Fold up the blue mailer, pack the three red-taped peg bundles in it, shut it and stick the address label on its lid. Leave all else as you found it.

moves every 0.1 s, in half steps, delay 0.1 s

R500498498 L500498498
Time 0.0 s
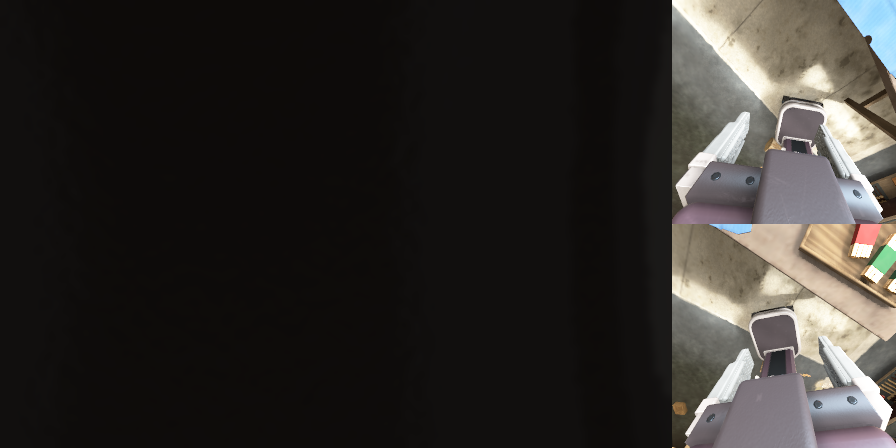C543 R492591305500600499597500477094e492470276 L415597353500600500597500477094e409482313

B501502498
B504508493
B508516485
B512523477
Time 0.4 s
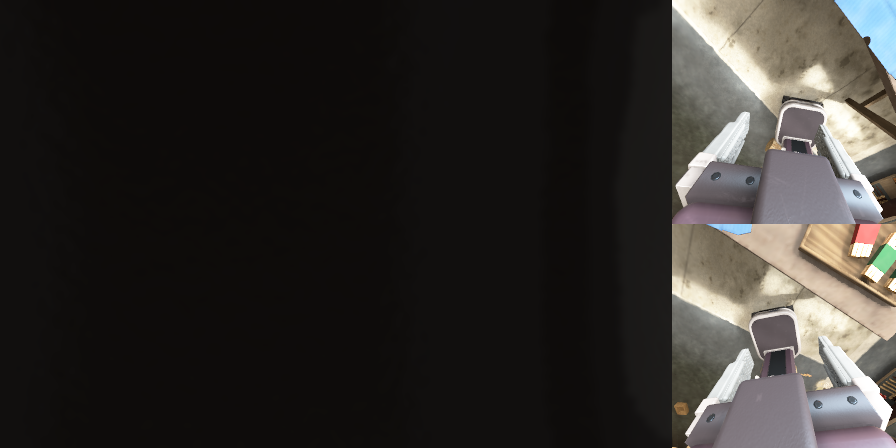C543 R491591305500600499597500475094e491470277 L416596354500600501597500475094e408482315

B517530471
B521537465
B524543458
B526548453
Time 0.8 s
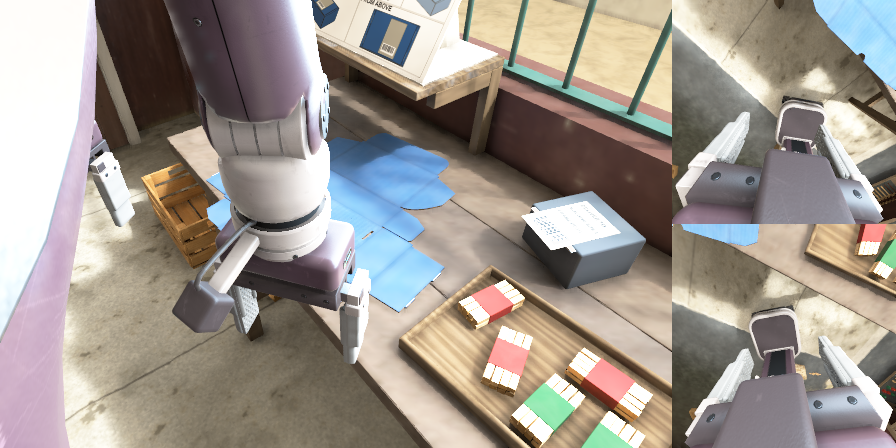C543 R486591312500600499594500466094e484470283 L415596368500600501594500466094e405482327

B529553449
B532556446
B534558443
B534559442
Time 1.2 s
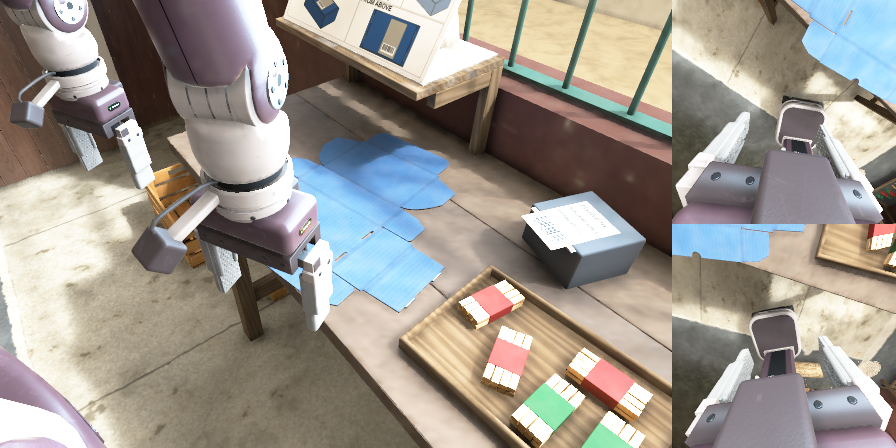C543 R478591323500600499587500452094e472470294 L417596389500600500588500452094e401482350

B535561441
B535560441
B534559442
B532557445
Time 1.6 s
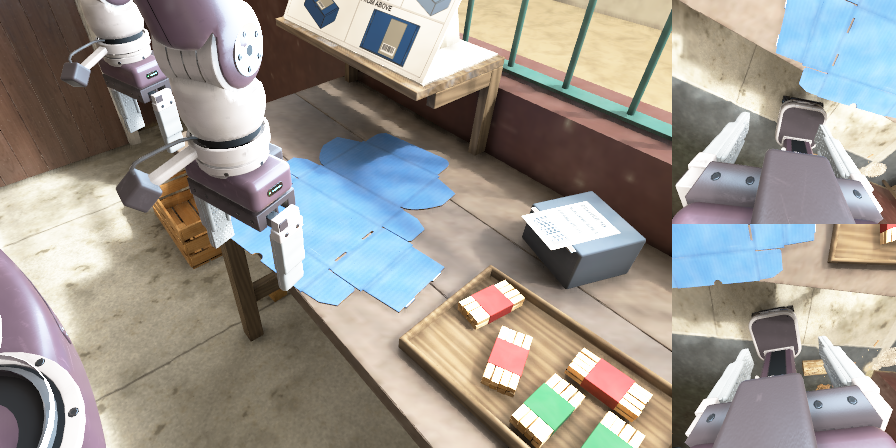C543 R473591337500600499577500437094e462470309 L424597413500600500578500437094e402482377

B531554447
B528549452
B525545457
B521539462
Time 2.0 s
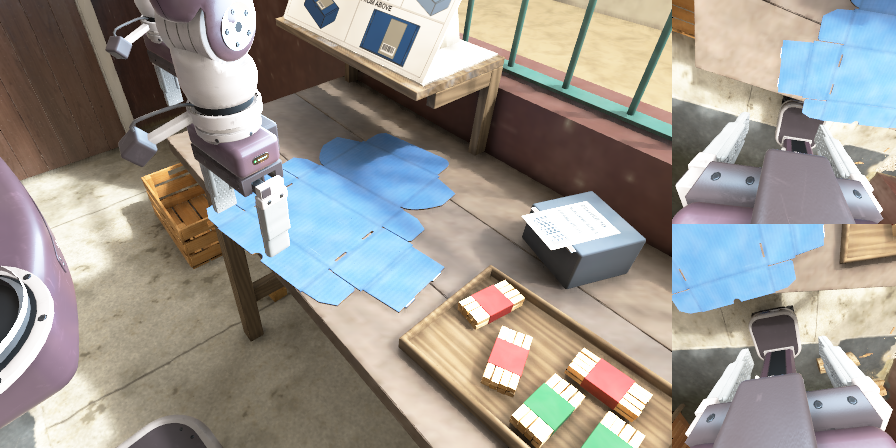C543 R470591350500600499567500426094e454470324 L434597432500600500567500426094e406482401

B518532468
B514526475
B510519483
B505511490
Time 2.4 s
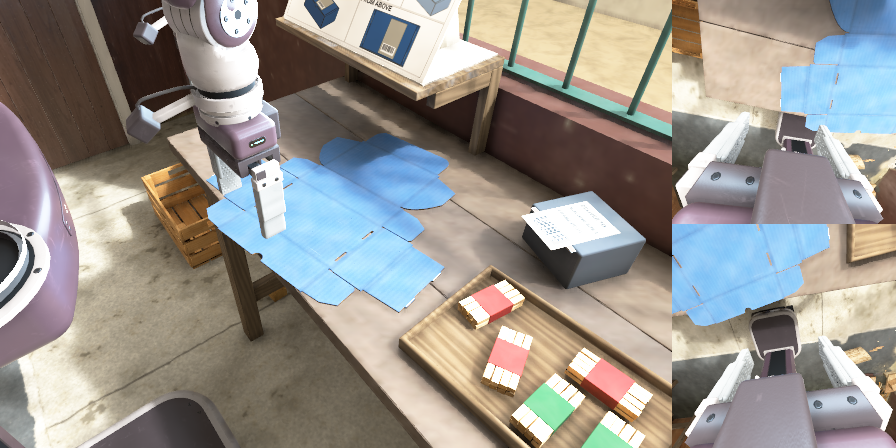C543 R469591357500600499560500420094e451470334 L441597442500600500560500420094e410482415

hold
hold
hold
hold
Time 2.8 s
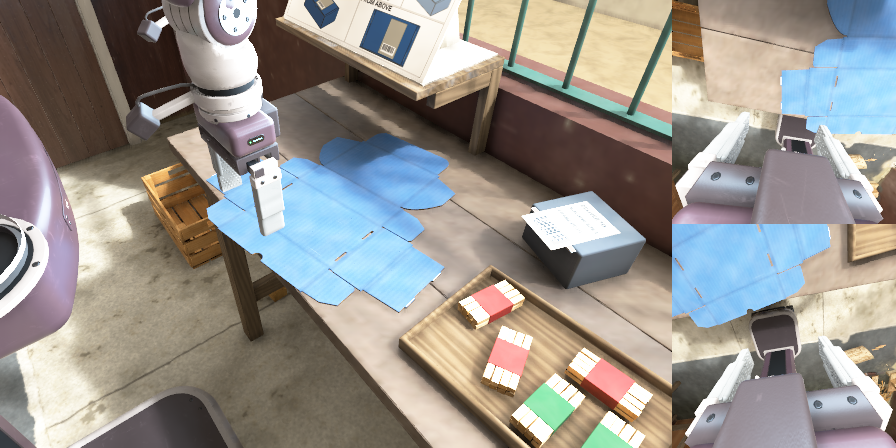C543 R469591357500600499559500419094e450470335 L441596443500600500559500419094e411482417

hold
hold
hold
hold
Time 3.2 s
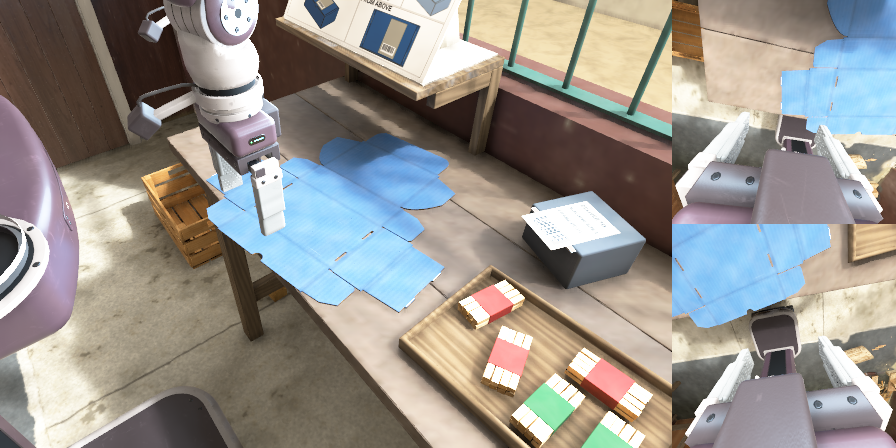C543 R469591358499600499559500419094e450470336 L441597443500600500559500419094e411482417

E500505
E499525
E498550
E497566
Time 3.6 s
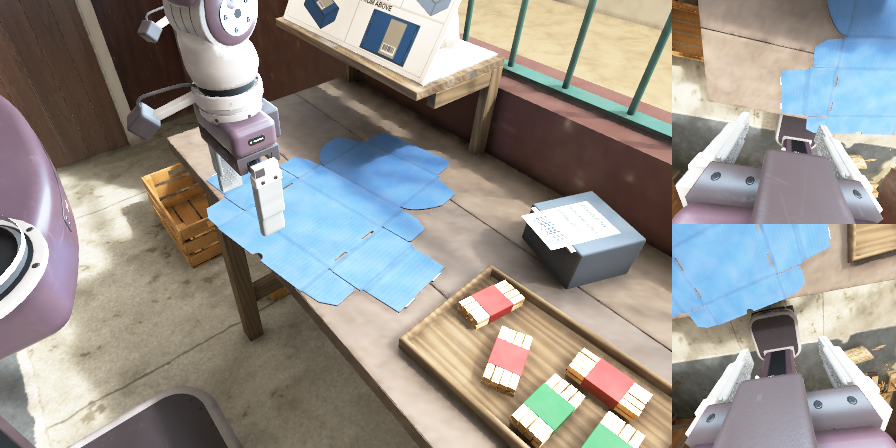C543 R469591357500600499559500419094e450470335 L441597443500600500559500419094e411482417

E497560
hold
hold
hold
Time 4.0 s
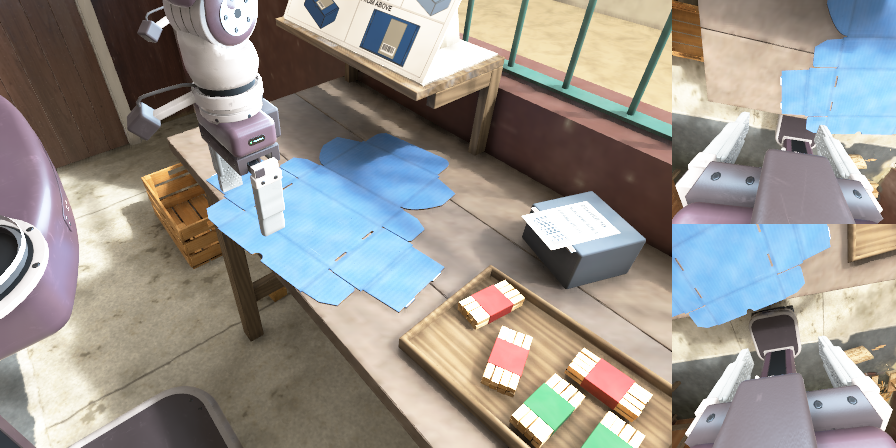C543 R469591357500600499559500419094e450470335 L441597443500600500559500419094e411482417

hold
hold
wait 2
R534508515501498498486 L530516507501492498463
R570520533501494498471 L564534515502484497460
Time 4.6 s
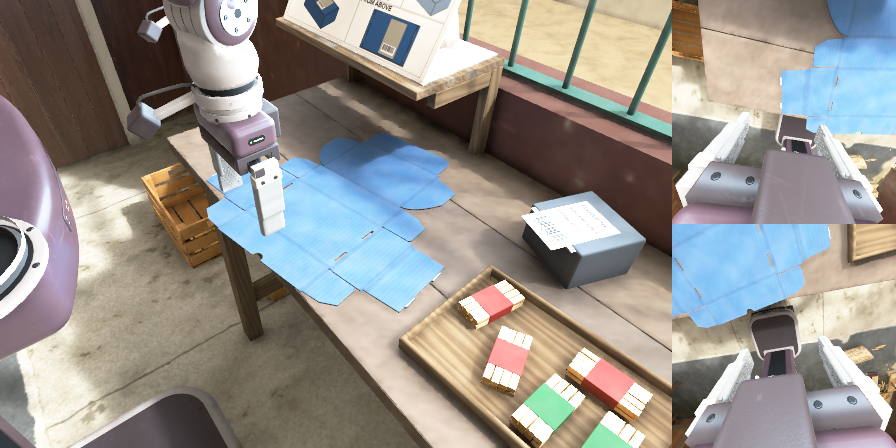C543 R470591358500600499559500419094e450470335 L442597443501600500560500420093e411482417

R586526539501492498500 L578544519502482497460
R586524539501492498487 L574544518504484498460
R584522538502492497500 L558544513505486496467
R584520538502494497485 L538544509504490495487
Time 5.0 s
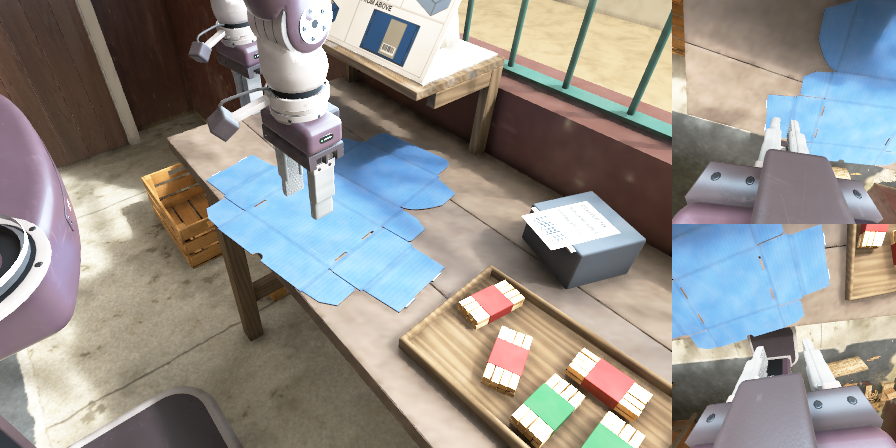C543 R488597366500600500564500423052e461478341 L458606447501600502569501428004e421493420

R584520538502494497500 L522534504501494496500
R584522538504492495486 L512520501
R586524539504492495500
R586522539502492497477
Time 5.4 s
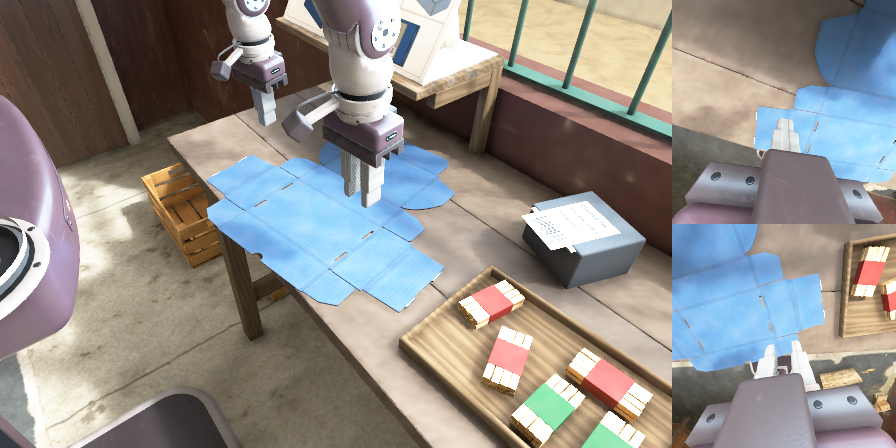C543 R506602374501600501568500426023e471488345 L462613448503600503572500431000e425501421

R584522538502492497500 L498498499
R580524537504492495500
R566532529
R546536519502496497500
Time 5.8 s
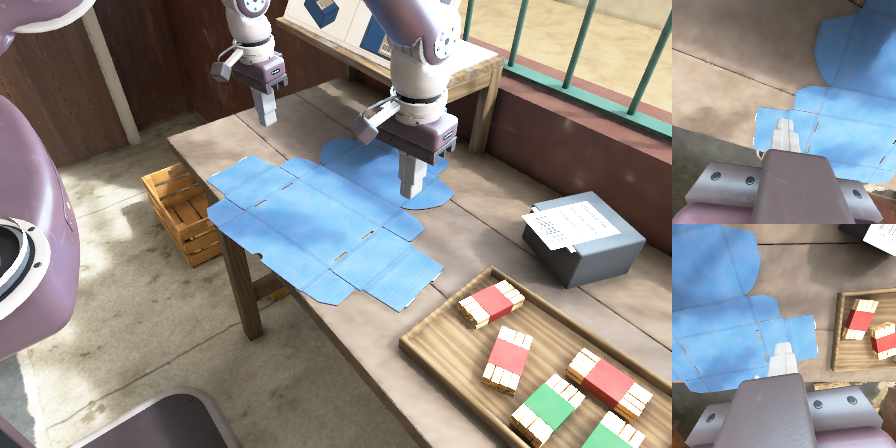C543 R524608382502600503571501430000e481501349 L463613448503600503572500431000e425501421

R526528512
R512514507
R506504502
hold
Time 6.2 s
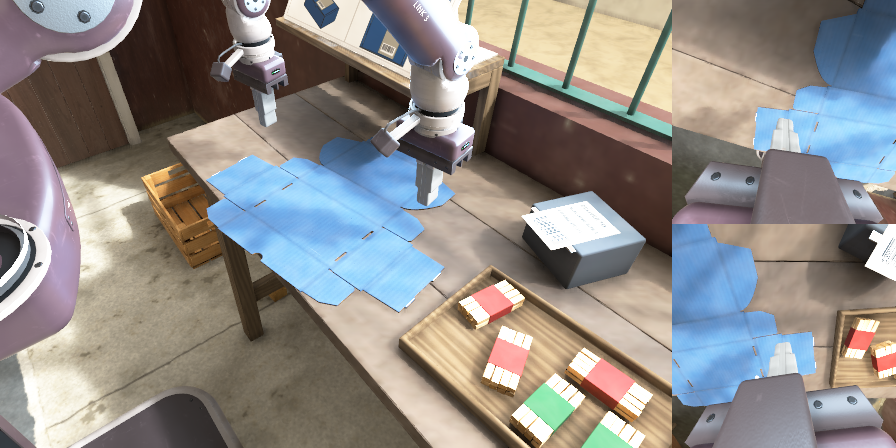C543 R529613385502600503572501431000e484511351 L463613448503600503572500431000e425501421

hold
hold
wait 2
R497496498 L498496499
hold
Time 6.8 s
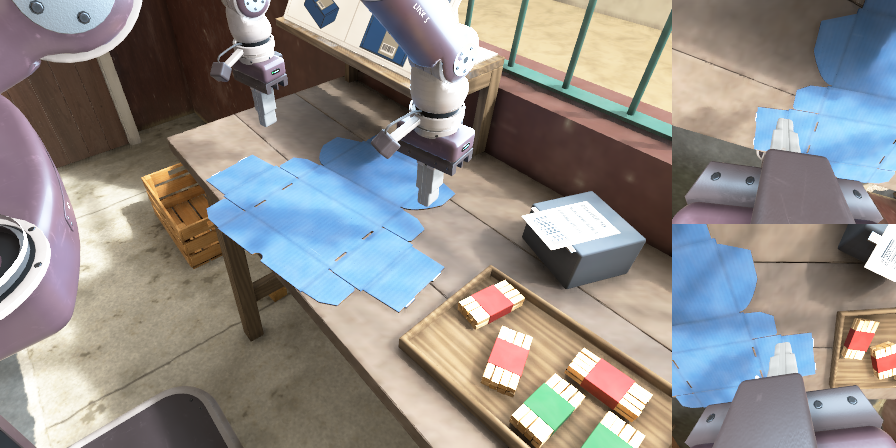C543 R529613385503600504572500431000e484511351 L463613448503600503572500431000e425501422

hold
L497498498
hold
R500504500 L498504499
R502532501 L503530502
R505564504 L508558506500498500500
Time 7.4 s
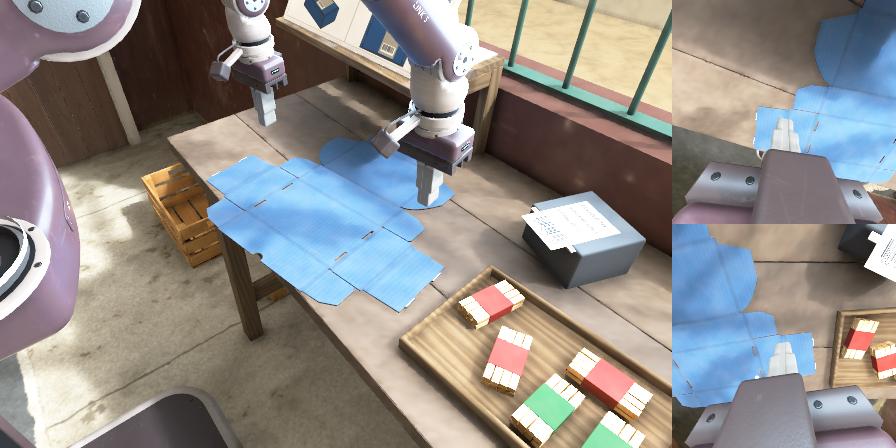C543 R529613385503600504572500431000e485511351 L462613448503600503572500431000e425501422

R509580504 L510570507
R509580504 L510572507
R503566502 L505562504
R498550499 L500548500
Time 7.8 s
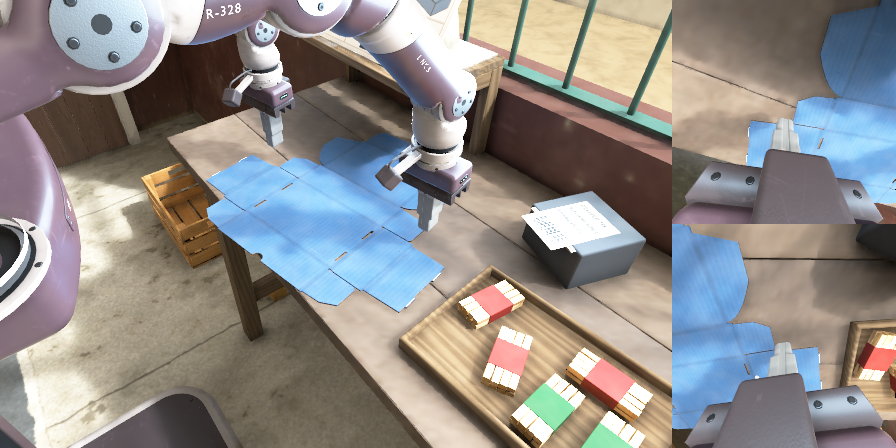C543 R531629386502600503572501431000e487525353 L465627450503600503573500431000e429513424

R498532499 L498530499
R498520499 L498520499
R498512499 L498514499
R498514499 L498512499
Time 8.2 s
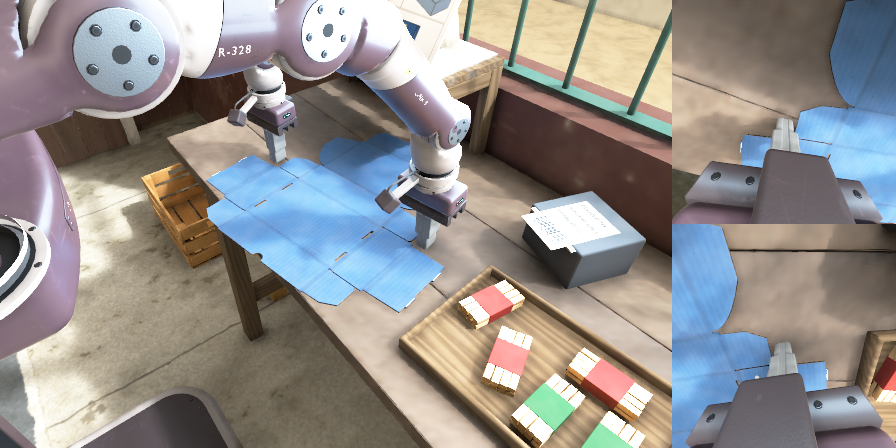C543 R531637386503600503572500431000e488533353 L465635450503600503573500431000e431521425

hold
hold
R495508494 L495504494
R490500490 L491500488
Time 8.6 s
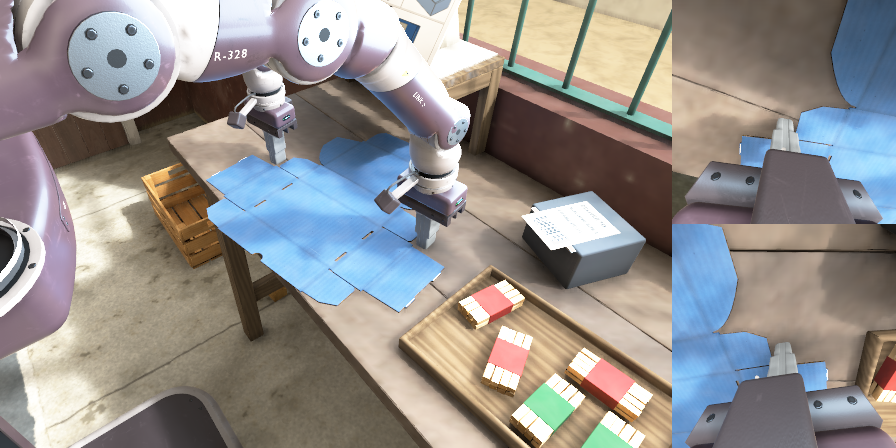C543 R531637386503600503572500431000e488534353 L465636450503600503573500431000e431522425

R485500484500502500500 L488500486
R480500480499504502500 L488500486499504502500
R480500477499504502500 L490500487
R483500480499504502500 L494500491499504502500
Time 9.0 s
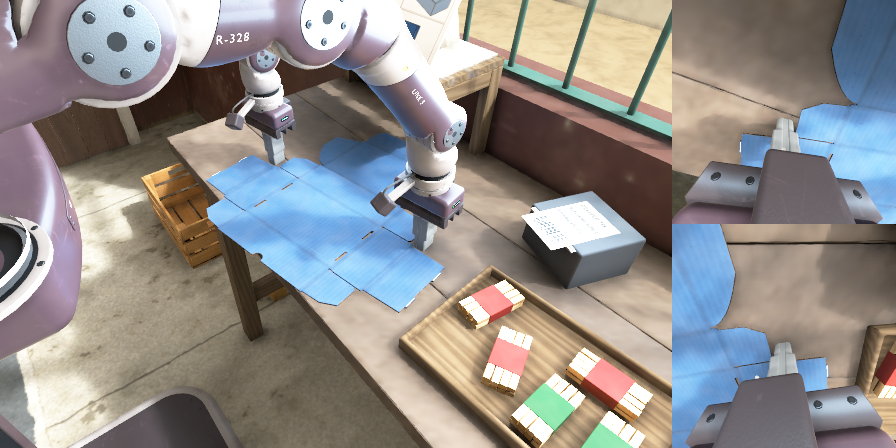C543 R529637384503600504571500430000e487530353 L464636449503600503572500431000e431520425

R484500481497504500500 L496500492499506502500
R486500482497504500500 L496500492499506502500
R485500484499506502500 L496500492499504502500
R483500482 L496500492499504502500
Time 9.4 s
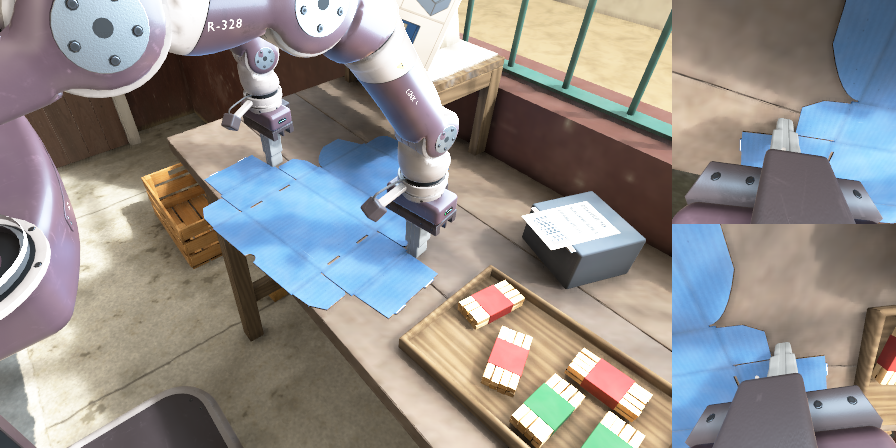C543 R526637381503600503569500428000e487527352 L463636448503600503569500428000e431520425

R483500482499504502500 L496500492499504502500
R485500484499504502500 L496500492497504500500
R485500484499506502500 L496500492497504500500
R486500482499506502500 L495500494500506500500
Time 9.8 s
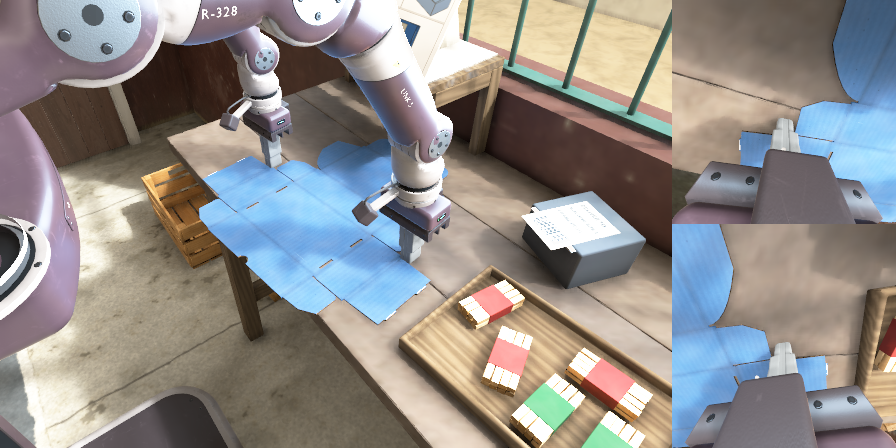C543 R523637378502600502567500426000e487524351 L463636447502600502567500426000e431520424

R485500484499504502500 L495500494500506500500
R485500484499504502500 L496500492499504502500
R485500484499504502500 L496500492499504502500
R485500484499504502500 L496500492499504502500
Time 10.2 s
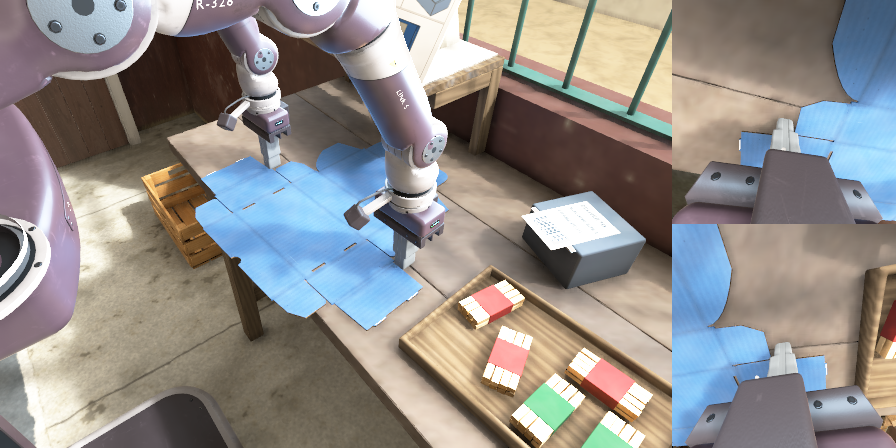C543 R520637374501600501564500423000e487522350 L462636446501600501564500423000e431519424

R485500484499504502500 L496498495500504500500
R485500484500504500500 L496498495500504500500
R485500484500506500500 L498498496500506500500
R485500484 L498498493499506502500
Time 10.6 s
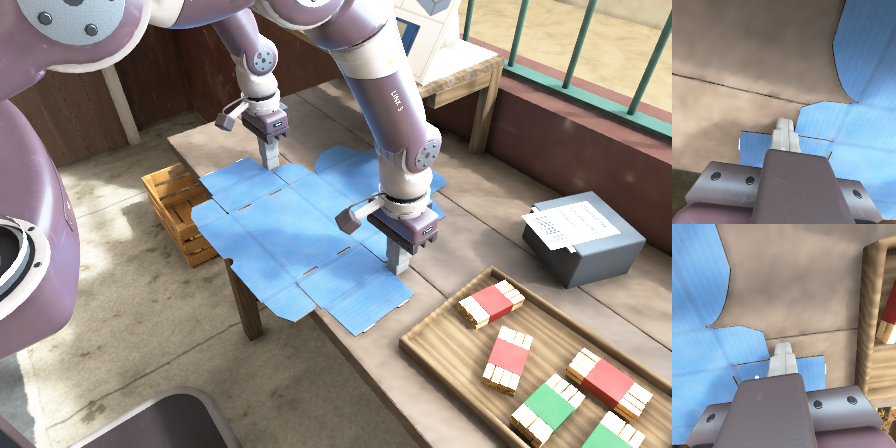C543 R517637371501600501561500421000e486520349 L462636445501600501562500421000e431519424

R485500486499504502500 L498498493499504502500
R485500486499504502500 L496500495500504500500
R492500491
R496500495500502500500
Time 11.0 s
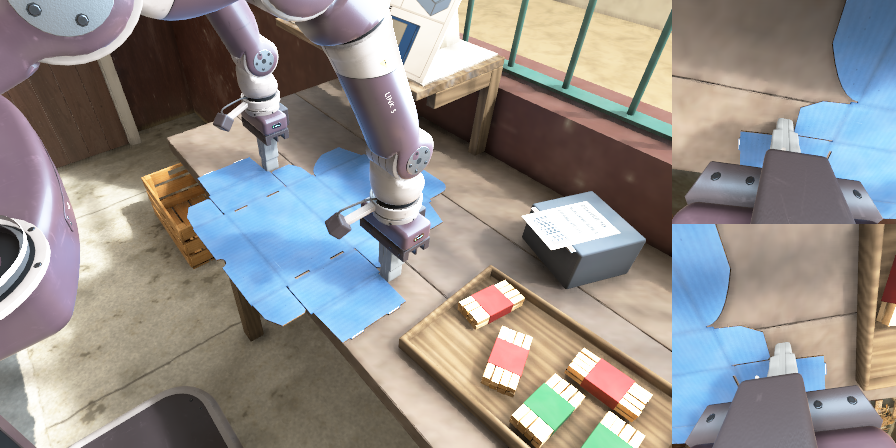C543 R514637368500600500559500419000e486519349 L461636444500600500559500419000e431519423

hold
R498500499
R496496499500500500514
R482476507
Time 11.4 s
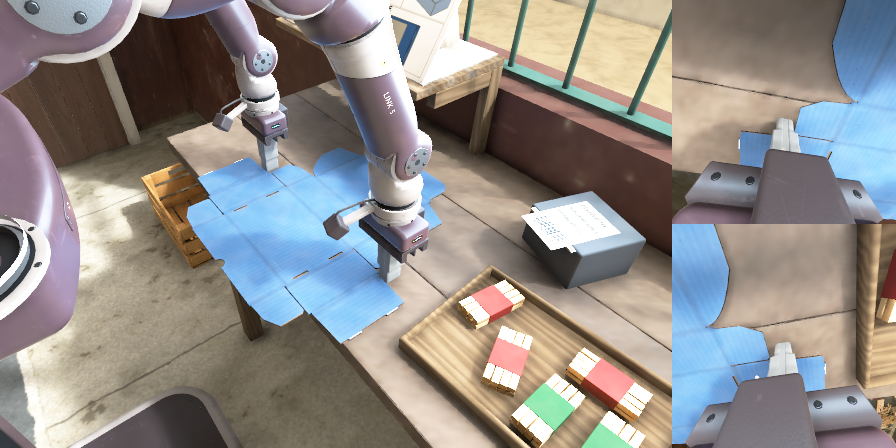C543 R514637368500600500558500418000e486518349 L461636444500600500558500419000e431519423

R467454520500500500528
R445452537
R429464545500500500526 L502500497
R426480542
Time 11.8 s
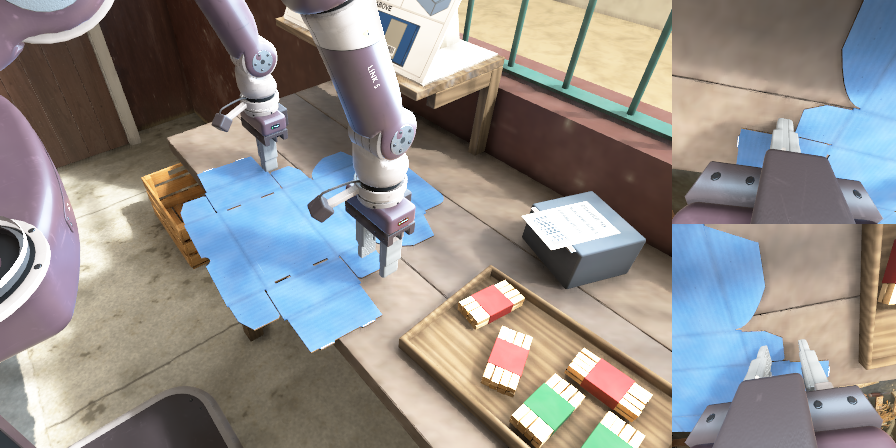C543 R507630372500600500558500419041e481511351 L461636443500600501558501419000e431519423

R423494540502500501523
R421502539
R426510535
R453526523
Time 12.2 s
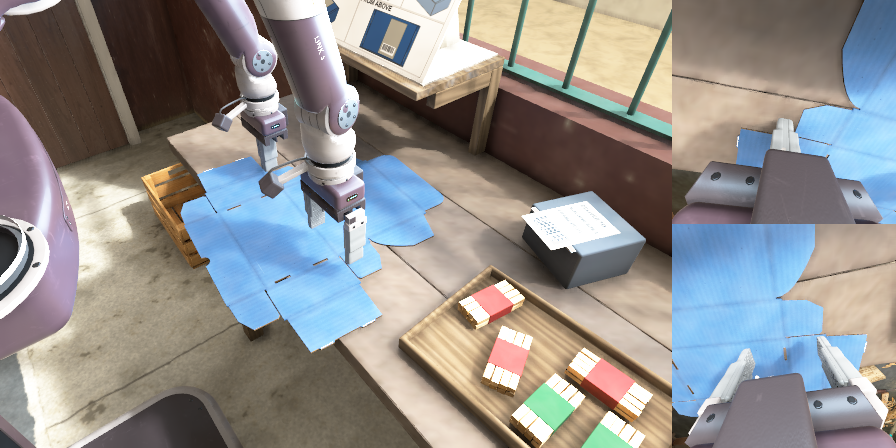C543 R491628380501600500558499419090e471507359 L461636443500600500558500419000e431519423

R483536510
R499532502
R501520498
R500514500
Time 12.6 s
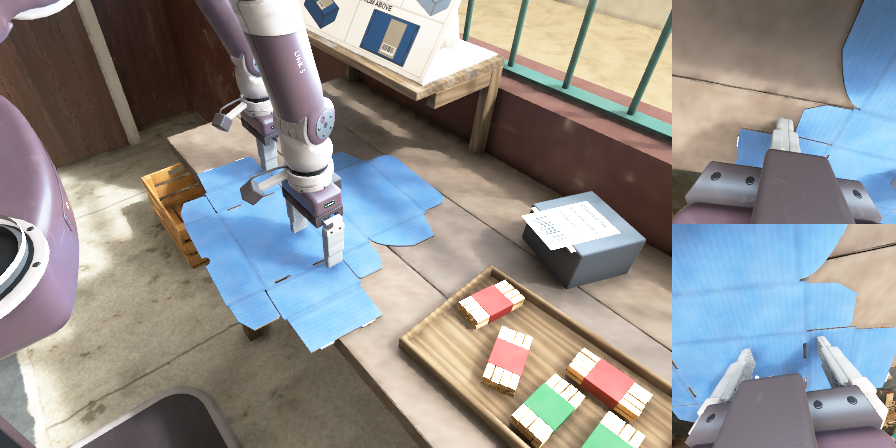C543 R486635383500600499558500419090e469513363 L461636443500600500558500419000e431519423

R498512499
hold
hold
R480484493
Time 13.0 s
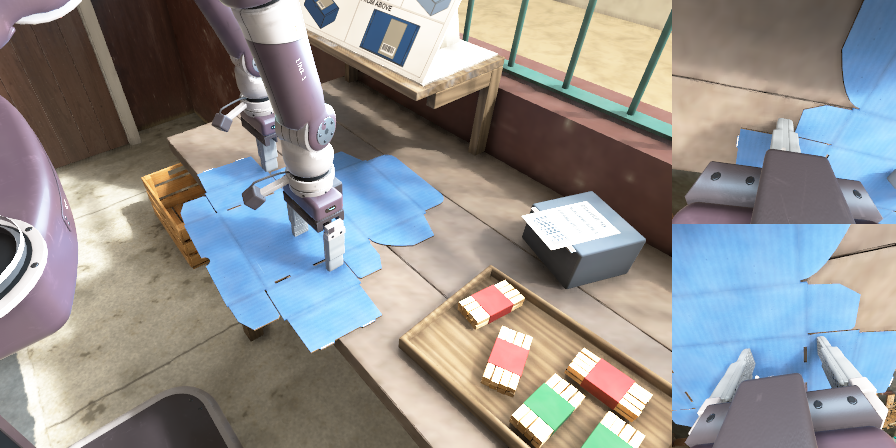C543 R486636383500600500558500419090e469514363 L461636443500600500558500419000e431519423

R458462486500502500500
R431464479500504500500
R407482471500506500500
R398494466500506500500
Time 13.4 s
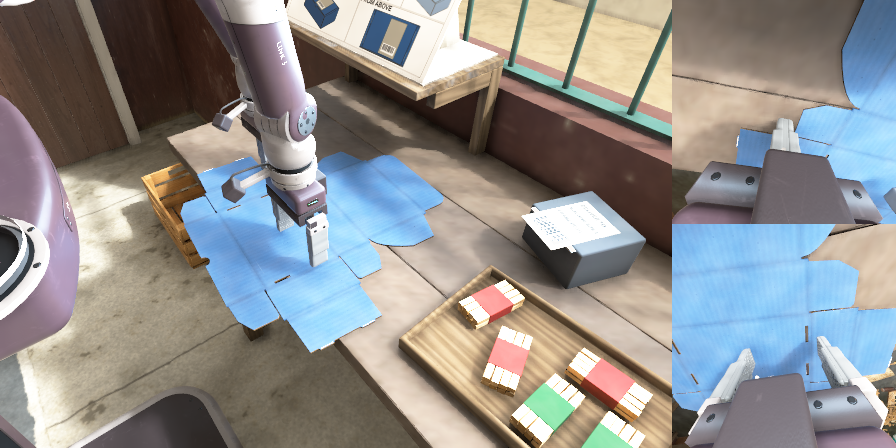C543 R477631381500600500557500418090e464508363 L461636443500600500558500419000e431519423

R400496467502504501500 L500498500
R400496467502504501500 L500494500
R399498465499506502500 L502490501
R405510464 L506490505
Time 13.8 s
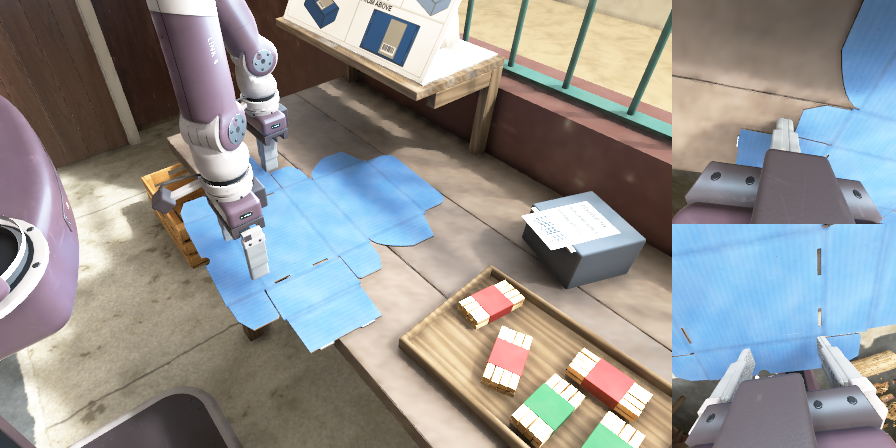C543 R456630374500600501554501416090e451504365 L461636444500600500558500419000e431519423

R418526469499502502500 L514494508
R453534480502502501500 L511502506
R484536491 L506508502
R503522502 L502510501
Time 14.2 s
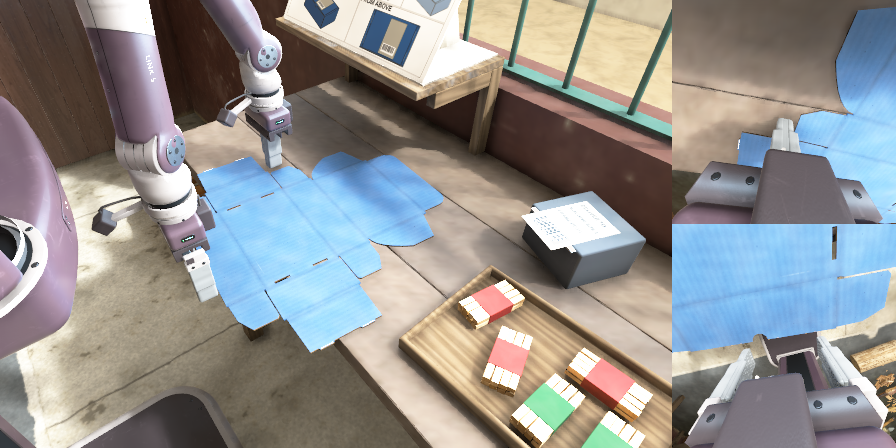C543 R440635368501600500551499414090e439508368 L463635445500600500558500419000e432520423

R512508504 L500506500
R518500503500496500500
R522498501500494500500
R523498500500494500500
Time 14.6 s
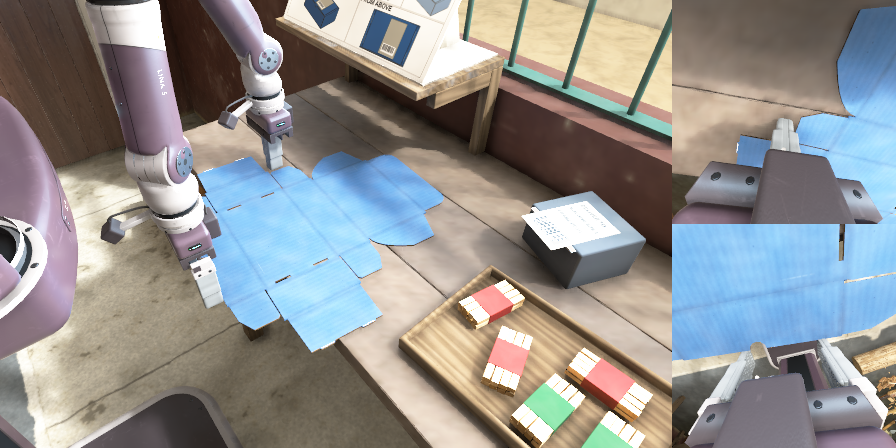C543 R442638369500600500552500415090e441511369 L463636445500600500558500419000e432521424

R522500497500494500500
R520500497500494500500
R517498498500494500500
R511498498
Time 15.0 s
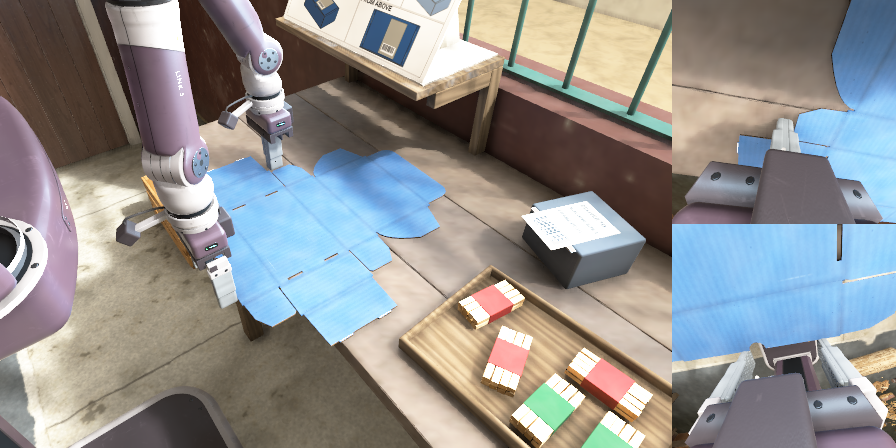C543 R446638368500600500556500417090e446511368 L463636445500600500558500419000e432521424

R506498499501498498500
R497496498
R490488493
R494470495
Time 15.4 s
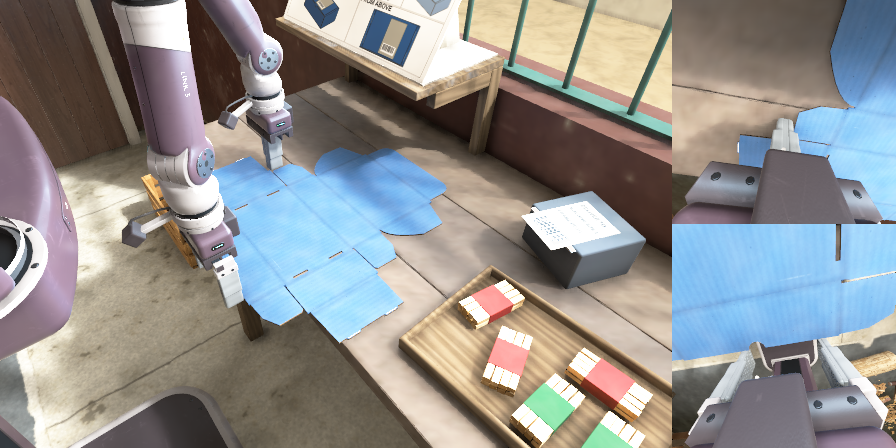C543 R448638368500600500558500418090e447511367 L463636445500600500558500419000e432521424

R506456502
R536460522
R564472538
R580486540
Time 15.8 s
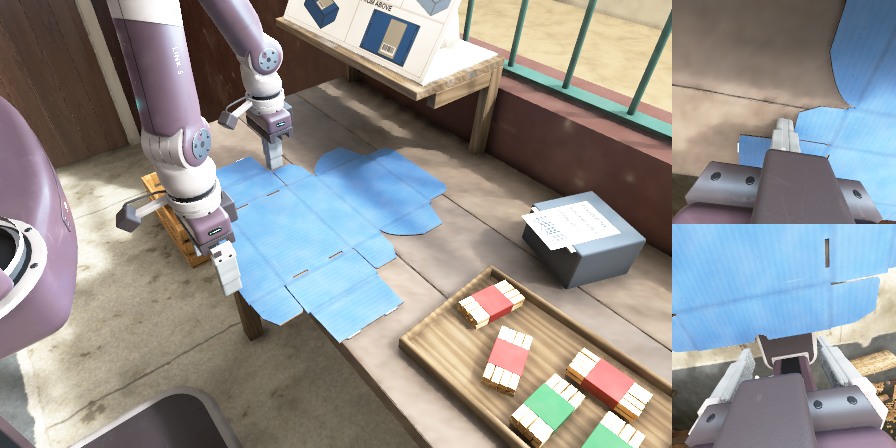C543 R450631370500600501558500418090e448504365 L463636445500600500558500419000e432521424

R586494535
R589498531
R592500531
R590500530
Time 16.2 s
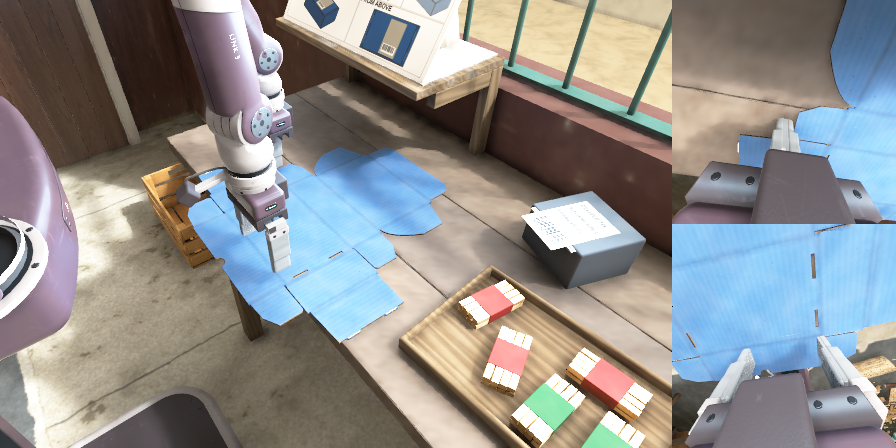C543 R469629378499600500558501418090e459504362 L463636445500600500558500419000e432521424

R582502527
R551520515
R518536506
R502534501
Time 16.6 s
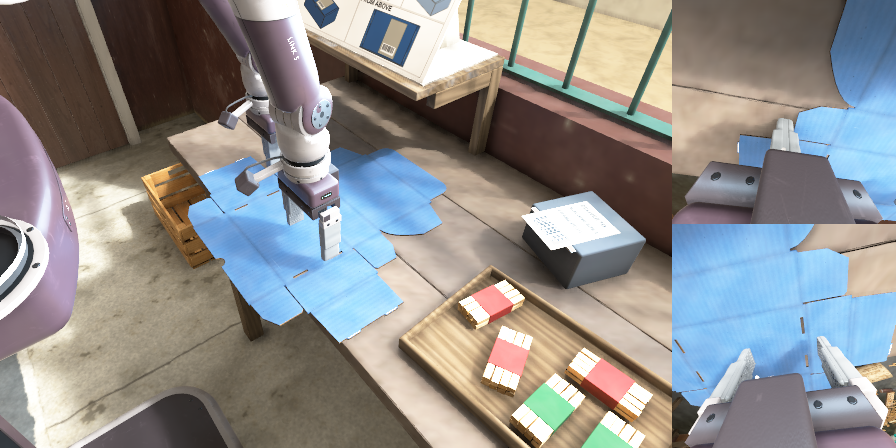C543 R485631383499600500558501418090e468509361 L463636445500600500558500419000e432521424

R498522499
R498514499
R498512499
hold
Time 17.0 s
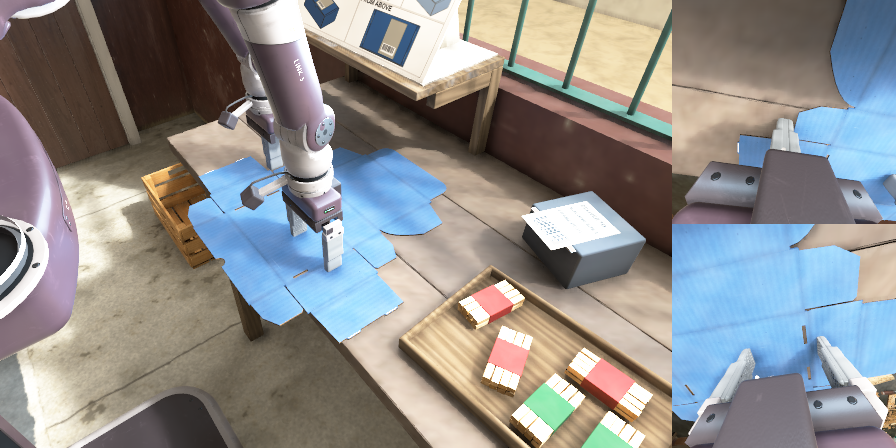C543 R485636383500600500558500418090e469514362 L463636445500600500558500419000e432521424

R498508499
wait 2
R498510499 L508502496
R498512499 L515502494
R498514499 L513502492
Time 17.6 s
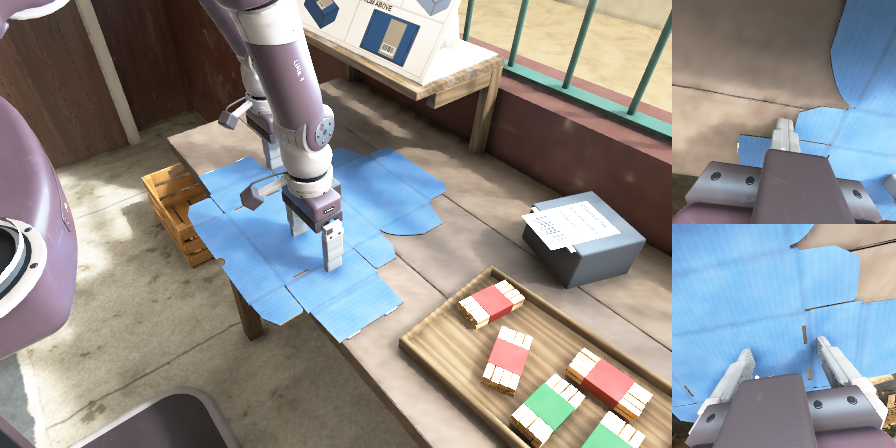C543 R485636383500600500558500418090e469515362 L464636445500600500559500419000e432521423

L508500493
R498516499 L505494494
L505486494
L506478492
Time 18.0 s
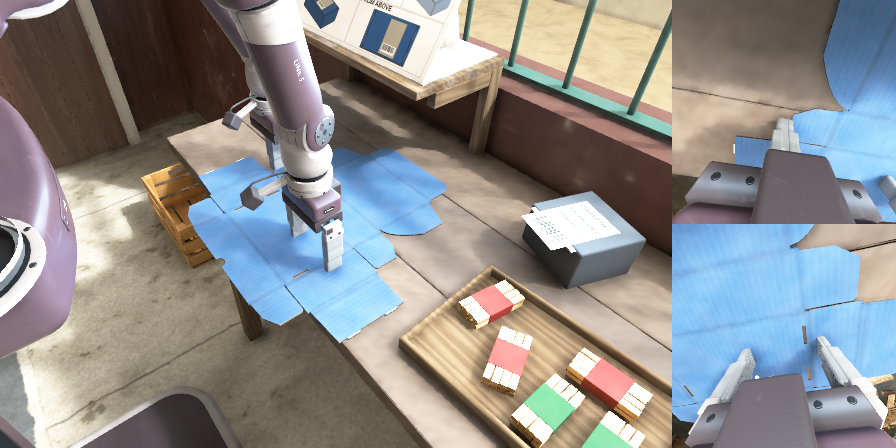C543 R485636383500600500558500418090e469515362 L465636444500600501559501419000e433521423

L507472490
L510468487
L512468484
L514468478
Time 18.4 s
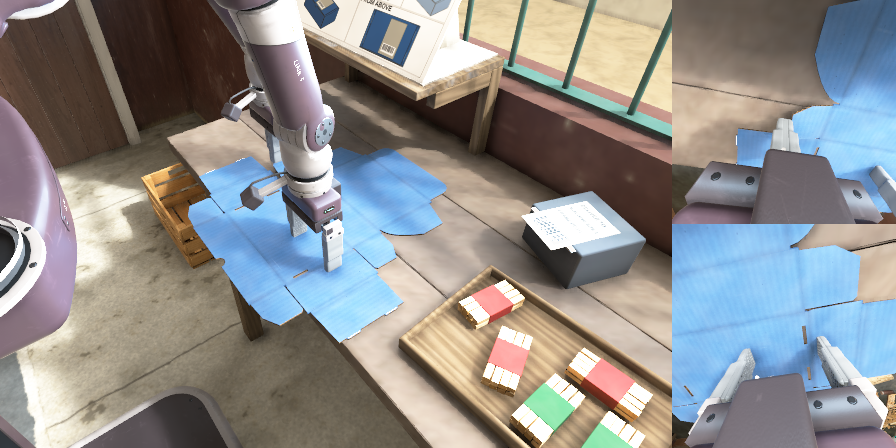C543 R485636383500600500558500418090e469515362 L466630443500600501558501419000e432517421

R498516499500498500500 L518470473
L521476468
L524480465
L525488464
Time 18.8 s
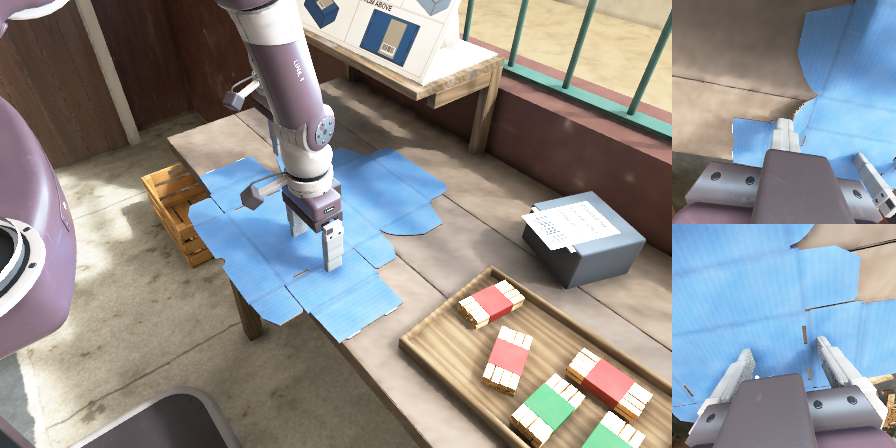C543 R485636383500600500558500418090e469515362 L469624439500600501559501419000e433511418

L526496462
L526504465
L524512468
L522524471
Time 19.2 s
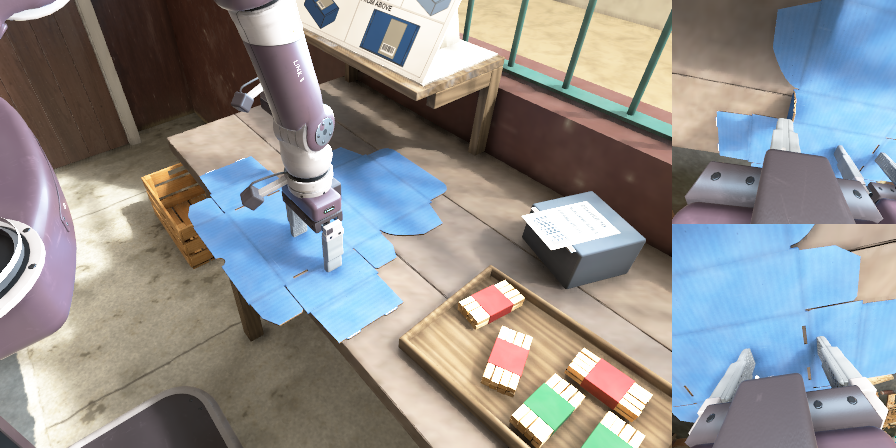C543 R485636383500600500558500418090e469515362 L474621431500600500559500419000e435510413

L519528474
L517526478
L513530480
L509532484
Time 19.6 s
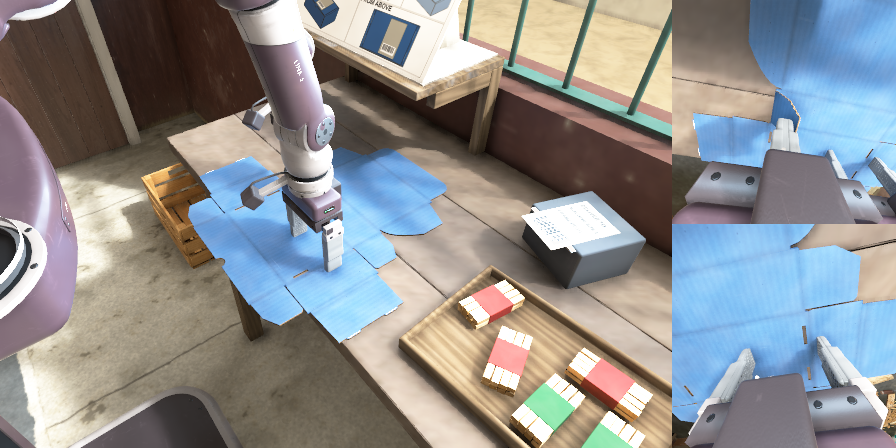C543 R485636383500600500558500418090e469515362 L479627426500600500559500419000e438515409

L508530489
L505518494
hold
hold
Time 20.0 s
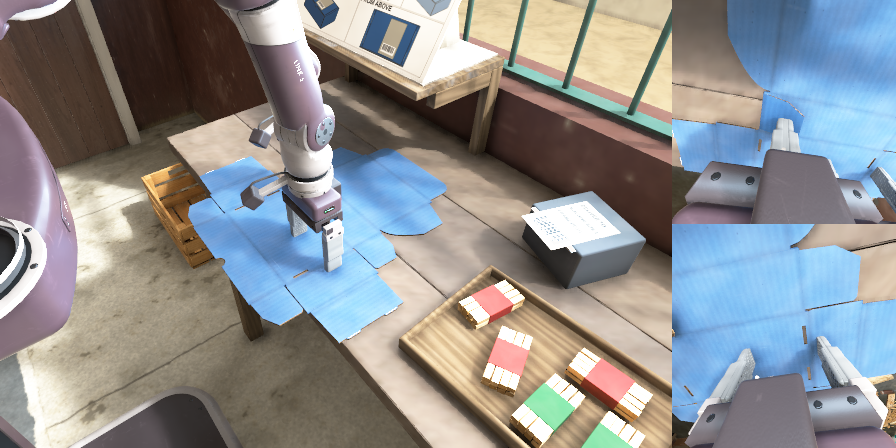C543 R485636383500600500558500418090e469515362 L480632423500600500559500419000e440521408

hold
hold
hold
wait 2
R498494499 L498474506
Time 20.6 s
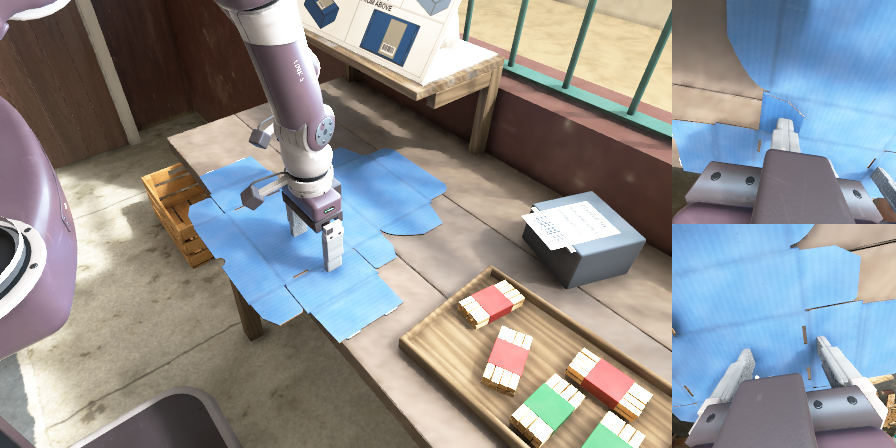C543 R485636383500600500558500418090e469515362 L480632423500600500558500419000e440521408

R502474497500498500469 L493446510
R526462482 L482430507
R549462464501500498460 L471432498500500500540
R562466457501502498469 L456462469500500500540
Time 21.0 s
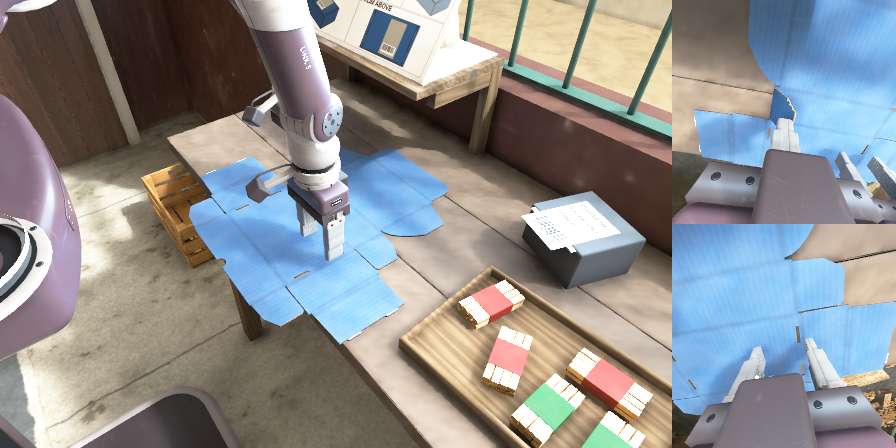C543 R489631381500600500558500419045e469511360 L478622425501600500558500419000e438512408

R567470457500502500468 L444500441499500502540
R571484465 L449540437500500503540
R574498475 L461564451499500502540
R577510480 L478566473500500500519
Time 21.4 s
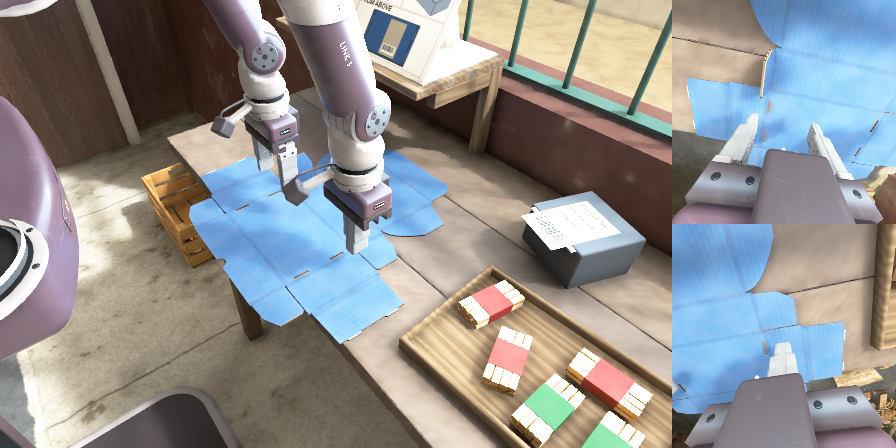C543 R504626373500600501558501418000e477507352 L468624414500600500558500419082e435505404

R575518486 L489552492
R546530492 L496534499
R514538495 L497520500
R498532499 L498514499
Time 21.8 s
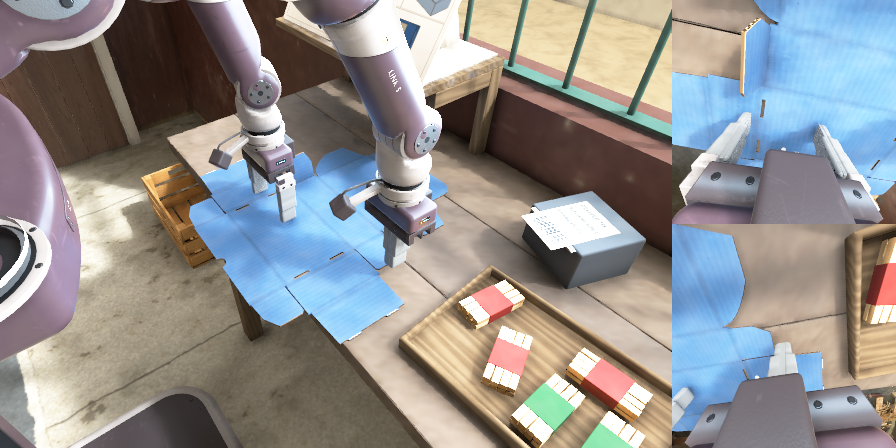C543 R516632370499600500558501418000e485515348 L466635412500600500558500419090e438513403

R497522500 L498510499
R499516502 L497508500
R500512500
R500506500
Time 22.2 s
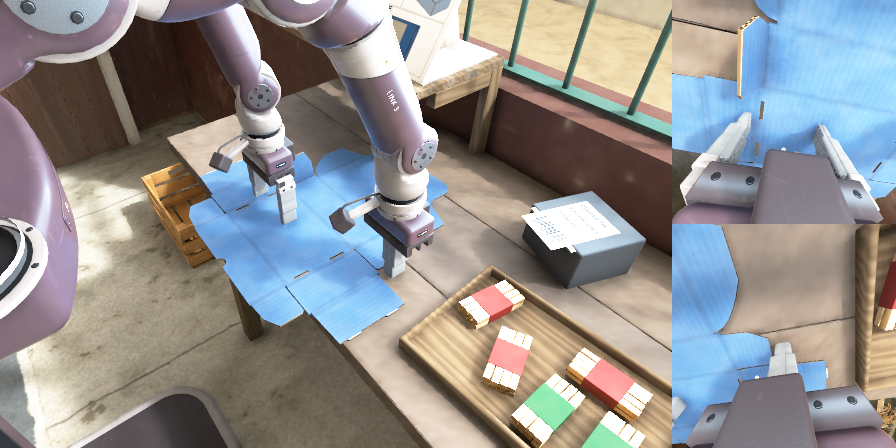C543 R516637370500600500557500418000e486520349 L466636412501600500558500419089e438515403

hold
hold
R498496503 L496510499
R498494506 L496512499
R497496508 L496516499
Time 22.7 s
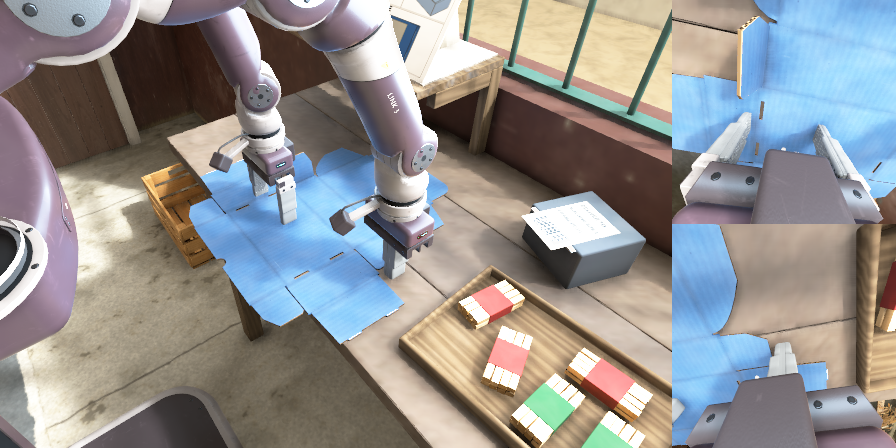C543 R516637370500600500557500418000e486520349 L466636412501600500558500419089e438515403

R497502508
R497504508 L496518499
R498504509
R497500508
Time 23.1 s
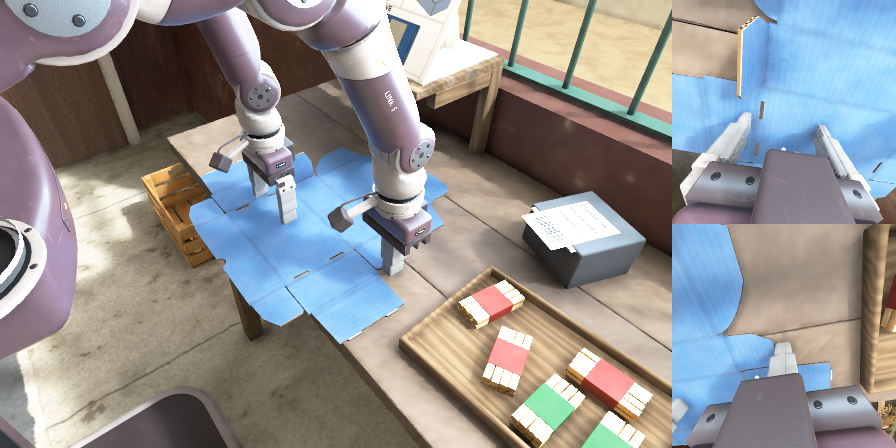C543 R516637372500600500558500418000e485521350 L466636412501600500558500419089e439515403

hold
R498494503
R496486505
R495476506
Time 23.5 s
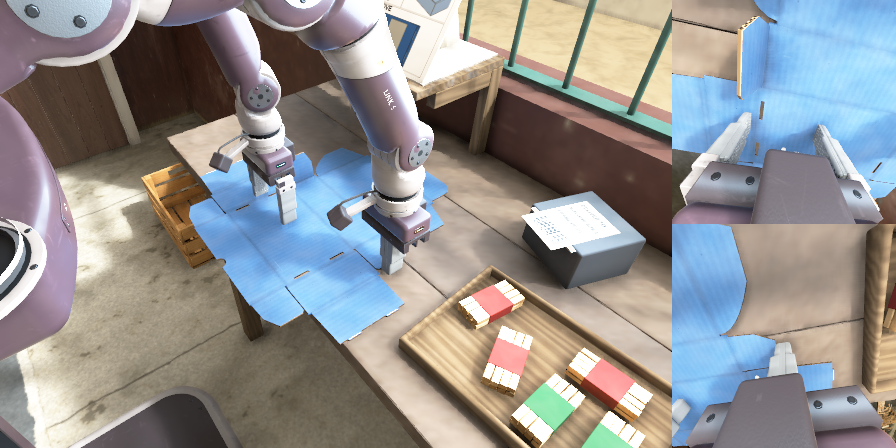C543 R515637372500600500557500418000e485521350 L466636412501600500558500419089e439515404

R494472508
R492470511
R488468516
R486468519
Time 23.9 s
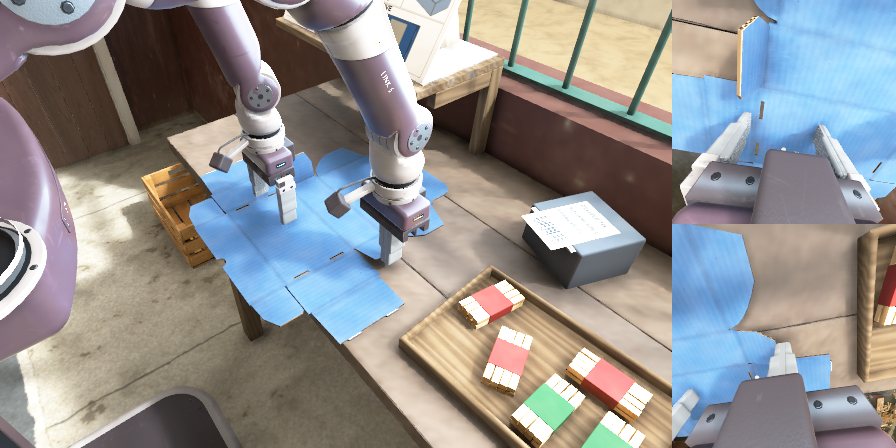C543 R515631373500600500557500418000e483516350 L466636412501600500558500419089e439515404

R482472524
R478474529
R476480532
R474486535
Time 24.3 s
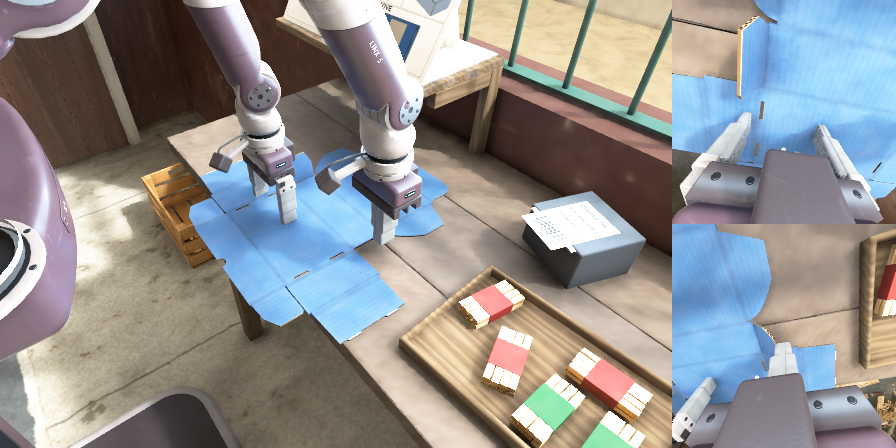C543 R512625378501600500557500418000e480511352 L466636412501600500558500419089e439515404

R475492536
R476498535
R476506532
R478514529
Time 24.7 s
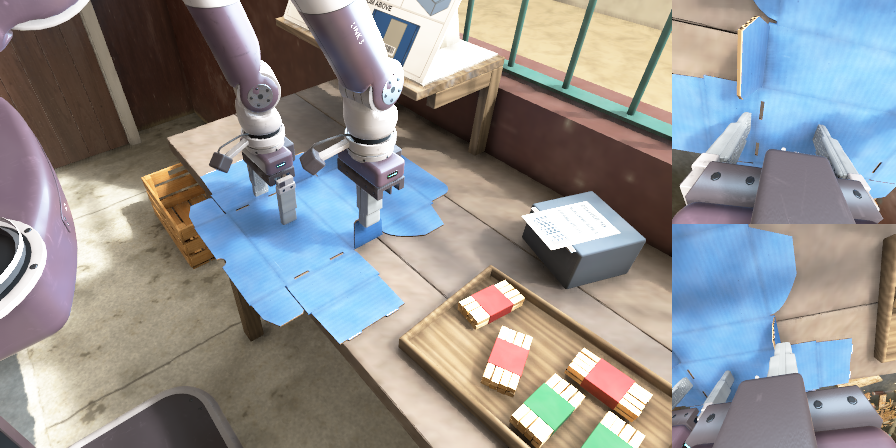C543 R507623385500600500557500418000e476510356 L466636412501600500558500419089e439515403

R480522527
R483528522
R487532518
R489532514
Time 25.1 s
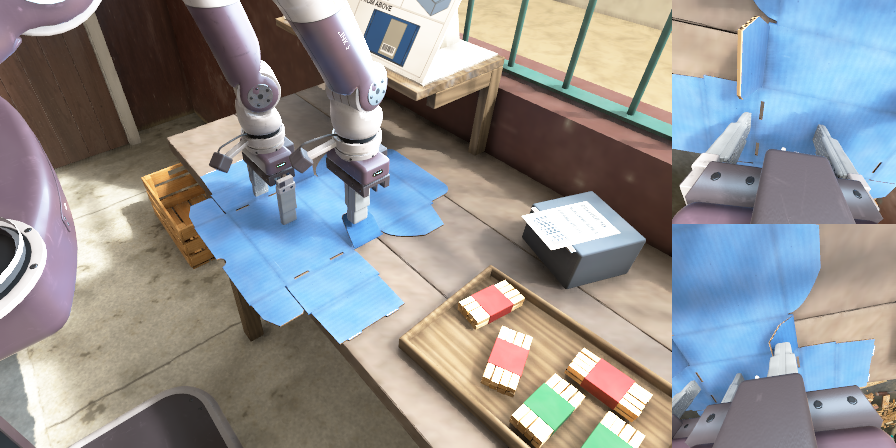C543 R502627391500600500557500418000e474514360 L466636412501600500558500419089e439515403

R492528511
R495518506
hold
hold
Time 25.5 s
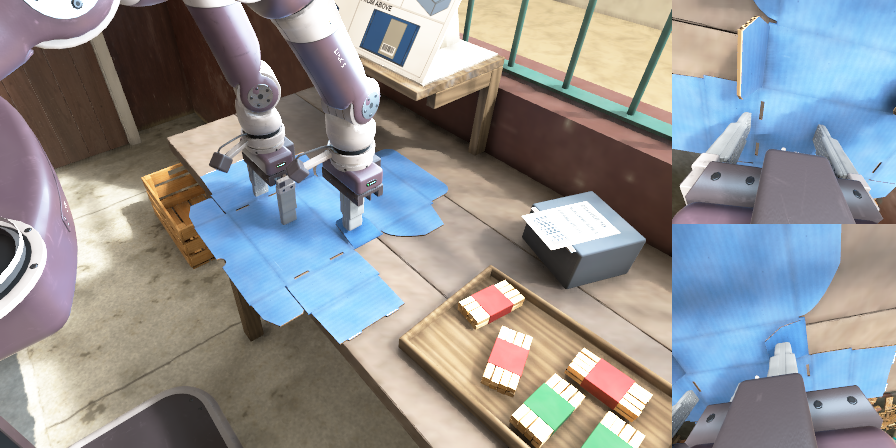C543 R501633393500600500557500418000e474520362 L466636412501600500558500419089e439515403

hold
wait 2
R500500500
R502500501
hold
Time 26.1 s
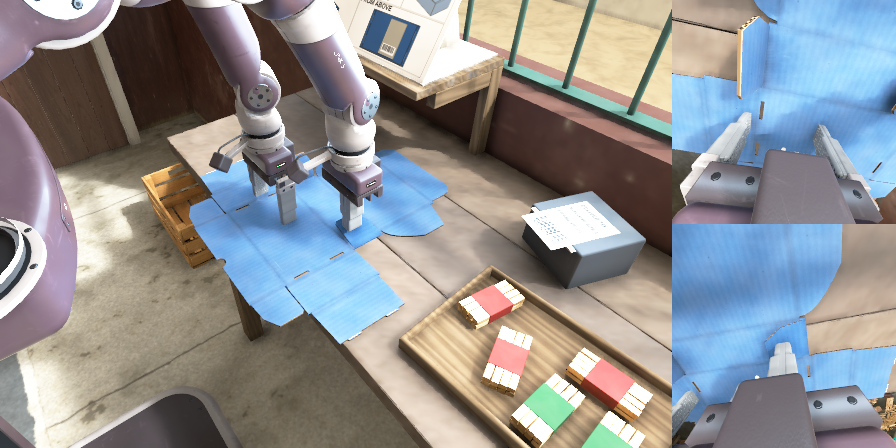C543 R501633393500600500557500418000e474520362 L466636412501600500558500419089e439515403

hold
hold
R504474495
R506446489500496500500
R500436477500484500500
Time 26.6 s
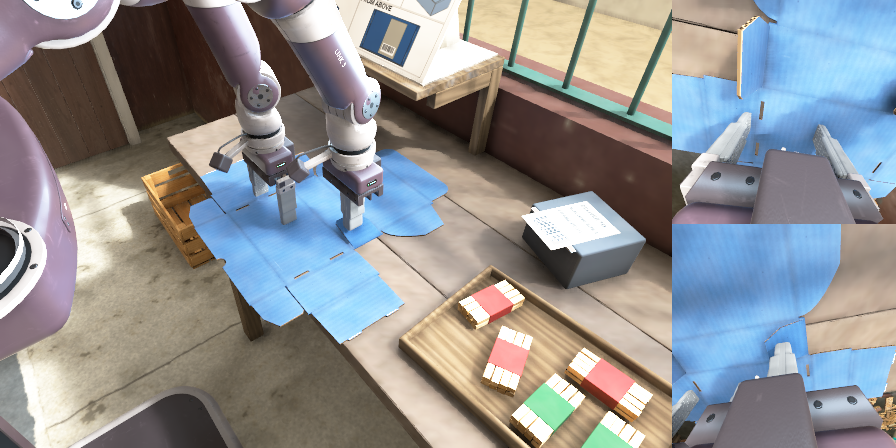C543 R501631393500600500558500418000e474518362 L466636412501600500558500419089e439515403

R491440468500470500500
R484454468499464502500
R474468471497462500500
R466484475498462499500
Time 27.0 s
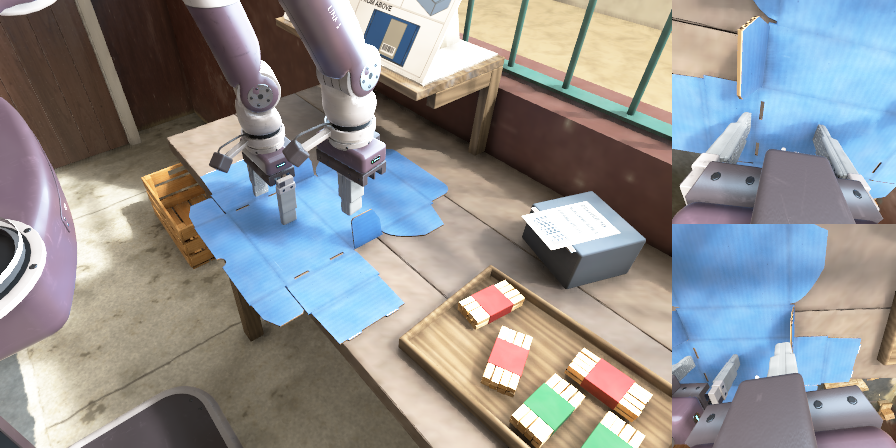C543 R500619387500600501572501430000e472505357 L466636412501600500558500419089e439515404

R458496479500462500500
R456502479499462502500
R454504478497462500500
R456502479497462500500
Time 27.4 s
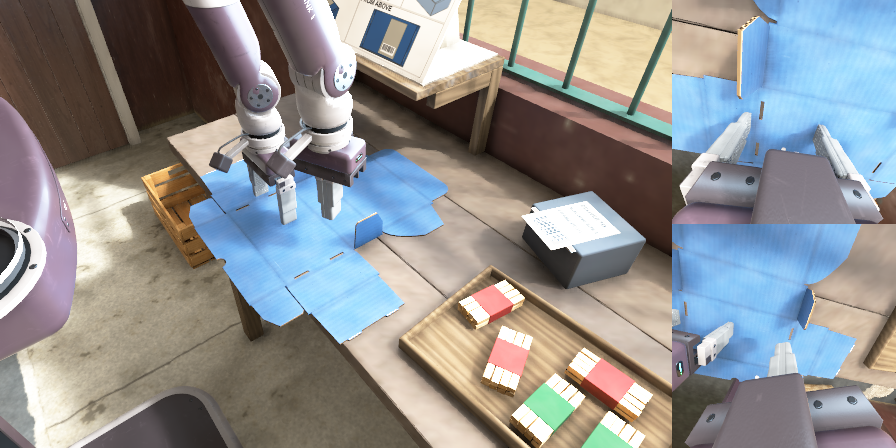C543 R491617382500600501588500453000e468500356 L466636412501600500558500419089e439515403

R456502479499462502500
R456502479500462500500
R457502478500464500500
R456502479499464502500
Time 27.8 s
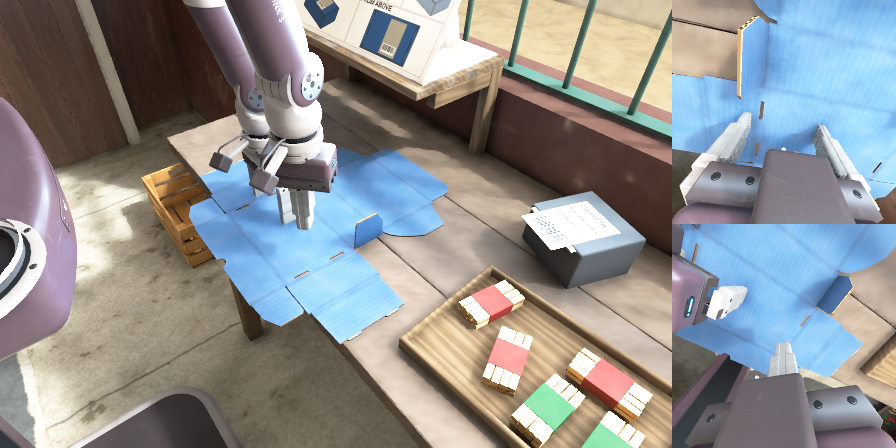C543 R482618378501600500598500481000e464497355 L466636412501600500558500419089e439515403

R456502479499462502500
R456504479500462500500
R457504478500462500500
R456502479499462502500
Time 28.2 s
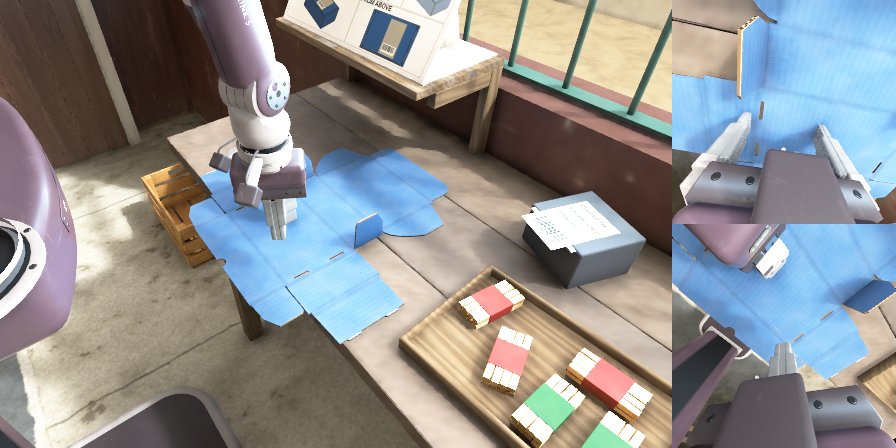C543 R472618373500600500600500509000e459495355 L466636412501600500558500419089e439515403

R456504479499464502500
R451516479500464500500
R448528479500464500500
R444544478500462500500
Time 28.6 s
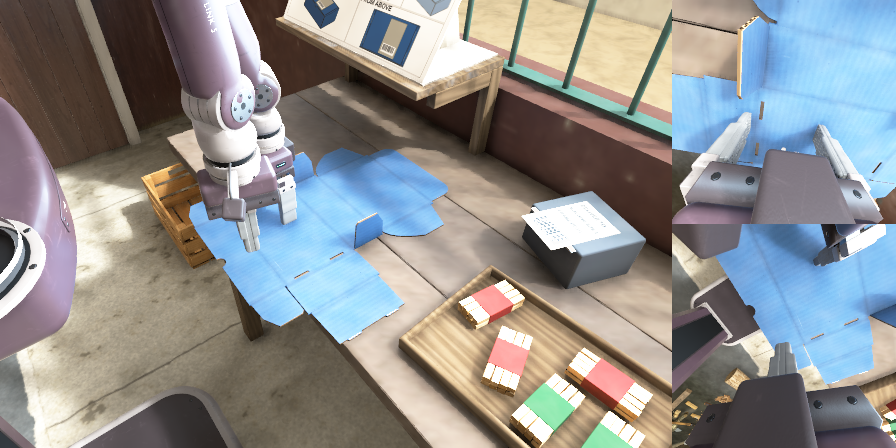C543 R462620369500600500593500537000e454494356 L466636412501600500558500419089e439515403

R443558480500464500500
R462558487500478500500
R486548495
R498534499
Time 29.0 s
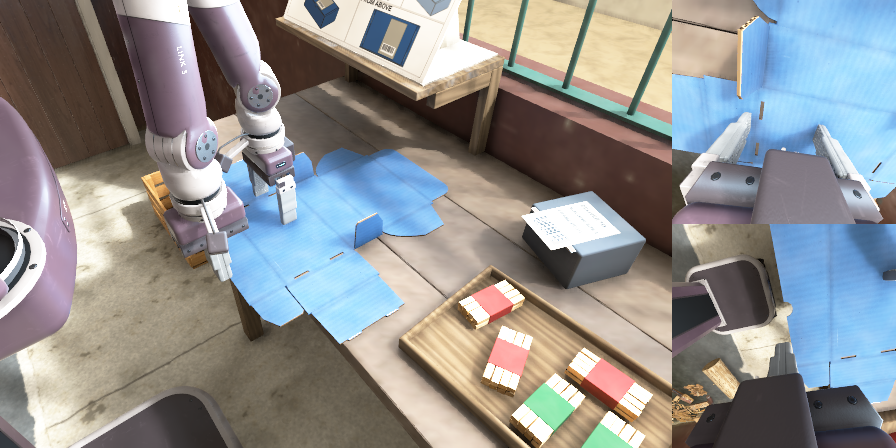C543 R451631365500600500582500558000e450504362 L466636412501600500558500419089e439515403

R500522500
R502514501
R502512501
hold
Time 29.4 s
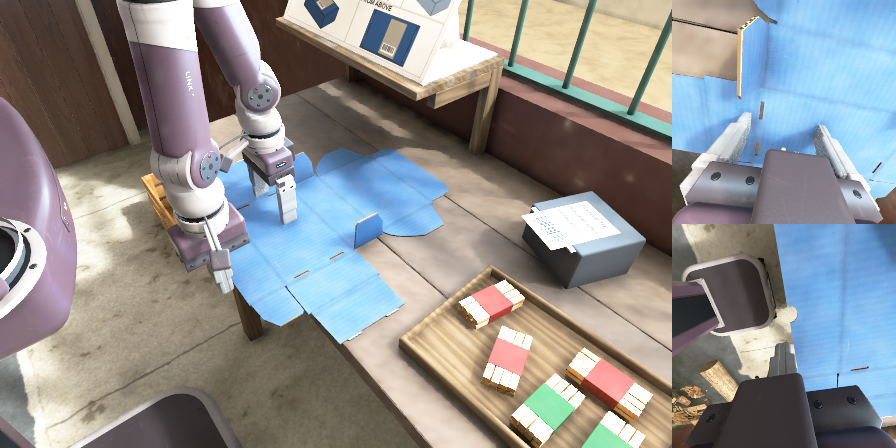C543 R451637365500600500582500558000e450510364 L466636412501600500558500419089e439515403

R500502500
hold
hold
R504502505
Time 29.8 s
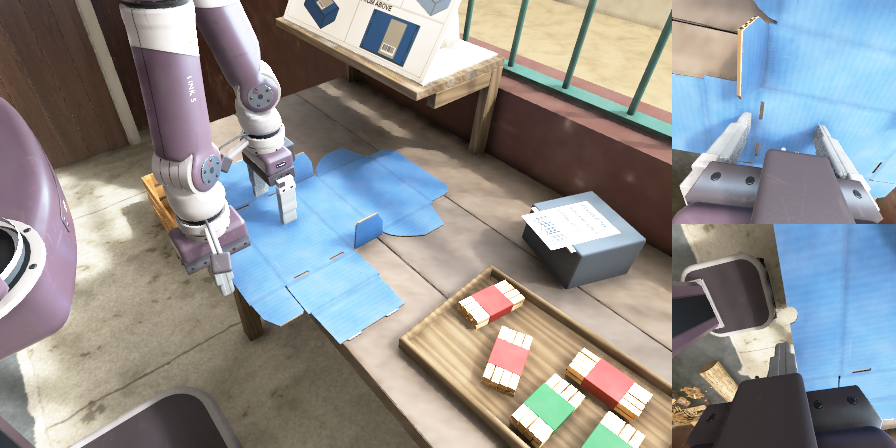C543 R451638365500600500582500558000e451511365 L466636412501600500558500419089e439515403

R507504510
R508502509
R506496505
R506490505500500500500
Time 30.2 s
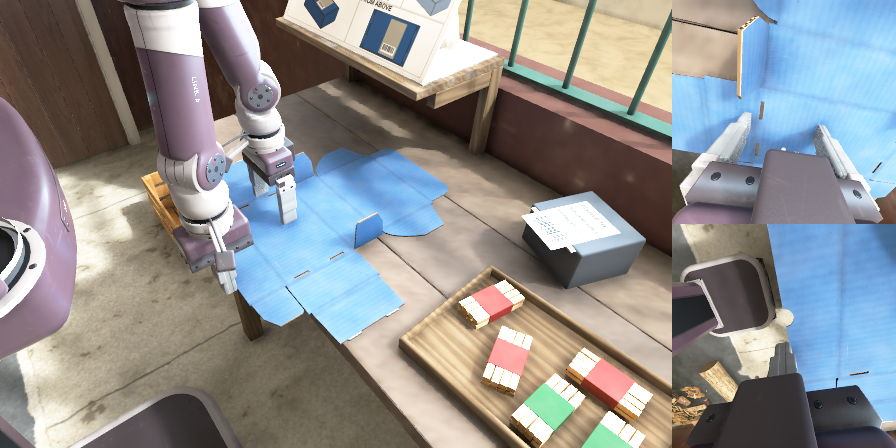C543 R452638366500600500582500558000e451511365 L466636412501600500558500419090e439515403

R504484505 L496518499
R505480506
R507478508
R508476509
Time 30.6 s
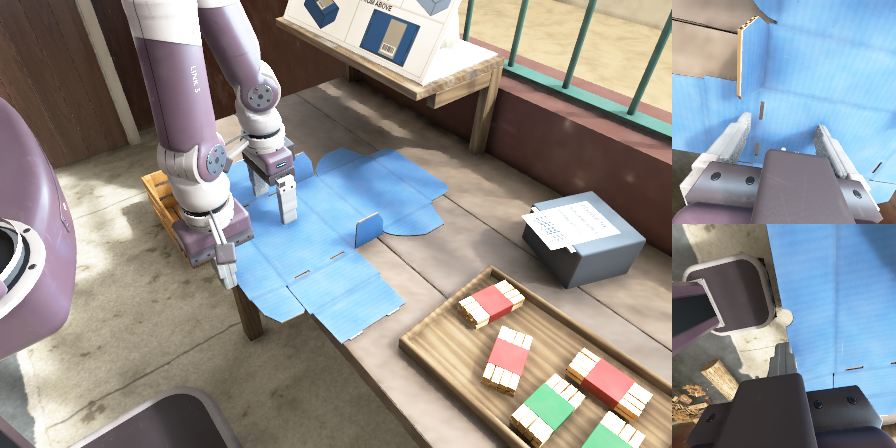C543 R452635366499600499582501558000e451508364 L467636412501600500559500419090e439515403

R510474510
R512472511
R515472514
R518474516
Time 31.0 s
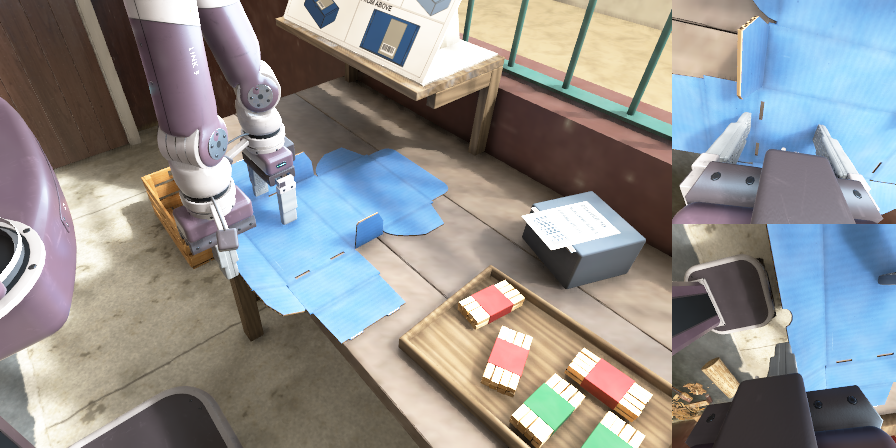C543 R454630367500600499582501558000e451504362 L467636412501600500559500419090e439515403

R520476517
R523478520
R526480522
R529484524
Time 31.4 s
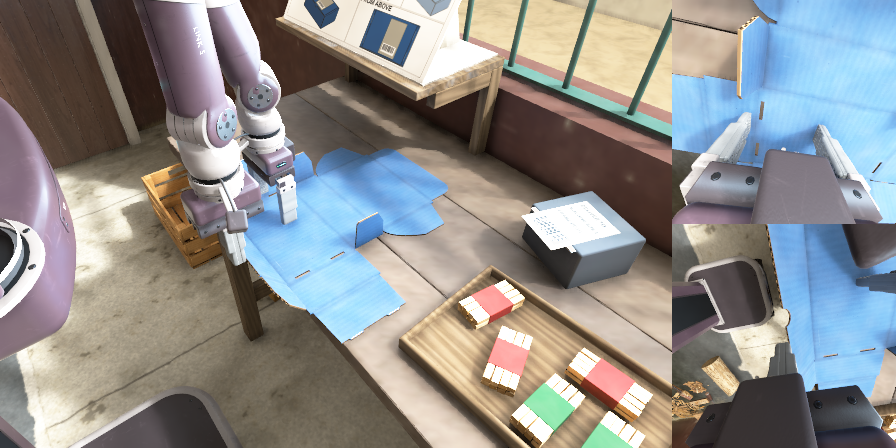C543 R457625369499600499582501558000e452499361 L467636412501600500559500419090e439515403

R531488526
R534496528
R534502528
R532508524
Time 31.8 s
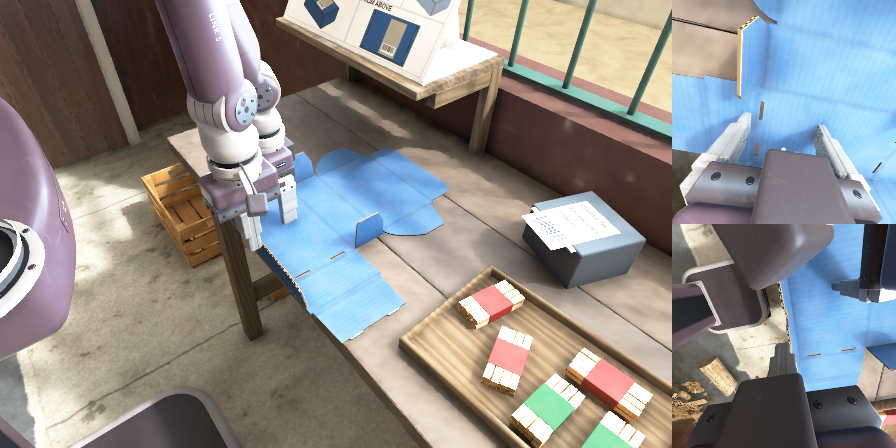C543 R463623374499600499582501558000e455498359 L467636412501600500559500419090e439515404

R530512523
R527518520
R524524518
R518528513
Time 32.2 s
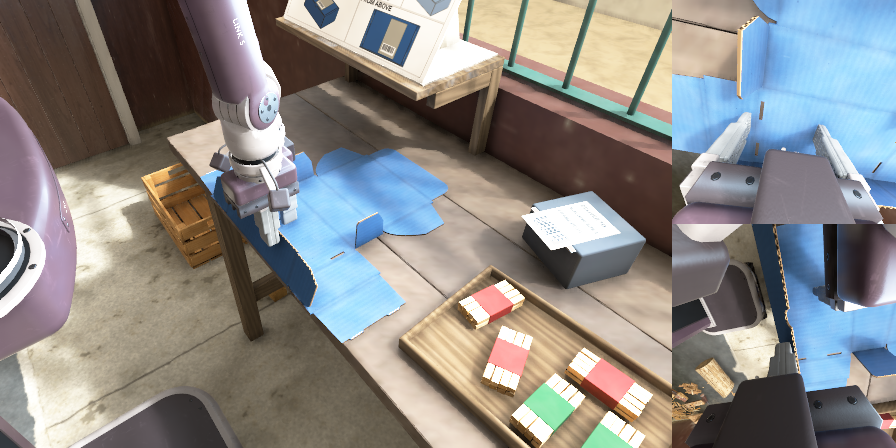C543 R469625378499600500582501558000e458501360 L467636412501600500559500419090e439515403

R514526511
R508518506
hold
hold
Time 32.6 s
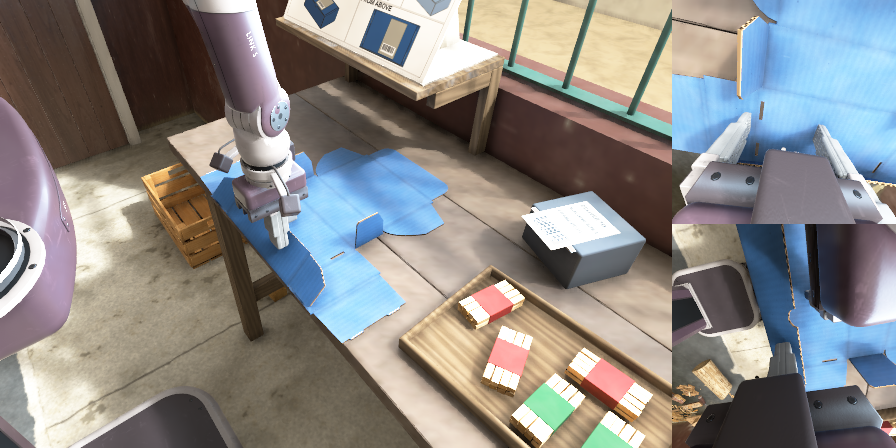C543 R471629380500600500582500558000e460505362 L467636412501600500559500419090e439515403

hold
R500496493
R499486484
R492480471
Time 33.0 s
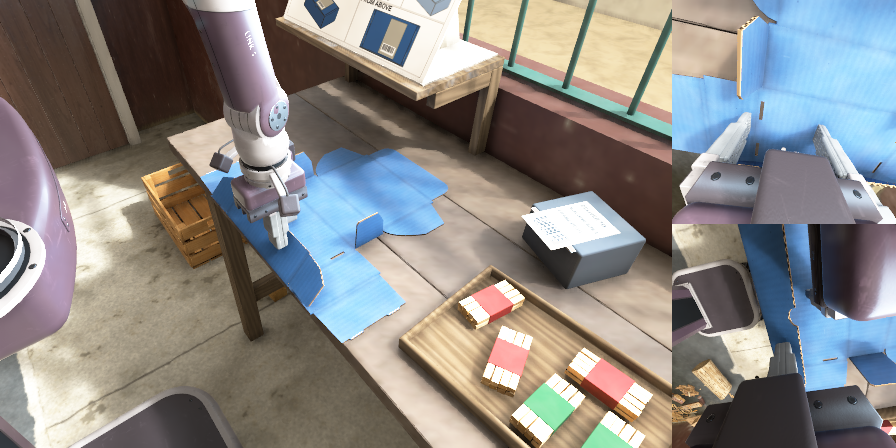C543 R471628379500600500582500558000e460505362 L467636412501600500559500419090e439515403

R481480456
R477488438
R479500427498500499520
R493512422
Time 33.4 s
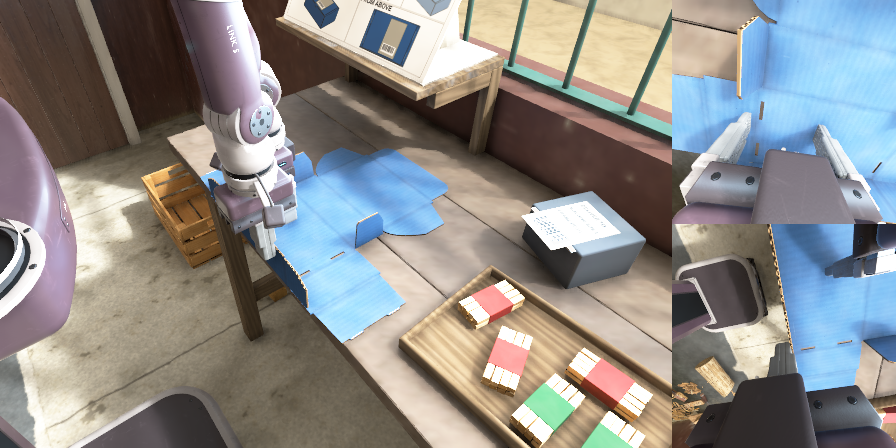C543 R467625368500600500582500558000e459499357 L467636412501600500559500419090e439515403

R509518422499500502532
R514520418
R517518428498500499515
R526510465
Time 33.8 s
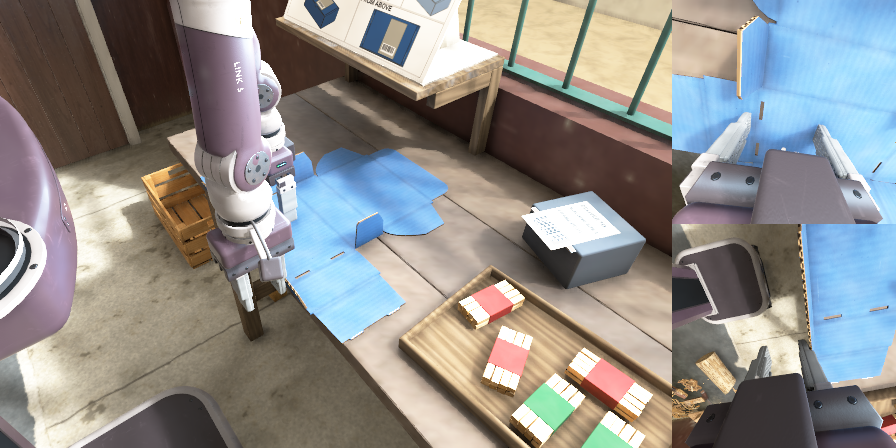C543 R468629351499600500582500558054e465501350 L467636412501600500559500419090e439515403

R533504502
R535500534
R533502550
R523502560
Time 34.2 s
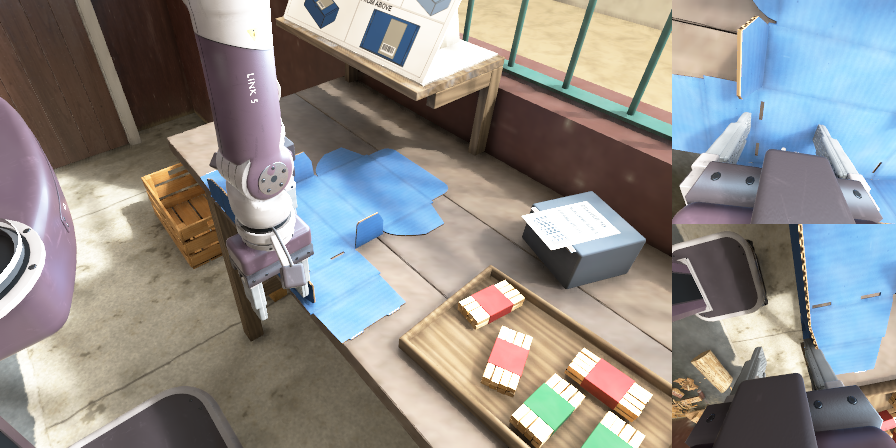C543 R475629352500600500582500558056e469502346 L467636412501600500559500419090e439515404

R515502564
R503500557
R490500547500498500484
R479500544
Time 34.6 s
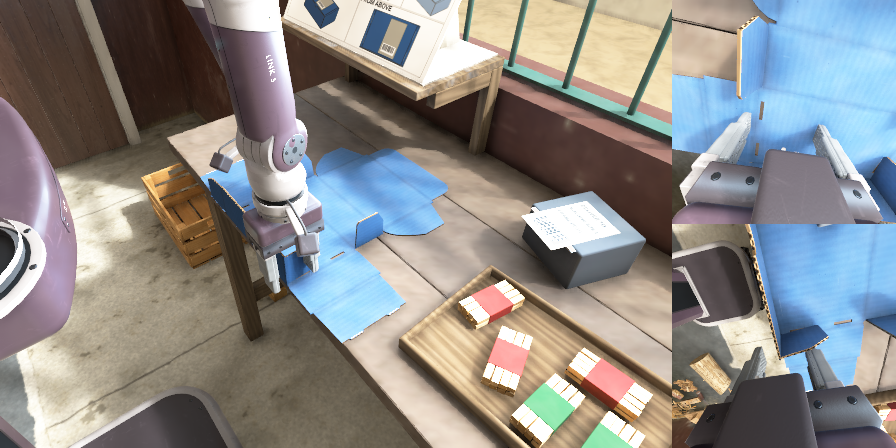C543 R477629364500600499582500558054e468504353 L467636412501600500559500419090e439515404

R476500539500500500477
R481500528
R488500513
hold
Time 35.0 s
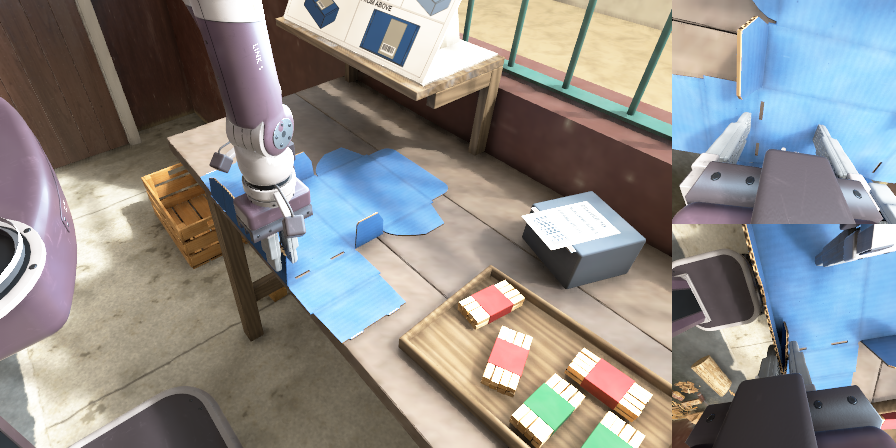C543 R473630371500600499582500558017e463504358 L467636412501600500559500419090e439515403

hold
hold
R509500514502500501525
R516502529500500500540
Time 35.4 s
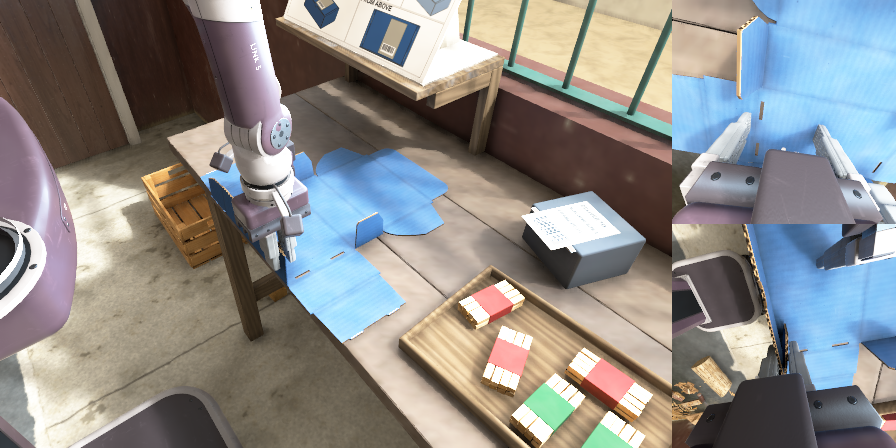C543 R473630371500600499582500558017e463504358 L467636412501600500559500419090e439515403

R513508542500500500540
R506514549500500500521
R499520544
R492526531
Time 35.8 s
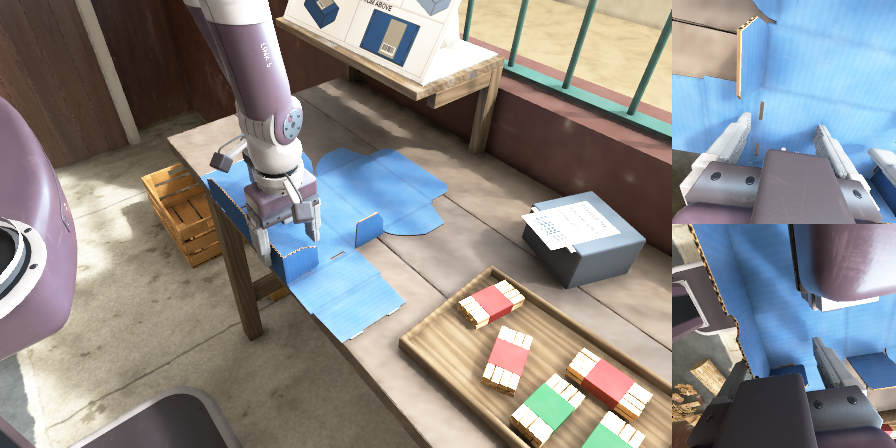C543 R475632380500600499582501558079e463508362 L467636412501600500559500419090e439515403

R496526519
R500524510 L496510499499504502484
R504518505 L493474500499516502500
R505514504 L492432501499530502472
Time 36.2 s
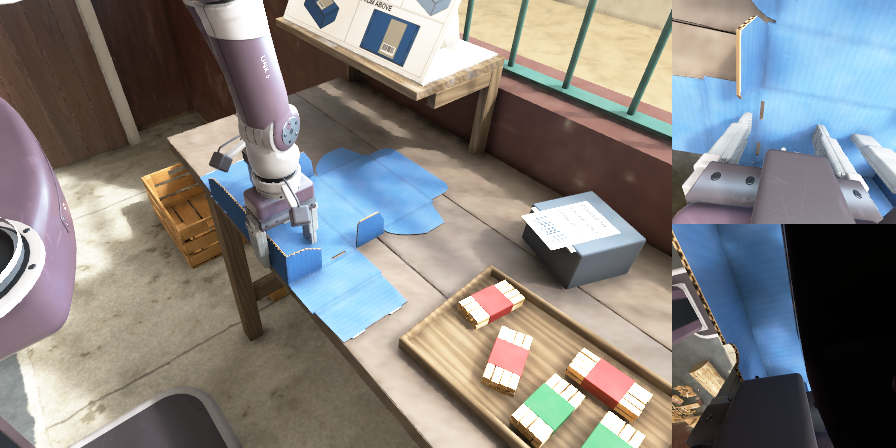C543 R474636383500600499581500558079e462513365 L466635412500600500557500418074e439515404

L492410501500534500500
R501514498 L487418500500536500500
L477448500500536503500
L470476500500536503495
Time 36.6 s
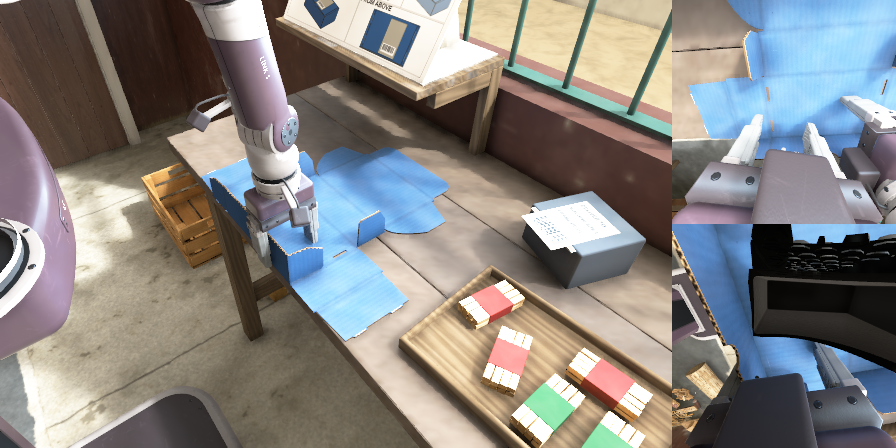C543 R474637383501600501582499558078e462513365 L463618412501600500534500406059e433501402

L466492499499538502500
L464496498499538502497
L462498497500536500500
L462498497500536500500
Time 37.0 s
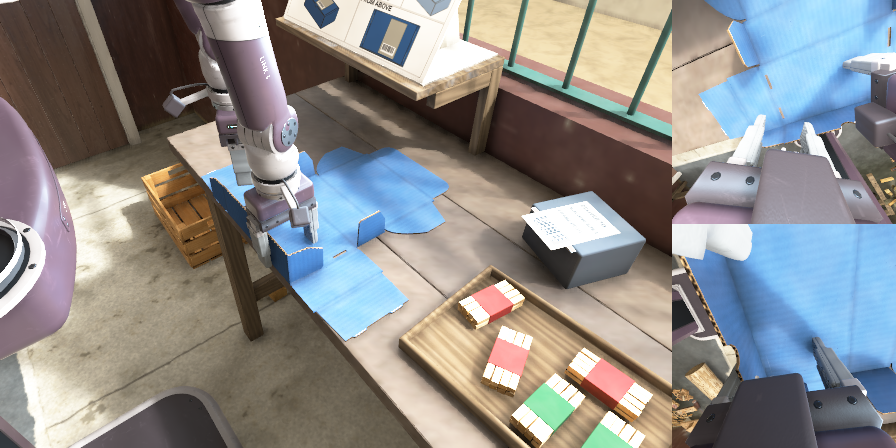C543 R474637383501600501582498558078e462513365 L456616412500600500506500400051e430496403

L462498497499536502500
L464496498499536502495
L464498498500534500500
L464498498502536501497
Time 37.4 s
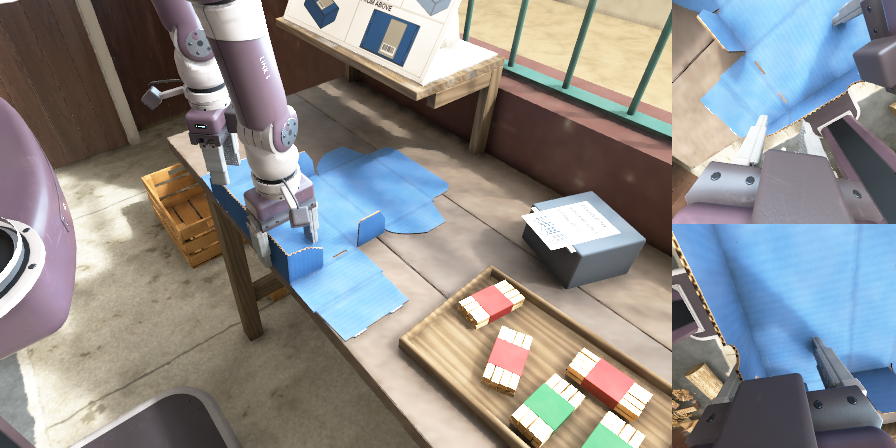C543 R474637383501600501582498558078e462513365 L447616412501600500479500402046e426493403

L464498498502536501500
L465498496499536502497
L465498496499536502500
L462498497500536500500
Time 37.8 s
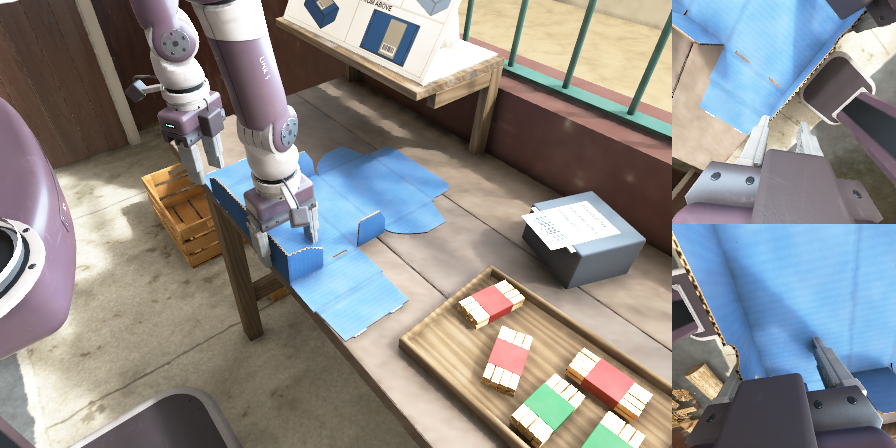C543 R474637383502600501582498558078e462513365 L439615411500600500453500412040e424491404

L462504494500534500500
L464512488499534502500
L464520485499536502500
L465526486500536500500e507520508
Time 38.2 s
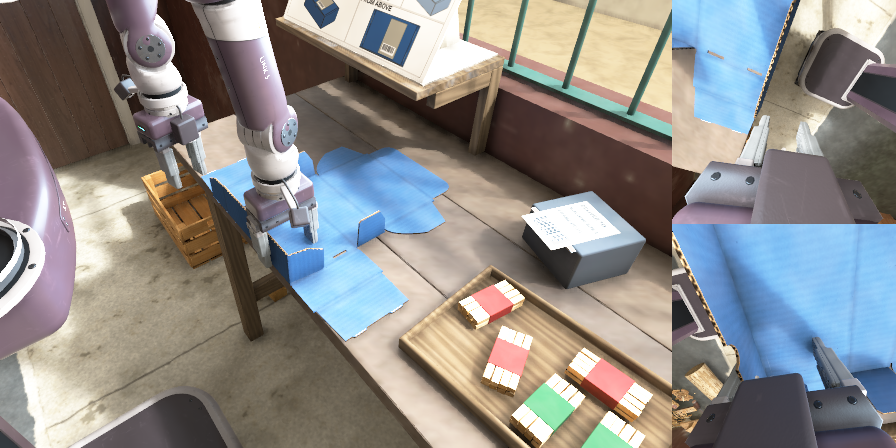C543 R474637383502600501582498558078e462513365 L431617409500600500431500427040e422491405

L476542489500526500500e520538513
L488554493500516500500e530552513
L497542498500510500500
L498524499
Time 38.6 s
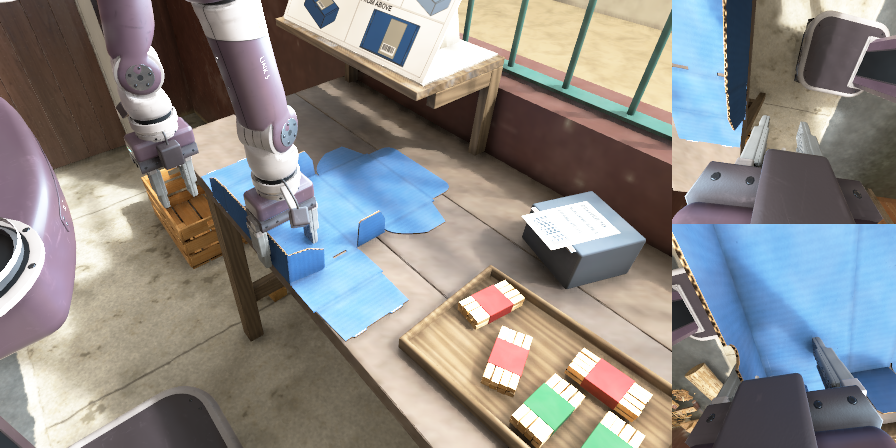C543 R474637383502600501582498558078e462513365 L426627407500600500419500441040e426499407

hold
hold
L502500501
hold
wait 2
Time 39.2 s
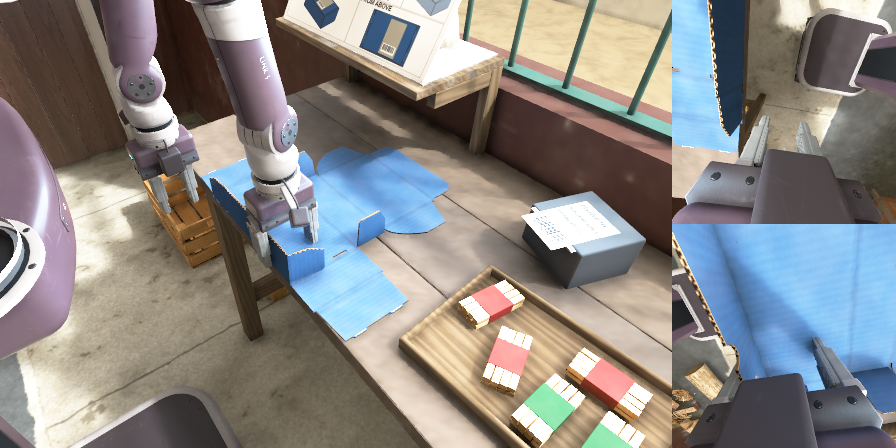C543 R474637383502600501582498558078e462513365 L426629407500600500419500442040e427502408

R500514497 L516500515500498500516
R501516498 L532500527
R501518498 L545500526
L555500516
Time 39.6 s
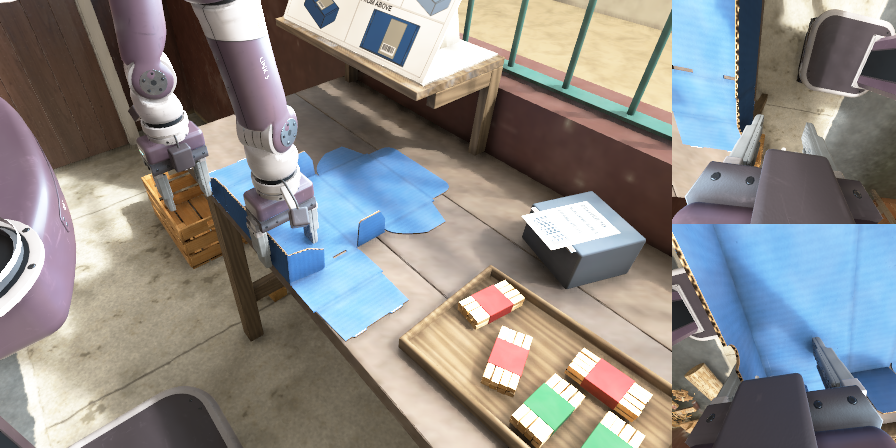C543 R474637383502600501582498558078e462513365 L430629411500600500419500441056e427502409

R500520497 L562500507
L567500497
L557500487
R500518497 L543500480500500500482
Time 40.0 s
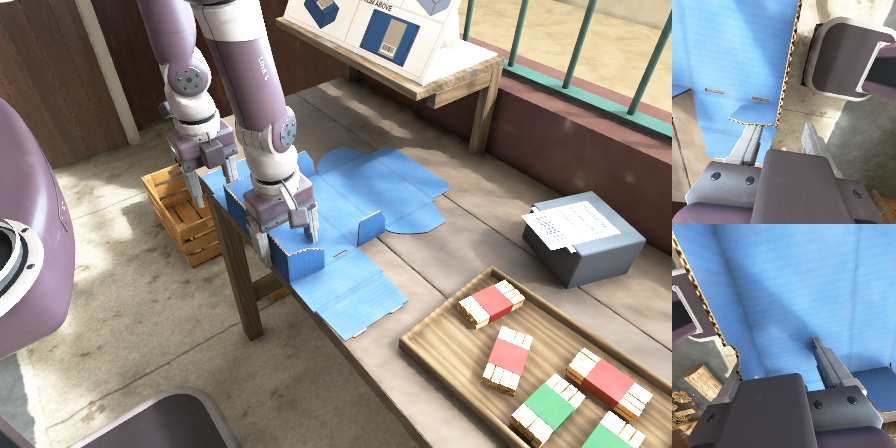C543 R474637383503600501582497558078e462513365 L442628411500600500420500441055e431503407

L537502470500500500500
L531502466500500500474
L522500474
L506500485
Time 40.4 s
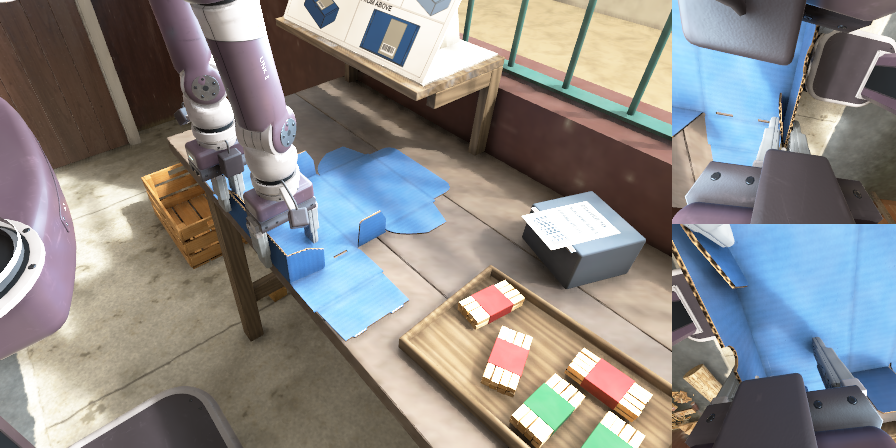C543 R474637383503600502582497558078e461513365 L450629405500600500420500440016e434504401

hold
hold
hold
hold
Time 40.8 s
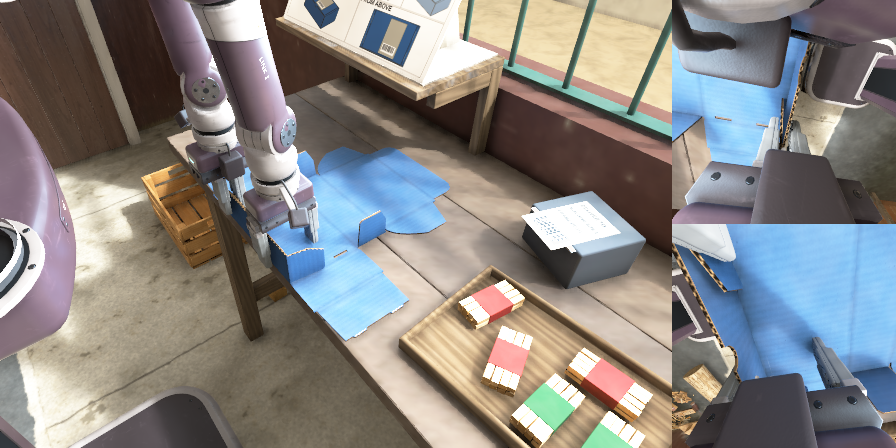C543 R474637383503600502582497558078e461513365 L450629404500600500420500440016e434504399

hold
hold
L500500503
hold
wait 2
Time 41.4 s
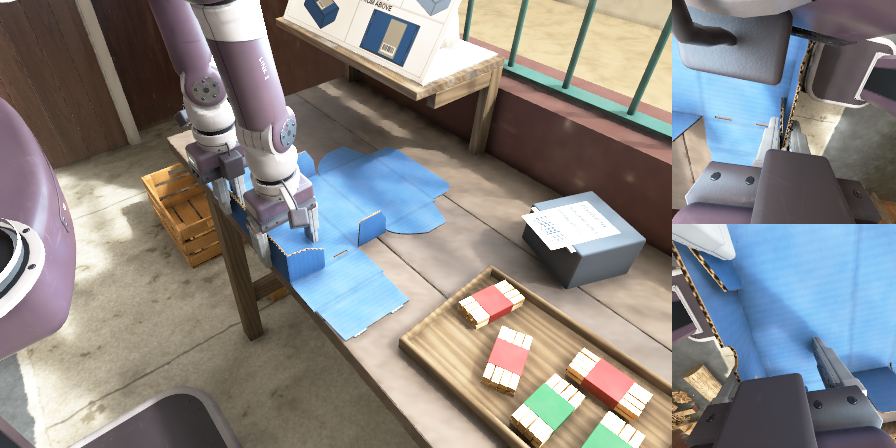C543 R474637383503600502582497558078e461513365 L450629404500600500420500441016e434504400

L500496500500500500527
L500484500500500500533
L504452505
R498518496495498506516 L512428514500500500518
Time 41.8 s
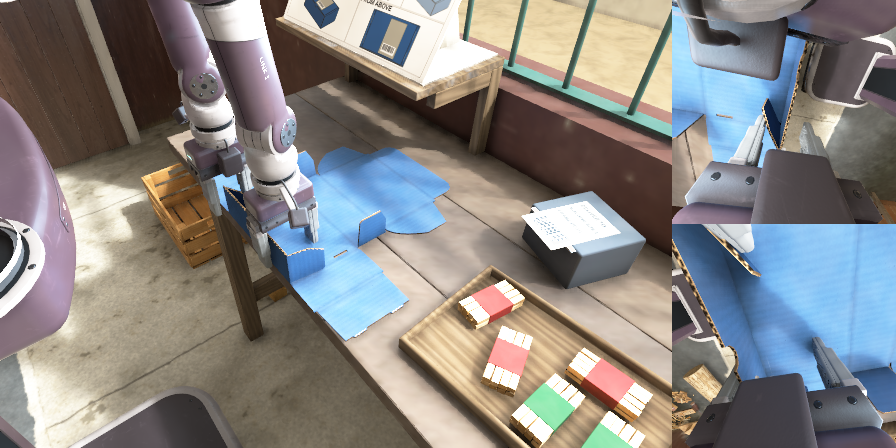C543 R474637383503600502582497558078e461513365 L450626404500600500420500441049e434502399

R493516492 L528438536
R487510488 L546462559499500502516
R484496485 L557482575
R478482486497500508500 L563492577
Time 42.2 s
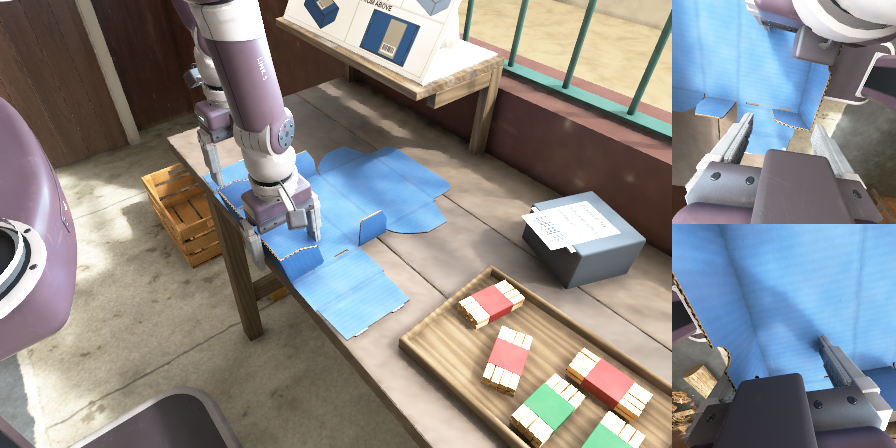C543 R473637383502600502582497558094e461513365 L457614413500600500420500441083e429494402

R474480505506500512500 L566500569
R468490523517498518500 L569508559
R467496538523498520500 L563526549
R469496542526498519500 L550544537
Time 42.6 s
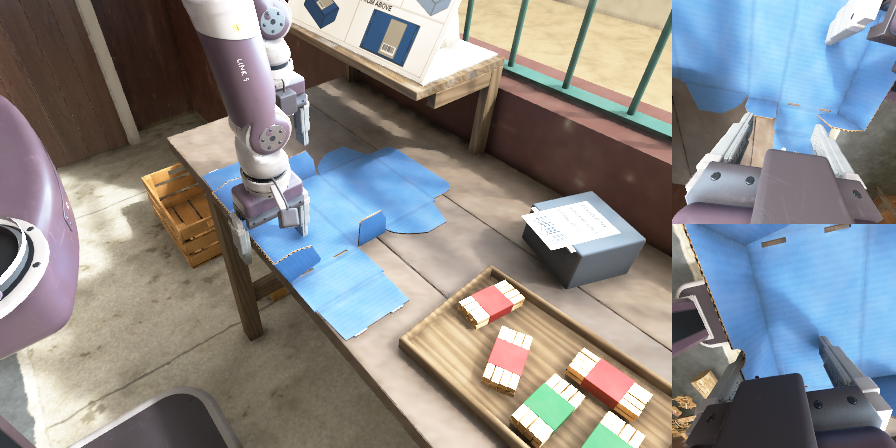C543 R467634385493599509581500558094e460510362 L472615428499600499420499441083e433502410

R469494542527498520500 L527566520
R469494542527500520500 L508576506
R467494540527500520500 L498558499
R466494542527498520500 L498532499
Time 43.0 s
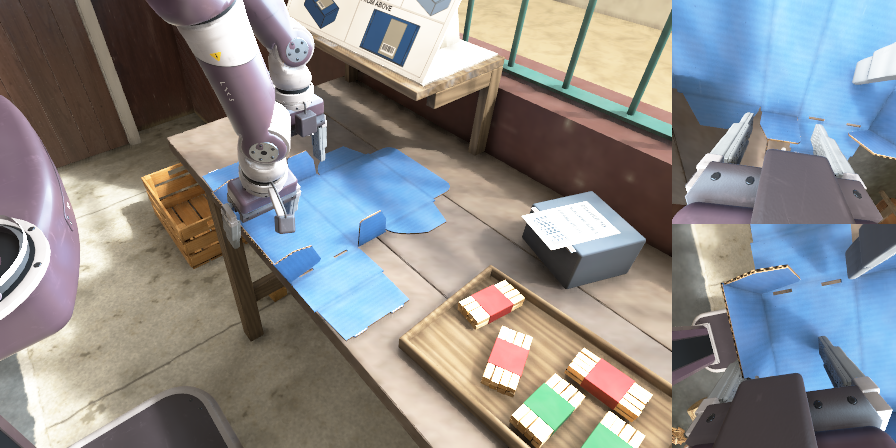C543 R461634395480594527581501559094e456516355 L477629432499600499420499441083e437516413

R467494540527498518500 L500512497
R468494539527500518500
R479502524518500513500
R492514507
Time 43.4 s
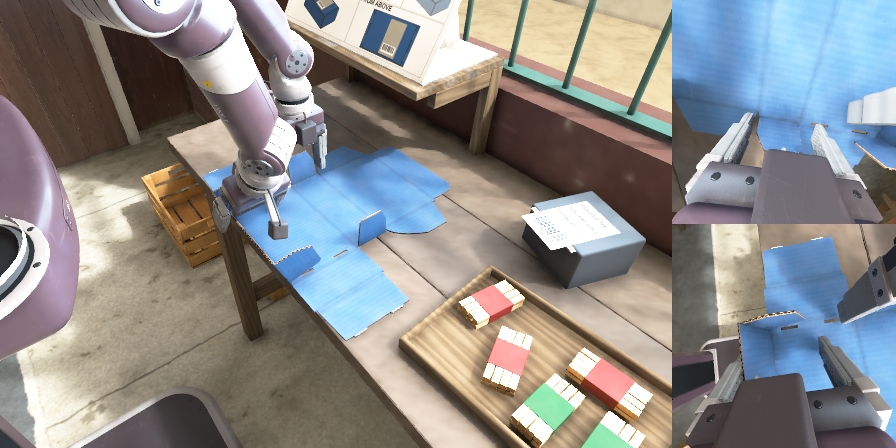C543 R454633404468584543580500559094e455522351 L477632432500600500420500441083e438520413

R498518499
R500512497
R498512496
hold
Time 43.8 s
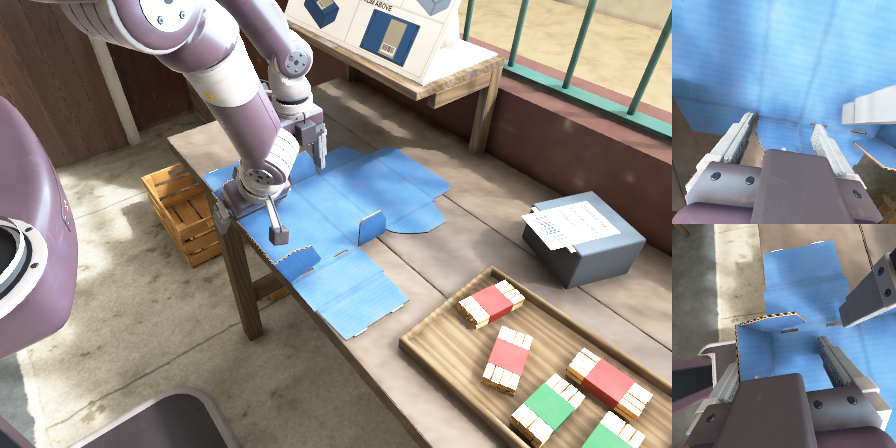C543 R454635404467583545580499560094e455526351 L477632431500600500420500441083e438520413

hold
R506510499498500503489
R510510503498500503478
R509510502
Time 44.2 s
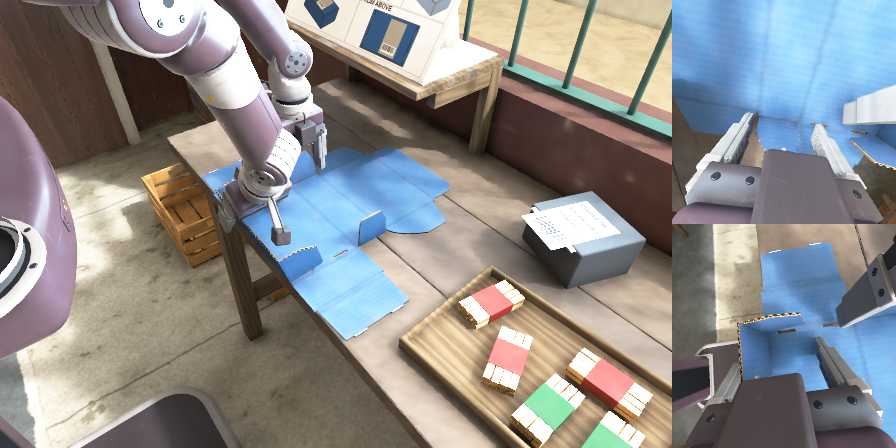C543 R456635406468582547580498560073e455526350 L477632431500600500420500440083e438520413

R506510499
R506512499
R503516500 L498500499500500500503
L492500494
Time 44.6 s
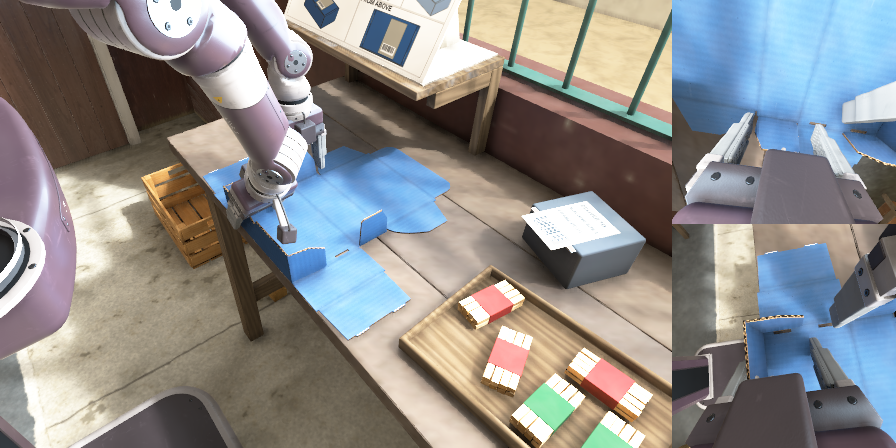C543 R457635406467582546580498560070e457527351 L477632431500600500420500441083e438520413

R498520499 L485498486500502500500
L485494486
R500520497493502502500 L486490489
L481486488
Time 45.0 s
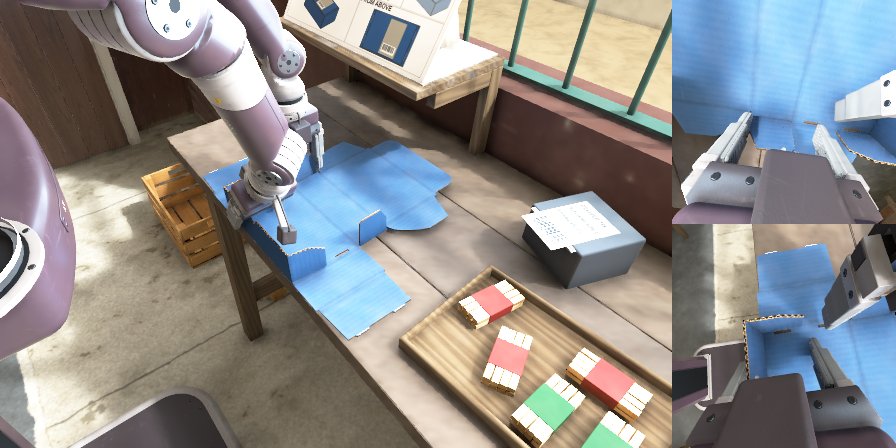C543 R457635406467582547580497560070e457527351 L475630430502600501419502441089e438517413

L478484486
L476484482
L472488481
L467492478
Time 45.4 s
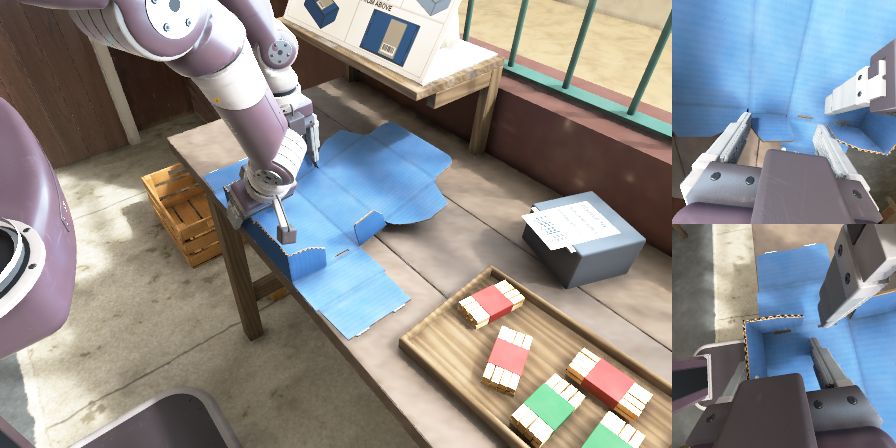C543 R457635406468582547580497560069e456527351 L473625428503600502419503441089e436512411

L465494476
L464494475492500514500
L464496475487500520500
L465500476484500521500
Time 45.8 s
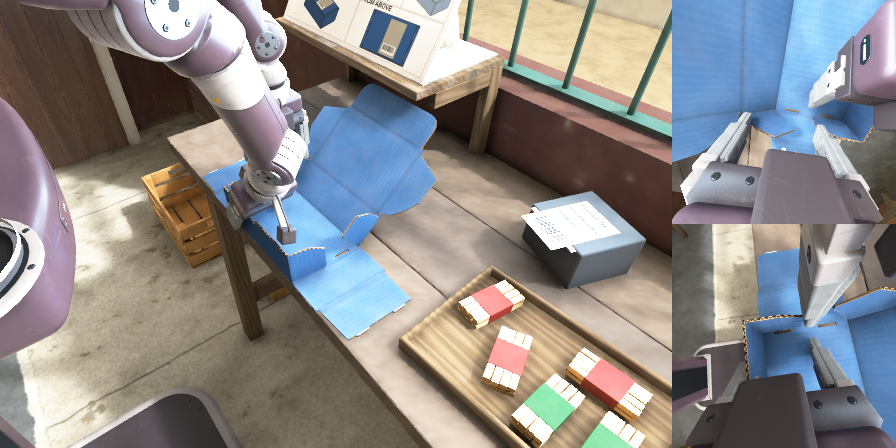C543 R457635406468582547580497560070e457527351 L469621425500600501419501441088e434506410

L464504475486500519500
L464510475488500516500
L464518478
L467524480495500506500
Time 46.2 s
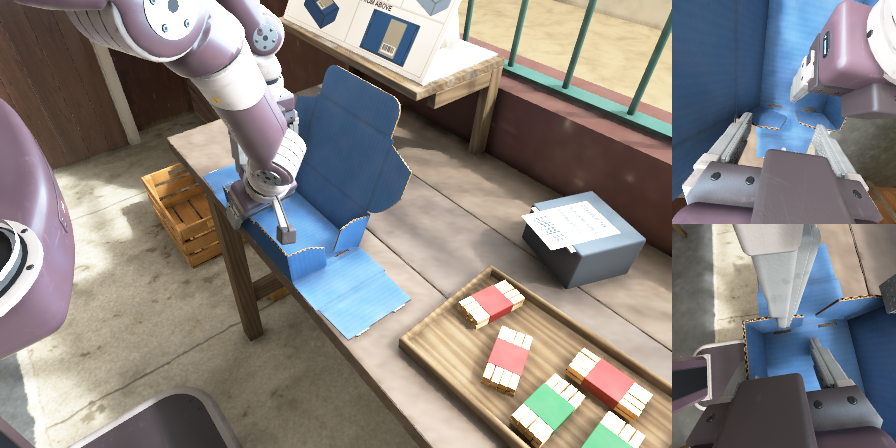C543 R457635406468582547580497560070e457527351 L463619421494600495419492441087e434504409

L473528482498500503500
L481530488502500497500
L489532494508500493489
L496524499
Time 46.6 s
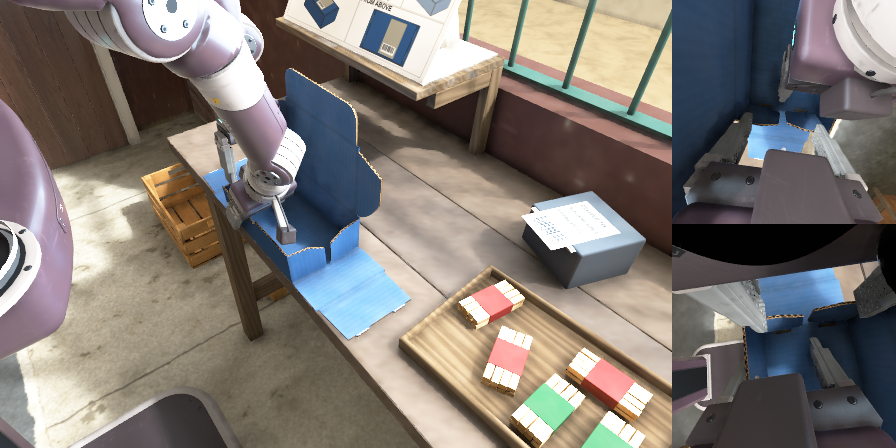C543 R457635406468582547580497560071e457528351 L459621418500600500419500441086e432502408

L499518502494500508500
L500516503
hold
hold
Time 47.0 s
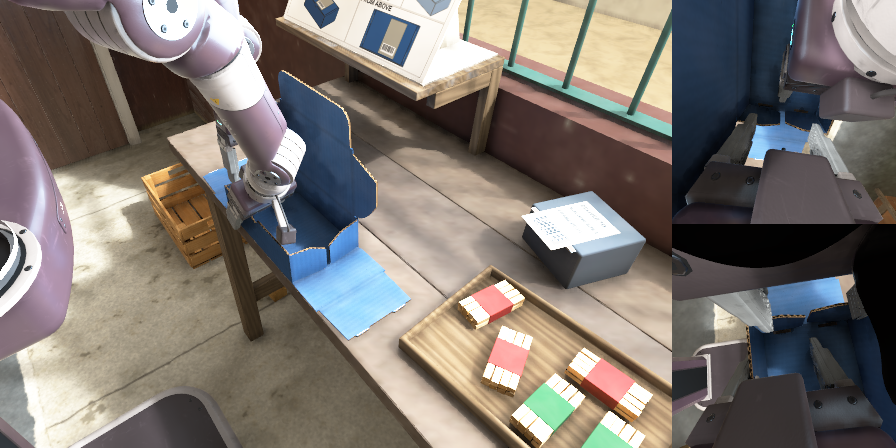C543 R457635406468582547580497560070e457528351 L459621418500600500419499442074e432502407

hold
hold
R511484478488502499503
R524452458482502494500
R538434446477500488500
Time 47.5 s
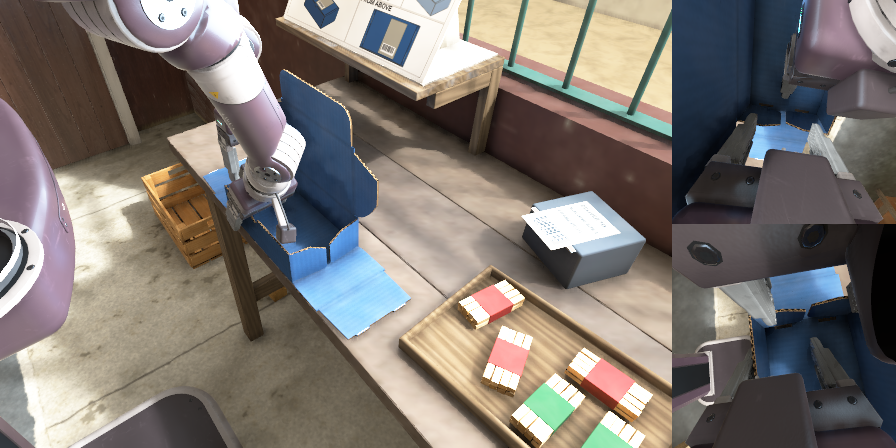C543 R458632403470585544580498559073e457525350 L460621418500600500419500442074e432502407

R545442436470500483492
R547454437468506483500
R549464441471514486486
R546474445476522489500
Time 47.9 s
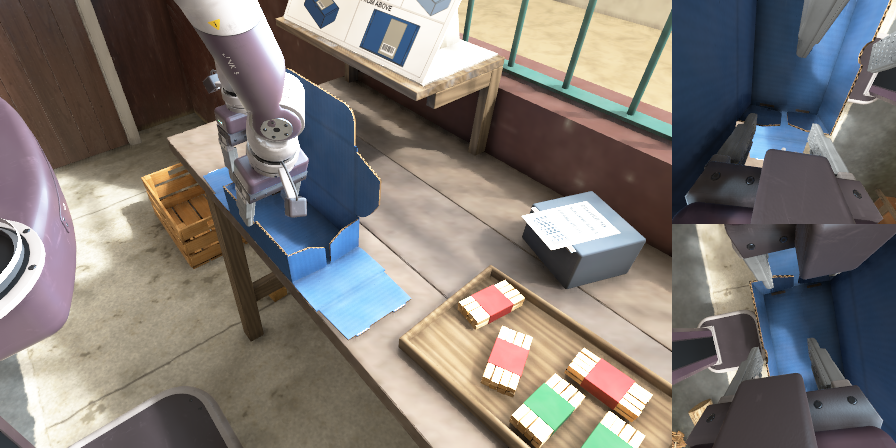C543 R468620390481594527582500557055e458507347 L460621419500600500419500441074e432502407

R541482448478530493489
R540488450479534494500
R540488450481534496490
R540488450481532496500
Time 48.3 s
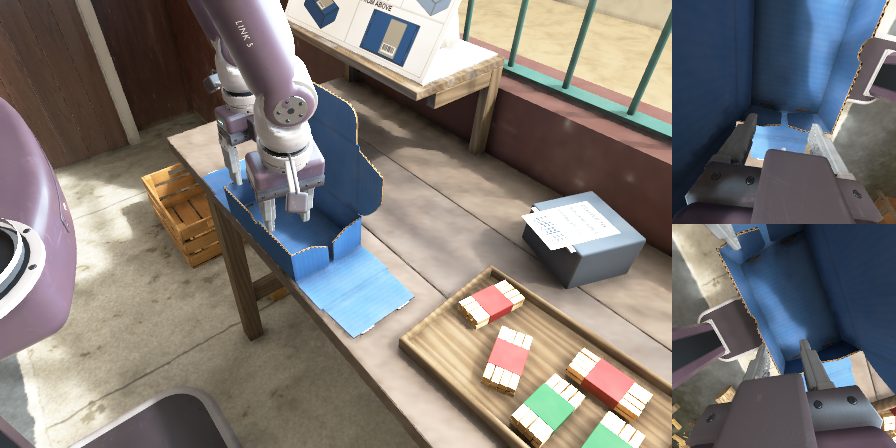C543 R476616378490598517593503537034e461498346 L460621419500600500419500441074e432501407

R538490449481534496492
R536494455484536495500
R534500458488536496494
R534506461492536497500
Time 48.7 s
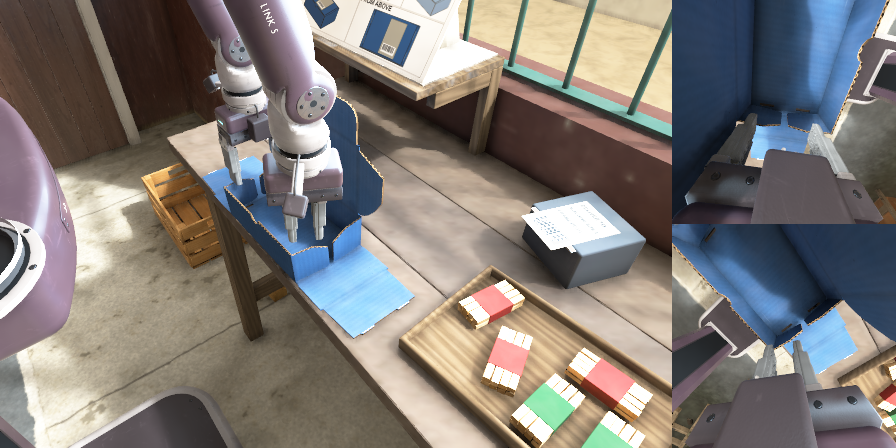C543 R484614368495600507599504512020e465494344 L460621419500600500419500441074e432501407

R533510462494538498495
R532510464494538498500
R532510464494538498485
R531512466496536499500
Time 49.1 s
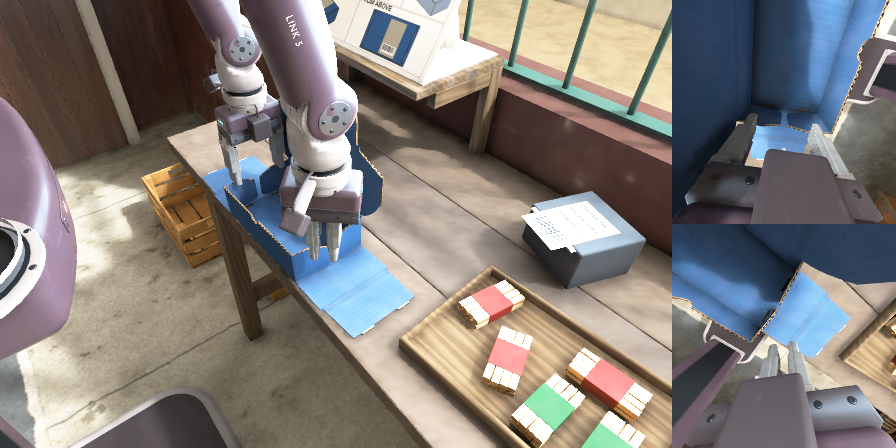C543 R491616360498600504599503484001e470495341 L460621419500600500419500441074e432501407

R531510466496536499500
R531510466495538496500
R530512467495538496500
R532516471496538499500
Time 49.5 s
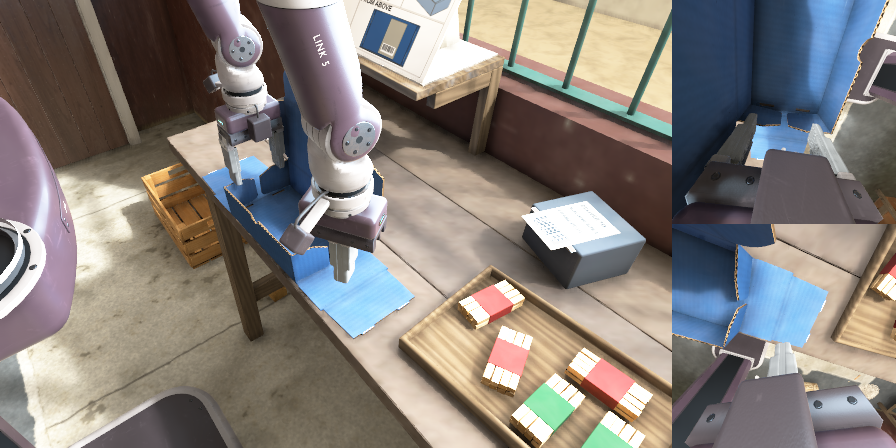C543 R497619352499600501590501457000e475496338 L460621419500600500419500441074e432501407

R534520475497536500500
R536528479498536499500
R535534484498538499500
R537536488498538499500
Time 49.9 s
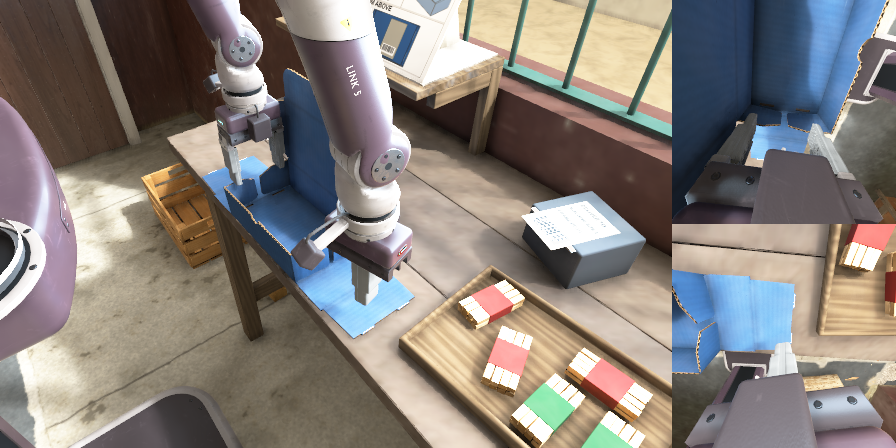C543 R505624347499600500575500433000e480501335 L460621418500600500419500441074e432501407

R533536490501534498500
R520542493501522498500
R507544498
R500534503
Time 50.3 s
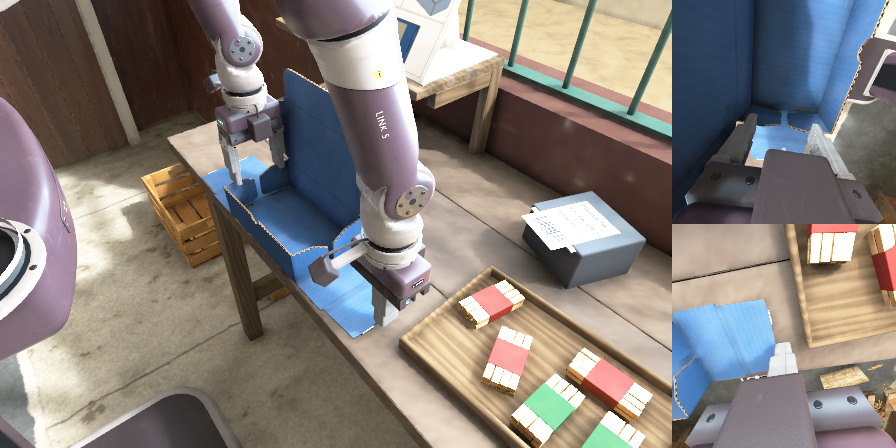C543 R510633344499600500559500419000e486510333 L460621418500600500419500441074e432501407

R499520502
R499514502
R499512502
R500508503
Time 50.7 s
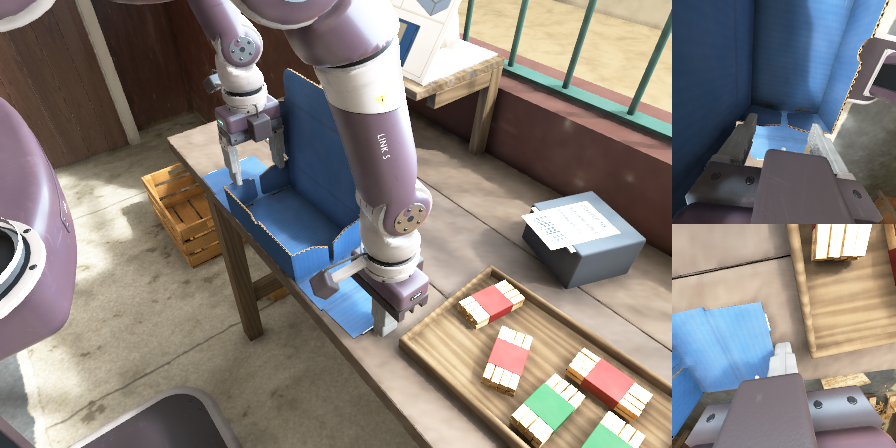C543 R510637344500600500559500420000e487515334 L460621418500600500419500441074e432501407

hold
hold
R502502504
R504496508
R504498511
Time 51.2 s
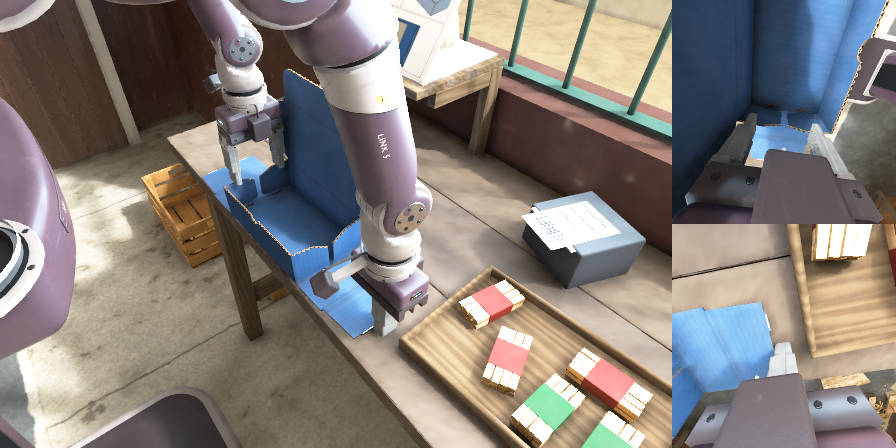C543 R510637344500600500559500420000e487515334 L460621418500600500419500441074e432502407

R503502510
R503504510
R504504511
R503504510
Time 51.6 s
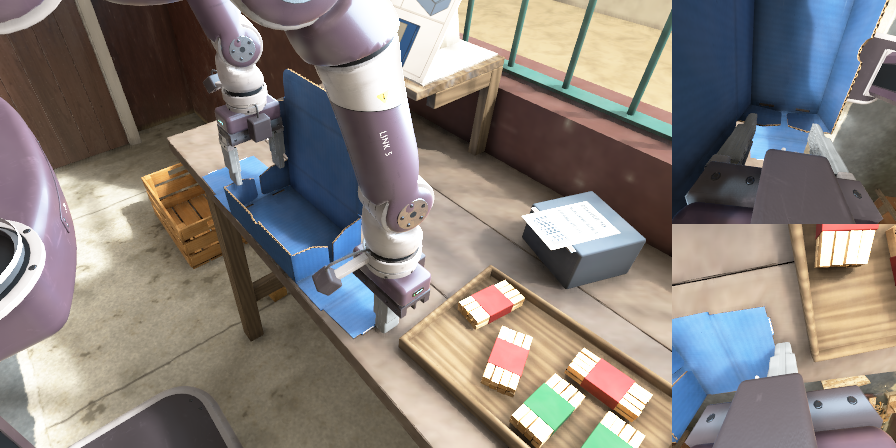C543 R511637346500600500559500420000e487515335 L460621418500600500419500441074e432502407

R501502508
R501496508
R501490508
R500482507
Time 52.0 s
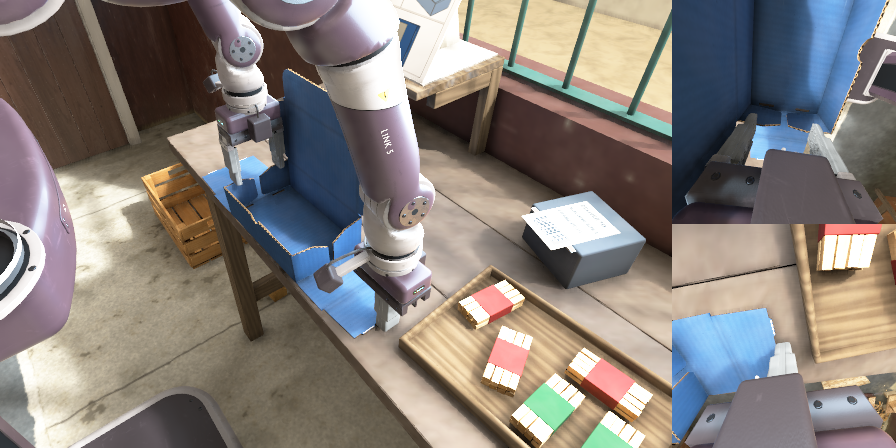C543 R511637346500600499560500420000e487515336 L460621418499600500419500441074e432502407

R496476509
R494474511
R493474512
R491472516
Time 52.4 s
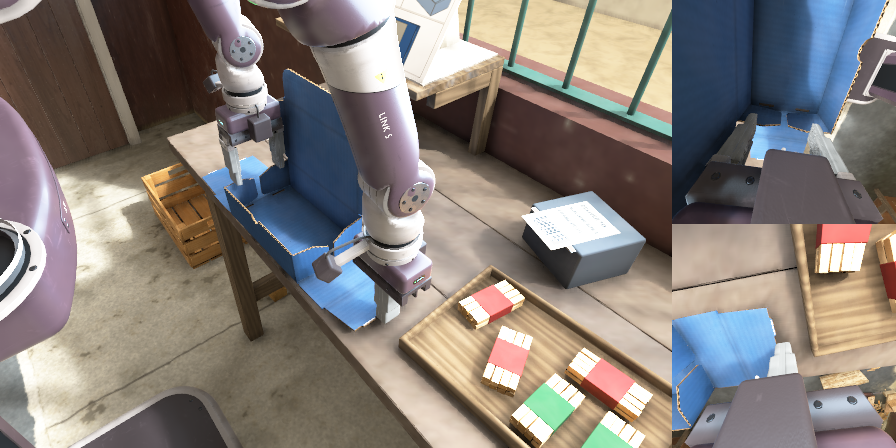C543 R511632347500600499560499420000e486511336 L460621418499600500419500441074e432502407

R488472519
R486474522
R485476524
R484482525
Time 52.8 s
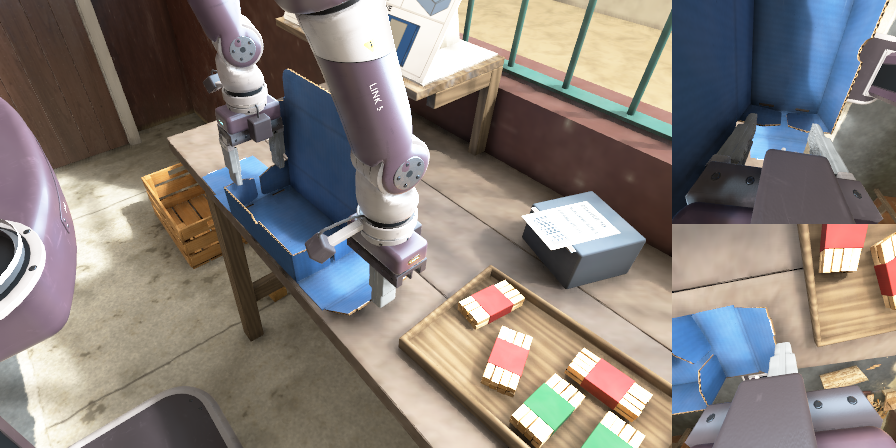C543 R509626350500600499560499420000e483506337 L460621418499600500419500441074e432502407

R484490525
R484496525
R482498524
R483488522
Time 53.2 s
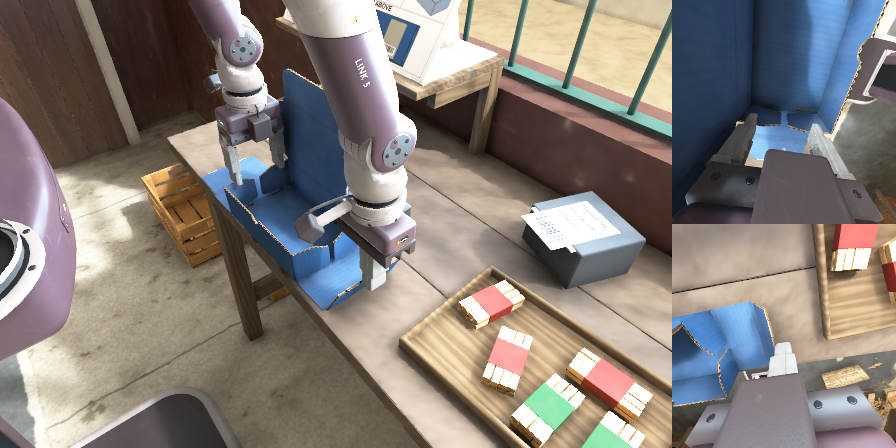C543 R506623354500600500560499420000e480503339 L460621418500600500419500441074e432502407

R483478522
R482472524
R481472526
R478472529
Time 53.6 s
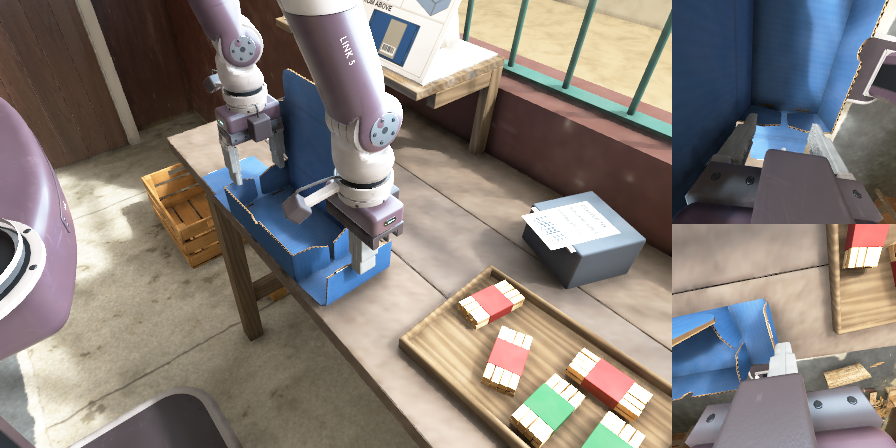C543 R503619359500600500560500420000e476500341 L460621419500600500419500441074e432502407

R476474532502500501512
R476480535505500504500
R476486535510500507523
R479496532516500512500
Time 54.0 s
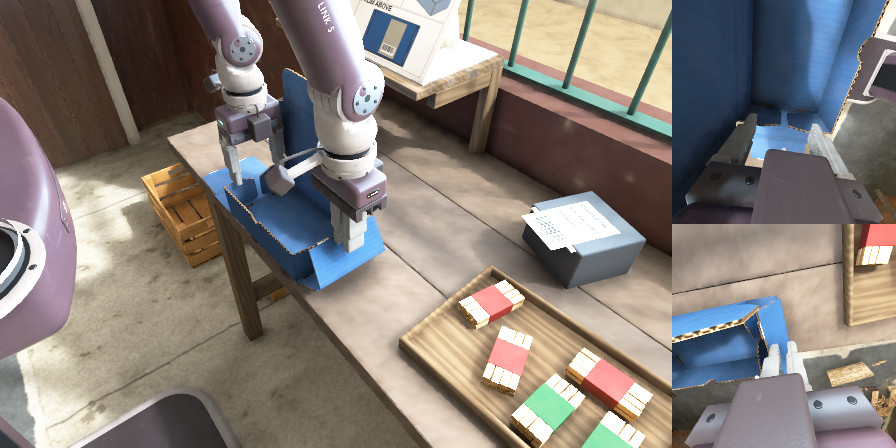C543 R498614365499600501560501420012e472496344 L460621419500600500419500441074e432502407

R480504530520500517524
R481514526523500520500
R484524525526500519510
R484532525526500519500
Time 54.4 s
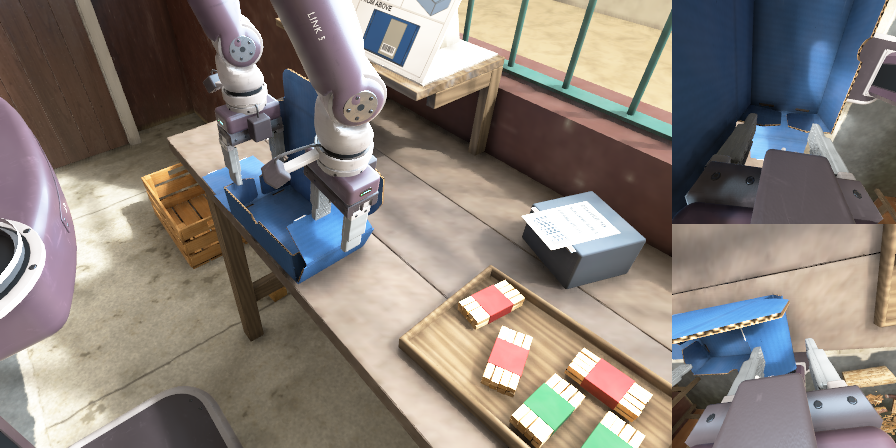C543 R493614371489598514558518421060e473497342 L460621419500600500419500441074e432502407

R481534526522500517487
R477528530511500506500
R478520529496500495500
R484520518482500487500
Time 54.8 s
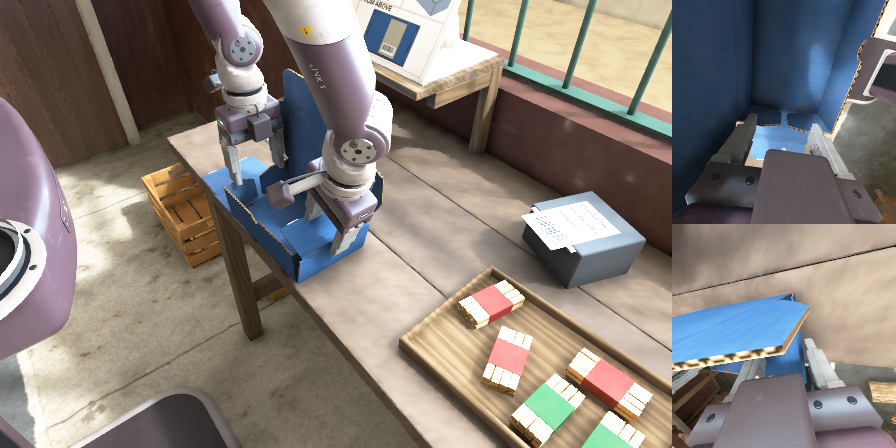C543 R489621377479594528556535425057e475505342 L460621419500600500419500441074e432501407

R494524505474500481492
R502522501474500475500
R509518502479502472492
R518516503492502467500
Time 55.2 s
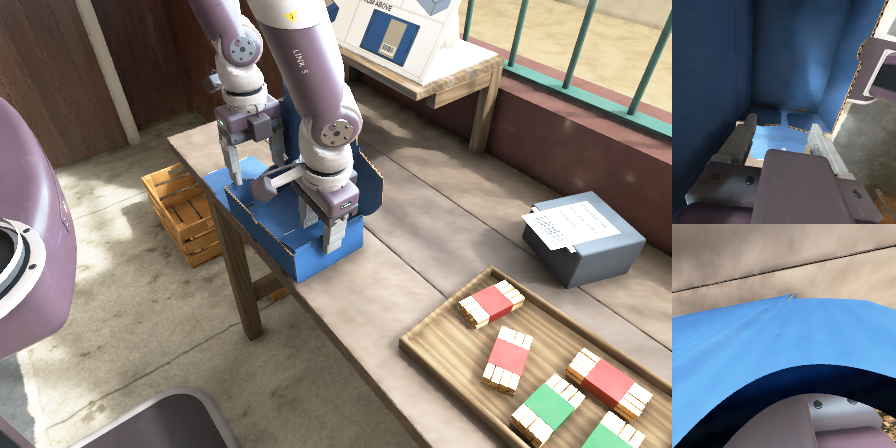C543 R488625379492599513559515421049e471505351 L460621419500600500419500441074e432501407

R521516508510502467492
R518512509518502476500
R513512510518502483500
R512512507516502485493
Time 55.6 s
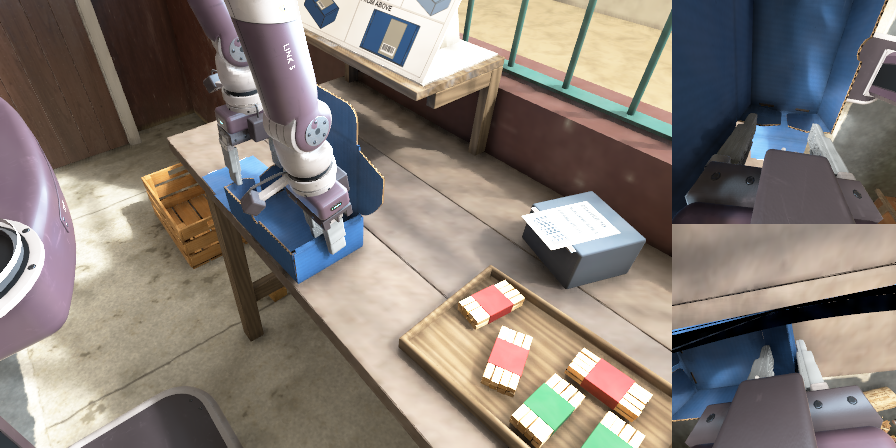C543 R491628379513598515560504420035e469505355 L460621419500600500419500441074e432502407

R515512506519500482500
R518514509522502474494
R520510507518502469500
R518510506514502465500
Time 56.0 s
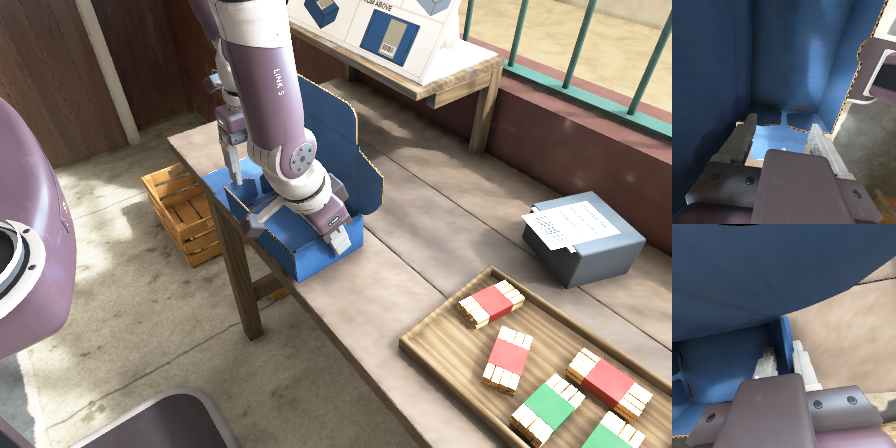C543 R494630381527592528560507420025e469509354 L460621419500600500419500441074e432502407

R515512504508502466497
R512514501503502472496
R510514500501502478500
R508514499500502480500
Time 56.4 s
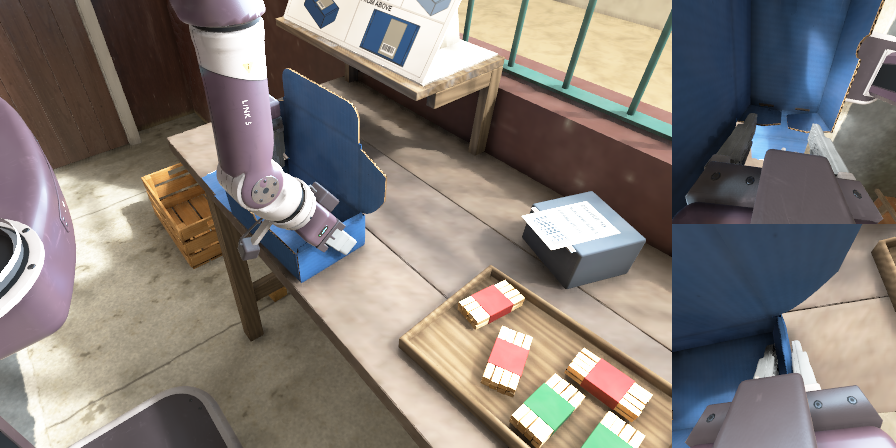C543 R497630381547581535560499420024e466515357 L460621419500600500419500441074e432502407

R506516499499500484500
R503518500
R503520500500502497500
R501524498
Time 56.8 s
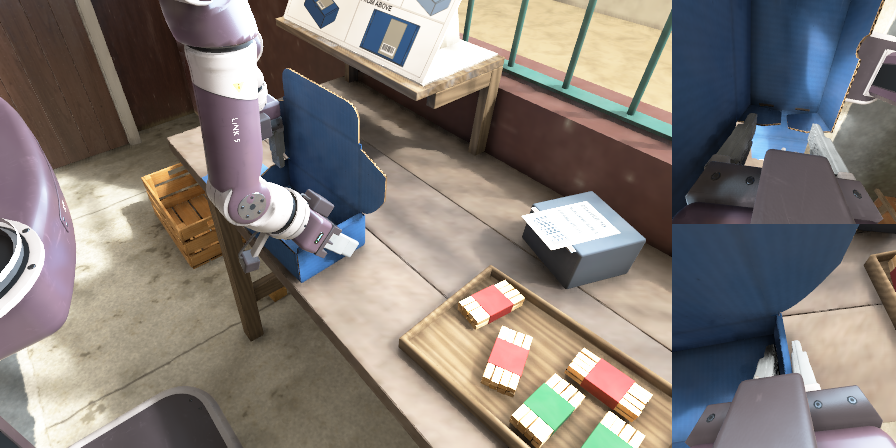C543 R498632381555576536560494421024e464519359 L460621419500600500419500441074e432502407

R501524498
hold
hold
hold
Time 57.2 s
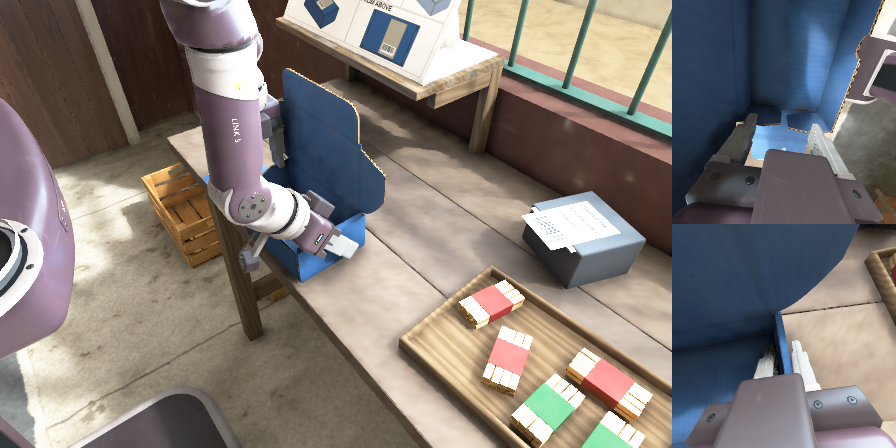C543 R498633381554577534560493420024e464519359 L460621419500600500419500441074e432502407

R502510501500500493500
R502502501499500492490
R502500501500500493490
R501500506502500494490
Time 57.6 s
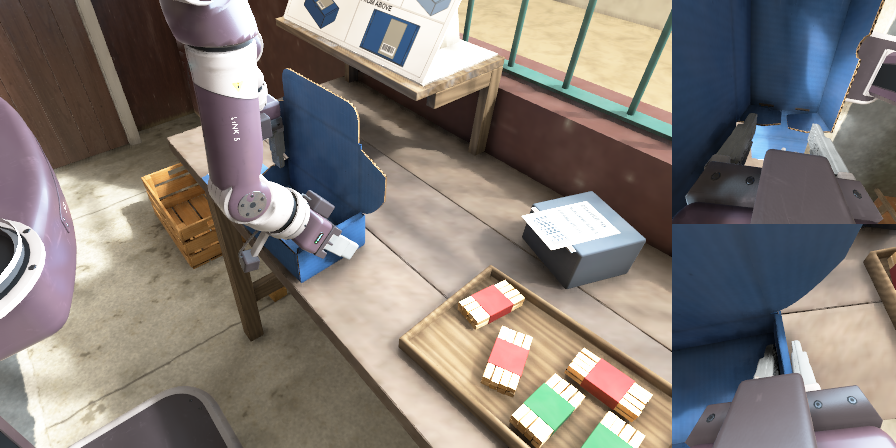C543 R498633380555577533560491420020e464519360 L460621419499600500419499441074e432502407

R500502507502500494491
R500502507502500494491
R501502506499502494492
R501502506499502494493
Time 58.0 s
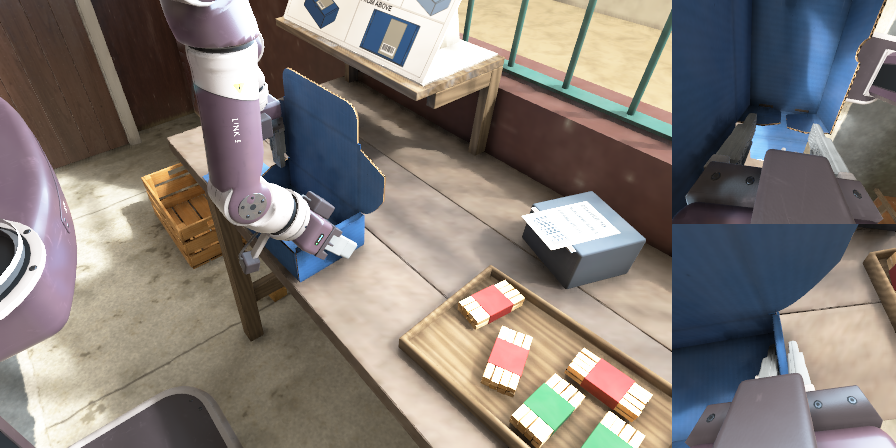C543 R498632380554577534560492421015e464519359 L460621419499600500419500441075e432502407

R501502506499502494493
hold
hold
R501508506498502493506
R501512506
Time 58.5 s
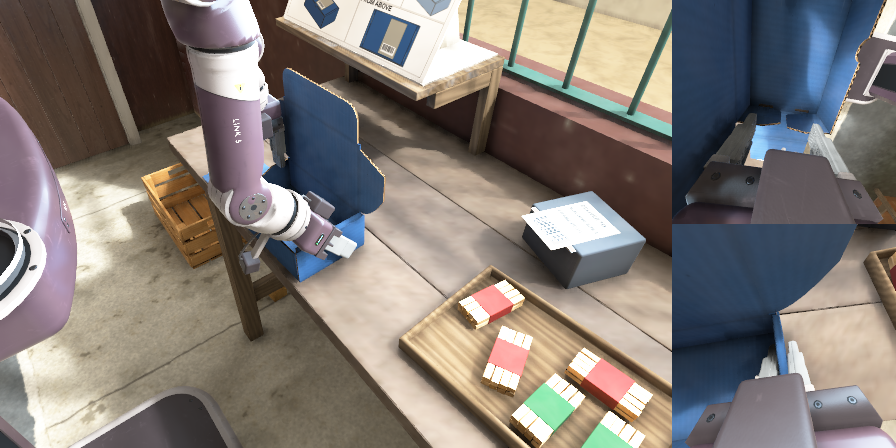C543 R498632381554577534560493421015e464519359 L460621419499600500419500441075e432502407

R501516506
R501522506
R501524506
R501524506499502494506
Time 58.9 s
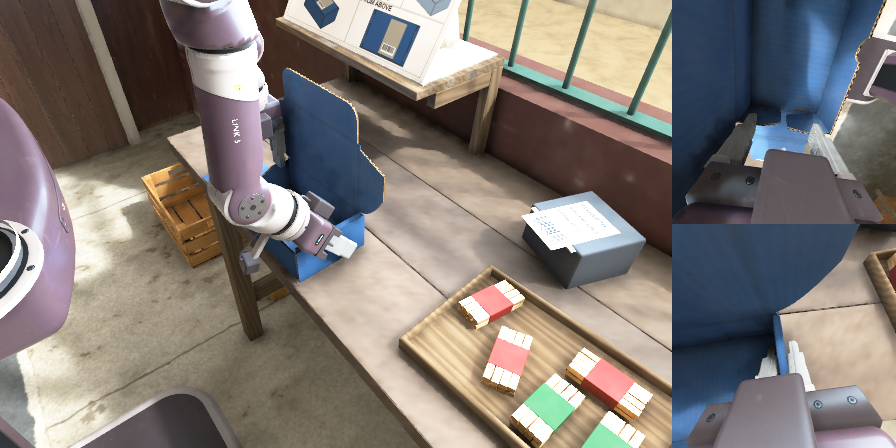C543 R498633380555577534560492421016e464520359 L460621419500600500419500441075e432502407

R501524506
hold
hold
R502514507507502498500 L496510492
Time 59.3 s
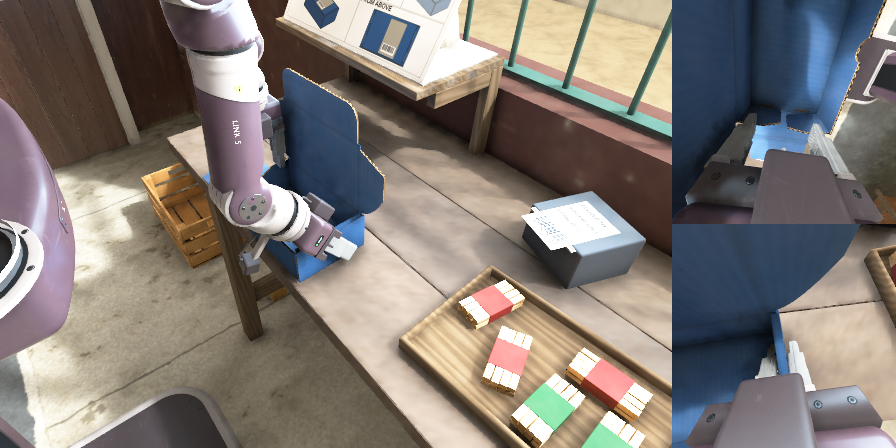C543 R498633380554577533560492421016e464520360 L460621419500600500419500441075e432502408

R502510507512502501500 L497500490496500505492
R504508505511500498500 L488474489498494503500
R504508505506500495506 L474452491497488500474
R505510504504500495500 L460458493501478498500
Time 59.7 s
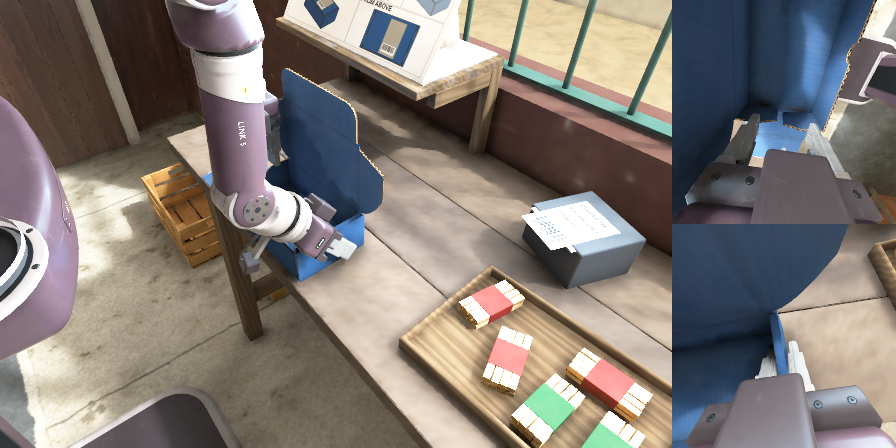C543 R498633381552577536560497420015e465520358 L459617417499600499421498438053e431499406

L452480497501468498493
R504510501502500494506 L460496507501464498500
L473504520500464500493
L478508526499464502500
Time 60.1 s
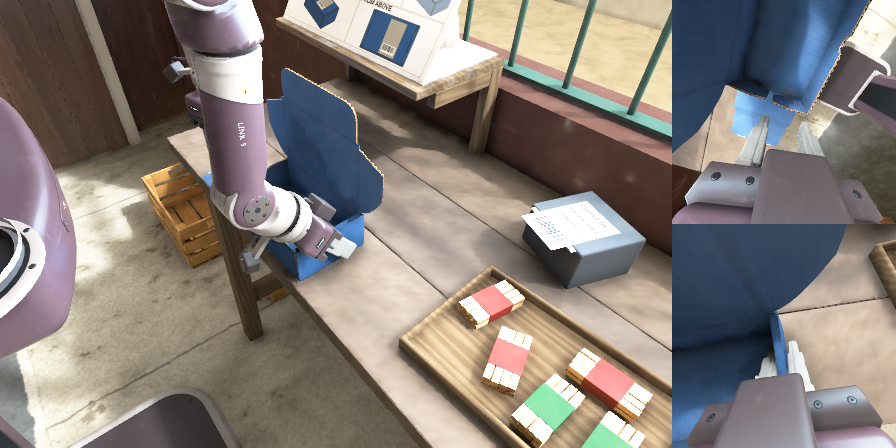C543 R498633381552577537560497420015e465520358 L450613418501600500438501422035e425492406

L481508528500464503492
L481508528502464501500
L481508528500464500493
L481506528500464500500
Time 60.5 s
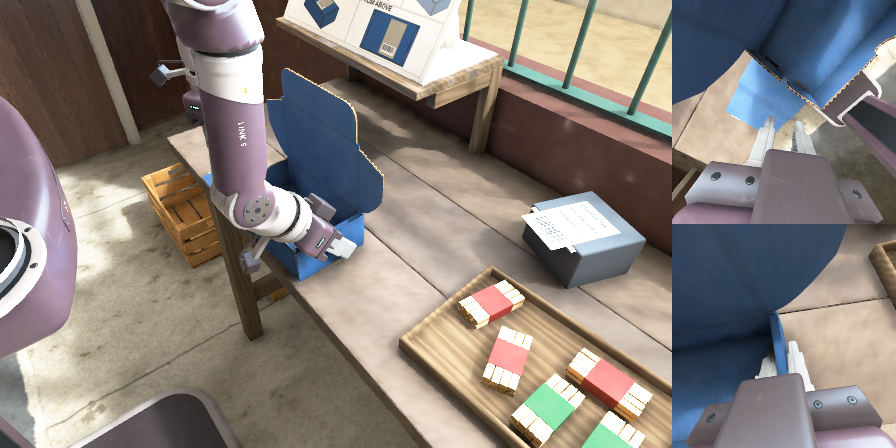C543 R498633381552577537560497420015e465520358 L446615424500600500462500408020e424493411

L481506528502464501493
L481508528502464501500
L482508527500464500487
L482508527500464500500
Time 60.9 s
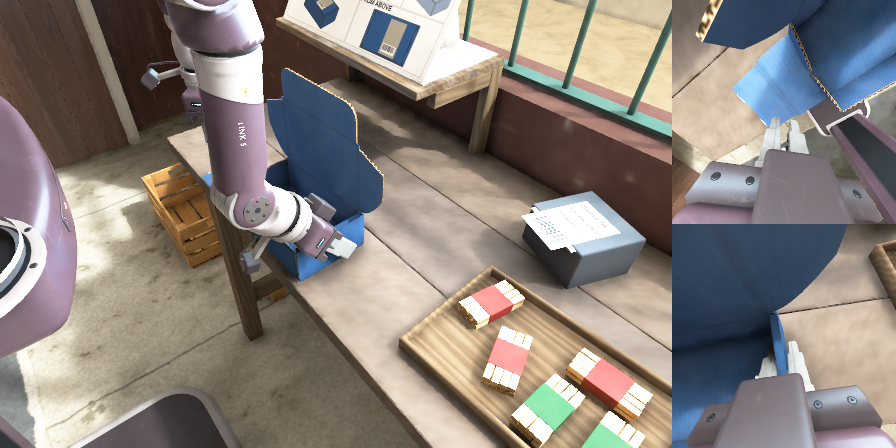C543 R498633381552577537560497420015e465520358 L442617431500600500488500401000e421494416

L481508528500466500500
L483510530502464501500
L486512529502464501500
L491518528500464500500
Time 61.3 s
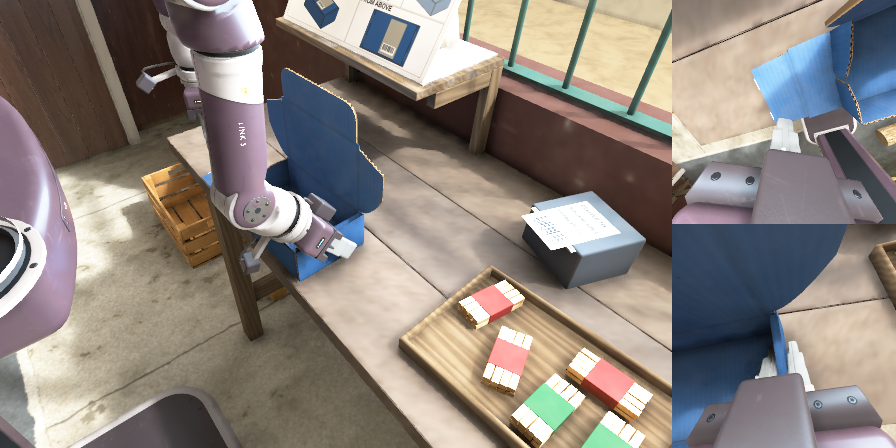C543 R498633381552577537560497420015e465520358 L438619437500600500516500401000e419496421

L494524528500464500500
L497528528502464501500
L498528529502464501500
L498526529501464498500
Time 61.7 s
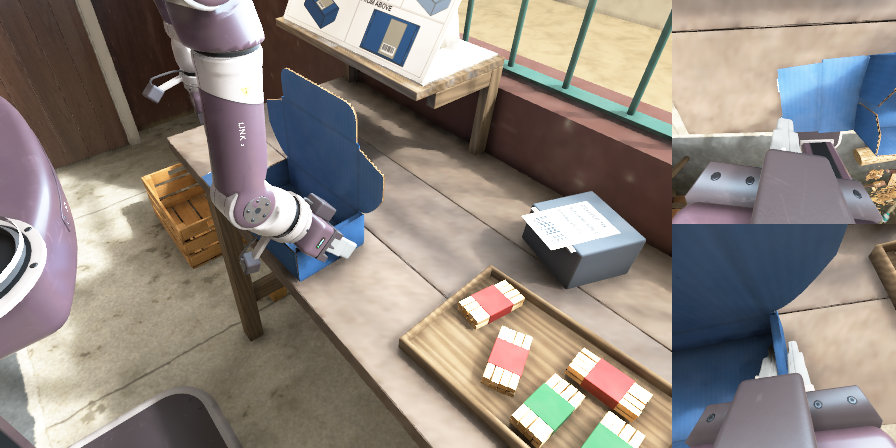C543 R498633381552577537560498420015e465520358 L437624444500600500542500409000e419501426

L497528528501466498500
L498536516502480501500
L501540506
L501532498
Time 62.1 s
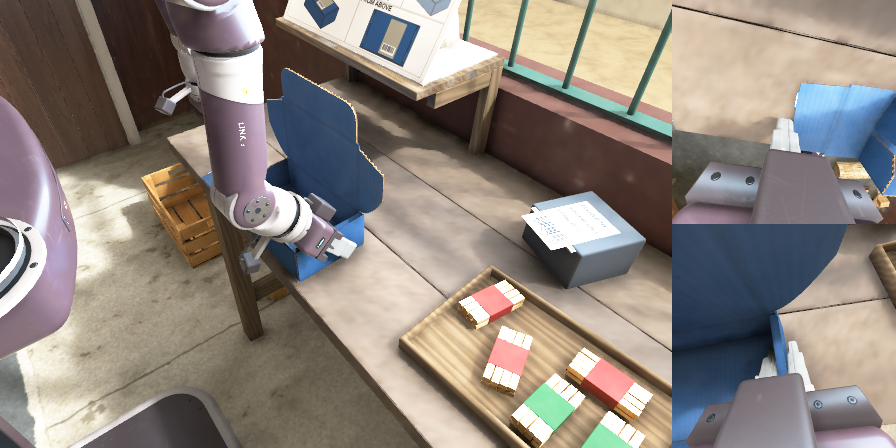C543 R498633381552577537560498420015e465520358 L436632448499600500559500419000e419508431

L500520497501500498500
L498514499
L500512500
hold
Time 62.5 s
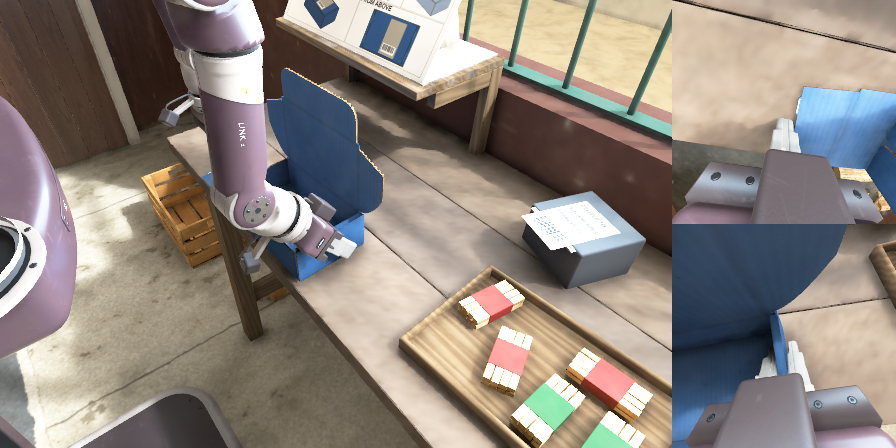C543 R498633381552577537560498420015e465520358 L436636448500600500559500419000e420513432

L501506498
hold
hold
L503504492499496502500
L505504486499492502500
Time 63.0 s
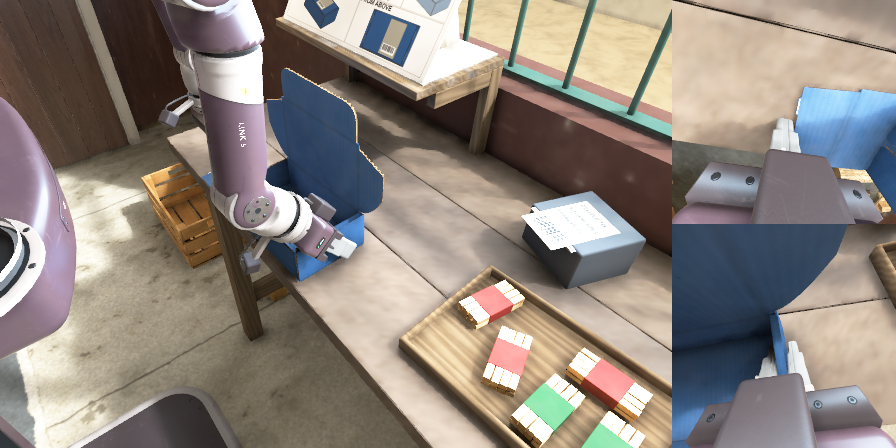C543 R498633381552577537560498420015e466520358 L436636448500600500559500419000e420514432

L505504486500494500500
L504502488
L503496492
L502488494
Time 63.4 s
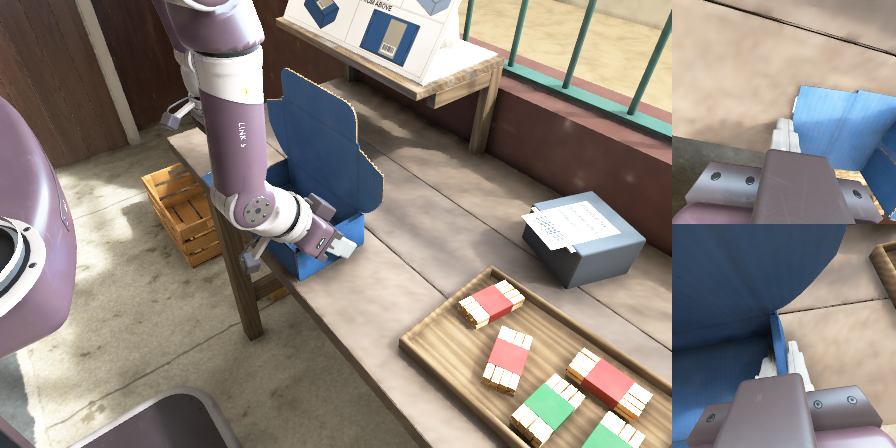C543 R498633381552577537560498420015e466520358 L437636447500600501562501422000e421513431

L503482492
L504478491
L506474489
L507472488
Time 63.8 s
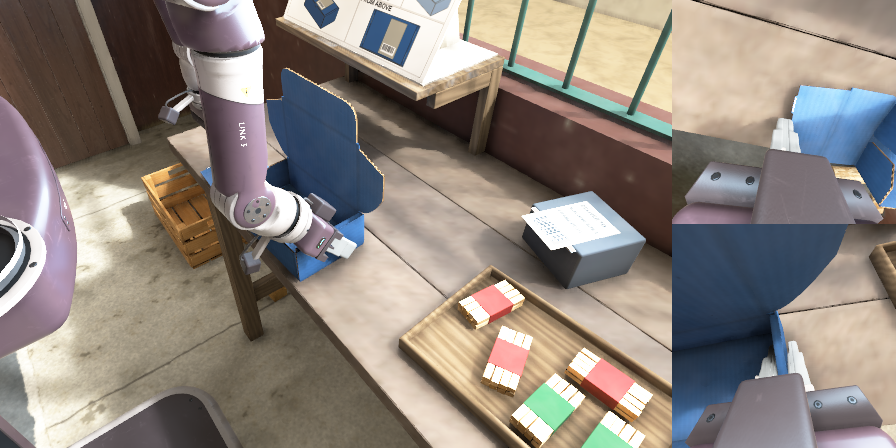C543 R498633381552577537560498420015e466520358 L437632446500600501562501422000e420510430

L511474486
L513474482
L514474481
L516476479
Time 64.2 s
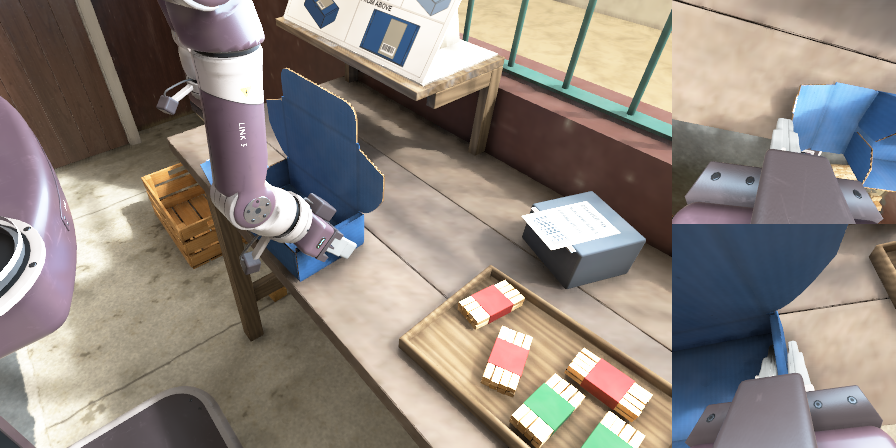C543 R498633381552577537560498420015e466520358 L439626444500600501562501422000e420505427

L517482478
L518488476
L517494478
L517498478
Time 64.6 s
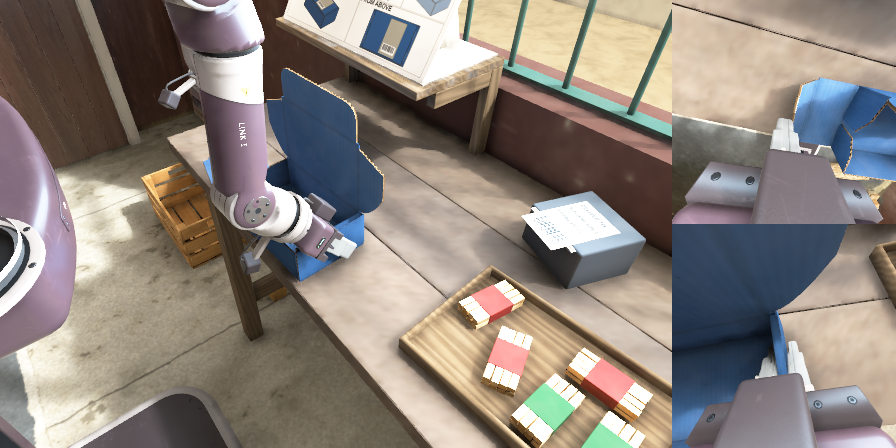C543 R498633381552577537560498420015e466520358 L442623440500600501562501422000e421501423

L517490478
L517478478
L518470476
L521470476
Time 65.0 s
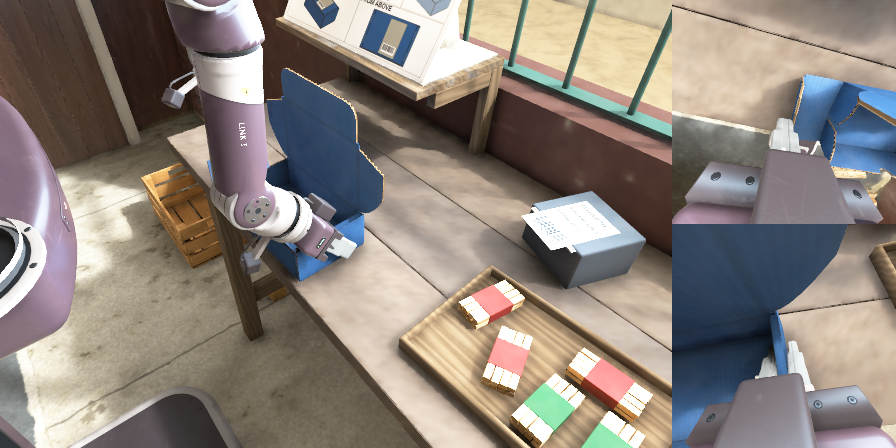C543 R498633381552577537560498420015e466520358 L446619436500600501562500422000e423499420

L523472472
L524474471498500499512
R503510500 L526480469495500496500
L526486469490500493523
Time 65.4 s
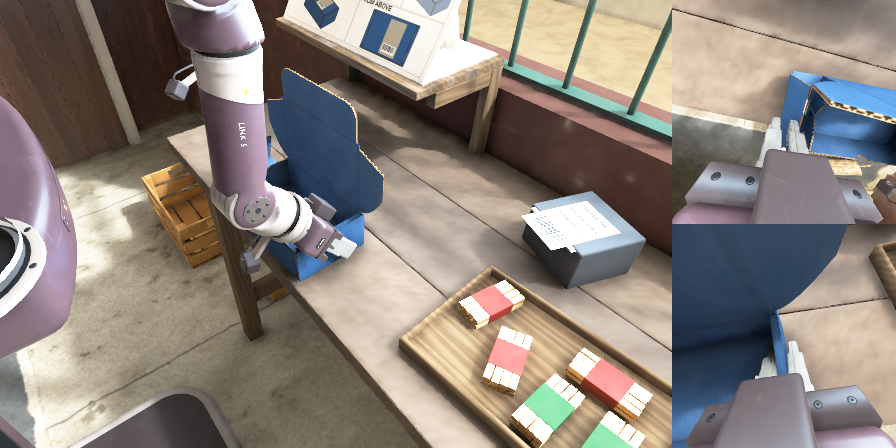C543 R498633381552577537560498420015e466520358 L450613429500600500562500422011e423494414

L524494471484500488500
L520504473479500484525
L518516476476500482500
L518524476476500479509
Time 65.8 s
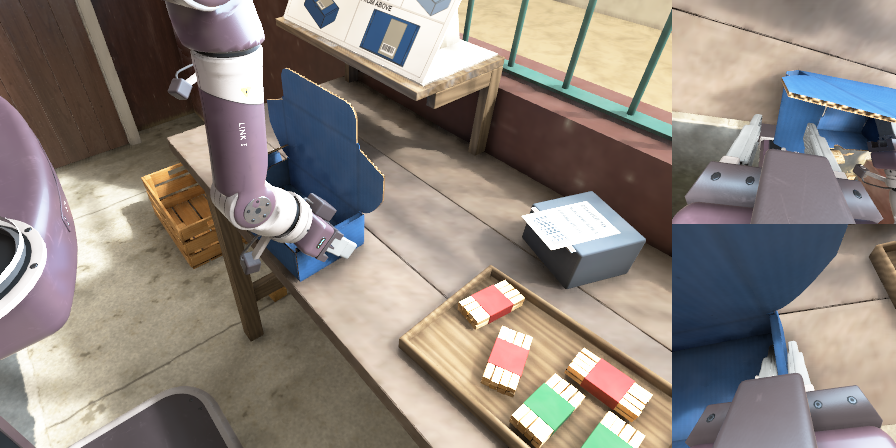C543 R498633381552577537560498420015e465520358 L455613423509599488561484423060e423494414

L521530476476500479500
L521532476479500482487
L520526473492500491500
R503510500501502496506 L520520473505500504493
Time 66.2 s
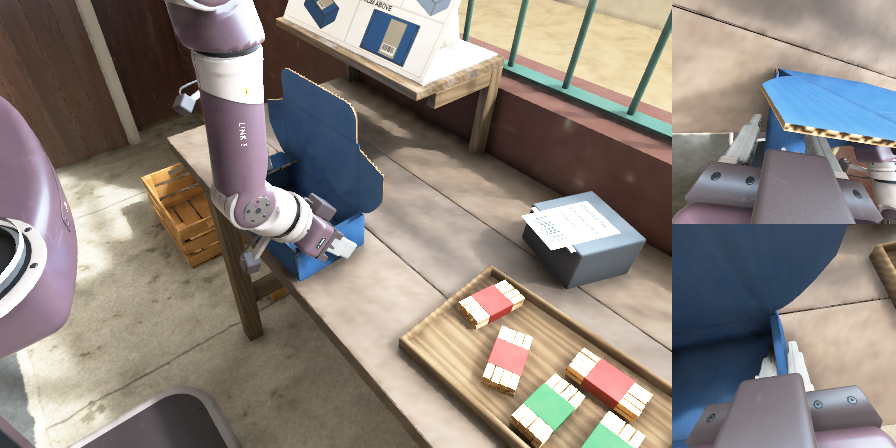C543 R498633381552577537560498420015e465520358 L460619418522594472558465427056e422502418

L513520480516500515500
L503522492524500521494
L498520503531500518500
L501518508533498512492
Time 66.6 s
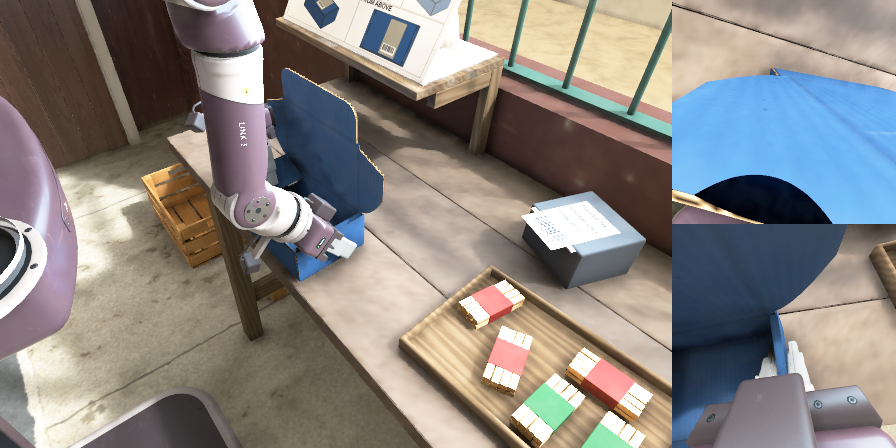C543 R498633381552577537560498420015e465520358 L462624415512598485561481423050e429504412

L508516513531498496500
L512516517526498482495
L509512514517498480500
L506510512510498483500
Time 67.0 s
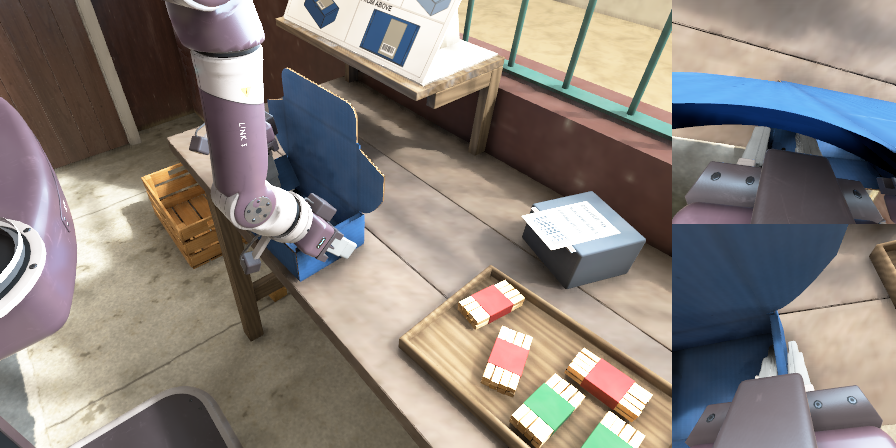C543 R498633381552577537560498420014e466520358 L464627418517598506562494422037e434504407

L504508511506498485496
L502508511505500484500
L503508512510498480494
L506510515516496475500
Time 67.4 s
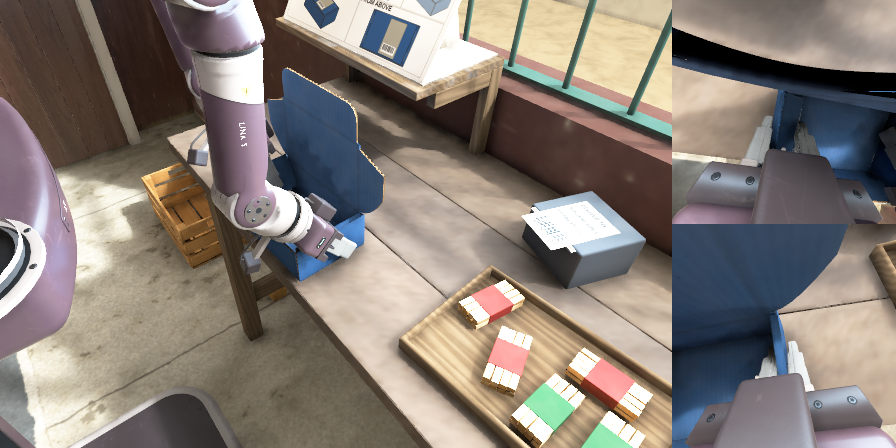C543 R498633381552577537560498420014e466520358 L465629420529595511562490422028e430507406

L509508514519498474497
L504506511520500483500
L503504510523498492497
L502504511522498497500
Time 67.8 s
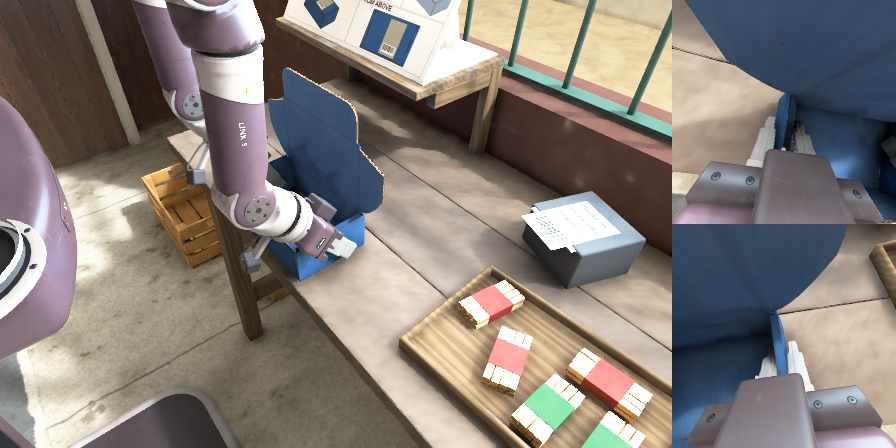C543 R498633381552577537560498420014e465520358 L466630422543587524561492422024e430511404

L500504510522498497500
L500506510521500496500
L498508509521500496497
L498508509521500496500
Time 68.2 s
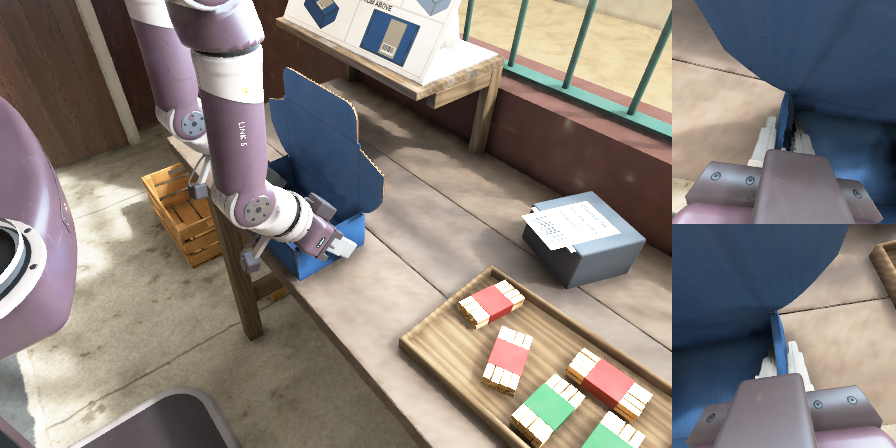C543 R498633381552577537560498420014e465520358 L467630423546580537562501421022e432515400

L497510508518498496500
L496514505
L498518503
L496522502
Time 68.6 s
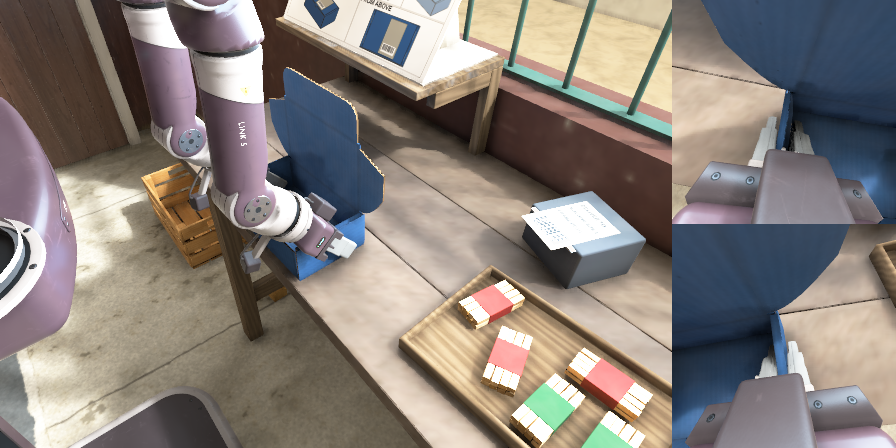C543 R498633381552577537560498420014e465520358 L467631424549575545562506422023e433519397

L496524502502500501500
hold
hold
hold
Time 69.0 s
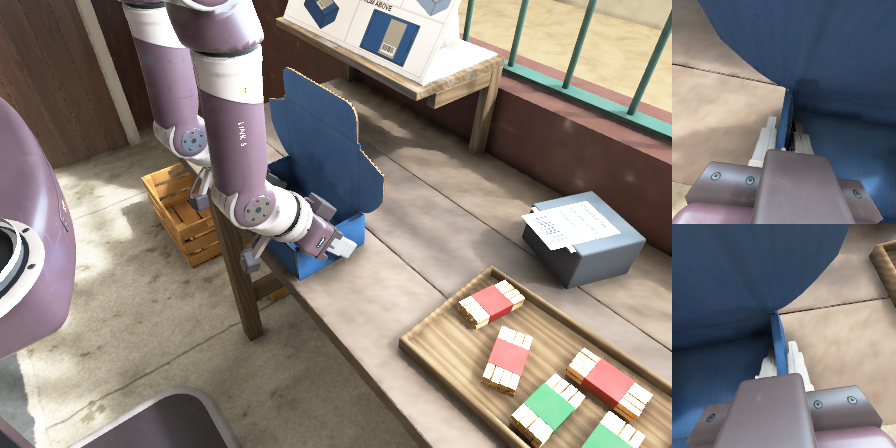C543 R498633381552577537560498420014e465520358 L467632424547577544562507422023e434519397

L500510503507500498500
L500502503508500499490
L500500503507502498490
L502502501505502496490
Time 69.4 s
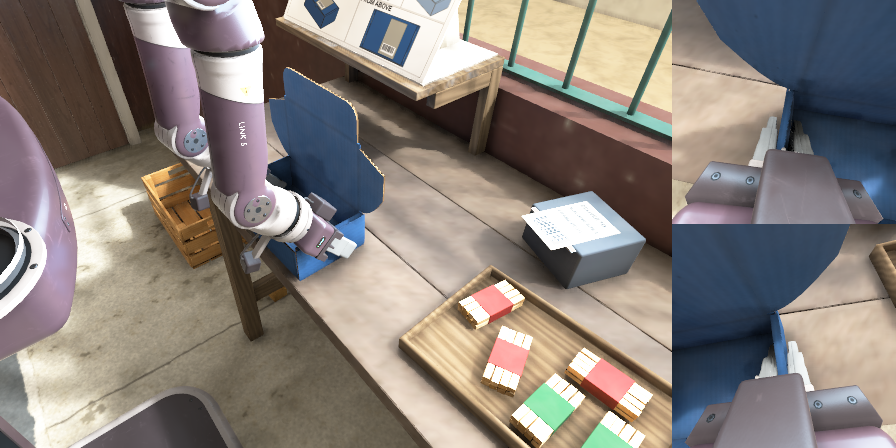C543 R498633381552577537560498420014e465520358 L466632425545577545562509422018e434519396

L504502498505500496491
L504502498505500496492
L504502498507500498492
L504502498506500499492
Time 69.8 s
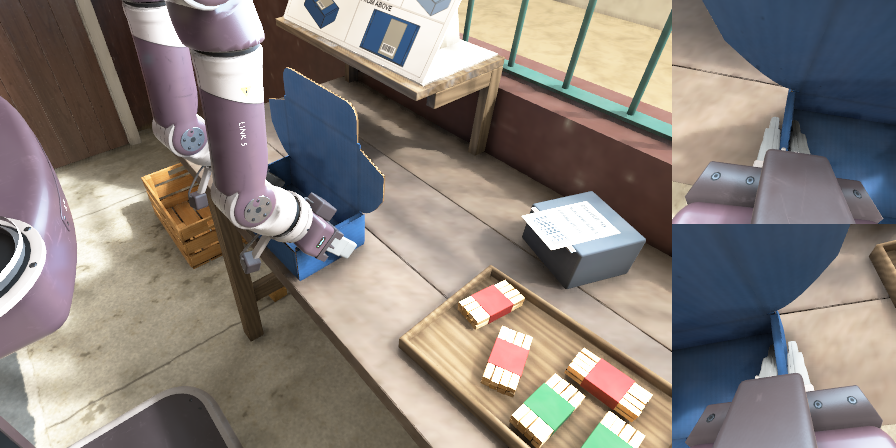C543 R498633381552577537560498420014e466520358 L466632425547577544562508422015e434519397

L504502498506498499493
hold
hold
hold
hold
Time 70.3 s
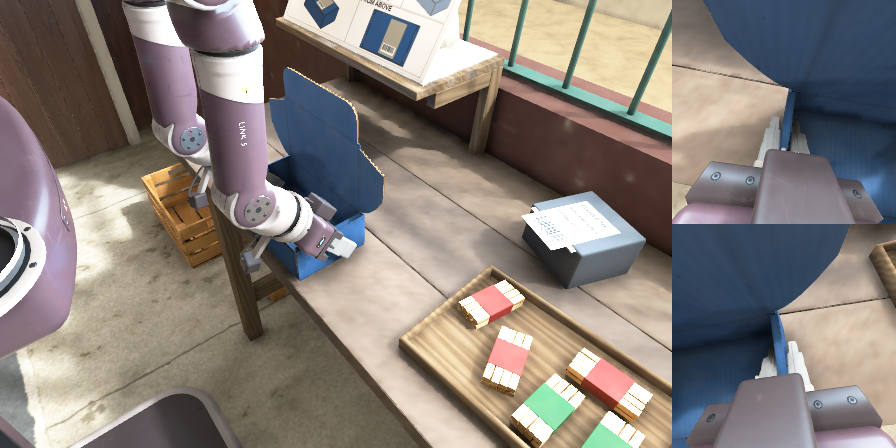C543 R498633381552577537560498420014e466520358 L466632425547577544561507421014e433519398

L504506498507498500506
L504510498
L504516498
L504520498
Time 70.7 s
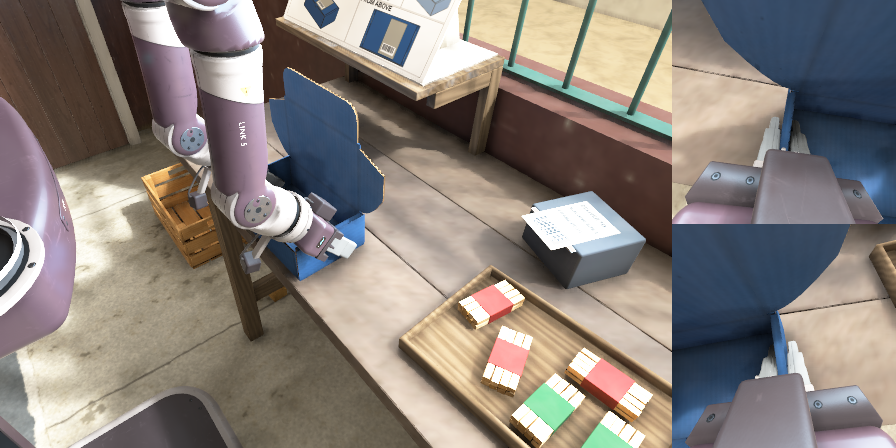C543 R498633381552577537560498420014e466520358 L466632425547577544561508421015e434519398

R503510500501500496506 L504522498
L504524498506498499506
hold
L504520498507500498500
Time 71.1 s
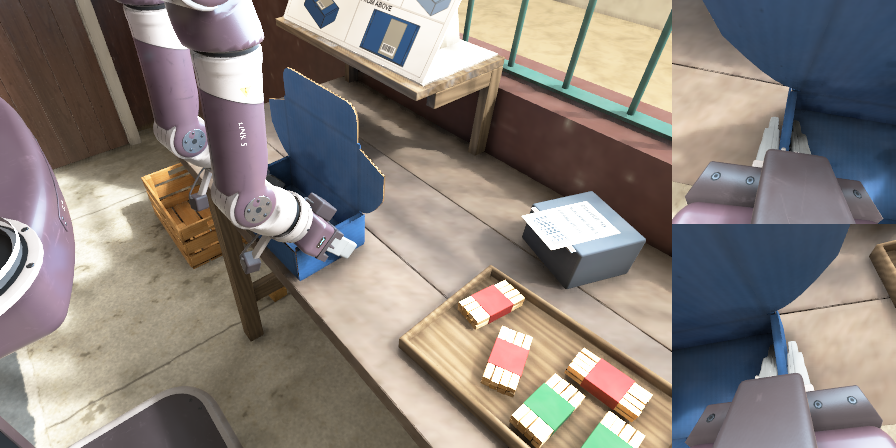C543 R498633381552577537560498420014e466520358 L466633425546577544562508422016e434520397

hold
hold
R503502500499500494490 L504508498502500494490
R504496501 L506496499499500492500
R512496507 L512494507500500493500
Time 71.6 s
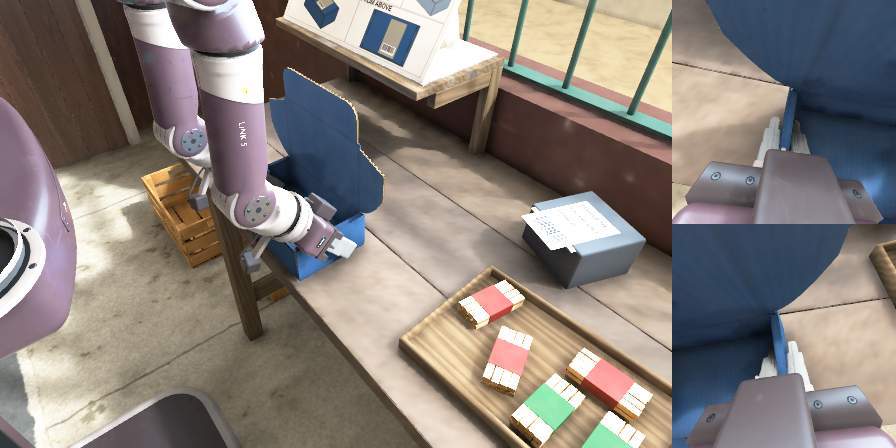C543 R498633381552577537560498420014e466520358 L466633424548577543562505422015e434520398

R520496513 L521496516504500498493
R524498515496502495500 L523498520504500501493
R522500517495502496511 L521500518504498501510
R514510508 L512510511
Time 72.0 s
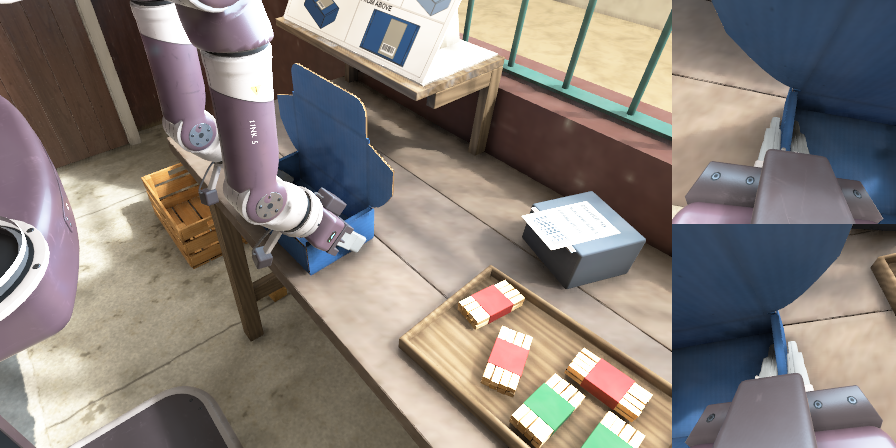C543 R502633385553576538560497420014e467520358 L471632428550576541561503421013e433520400

R504520501 L500520503
R501522498 L499522502
R501522498 L499522502
L499520502
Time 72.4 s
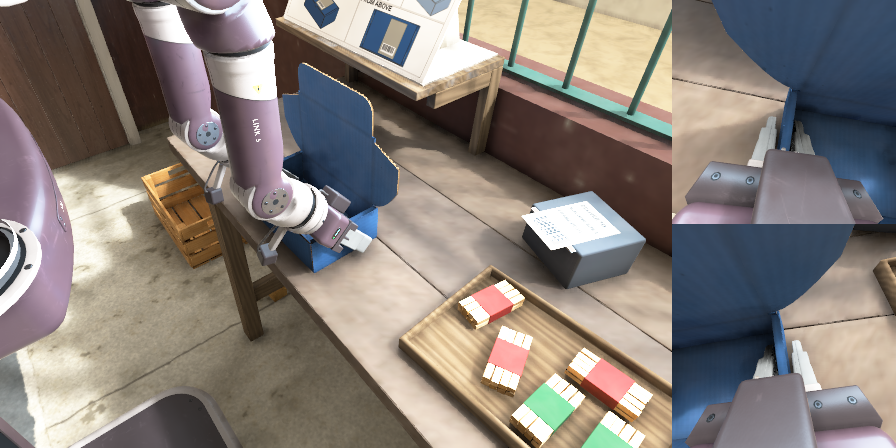C543 R503633385553577536560496420025e467521359 L472633428549576542562503421023e434521401

R503516500504502495506 L499514502504498498506
R503502500505502496500 L499502502504498495500
R501486498507502498509 L497486500500498493510
R490464490506502499500 L487464490496500495500
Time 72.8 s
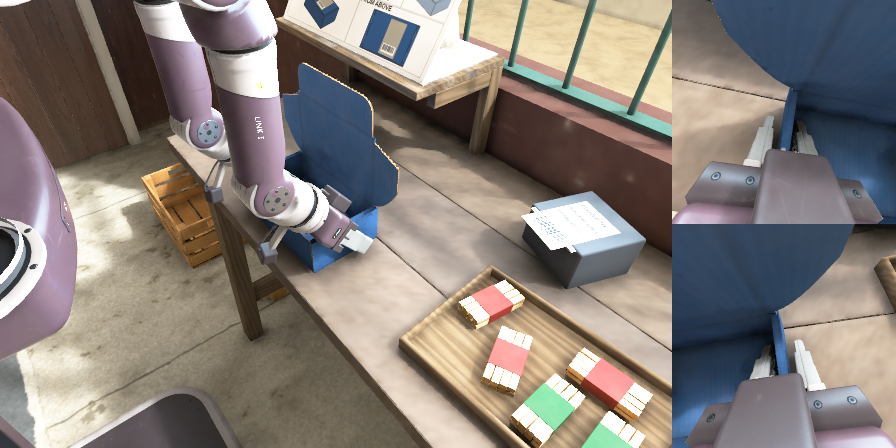C543 R503633385552578536560497420040e467520358 L472632428549577541562503422040e434520401

R474442481502500504500 L474442481496500499500
R463426472497500508500 L463428472494498505500
R463424470494500508500 L463426470492500507500
R477454480496500505500 L476452479495500506500
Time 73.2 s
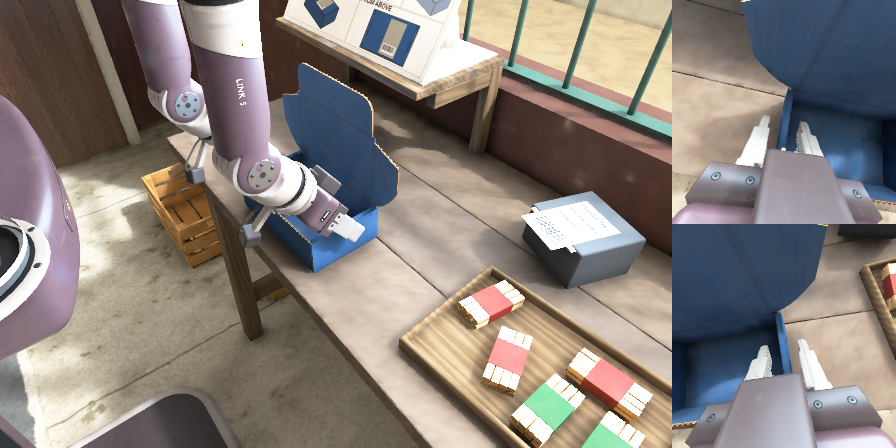C543 R498620381549580536560500420040e465508355 L466620424548579538562500422039e429508400

R492486494
hold
hold
hold
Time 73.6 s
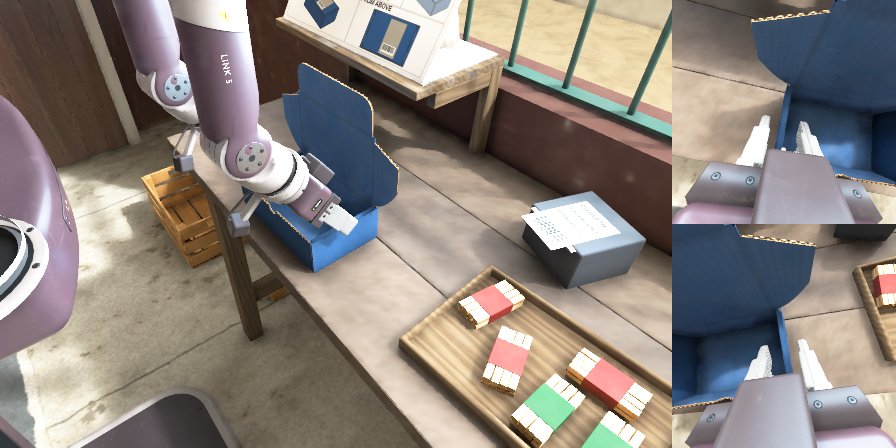C543 R496617380547581535560500420040e462501353 L465616423546581537562500422039e427501398

hold
R497498498 L495496496
R497498498 L495496496
R497498498
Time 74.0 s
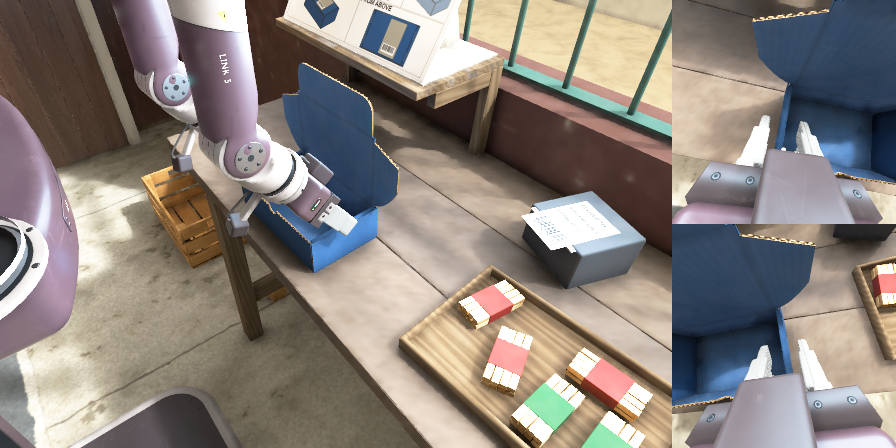C543 R496616379547581535560500420040e462501352 L464616422546581537562500422039e427501398

hold
hold
R503468492499500502500 L492468504
R510442480498500503506 L483440510
R522454457495500506500 L463446522498500496500
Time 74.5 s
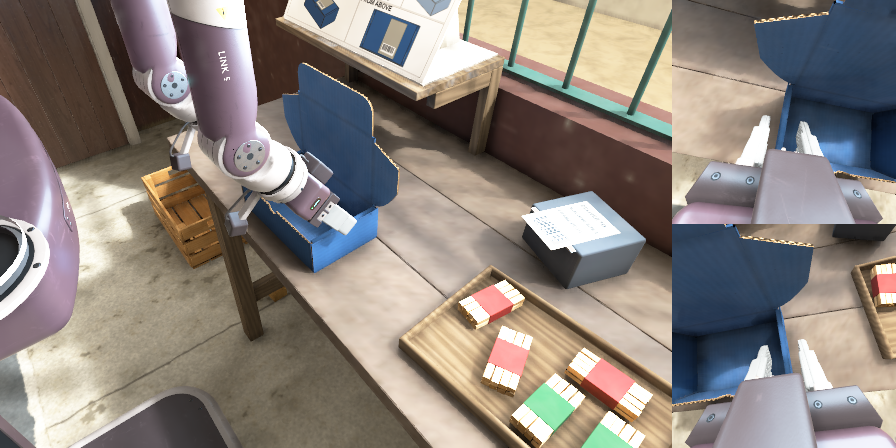C543 R496614379547581535560500420040e462498351 L464613423546581537562500422039e425498398

R537482438492500511505 L445466537496500495503
R548500426489500514500 L434480545496500495500
R550506423488500513505 L431486549496500495500
R548506419488500513500 L429488549495500494500
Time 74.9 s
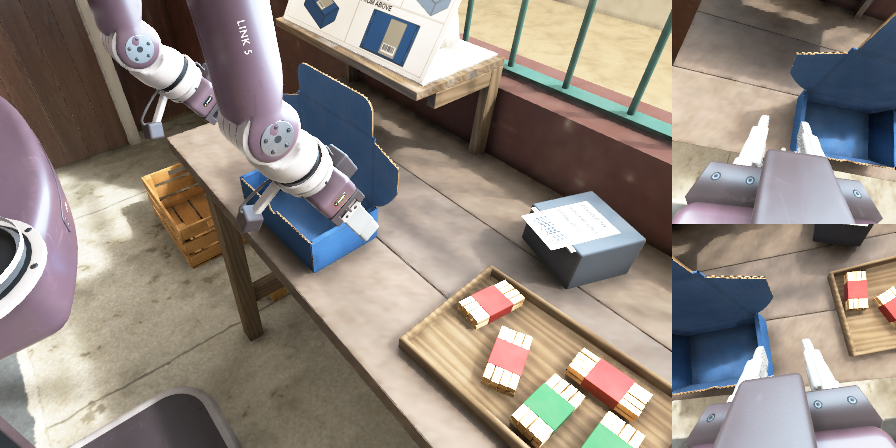C543 R503608367540586531560501420051e467491340 L453604430549580535562497421042e415490404

R543504422489500512500 L429486549496500492500
R527502450492500507500 L426486549498500493500
L431488546498500496500
R500498497 L458492529500498497500
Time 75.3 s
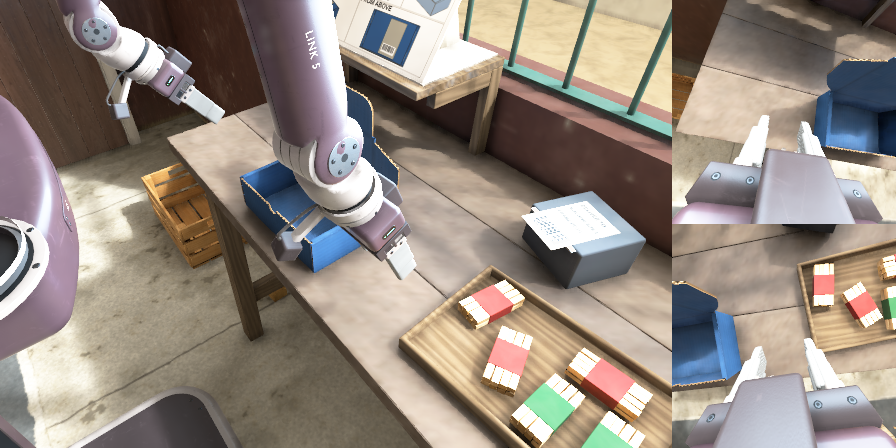C543 R511610353532591525561500421056e475490330 L438602441553579532561491421042e401488417

L484498511
L499500502500500500500
R501500498
hold
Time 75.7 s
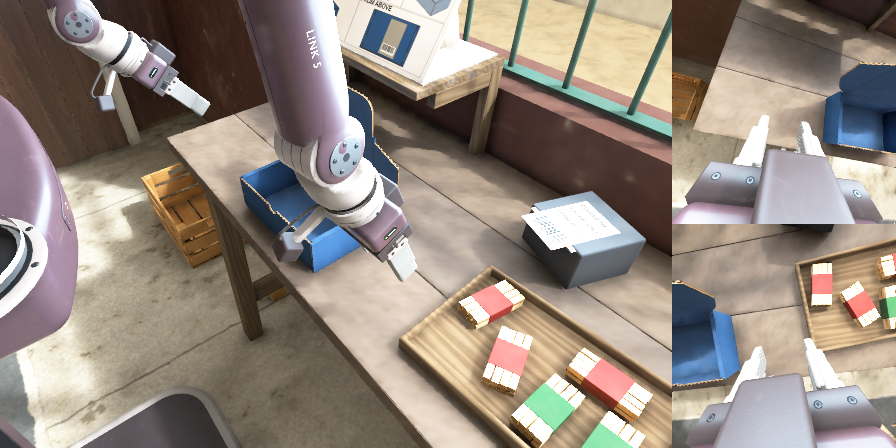C543 R512610352533591525561500421056e475490330 L432601445554578531561490421042e396487420

L498498499
hold
R500498500 L501498498
R502498501
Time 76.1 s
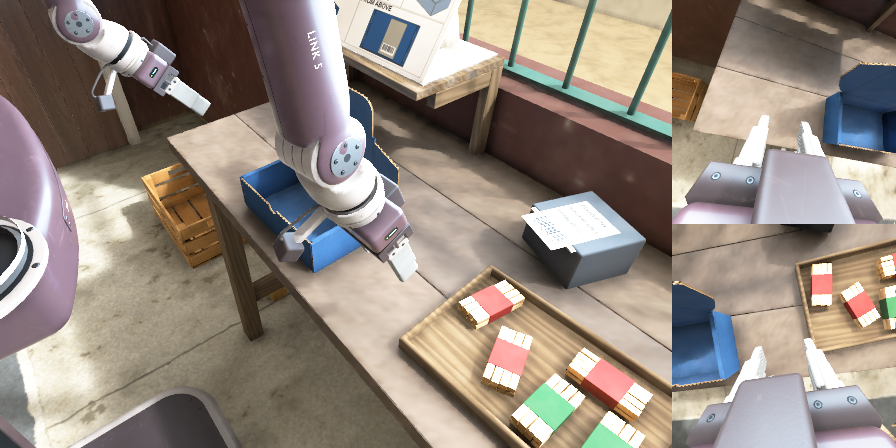C543 R512610352533591525561500421056e475490330 L432601445554578531561490421042e396487420

L500498500
hold
hold
hold
B502496500
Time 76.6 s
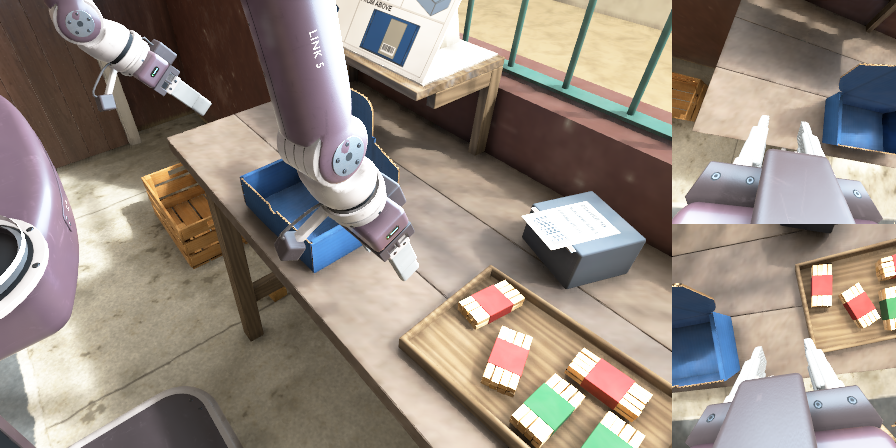C543 R512610353533591524561500421056e475490330 L433601445554578531561490421042e396487420

B507487500
R501500498 B512477500
R506504495500500503500 B513474500
B510482500
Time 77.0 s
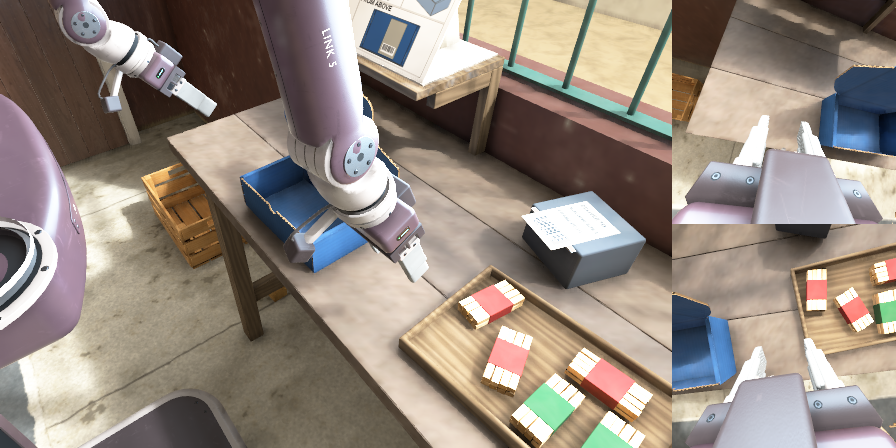C543 R516609351533591524561499421056e481490328 L437601443554578531561489422042e402487418

hold
R486492505
hold
L497500500
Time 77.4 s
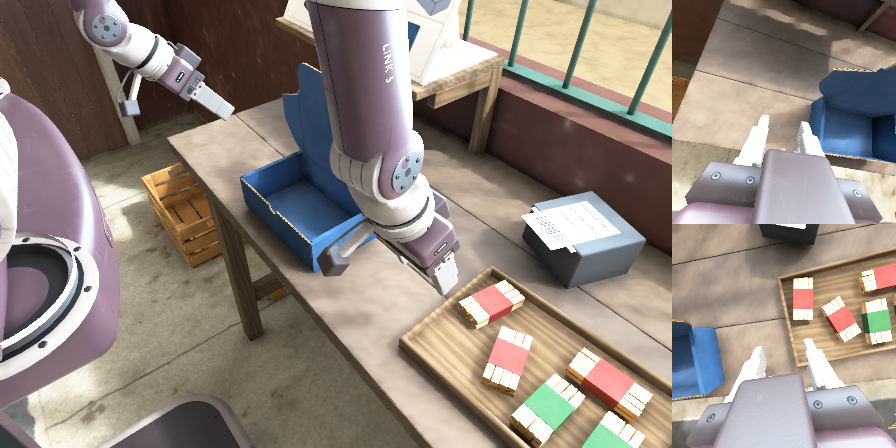C543 R522610348532592524561500420056e485490325 L443601440554578531561490421042e406487416

hold
hold
hold
hold
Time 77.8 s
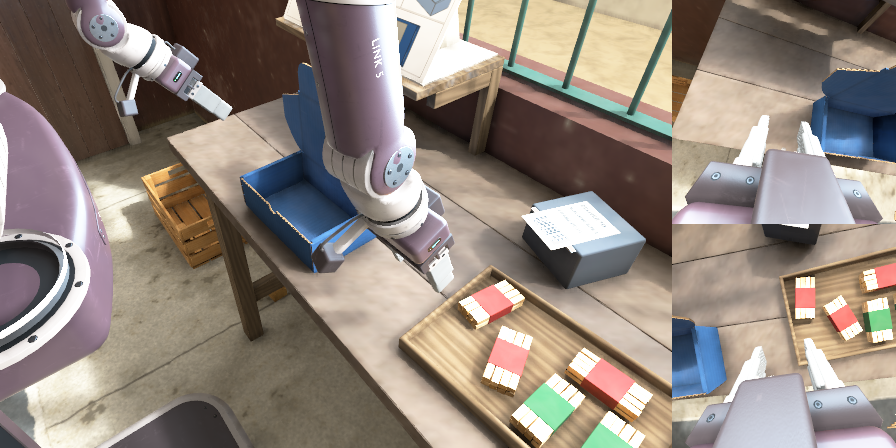C543 R522610348532592524561500420056e486490325 L443601440554578531561490421042e407487416

hold
hold
R542498504500508500500
R581498508500514500503
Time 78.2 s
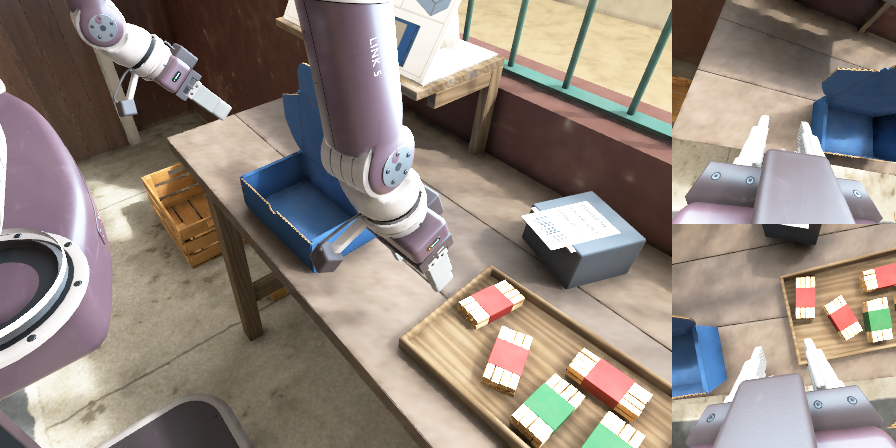C543 R522610348532592524561500420056e486490325 L443601441554578531561490421042e407487416

R594502511500516500500
R589508511501516498500
R576524509501514498500
R558538506501510498500
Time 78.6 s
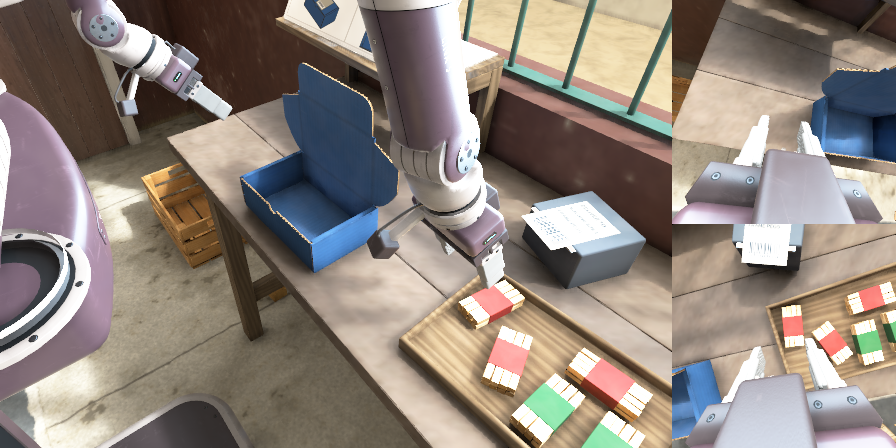C543 R540611350534592521552500414059e493495327 L443601441554578531561490421042e407487416

R536530502501506498500
R520514500500504497500
R508502499
R500498500500500500500
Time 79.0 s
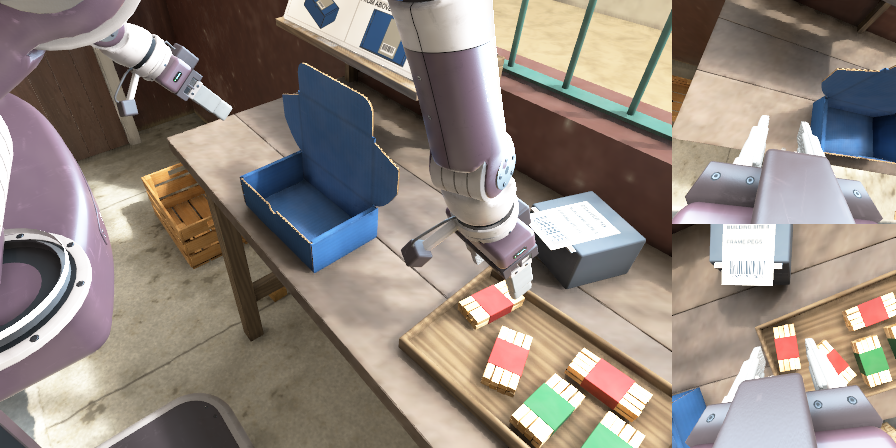C543 R549618351536591519547500412059e498503328 L443601441554578531561490421042e406487416

hold
hold
hold
R502522501500500500491
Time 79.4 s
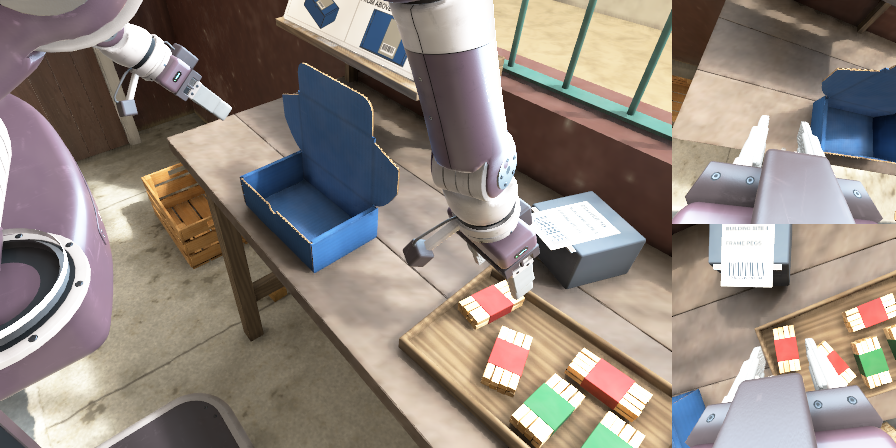C543 R549618351536591519547500412059e499503328 L443601441554578531561490421042e406487416

R505548504
R503560502
R500556500
R498542499
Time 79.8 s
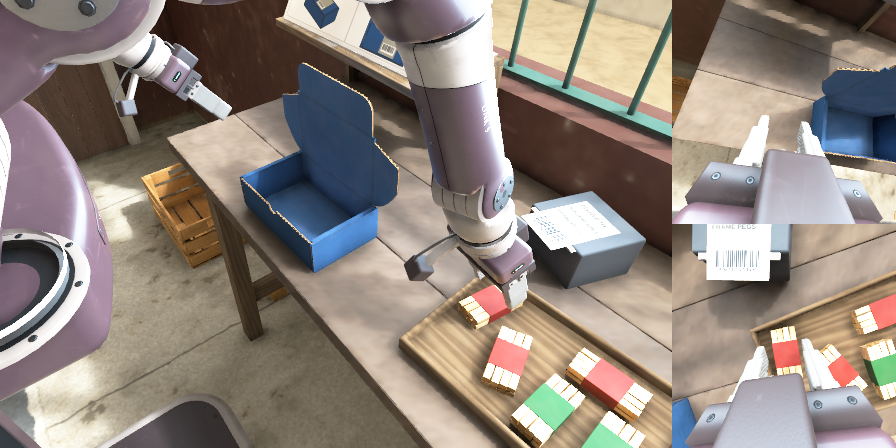C543 R550626352535592519547500412050e501511329 L443601441554578531561490421042e406487416

R498526499501500498478
R498514499
hold
hold
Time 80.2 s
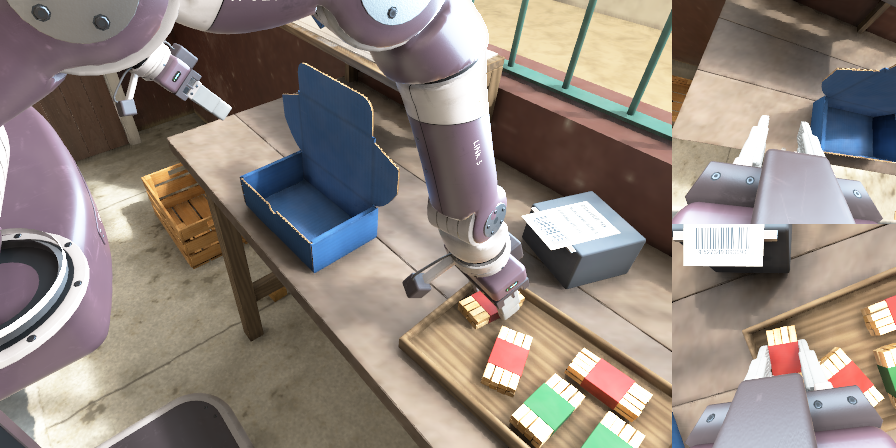C543 R550632352536591519547500412040e502517329 L443601440554578531561490421042e407487416

R496464499
R490418500
R482392501500498500500
R464402501500496500500
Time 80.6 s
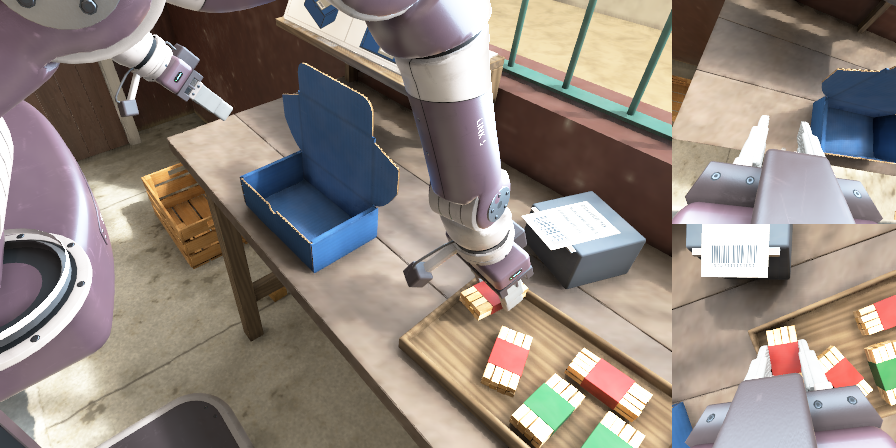C543 R550624352536591519547500412040e500509329 L443601441554578531561490421042e407487416

R440432503500492500500
R418462506499488502500
R400486507499486502500
R388496509499486502500
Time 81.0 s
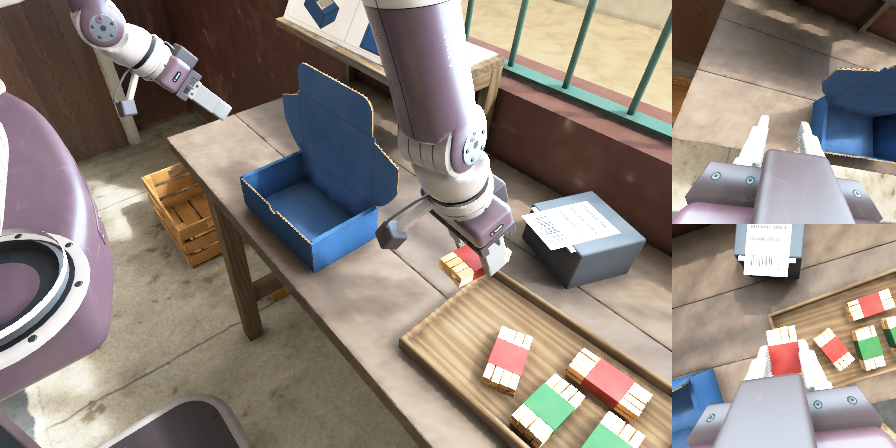C543 R539609353536591521552500414040e490494327 L443601440554578531561490421042e406487416

R391500516502486501500
R396502525502488501500
R413502550
R425502574499496502500
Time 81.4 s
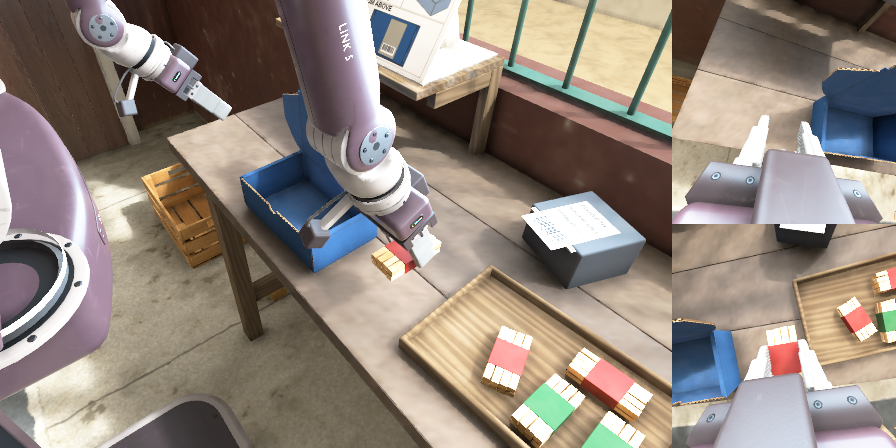C543 R517609357533591524559500420040e479490331 L443601441554578531561490422042e407487416

R430502587
R432502591
R435500591
R435500591
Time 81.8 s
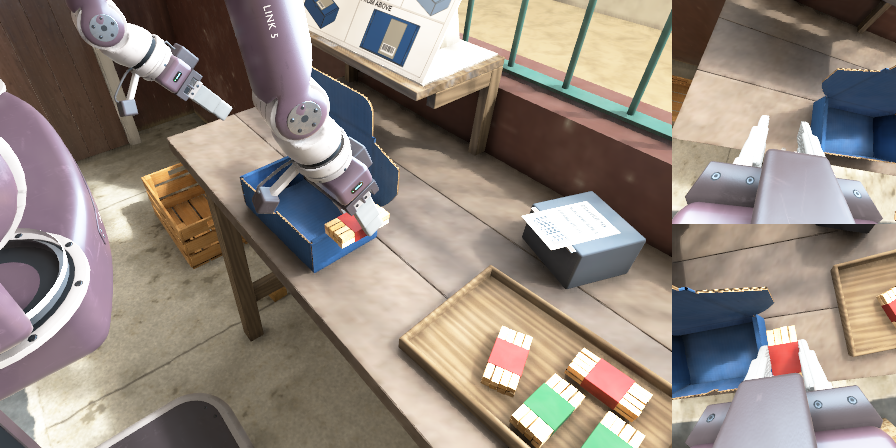C543 R502610374533591523560499420040e470491344 L443601441554578531561490422042e407487416

R435500591
R436500589
R435502591503500502500
R437504588
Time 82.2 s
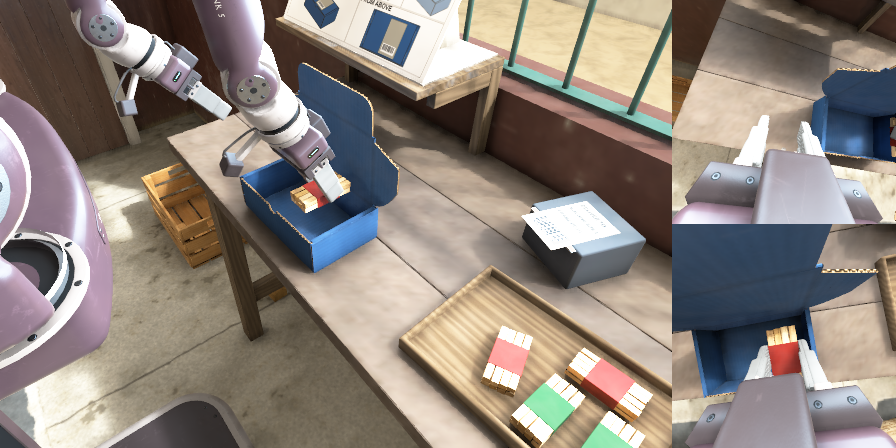C543 R489610393533591523560499420040e460492358 L443601441554578531561490422042e407487416

R441512583
R447520571
R464516545
R480506523
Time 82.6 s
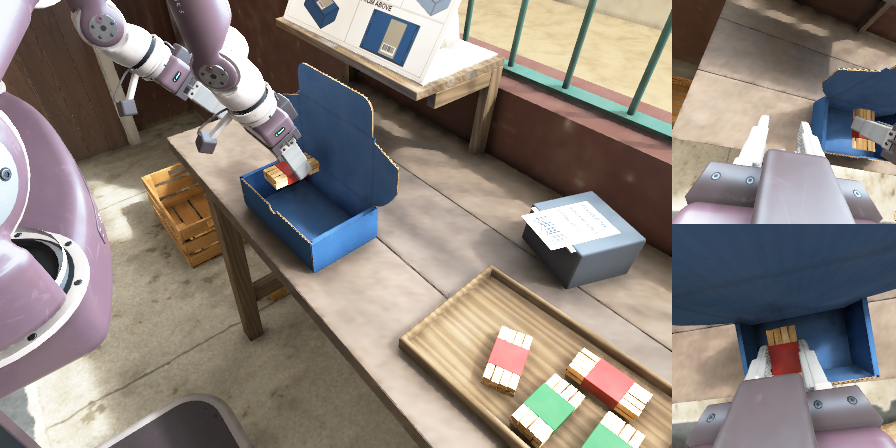C543 R477614411533592524560499420040e451498369 L443601441554578531561490422042e407487416

hold
hold
hold
hold
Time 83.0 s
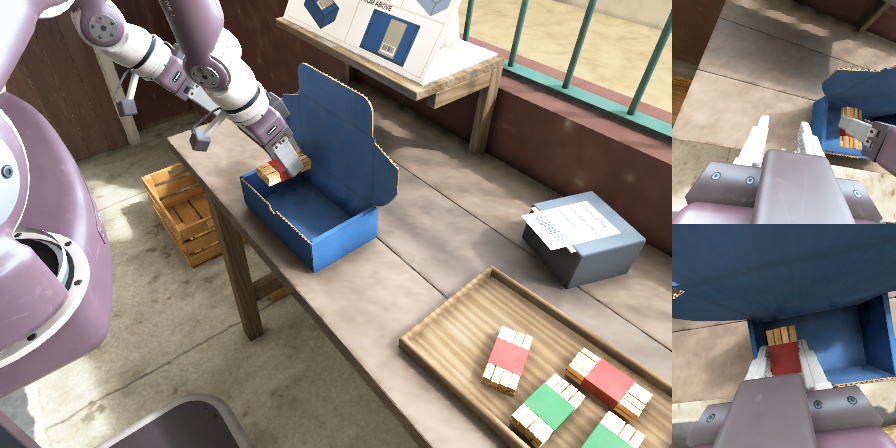C543 R475615414532591525560500420040e449499370 L443601441554578531561490421042e407487416

hold
hold
R501498496
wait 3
R502528497
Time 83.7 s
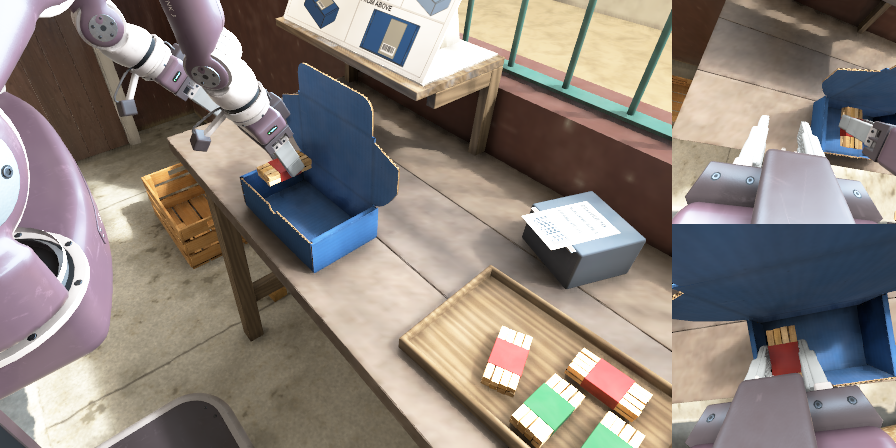C543 R475615414532591525560500420040e449499370 L443601441554578531561490421042e407487416

R504556498500498500500
R503570500
R500568500
R498556499
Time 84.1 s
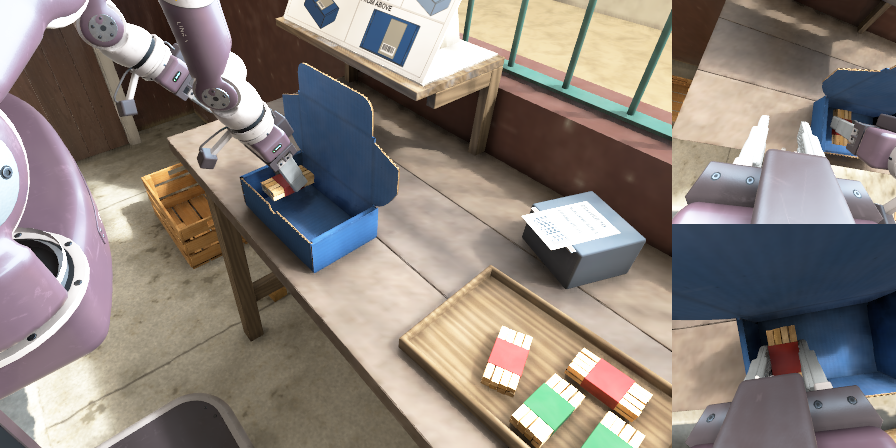C543 R475625414532592524561500421040e450508373 L443601441554578531561490422042e407487416

R500538497
R500520497
R500510497500500500510
R498510496500500500506
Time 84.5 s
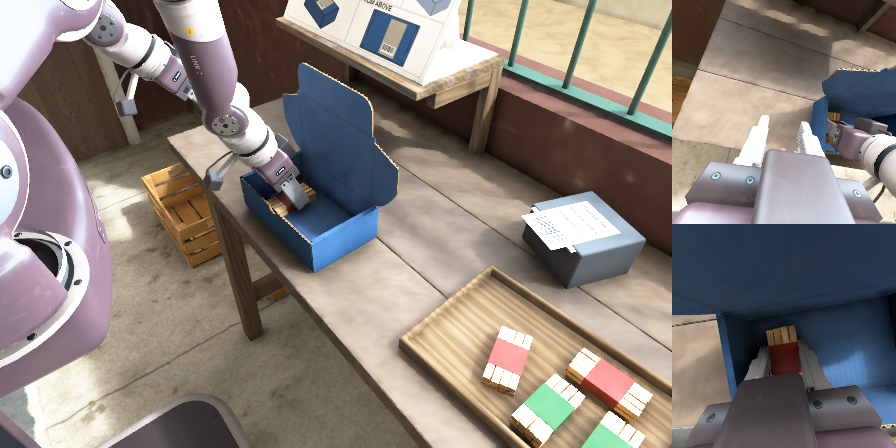C543 R476633414532591525561500421040e451516375 L443601441554578531561490421042e407487416

hold
hold
hold
hold
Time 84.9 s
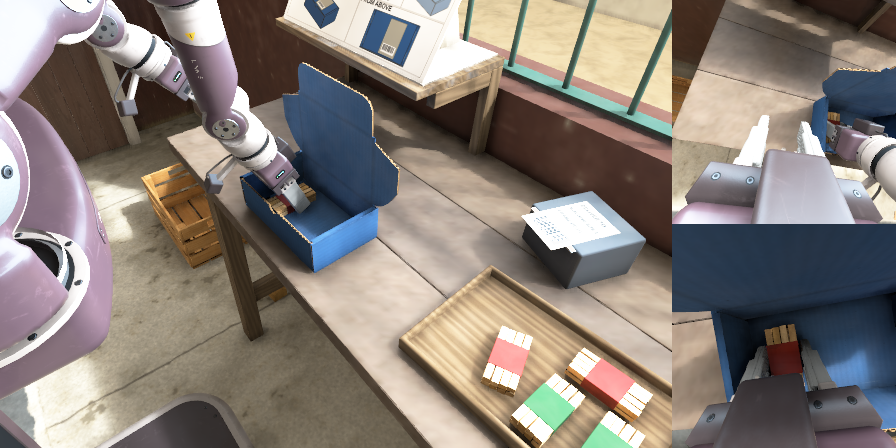C543 R475635414532591525561500421046e451517375 L443601441554578531561490421042e407487416

hold
R500472497
R500442497500500500504
R501416498
R504410491
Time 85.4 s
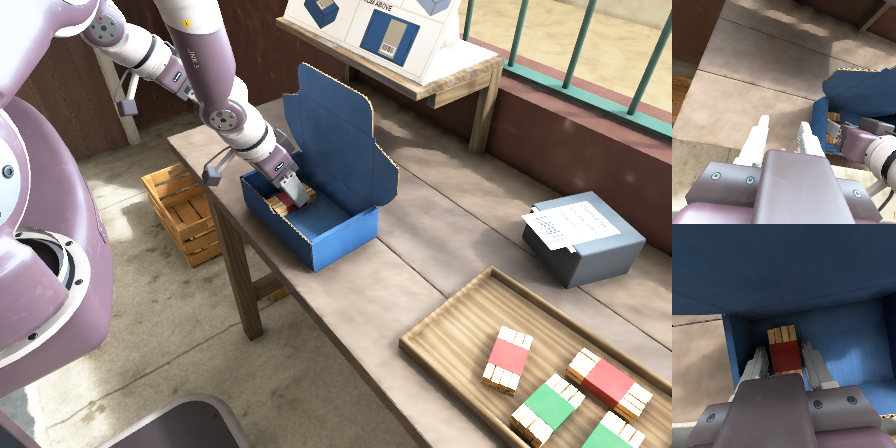C543 R475629414532591525561500421050e450512374 L443601441554578531561489421042e407487416

R526436459
R549470424
R562486407
R563488402500502500503
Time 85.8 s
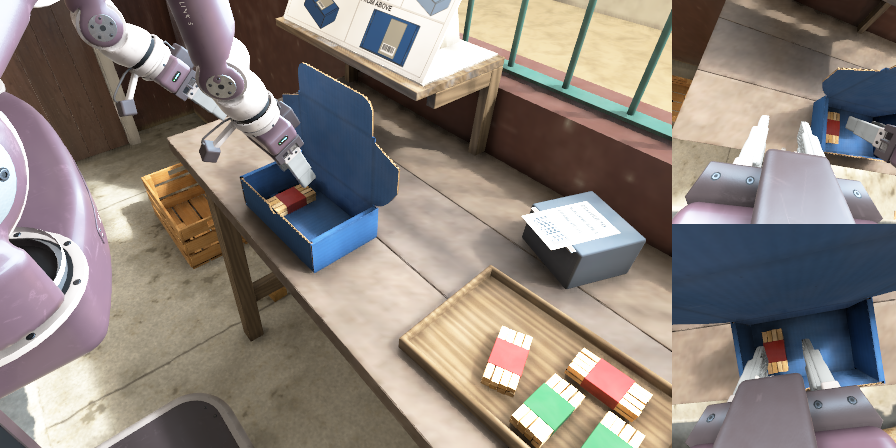C543 R480616406532591525561500421050e454499367 L443601441554578531561489421042e407487416

R562490404
R562490404
R561490405498500499500
R561488405
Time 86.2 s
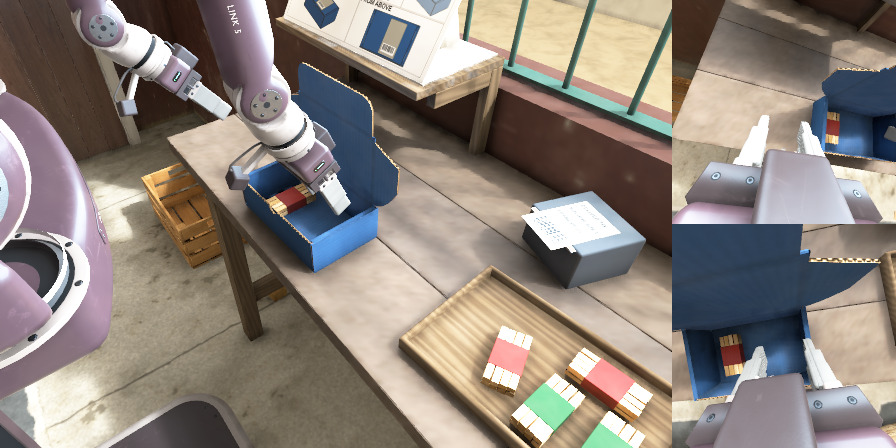C543 R494614387532591526561501421053e465494354 L443601441554578531561489421042e407487416

R561488405
R562488404498502499503
R563490405
R564490408498498499500
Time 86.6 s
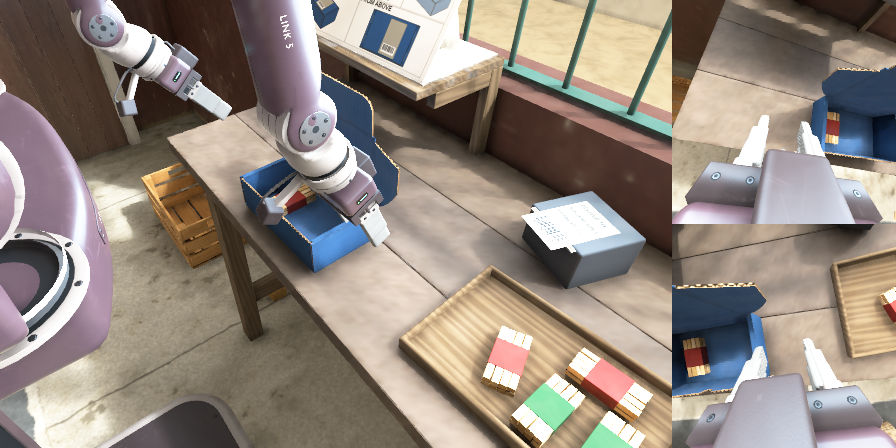C543 R506611367532591525561501421057e475491340 L443601441554578531561489421042e406487416

R571492418498490499500
R579496427498480499500
R586498432498474499500
R586498435498472499503
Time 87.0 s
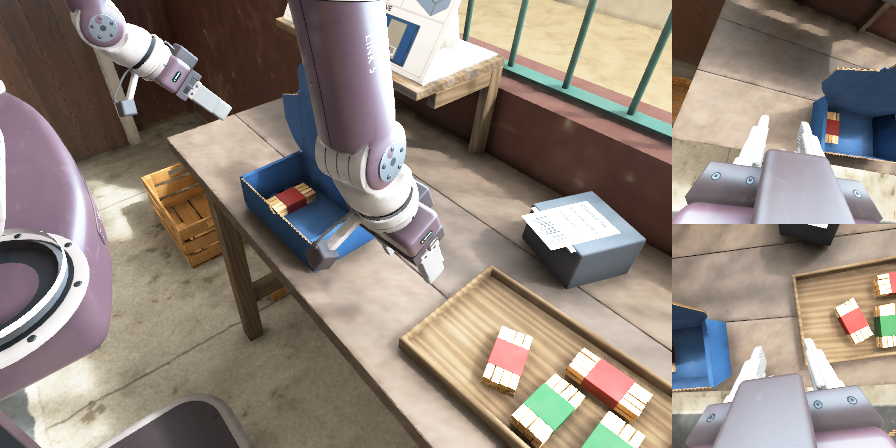C543 R521610350530591528568501426056e486491325 L443601441554578531561490421042e407487416

R585500436498472499500
R581508438498472499500
R572526444498476499500
R559540454498482499500
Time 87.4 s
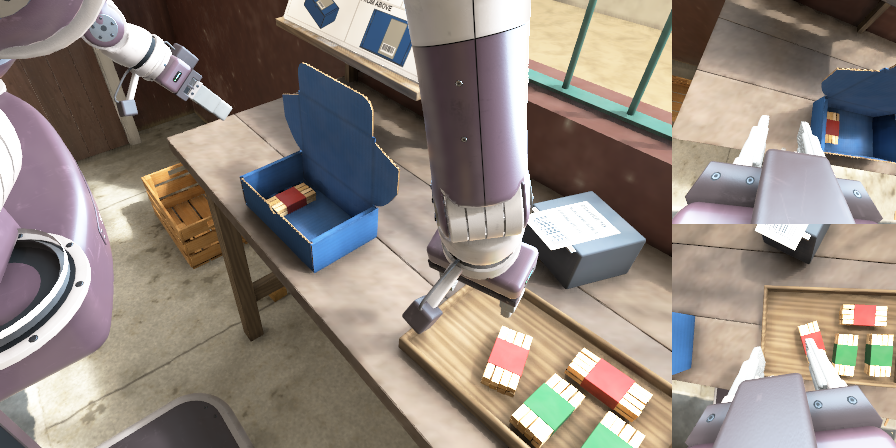C543 R540611336523591533582501442059e501493312 L443601440554578531561490421042e406487416

R538532473500488497500
R517516488500494497500
hold
R498498499
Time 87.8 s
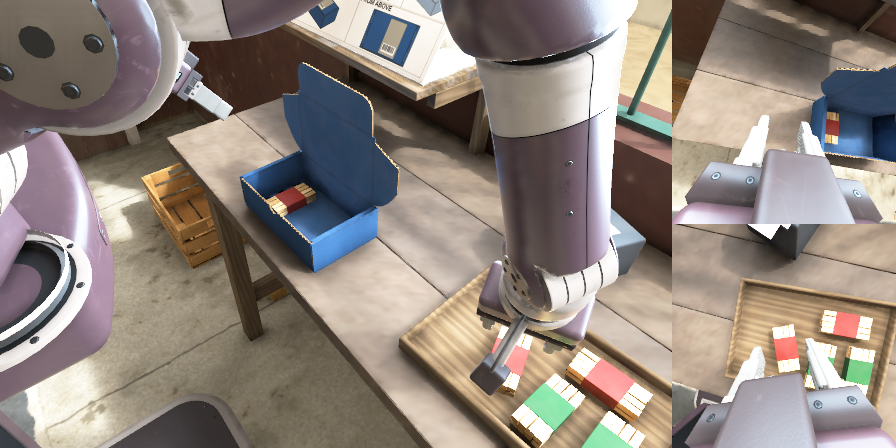C543 R549618329520591536587500451059e507502306 L443601440554578531561490421042e406487416

hold
hold
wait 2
R499498502
R498498503
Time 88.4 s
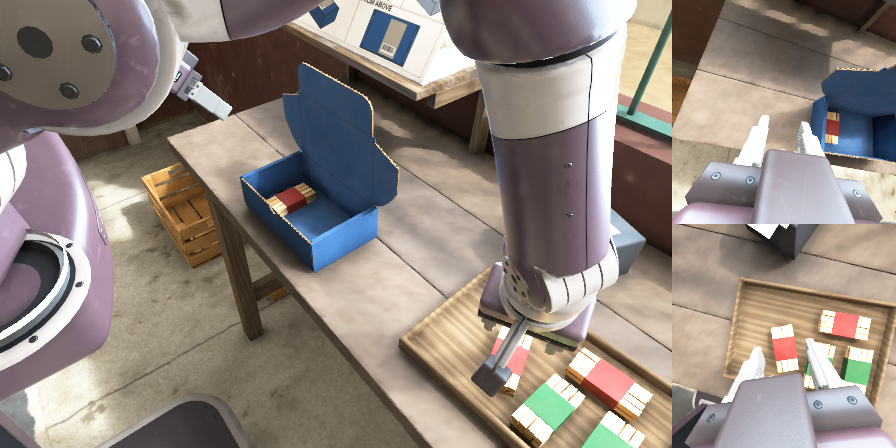C543 R549618329520591535587500451059e507502306 L443601440554578531561490421042e407487416

hold
hold
hold
R496522499500502500492
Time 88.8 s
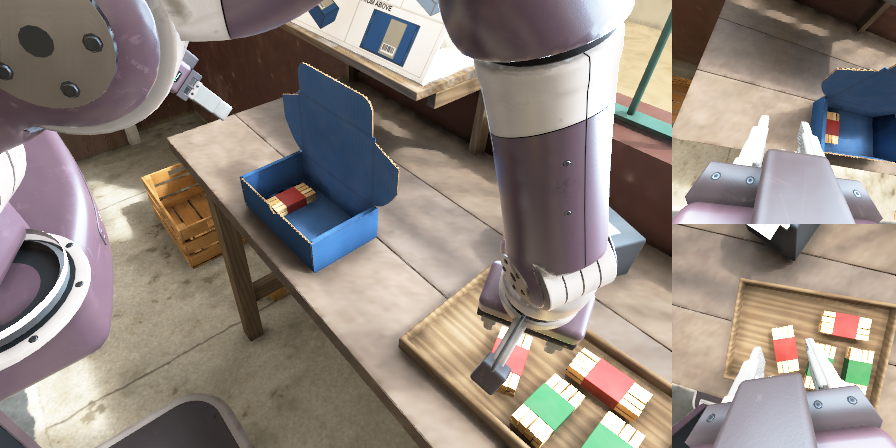C543 R549618330520591535587500451059e507502307 L443601440554578531561490421042e407487416

R494546501500504500500
R496556502
R497556500
R498544499
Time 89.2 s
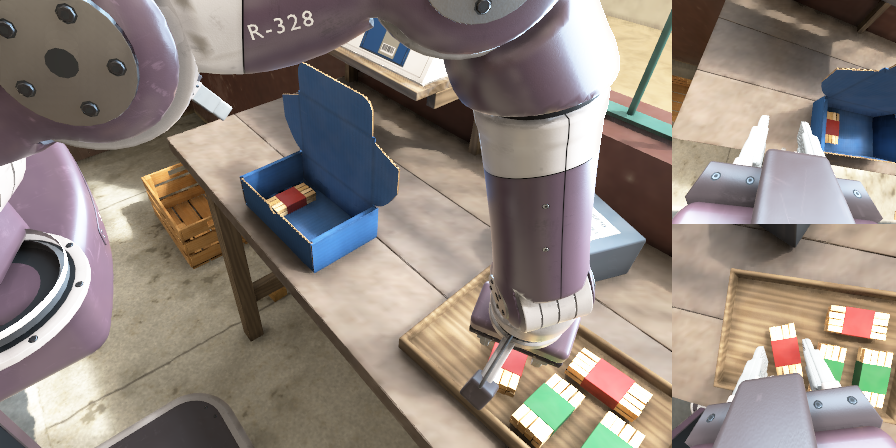C543 R548628330520592535586500449051e510509307 L443601440554578531561490421042e406487416

R498526499
R497512500
hold
hold
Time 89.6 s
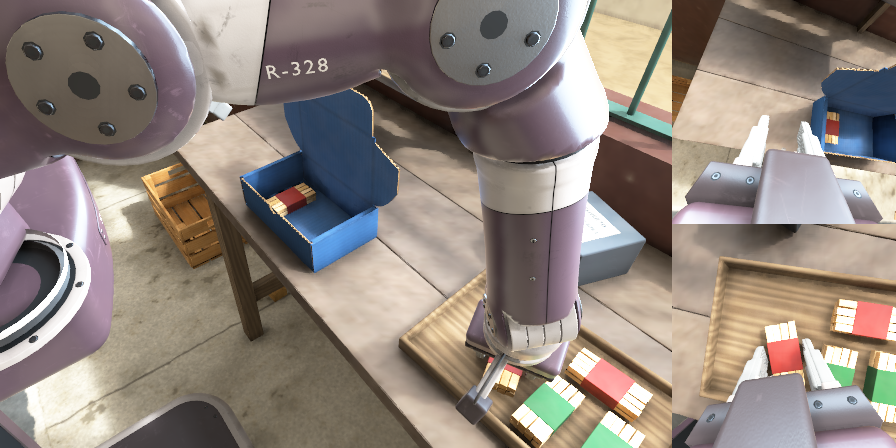C543 R548634330521591535586500449051e511516307 L443601440554578531561490421042e406487416

R498498499500500500477
hold
hold
hold
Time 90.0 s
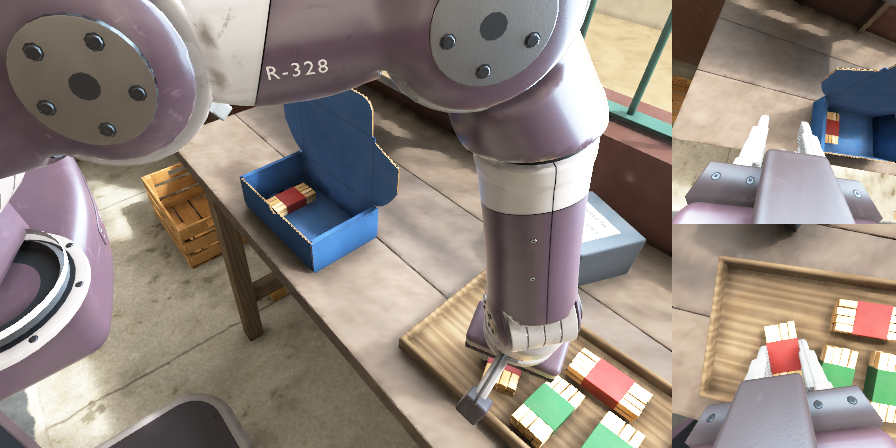C543 R548634330520591535586500449040e511516307 L443601440554578531561490421042e406487416

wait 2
R496456502
R492414504
R486398509500504500500
R477404518502506501500
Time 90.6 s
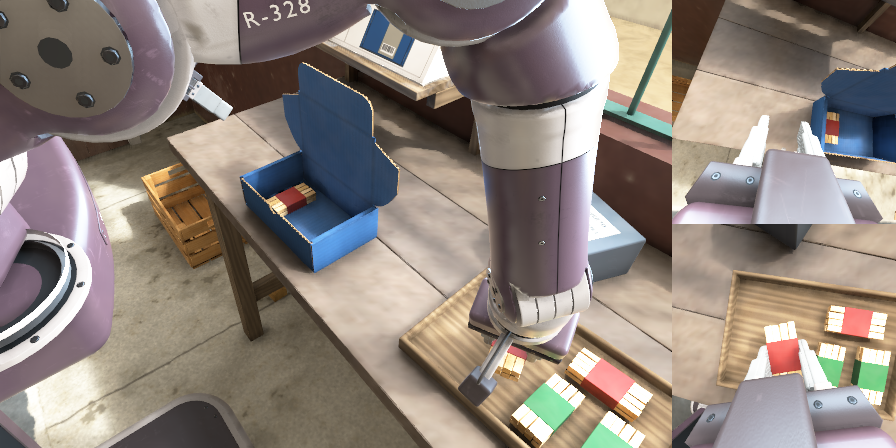C543 R547622330521591534586499449040e509508308 L443601440554578531561490421042e407487416

R459428532502512501500
R443458543500518500500
R431480553500522500500
R421492559502524501500
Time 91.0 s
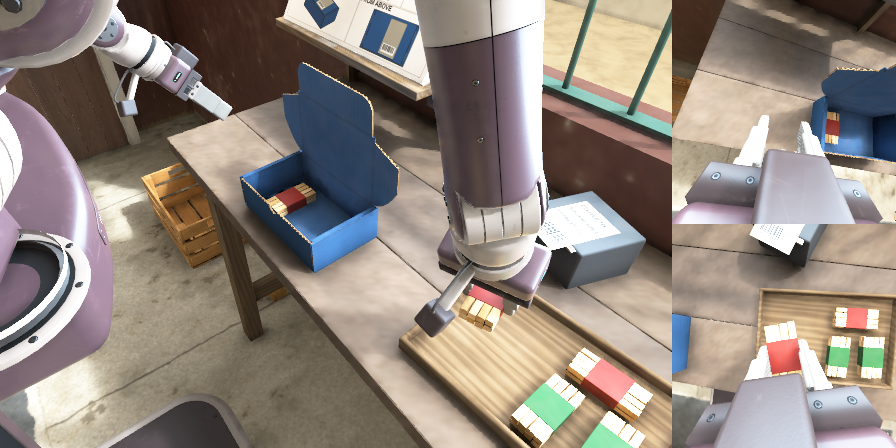C543 R539609338525591532579499439040e500492313 L443601440554578531561490422042e407487416

R417498561502526501500
R416500559502526501500
R420500560502524501500
R424500565502520501500
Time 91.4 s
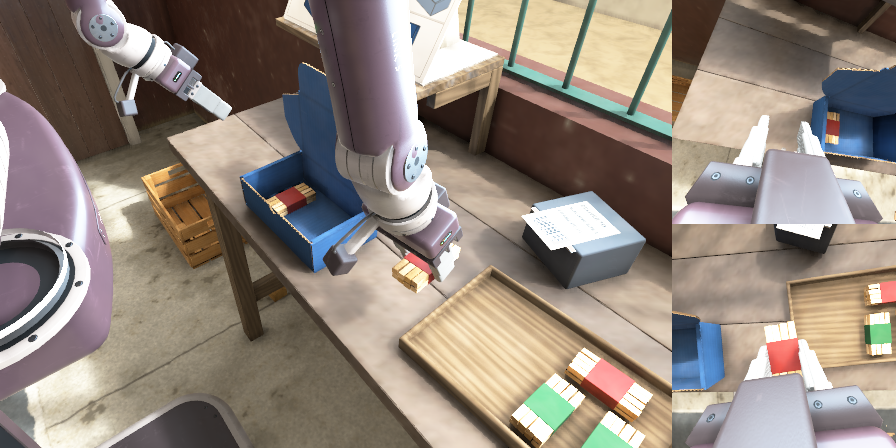C543 R521609351531591527566500425040e487490325 L443601441554578531561490422042e407487416

R431502573
R436502579
R441502583
R439502585502500501500
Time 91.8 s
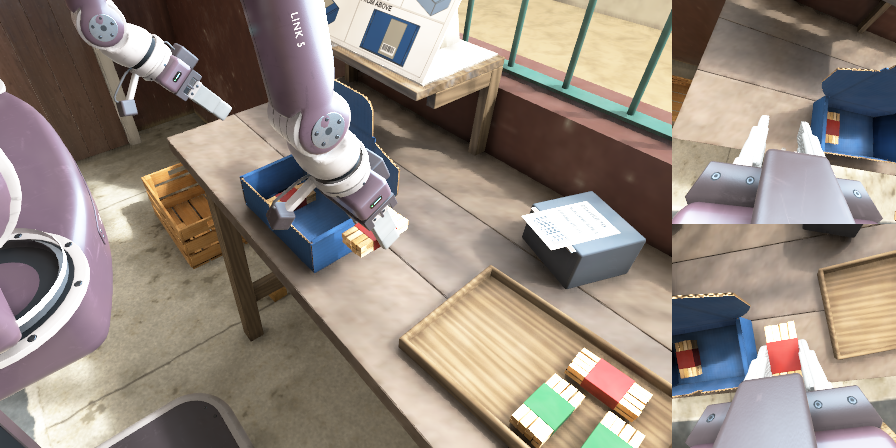C543 R507610367533591525561499421040e475490338 L443601441554578531561490422042e407487416

R439502585
R441502583
R439502585502500501500
R439504585
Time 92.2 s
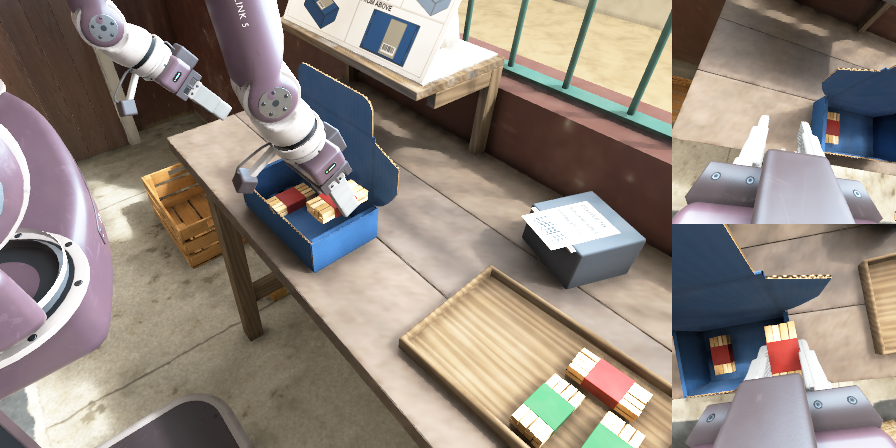C543 R494611385533591524561499421040e466492351 L443601441554578531561490422042e407487416

R444514578
R454520565
R469516544
R486506522
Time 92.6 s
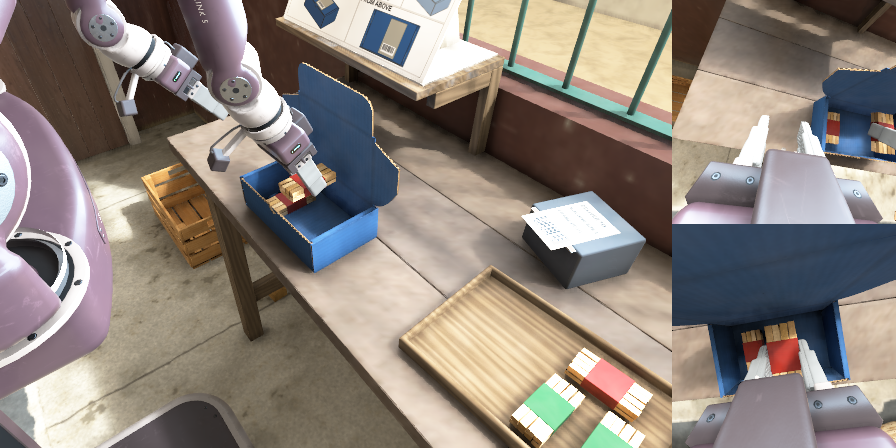C543 R483614400533591524561499421040e457496363 L443601441554578531561490422042e407487416

R495500506
hold
hold
hold
hold
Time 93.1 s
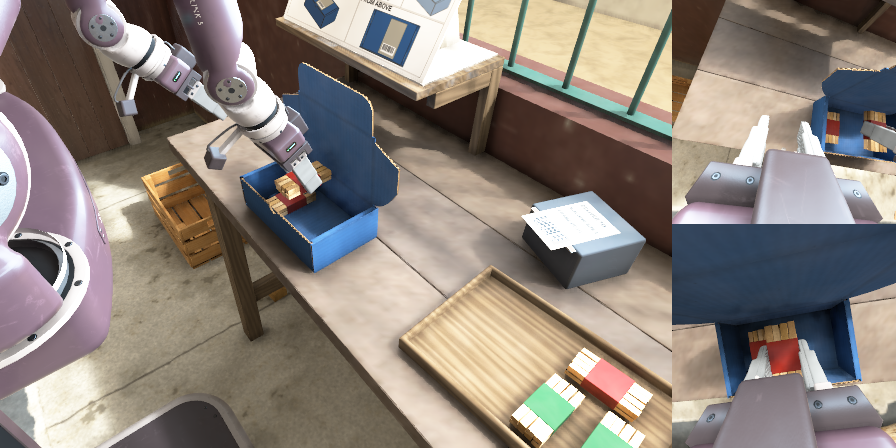C543 R482615402532591525561500421040e455497365 L443601441554578531561490421042e407487416

hold
R502498497
hold
R501500496
hold
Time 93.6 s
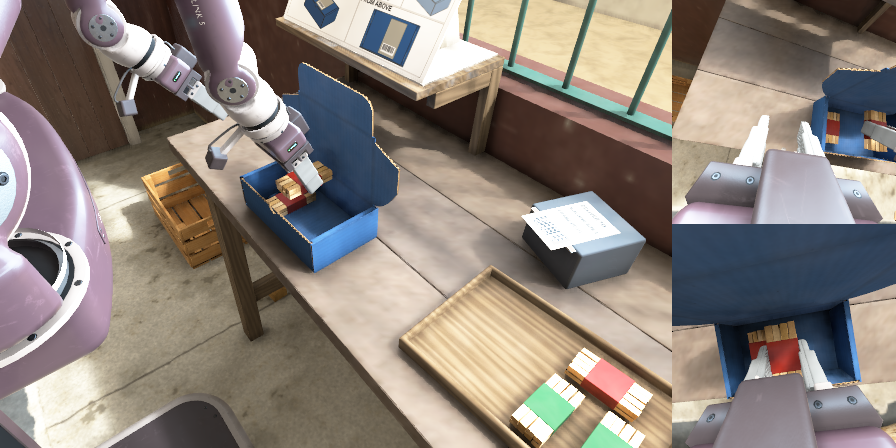C543 R483615402532591525561500421040e456497365 L443601441554578531561490421042e407487416

R500498497
R500502497
R500526497
R500554497
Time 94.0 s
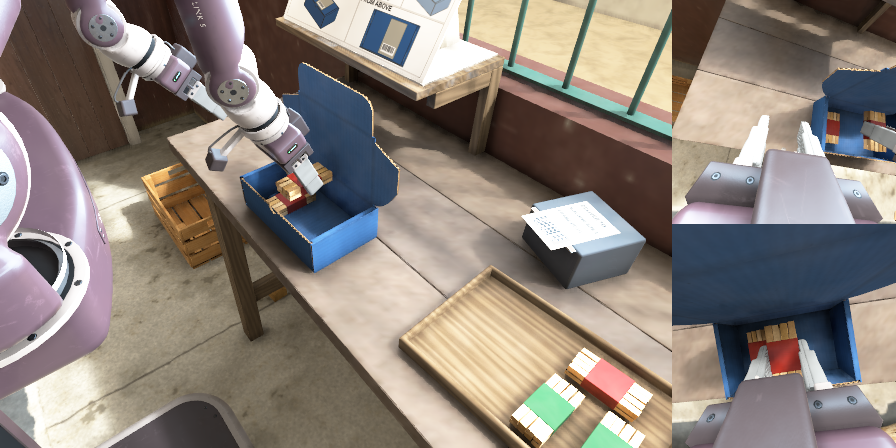C543 R483616402532591525561500421040e456498365 L443601441554578531561490421042e407487416

R500570497
R500570497
R500554497
R498536499
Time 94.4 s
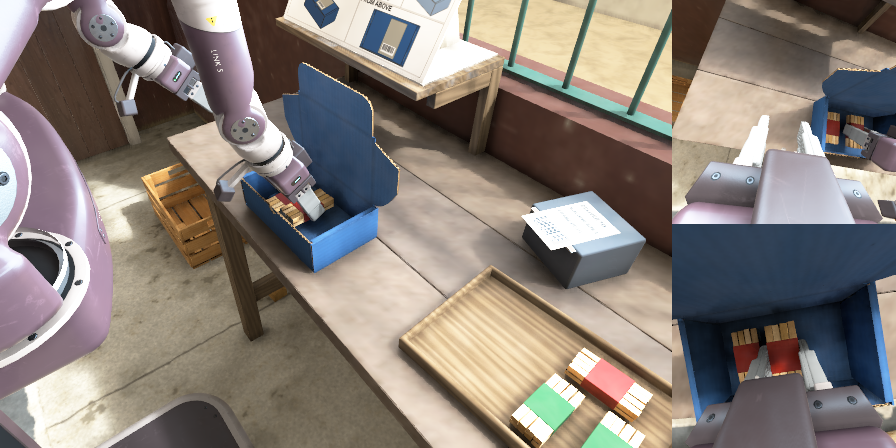C543 R483631402532591524561499421040e457510369 L443601441554578531561490422042e407487416

R500520500
R500510497500500500510
R500502497500500500506
hold
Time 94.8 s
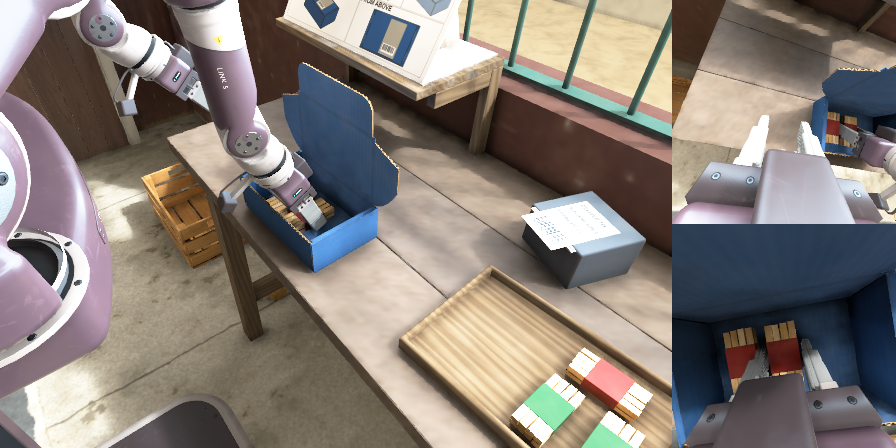C543 R483635402532591524561500421050e457515370 L443601441554578531561490421042e407487416

hold
hold
hold
R500472497
R500442497500500500504
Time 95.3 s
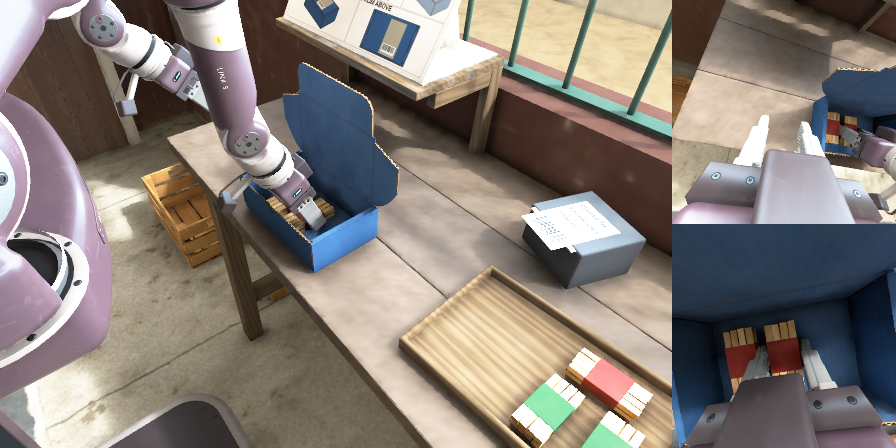C543 R483635402532591524561500421046e457515370 L443601441554578531561490421042e407487416

R501416498
R504412491
R524434461
R548466429
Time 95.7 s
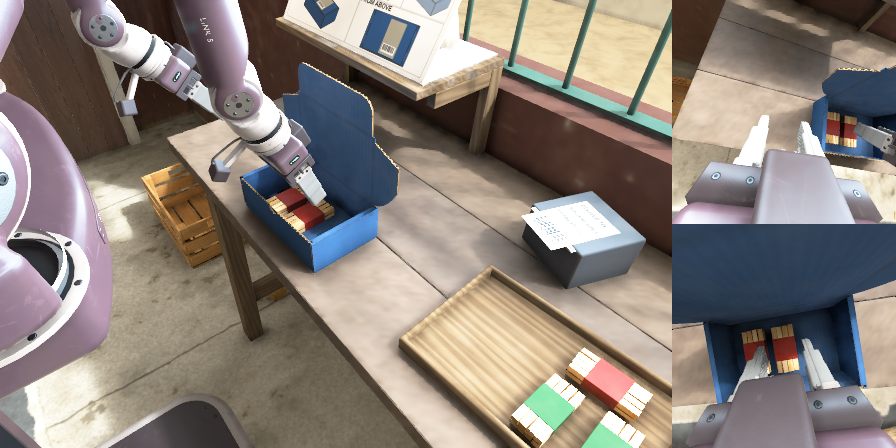C543 R484618401532591525561500421050e456501366 L443601441554578531561489421042e407487416

R560484413
R561486408500500500504
R559486407
R558486409
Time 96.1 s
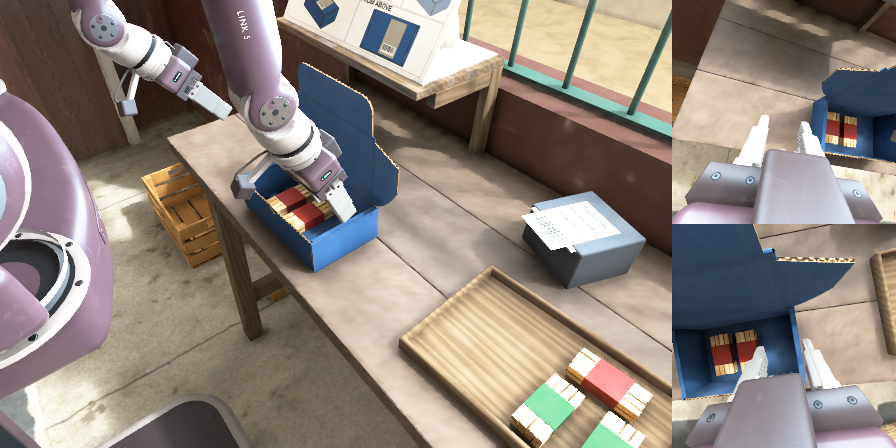C543 R496614382532591525562501421054e465495353 L443601441554578531561489421042e407487416

R561486408498502499500
R561486408
R561488411
R559488417498504499500
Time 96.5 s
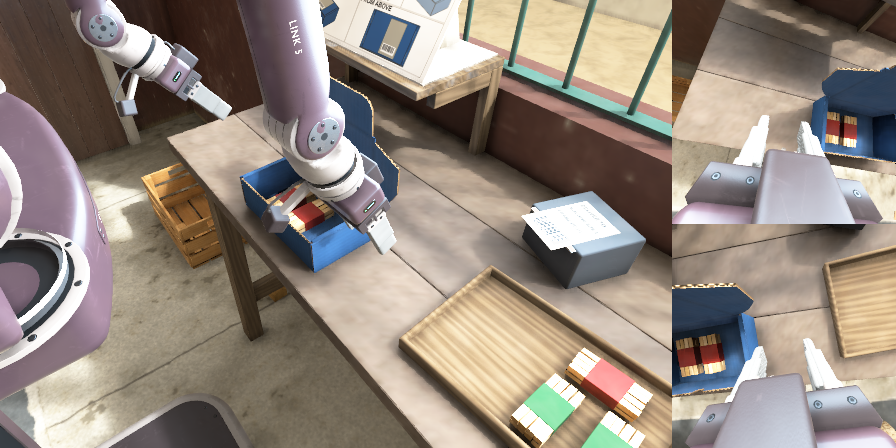C543 R508611364532591525561501421054e475492339 L443601441554578531561489421042e406487416

R557492433498516499503
R556494452498528499500
R555496463498536499500
R557496467498538499500
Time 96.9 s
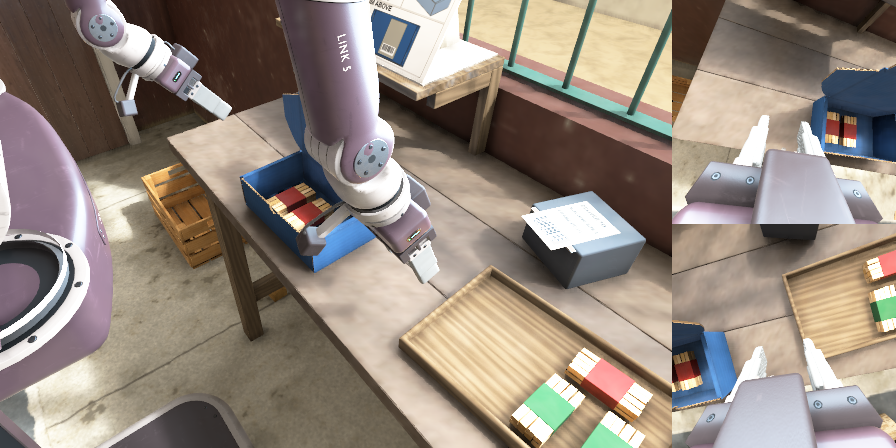C543 R521610351535591521550500413054e482491329 L443601440554578531561490421042e407487416

R554496471498538499500
R553498469500538500500
R553498469501538498500
R553498469500538497500
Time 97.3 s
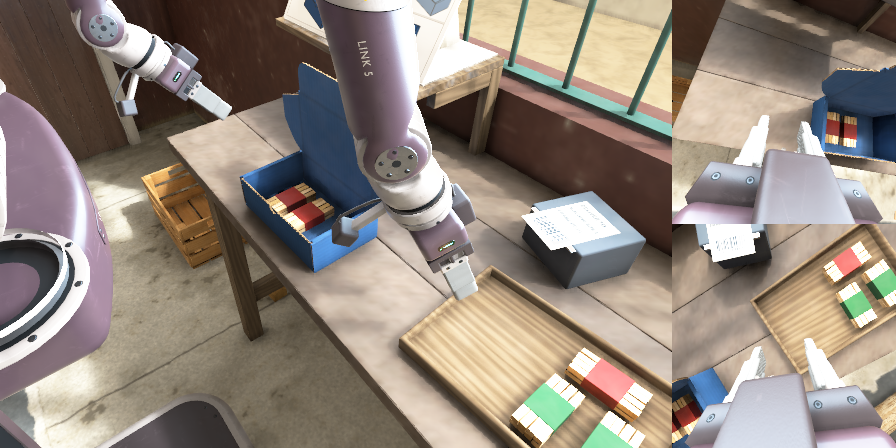C543 R532610345539592510524501403057e487492328 L443601441554578531561490421042e407487416

R553498469498538499500
R553498469500538500500
R551498468500538500500
R550498470498538499500
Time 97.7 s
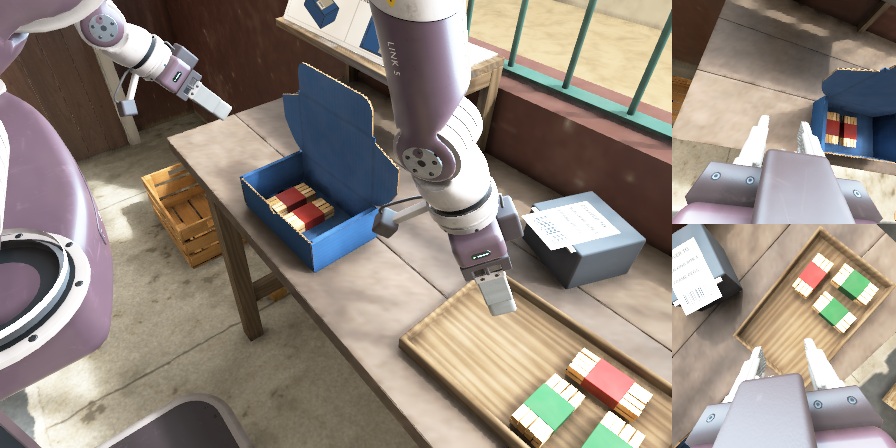C543 R544610338540592499496500400057e494493328 L443601441554578531561490421042e406487416

R550498473500538497500
R550498473501536498503
R549496471500536500500
R549496471500538500500
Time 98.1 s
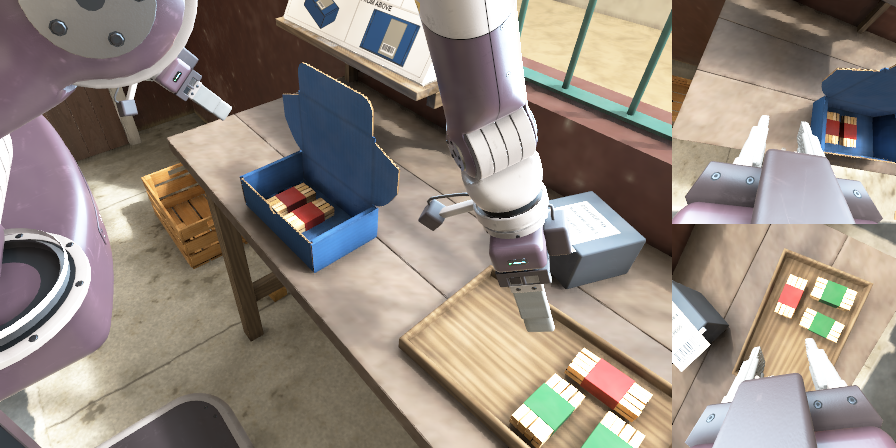C543 R555610332538591487468500405060e500496327 L443601441554578531561490421042e406487416

R549500474501538498500
R549506474500536497500
R549516471498536499500
R548524473500536500500
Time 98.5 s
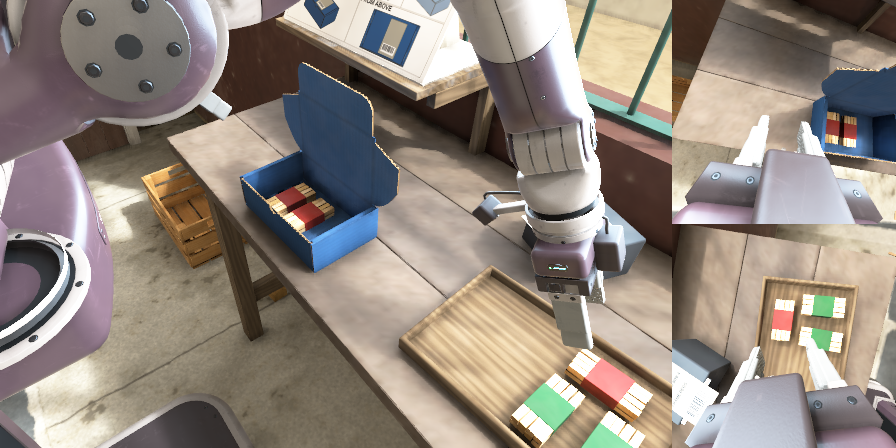C543 R566611326533591477443500418060e504503326 L443601440554578531561490421042e406487416

R545526473501534498500
R538524476500530497500
R526516485500520497500
R513506492500510497500
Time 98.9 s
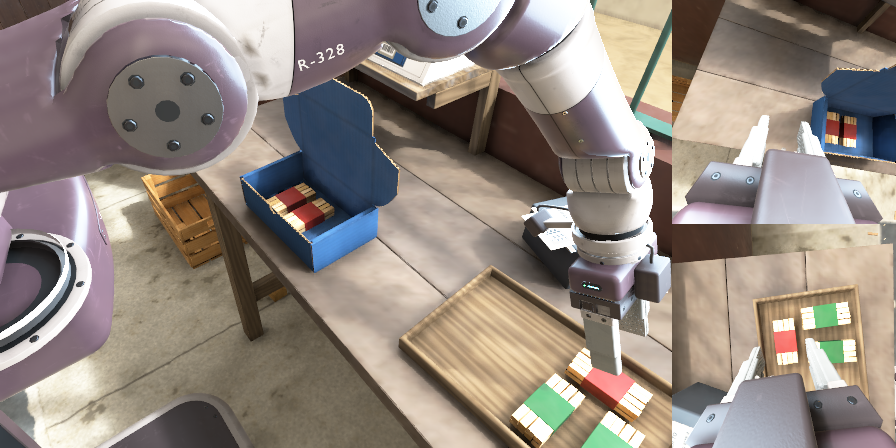C543 R575617321526592470425500433060e510517324 L443601440554578531561490421042e406487416

R502500497500504497500
hold
R498498499500500500500
hold
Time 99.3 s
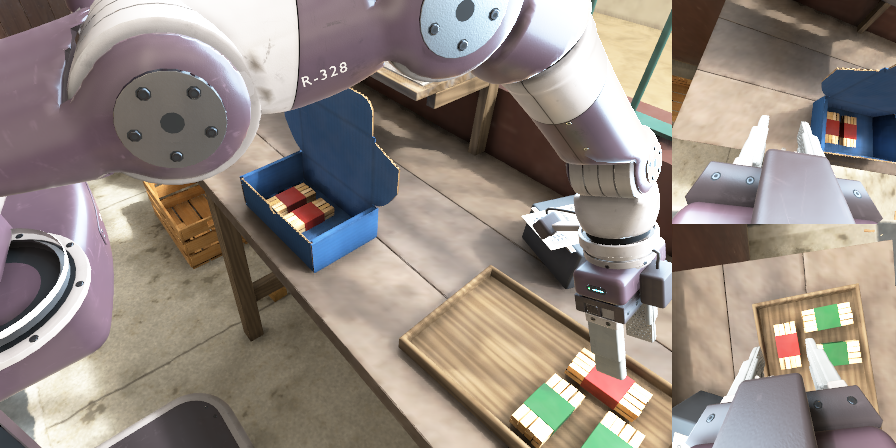C543 R576618320526591469423500436060e510520324 L443601440554578531561490421042e406487416

hold
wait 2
R497498500
R494498501
hold
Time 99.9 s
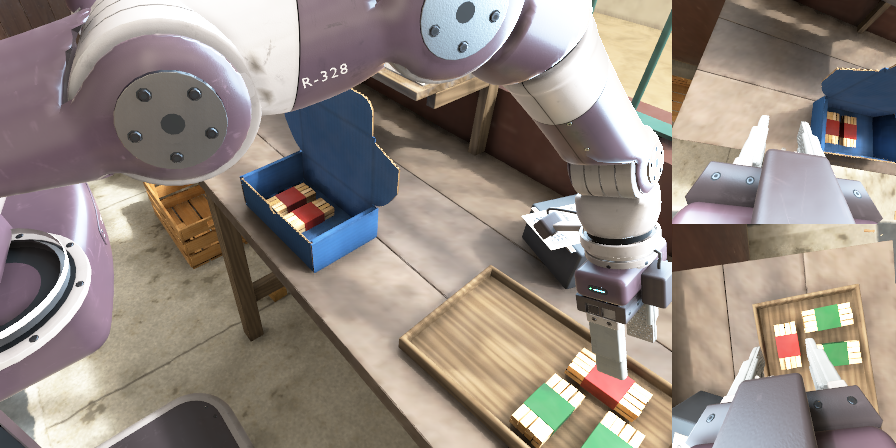C543 R576618320526591469423500436060e510520324 L443601440554578531561490421042e406487416

hold
hold
R500522497500500500490
R499546494
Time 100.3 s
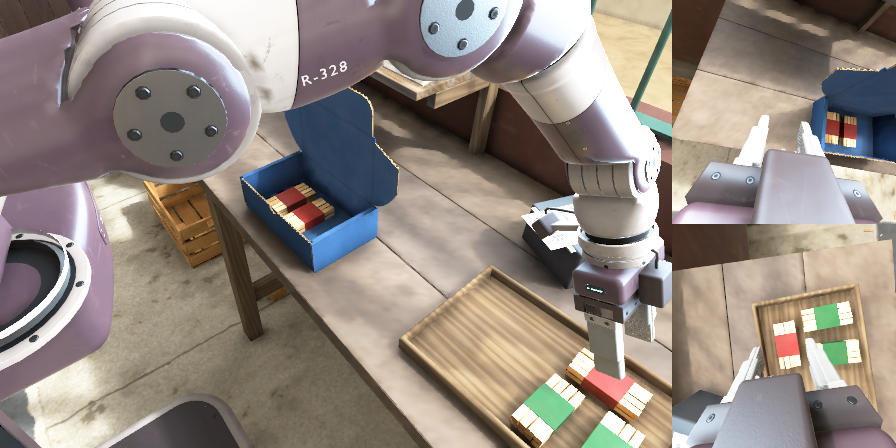C543 R576618321526591469423500436060e510519324 L443601440554578531561490421042e406487416

R498558493
R497556498
R497544500
R497528500501500498478
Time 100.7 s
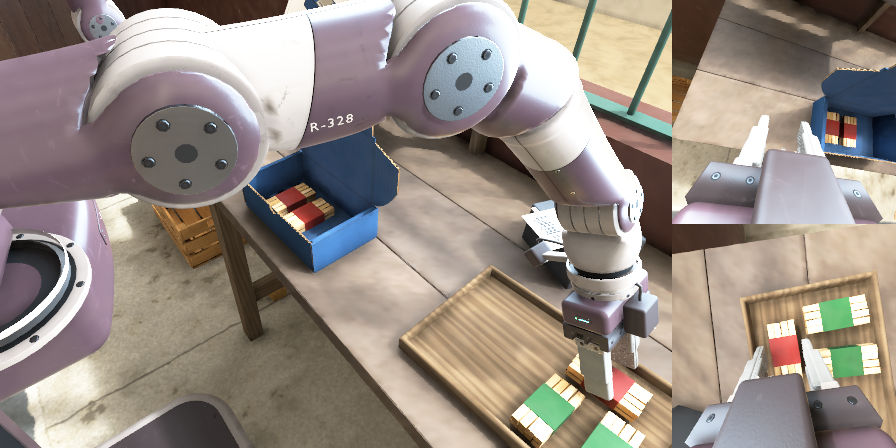C543 R576631320526591469423499436050e512530324 L443601440554578531561490421042e406487416

R497514498
hold
R495510496
hold
hold
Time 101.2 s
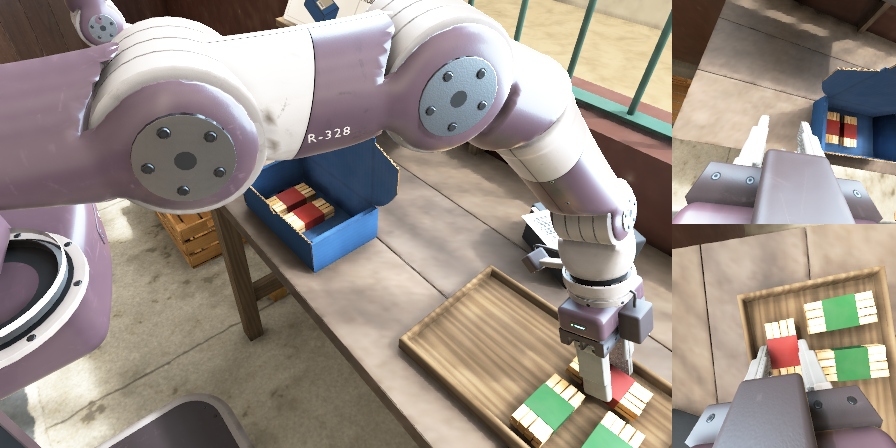C543 R576632320526591469423500436040e512533324 L443601441554578531561490421042e407487416

R495502496
R494494495
R482494487
R474494481
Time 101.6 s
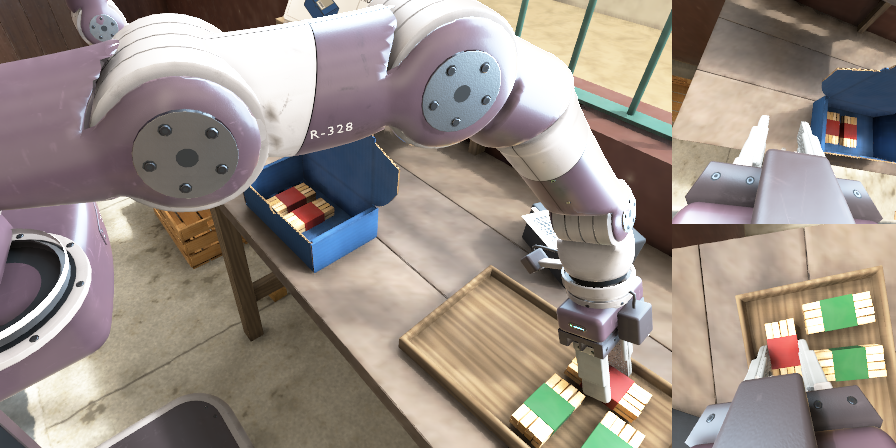C543 R575632319526591469423500436040e512531324 L443601441554578531561490421042e407487416

R481498486
R492500494499500502510
R497502498
hold
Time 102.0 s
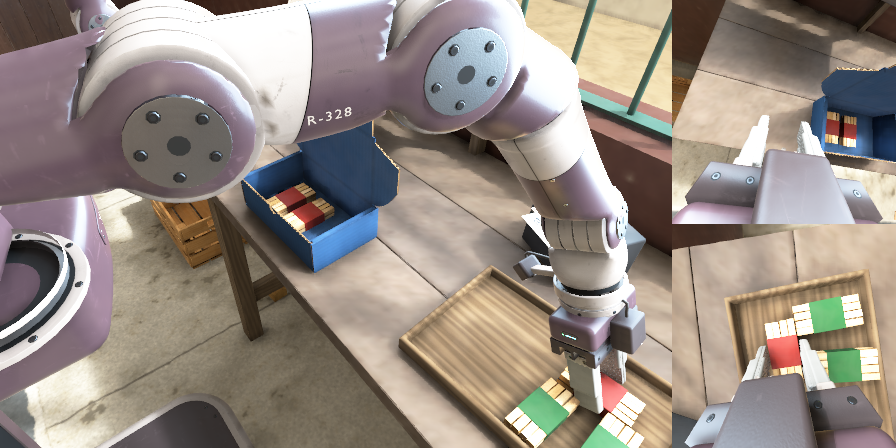C543 R572632317526591469423500436050e512528323 L443601440554578531561490421042e406487416

hold
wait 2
R498502499
R498504499
R497506498
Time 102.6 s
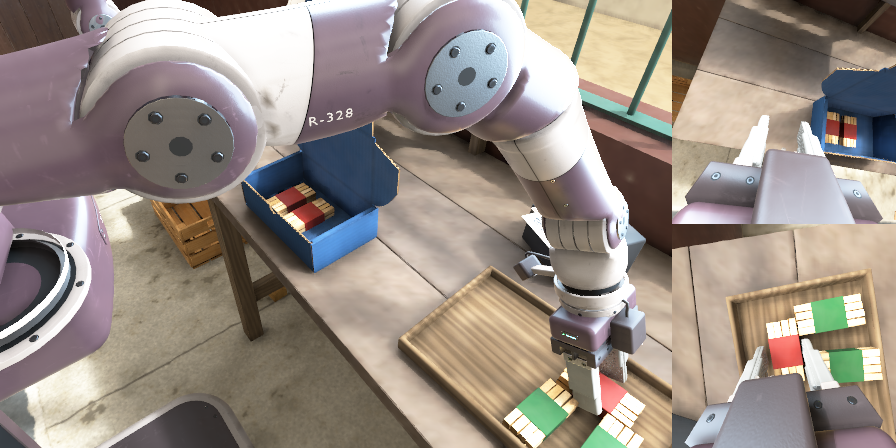C543 R572632317526591469423500436050e512528323 L443601440554578531561490421042e406487416

hold
hold
R497500500501500498478
hold
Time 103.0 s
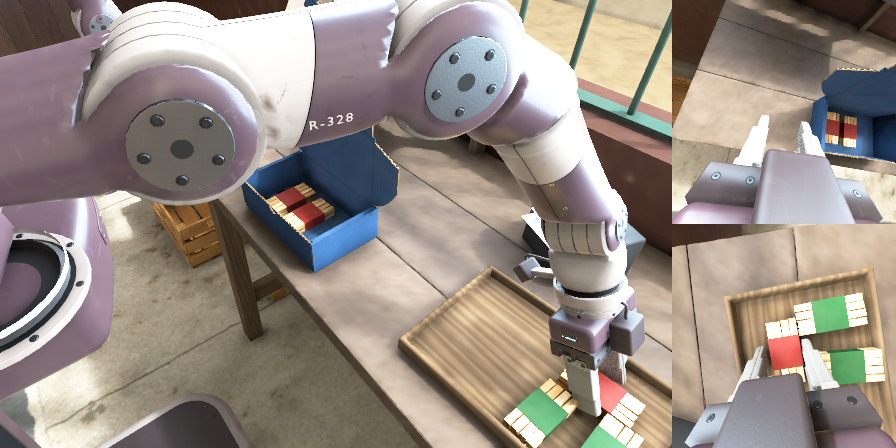C543 R572633317526591469423500436050e512529323 L443601441554578531561490421042e406487416

R498500499
hold
hold
hold
R496456502500498500500
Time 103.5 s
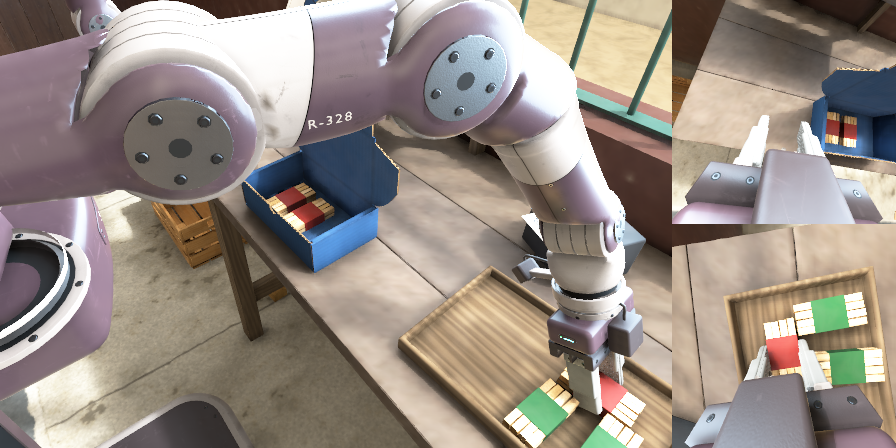C543 R572633317526591469423500436040e512529323 L443601441554578531561490421042e406487416

R491414506500496500500
R480394513500486500500
R467402518499476502500
R460426523499470502500
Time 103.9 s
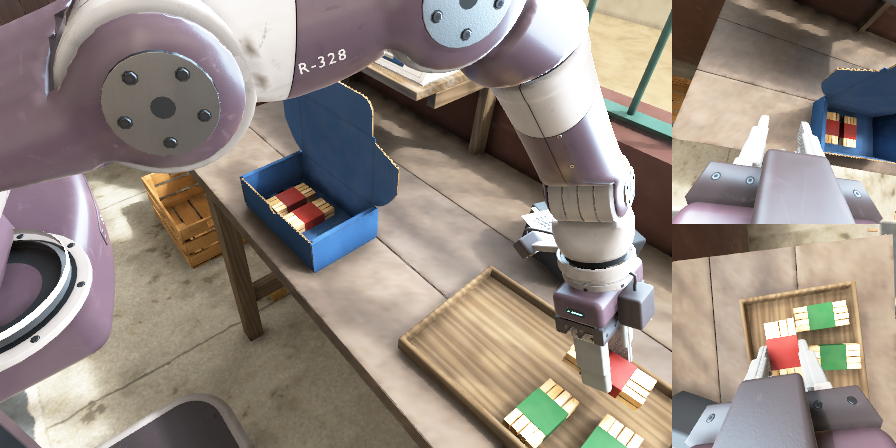C543 R570620318528591471427501432040e509515323 L443601440554578531561490421042e406487416

R458456526499468502500
R456478529500466500500
R453492530500464500500
R453498530500462500500
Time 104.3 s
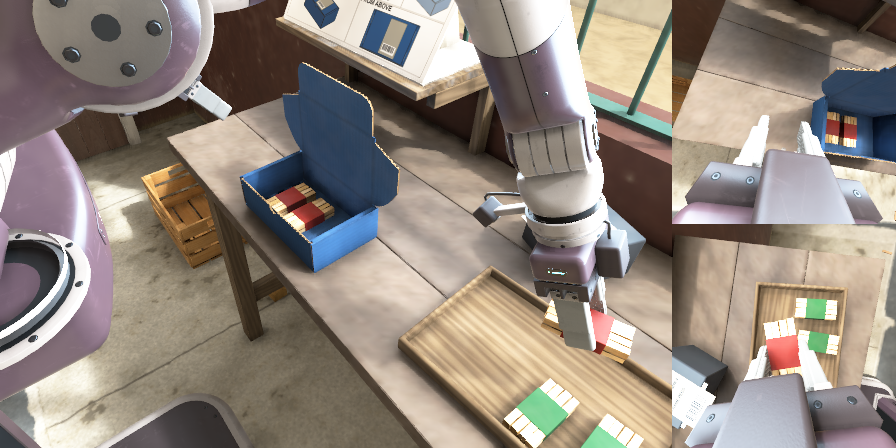C543 R562609324534591478445500416040e503500324 L443601441554578531561490421042e407487416

R449498532500462500500
R449498532500464500500
R450500530500464500500
R450500530499462502500
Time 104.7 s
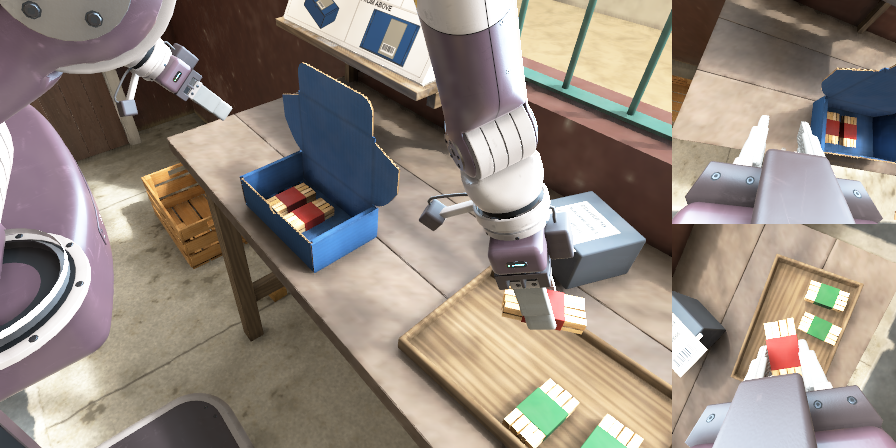C543 R552609331540591488470500404040e498494326 L443601440554578531561490421042e407487416

R450500530500462503500
R450498530502462501500
R448498529500464500500
R448498529500464500500
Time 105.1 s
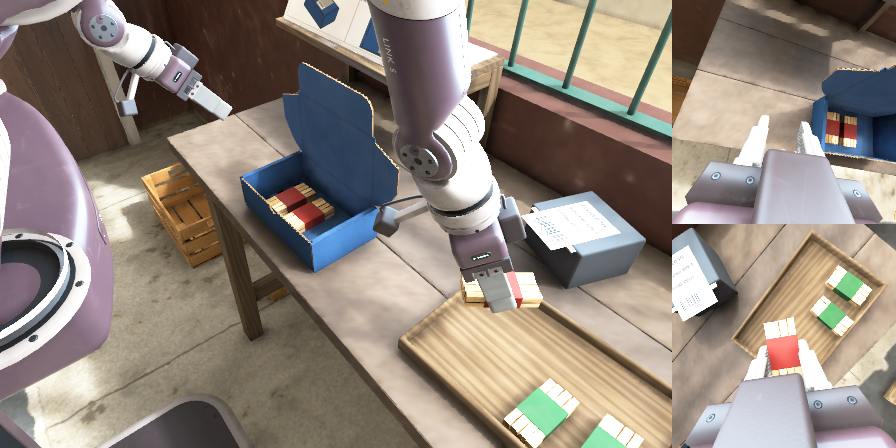C543 R541609338541591500499500400040e493492327 L443601441554578531561490421042e407487416

R450500530500464500500
R450500530500462500500
R449498532502462501500
R449498532500464503500
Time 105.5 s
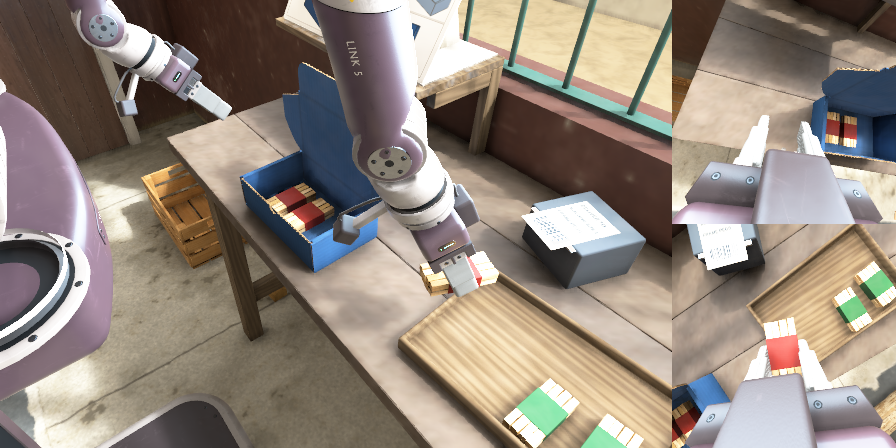C543 R531609345540591510526499403040e484492327 L443601441554578531561490421042e407487416

R450498530499464502500
R450498533500462500500
R448498539500464500500
R443500553502476501500
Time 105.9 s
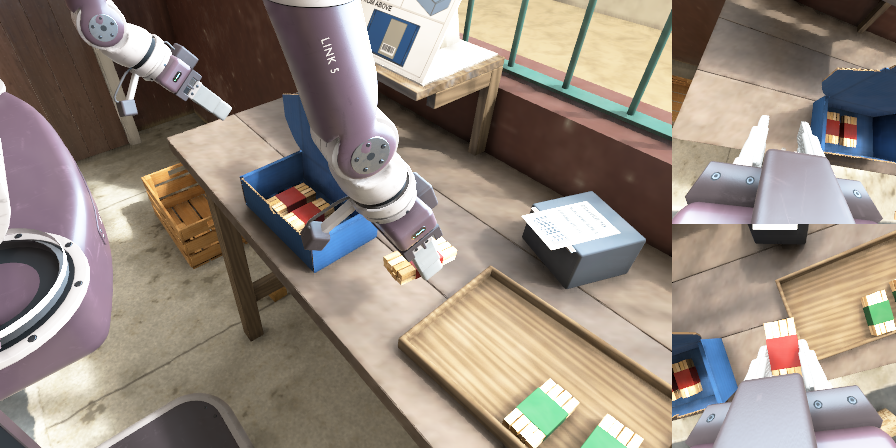C543 R520609352535591520551499414040e476492326 L443601441554578531561490421042e407487416

R440502570502490501500
R437504581
R435504587
R436504589503498500500
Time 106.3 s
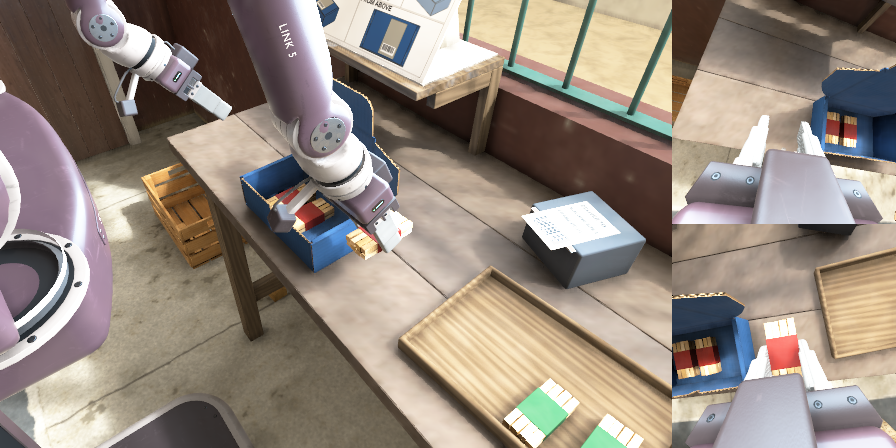C543 R507610365533592524560499420040e470492335 L443601441554578531561490422042e407487416

R437506588
R443514580
R449520569
R465516546
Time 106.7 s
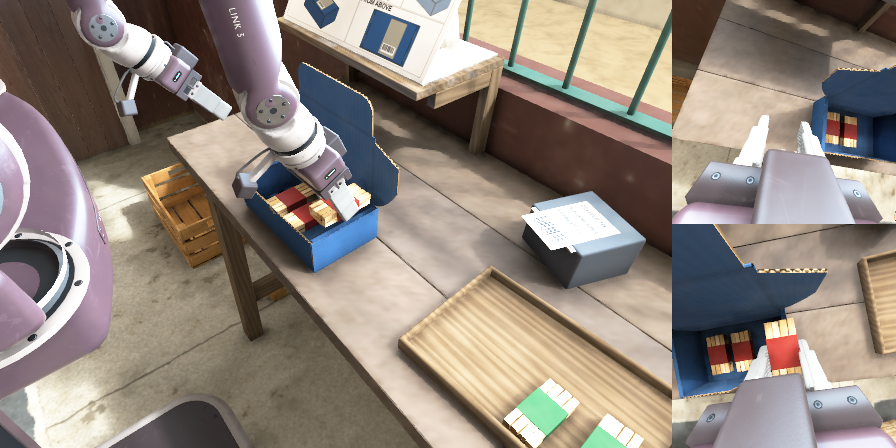C543 R495612384533591524561499420040e464494350 L443601441554578531561490422042e407487416

R483506522
R494500508
hold
hold
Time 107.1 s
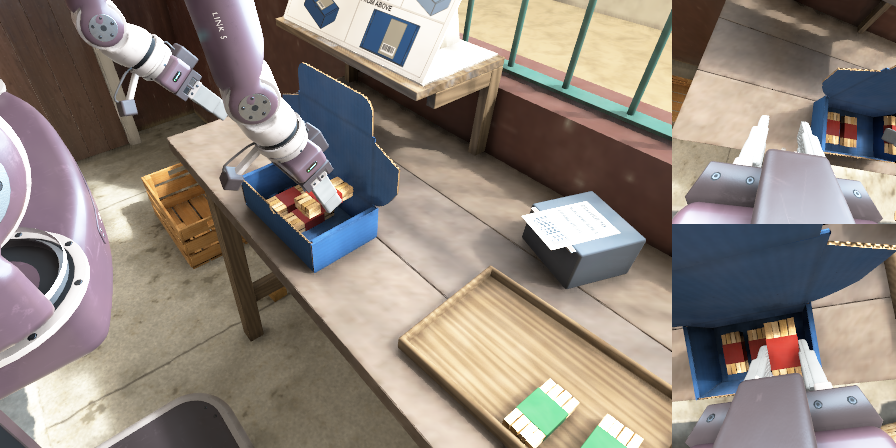C543 R490615390533591525561500421040e461497355 L443601441554578531561490421042e407487416

hold
hold
hold
R502500497
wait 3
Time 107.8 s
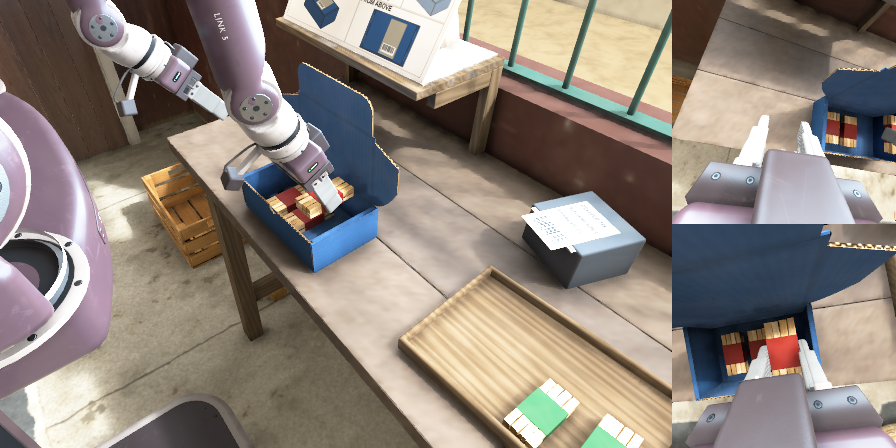C543 R490615390533591525561500421040e461497355 L443601441554578531561490421042e407487416

R501526498
R501556498
R501572498
R500570500
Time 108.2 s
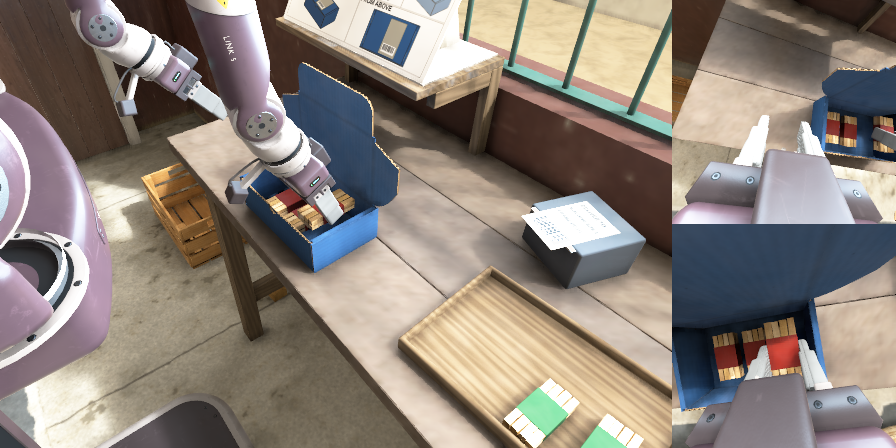C543 R490623390533591525561500421040e462502357 L443601441554578531561490421042e407487416

R498556499
R498536496
R498520496
R500510497500500500510
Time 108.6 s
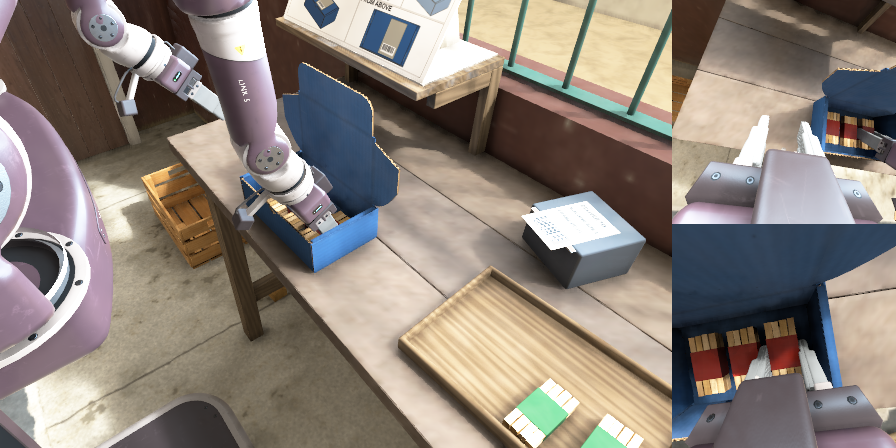C543 R490634390533591525561500421040e463514360 L443601441554578531561490421042e407487416

R500502500500500500506
hold
hold
hold
hold
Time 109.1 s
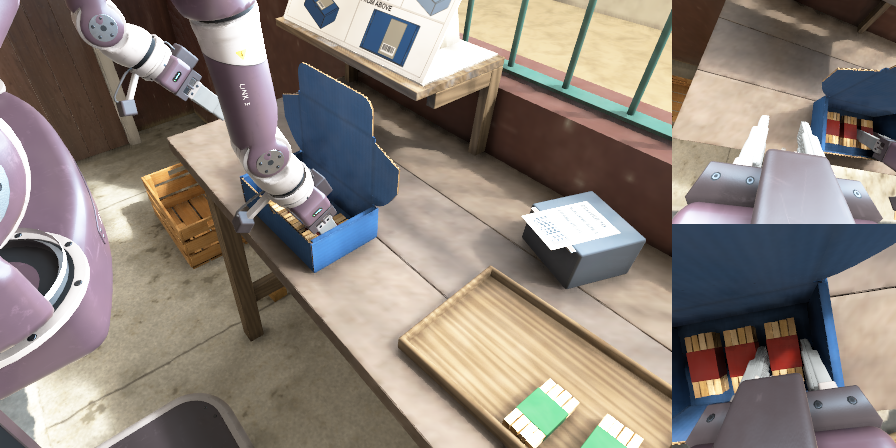C543 R490635390533591525561500421046e463515360 L443601441554578531561490421042e407487416

R500472497
R500442497500500500504
R500418497
R500408497
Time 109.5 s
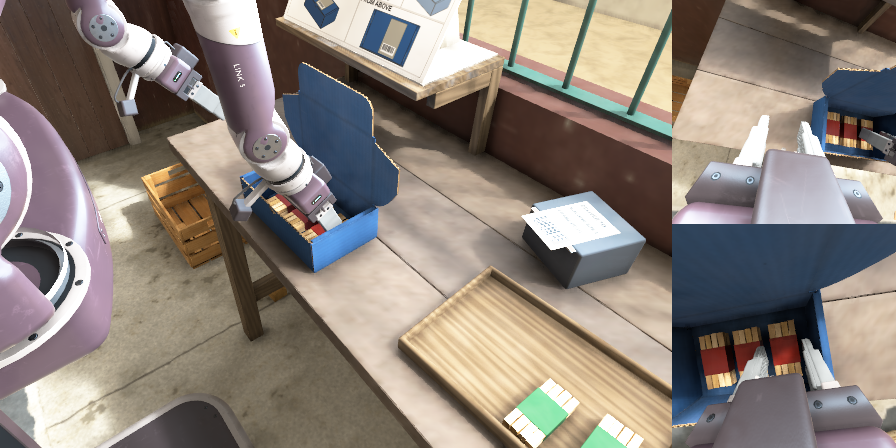C543 R490627390533591525561500421050e463509359 L443601441554578531561490421042e407487416

R502412491
R506422482501500498497
R516446459507502490500
R525464439513502482497
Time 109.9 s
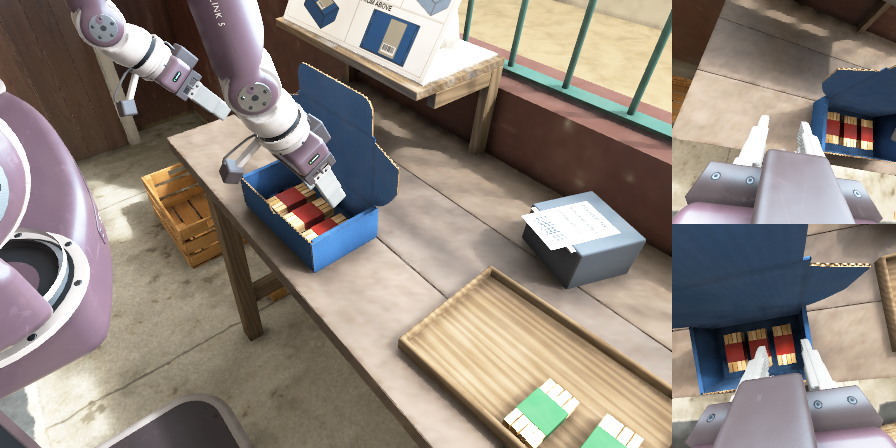C543 R491609388534590526561500421047e461493353 L443601441554578531561489421042e407487416

R529476424516500479500
R527482428516500479500
R516488455510500487500
hold
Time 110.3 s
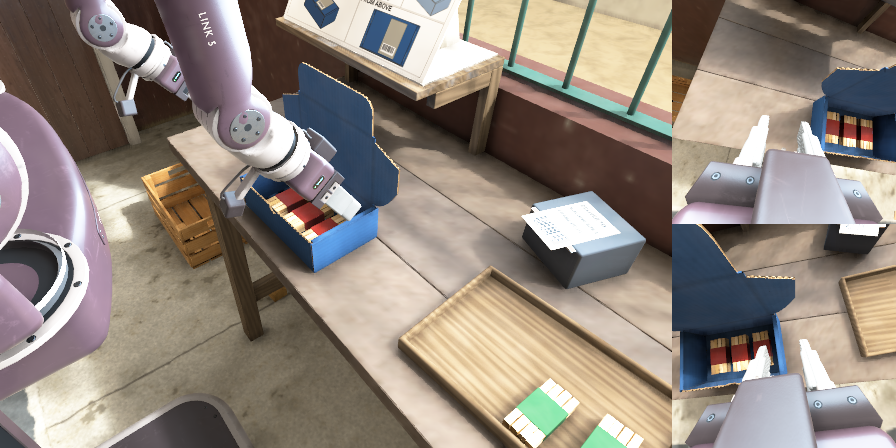C543 R497605374546581536561500421044e460490340 L443601440554578531561490421042e407487416

hold
R498500499
hold
hold
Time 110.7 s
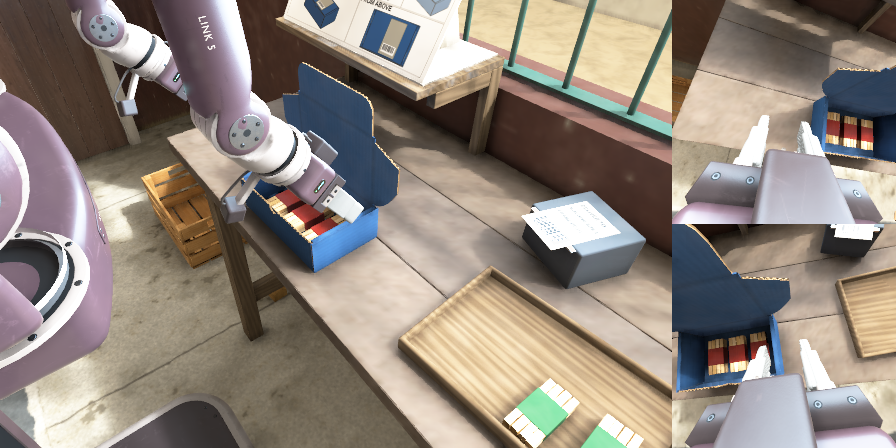C543 R497605373546581536561500421044e460490339 L443601441554578531561490421042e407487416

R498498496
R498500496
hold
hold
hold
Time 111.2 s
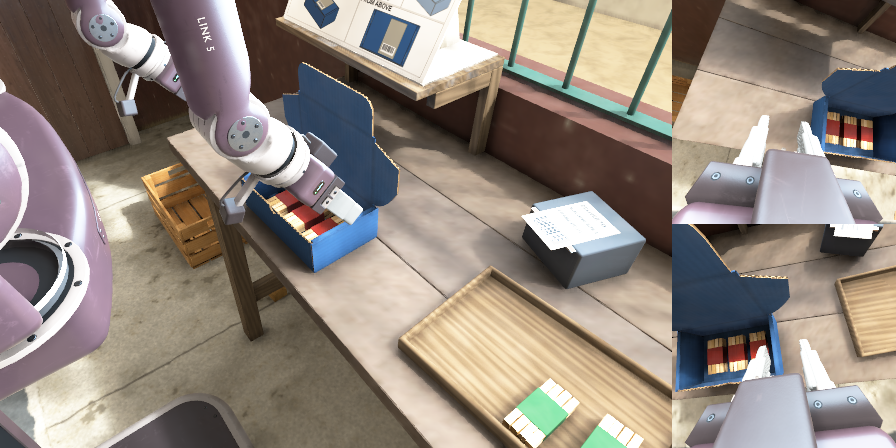C543 R497605373546581536561500421044e460490339 L443601441554578531561490421042e407487416

B496501500
B484504500
R495496496 B470508500
B464510500
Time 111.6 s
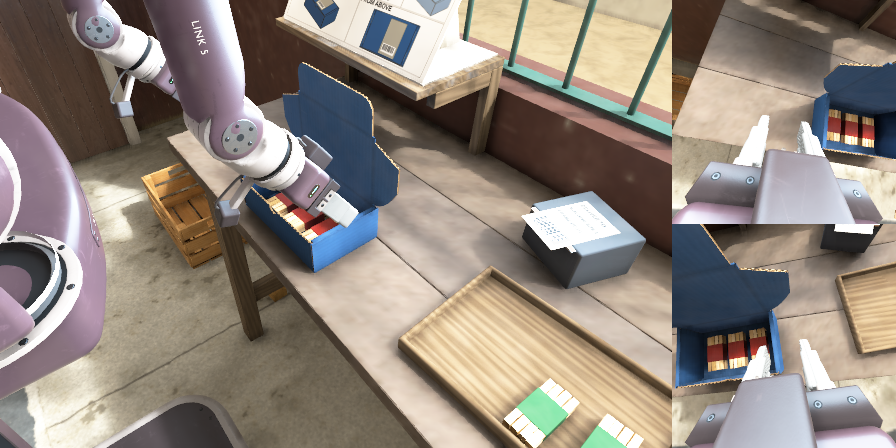C543 R494605372546581536561500421044e458490338 L440602439553579531561490421042e404487415

B468509500
B481505500
hold
hold
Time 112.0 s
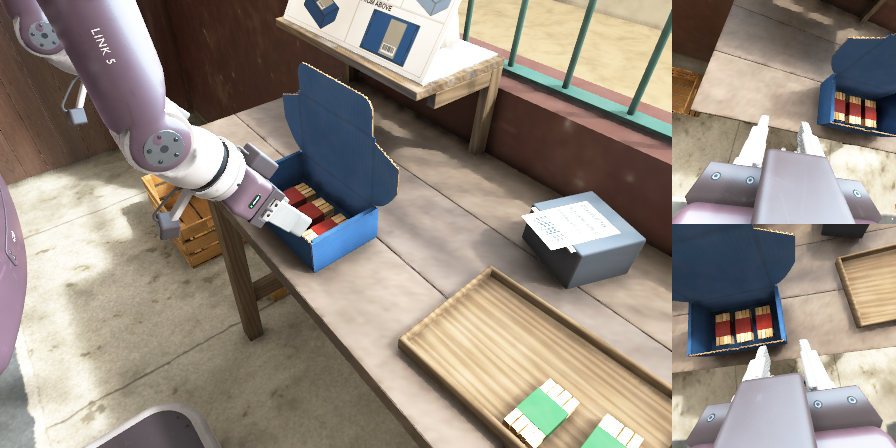C543 R480604366547580536561500421044e446490333 L426600434554578532561489421042e392487410

hold
hold
hold
hold
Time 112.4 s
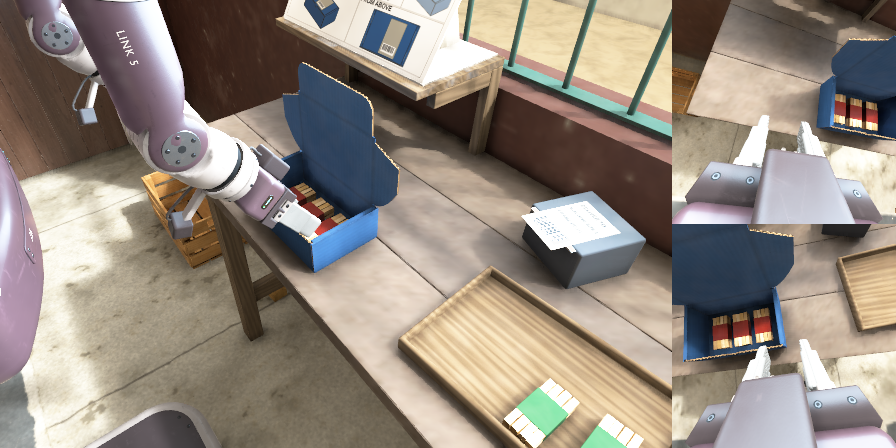C543 R482605367546581536561500421044e446490333 L428601435554578531561490421042e392487410

hold
hold
hold
R514496488501484496500 L513498502501516498500
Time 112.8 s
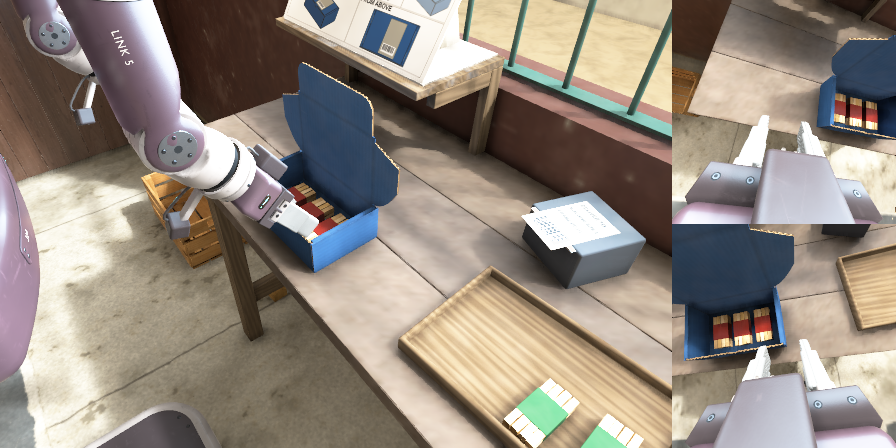C543 R482605367546581536561500421044e446490333 L428601435554578531561490421042e392487410

R528494476500470493500 L530500507503530500500
R536496472500464493500 L537500508503536500500
R536496472500464493500 L537500508504538498500
R533496472500464490500 L534500508502536497500
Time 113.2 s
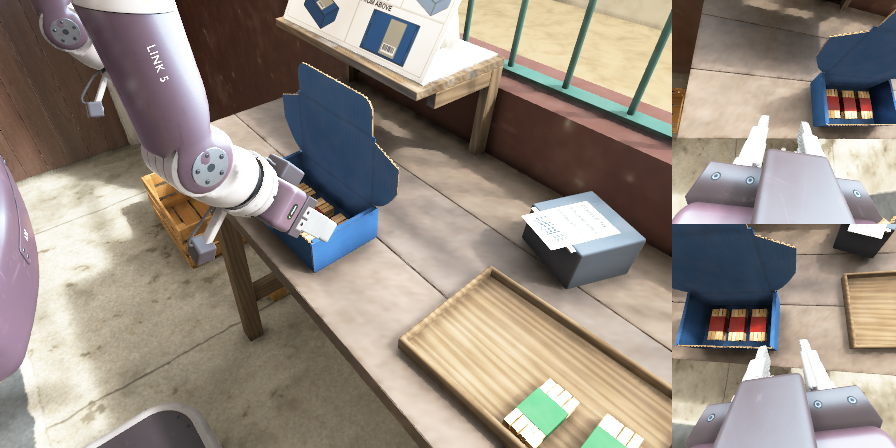C543 R488604363541579545576497436044e451491327 L435602436559578521543491410042e392489413

R532496474500462490500 L533500510502536497500
R532496477502464491500 L533500510503538500500
R533496482500464493500 L534500508503538500500
R534498498500464497500 L532500507502536497500
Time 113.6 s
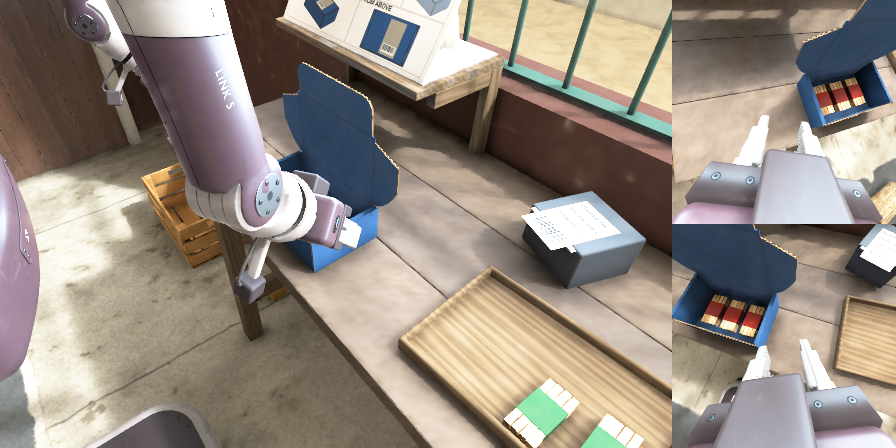C543 R495604358532576556591492459044e461492318 L442602439564577505516493402042e394491419

R534498515499462502500 L531500508502536497500
R532500524499462504500 L531500508504536498500
R532500527499464504500 L531500508504536498500
R532500527500464503500 L531498508504536498500
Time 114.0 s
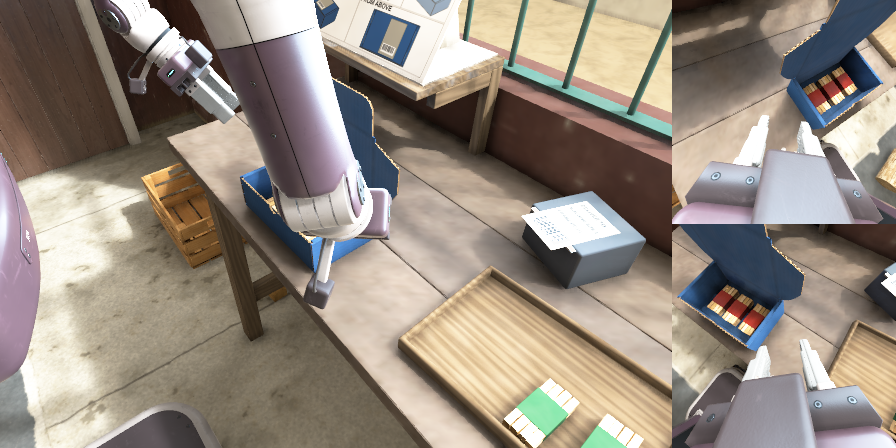C543 R503604361514577562599494486044e471494316 L450603441564576489489495401042e397494424

R532498527500462503500 L531498508503536500500
R532498527499462504500 L531500508501538498500
R531500526499464504500 L528502509502536497500
R531500526500464503500 L527502510504536498500
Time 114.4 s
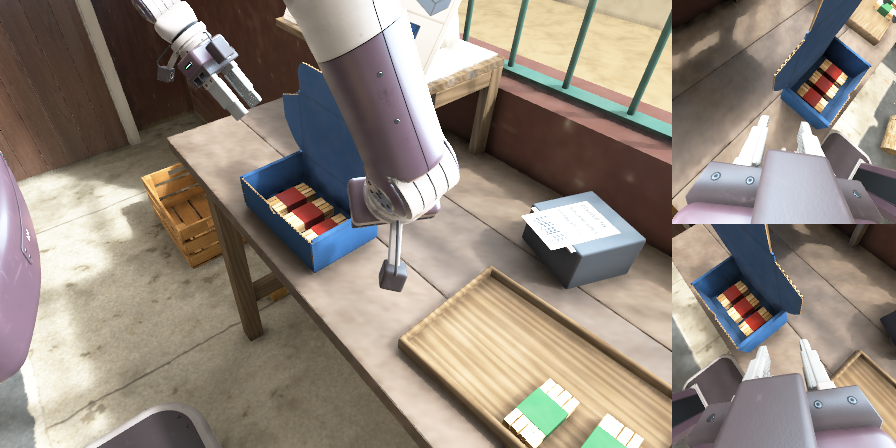C543 R511604368494577563599497513044e481498318 L457603443559576473461497408042e401499428

R531500526500464503500 L528500509504536498500
R530498523500464503500 L527500508503534500500
R527500520500468503500 L524500508501530498500
R516500512500480503500 L514500505501520498500
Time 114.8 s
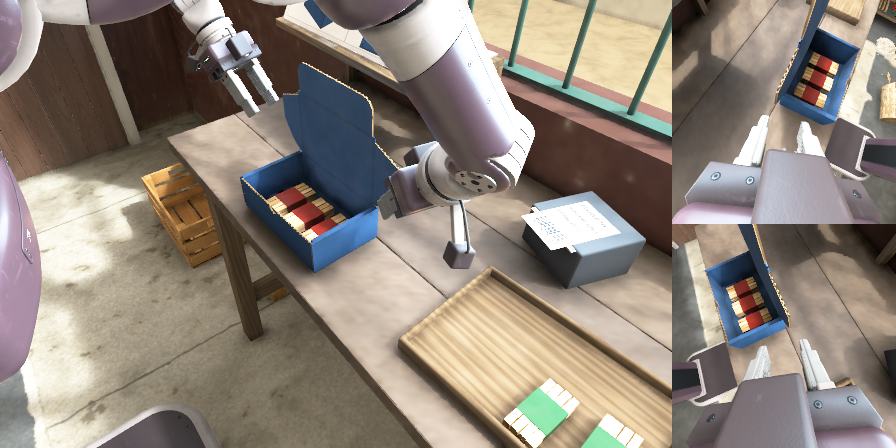C543 R518604373475577559592499539044e488507321 L463603445550577460439499421042e406506430

R506498505500490500500 L504500501501510498500
L501498498
hold
hold
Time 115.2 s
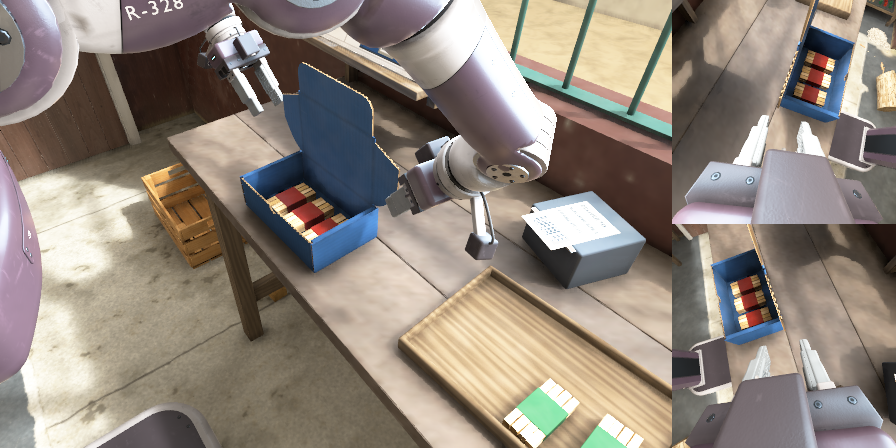C543 R520604374471577557589500546044e490512322 L465604445548577457433500426042e408510431

L498498499
hold
hold
R497498500
hold
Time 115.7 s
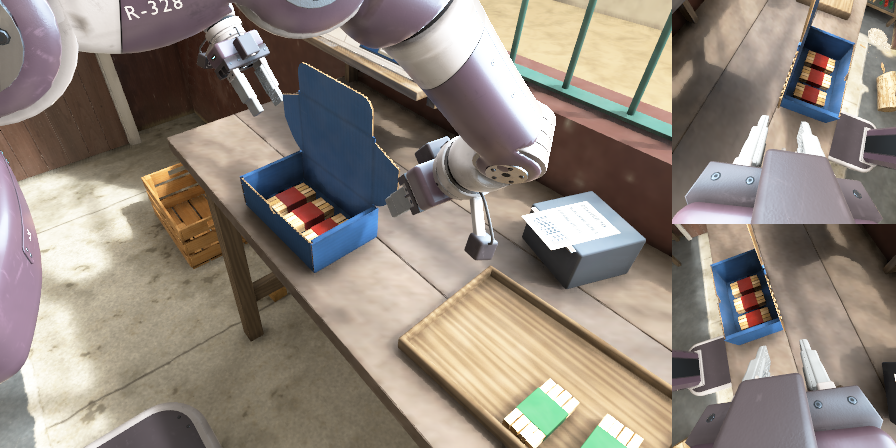C543 R520604374471577557589500546044e490512322 L465604445548577457433500425042e408510431

hold
hold
R484498528500490500497 L524498485500512500500
R469498554500480500490 L548498473500522500491
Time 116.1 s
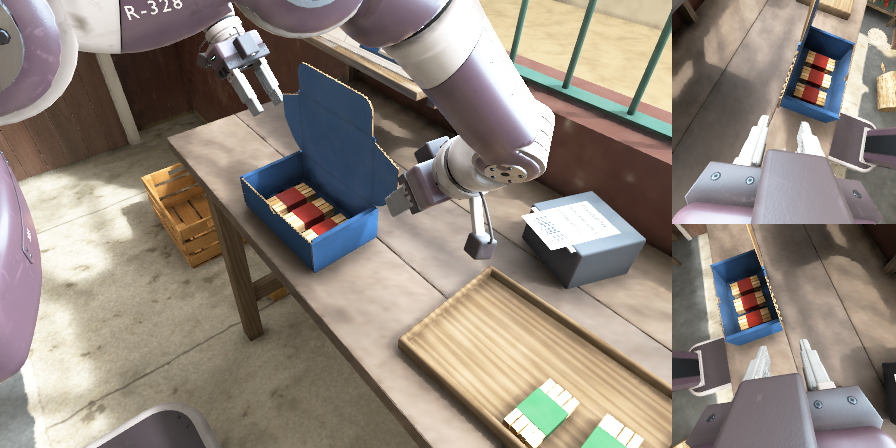C543 R519604375470577557588500547043e490512323 L465604445547577457433500426042e408510431

R471498553500482500500 L547500470500520500500
R477498538502488501500 L533498472500512500500
R486496519 L516496482501506498500
hold
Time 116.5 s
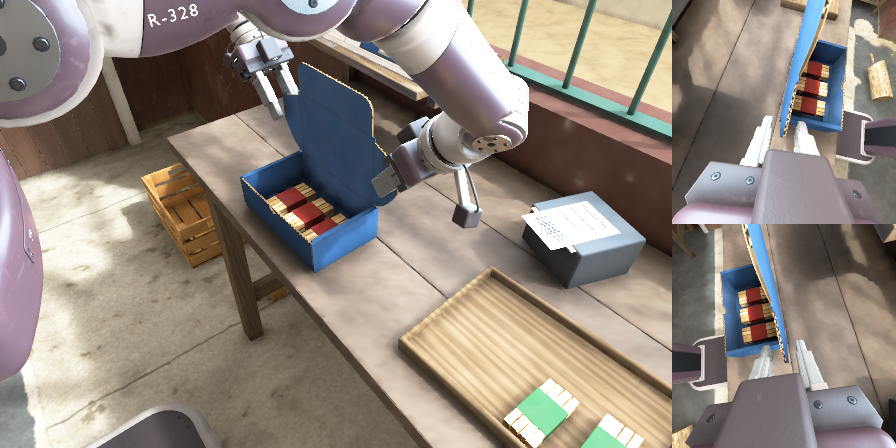C543 R514604386463577553582500557034e488515330 L474604439541577451424500436033e414515428

L498498496
R498498499500500500466 L498498499500500500466
L498498499
hold
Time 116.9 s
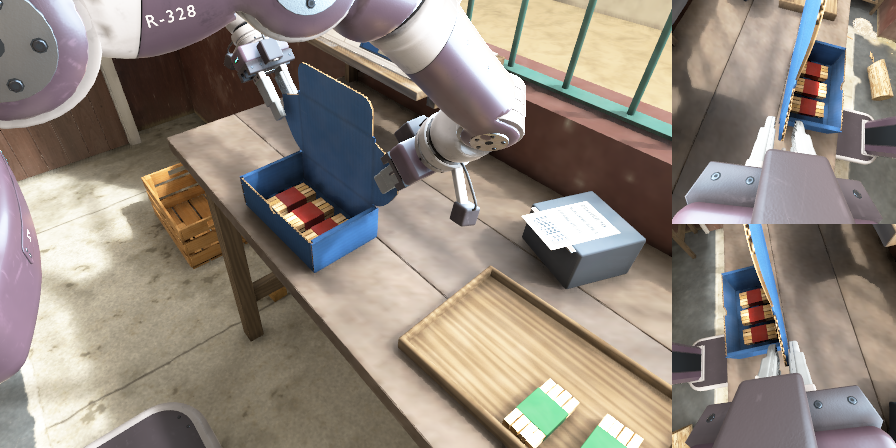C543 R514604386463577553582500557007e488516330 L474604439541577451423500436010e415515428

hold
R497498498501502498500 L497498498500496500500
R495498496501514498500 L496498495500484500500
R492498494500528500500 L493498492500472500500
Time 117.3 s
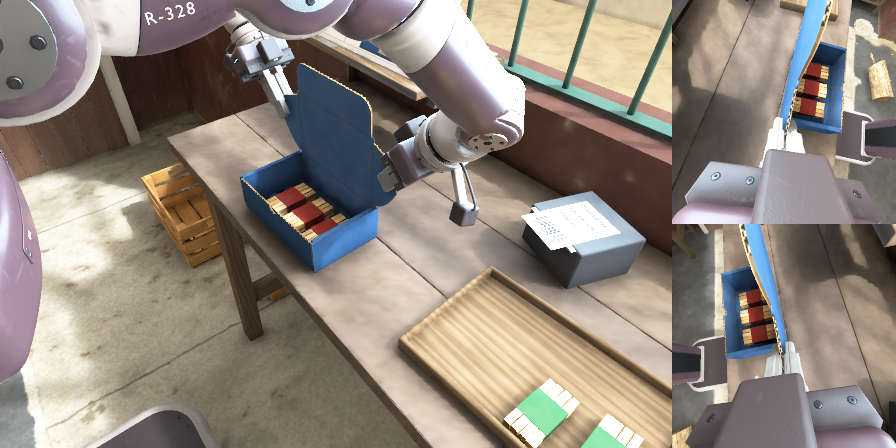C543 R514604386465576554583500555006e488515330 L474604439542577452425500434006e415514428

R488498493500534500500 L491498488500466500500
R488498493500536500500 L491498488500464500500
R486498495500536500500 L492496487500464500500
R487498498500536500500 L494498488502466501500
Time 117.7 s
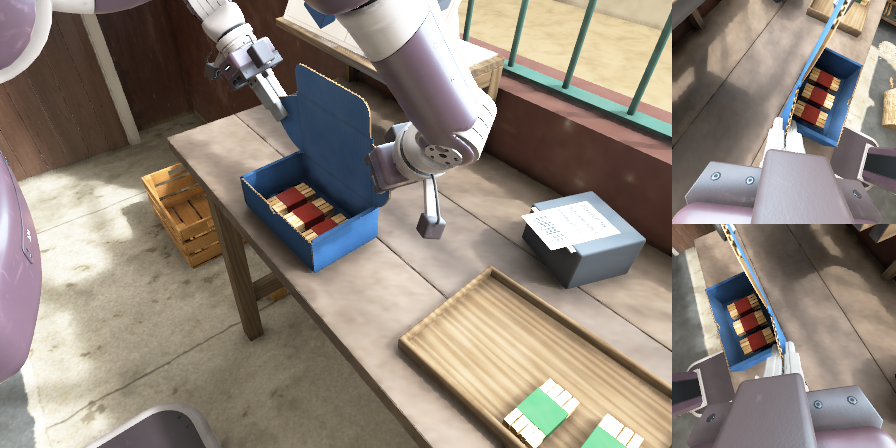C543 R512604385479576561595500532006e485507328 L473604437554576464444500417006e412507426

R486498499499536502500 L495498486502466501500
R486498499500534500500 L496498485500464500500
R484498501500534500500 L496498485500464500500
R484498501500536500500 L498498486500464500500
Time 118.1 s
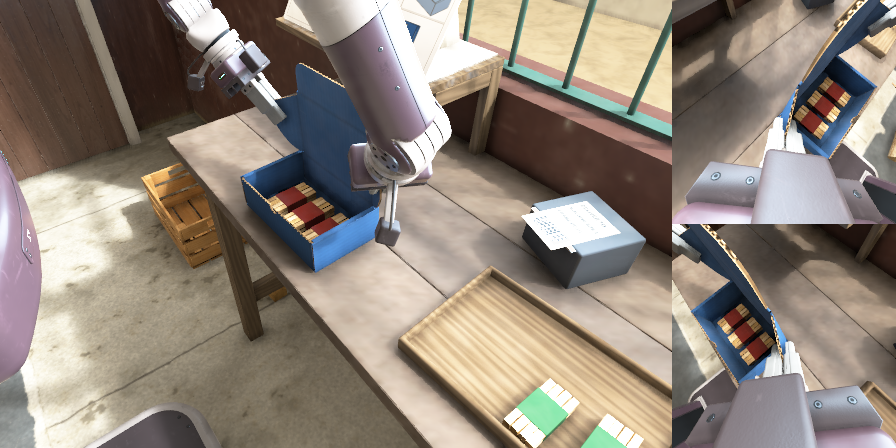C543 R509604384496576565600500506006e480502328 L471604435561576480469500405006e411501421

R486498502500536500500 L499498484500466500500
R485498504500534500500 L499498484500466500500
R485498504500534500500 L501498486500464500500
R486498505500534500500 L501498486500466500500
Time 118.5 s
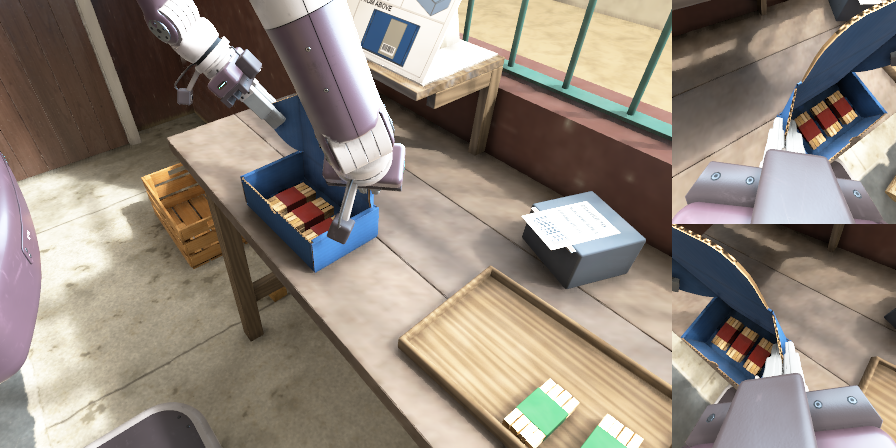C543 R507604384514577563598500479006e473498329 L471604433564576497496500400006e411497415

R485496506500536500500 L501496486502466501500
R485496506501536498500 L502496487501466498500
R485498506505534496500 L502498484504466495500
R484500505508534493500 L502500484506466492500
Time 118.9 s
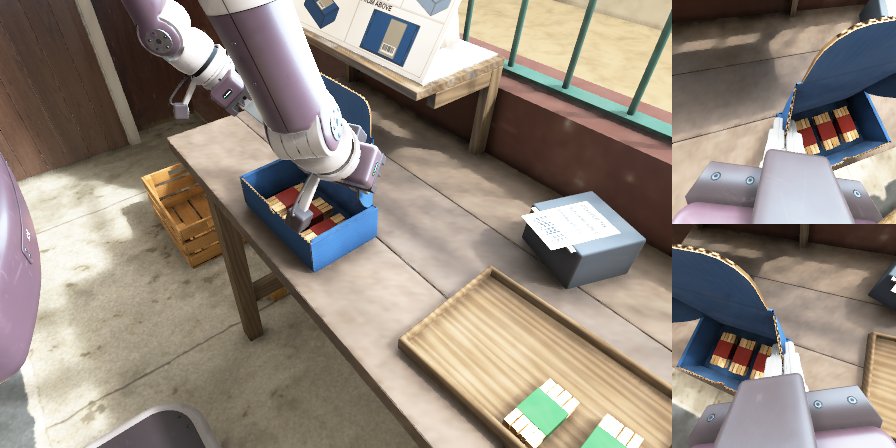C543 R504604385531576557588500453006e464497332 L471604430563576514522500402006e412496407

R484502505509534492500 L500502483507464490500
R482502507509534492500 L502502484506464489500
R485502506510534493500 L504502485506466489500
R485502506512536491500 L504500485507466488500
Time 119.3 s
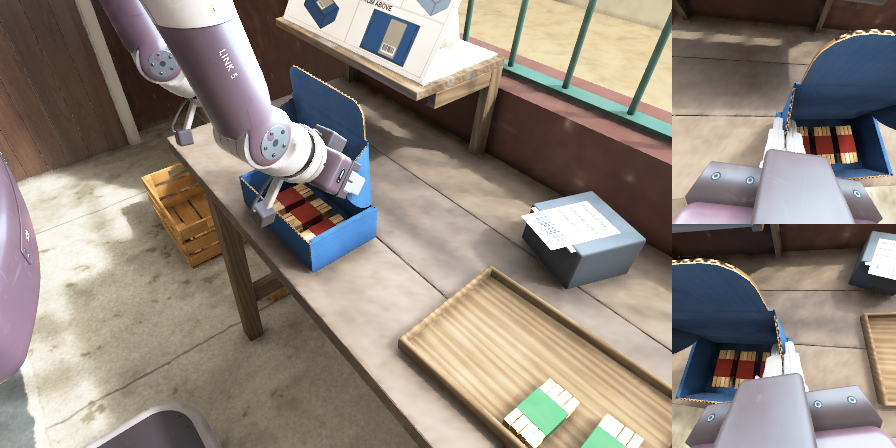C543 R501605385549571551573499432006e456500335 L471605427561571534548501412006e414498397

R487502508510536493500 L504500485505466486500
R485504506512532491500 L502502487506468485500
R484508501518520483500 L498508486513480480500
R485514494522506474500 L492512487520492473500
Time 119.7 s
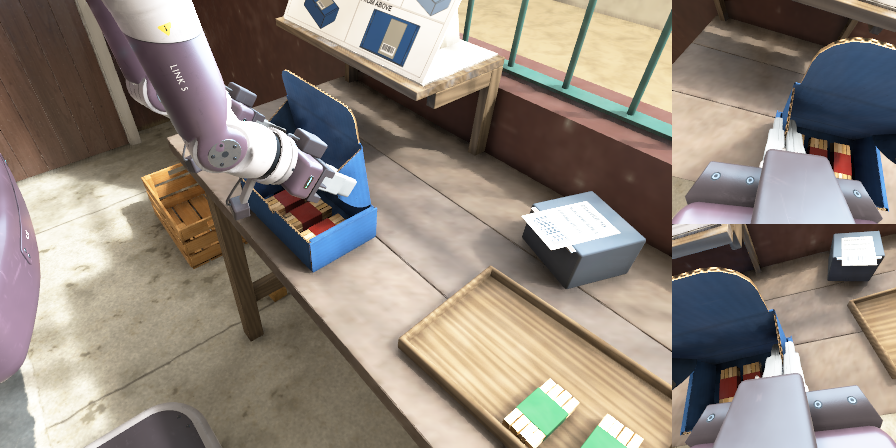C543 R499606386565563542554501416006e449503341 L471606424558563552567499426006e419502389

R484518491523500470500 L490516487523500470500
R485518494524500468500 L491516488524502468500
R486520495526500469500 L491518488524502468500
R488520493524498471500 L491518488524500471500
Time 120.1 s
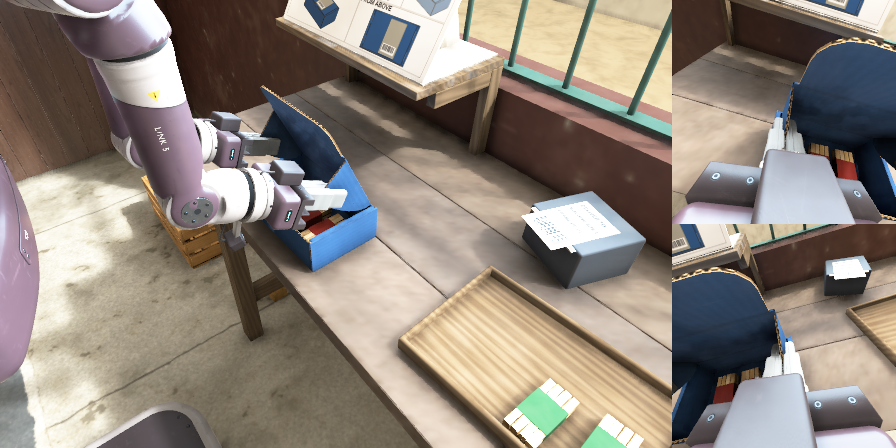C543 R496610384577539550553504415006e446517345 L468610422568540561568496427006e422516385

R491514496514498481500 L496510492516502479500
L499502494506502492500
hold
hold
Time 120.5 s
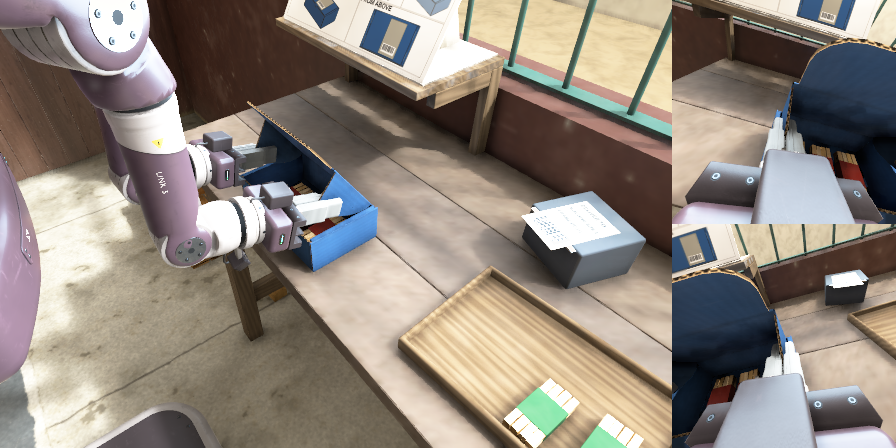C543 R495612383581526553553505416006e444528347 L467612421572526564567495426006e424528383

L501496498501500498516
hold
hold
hold
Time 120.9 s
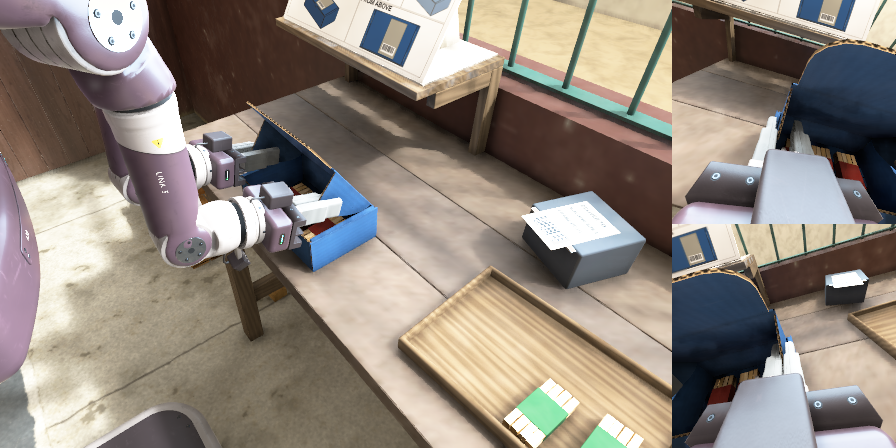C543 R495612383581526553554505416006e444528347 L467612421572526564567495426022e424528383

L495496494
L464486471
L431476456
L419472485
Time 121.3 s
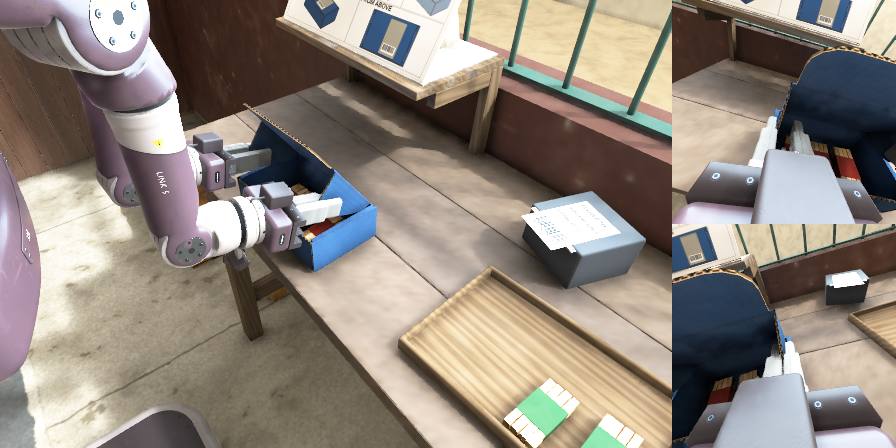C543 R495612383581526553554505416006e444529347 L462610417572526564567495426022e423527381

L428476526500502503500
L456476535500508513500
L486472522502514524500
L500470513504518531500
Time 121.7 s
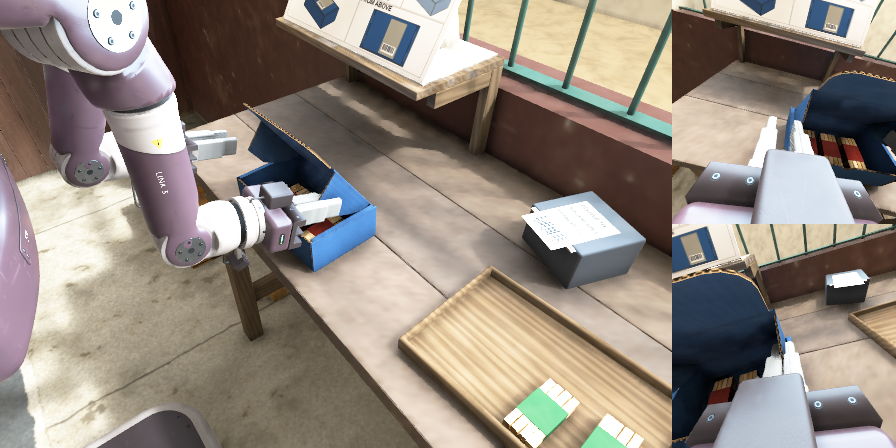C543 R495612384580526553554505416006e444529347 L450605420573531561564500423022e418521387

L501468508505518534500
L501470508505518534500
L503470510503520532500
L503470510503520532500
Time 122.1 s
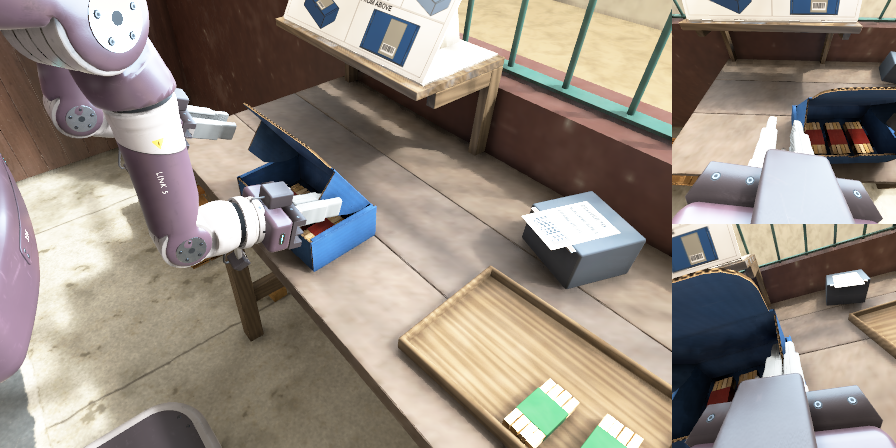C543 R495612384580526553554505416006e444529347 L451598423571547552551517416022e413505393

L501470508506518532500
L501472508506518532500
L503472510506518532503
L508472509506520532500
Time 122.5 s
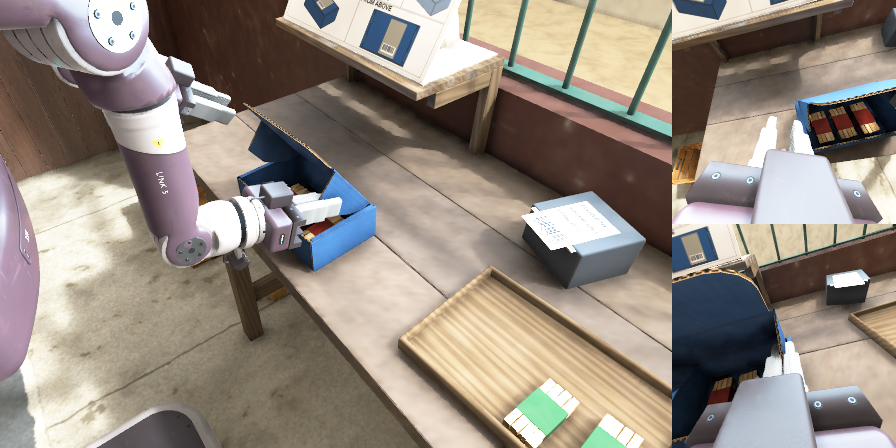C543 R495612384580526553554505416006e444529347 L451592425565561545532531411022e406490394

L514474505504522531503
L519474502501524528500
L523474502501526528504
L524474501501526528500
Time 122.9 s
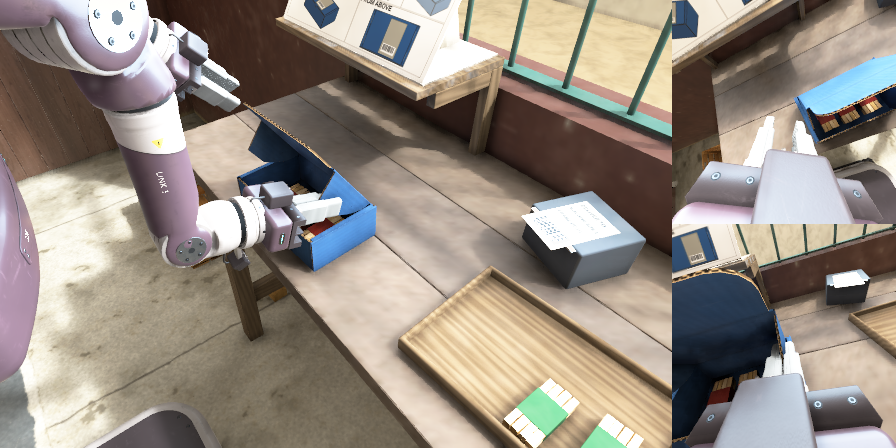C543 R495612384580526553554505416006e444529347 L455587426557574536509539408033e401480393

L524474501500526527505
L524476501501526526500
L526476502501526526504
L522478501500522523500
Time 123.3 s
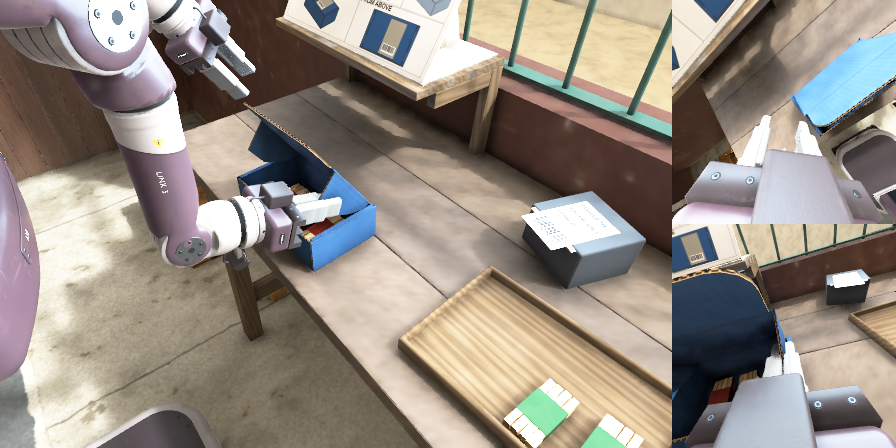C543 R495612384580526553554505416006e444529347 L460582427547584527482539410042e400475392

L517480500500518520500
L518484496500518517505
L527486490500522520500
L535488484499526524508
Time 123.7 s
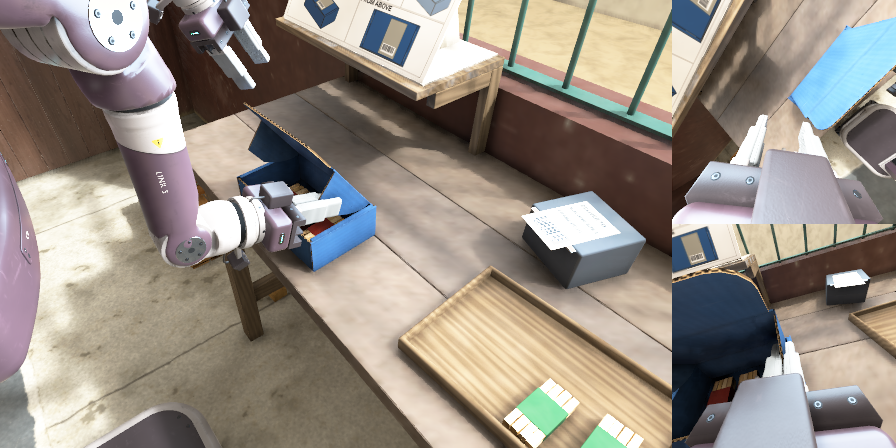C543 R494612384580526553554505416006e444528347 L465578426537591521463535414046e403473392

L545496473498528523500
L554502461496530522508
L558506456496530519500
L559508454496530519506
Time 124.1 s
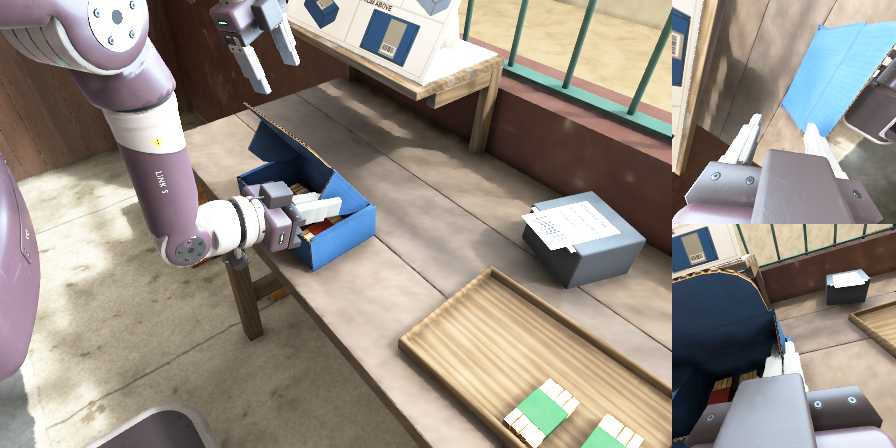C543 R494612384580526553554505416006e444528347 L475578420523596513440525424062e411477392

L554508458497528520500
L545508463498524519500
L531504476499516512500
L515502486501508506500
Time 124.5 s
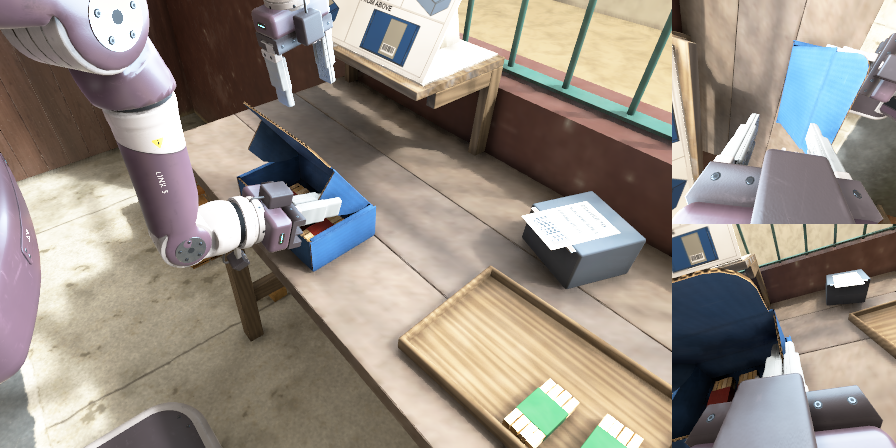C543 R494612384580526553554505416006e444528347 L486580412511599508423513437068e422486389

hold
L500498497
hold
hold
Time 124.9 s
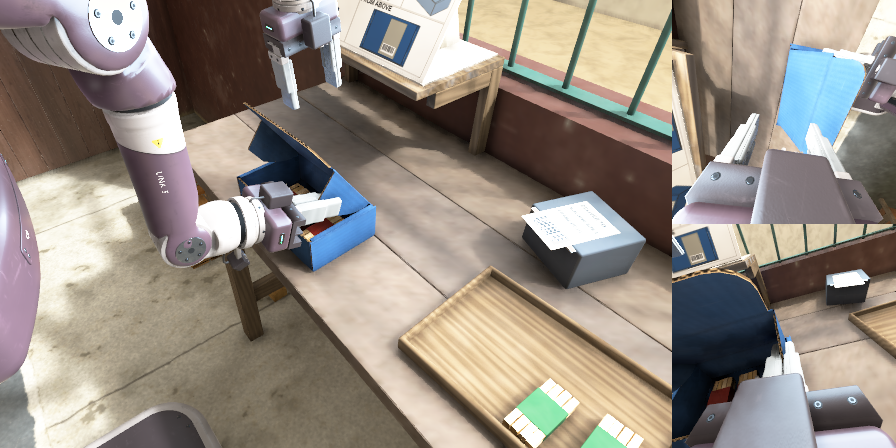C543 R494612384580526553554505416006e444528347 L487580410509599508422512439068e425488389

L475518486500498500506
L452536471
L451540466499498502500
L463536472498498503500
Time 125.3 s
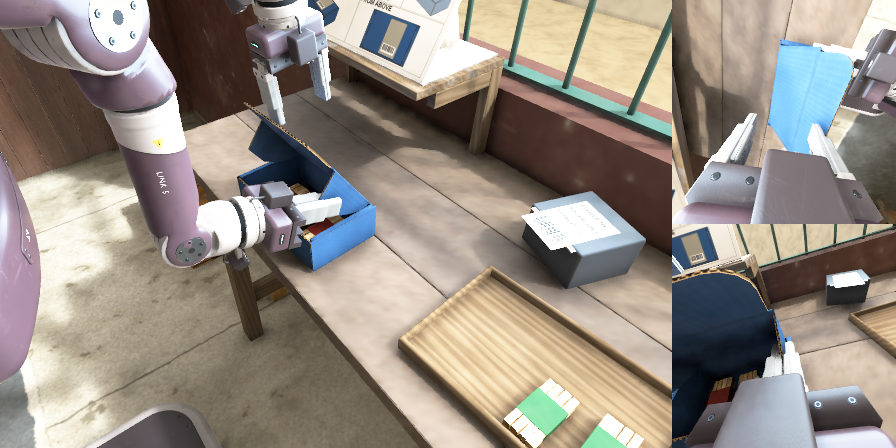C543 R494612384580526553554505416006e444528347 L481585407509599508423512438074e423487387

L471544478495500506500
L480554483492500507500
L486556489494500508500
L492554494495500506503
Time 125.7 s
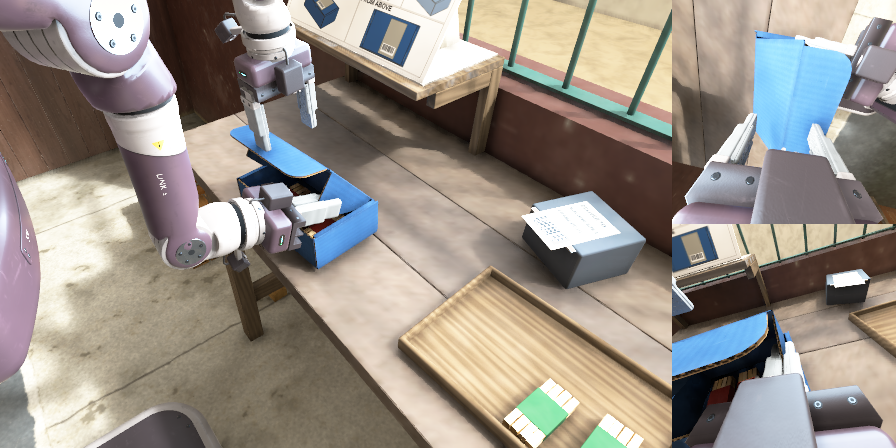C543 R494613384580526553554505416007e444529347 L477594403505600504423506437074e424489387

L495554496495500506500
R500496500500500500516 L497550498495500506500
L497534500
L499520502500500500500
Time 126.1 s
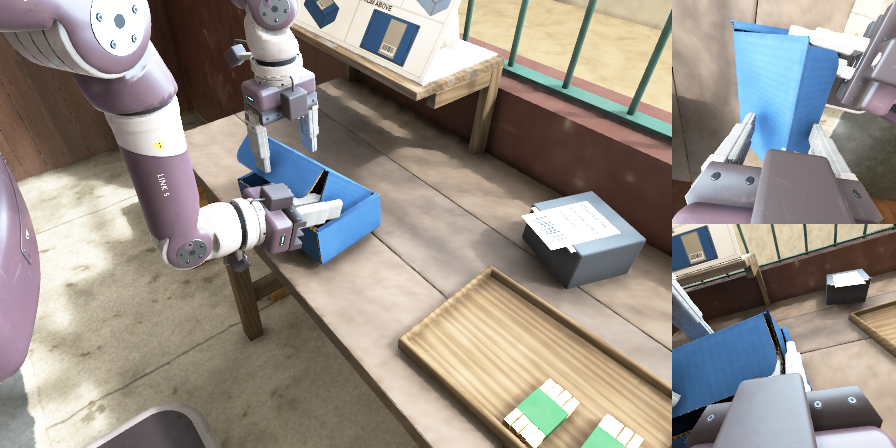C543 R495613384580526554555505416022e444529347 L476603402500600500422500437077e429496389

L499510502
R492492494
R463484470
R437474443
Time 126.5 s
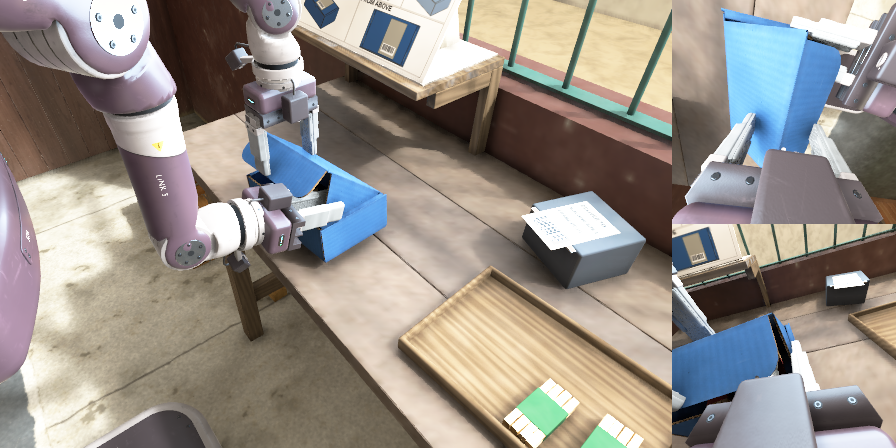C543 R494612383581525553554504416023e444529347 L476604402499600498422498437078e429498389

R463470425
R507474423499500502503
R524488448489492504500
R519498484481482506503
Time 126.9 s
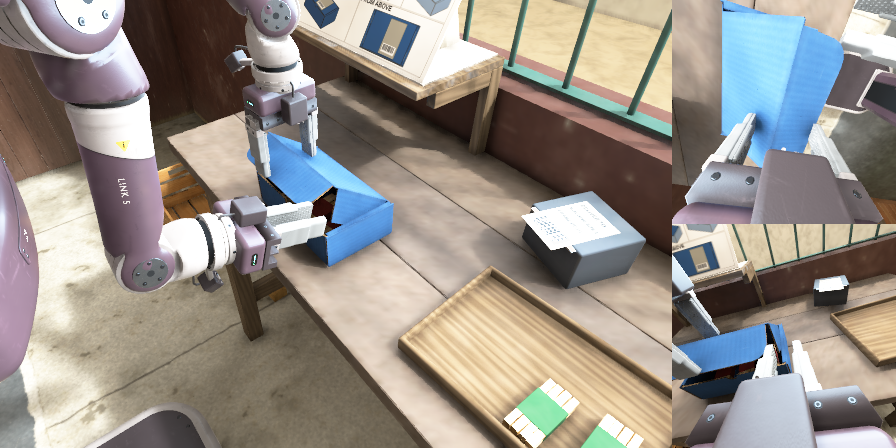C543 R489607368580527554555504417026e442523342 L476605402499600499422499437077e430498389

R512502501475478506500
R509502504472476507503
R509502504472476507500
R510500503474476505503
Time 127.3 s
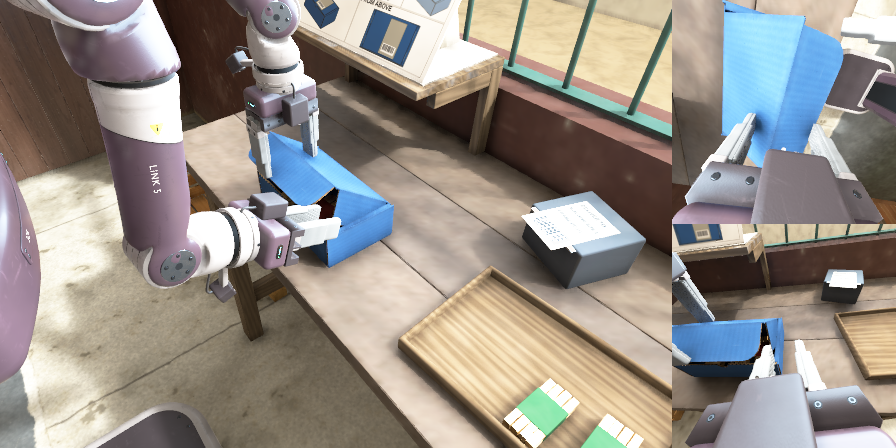C543 R492607368568542560568492427032e452515336 L476605403500600500422500437077e430498389

R510500503474476505500
R510502503472476507503
R509502504472476507500
R508500503472476507503
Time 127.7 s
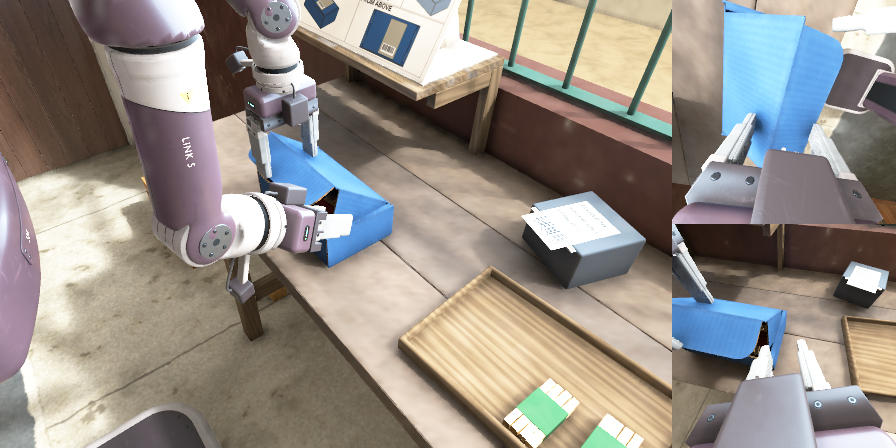C543 R494608369555557561581482444038e457507331 L476605403500600500422500437077e430498389

R509500502472478507500
R509500502472478507503
R510500503472476507500
R510500503475476506505
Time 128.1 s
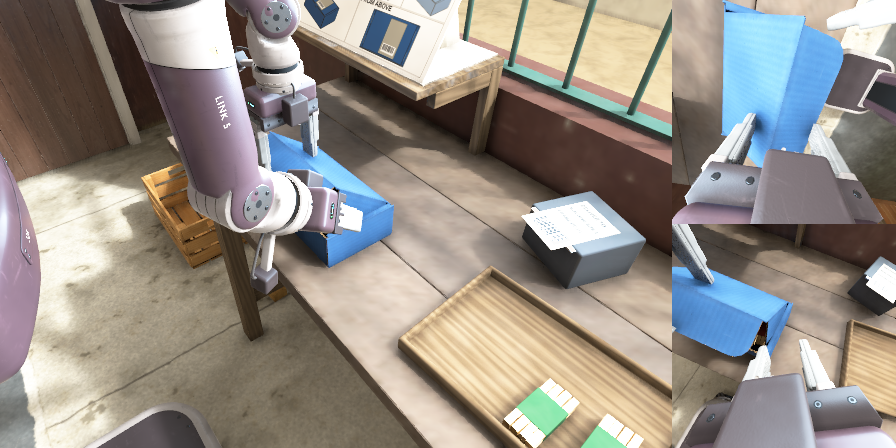C543 R496609370541571557590477463044e460500328 L476605403500600500422500437077e430498389

R506502505478474506500
R504504508482470507507
R503506510487468508500
R502506511490468507507
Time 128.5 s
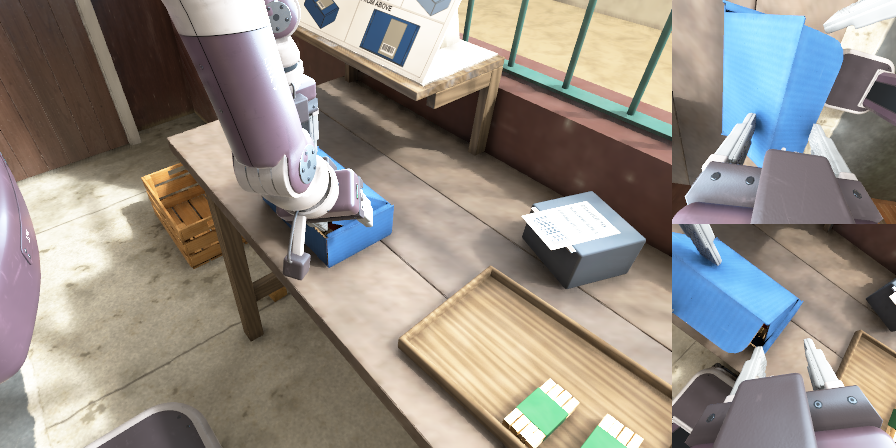C543 R498610371526581552597478487056e464497328 L476605403500600500422500437077e430498389

R499508512490466507500
R499508512491466508506
R500508510491466508500
R500506510490466507507
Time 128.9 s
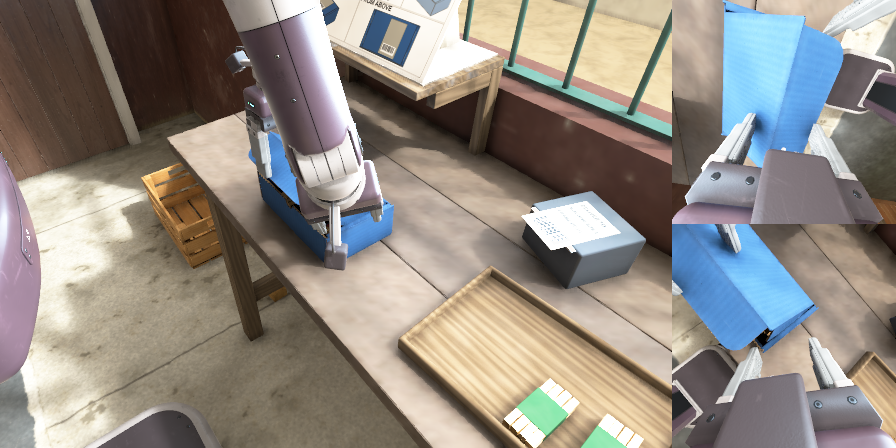C543 R499612374508586550598484512069e472497330 L476605403500600500422500437077e429498389

R500506510490466507500
R498508509491466508506
R498508509491466508500
R501506508490466507507
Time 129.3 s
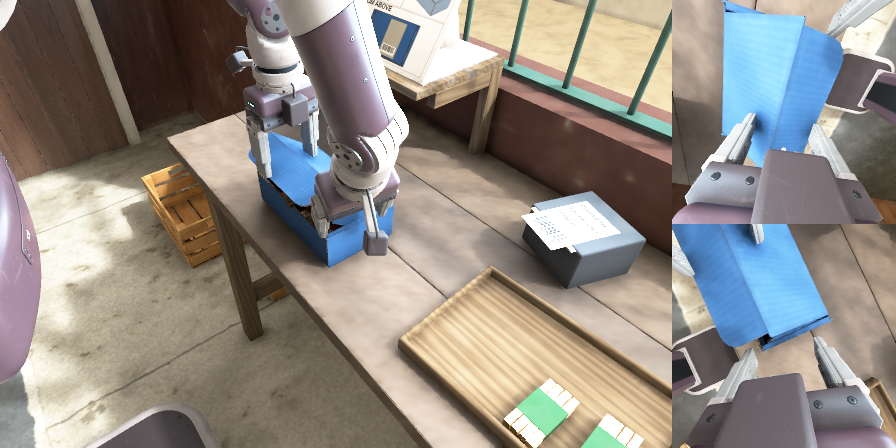C543 R499613376490589544592492538082e478499333 L476605403500600500422500437077e429498389

R501506508490466507500
R500510507490468507500
R494518508495480504500
R489526512
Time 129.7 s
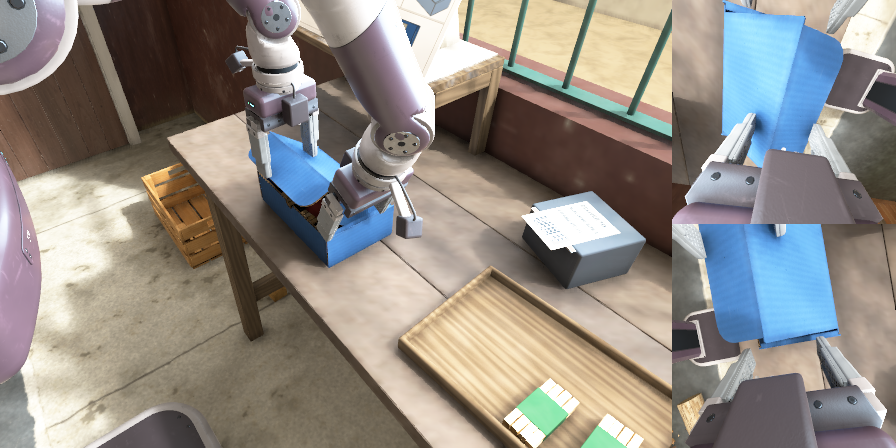C543 R500616378476591533581500559088e481505336 L476605403500600500422500437077e429498389

R490526510
R494520505500500500500
R496514502
R497512500
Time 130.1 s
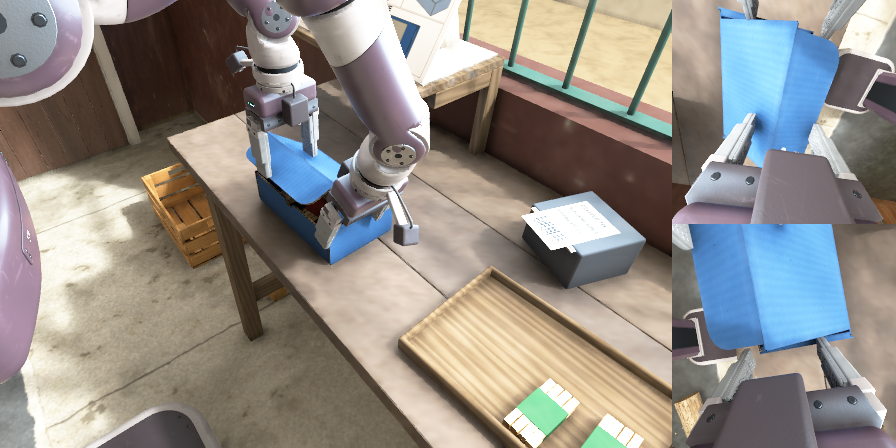C543 R499621379475591533580500560089e481510338 L476605403500600500422500437077e429498389

R497508500
hold
hold
R496508499 L502510504504500495497
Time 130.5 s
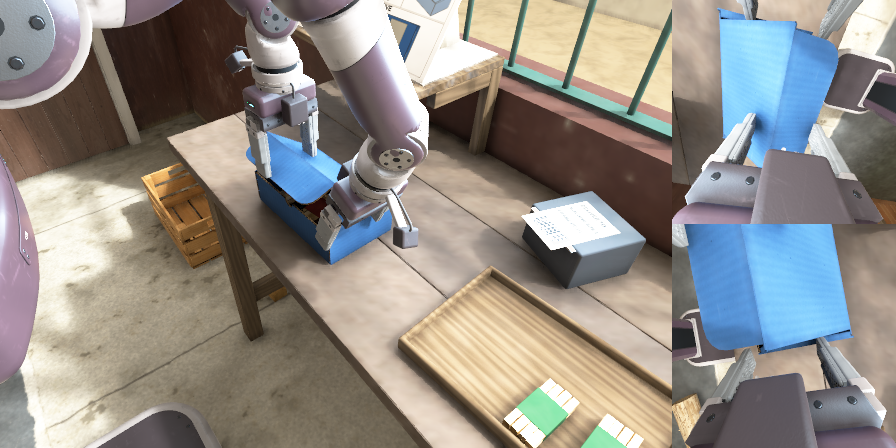C543 R499621380476591534580499560088e482511338 L476605402500600500422500437077e430498389

R496510499 L504518505507500490500
R496512499 L504524505510500490500
L503524502511500488495
R496512499 L502522501511500486500
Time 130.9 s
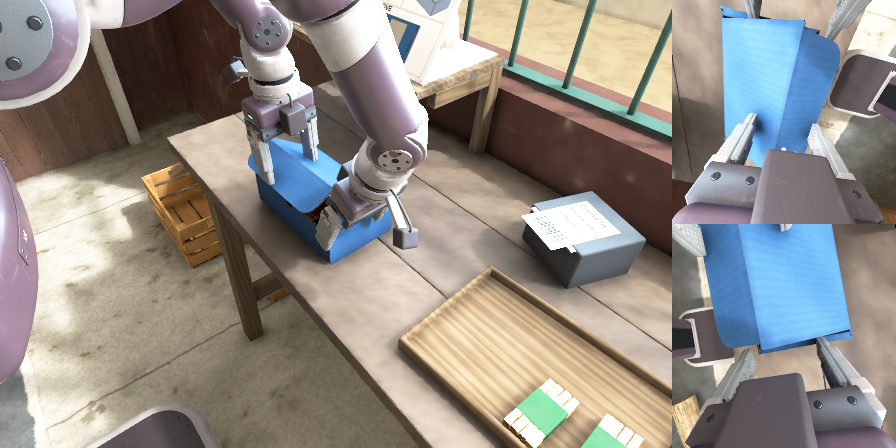C543 R499622380477591534580498560088e482511338 L477609403506600505423508437070e430499389

L498514499511500486493
R496512499 L498510499510500487500
L497508498508500489493
L496506499510500490500
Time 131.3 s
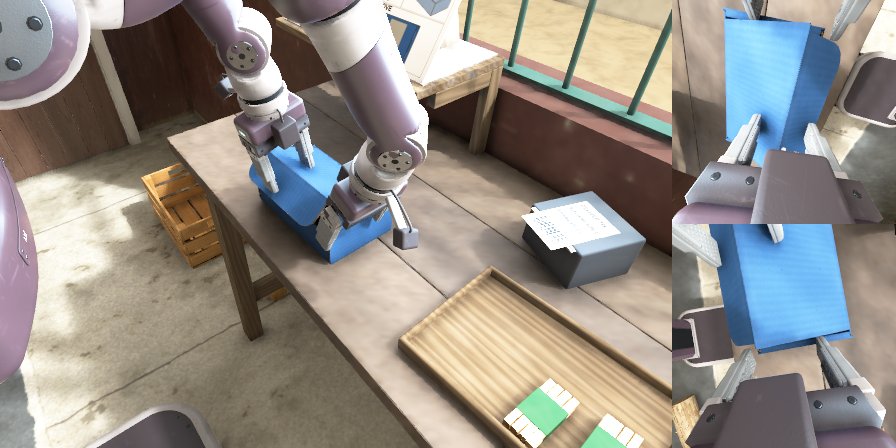C543 R499622380477591535580498560088e482511338 L476612403516598513424520438057e429499387

L495504496510500490495
L494506495507500490500
L494508495506500492497
L494510495506500492500
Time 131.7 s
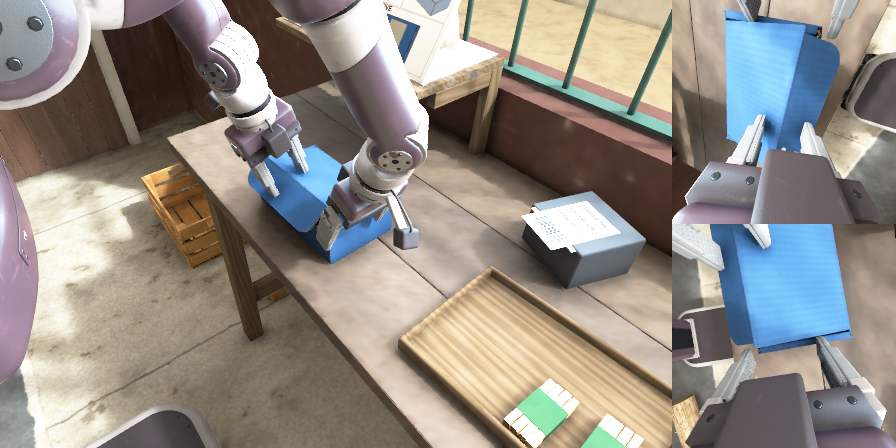C543 R499622380477591535580498560088e482511338 L475613402523596519426529440050e426499384

L492510494505500494503
L494512495
L492514494501500498521
L482510487499500502500
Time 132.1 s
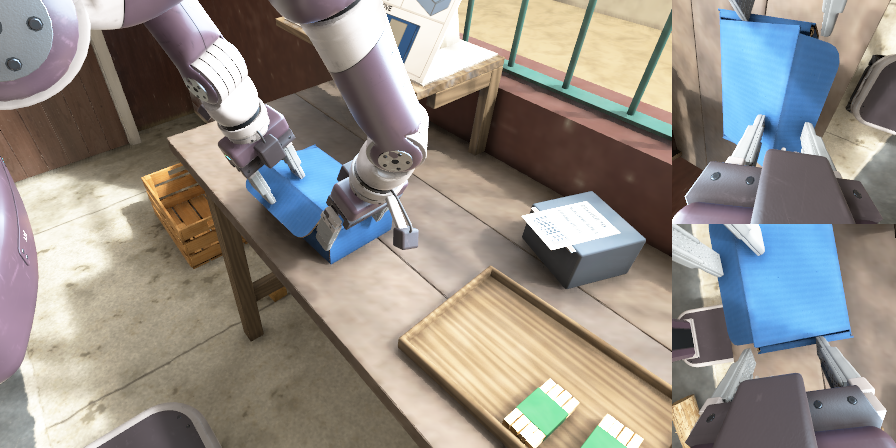C543 R499622380477591535580498560088e482511338 L474616401526594521427534441066e423502382

L473506480495500506500
L478508483492500511500
L486514489489498514500
L492516494488500516500
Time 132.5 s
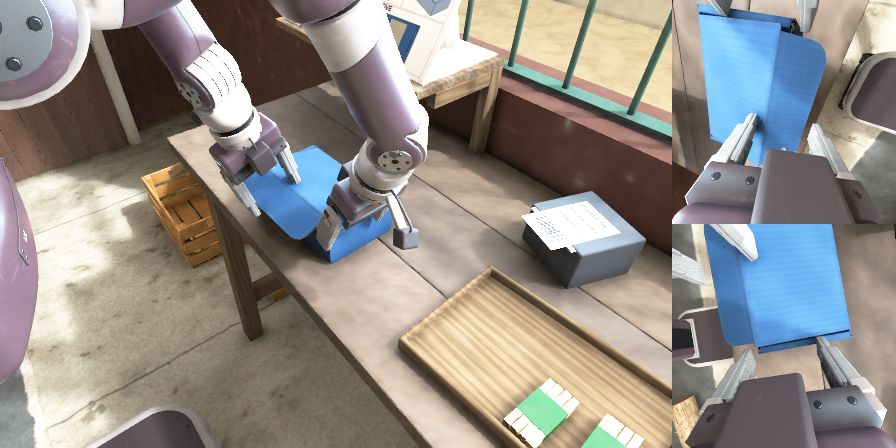C543 R499622380477591535580498560088e482511338 L470617397522596518425528440074e423502381

L492516497488500516500
Re500512503 L494518498489500512500e535504516
L496520499492500507500
L497518500496500505500
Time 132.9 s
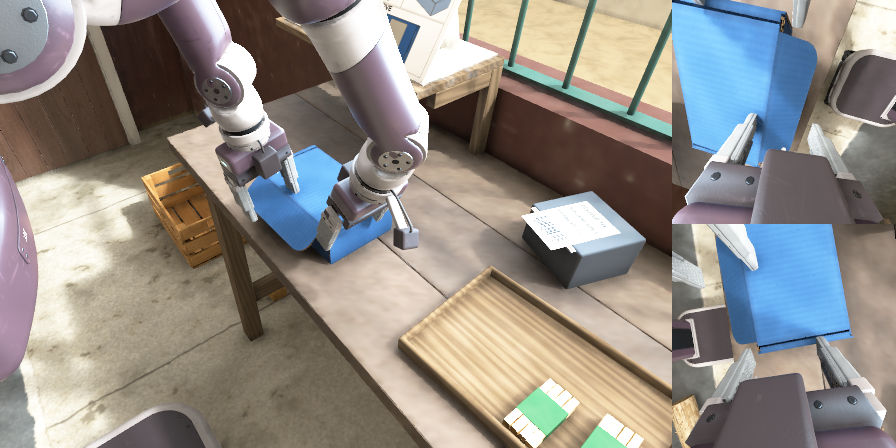C543 R499622380477591535580498560088e482511338 L469620396513599510423516438074e432501384

L497520500
hold
hold
hold
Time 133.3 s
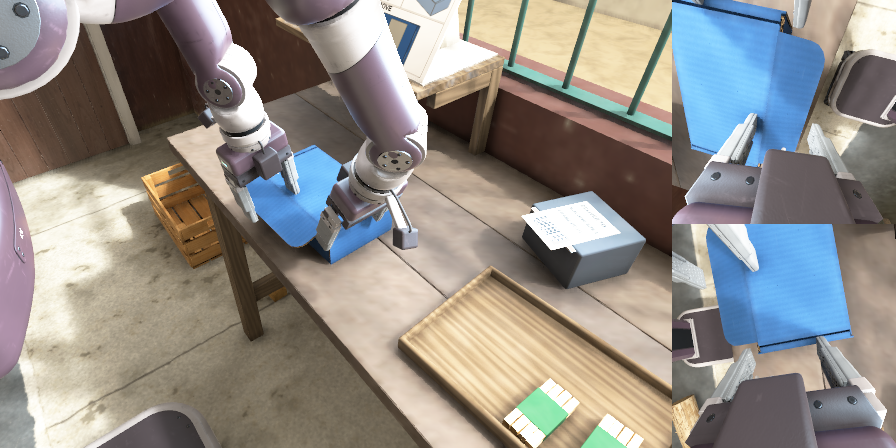C543 R499622380477591535580498560089e482511338 L469621396513599510423516438073e433502385

R494496498
R499482502
R524482515496498502500
R544490525
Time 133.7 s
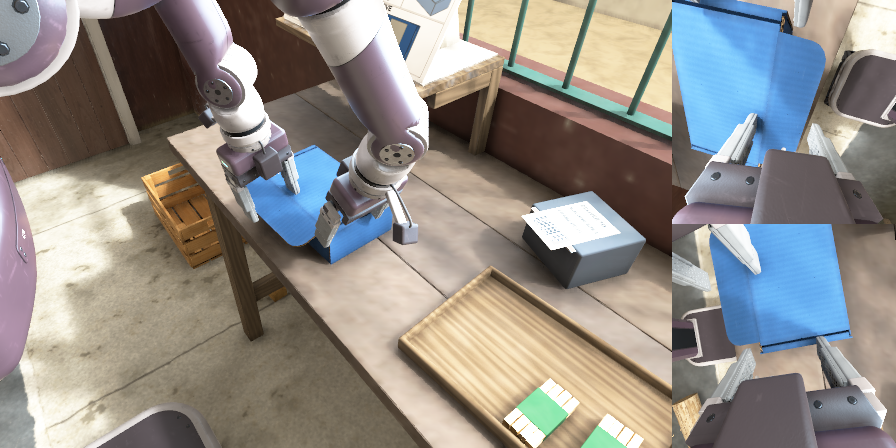C543 R499619380476591533580499560088e481510338 L469621397513599510423517438073e433502385

R533504520
R511514508 L496512499496500505503
R500516503 L499480502
R499514502 L502440504496500505510
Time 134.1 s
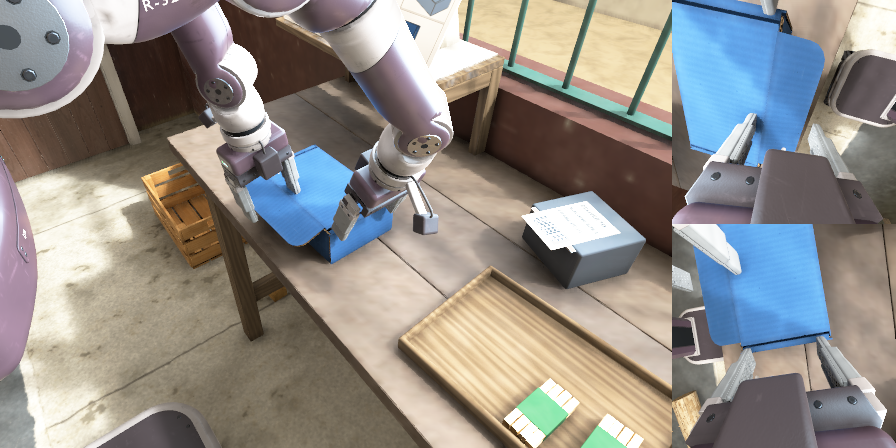C543 R505621383475591532580500560088e483515339 L469621396512599510423516438076e432501385

R496510499 L509412504
R496514499 L514410508499500502507
L519416512
L519426512
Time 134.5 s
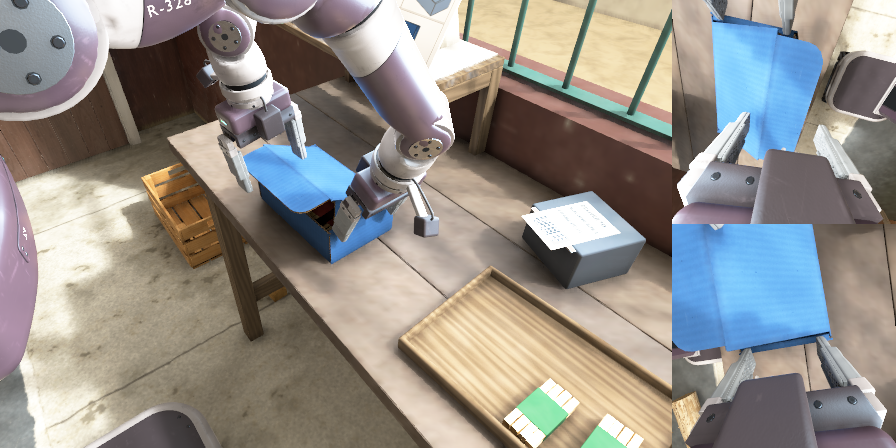C543 R505621384475591533580501560088e483516339 L471603398511599509423514438092e427490384

L514446508
L506472505
L503488502
hold
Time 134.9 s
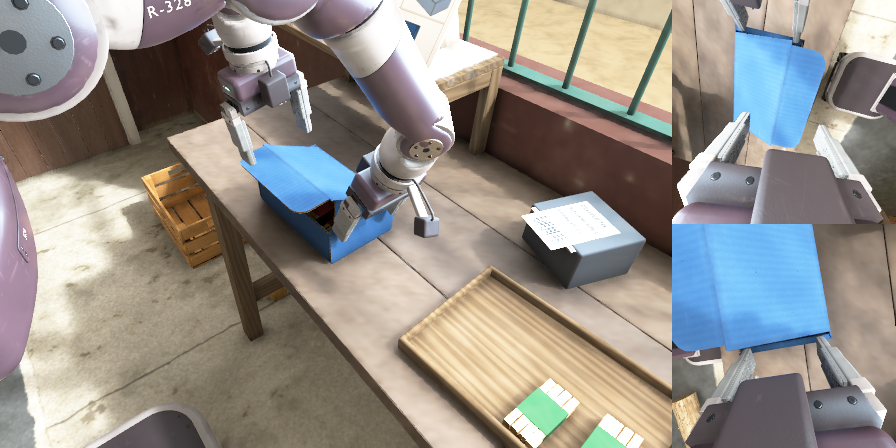C543 R505622384474591533580501560088e483516339 L474594399511599509423514438092e424484384

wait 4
L499500502
hold
hold
hold
L497526500496502505500
L496554499492502511500
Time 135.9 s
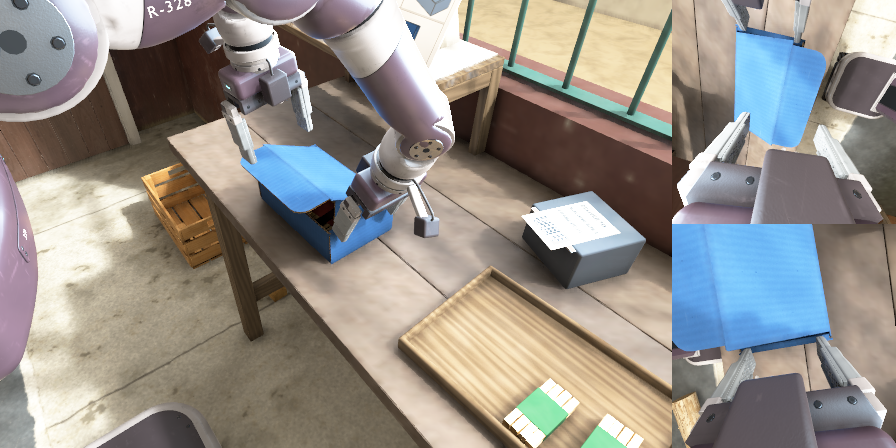C543 R505622384474591533580501560088e483516339 L474594399511599509423514438092e424484384

L497564500
L500560500
L497548500
L497530500
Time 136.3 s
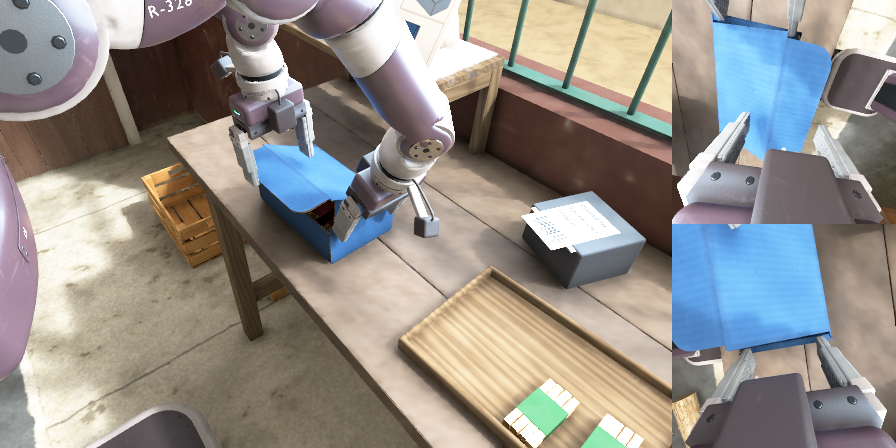C543 R505622384474591533580501560088e483516339 L474606399505600505422507438092e430494387

L503514502
L508504506500500500495
L507498508
L507496508500500500503
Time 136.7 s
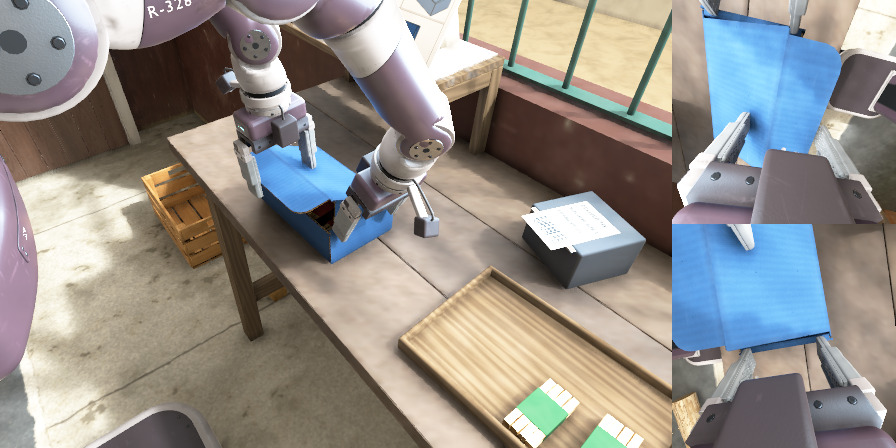C543 R505621384474591533580501560088e483516339 L474611400505600505422507438087e431497387

L510494510500500497500
L513494512
L516496512501500498500
L516496512501500498496
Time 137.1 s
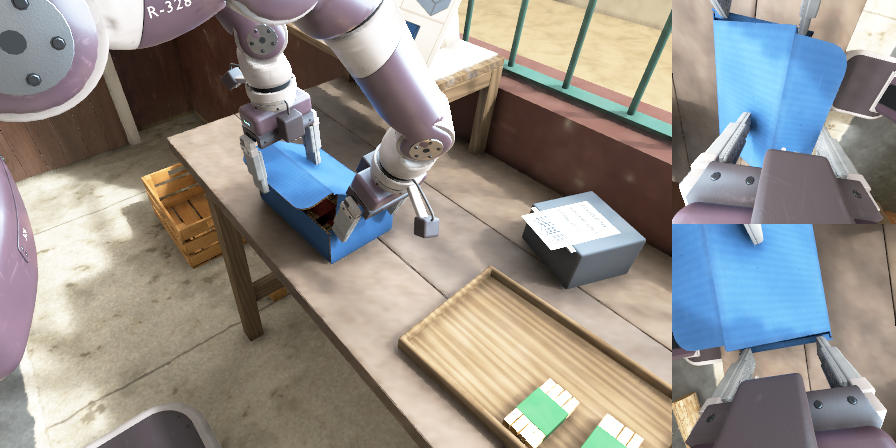C543 R505622384474591533580501560088e483516339 L477610402506600505422508438090e432498388

L518496513501500498500
L516500515
L516510515
L518518516500500500497
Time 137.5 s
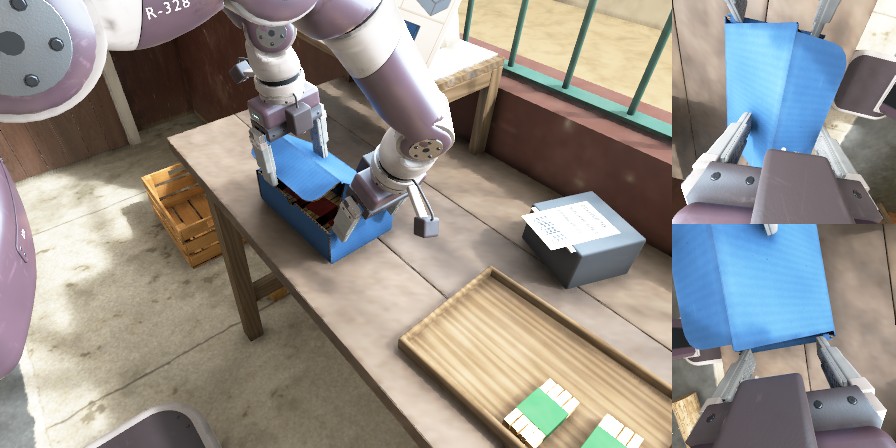C543 R505622384474591533580501560088e483516339 L480608404507600506422509438088e432499389

L519524514499500502496
L516526512496498502500
L508522506
hold
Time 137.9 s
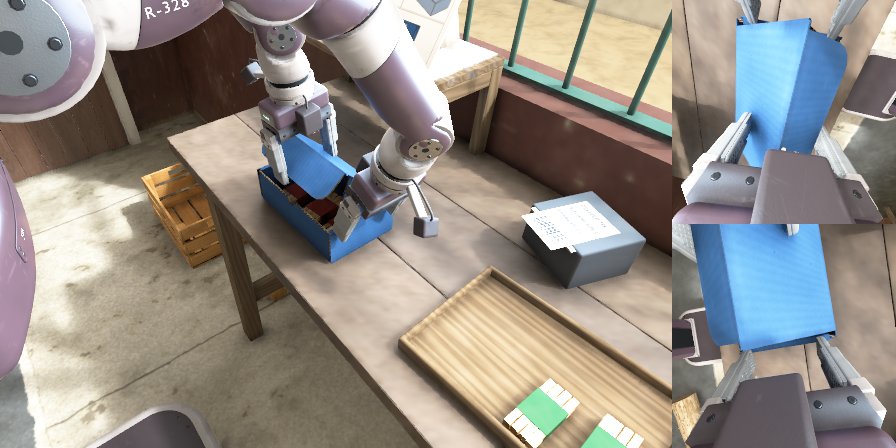C543 R505621384475591533580500560088e483516339 L484610407509599508421512439088e434502390

hold
hold
L496504499500498500490
L496502499502498497490
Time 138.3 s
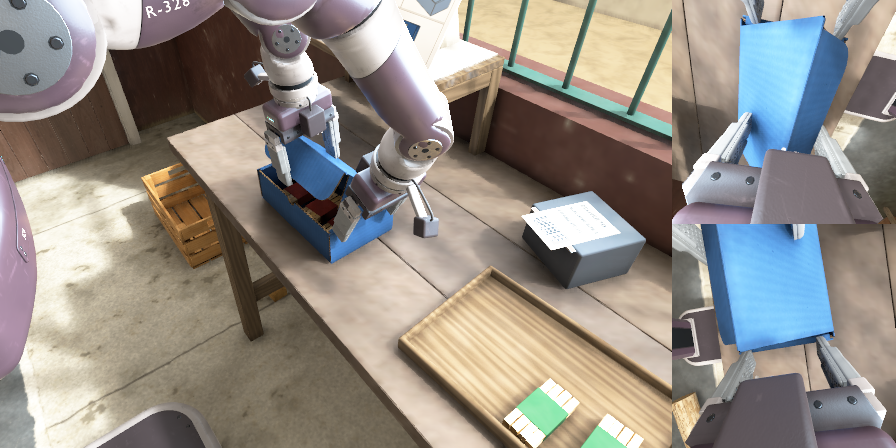C543 R505622384475591533580500560088e483516339 L484611408509599507422511439087e434504391

L494504498504498495490
L495506496504498495490
L492508494504500495490
L490510493505500494490
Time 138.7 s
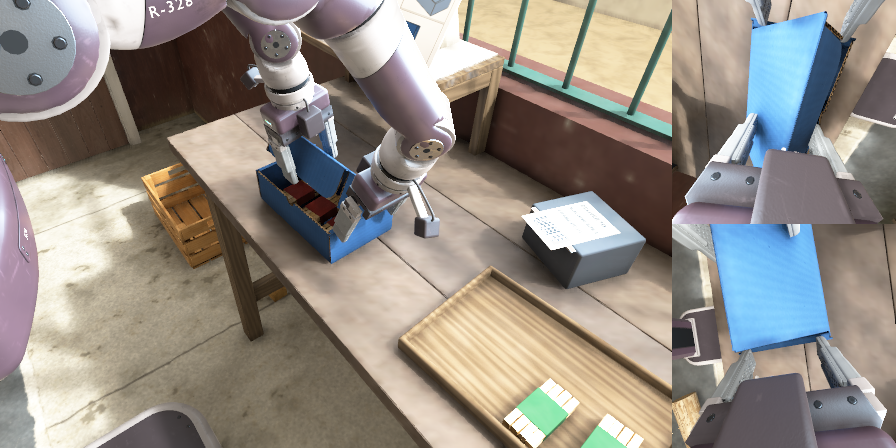C543 R505622384474591533580501560088e483516339 L485611408515598512423519439072e433502390

L489510492506500492490
L487508490506500492490
R497512500 L487508488505502494493
L485510486504502495500
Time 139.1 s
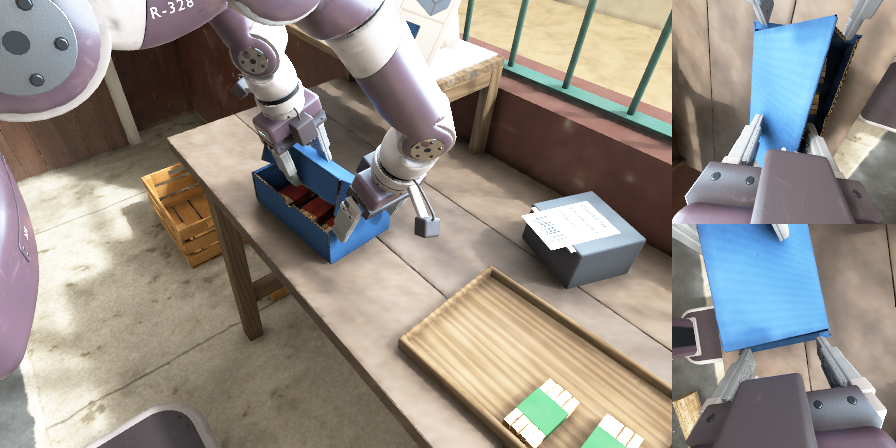C543 R505622383473591532579502561089e483516339 L484613408522596518426528440057e432501388

L485512486504502495495
L487512488504502495500
L488514489
hold
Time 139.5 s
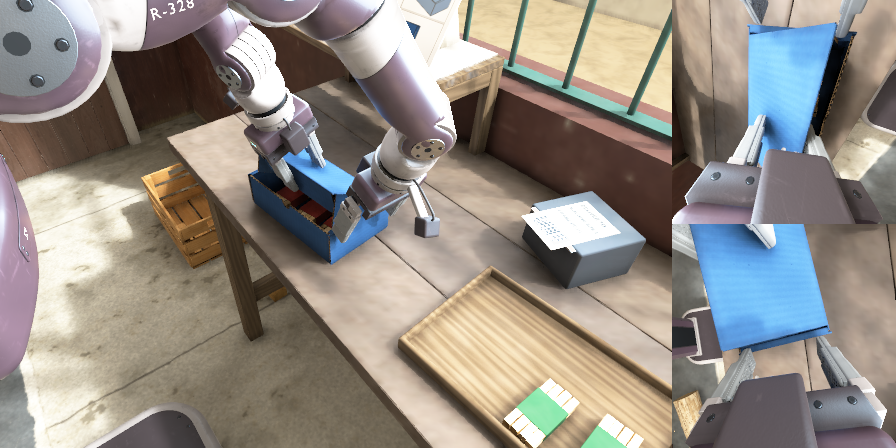C543 R505622383473591532579502561089e483516339 L482614407527594521427535441050e430502386

L494506495
hold
R500498500500500500500 L498500499500500500500
hold
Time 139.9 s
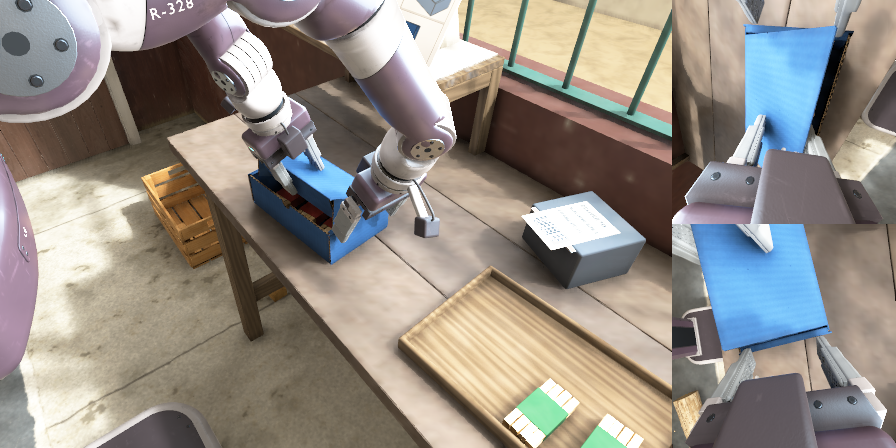C543 R505622383473591532580502561089e483516339 L482615406528594522427535441051e429503385

L498500499500500500503
hold
hold
R496506499501500496500 L492506497499502502497
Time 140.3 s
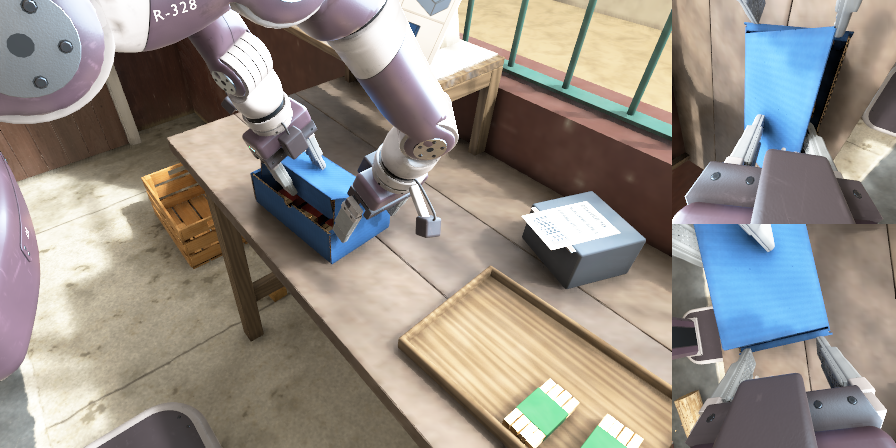C543 R505622383473591532580502561088e484516339 L482615406528593522428535441054e429503385

R496514499502500494500 L486510492499504504519
L475512484497504508500
L470508480494502508500
L475510484492500511500
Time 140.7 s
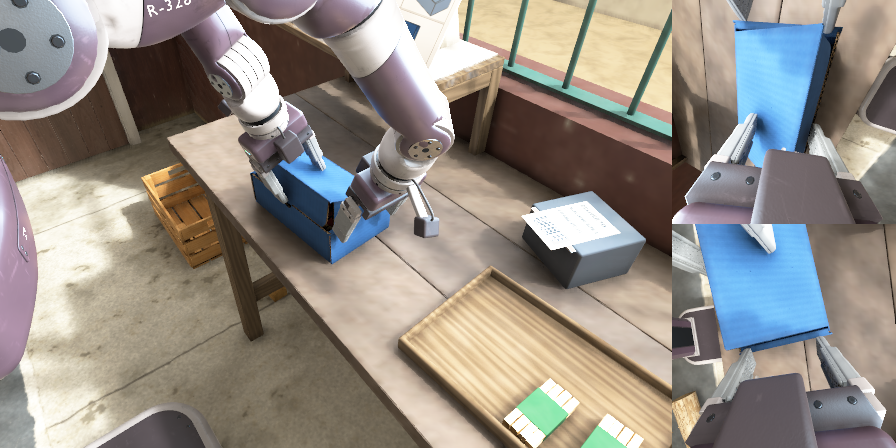C543 R505622383474591533580501561088e483516339 L480616404526594520426533442074e429503385

L484514488489500514500
L488518493489500514500
L489518494489500514500
L492518497490500513500
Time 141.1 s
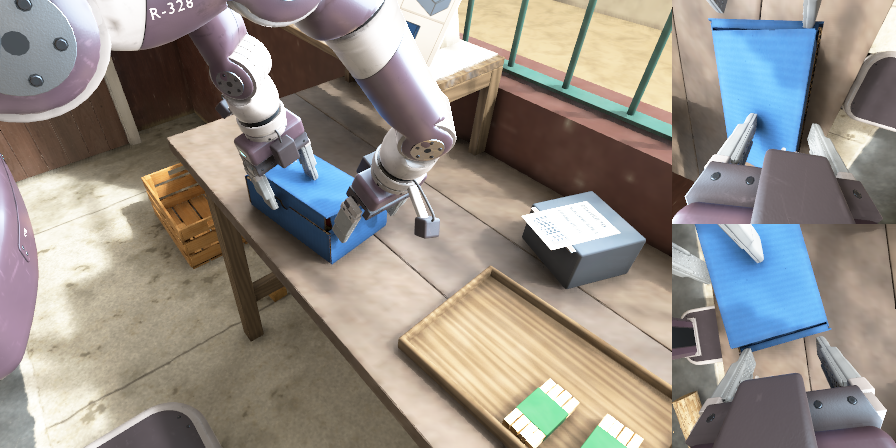C543 R505622383474591532580502561088e484516339 L477619402518597514423522440074e434502387

L495518496492500511500
L497518498
L497514498
hold
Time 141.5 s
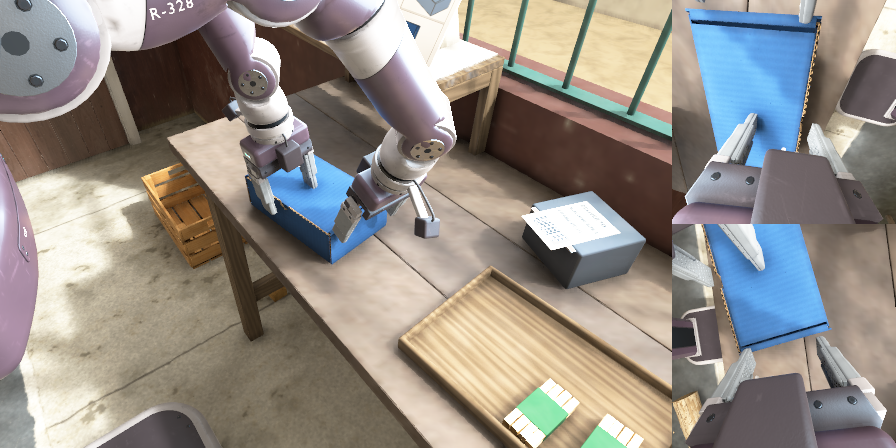C543 R505622383474591532580502560088e484516339 L476622402511599509422514439073e435505388

hold
R497502500 L496498499
R497488500 L496482499
R499466494 L498454499
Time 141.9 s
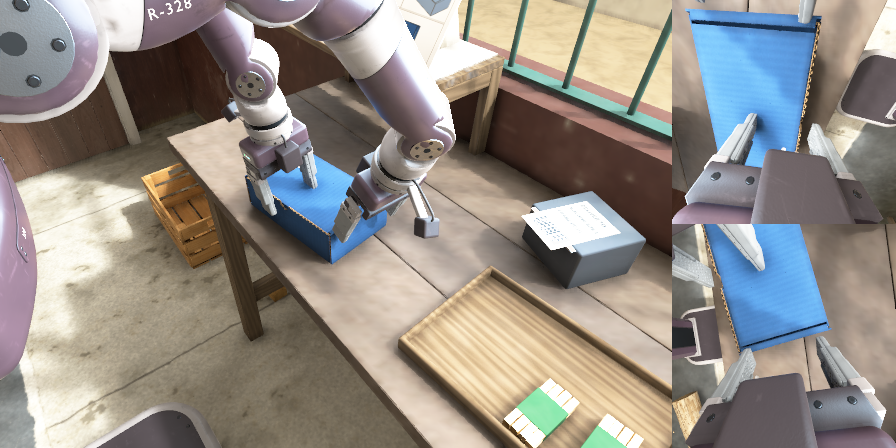C543 R505622383474591532580501560088e483516339 L476622402511599509422515439074e435505388

R506448489502502494496 L497434500499498502497
R520452490505506484500 L491440508497486500500
R533468492509510472491 L487460520496472499497
R542478494510514467500 L488474529493464500500
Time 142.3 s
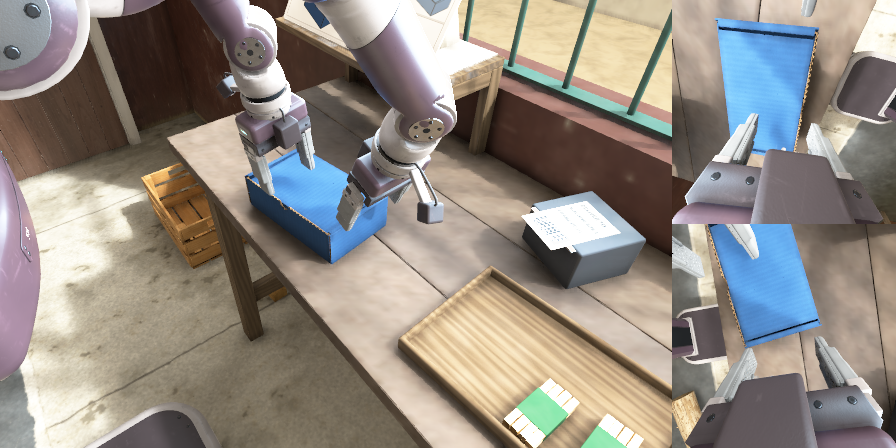C543 R507614382481592534581495559085e482507337 L475611402510599508425513435070e431496388

R543482492508514466496 L490480527493462500500
R544488491509514464500 L488486526496462499500
R547492487508516466495 L486492525496464499495
R550496487508518466500 L487496528494464498500
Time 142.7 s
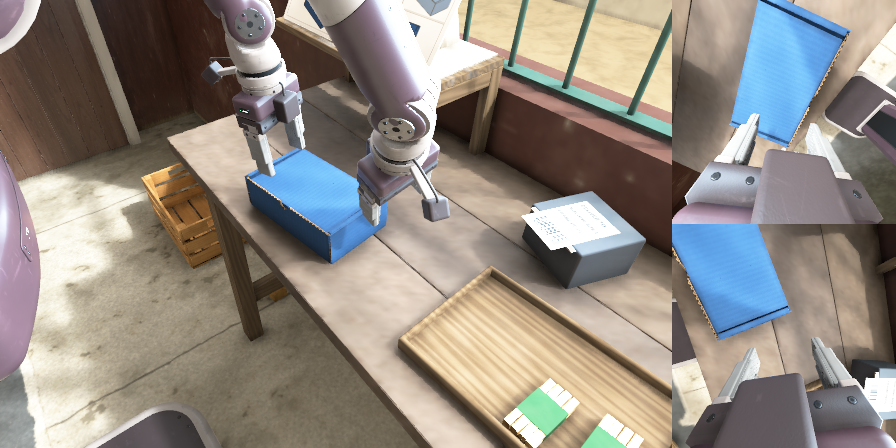C543 R517610380508591542582471549076e479501334 L473606408509599506446510417068e429493392

R554498488507518468494 L488498526494464498497
R555500486505520466500 L488498526494464501500
R555498486505520466495 L488498526494464501497
R552496487505520466500 L486498525496464499500
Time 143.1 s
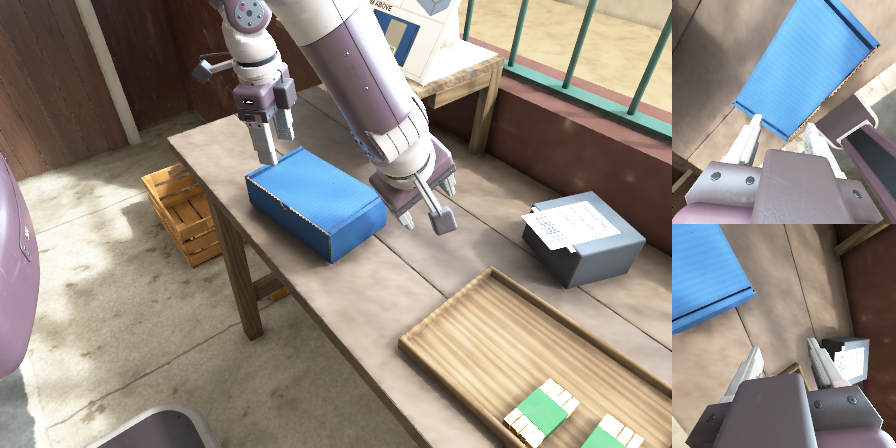C543 R529610377535584543578449537065e473506330 L471606414508600504471506405060e427493396

R551496488506518469500 L488498523496466499500
R532494491504512478500 L492498517496478499500
hold
hold
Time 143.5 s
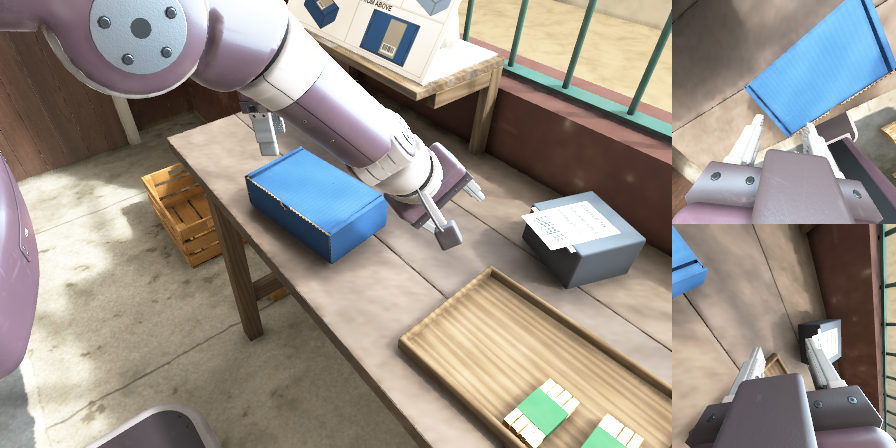C543 R539610375555574539570434526060e463522323 L469606419508600502493502400057e426494400

hold
hold
Re508496506
Re505500504
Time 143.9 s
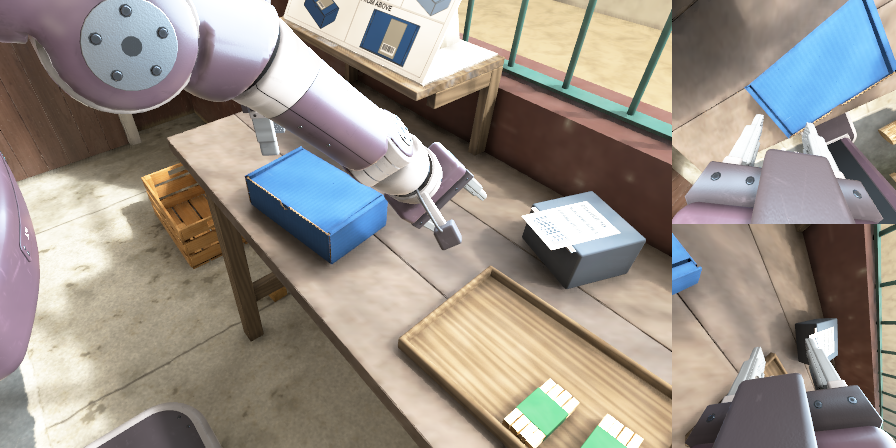C543 R539610375556573539569432526060e462523322 L469606419508600502493502400057e426494400

Re506498505
Re506498505
Re506498502
R500498500501500498495e504504501 L497498500500498500497
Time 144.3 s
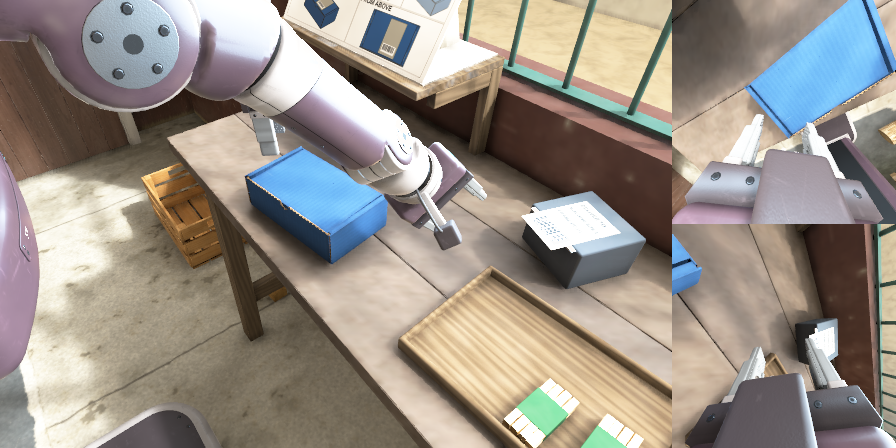C543 R539610375556573539569433526060e462523323 L469606419508600502493502400057e426494400

R520498497504506488500e536472525 L494498508498486499500e498502499
R540496490505514476490 L490498520496474499496
R568494473500526463500 L488498526496468499500
R576496462497532460495 L488498526496464499497
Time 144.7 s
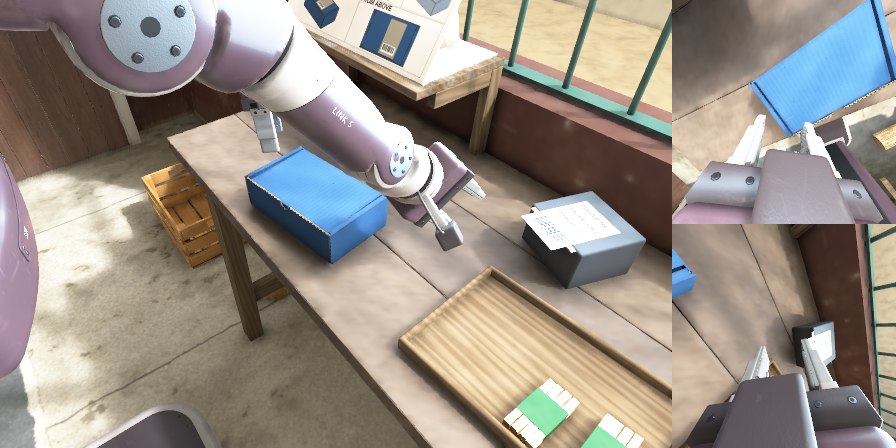C543 R541609376560568542566428522048e465521325 L468606421508600501503501400052e425494401

R560496470496524472500 L489496524496462499500
R548492483494518481500 L486496525494464498497
R534494488494514488500 L488498526494464498500
R516496495495508494500 L488498526494464501497
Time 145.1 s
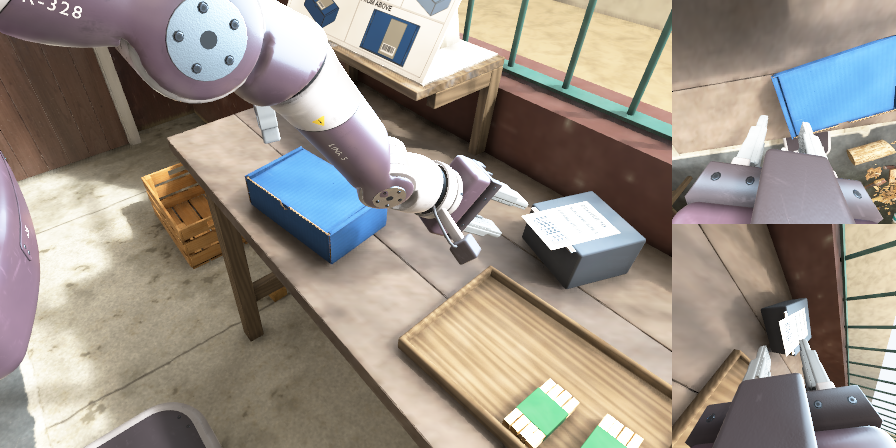C543 R556609370580554527552416514043e471525329 L466605427509600499530497405046e423494405

R507496498 L488498526494464501500
L488498526494464498500
L489496524494466498500
L489496522496468499500
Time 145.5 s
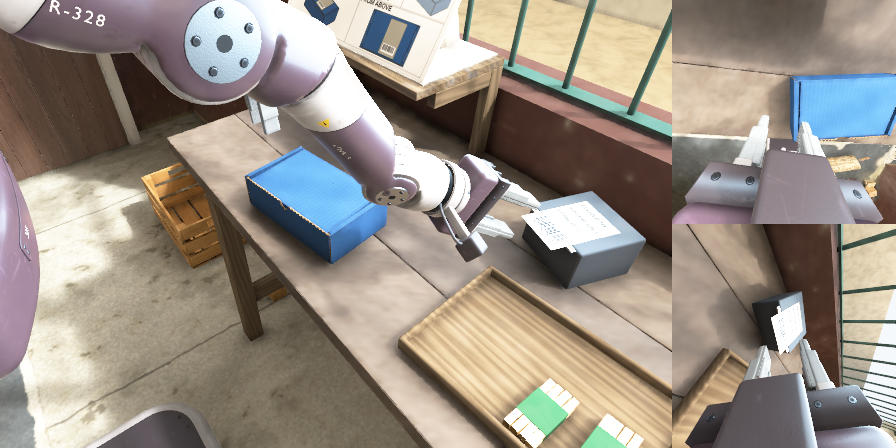C543 R559609369582553523551415514043e472526331 L464605433510599497555492417043e421495409

L492498517497478500500
L496498509500488500497
hold
hold
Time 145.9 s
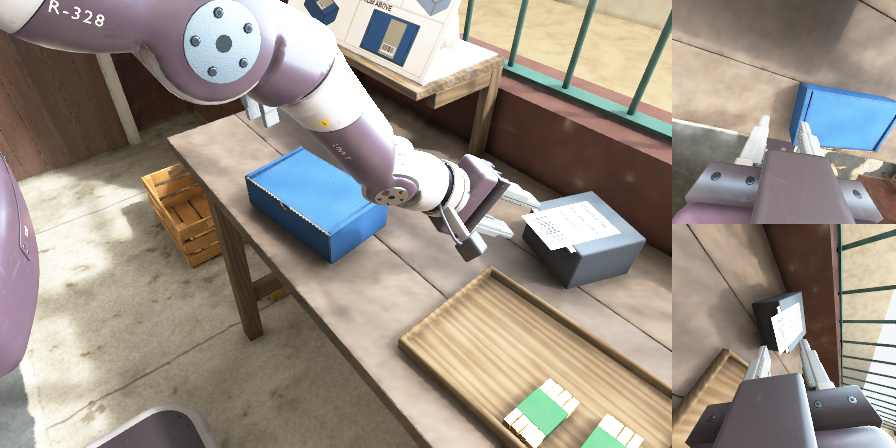C543 R558609370582553523551415514043e472526331 L462605437510599496569490428040e419496412

hold
hold
hold
R519526504504502488493
R538550509508502476500
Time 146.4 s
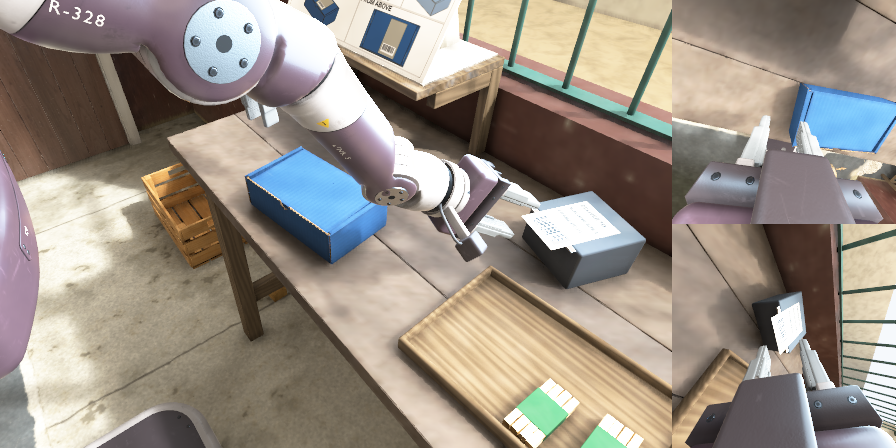C543 R559609370583551523550414514043e472526331 L462605437510599496569490428040e419495412

R546550512508500473500
R546528512506500475500
R537510508505500484500
R525498506
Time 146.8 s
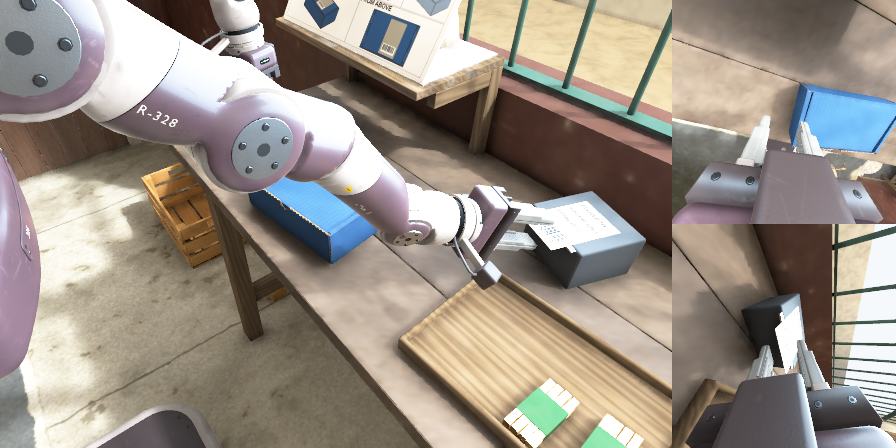C543 R570619372590535524534406509036e476547332 L463605437510599496569490428040e419495412

R512494504
hold
hold
R498496499500500500464
hold
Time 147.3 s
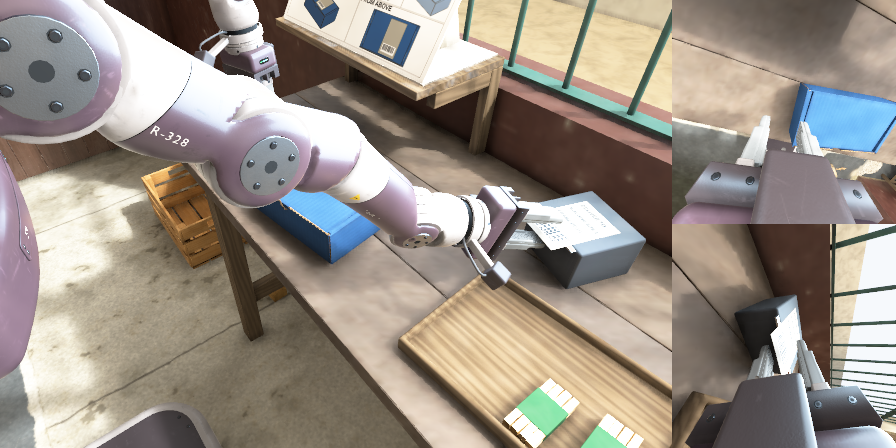C543 R572618373591534524533406509036e477551332 L462605437510599496569490428040e419495412

hold
hold
R497504498
hold
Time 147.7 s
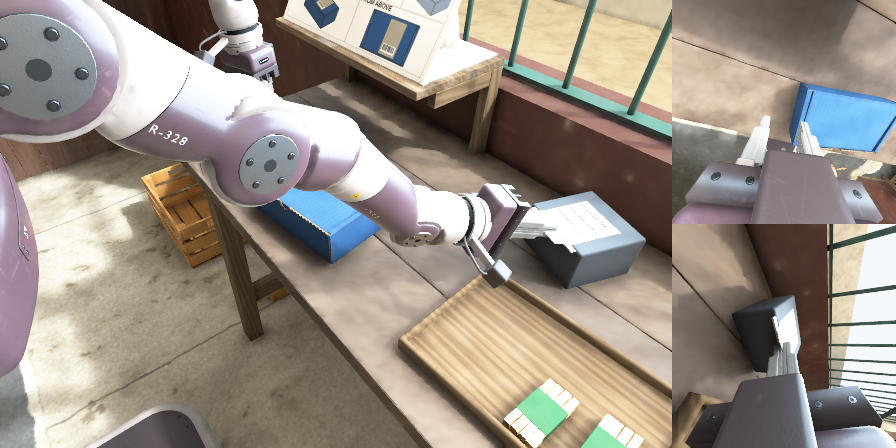C543 R572617373591533524532406509000e477550332 L462605437510599496569490428040e419495412

hold
R497496498
R495486496
R491466496
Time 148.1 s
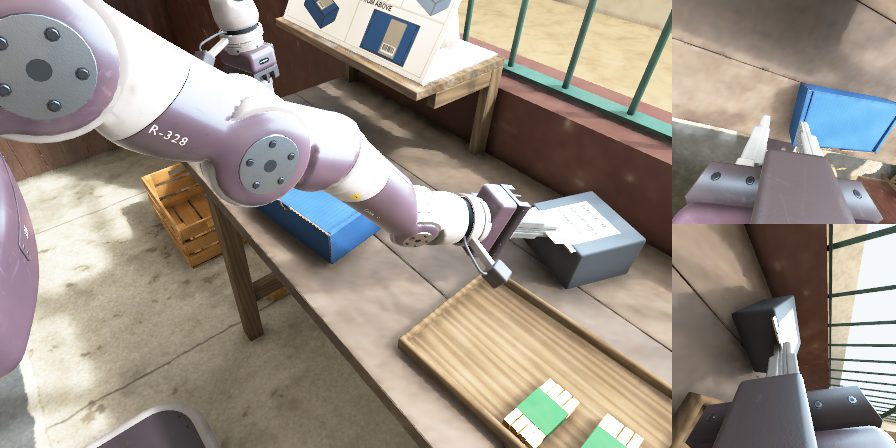C543 R572617373591533524532406509000e477550332 L462605437510599496569490428040e419495412

R484448495
R472432497
R462430501500498500500
R440448510501492498500
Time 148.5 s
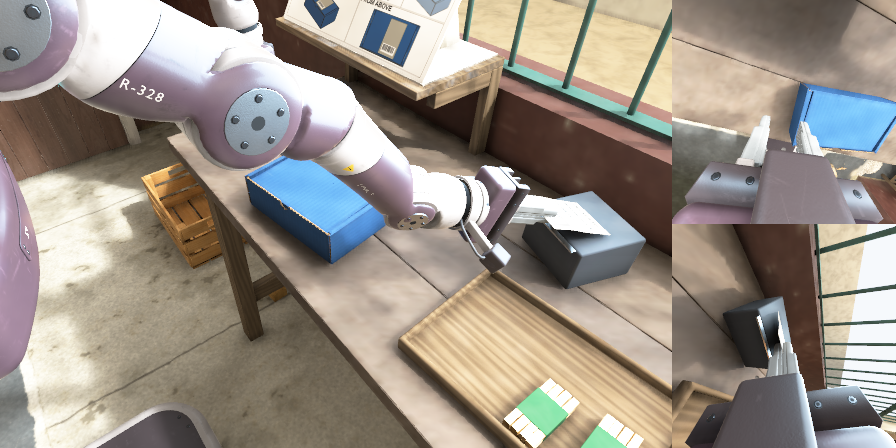C543 R569608373591534525533406509000e475539332 L462605437510599496569490428040e419495412

R418474519502486497500e456464495 Le502504501
R406490525502484497500
R401494529502484497500
R401496529502484497500
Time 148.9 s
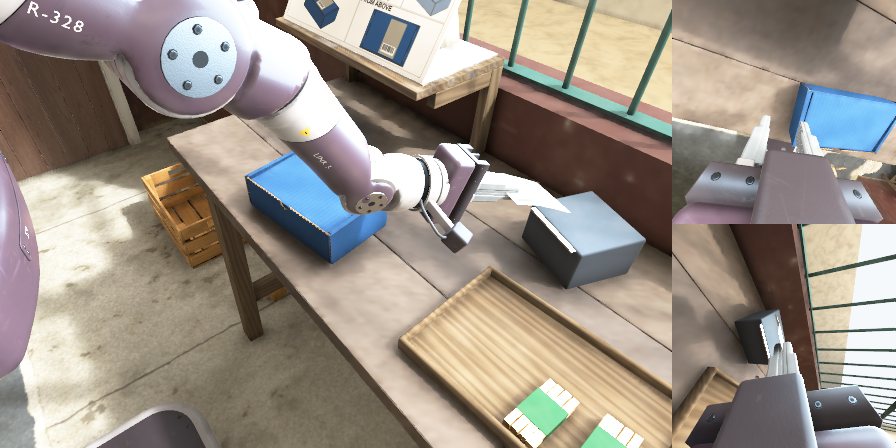C543 R553601376589533533531405511000e466528331 L462605437510599496569490428040e419495412

R401496529501484496500
R401496529501484496500
R398496529502482497500e465482516 Le500502500
R398498529502482497500e471480526 Le498502499
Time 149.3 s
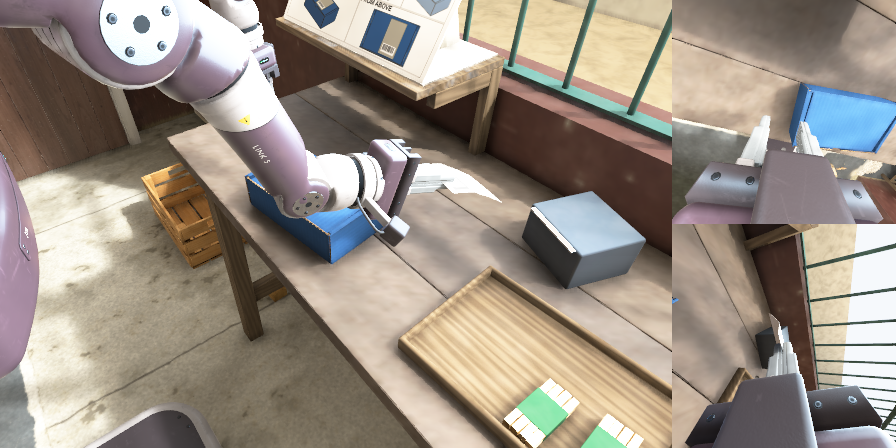C543 R532600382585530543527405513000e457523332 L462605437510599496569490428040e419496412

R398498529502484497500e466486525 Le500506500
R401500529504484495500e464494525 Le501504498
R400502527504482495500e462496527 L498498499e500504500
R401502526502482497500
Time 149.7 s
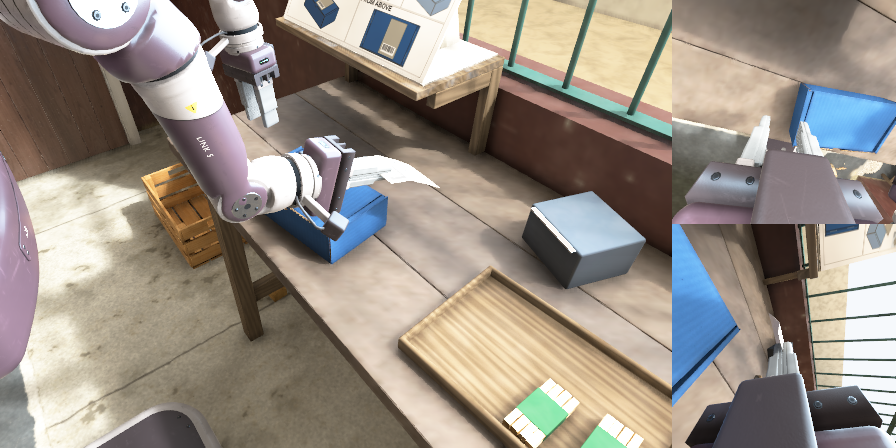C543 R510600389580528553523404515000e449520337 L462605437510599496569490428040e419496412

R400504527502482497500
R405502527502484497500e458504529 Le500502500
R416502522502486497500
R444500515502490497500
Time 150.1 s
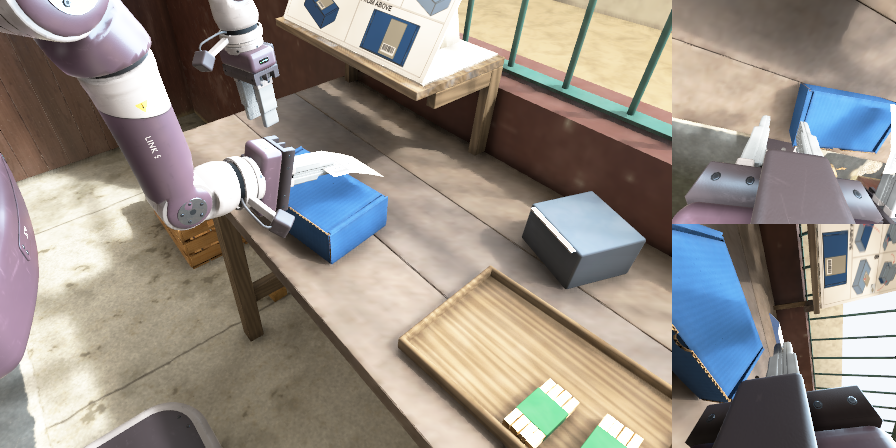C543 R490601394574525563520403516000e440519342 L462605437510599496569490428040e419496411

R471502506
R489500502
R496498499500498500500
hold
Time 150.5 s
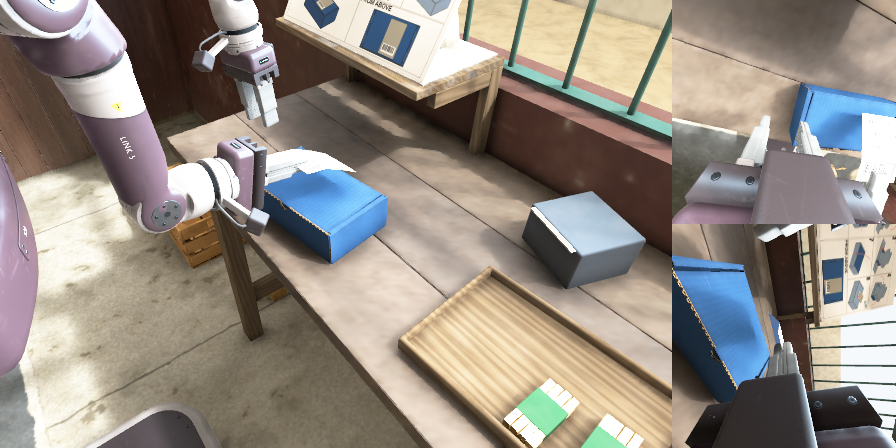C543 R482601397571524566517403516000e435520344 L462605437510599496569490428040e419496411

hold
R508522509 L527504480500498500500
R515544516500498500500 L558508463501498498500
R514542511 L569512457503498500500
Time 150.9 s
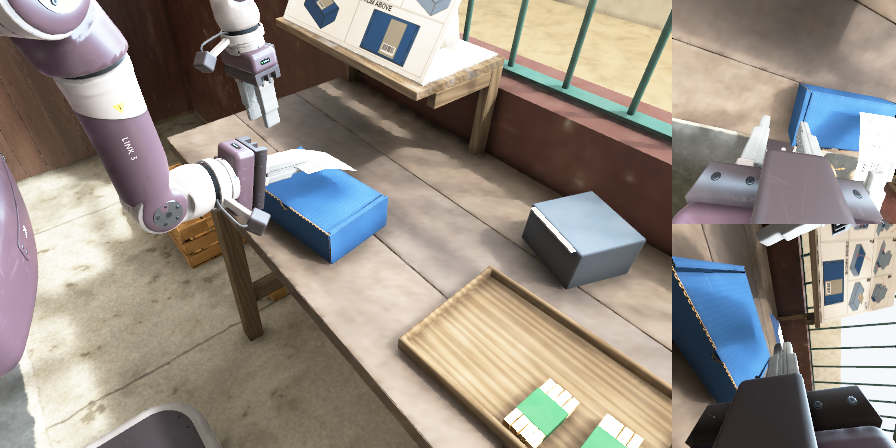C543 R482603398571524567517403516000e436522345 L464605435511599496569490429040e420497410

R506530502 L571512455503498500500
R496522495 L565512453504498501500
R490522493 L561514448504498501500
R490522493 L559518447505500504500
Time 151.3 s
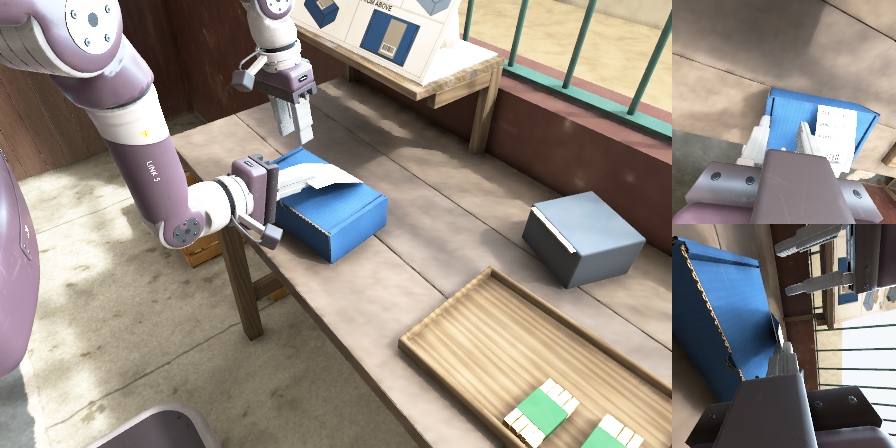C543 R484611399570524567517403517000e438530347 L479609426510600499570492429040e429504404

R492524491 L557520447505500506500
R493524492 L555522446505500506500
R493522492 L551522451504500505500
R495514496 L533528470503500502500
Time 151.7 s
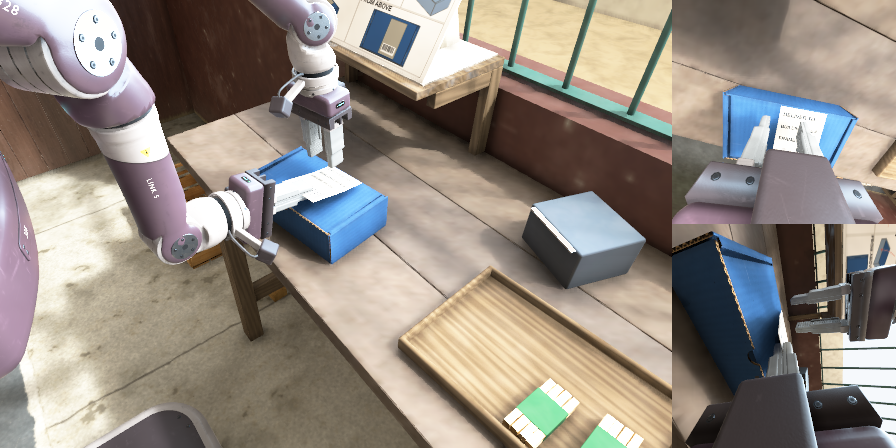C543 R482616398570524567517403517000e437535347 L492613415505600502571498429040e437514395

R497506498 L511532488
L498528499
L497520500
L497514500
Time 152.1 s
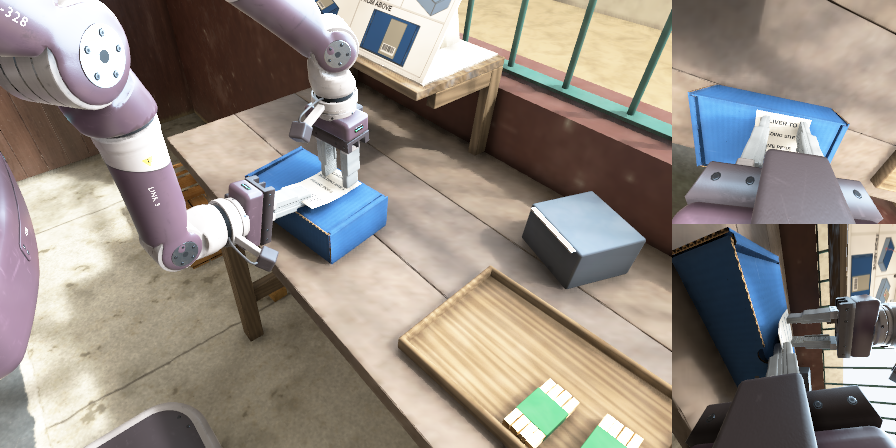C543 R482619397570524567517403517000e437537348 L497619410503600504571500429039e440522392

hold
hold
R497494498 L497510500
R497488498500500500514 L497508500
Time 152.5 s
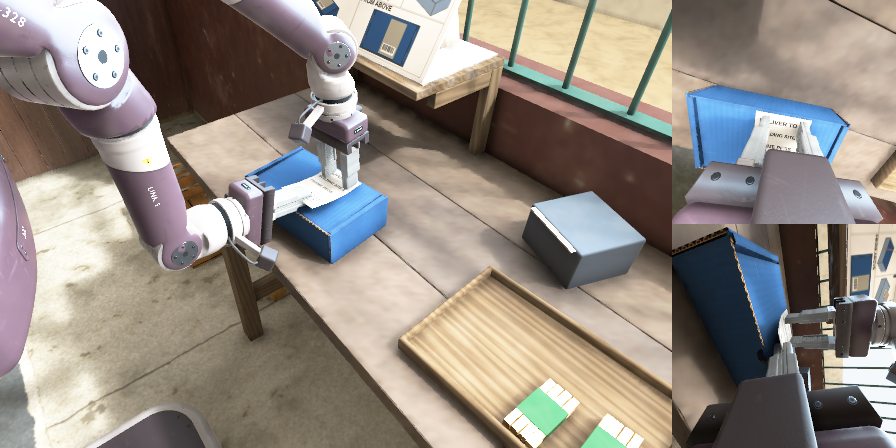C543 R482619397570524567517403517000e437537348 L497620410504600503571500429040e440523393

hold
R495496496
hold
R497498498
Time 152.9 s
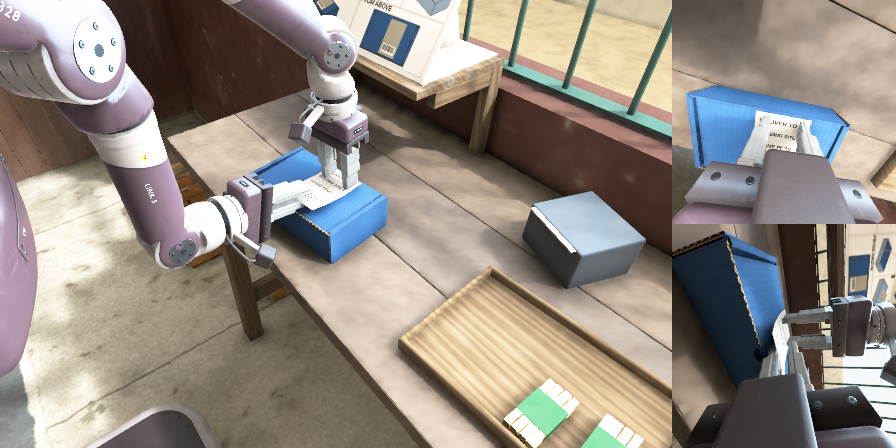C543 R482617397570524567517403517015e437536347 L497620410504600503571500429040e440523393

R482494481499500502500
R472486464496500505516
R496468452489500512500
R530456443481500518508 L497506500
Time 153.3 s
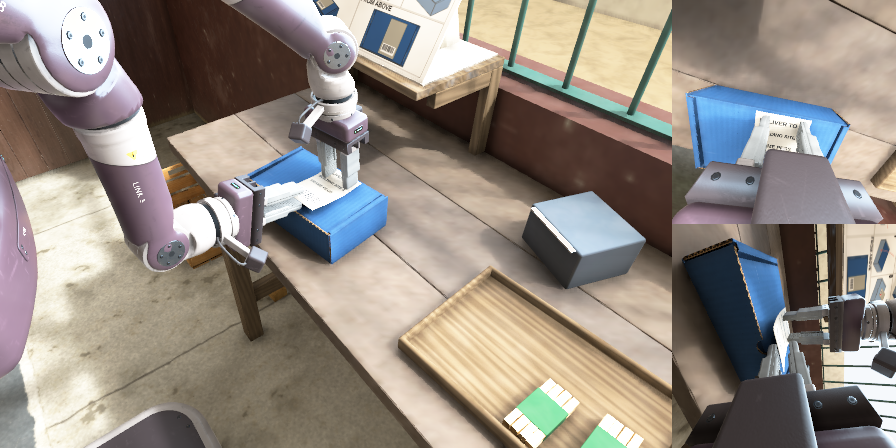C543 R478616393570526567519403518030e435532347 L497620410504600503571500429040e440523393

R554456438484500518500e564412465 L496494499e498504499
R565466433489500512508 L492482494
R570472433490500510500 L474482475
R570474430490502510507 L453492455
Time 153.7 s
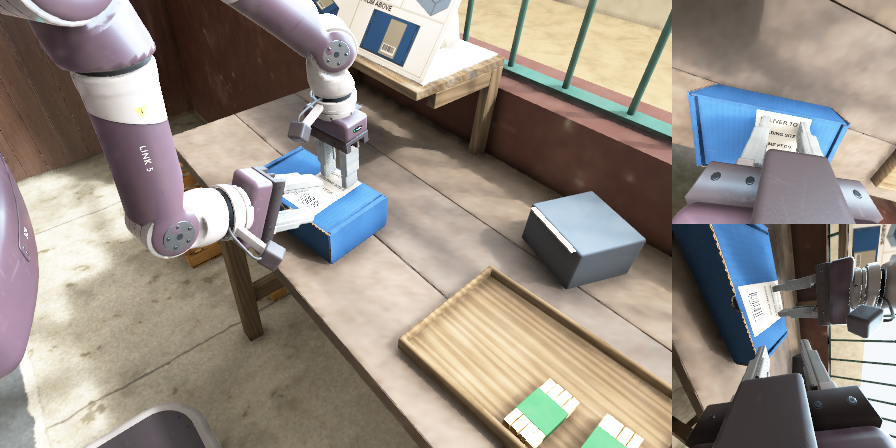C543 R488608380565541563530409529046e446515339 L496618410504600503571500429040e439522392

R571474428491502508500 L462508464
R570476430490500507508 L484520485
R573478432488500509500 L496518499
R565480439490502510500
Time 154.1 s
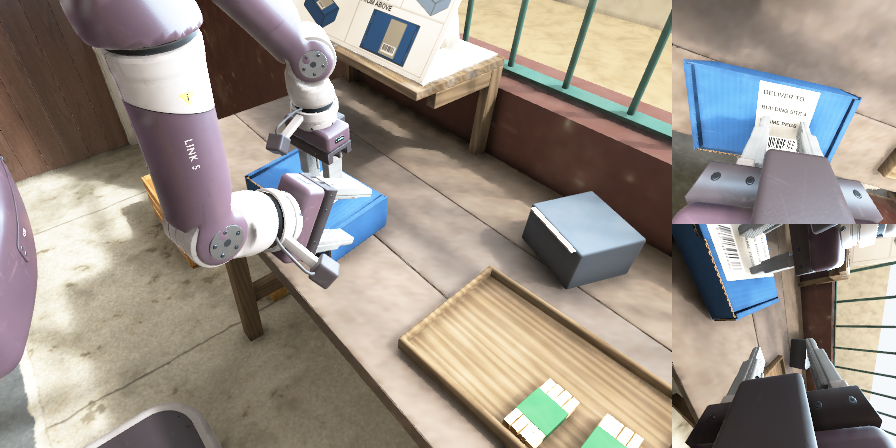C543 R503602365562550560536414535061e459505324 L489620404504600504571500429040e437516389

R540486460494502505500 L497492500
R512494487 L492480497
L474480475
L454492458
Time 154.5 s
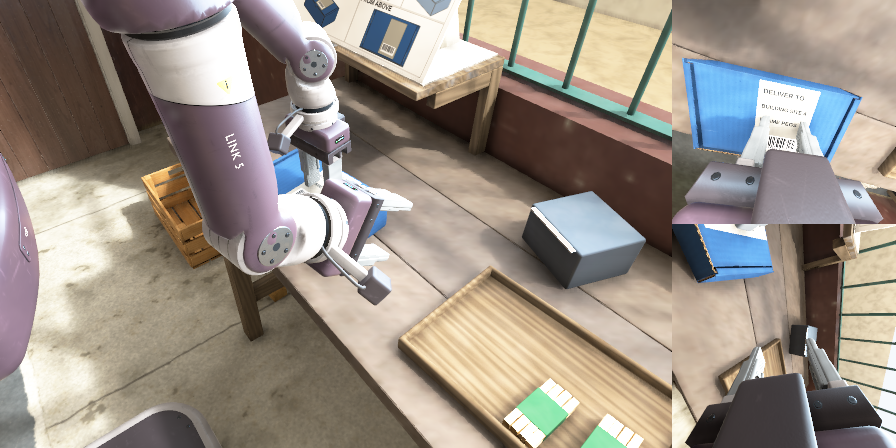C543 R512600356560556558540417539061e463500316 L489618403504600503571500429040e437514389

L464510465
L484522485
L497520498
L500510503
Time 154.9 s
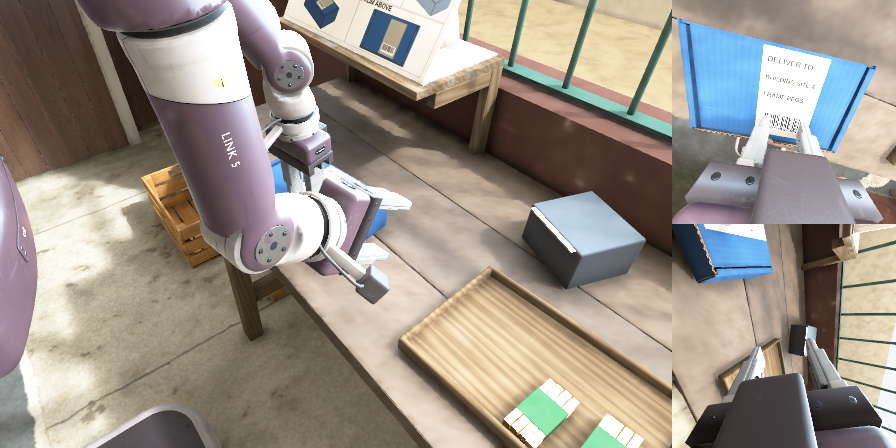C543 R512600356560556557540417539061e463500316 L483620397504600504571500429040e436511386

L499508502
hold
hold
hold
hold
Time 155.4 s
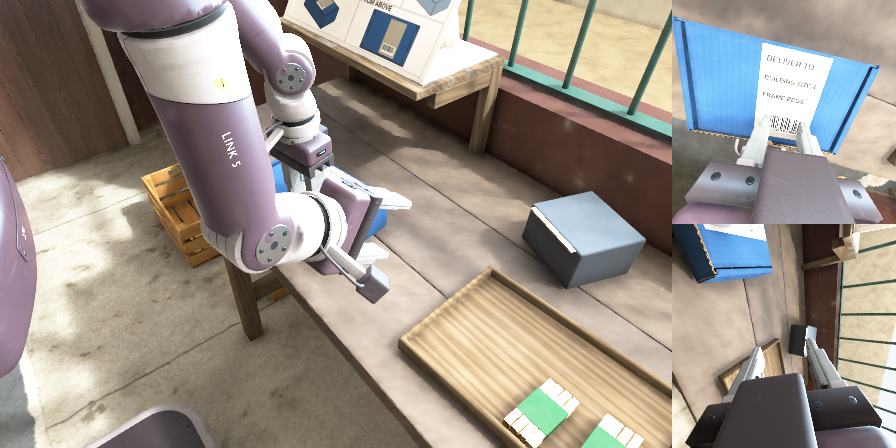C543 R512600356560556557540417539061e463500316 L483620397504600503571500429039e436511386

R499498502
hold
hold
R499498502
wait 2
L494472505
L484438511500500500505
L464434525
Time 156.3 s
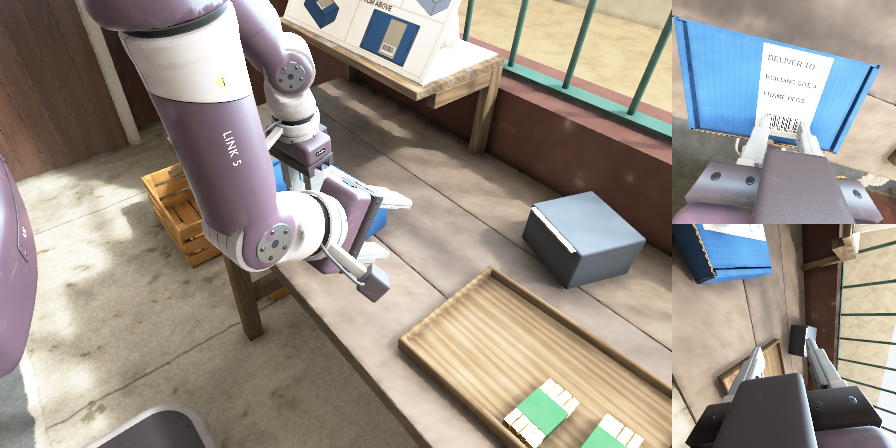C543 R512600357560556557540417539061e463500317 L482619397503600503571500429040e435509386

L440450540499500502503
R496498499500500500500 L426462549
L423468553498500503504
L423470553
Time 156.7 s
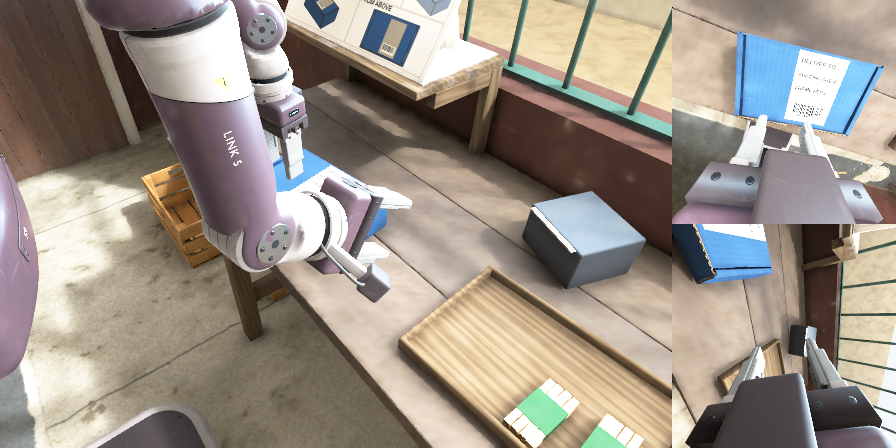C543 R512600357560556557540417539061e463500316 L472607405504600503571499429047e427497390

L422470554498500503504
L421470553
L422468554499500504504
L422468554499500504500
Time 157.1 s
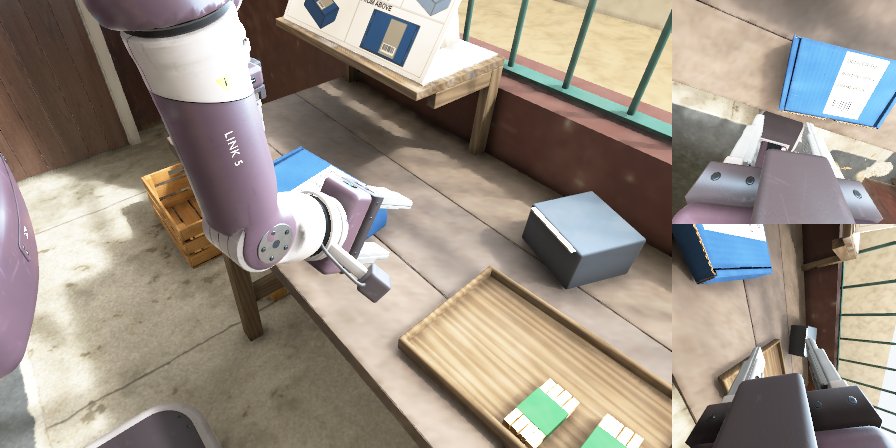C543 R512600357560556557540417539061e463500316 L456601417502600501571499429055e417488398

L427472551498500503500
L453484530
L482494511
hold
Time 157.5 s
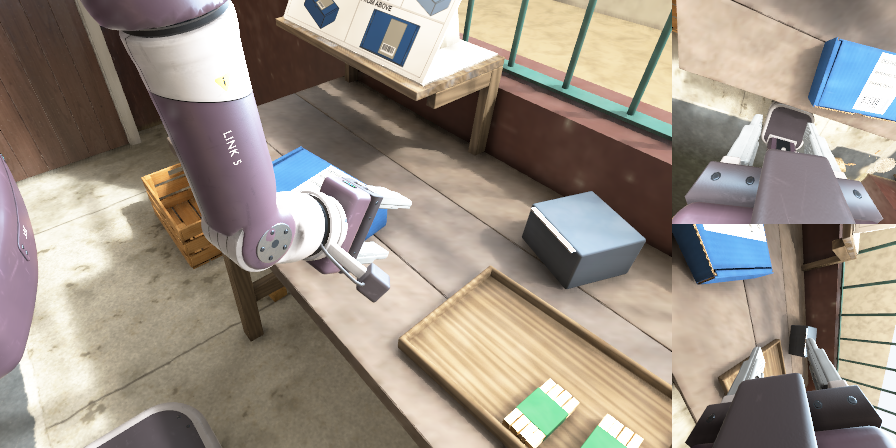C543 R512600357560556557540417539061e463500316 L442596426501600499571499429060e408483403

hold
L498498499
hold
hold
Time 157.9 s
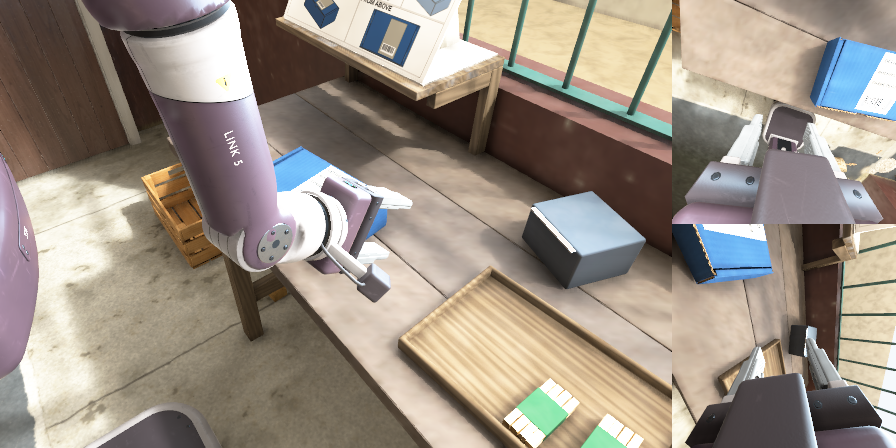C543 R512600357560556557540417539061e463500316 L442596427500600500571499429060e408483403

L498496499
hold
hold
hold
hold
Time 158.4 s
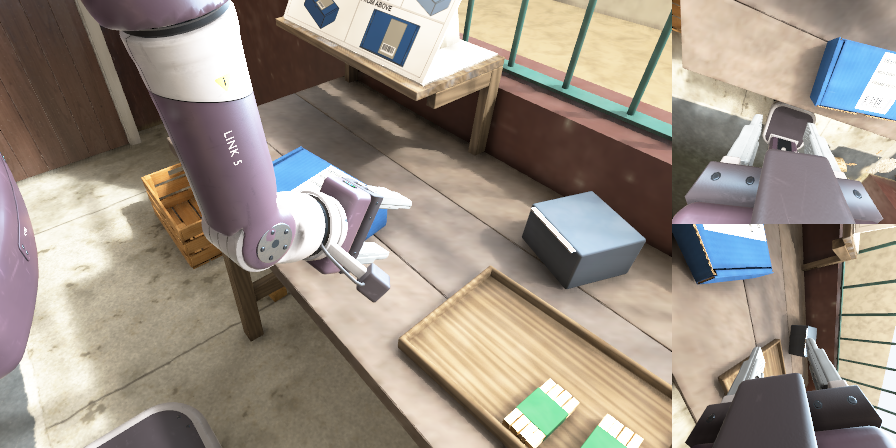C543 R512600357560556557540417539061e463500316 L442596427500600500571499429060e408482403

hold
hold
hold
hold
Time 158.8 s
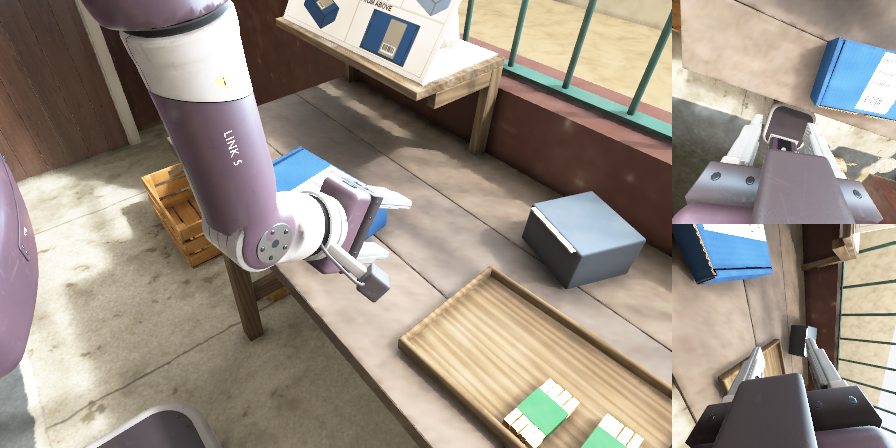C543 R512600357560556557540417539061e463500316 L442596427500600500571499429060e408482403

hold
hold
hold
hold
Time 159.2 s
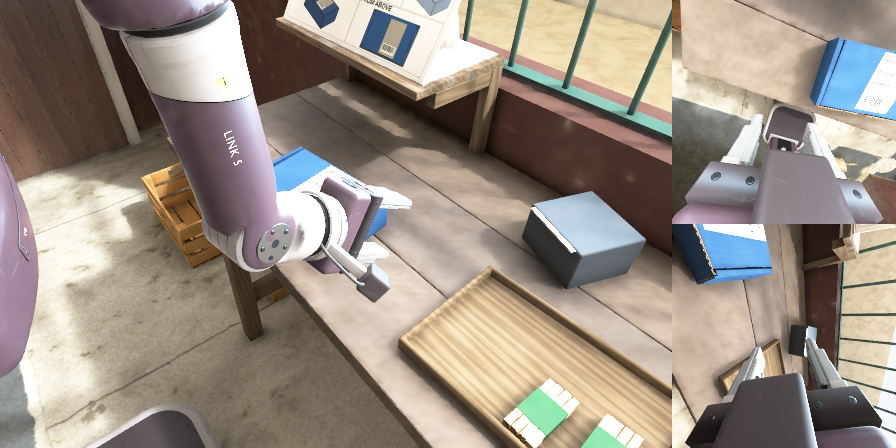C543 R512600357560556557540417539061e463500316 L442596427500600500571499429060e408482403

done
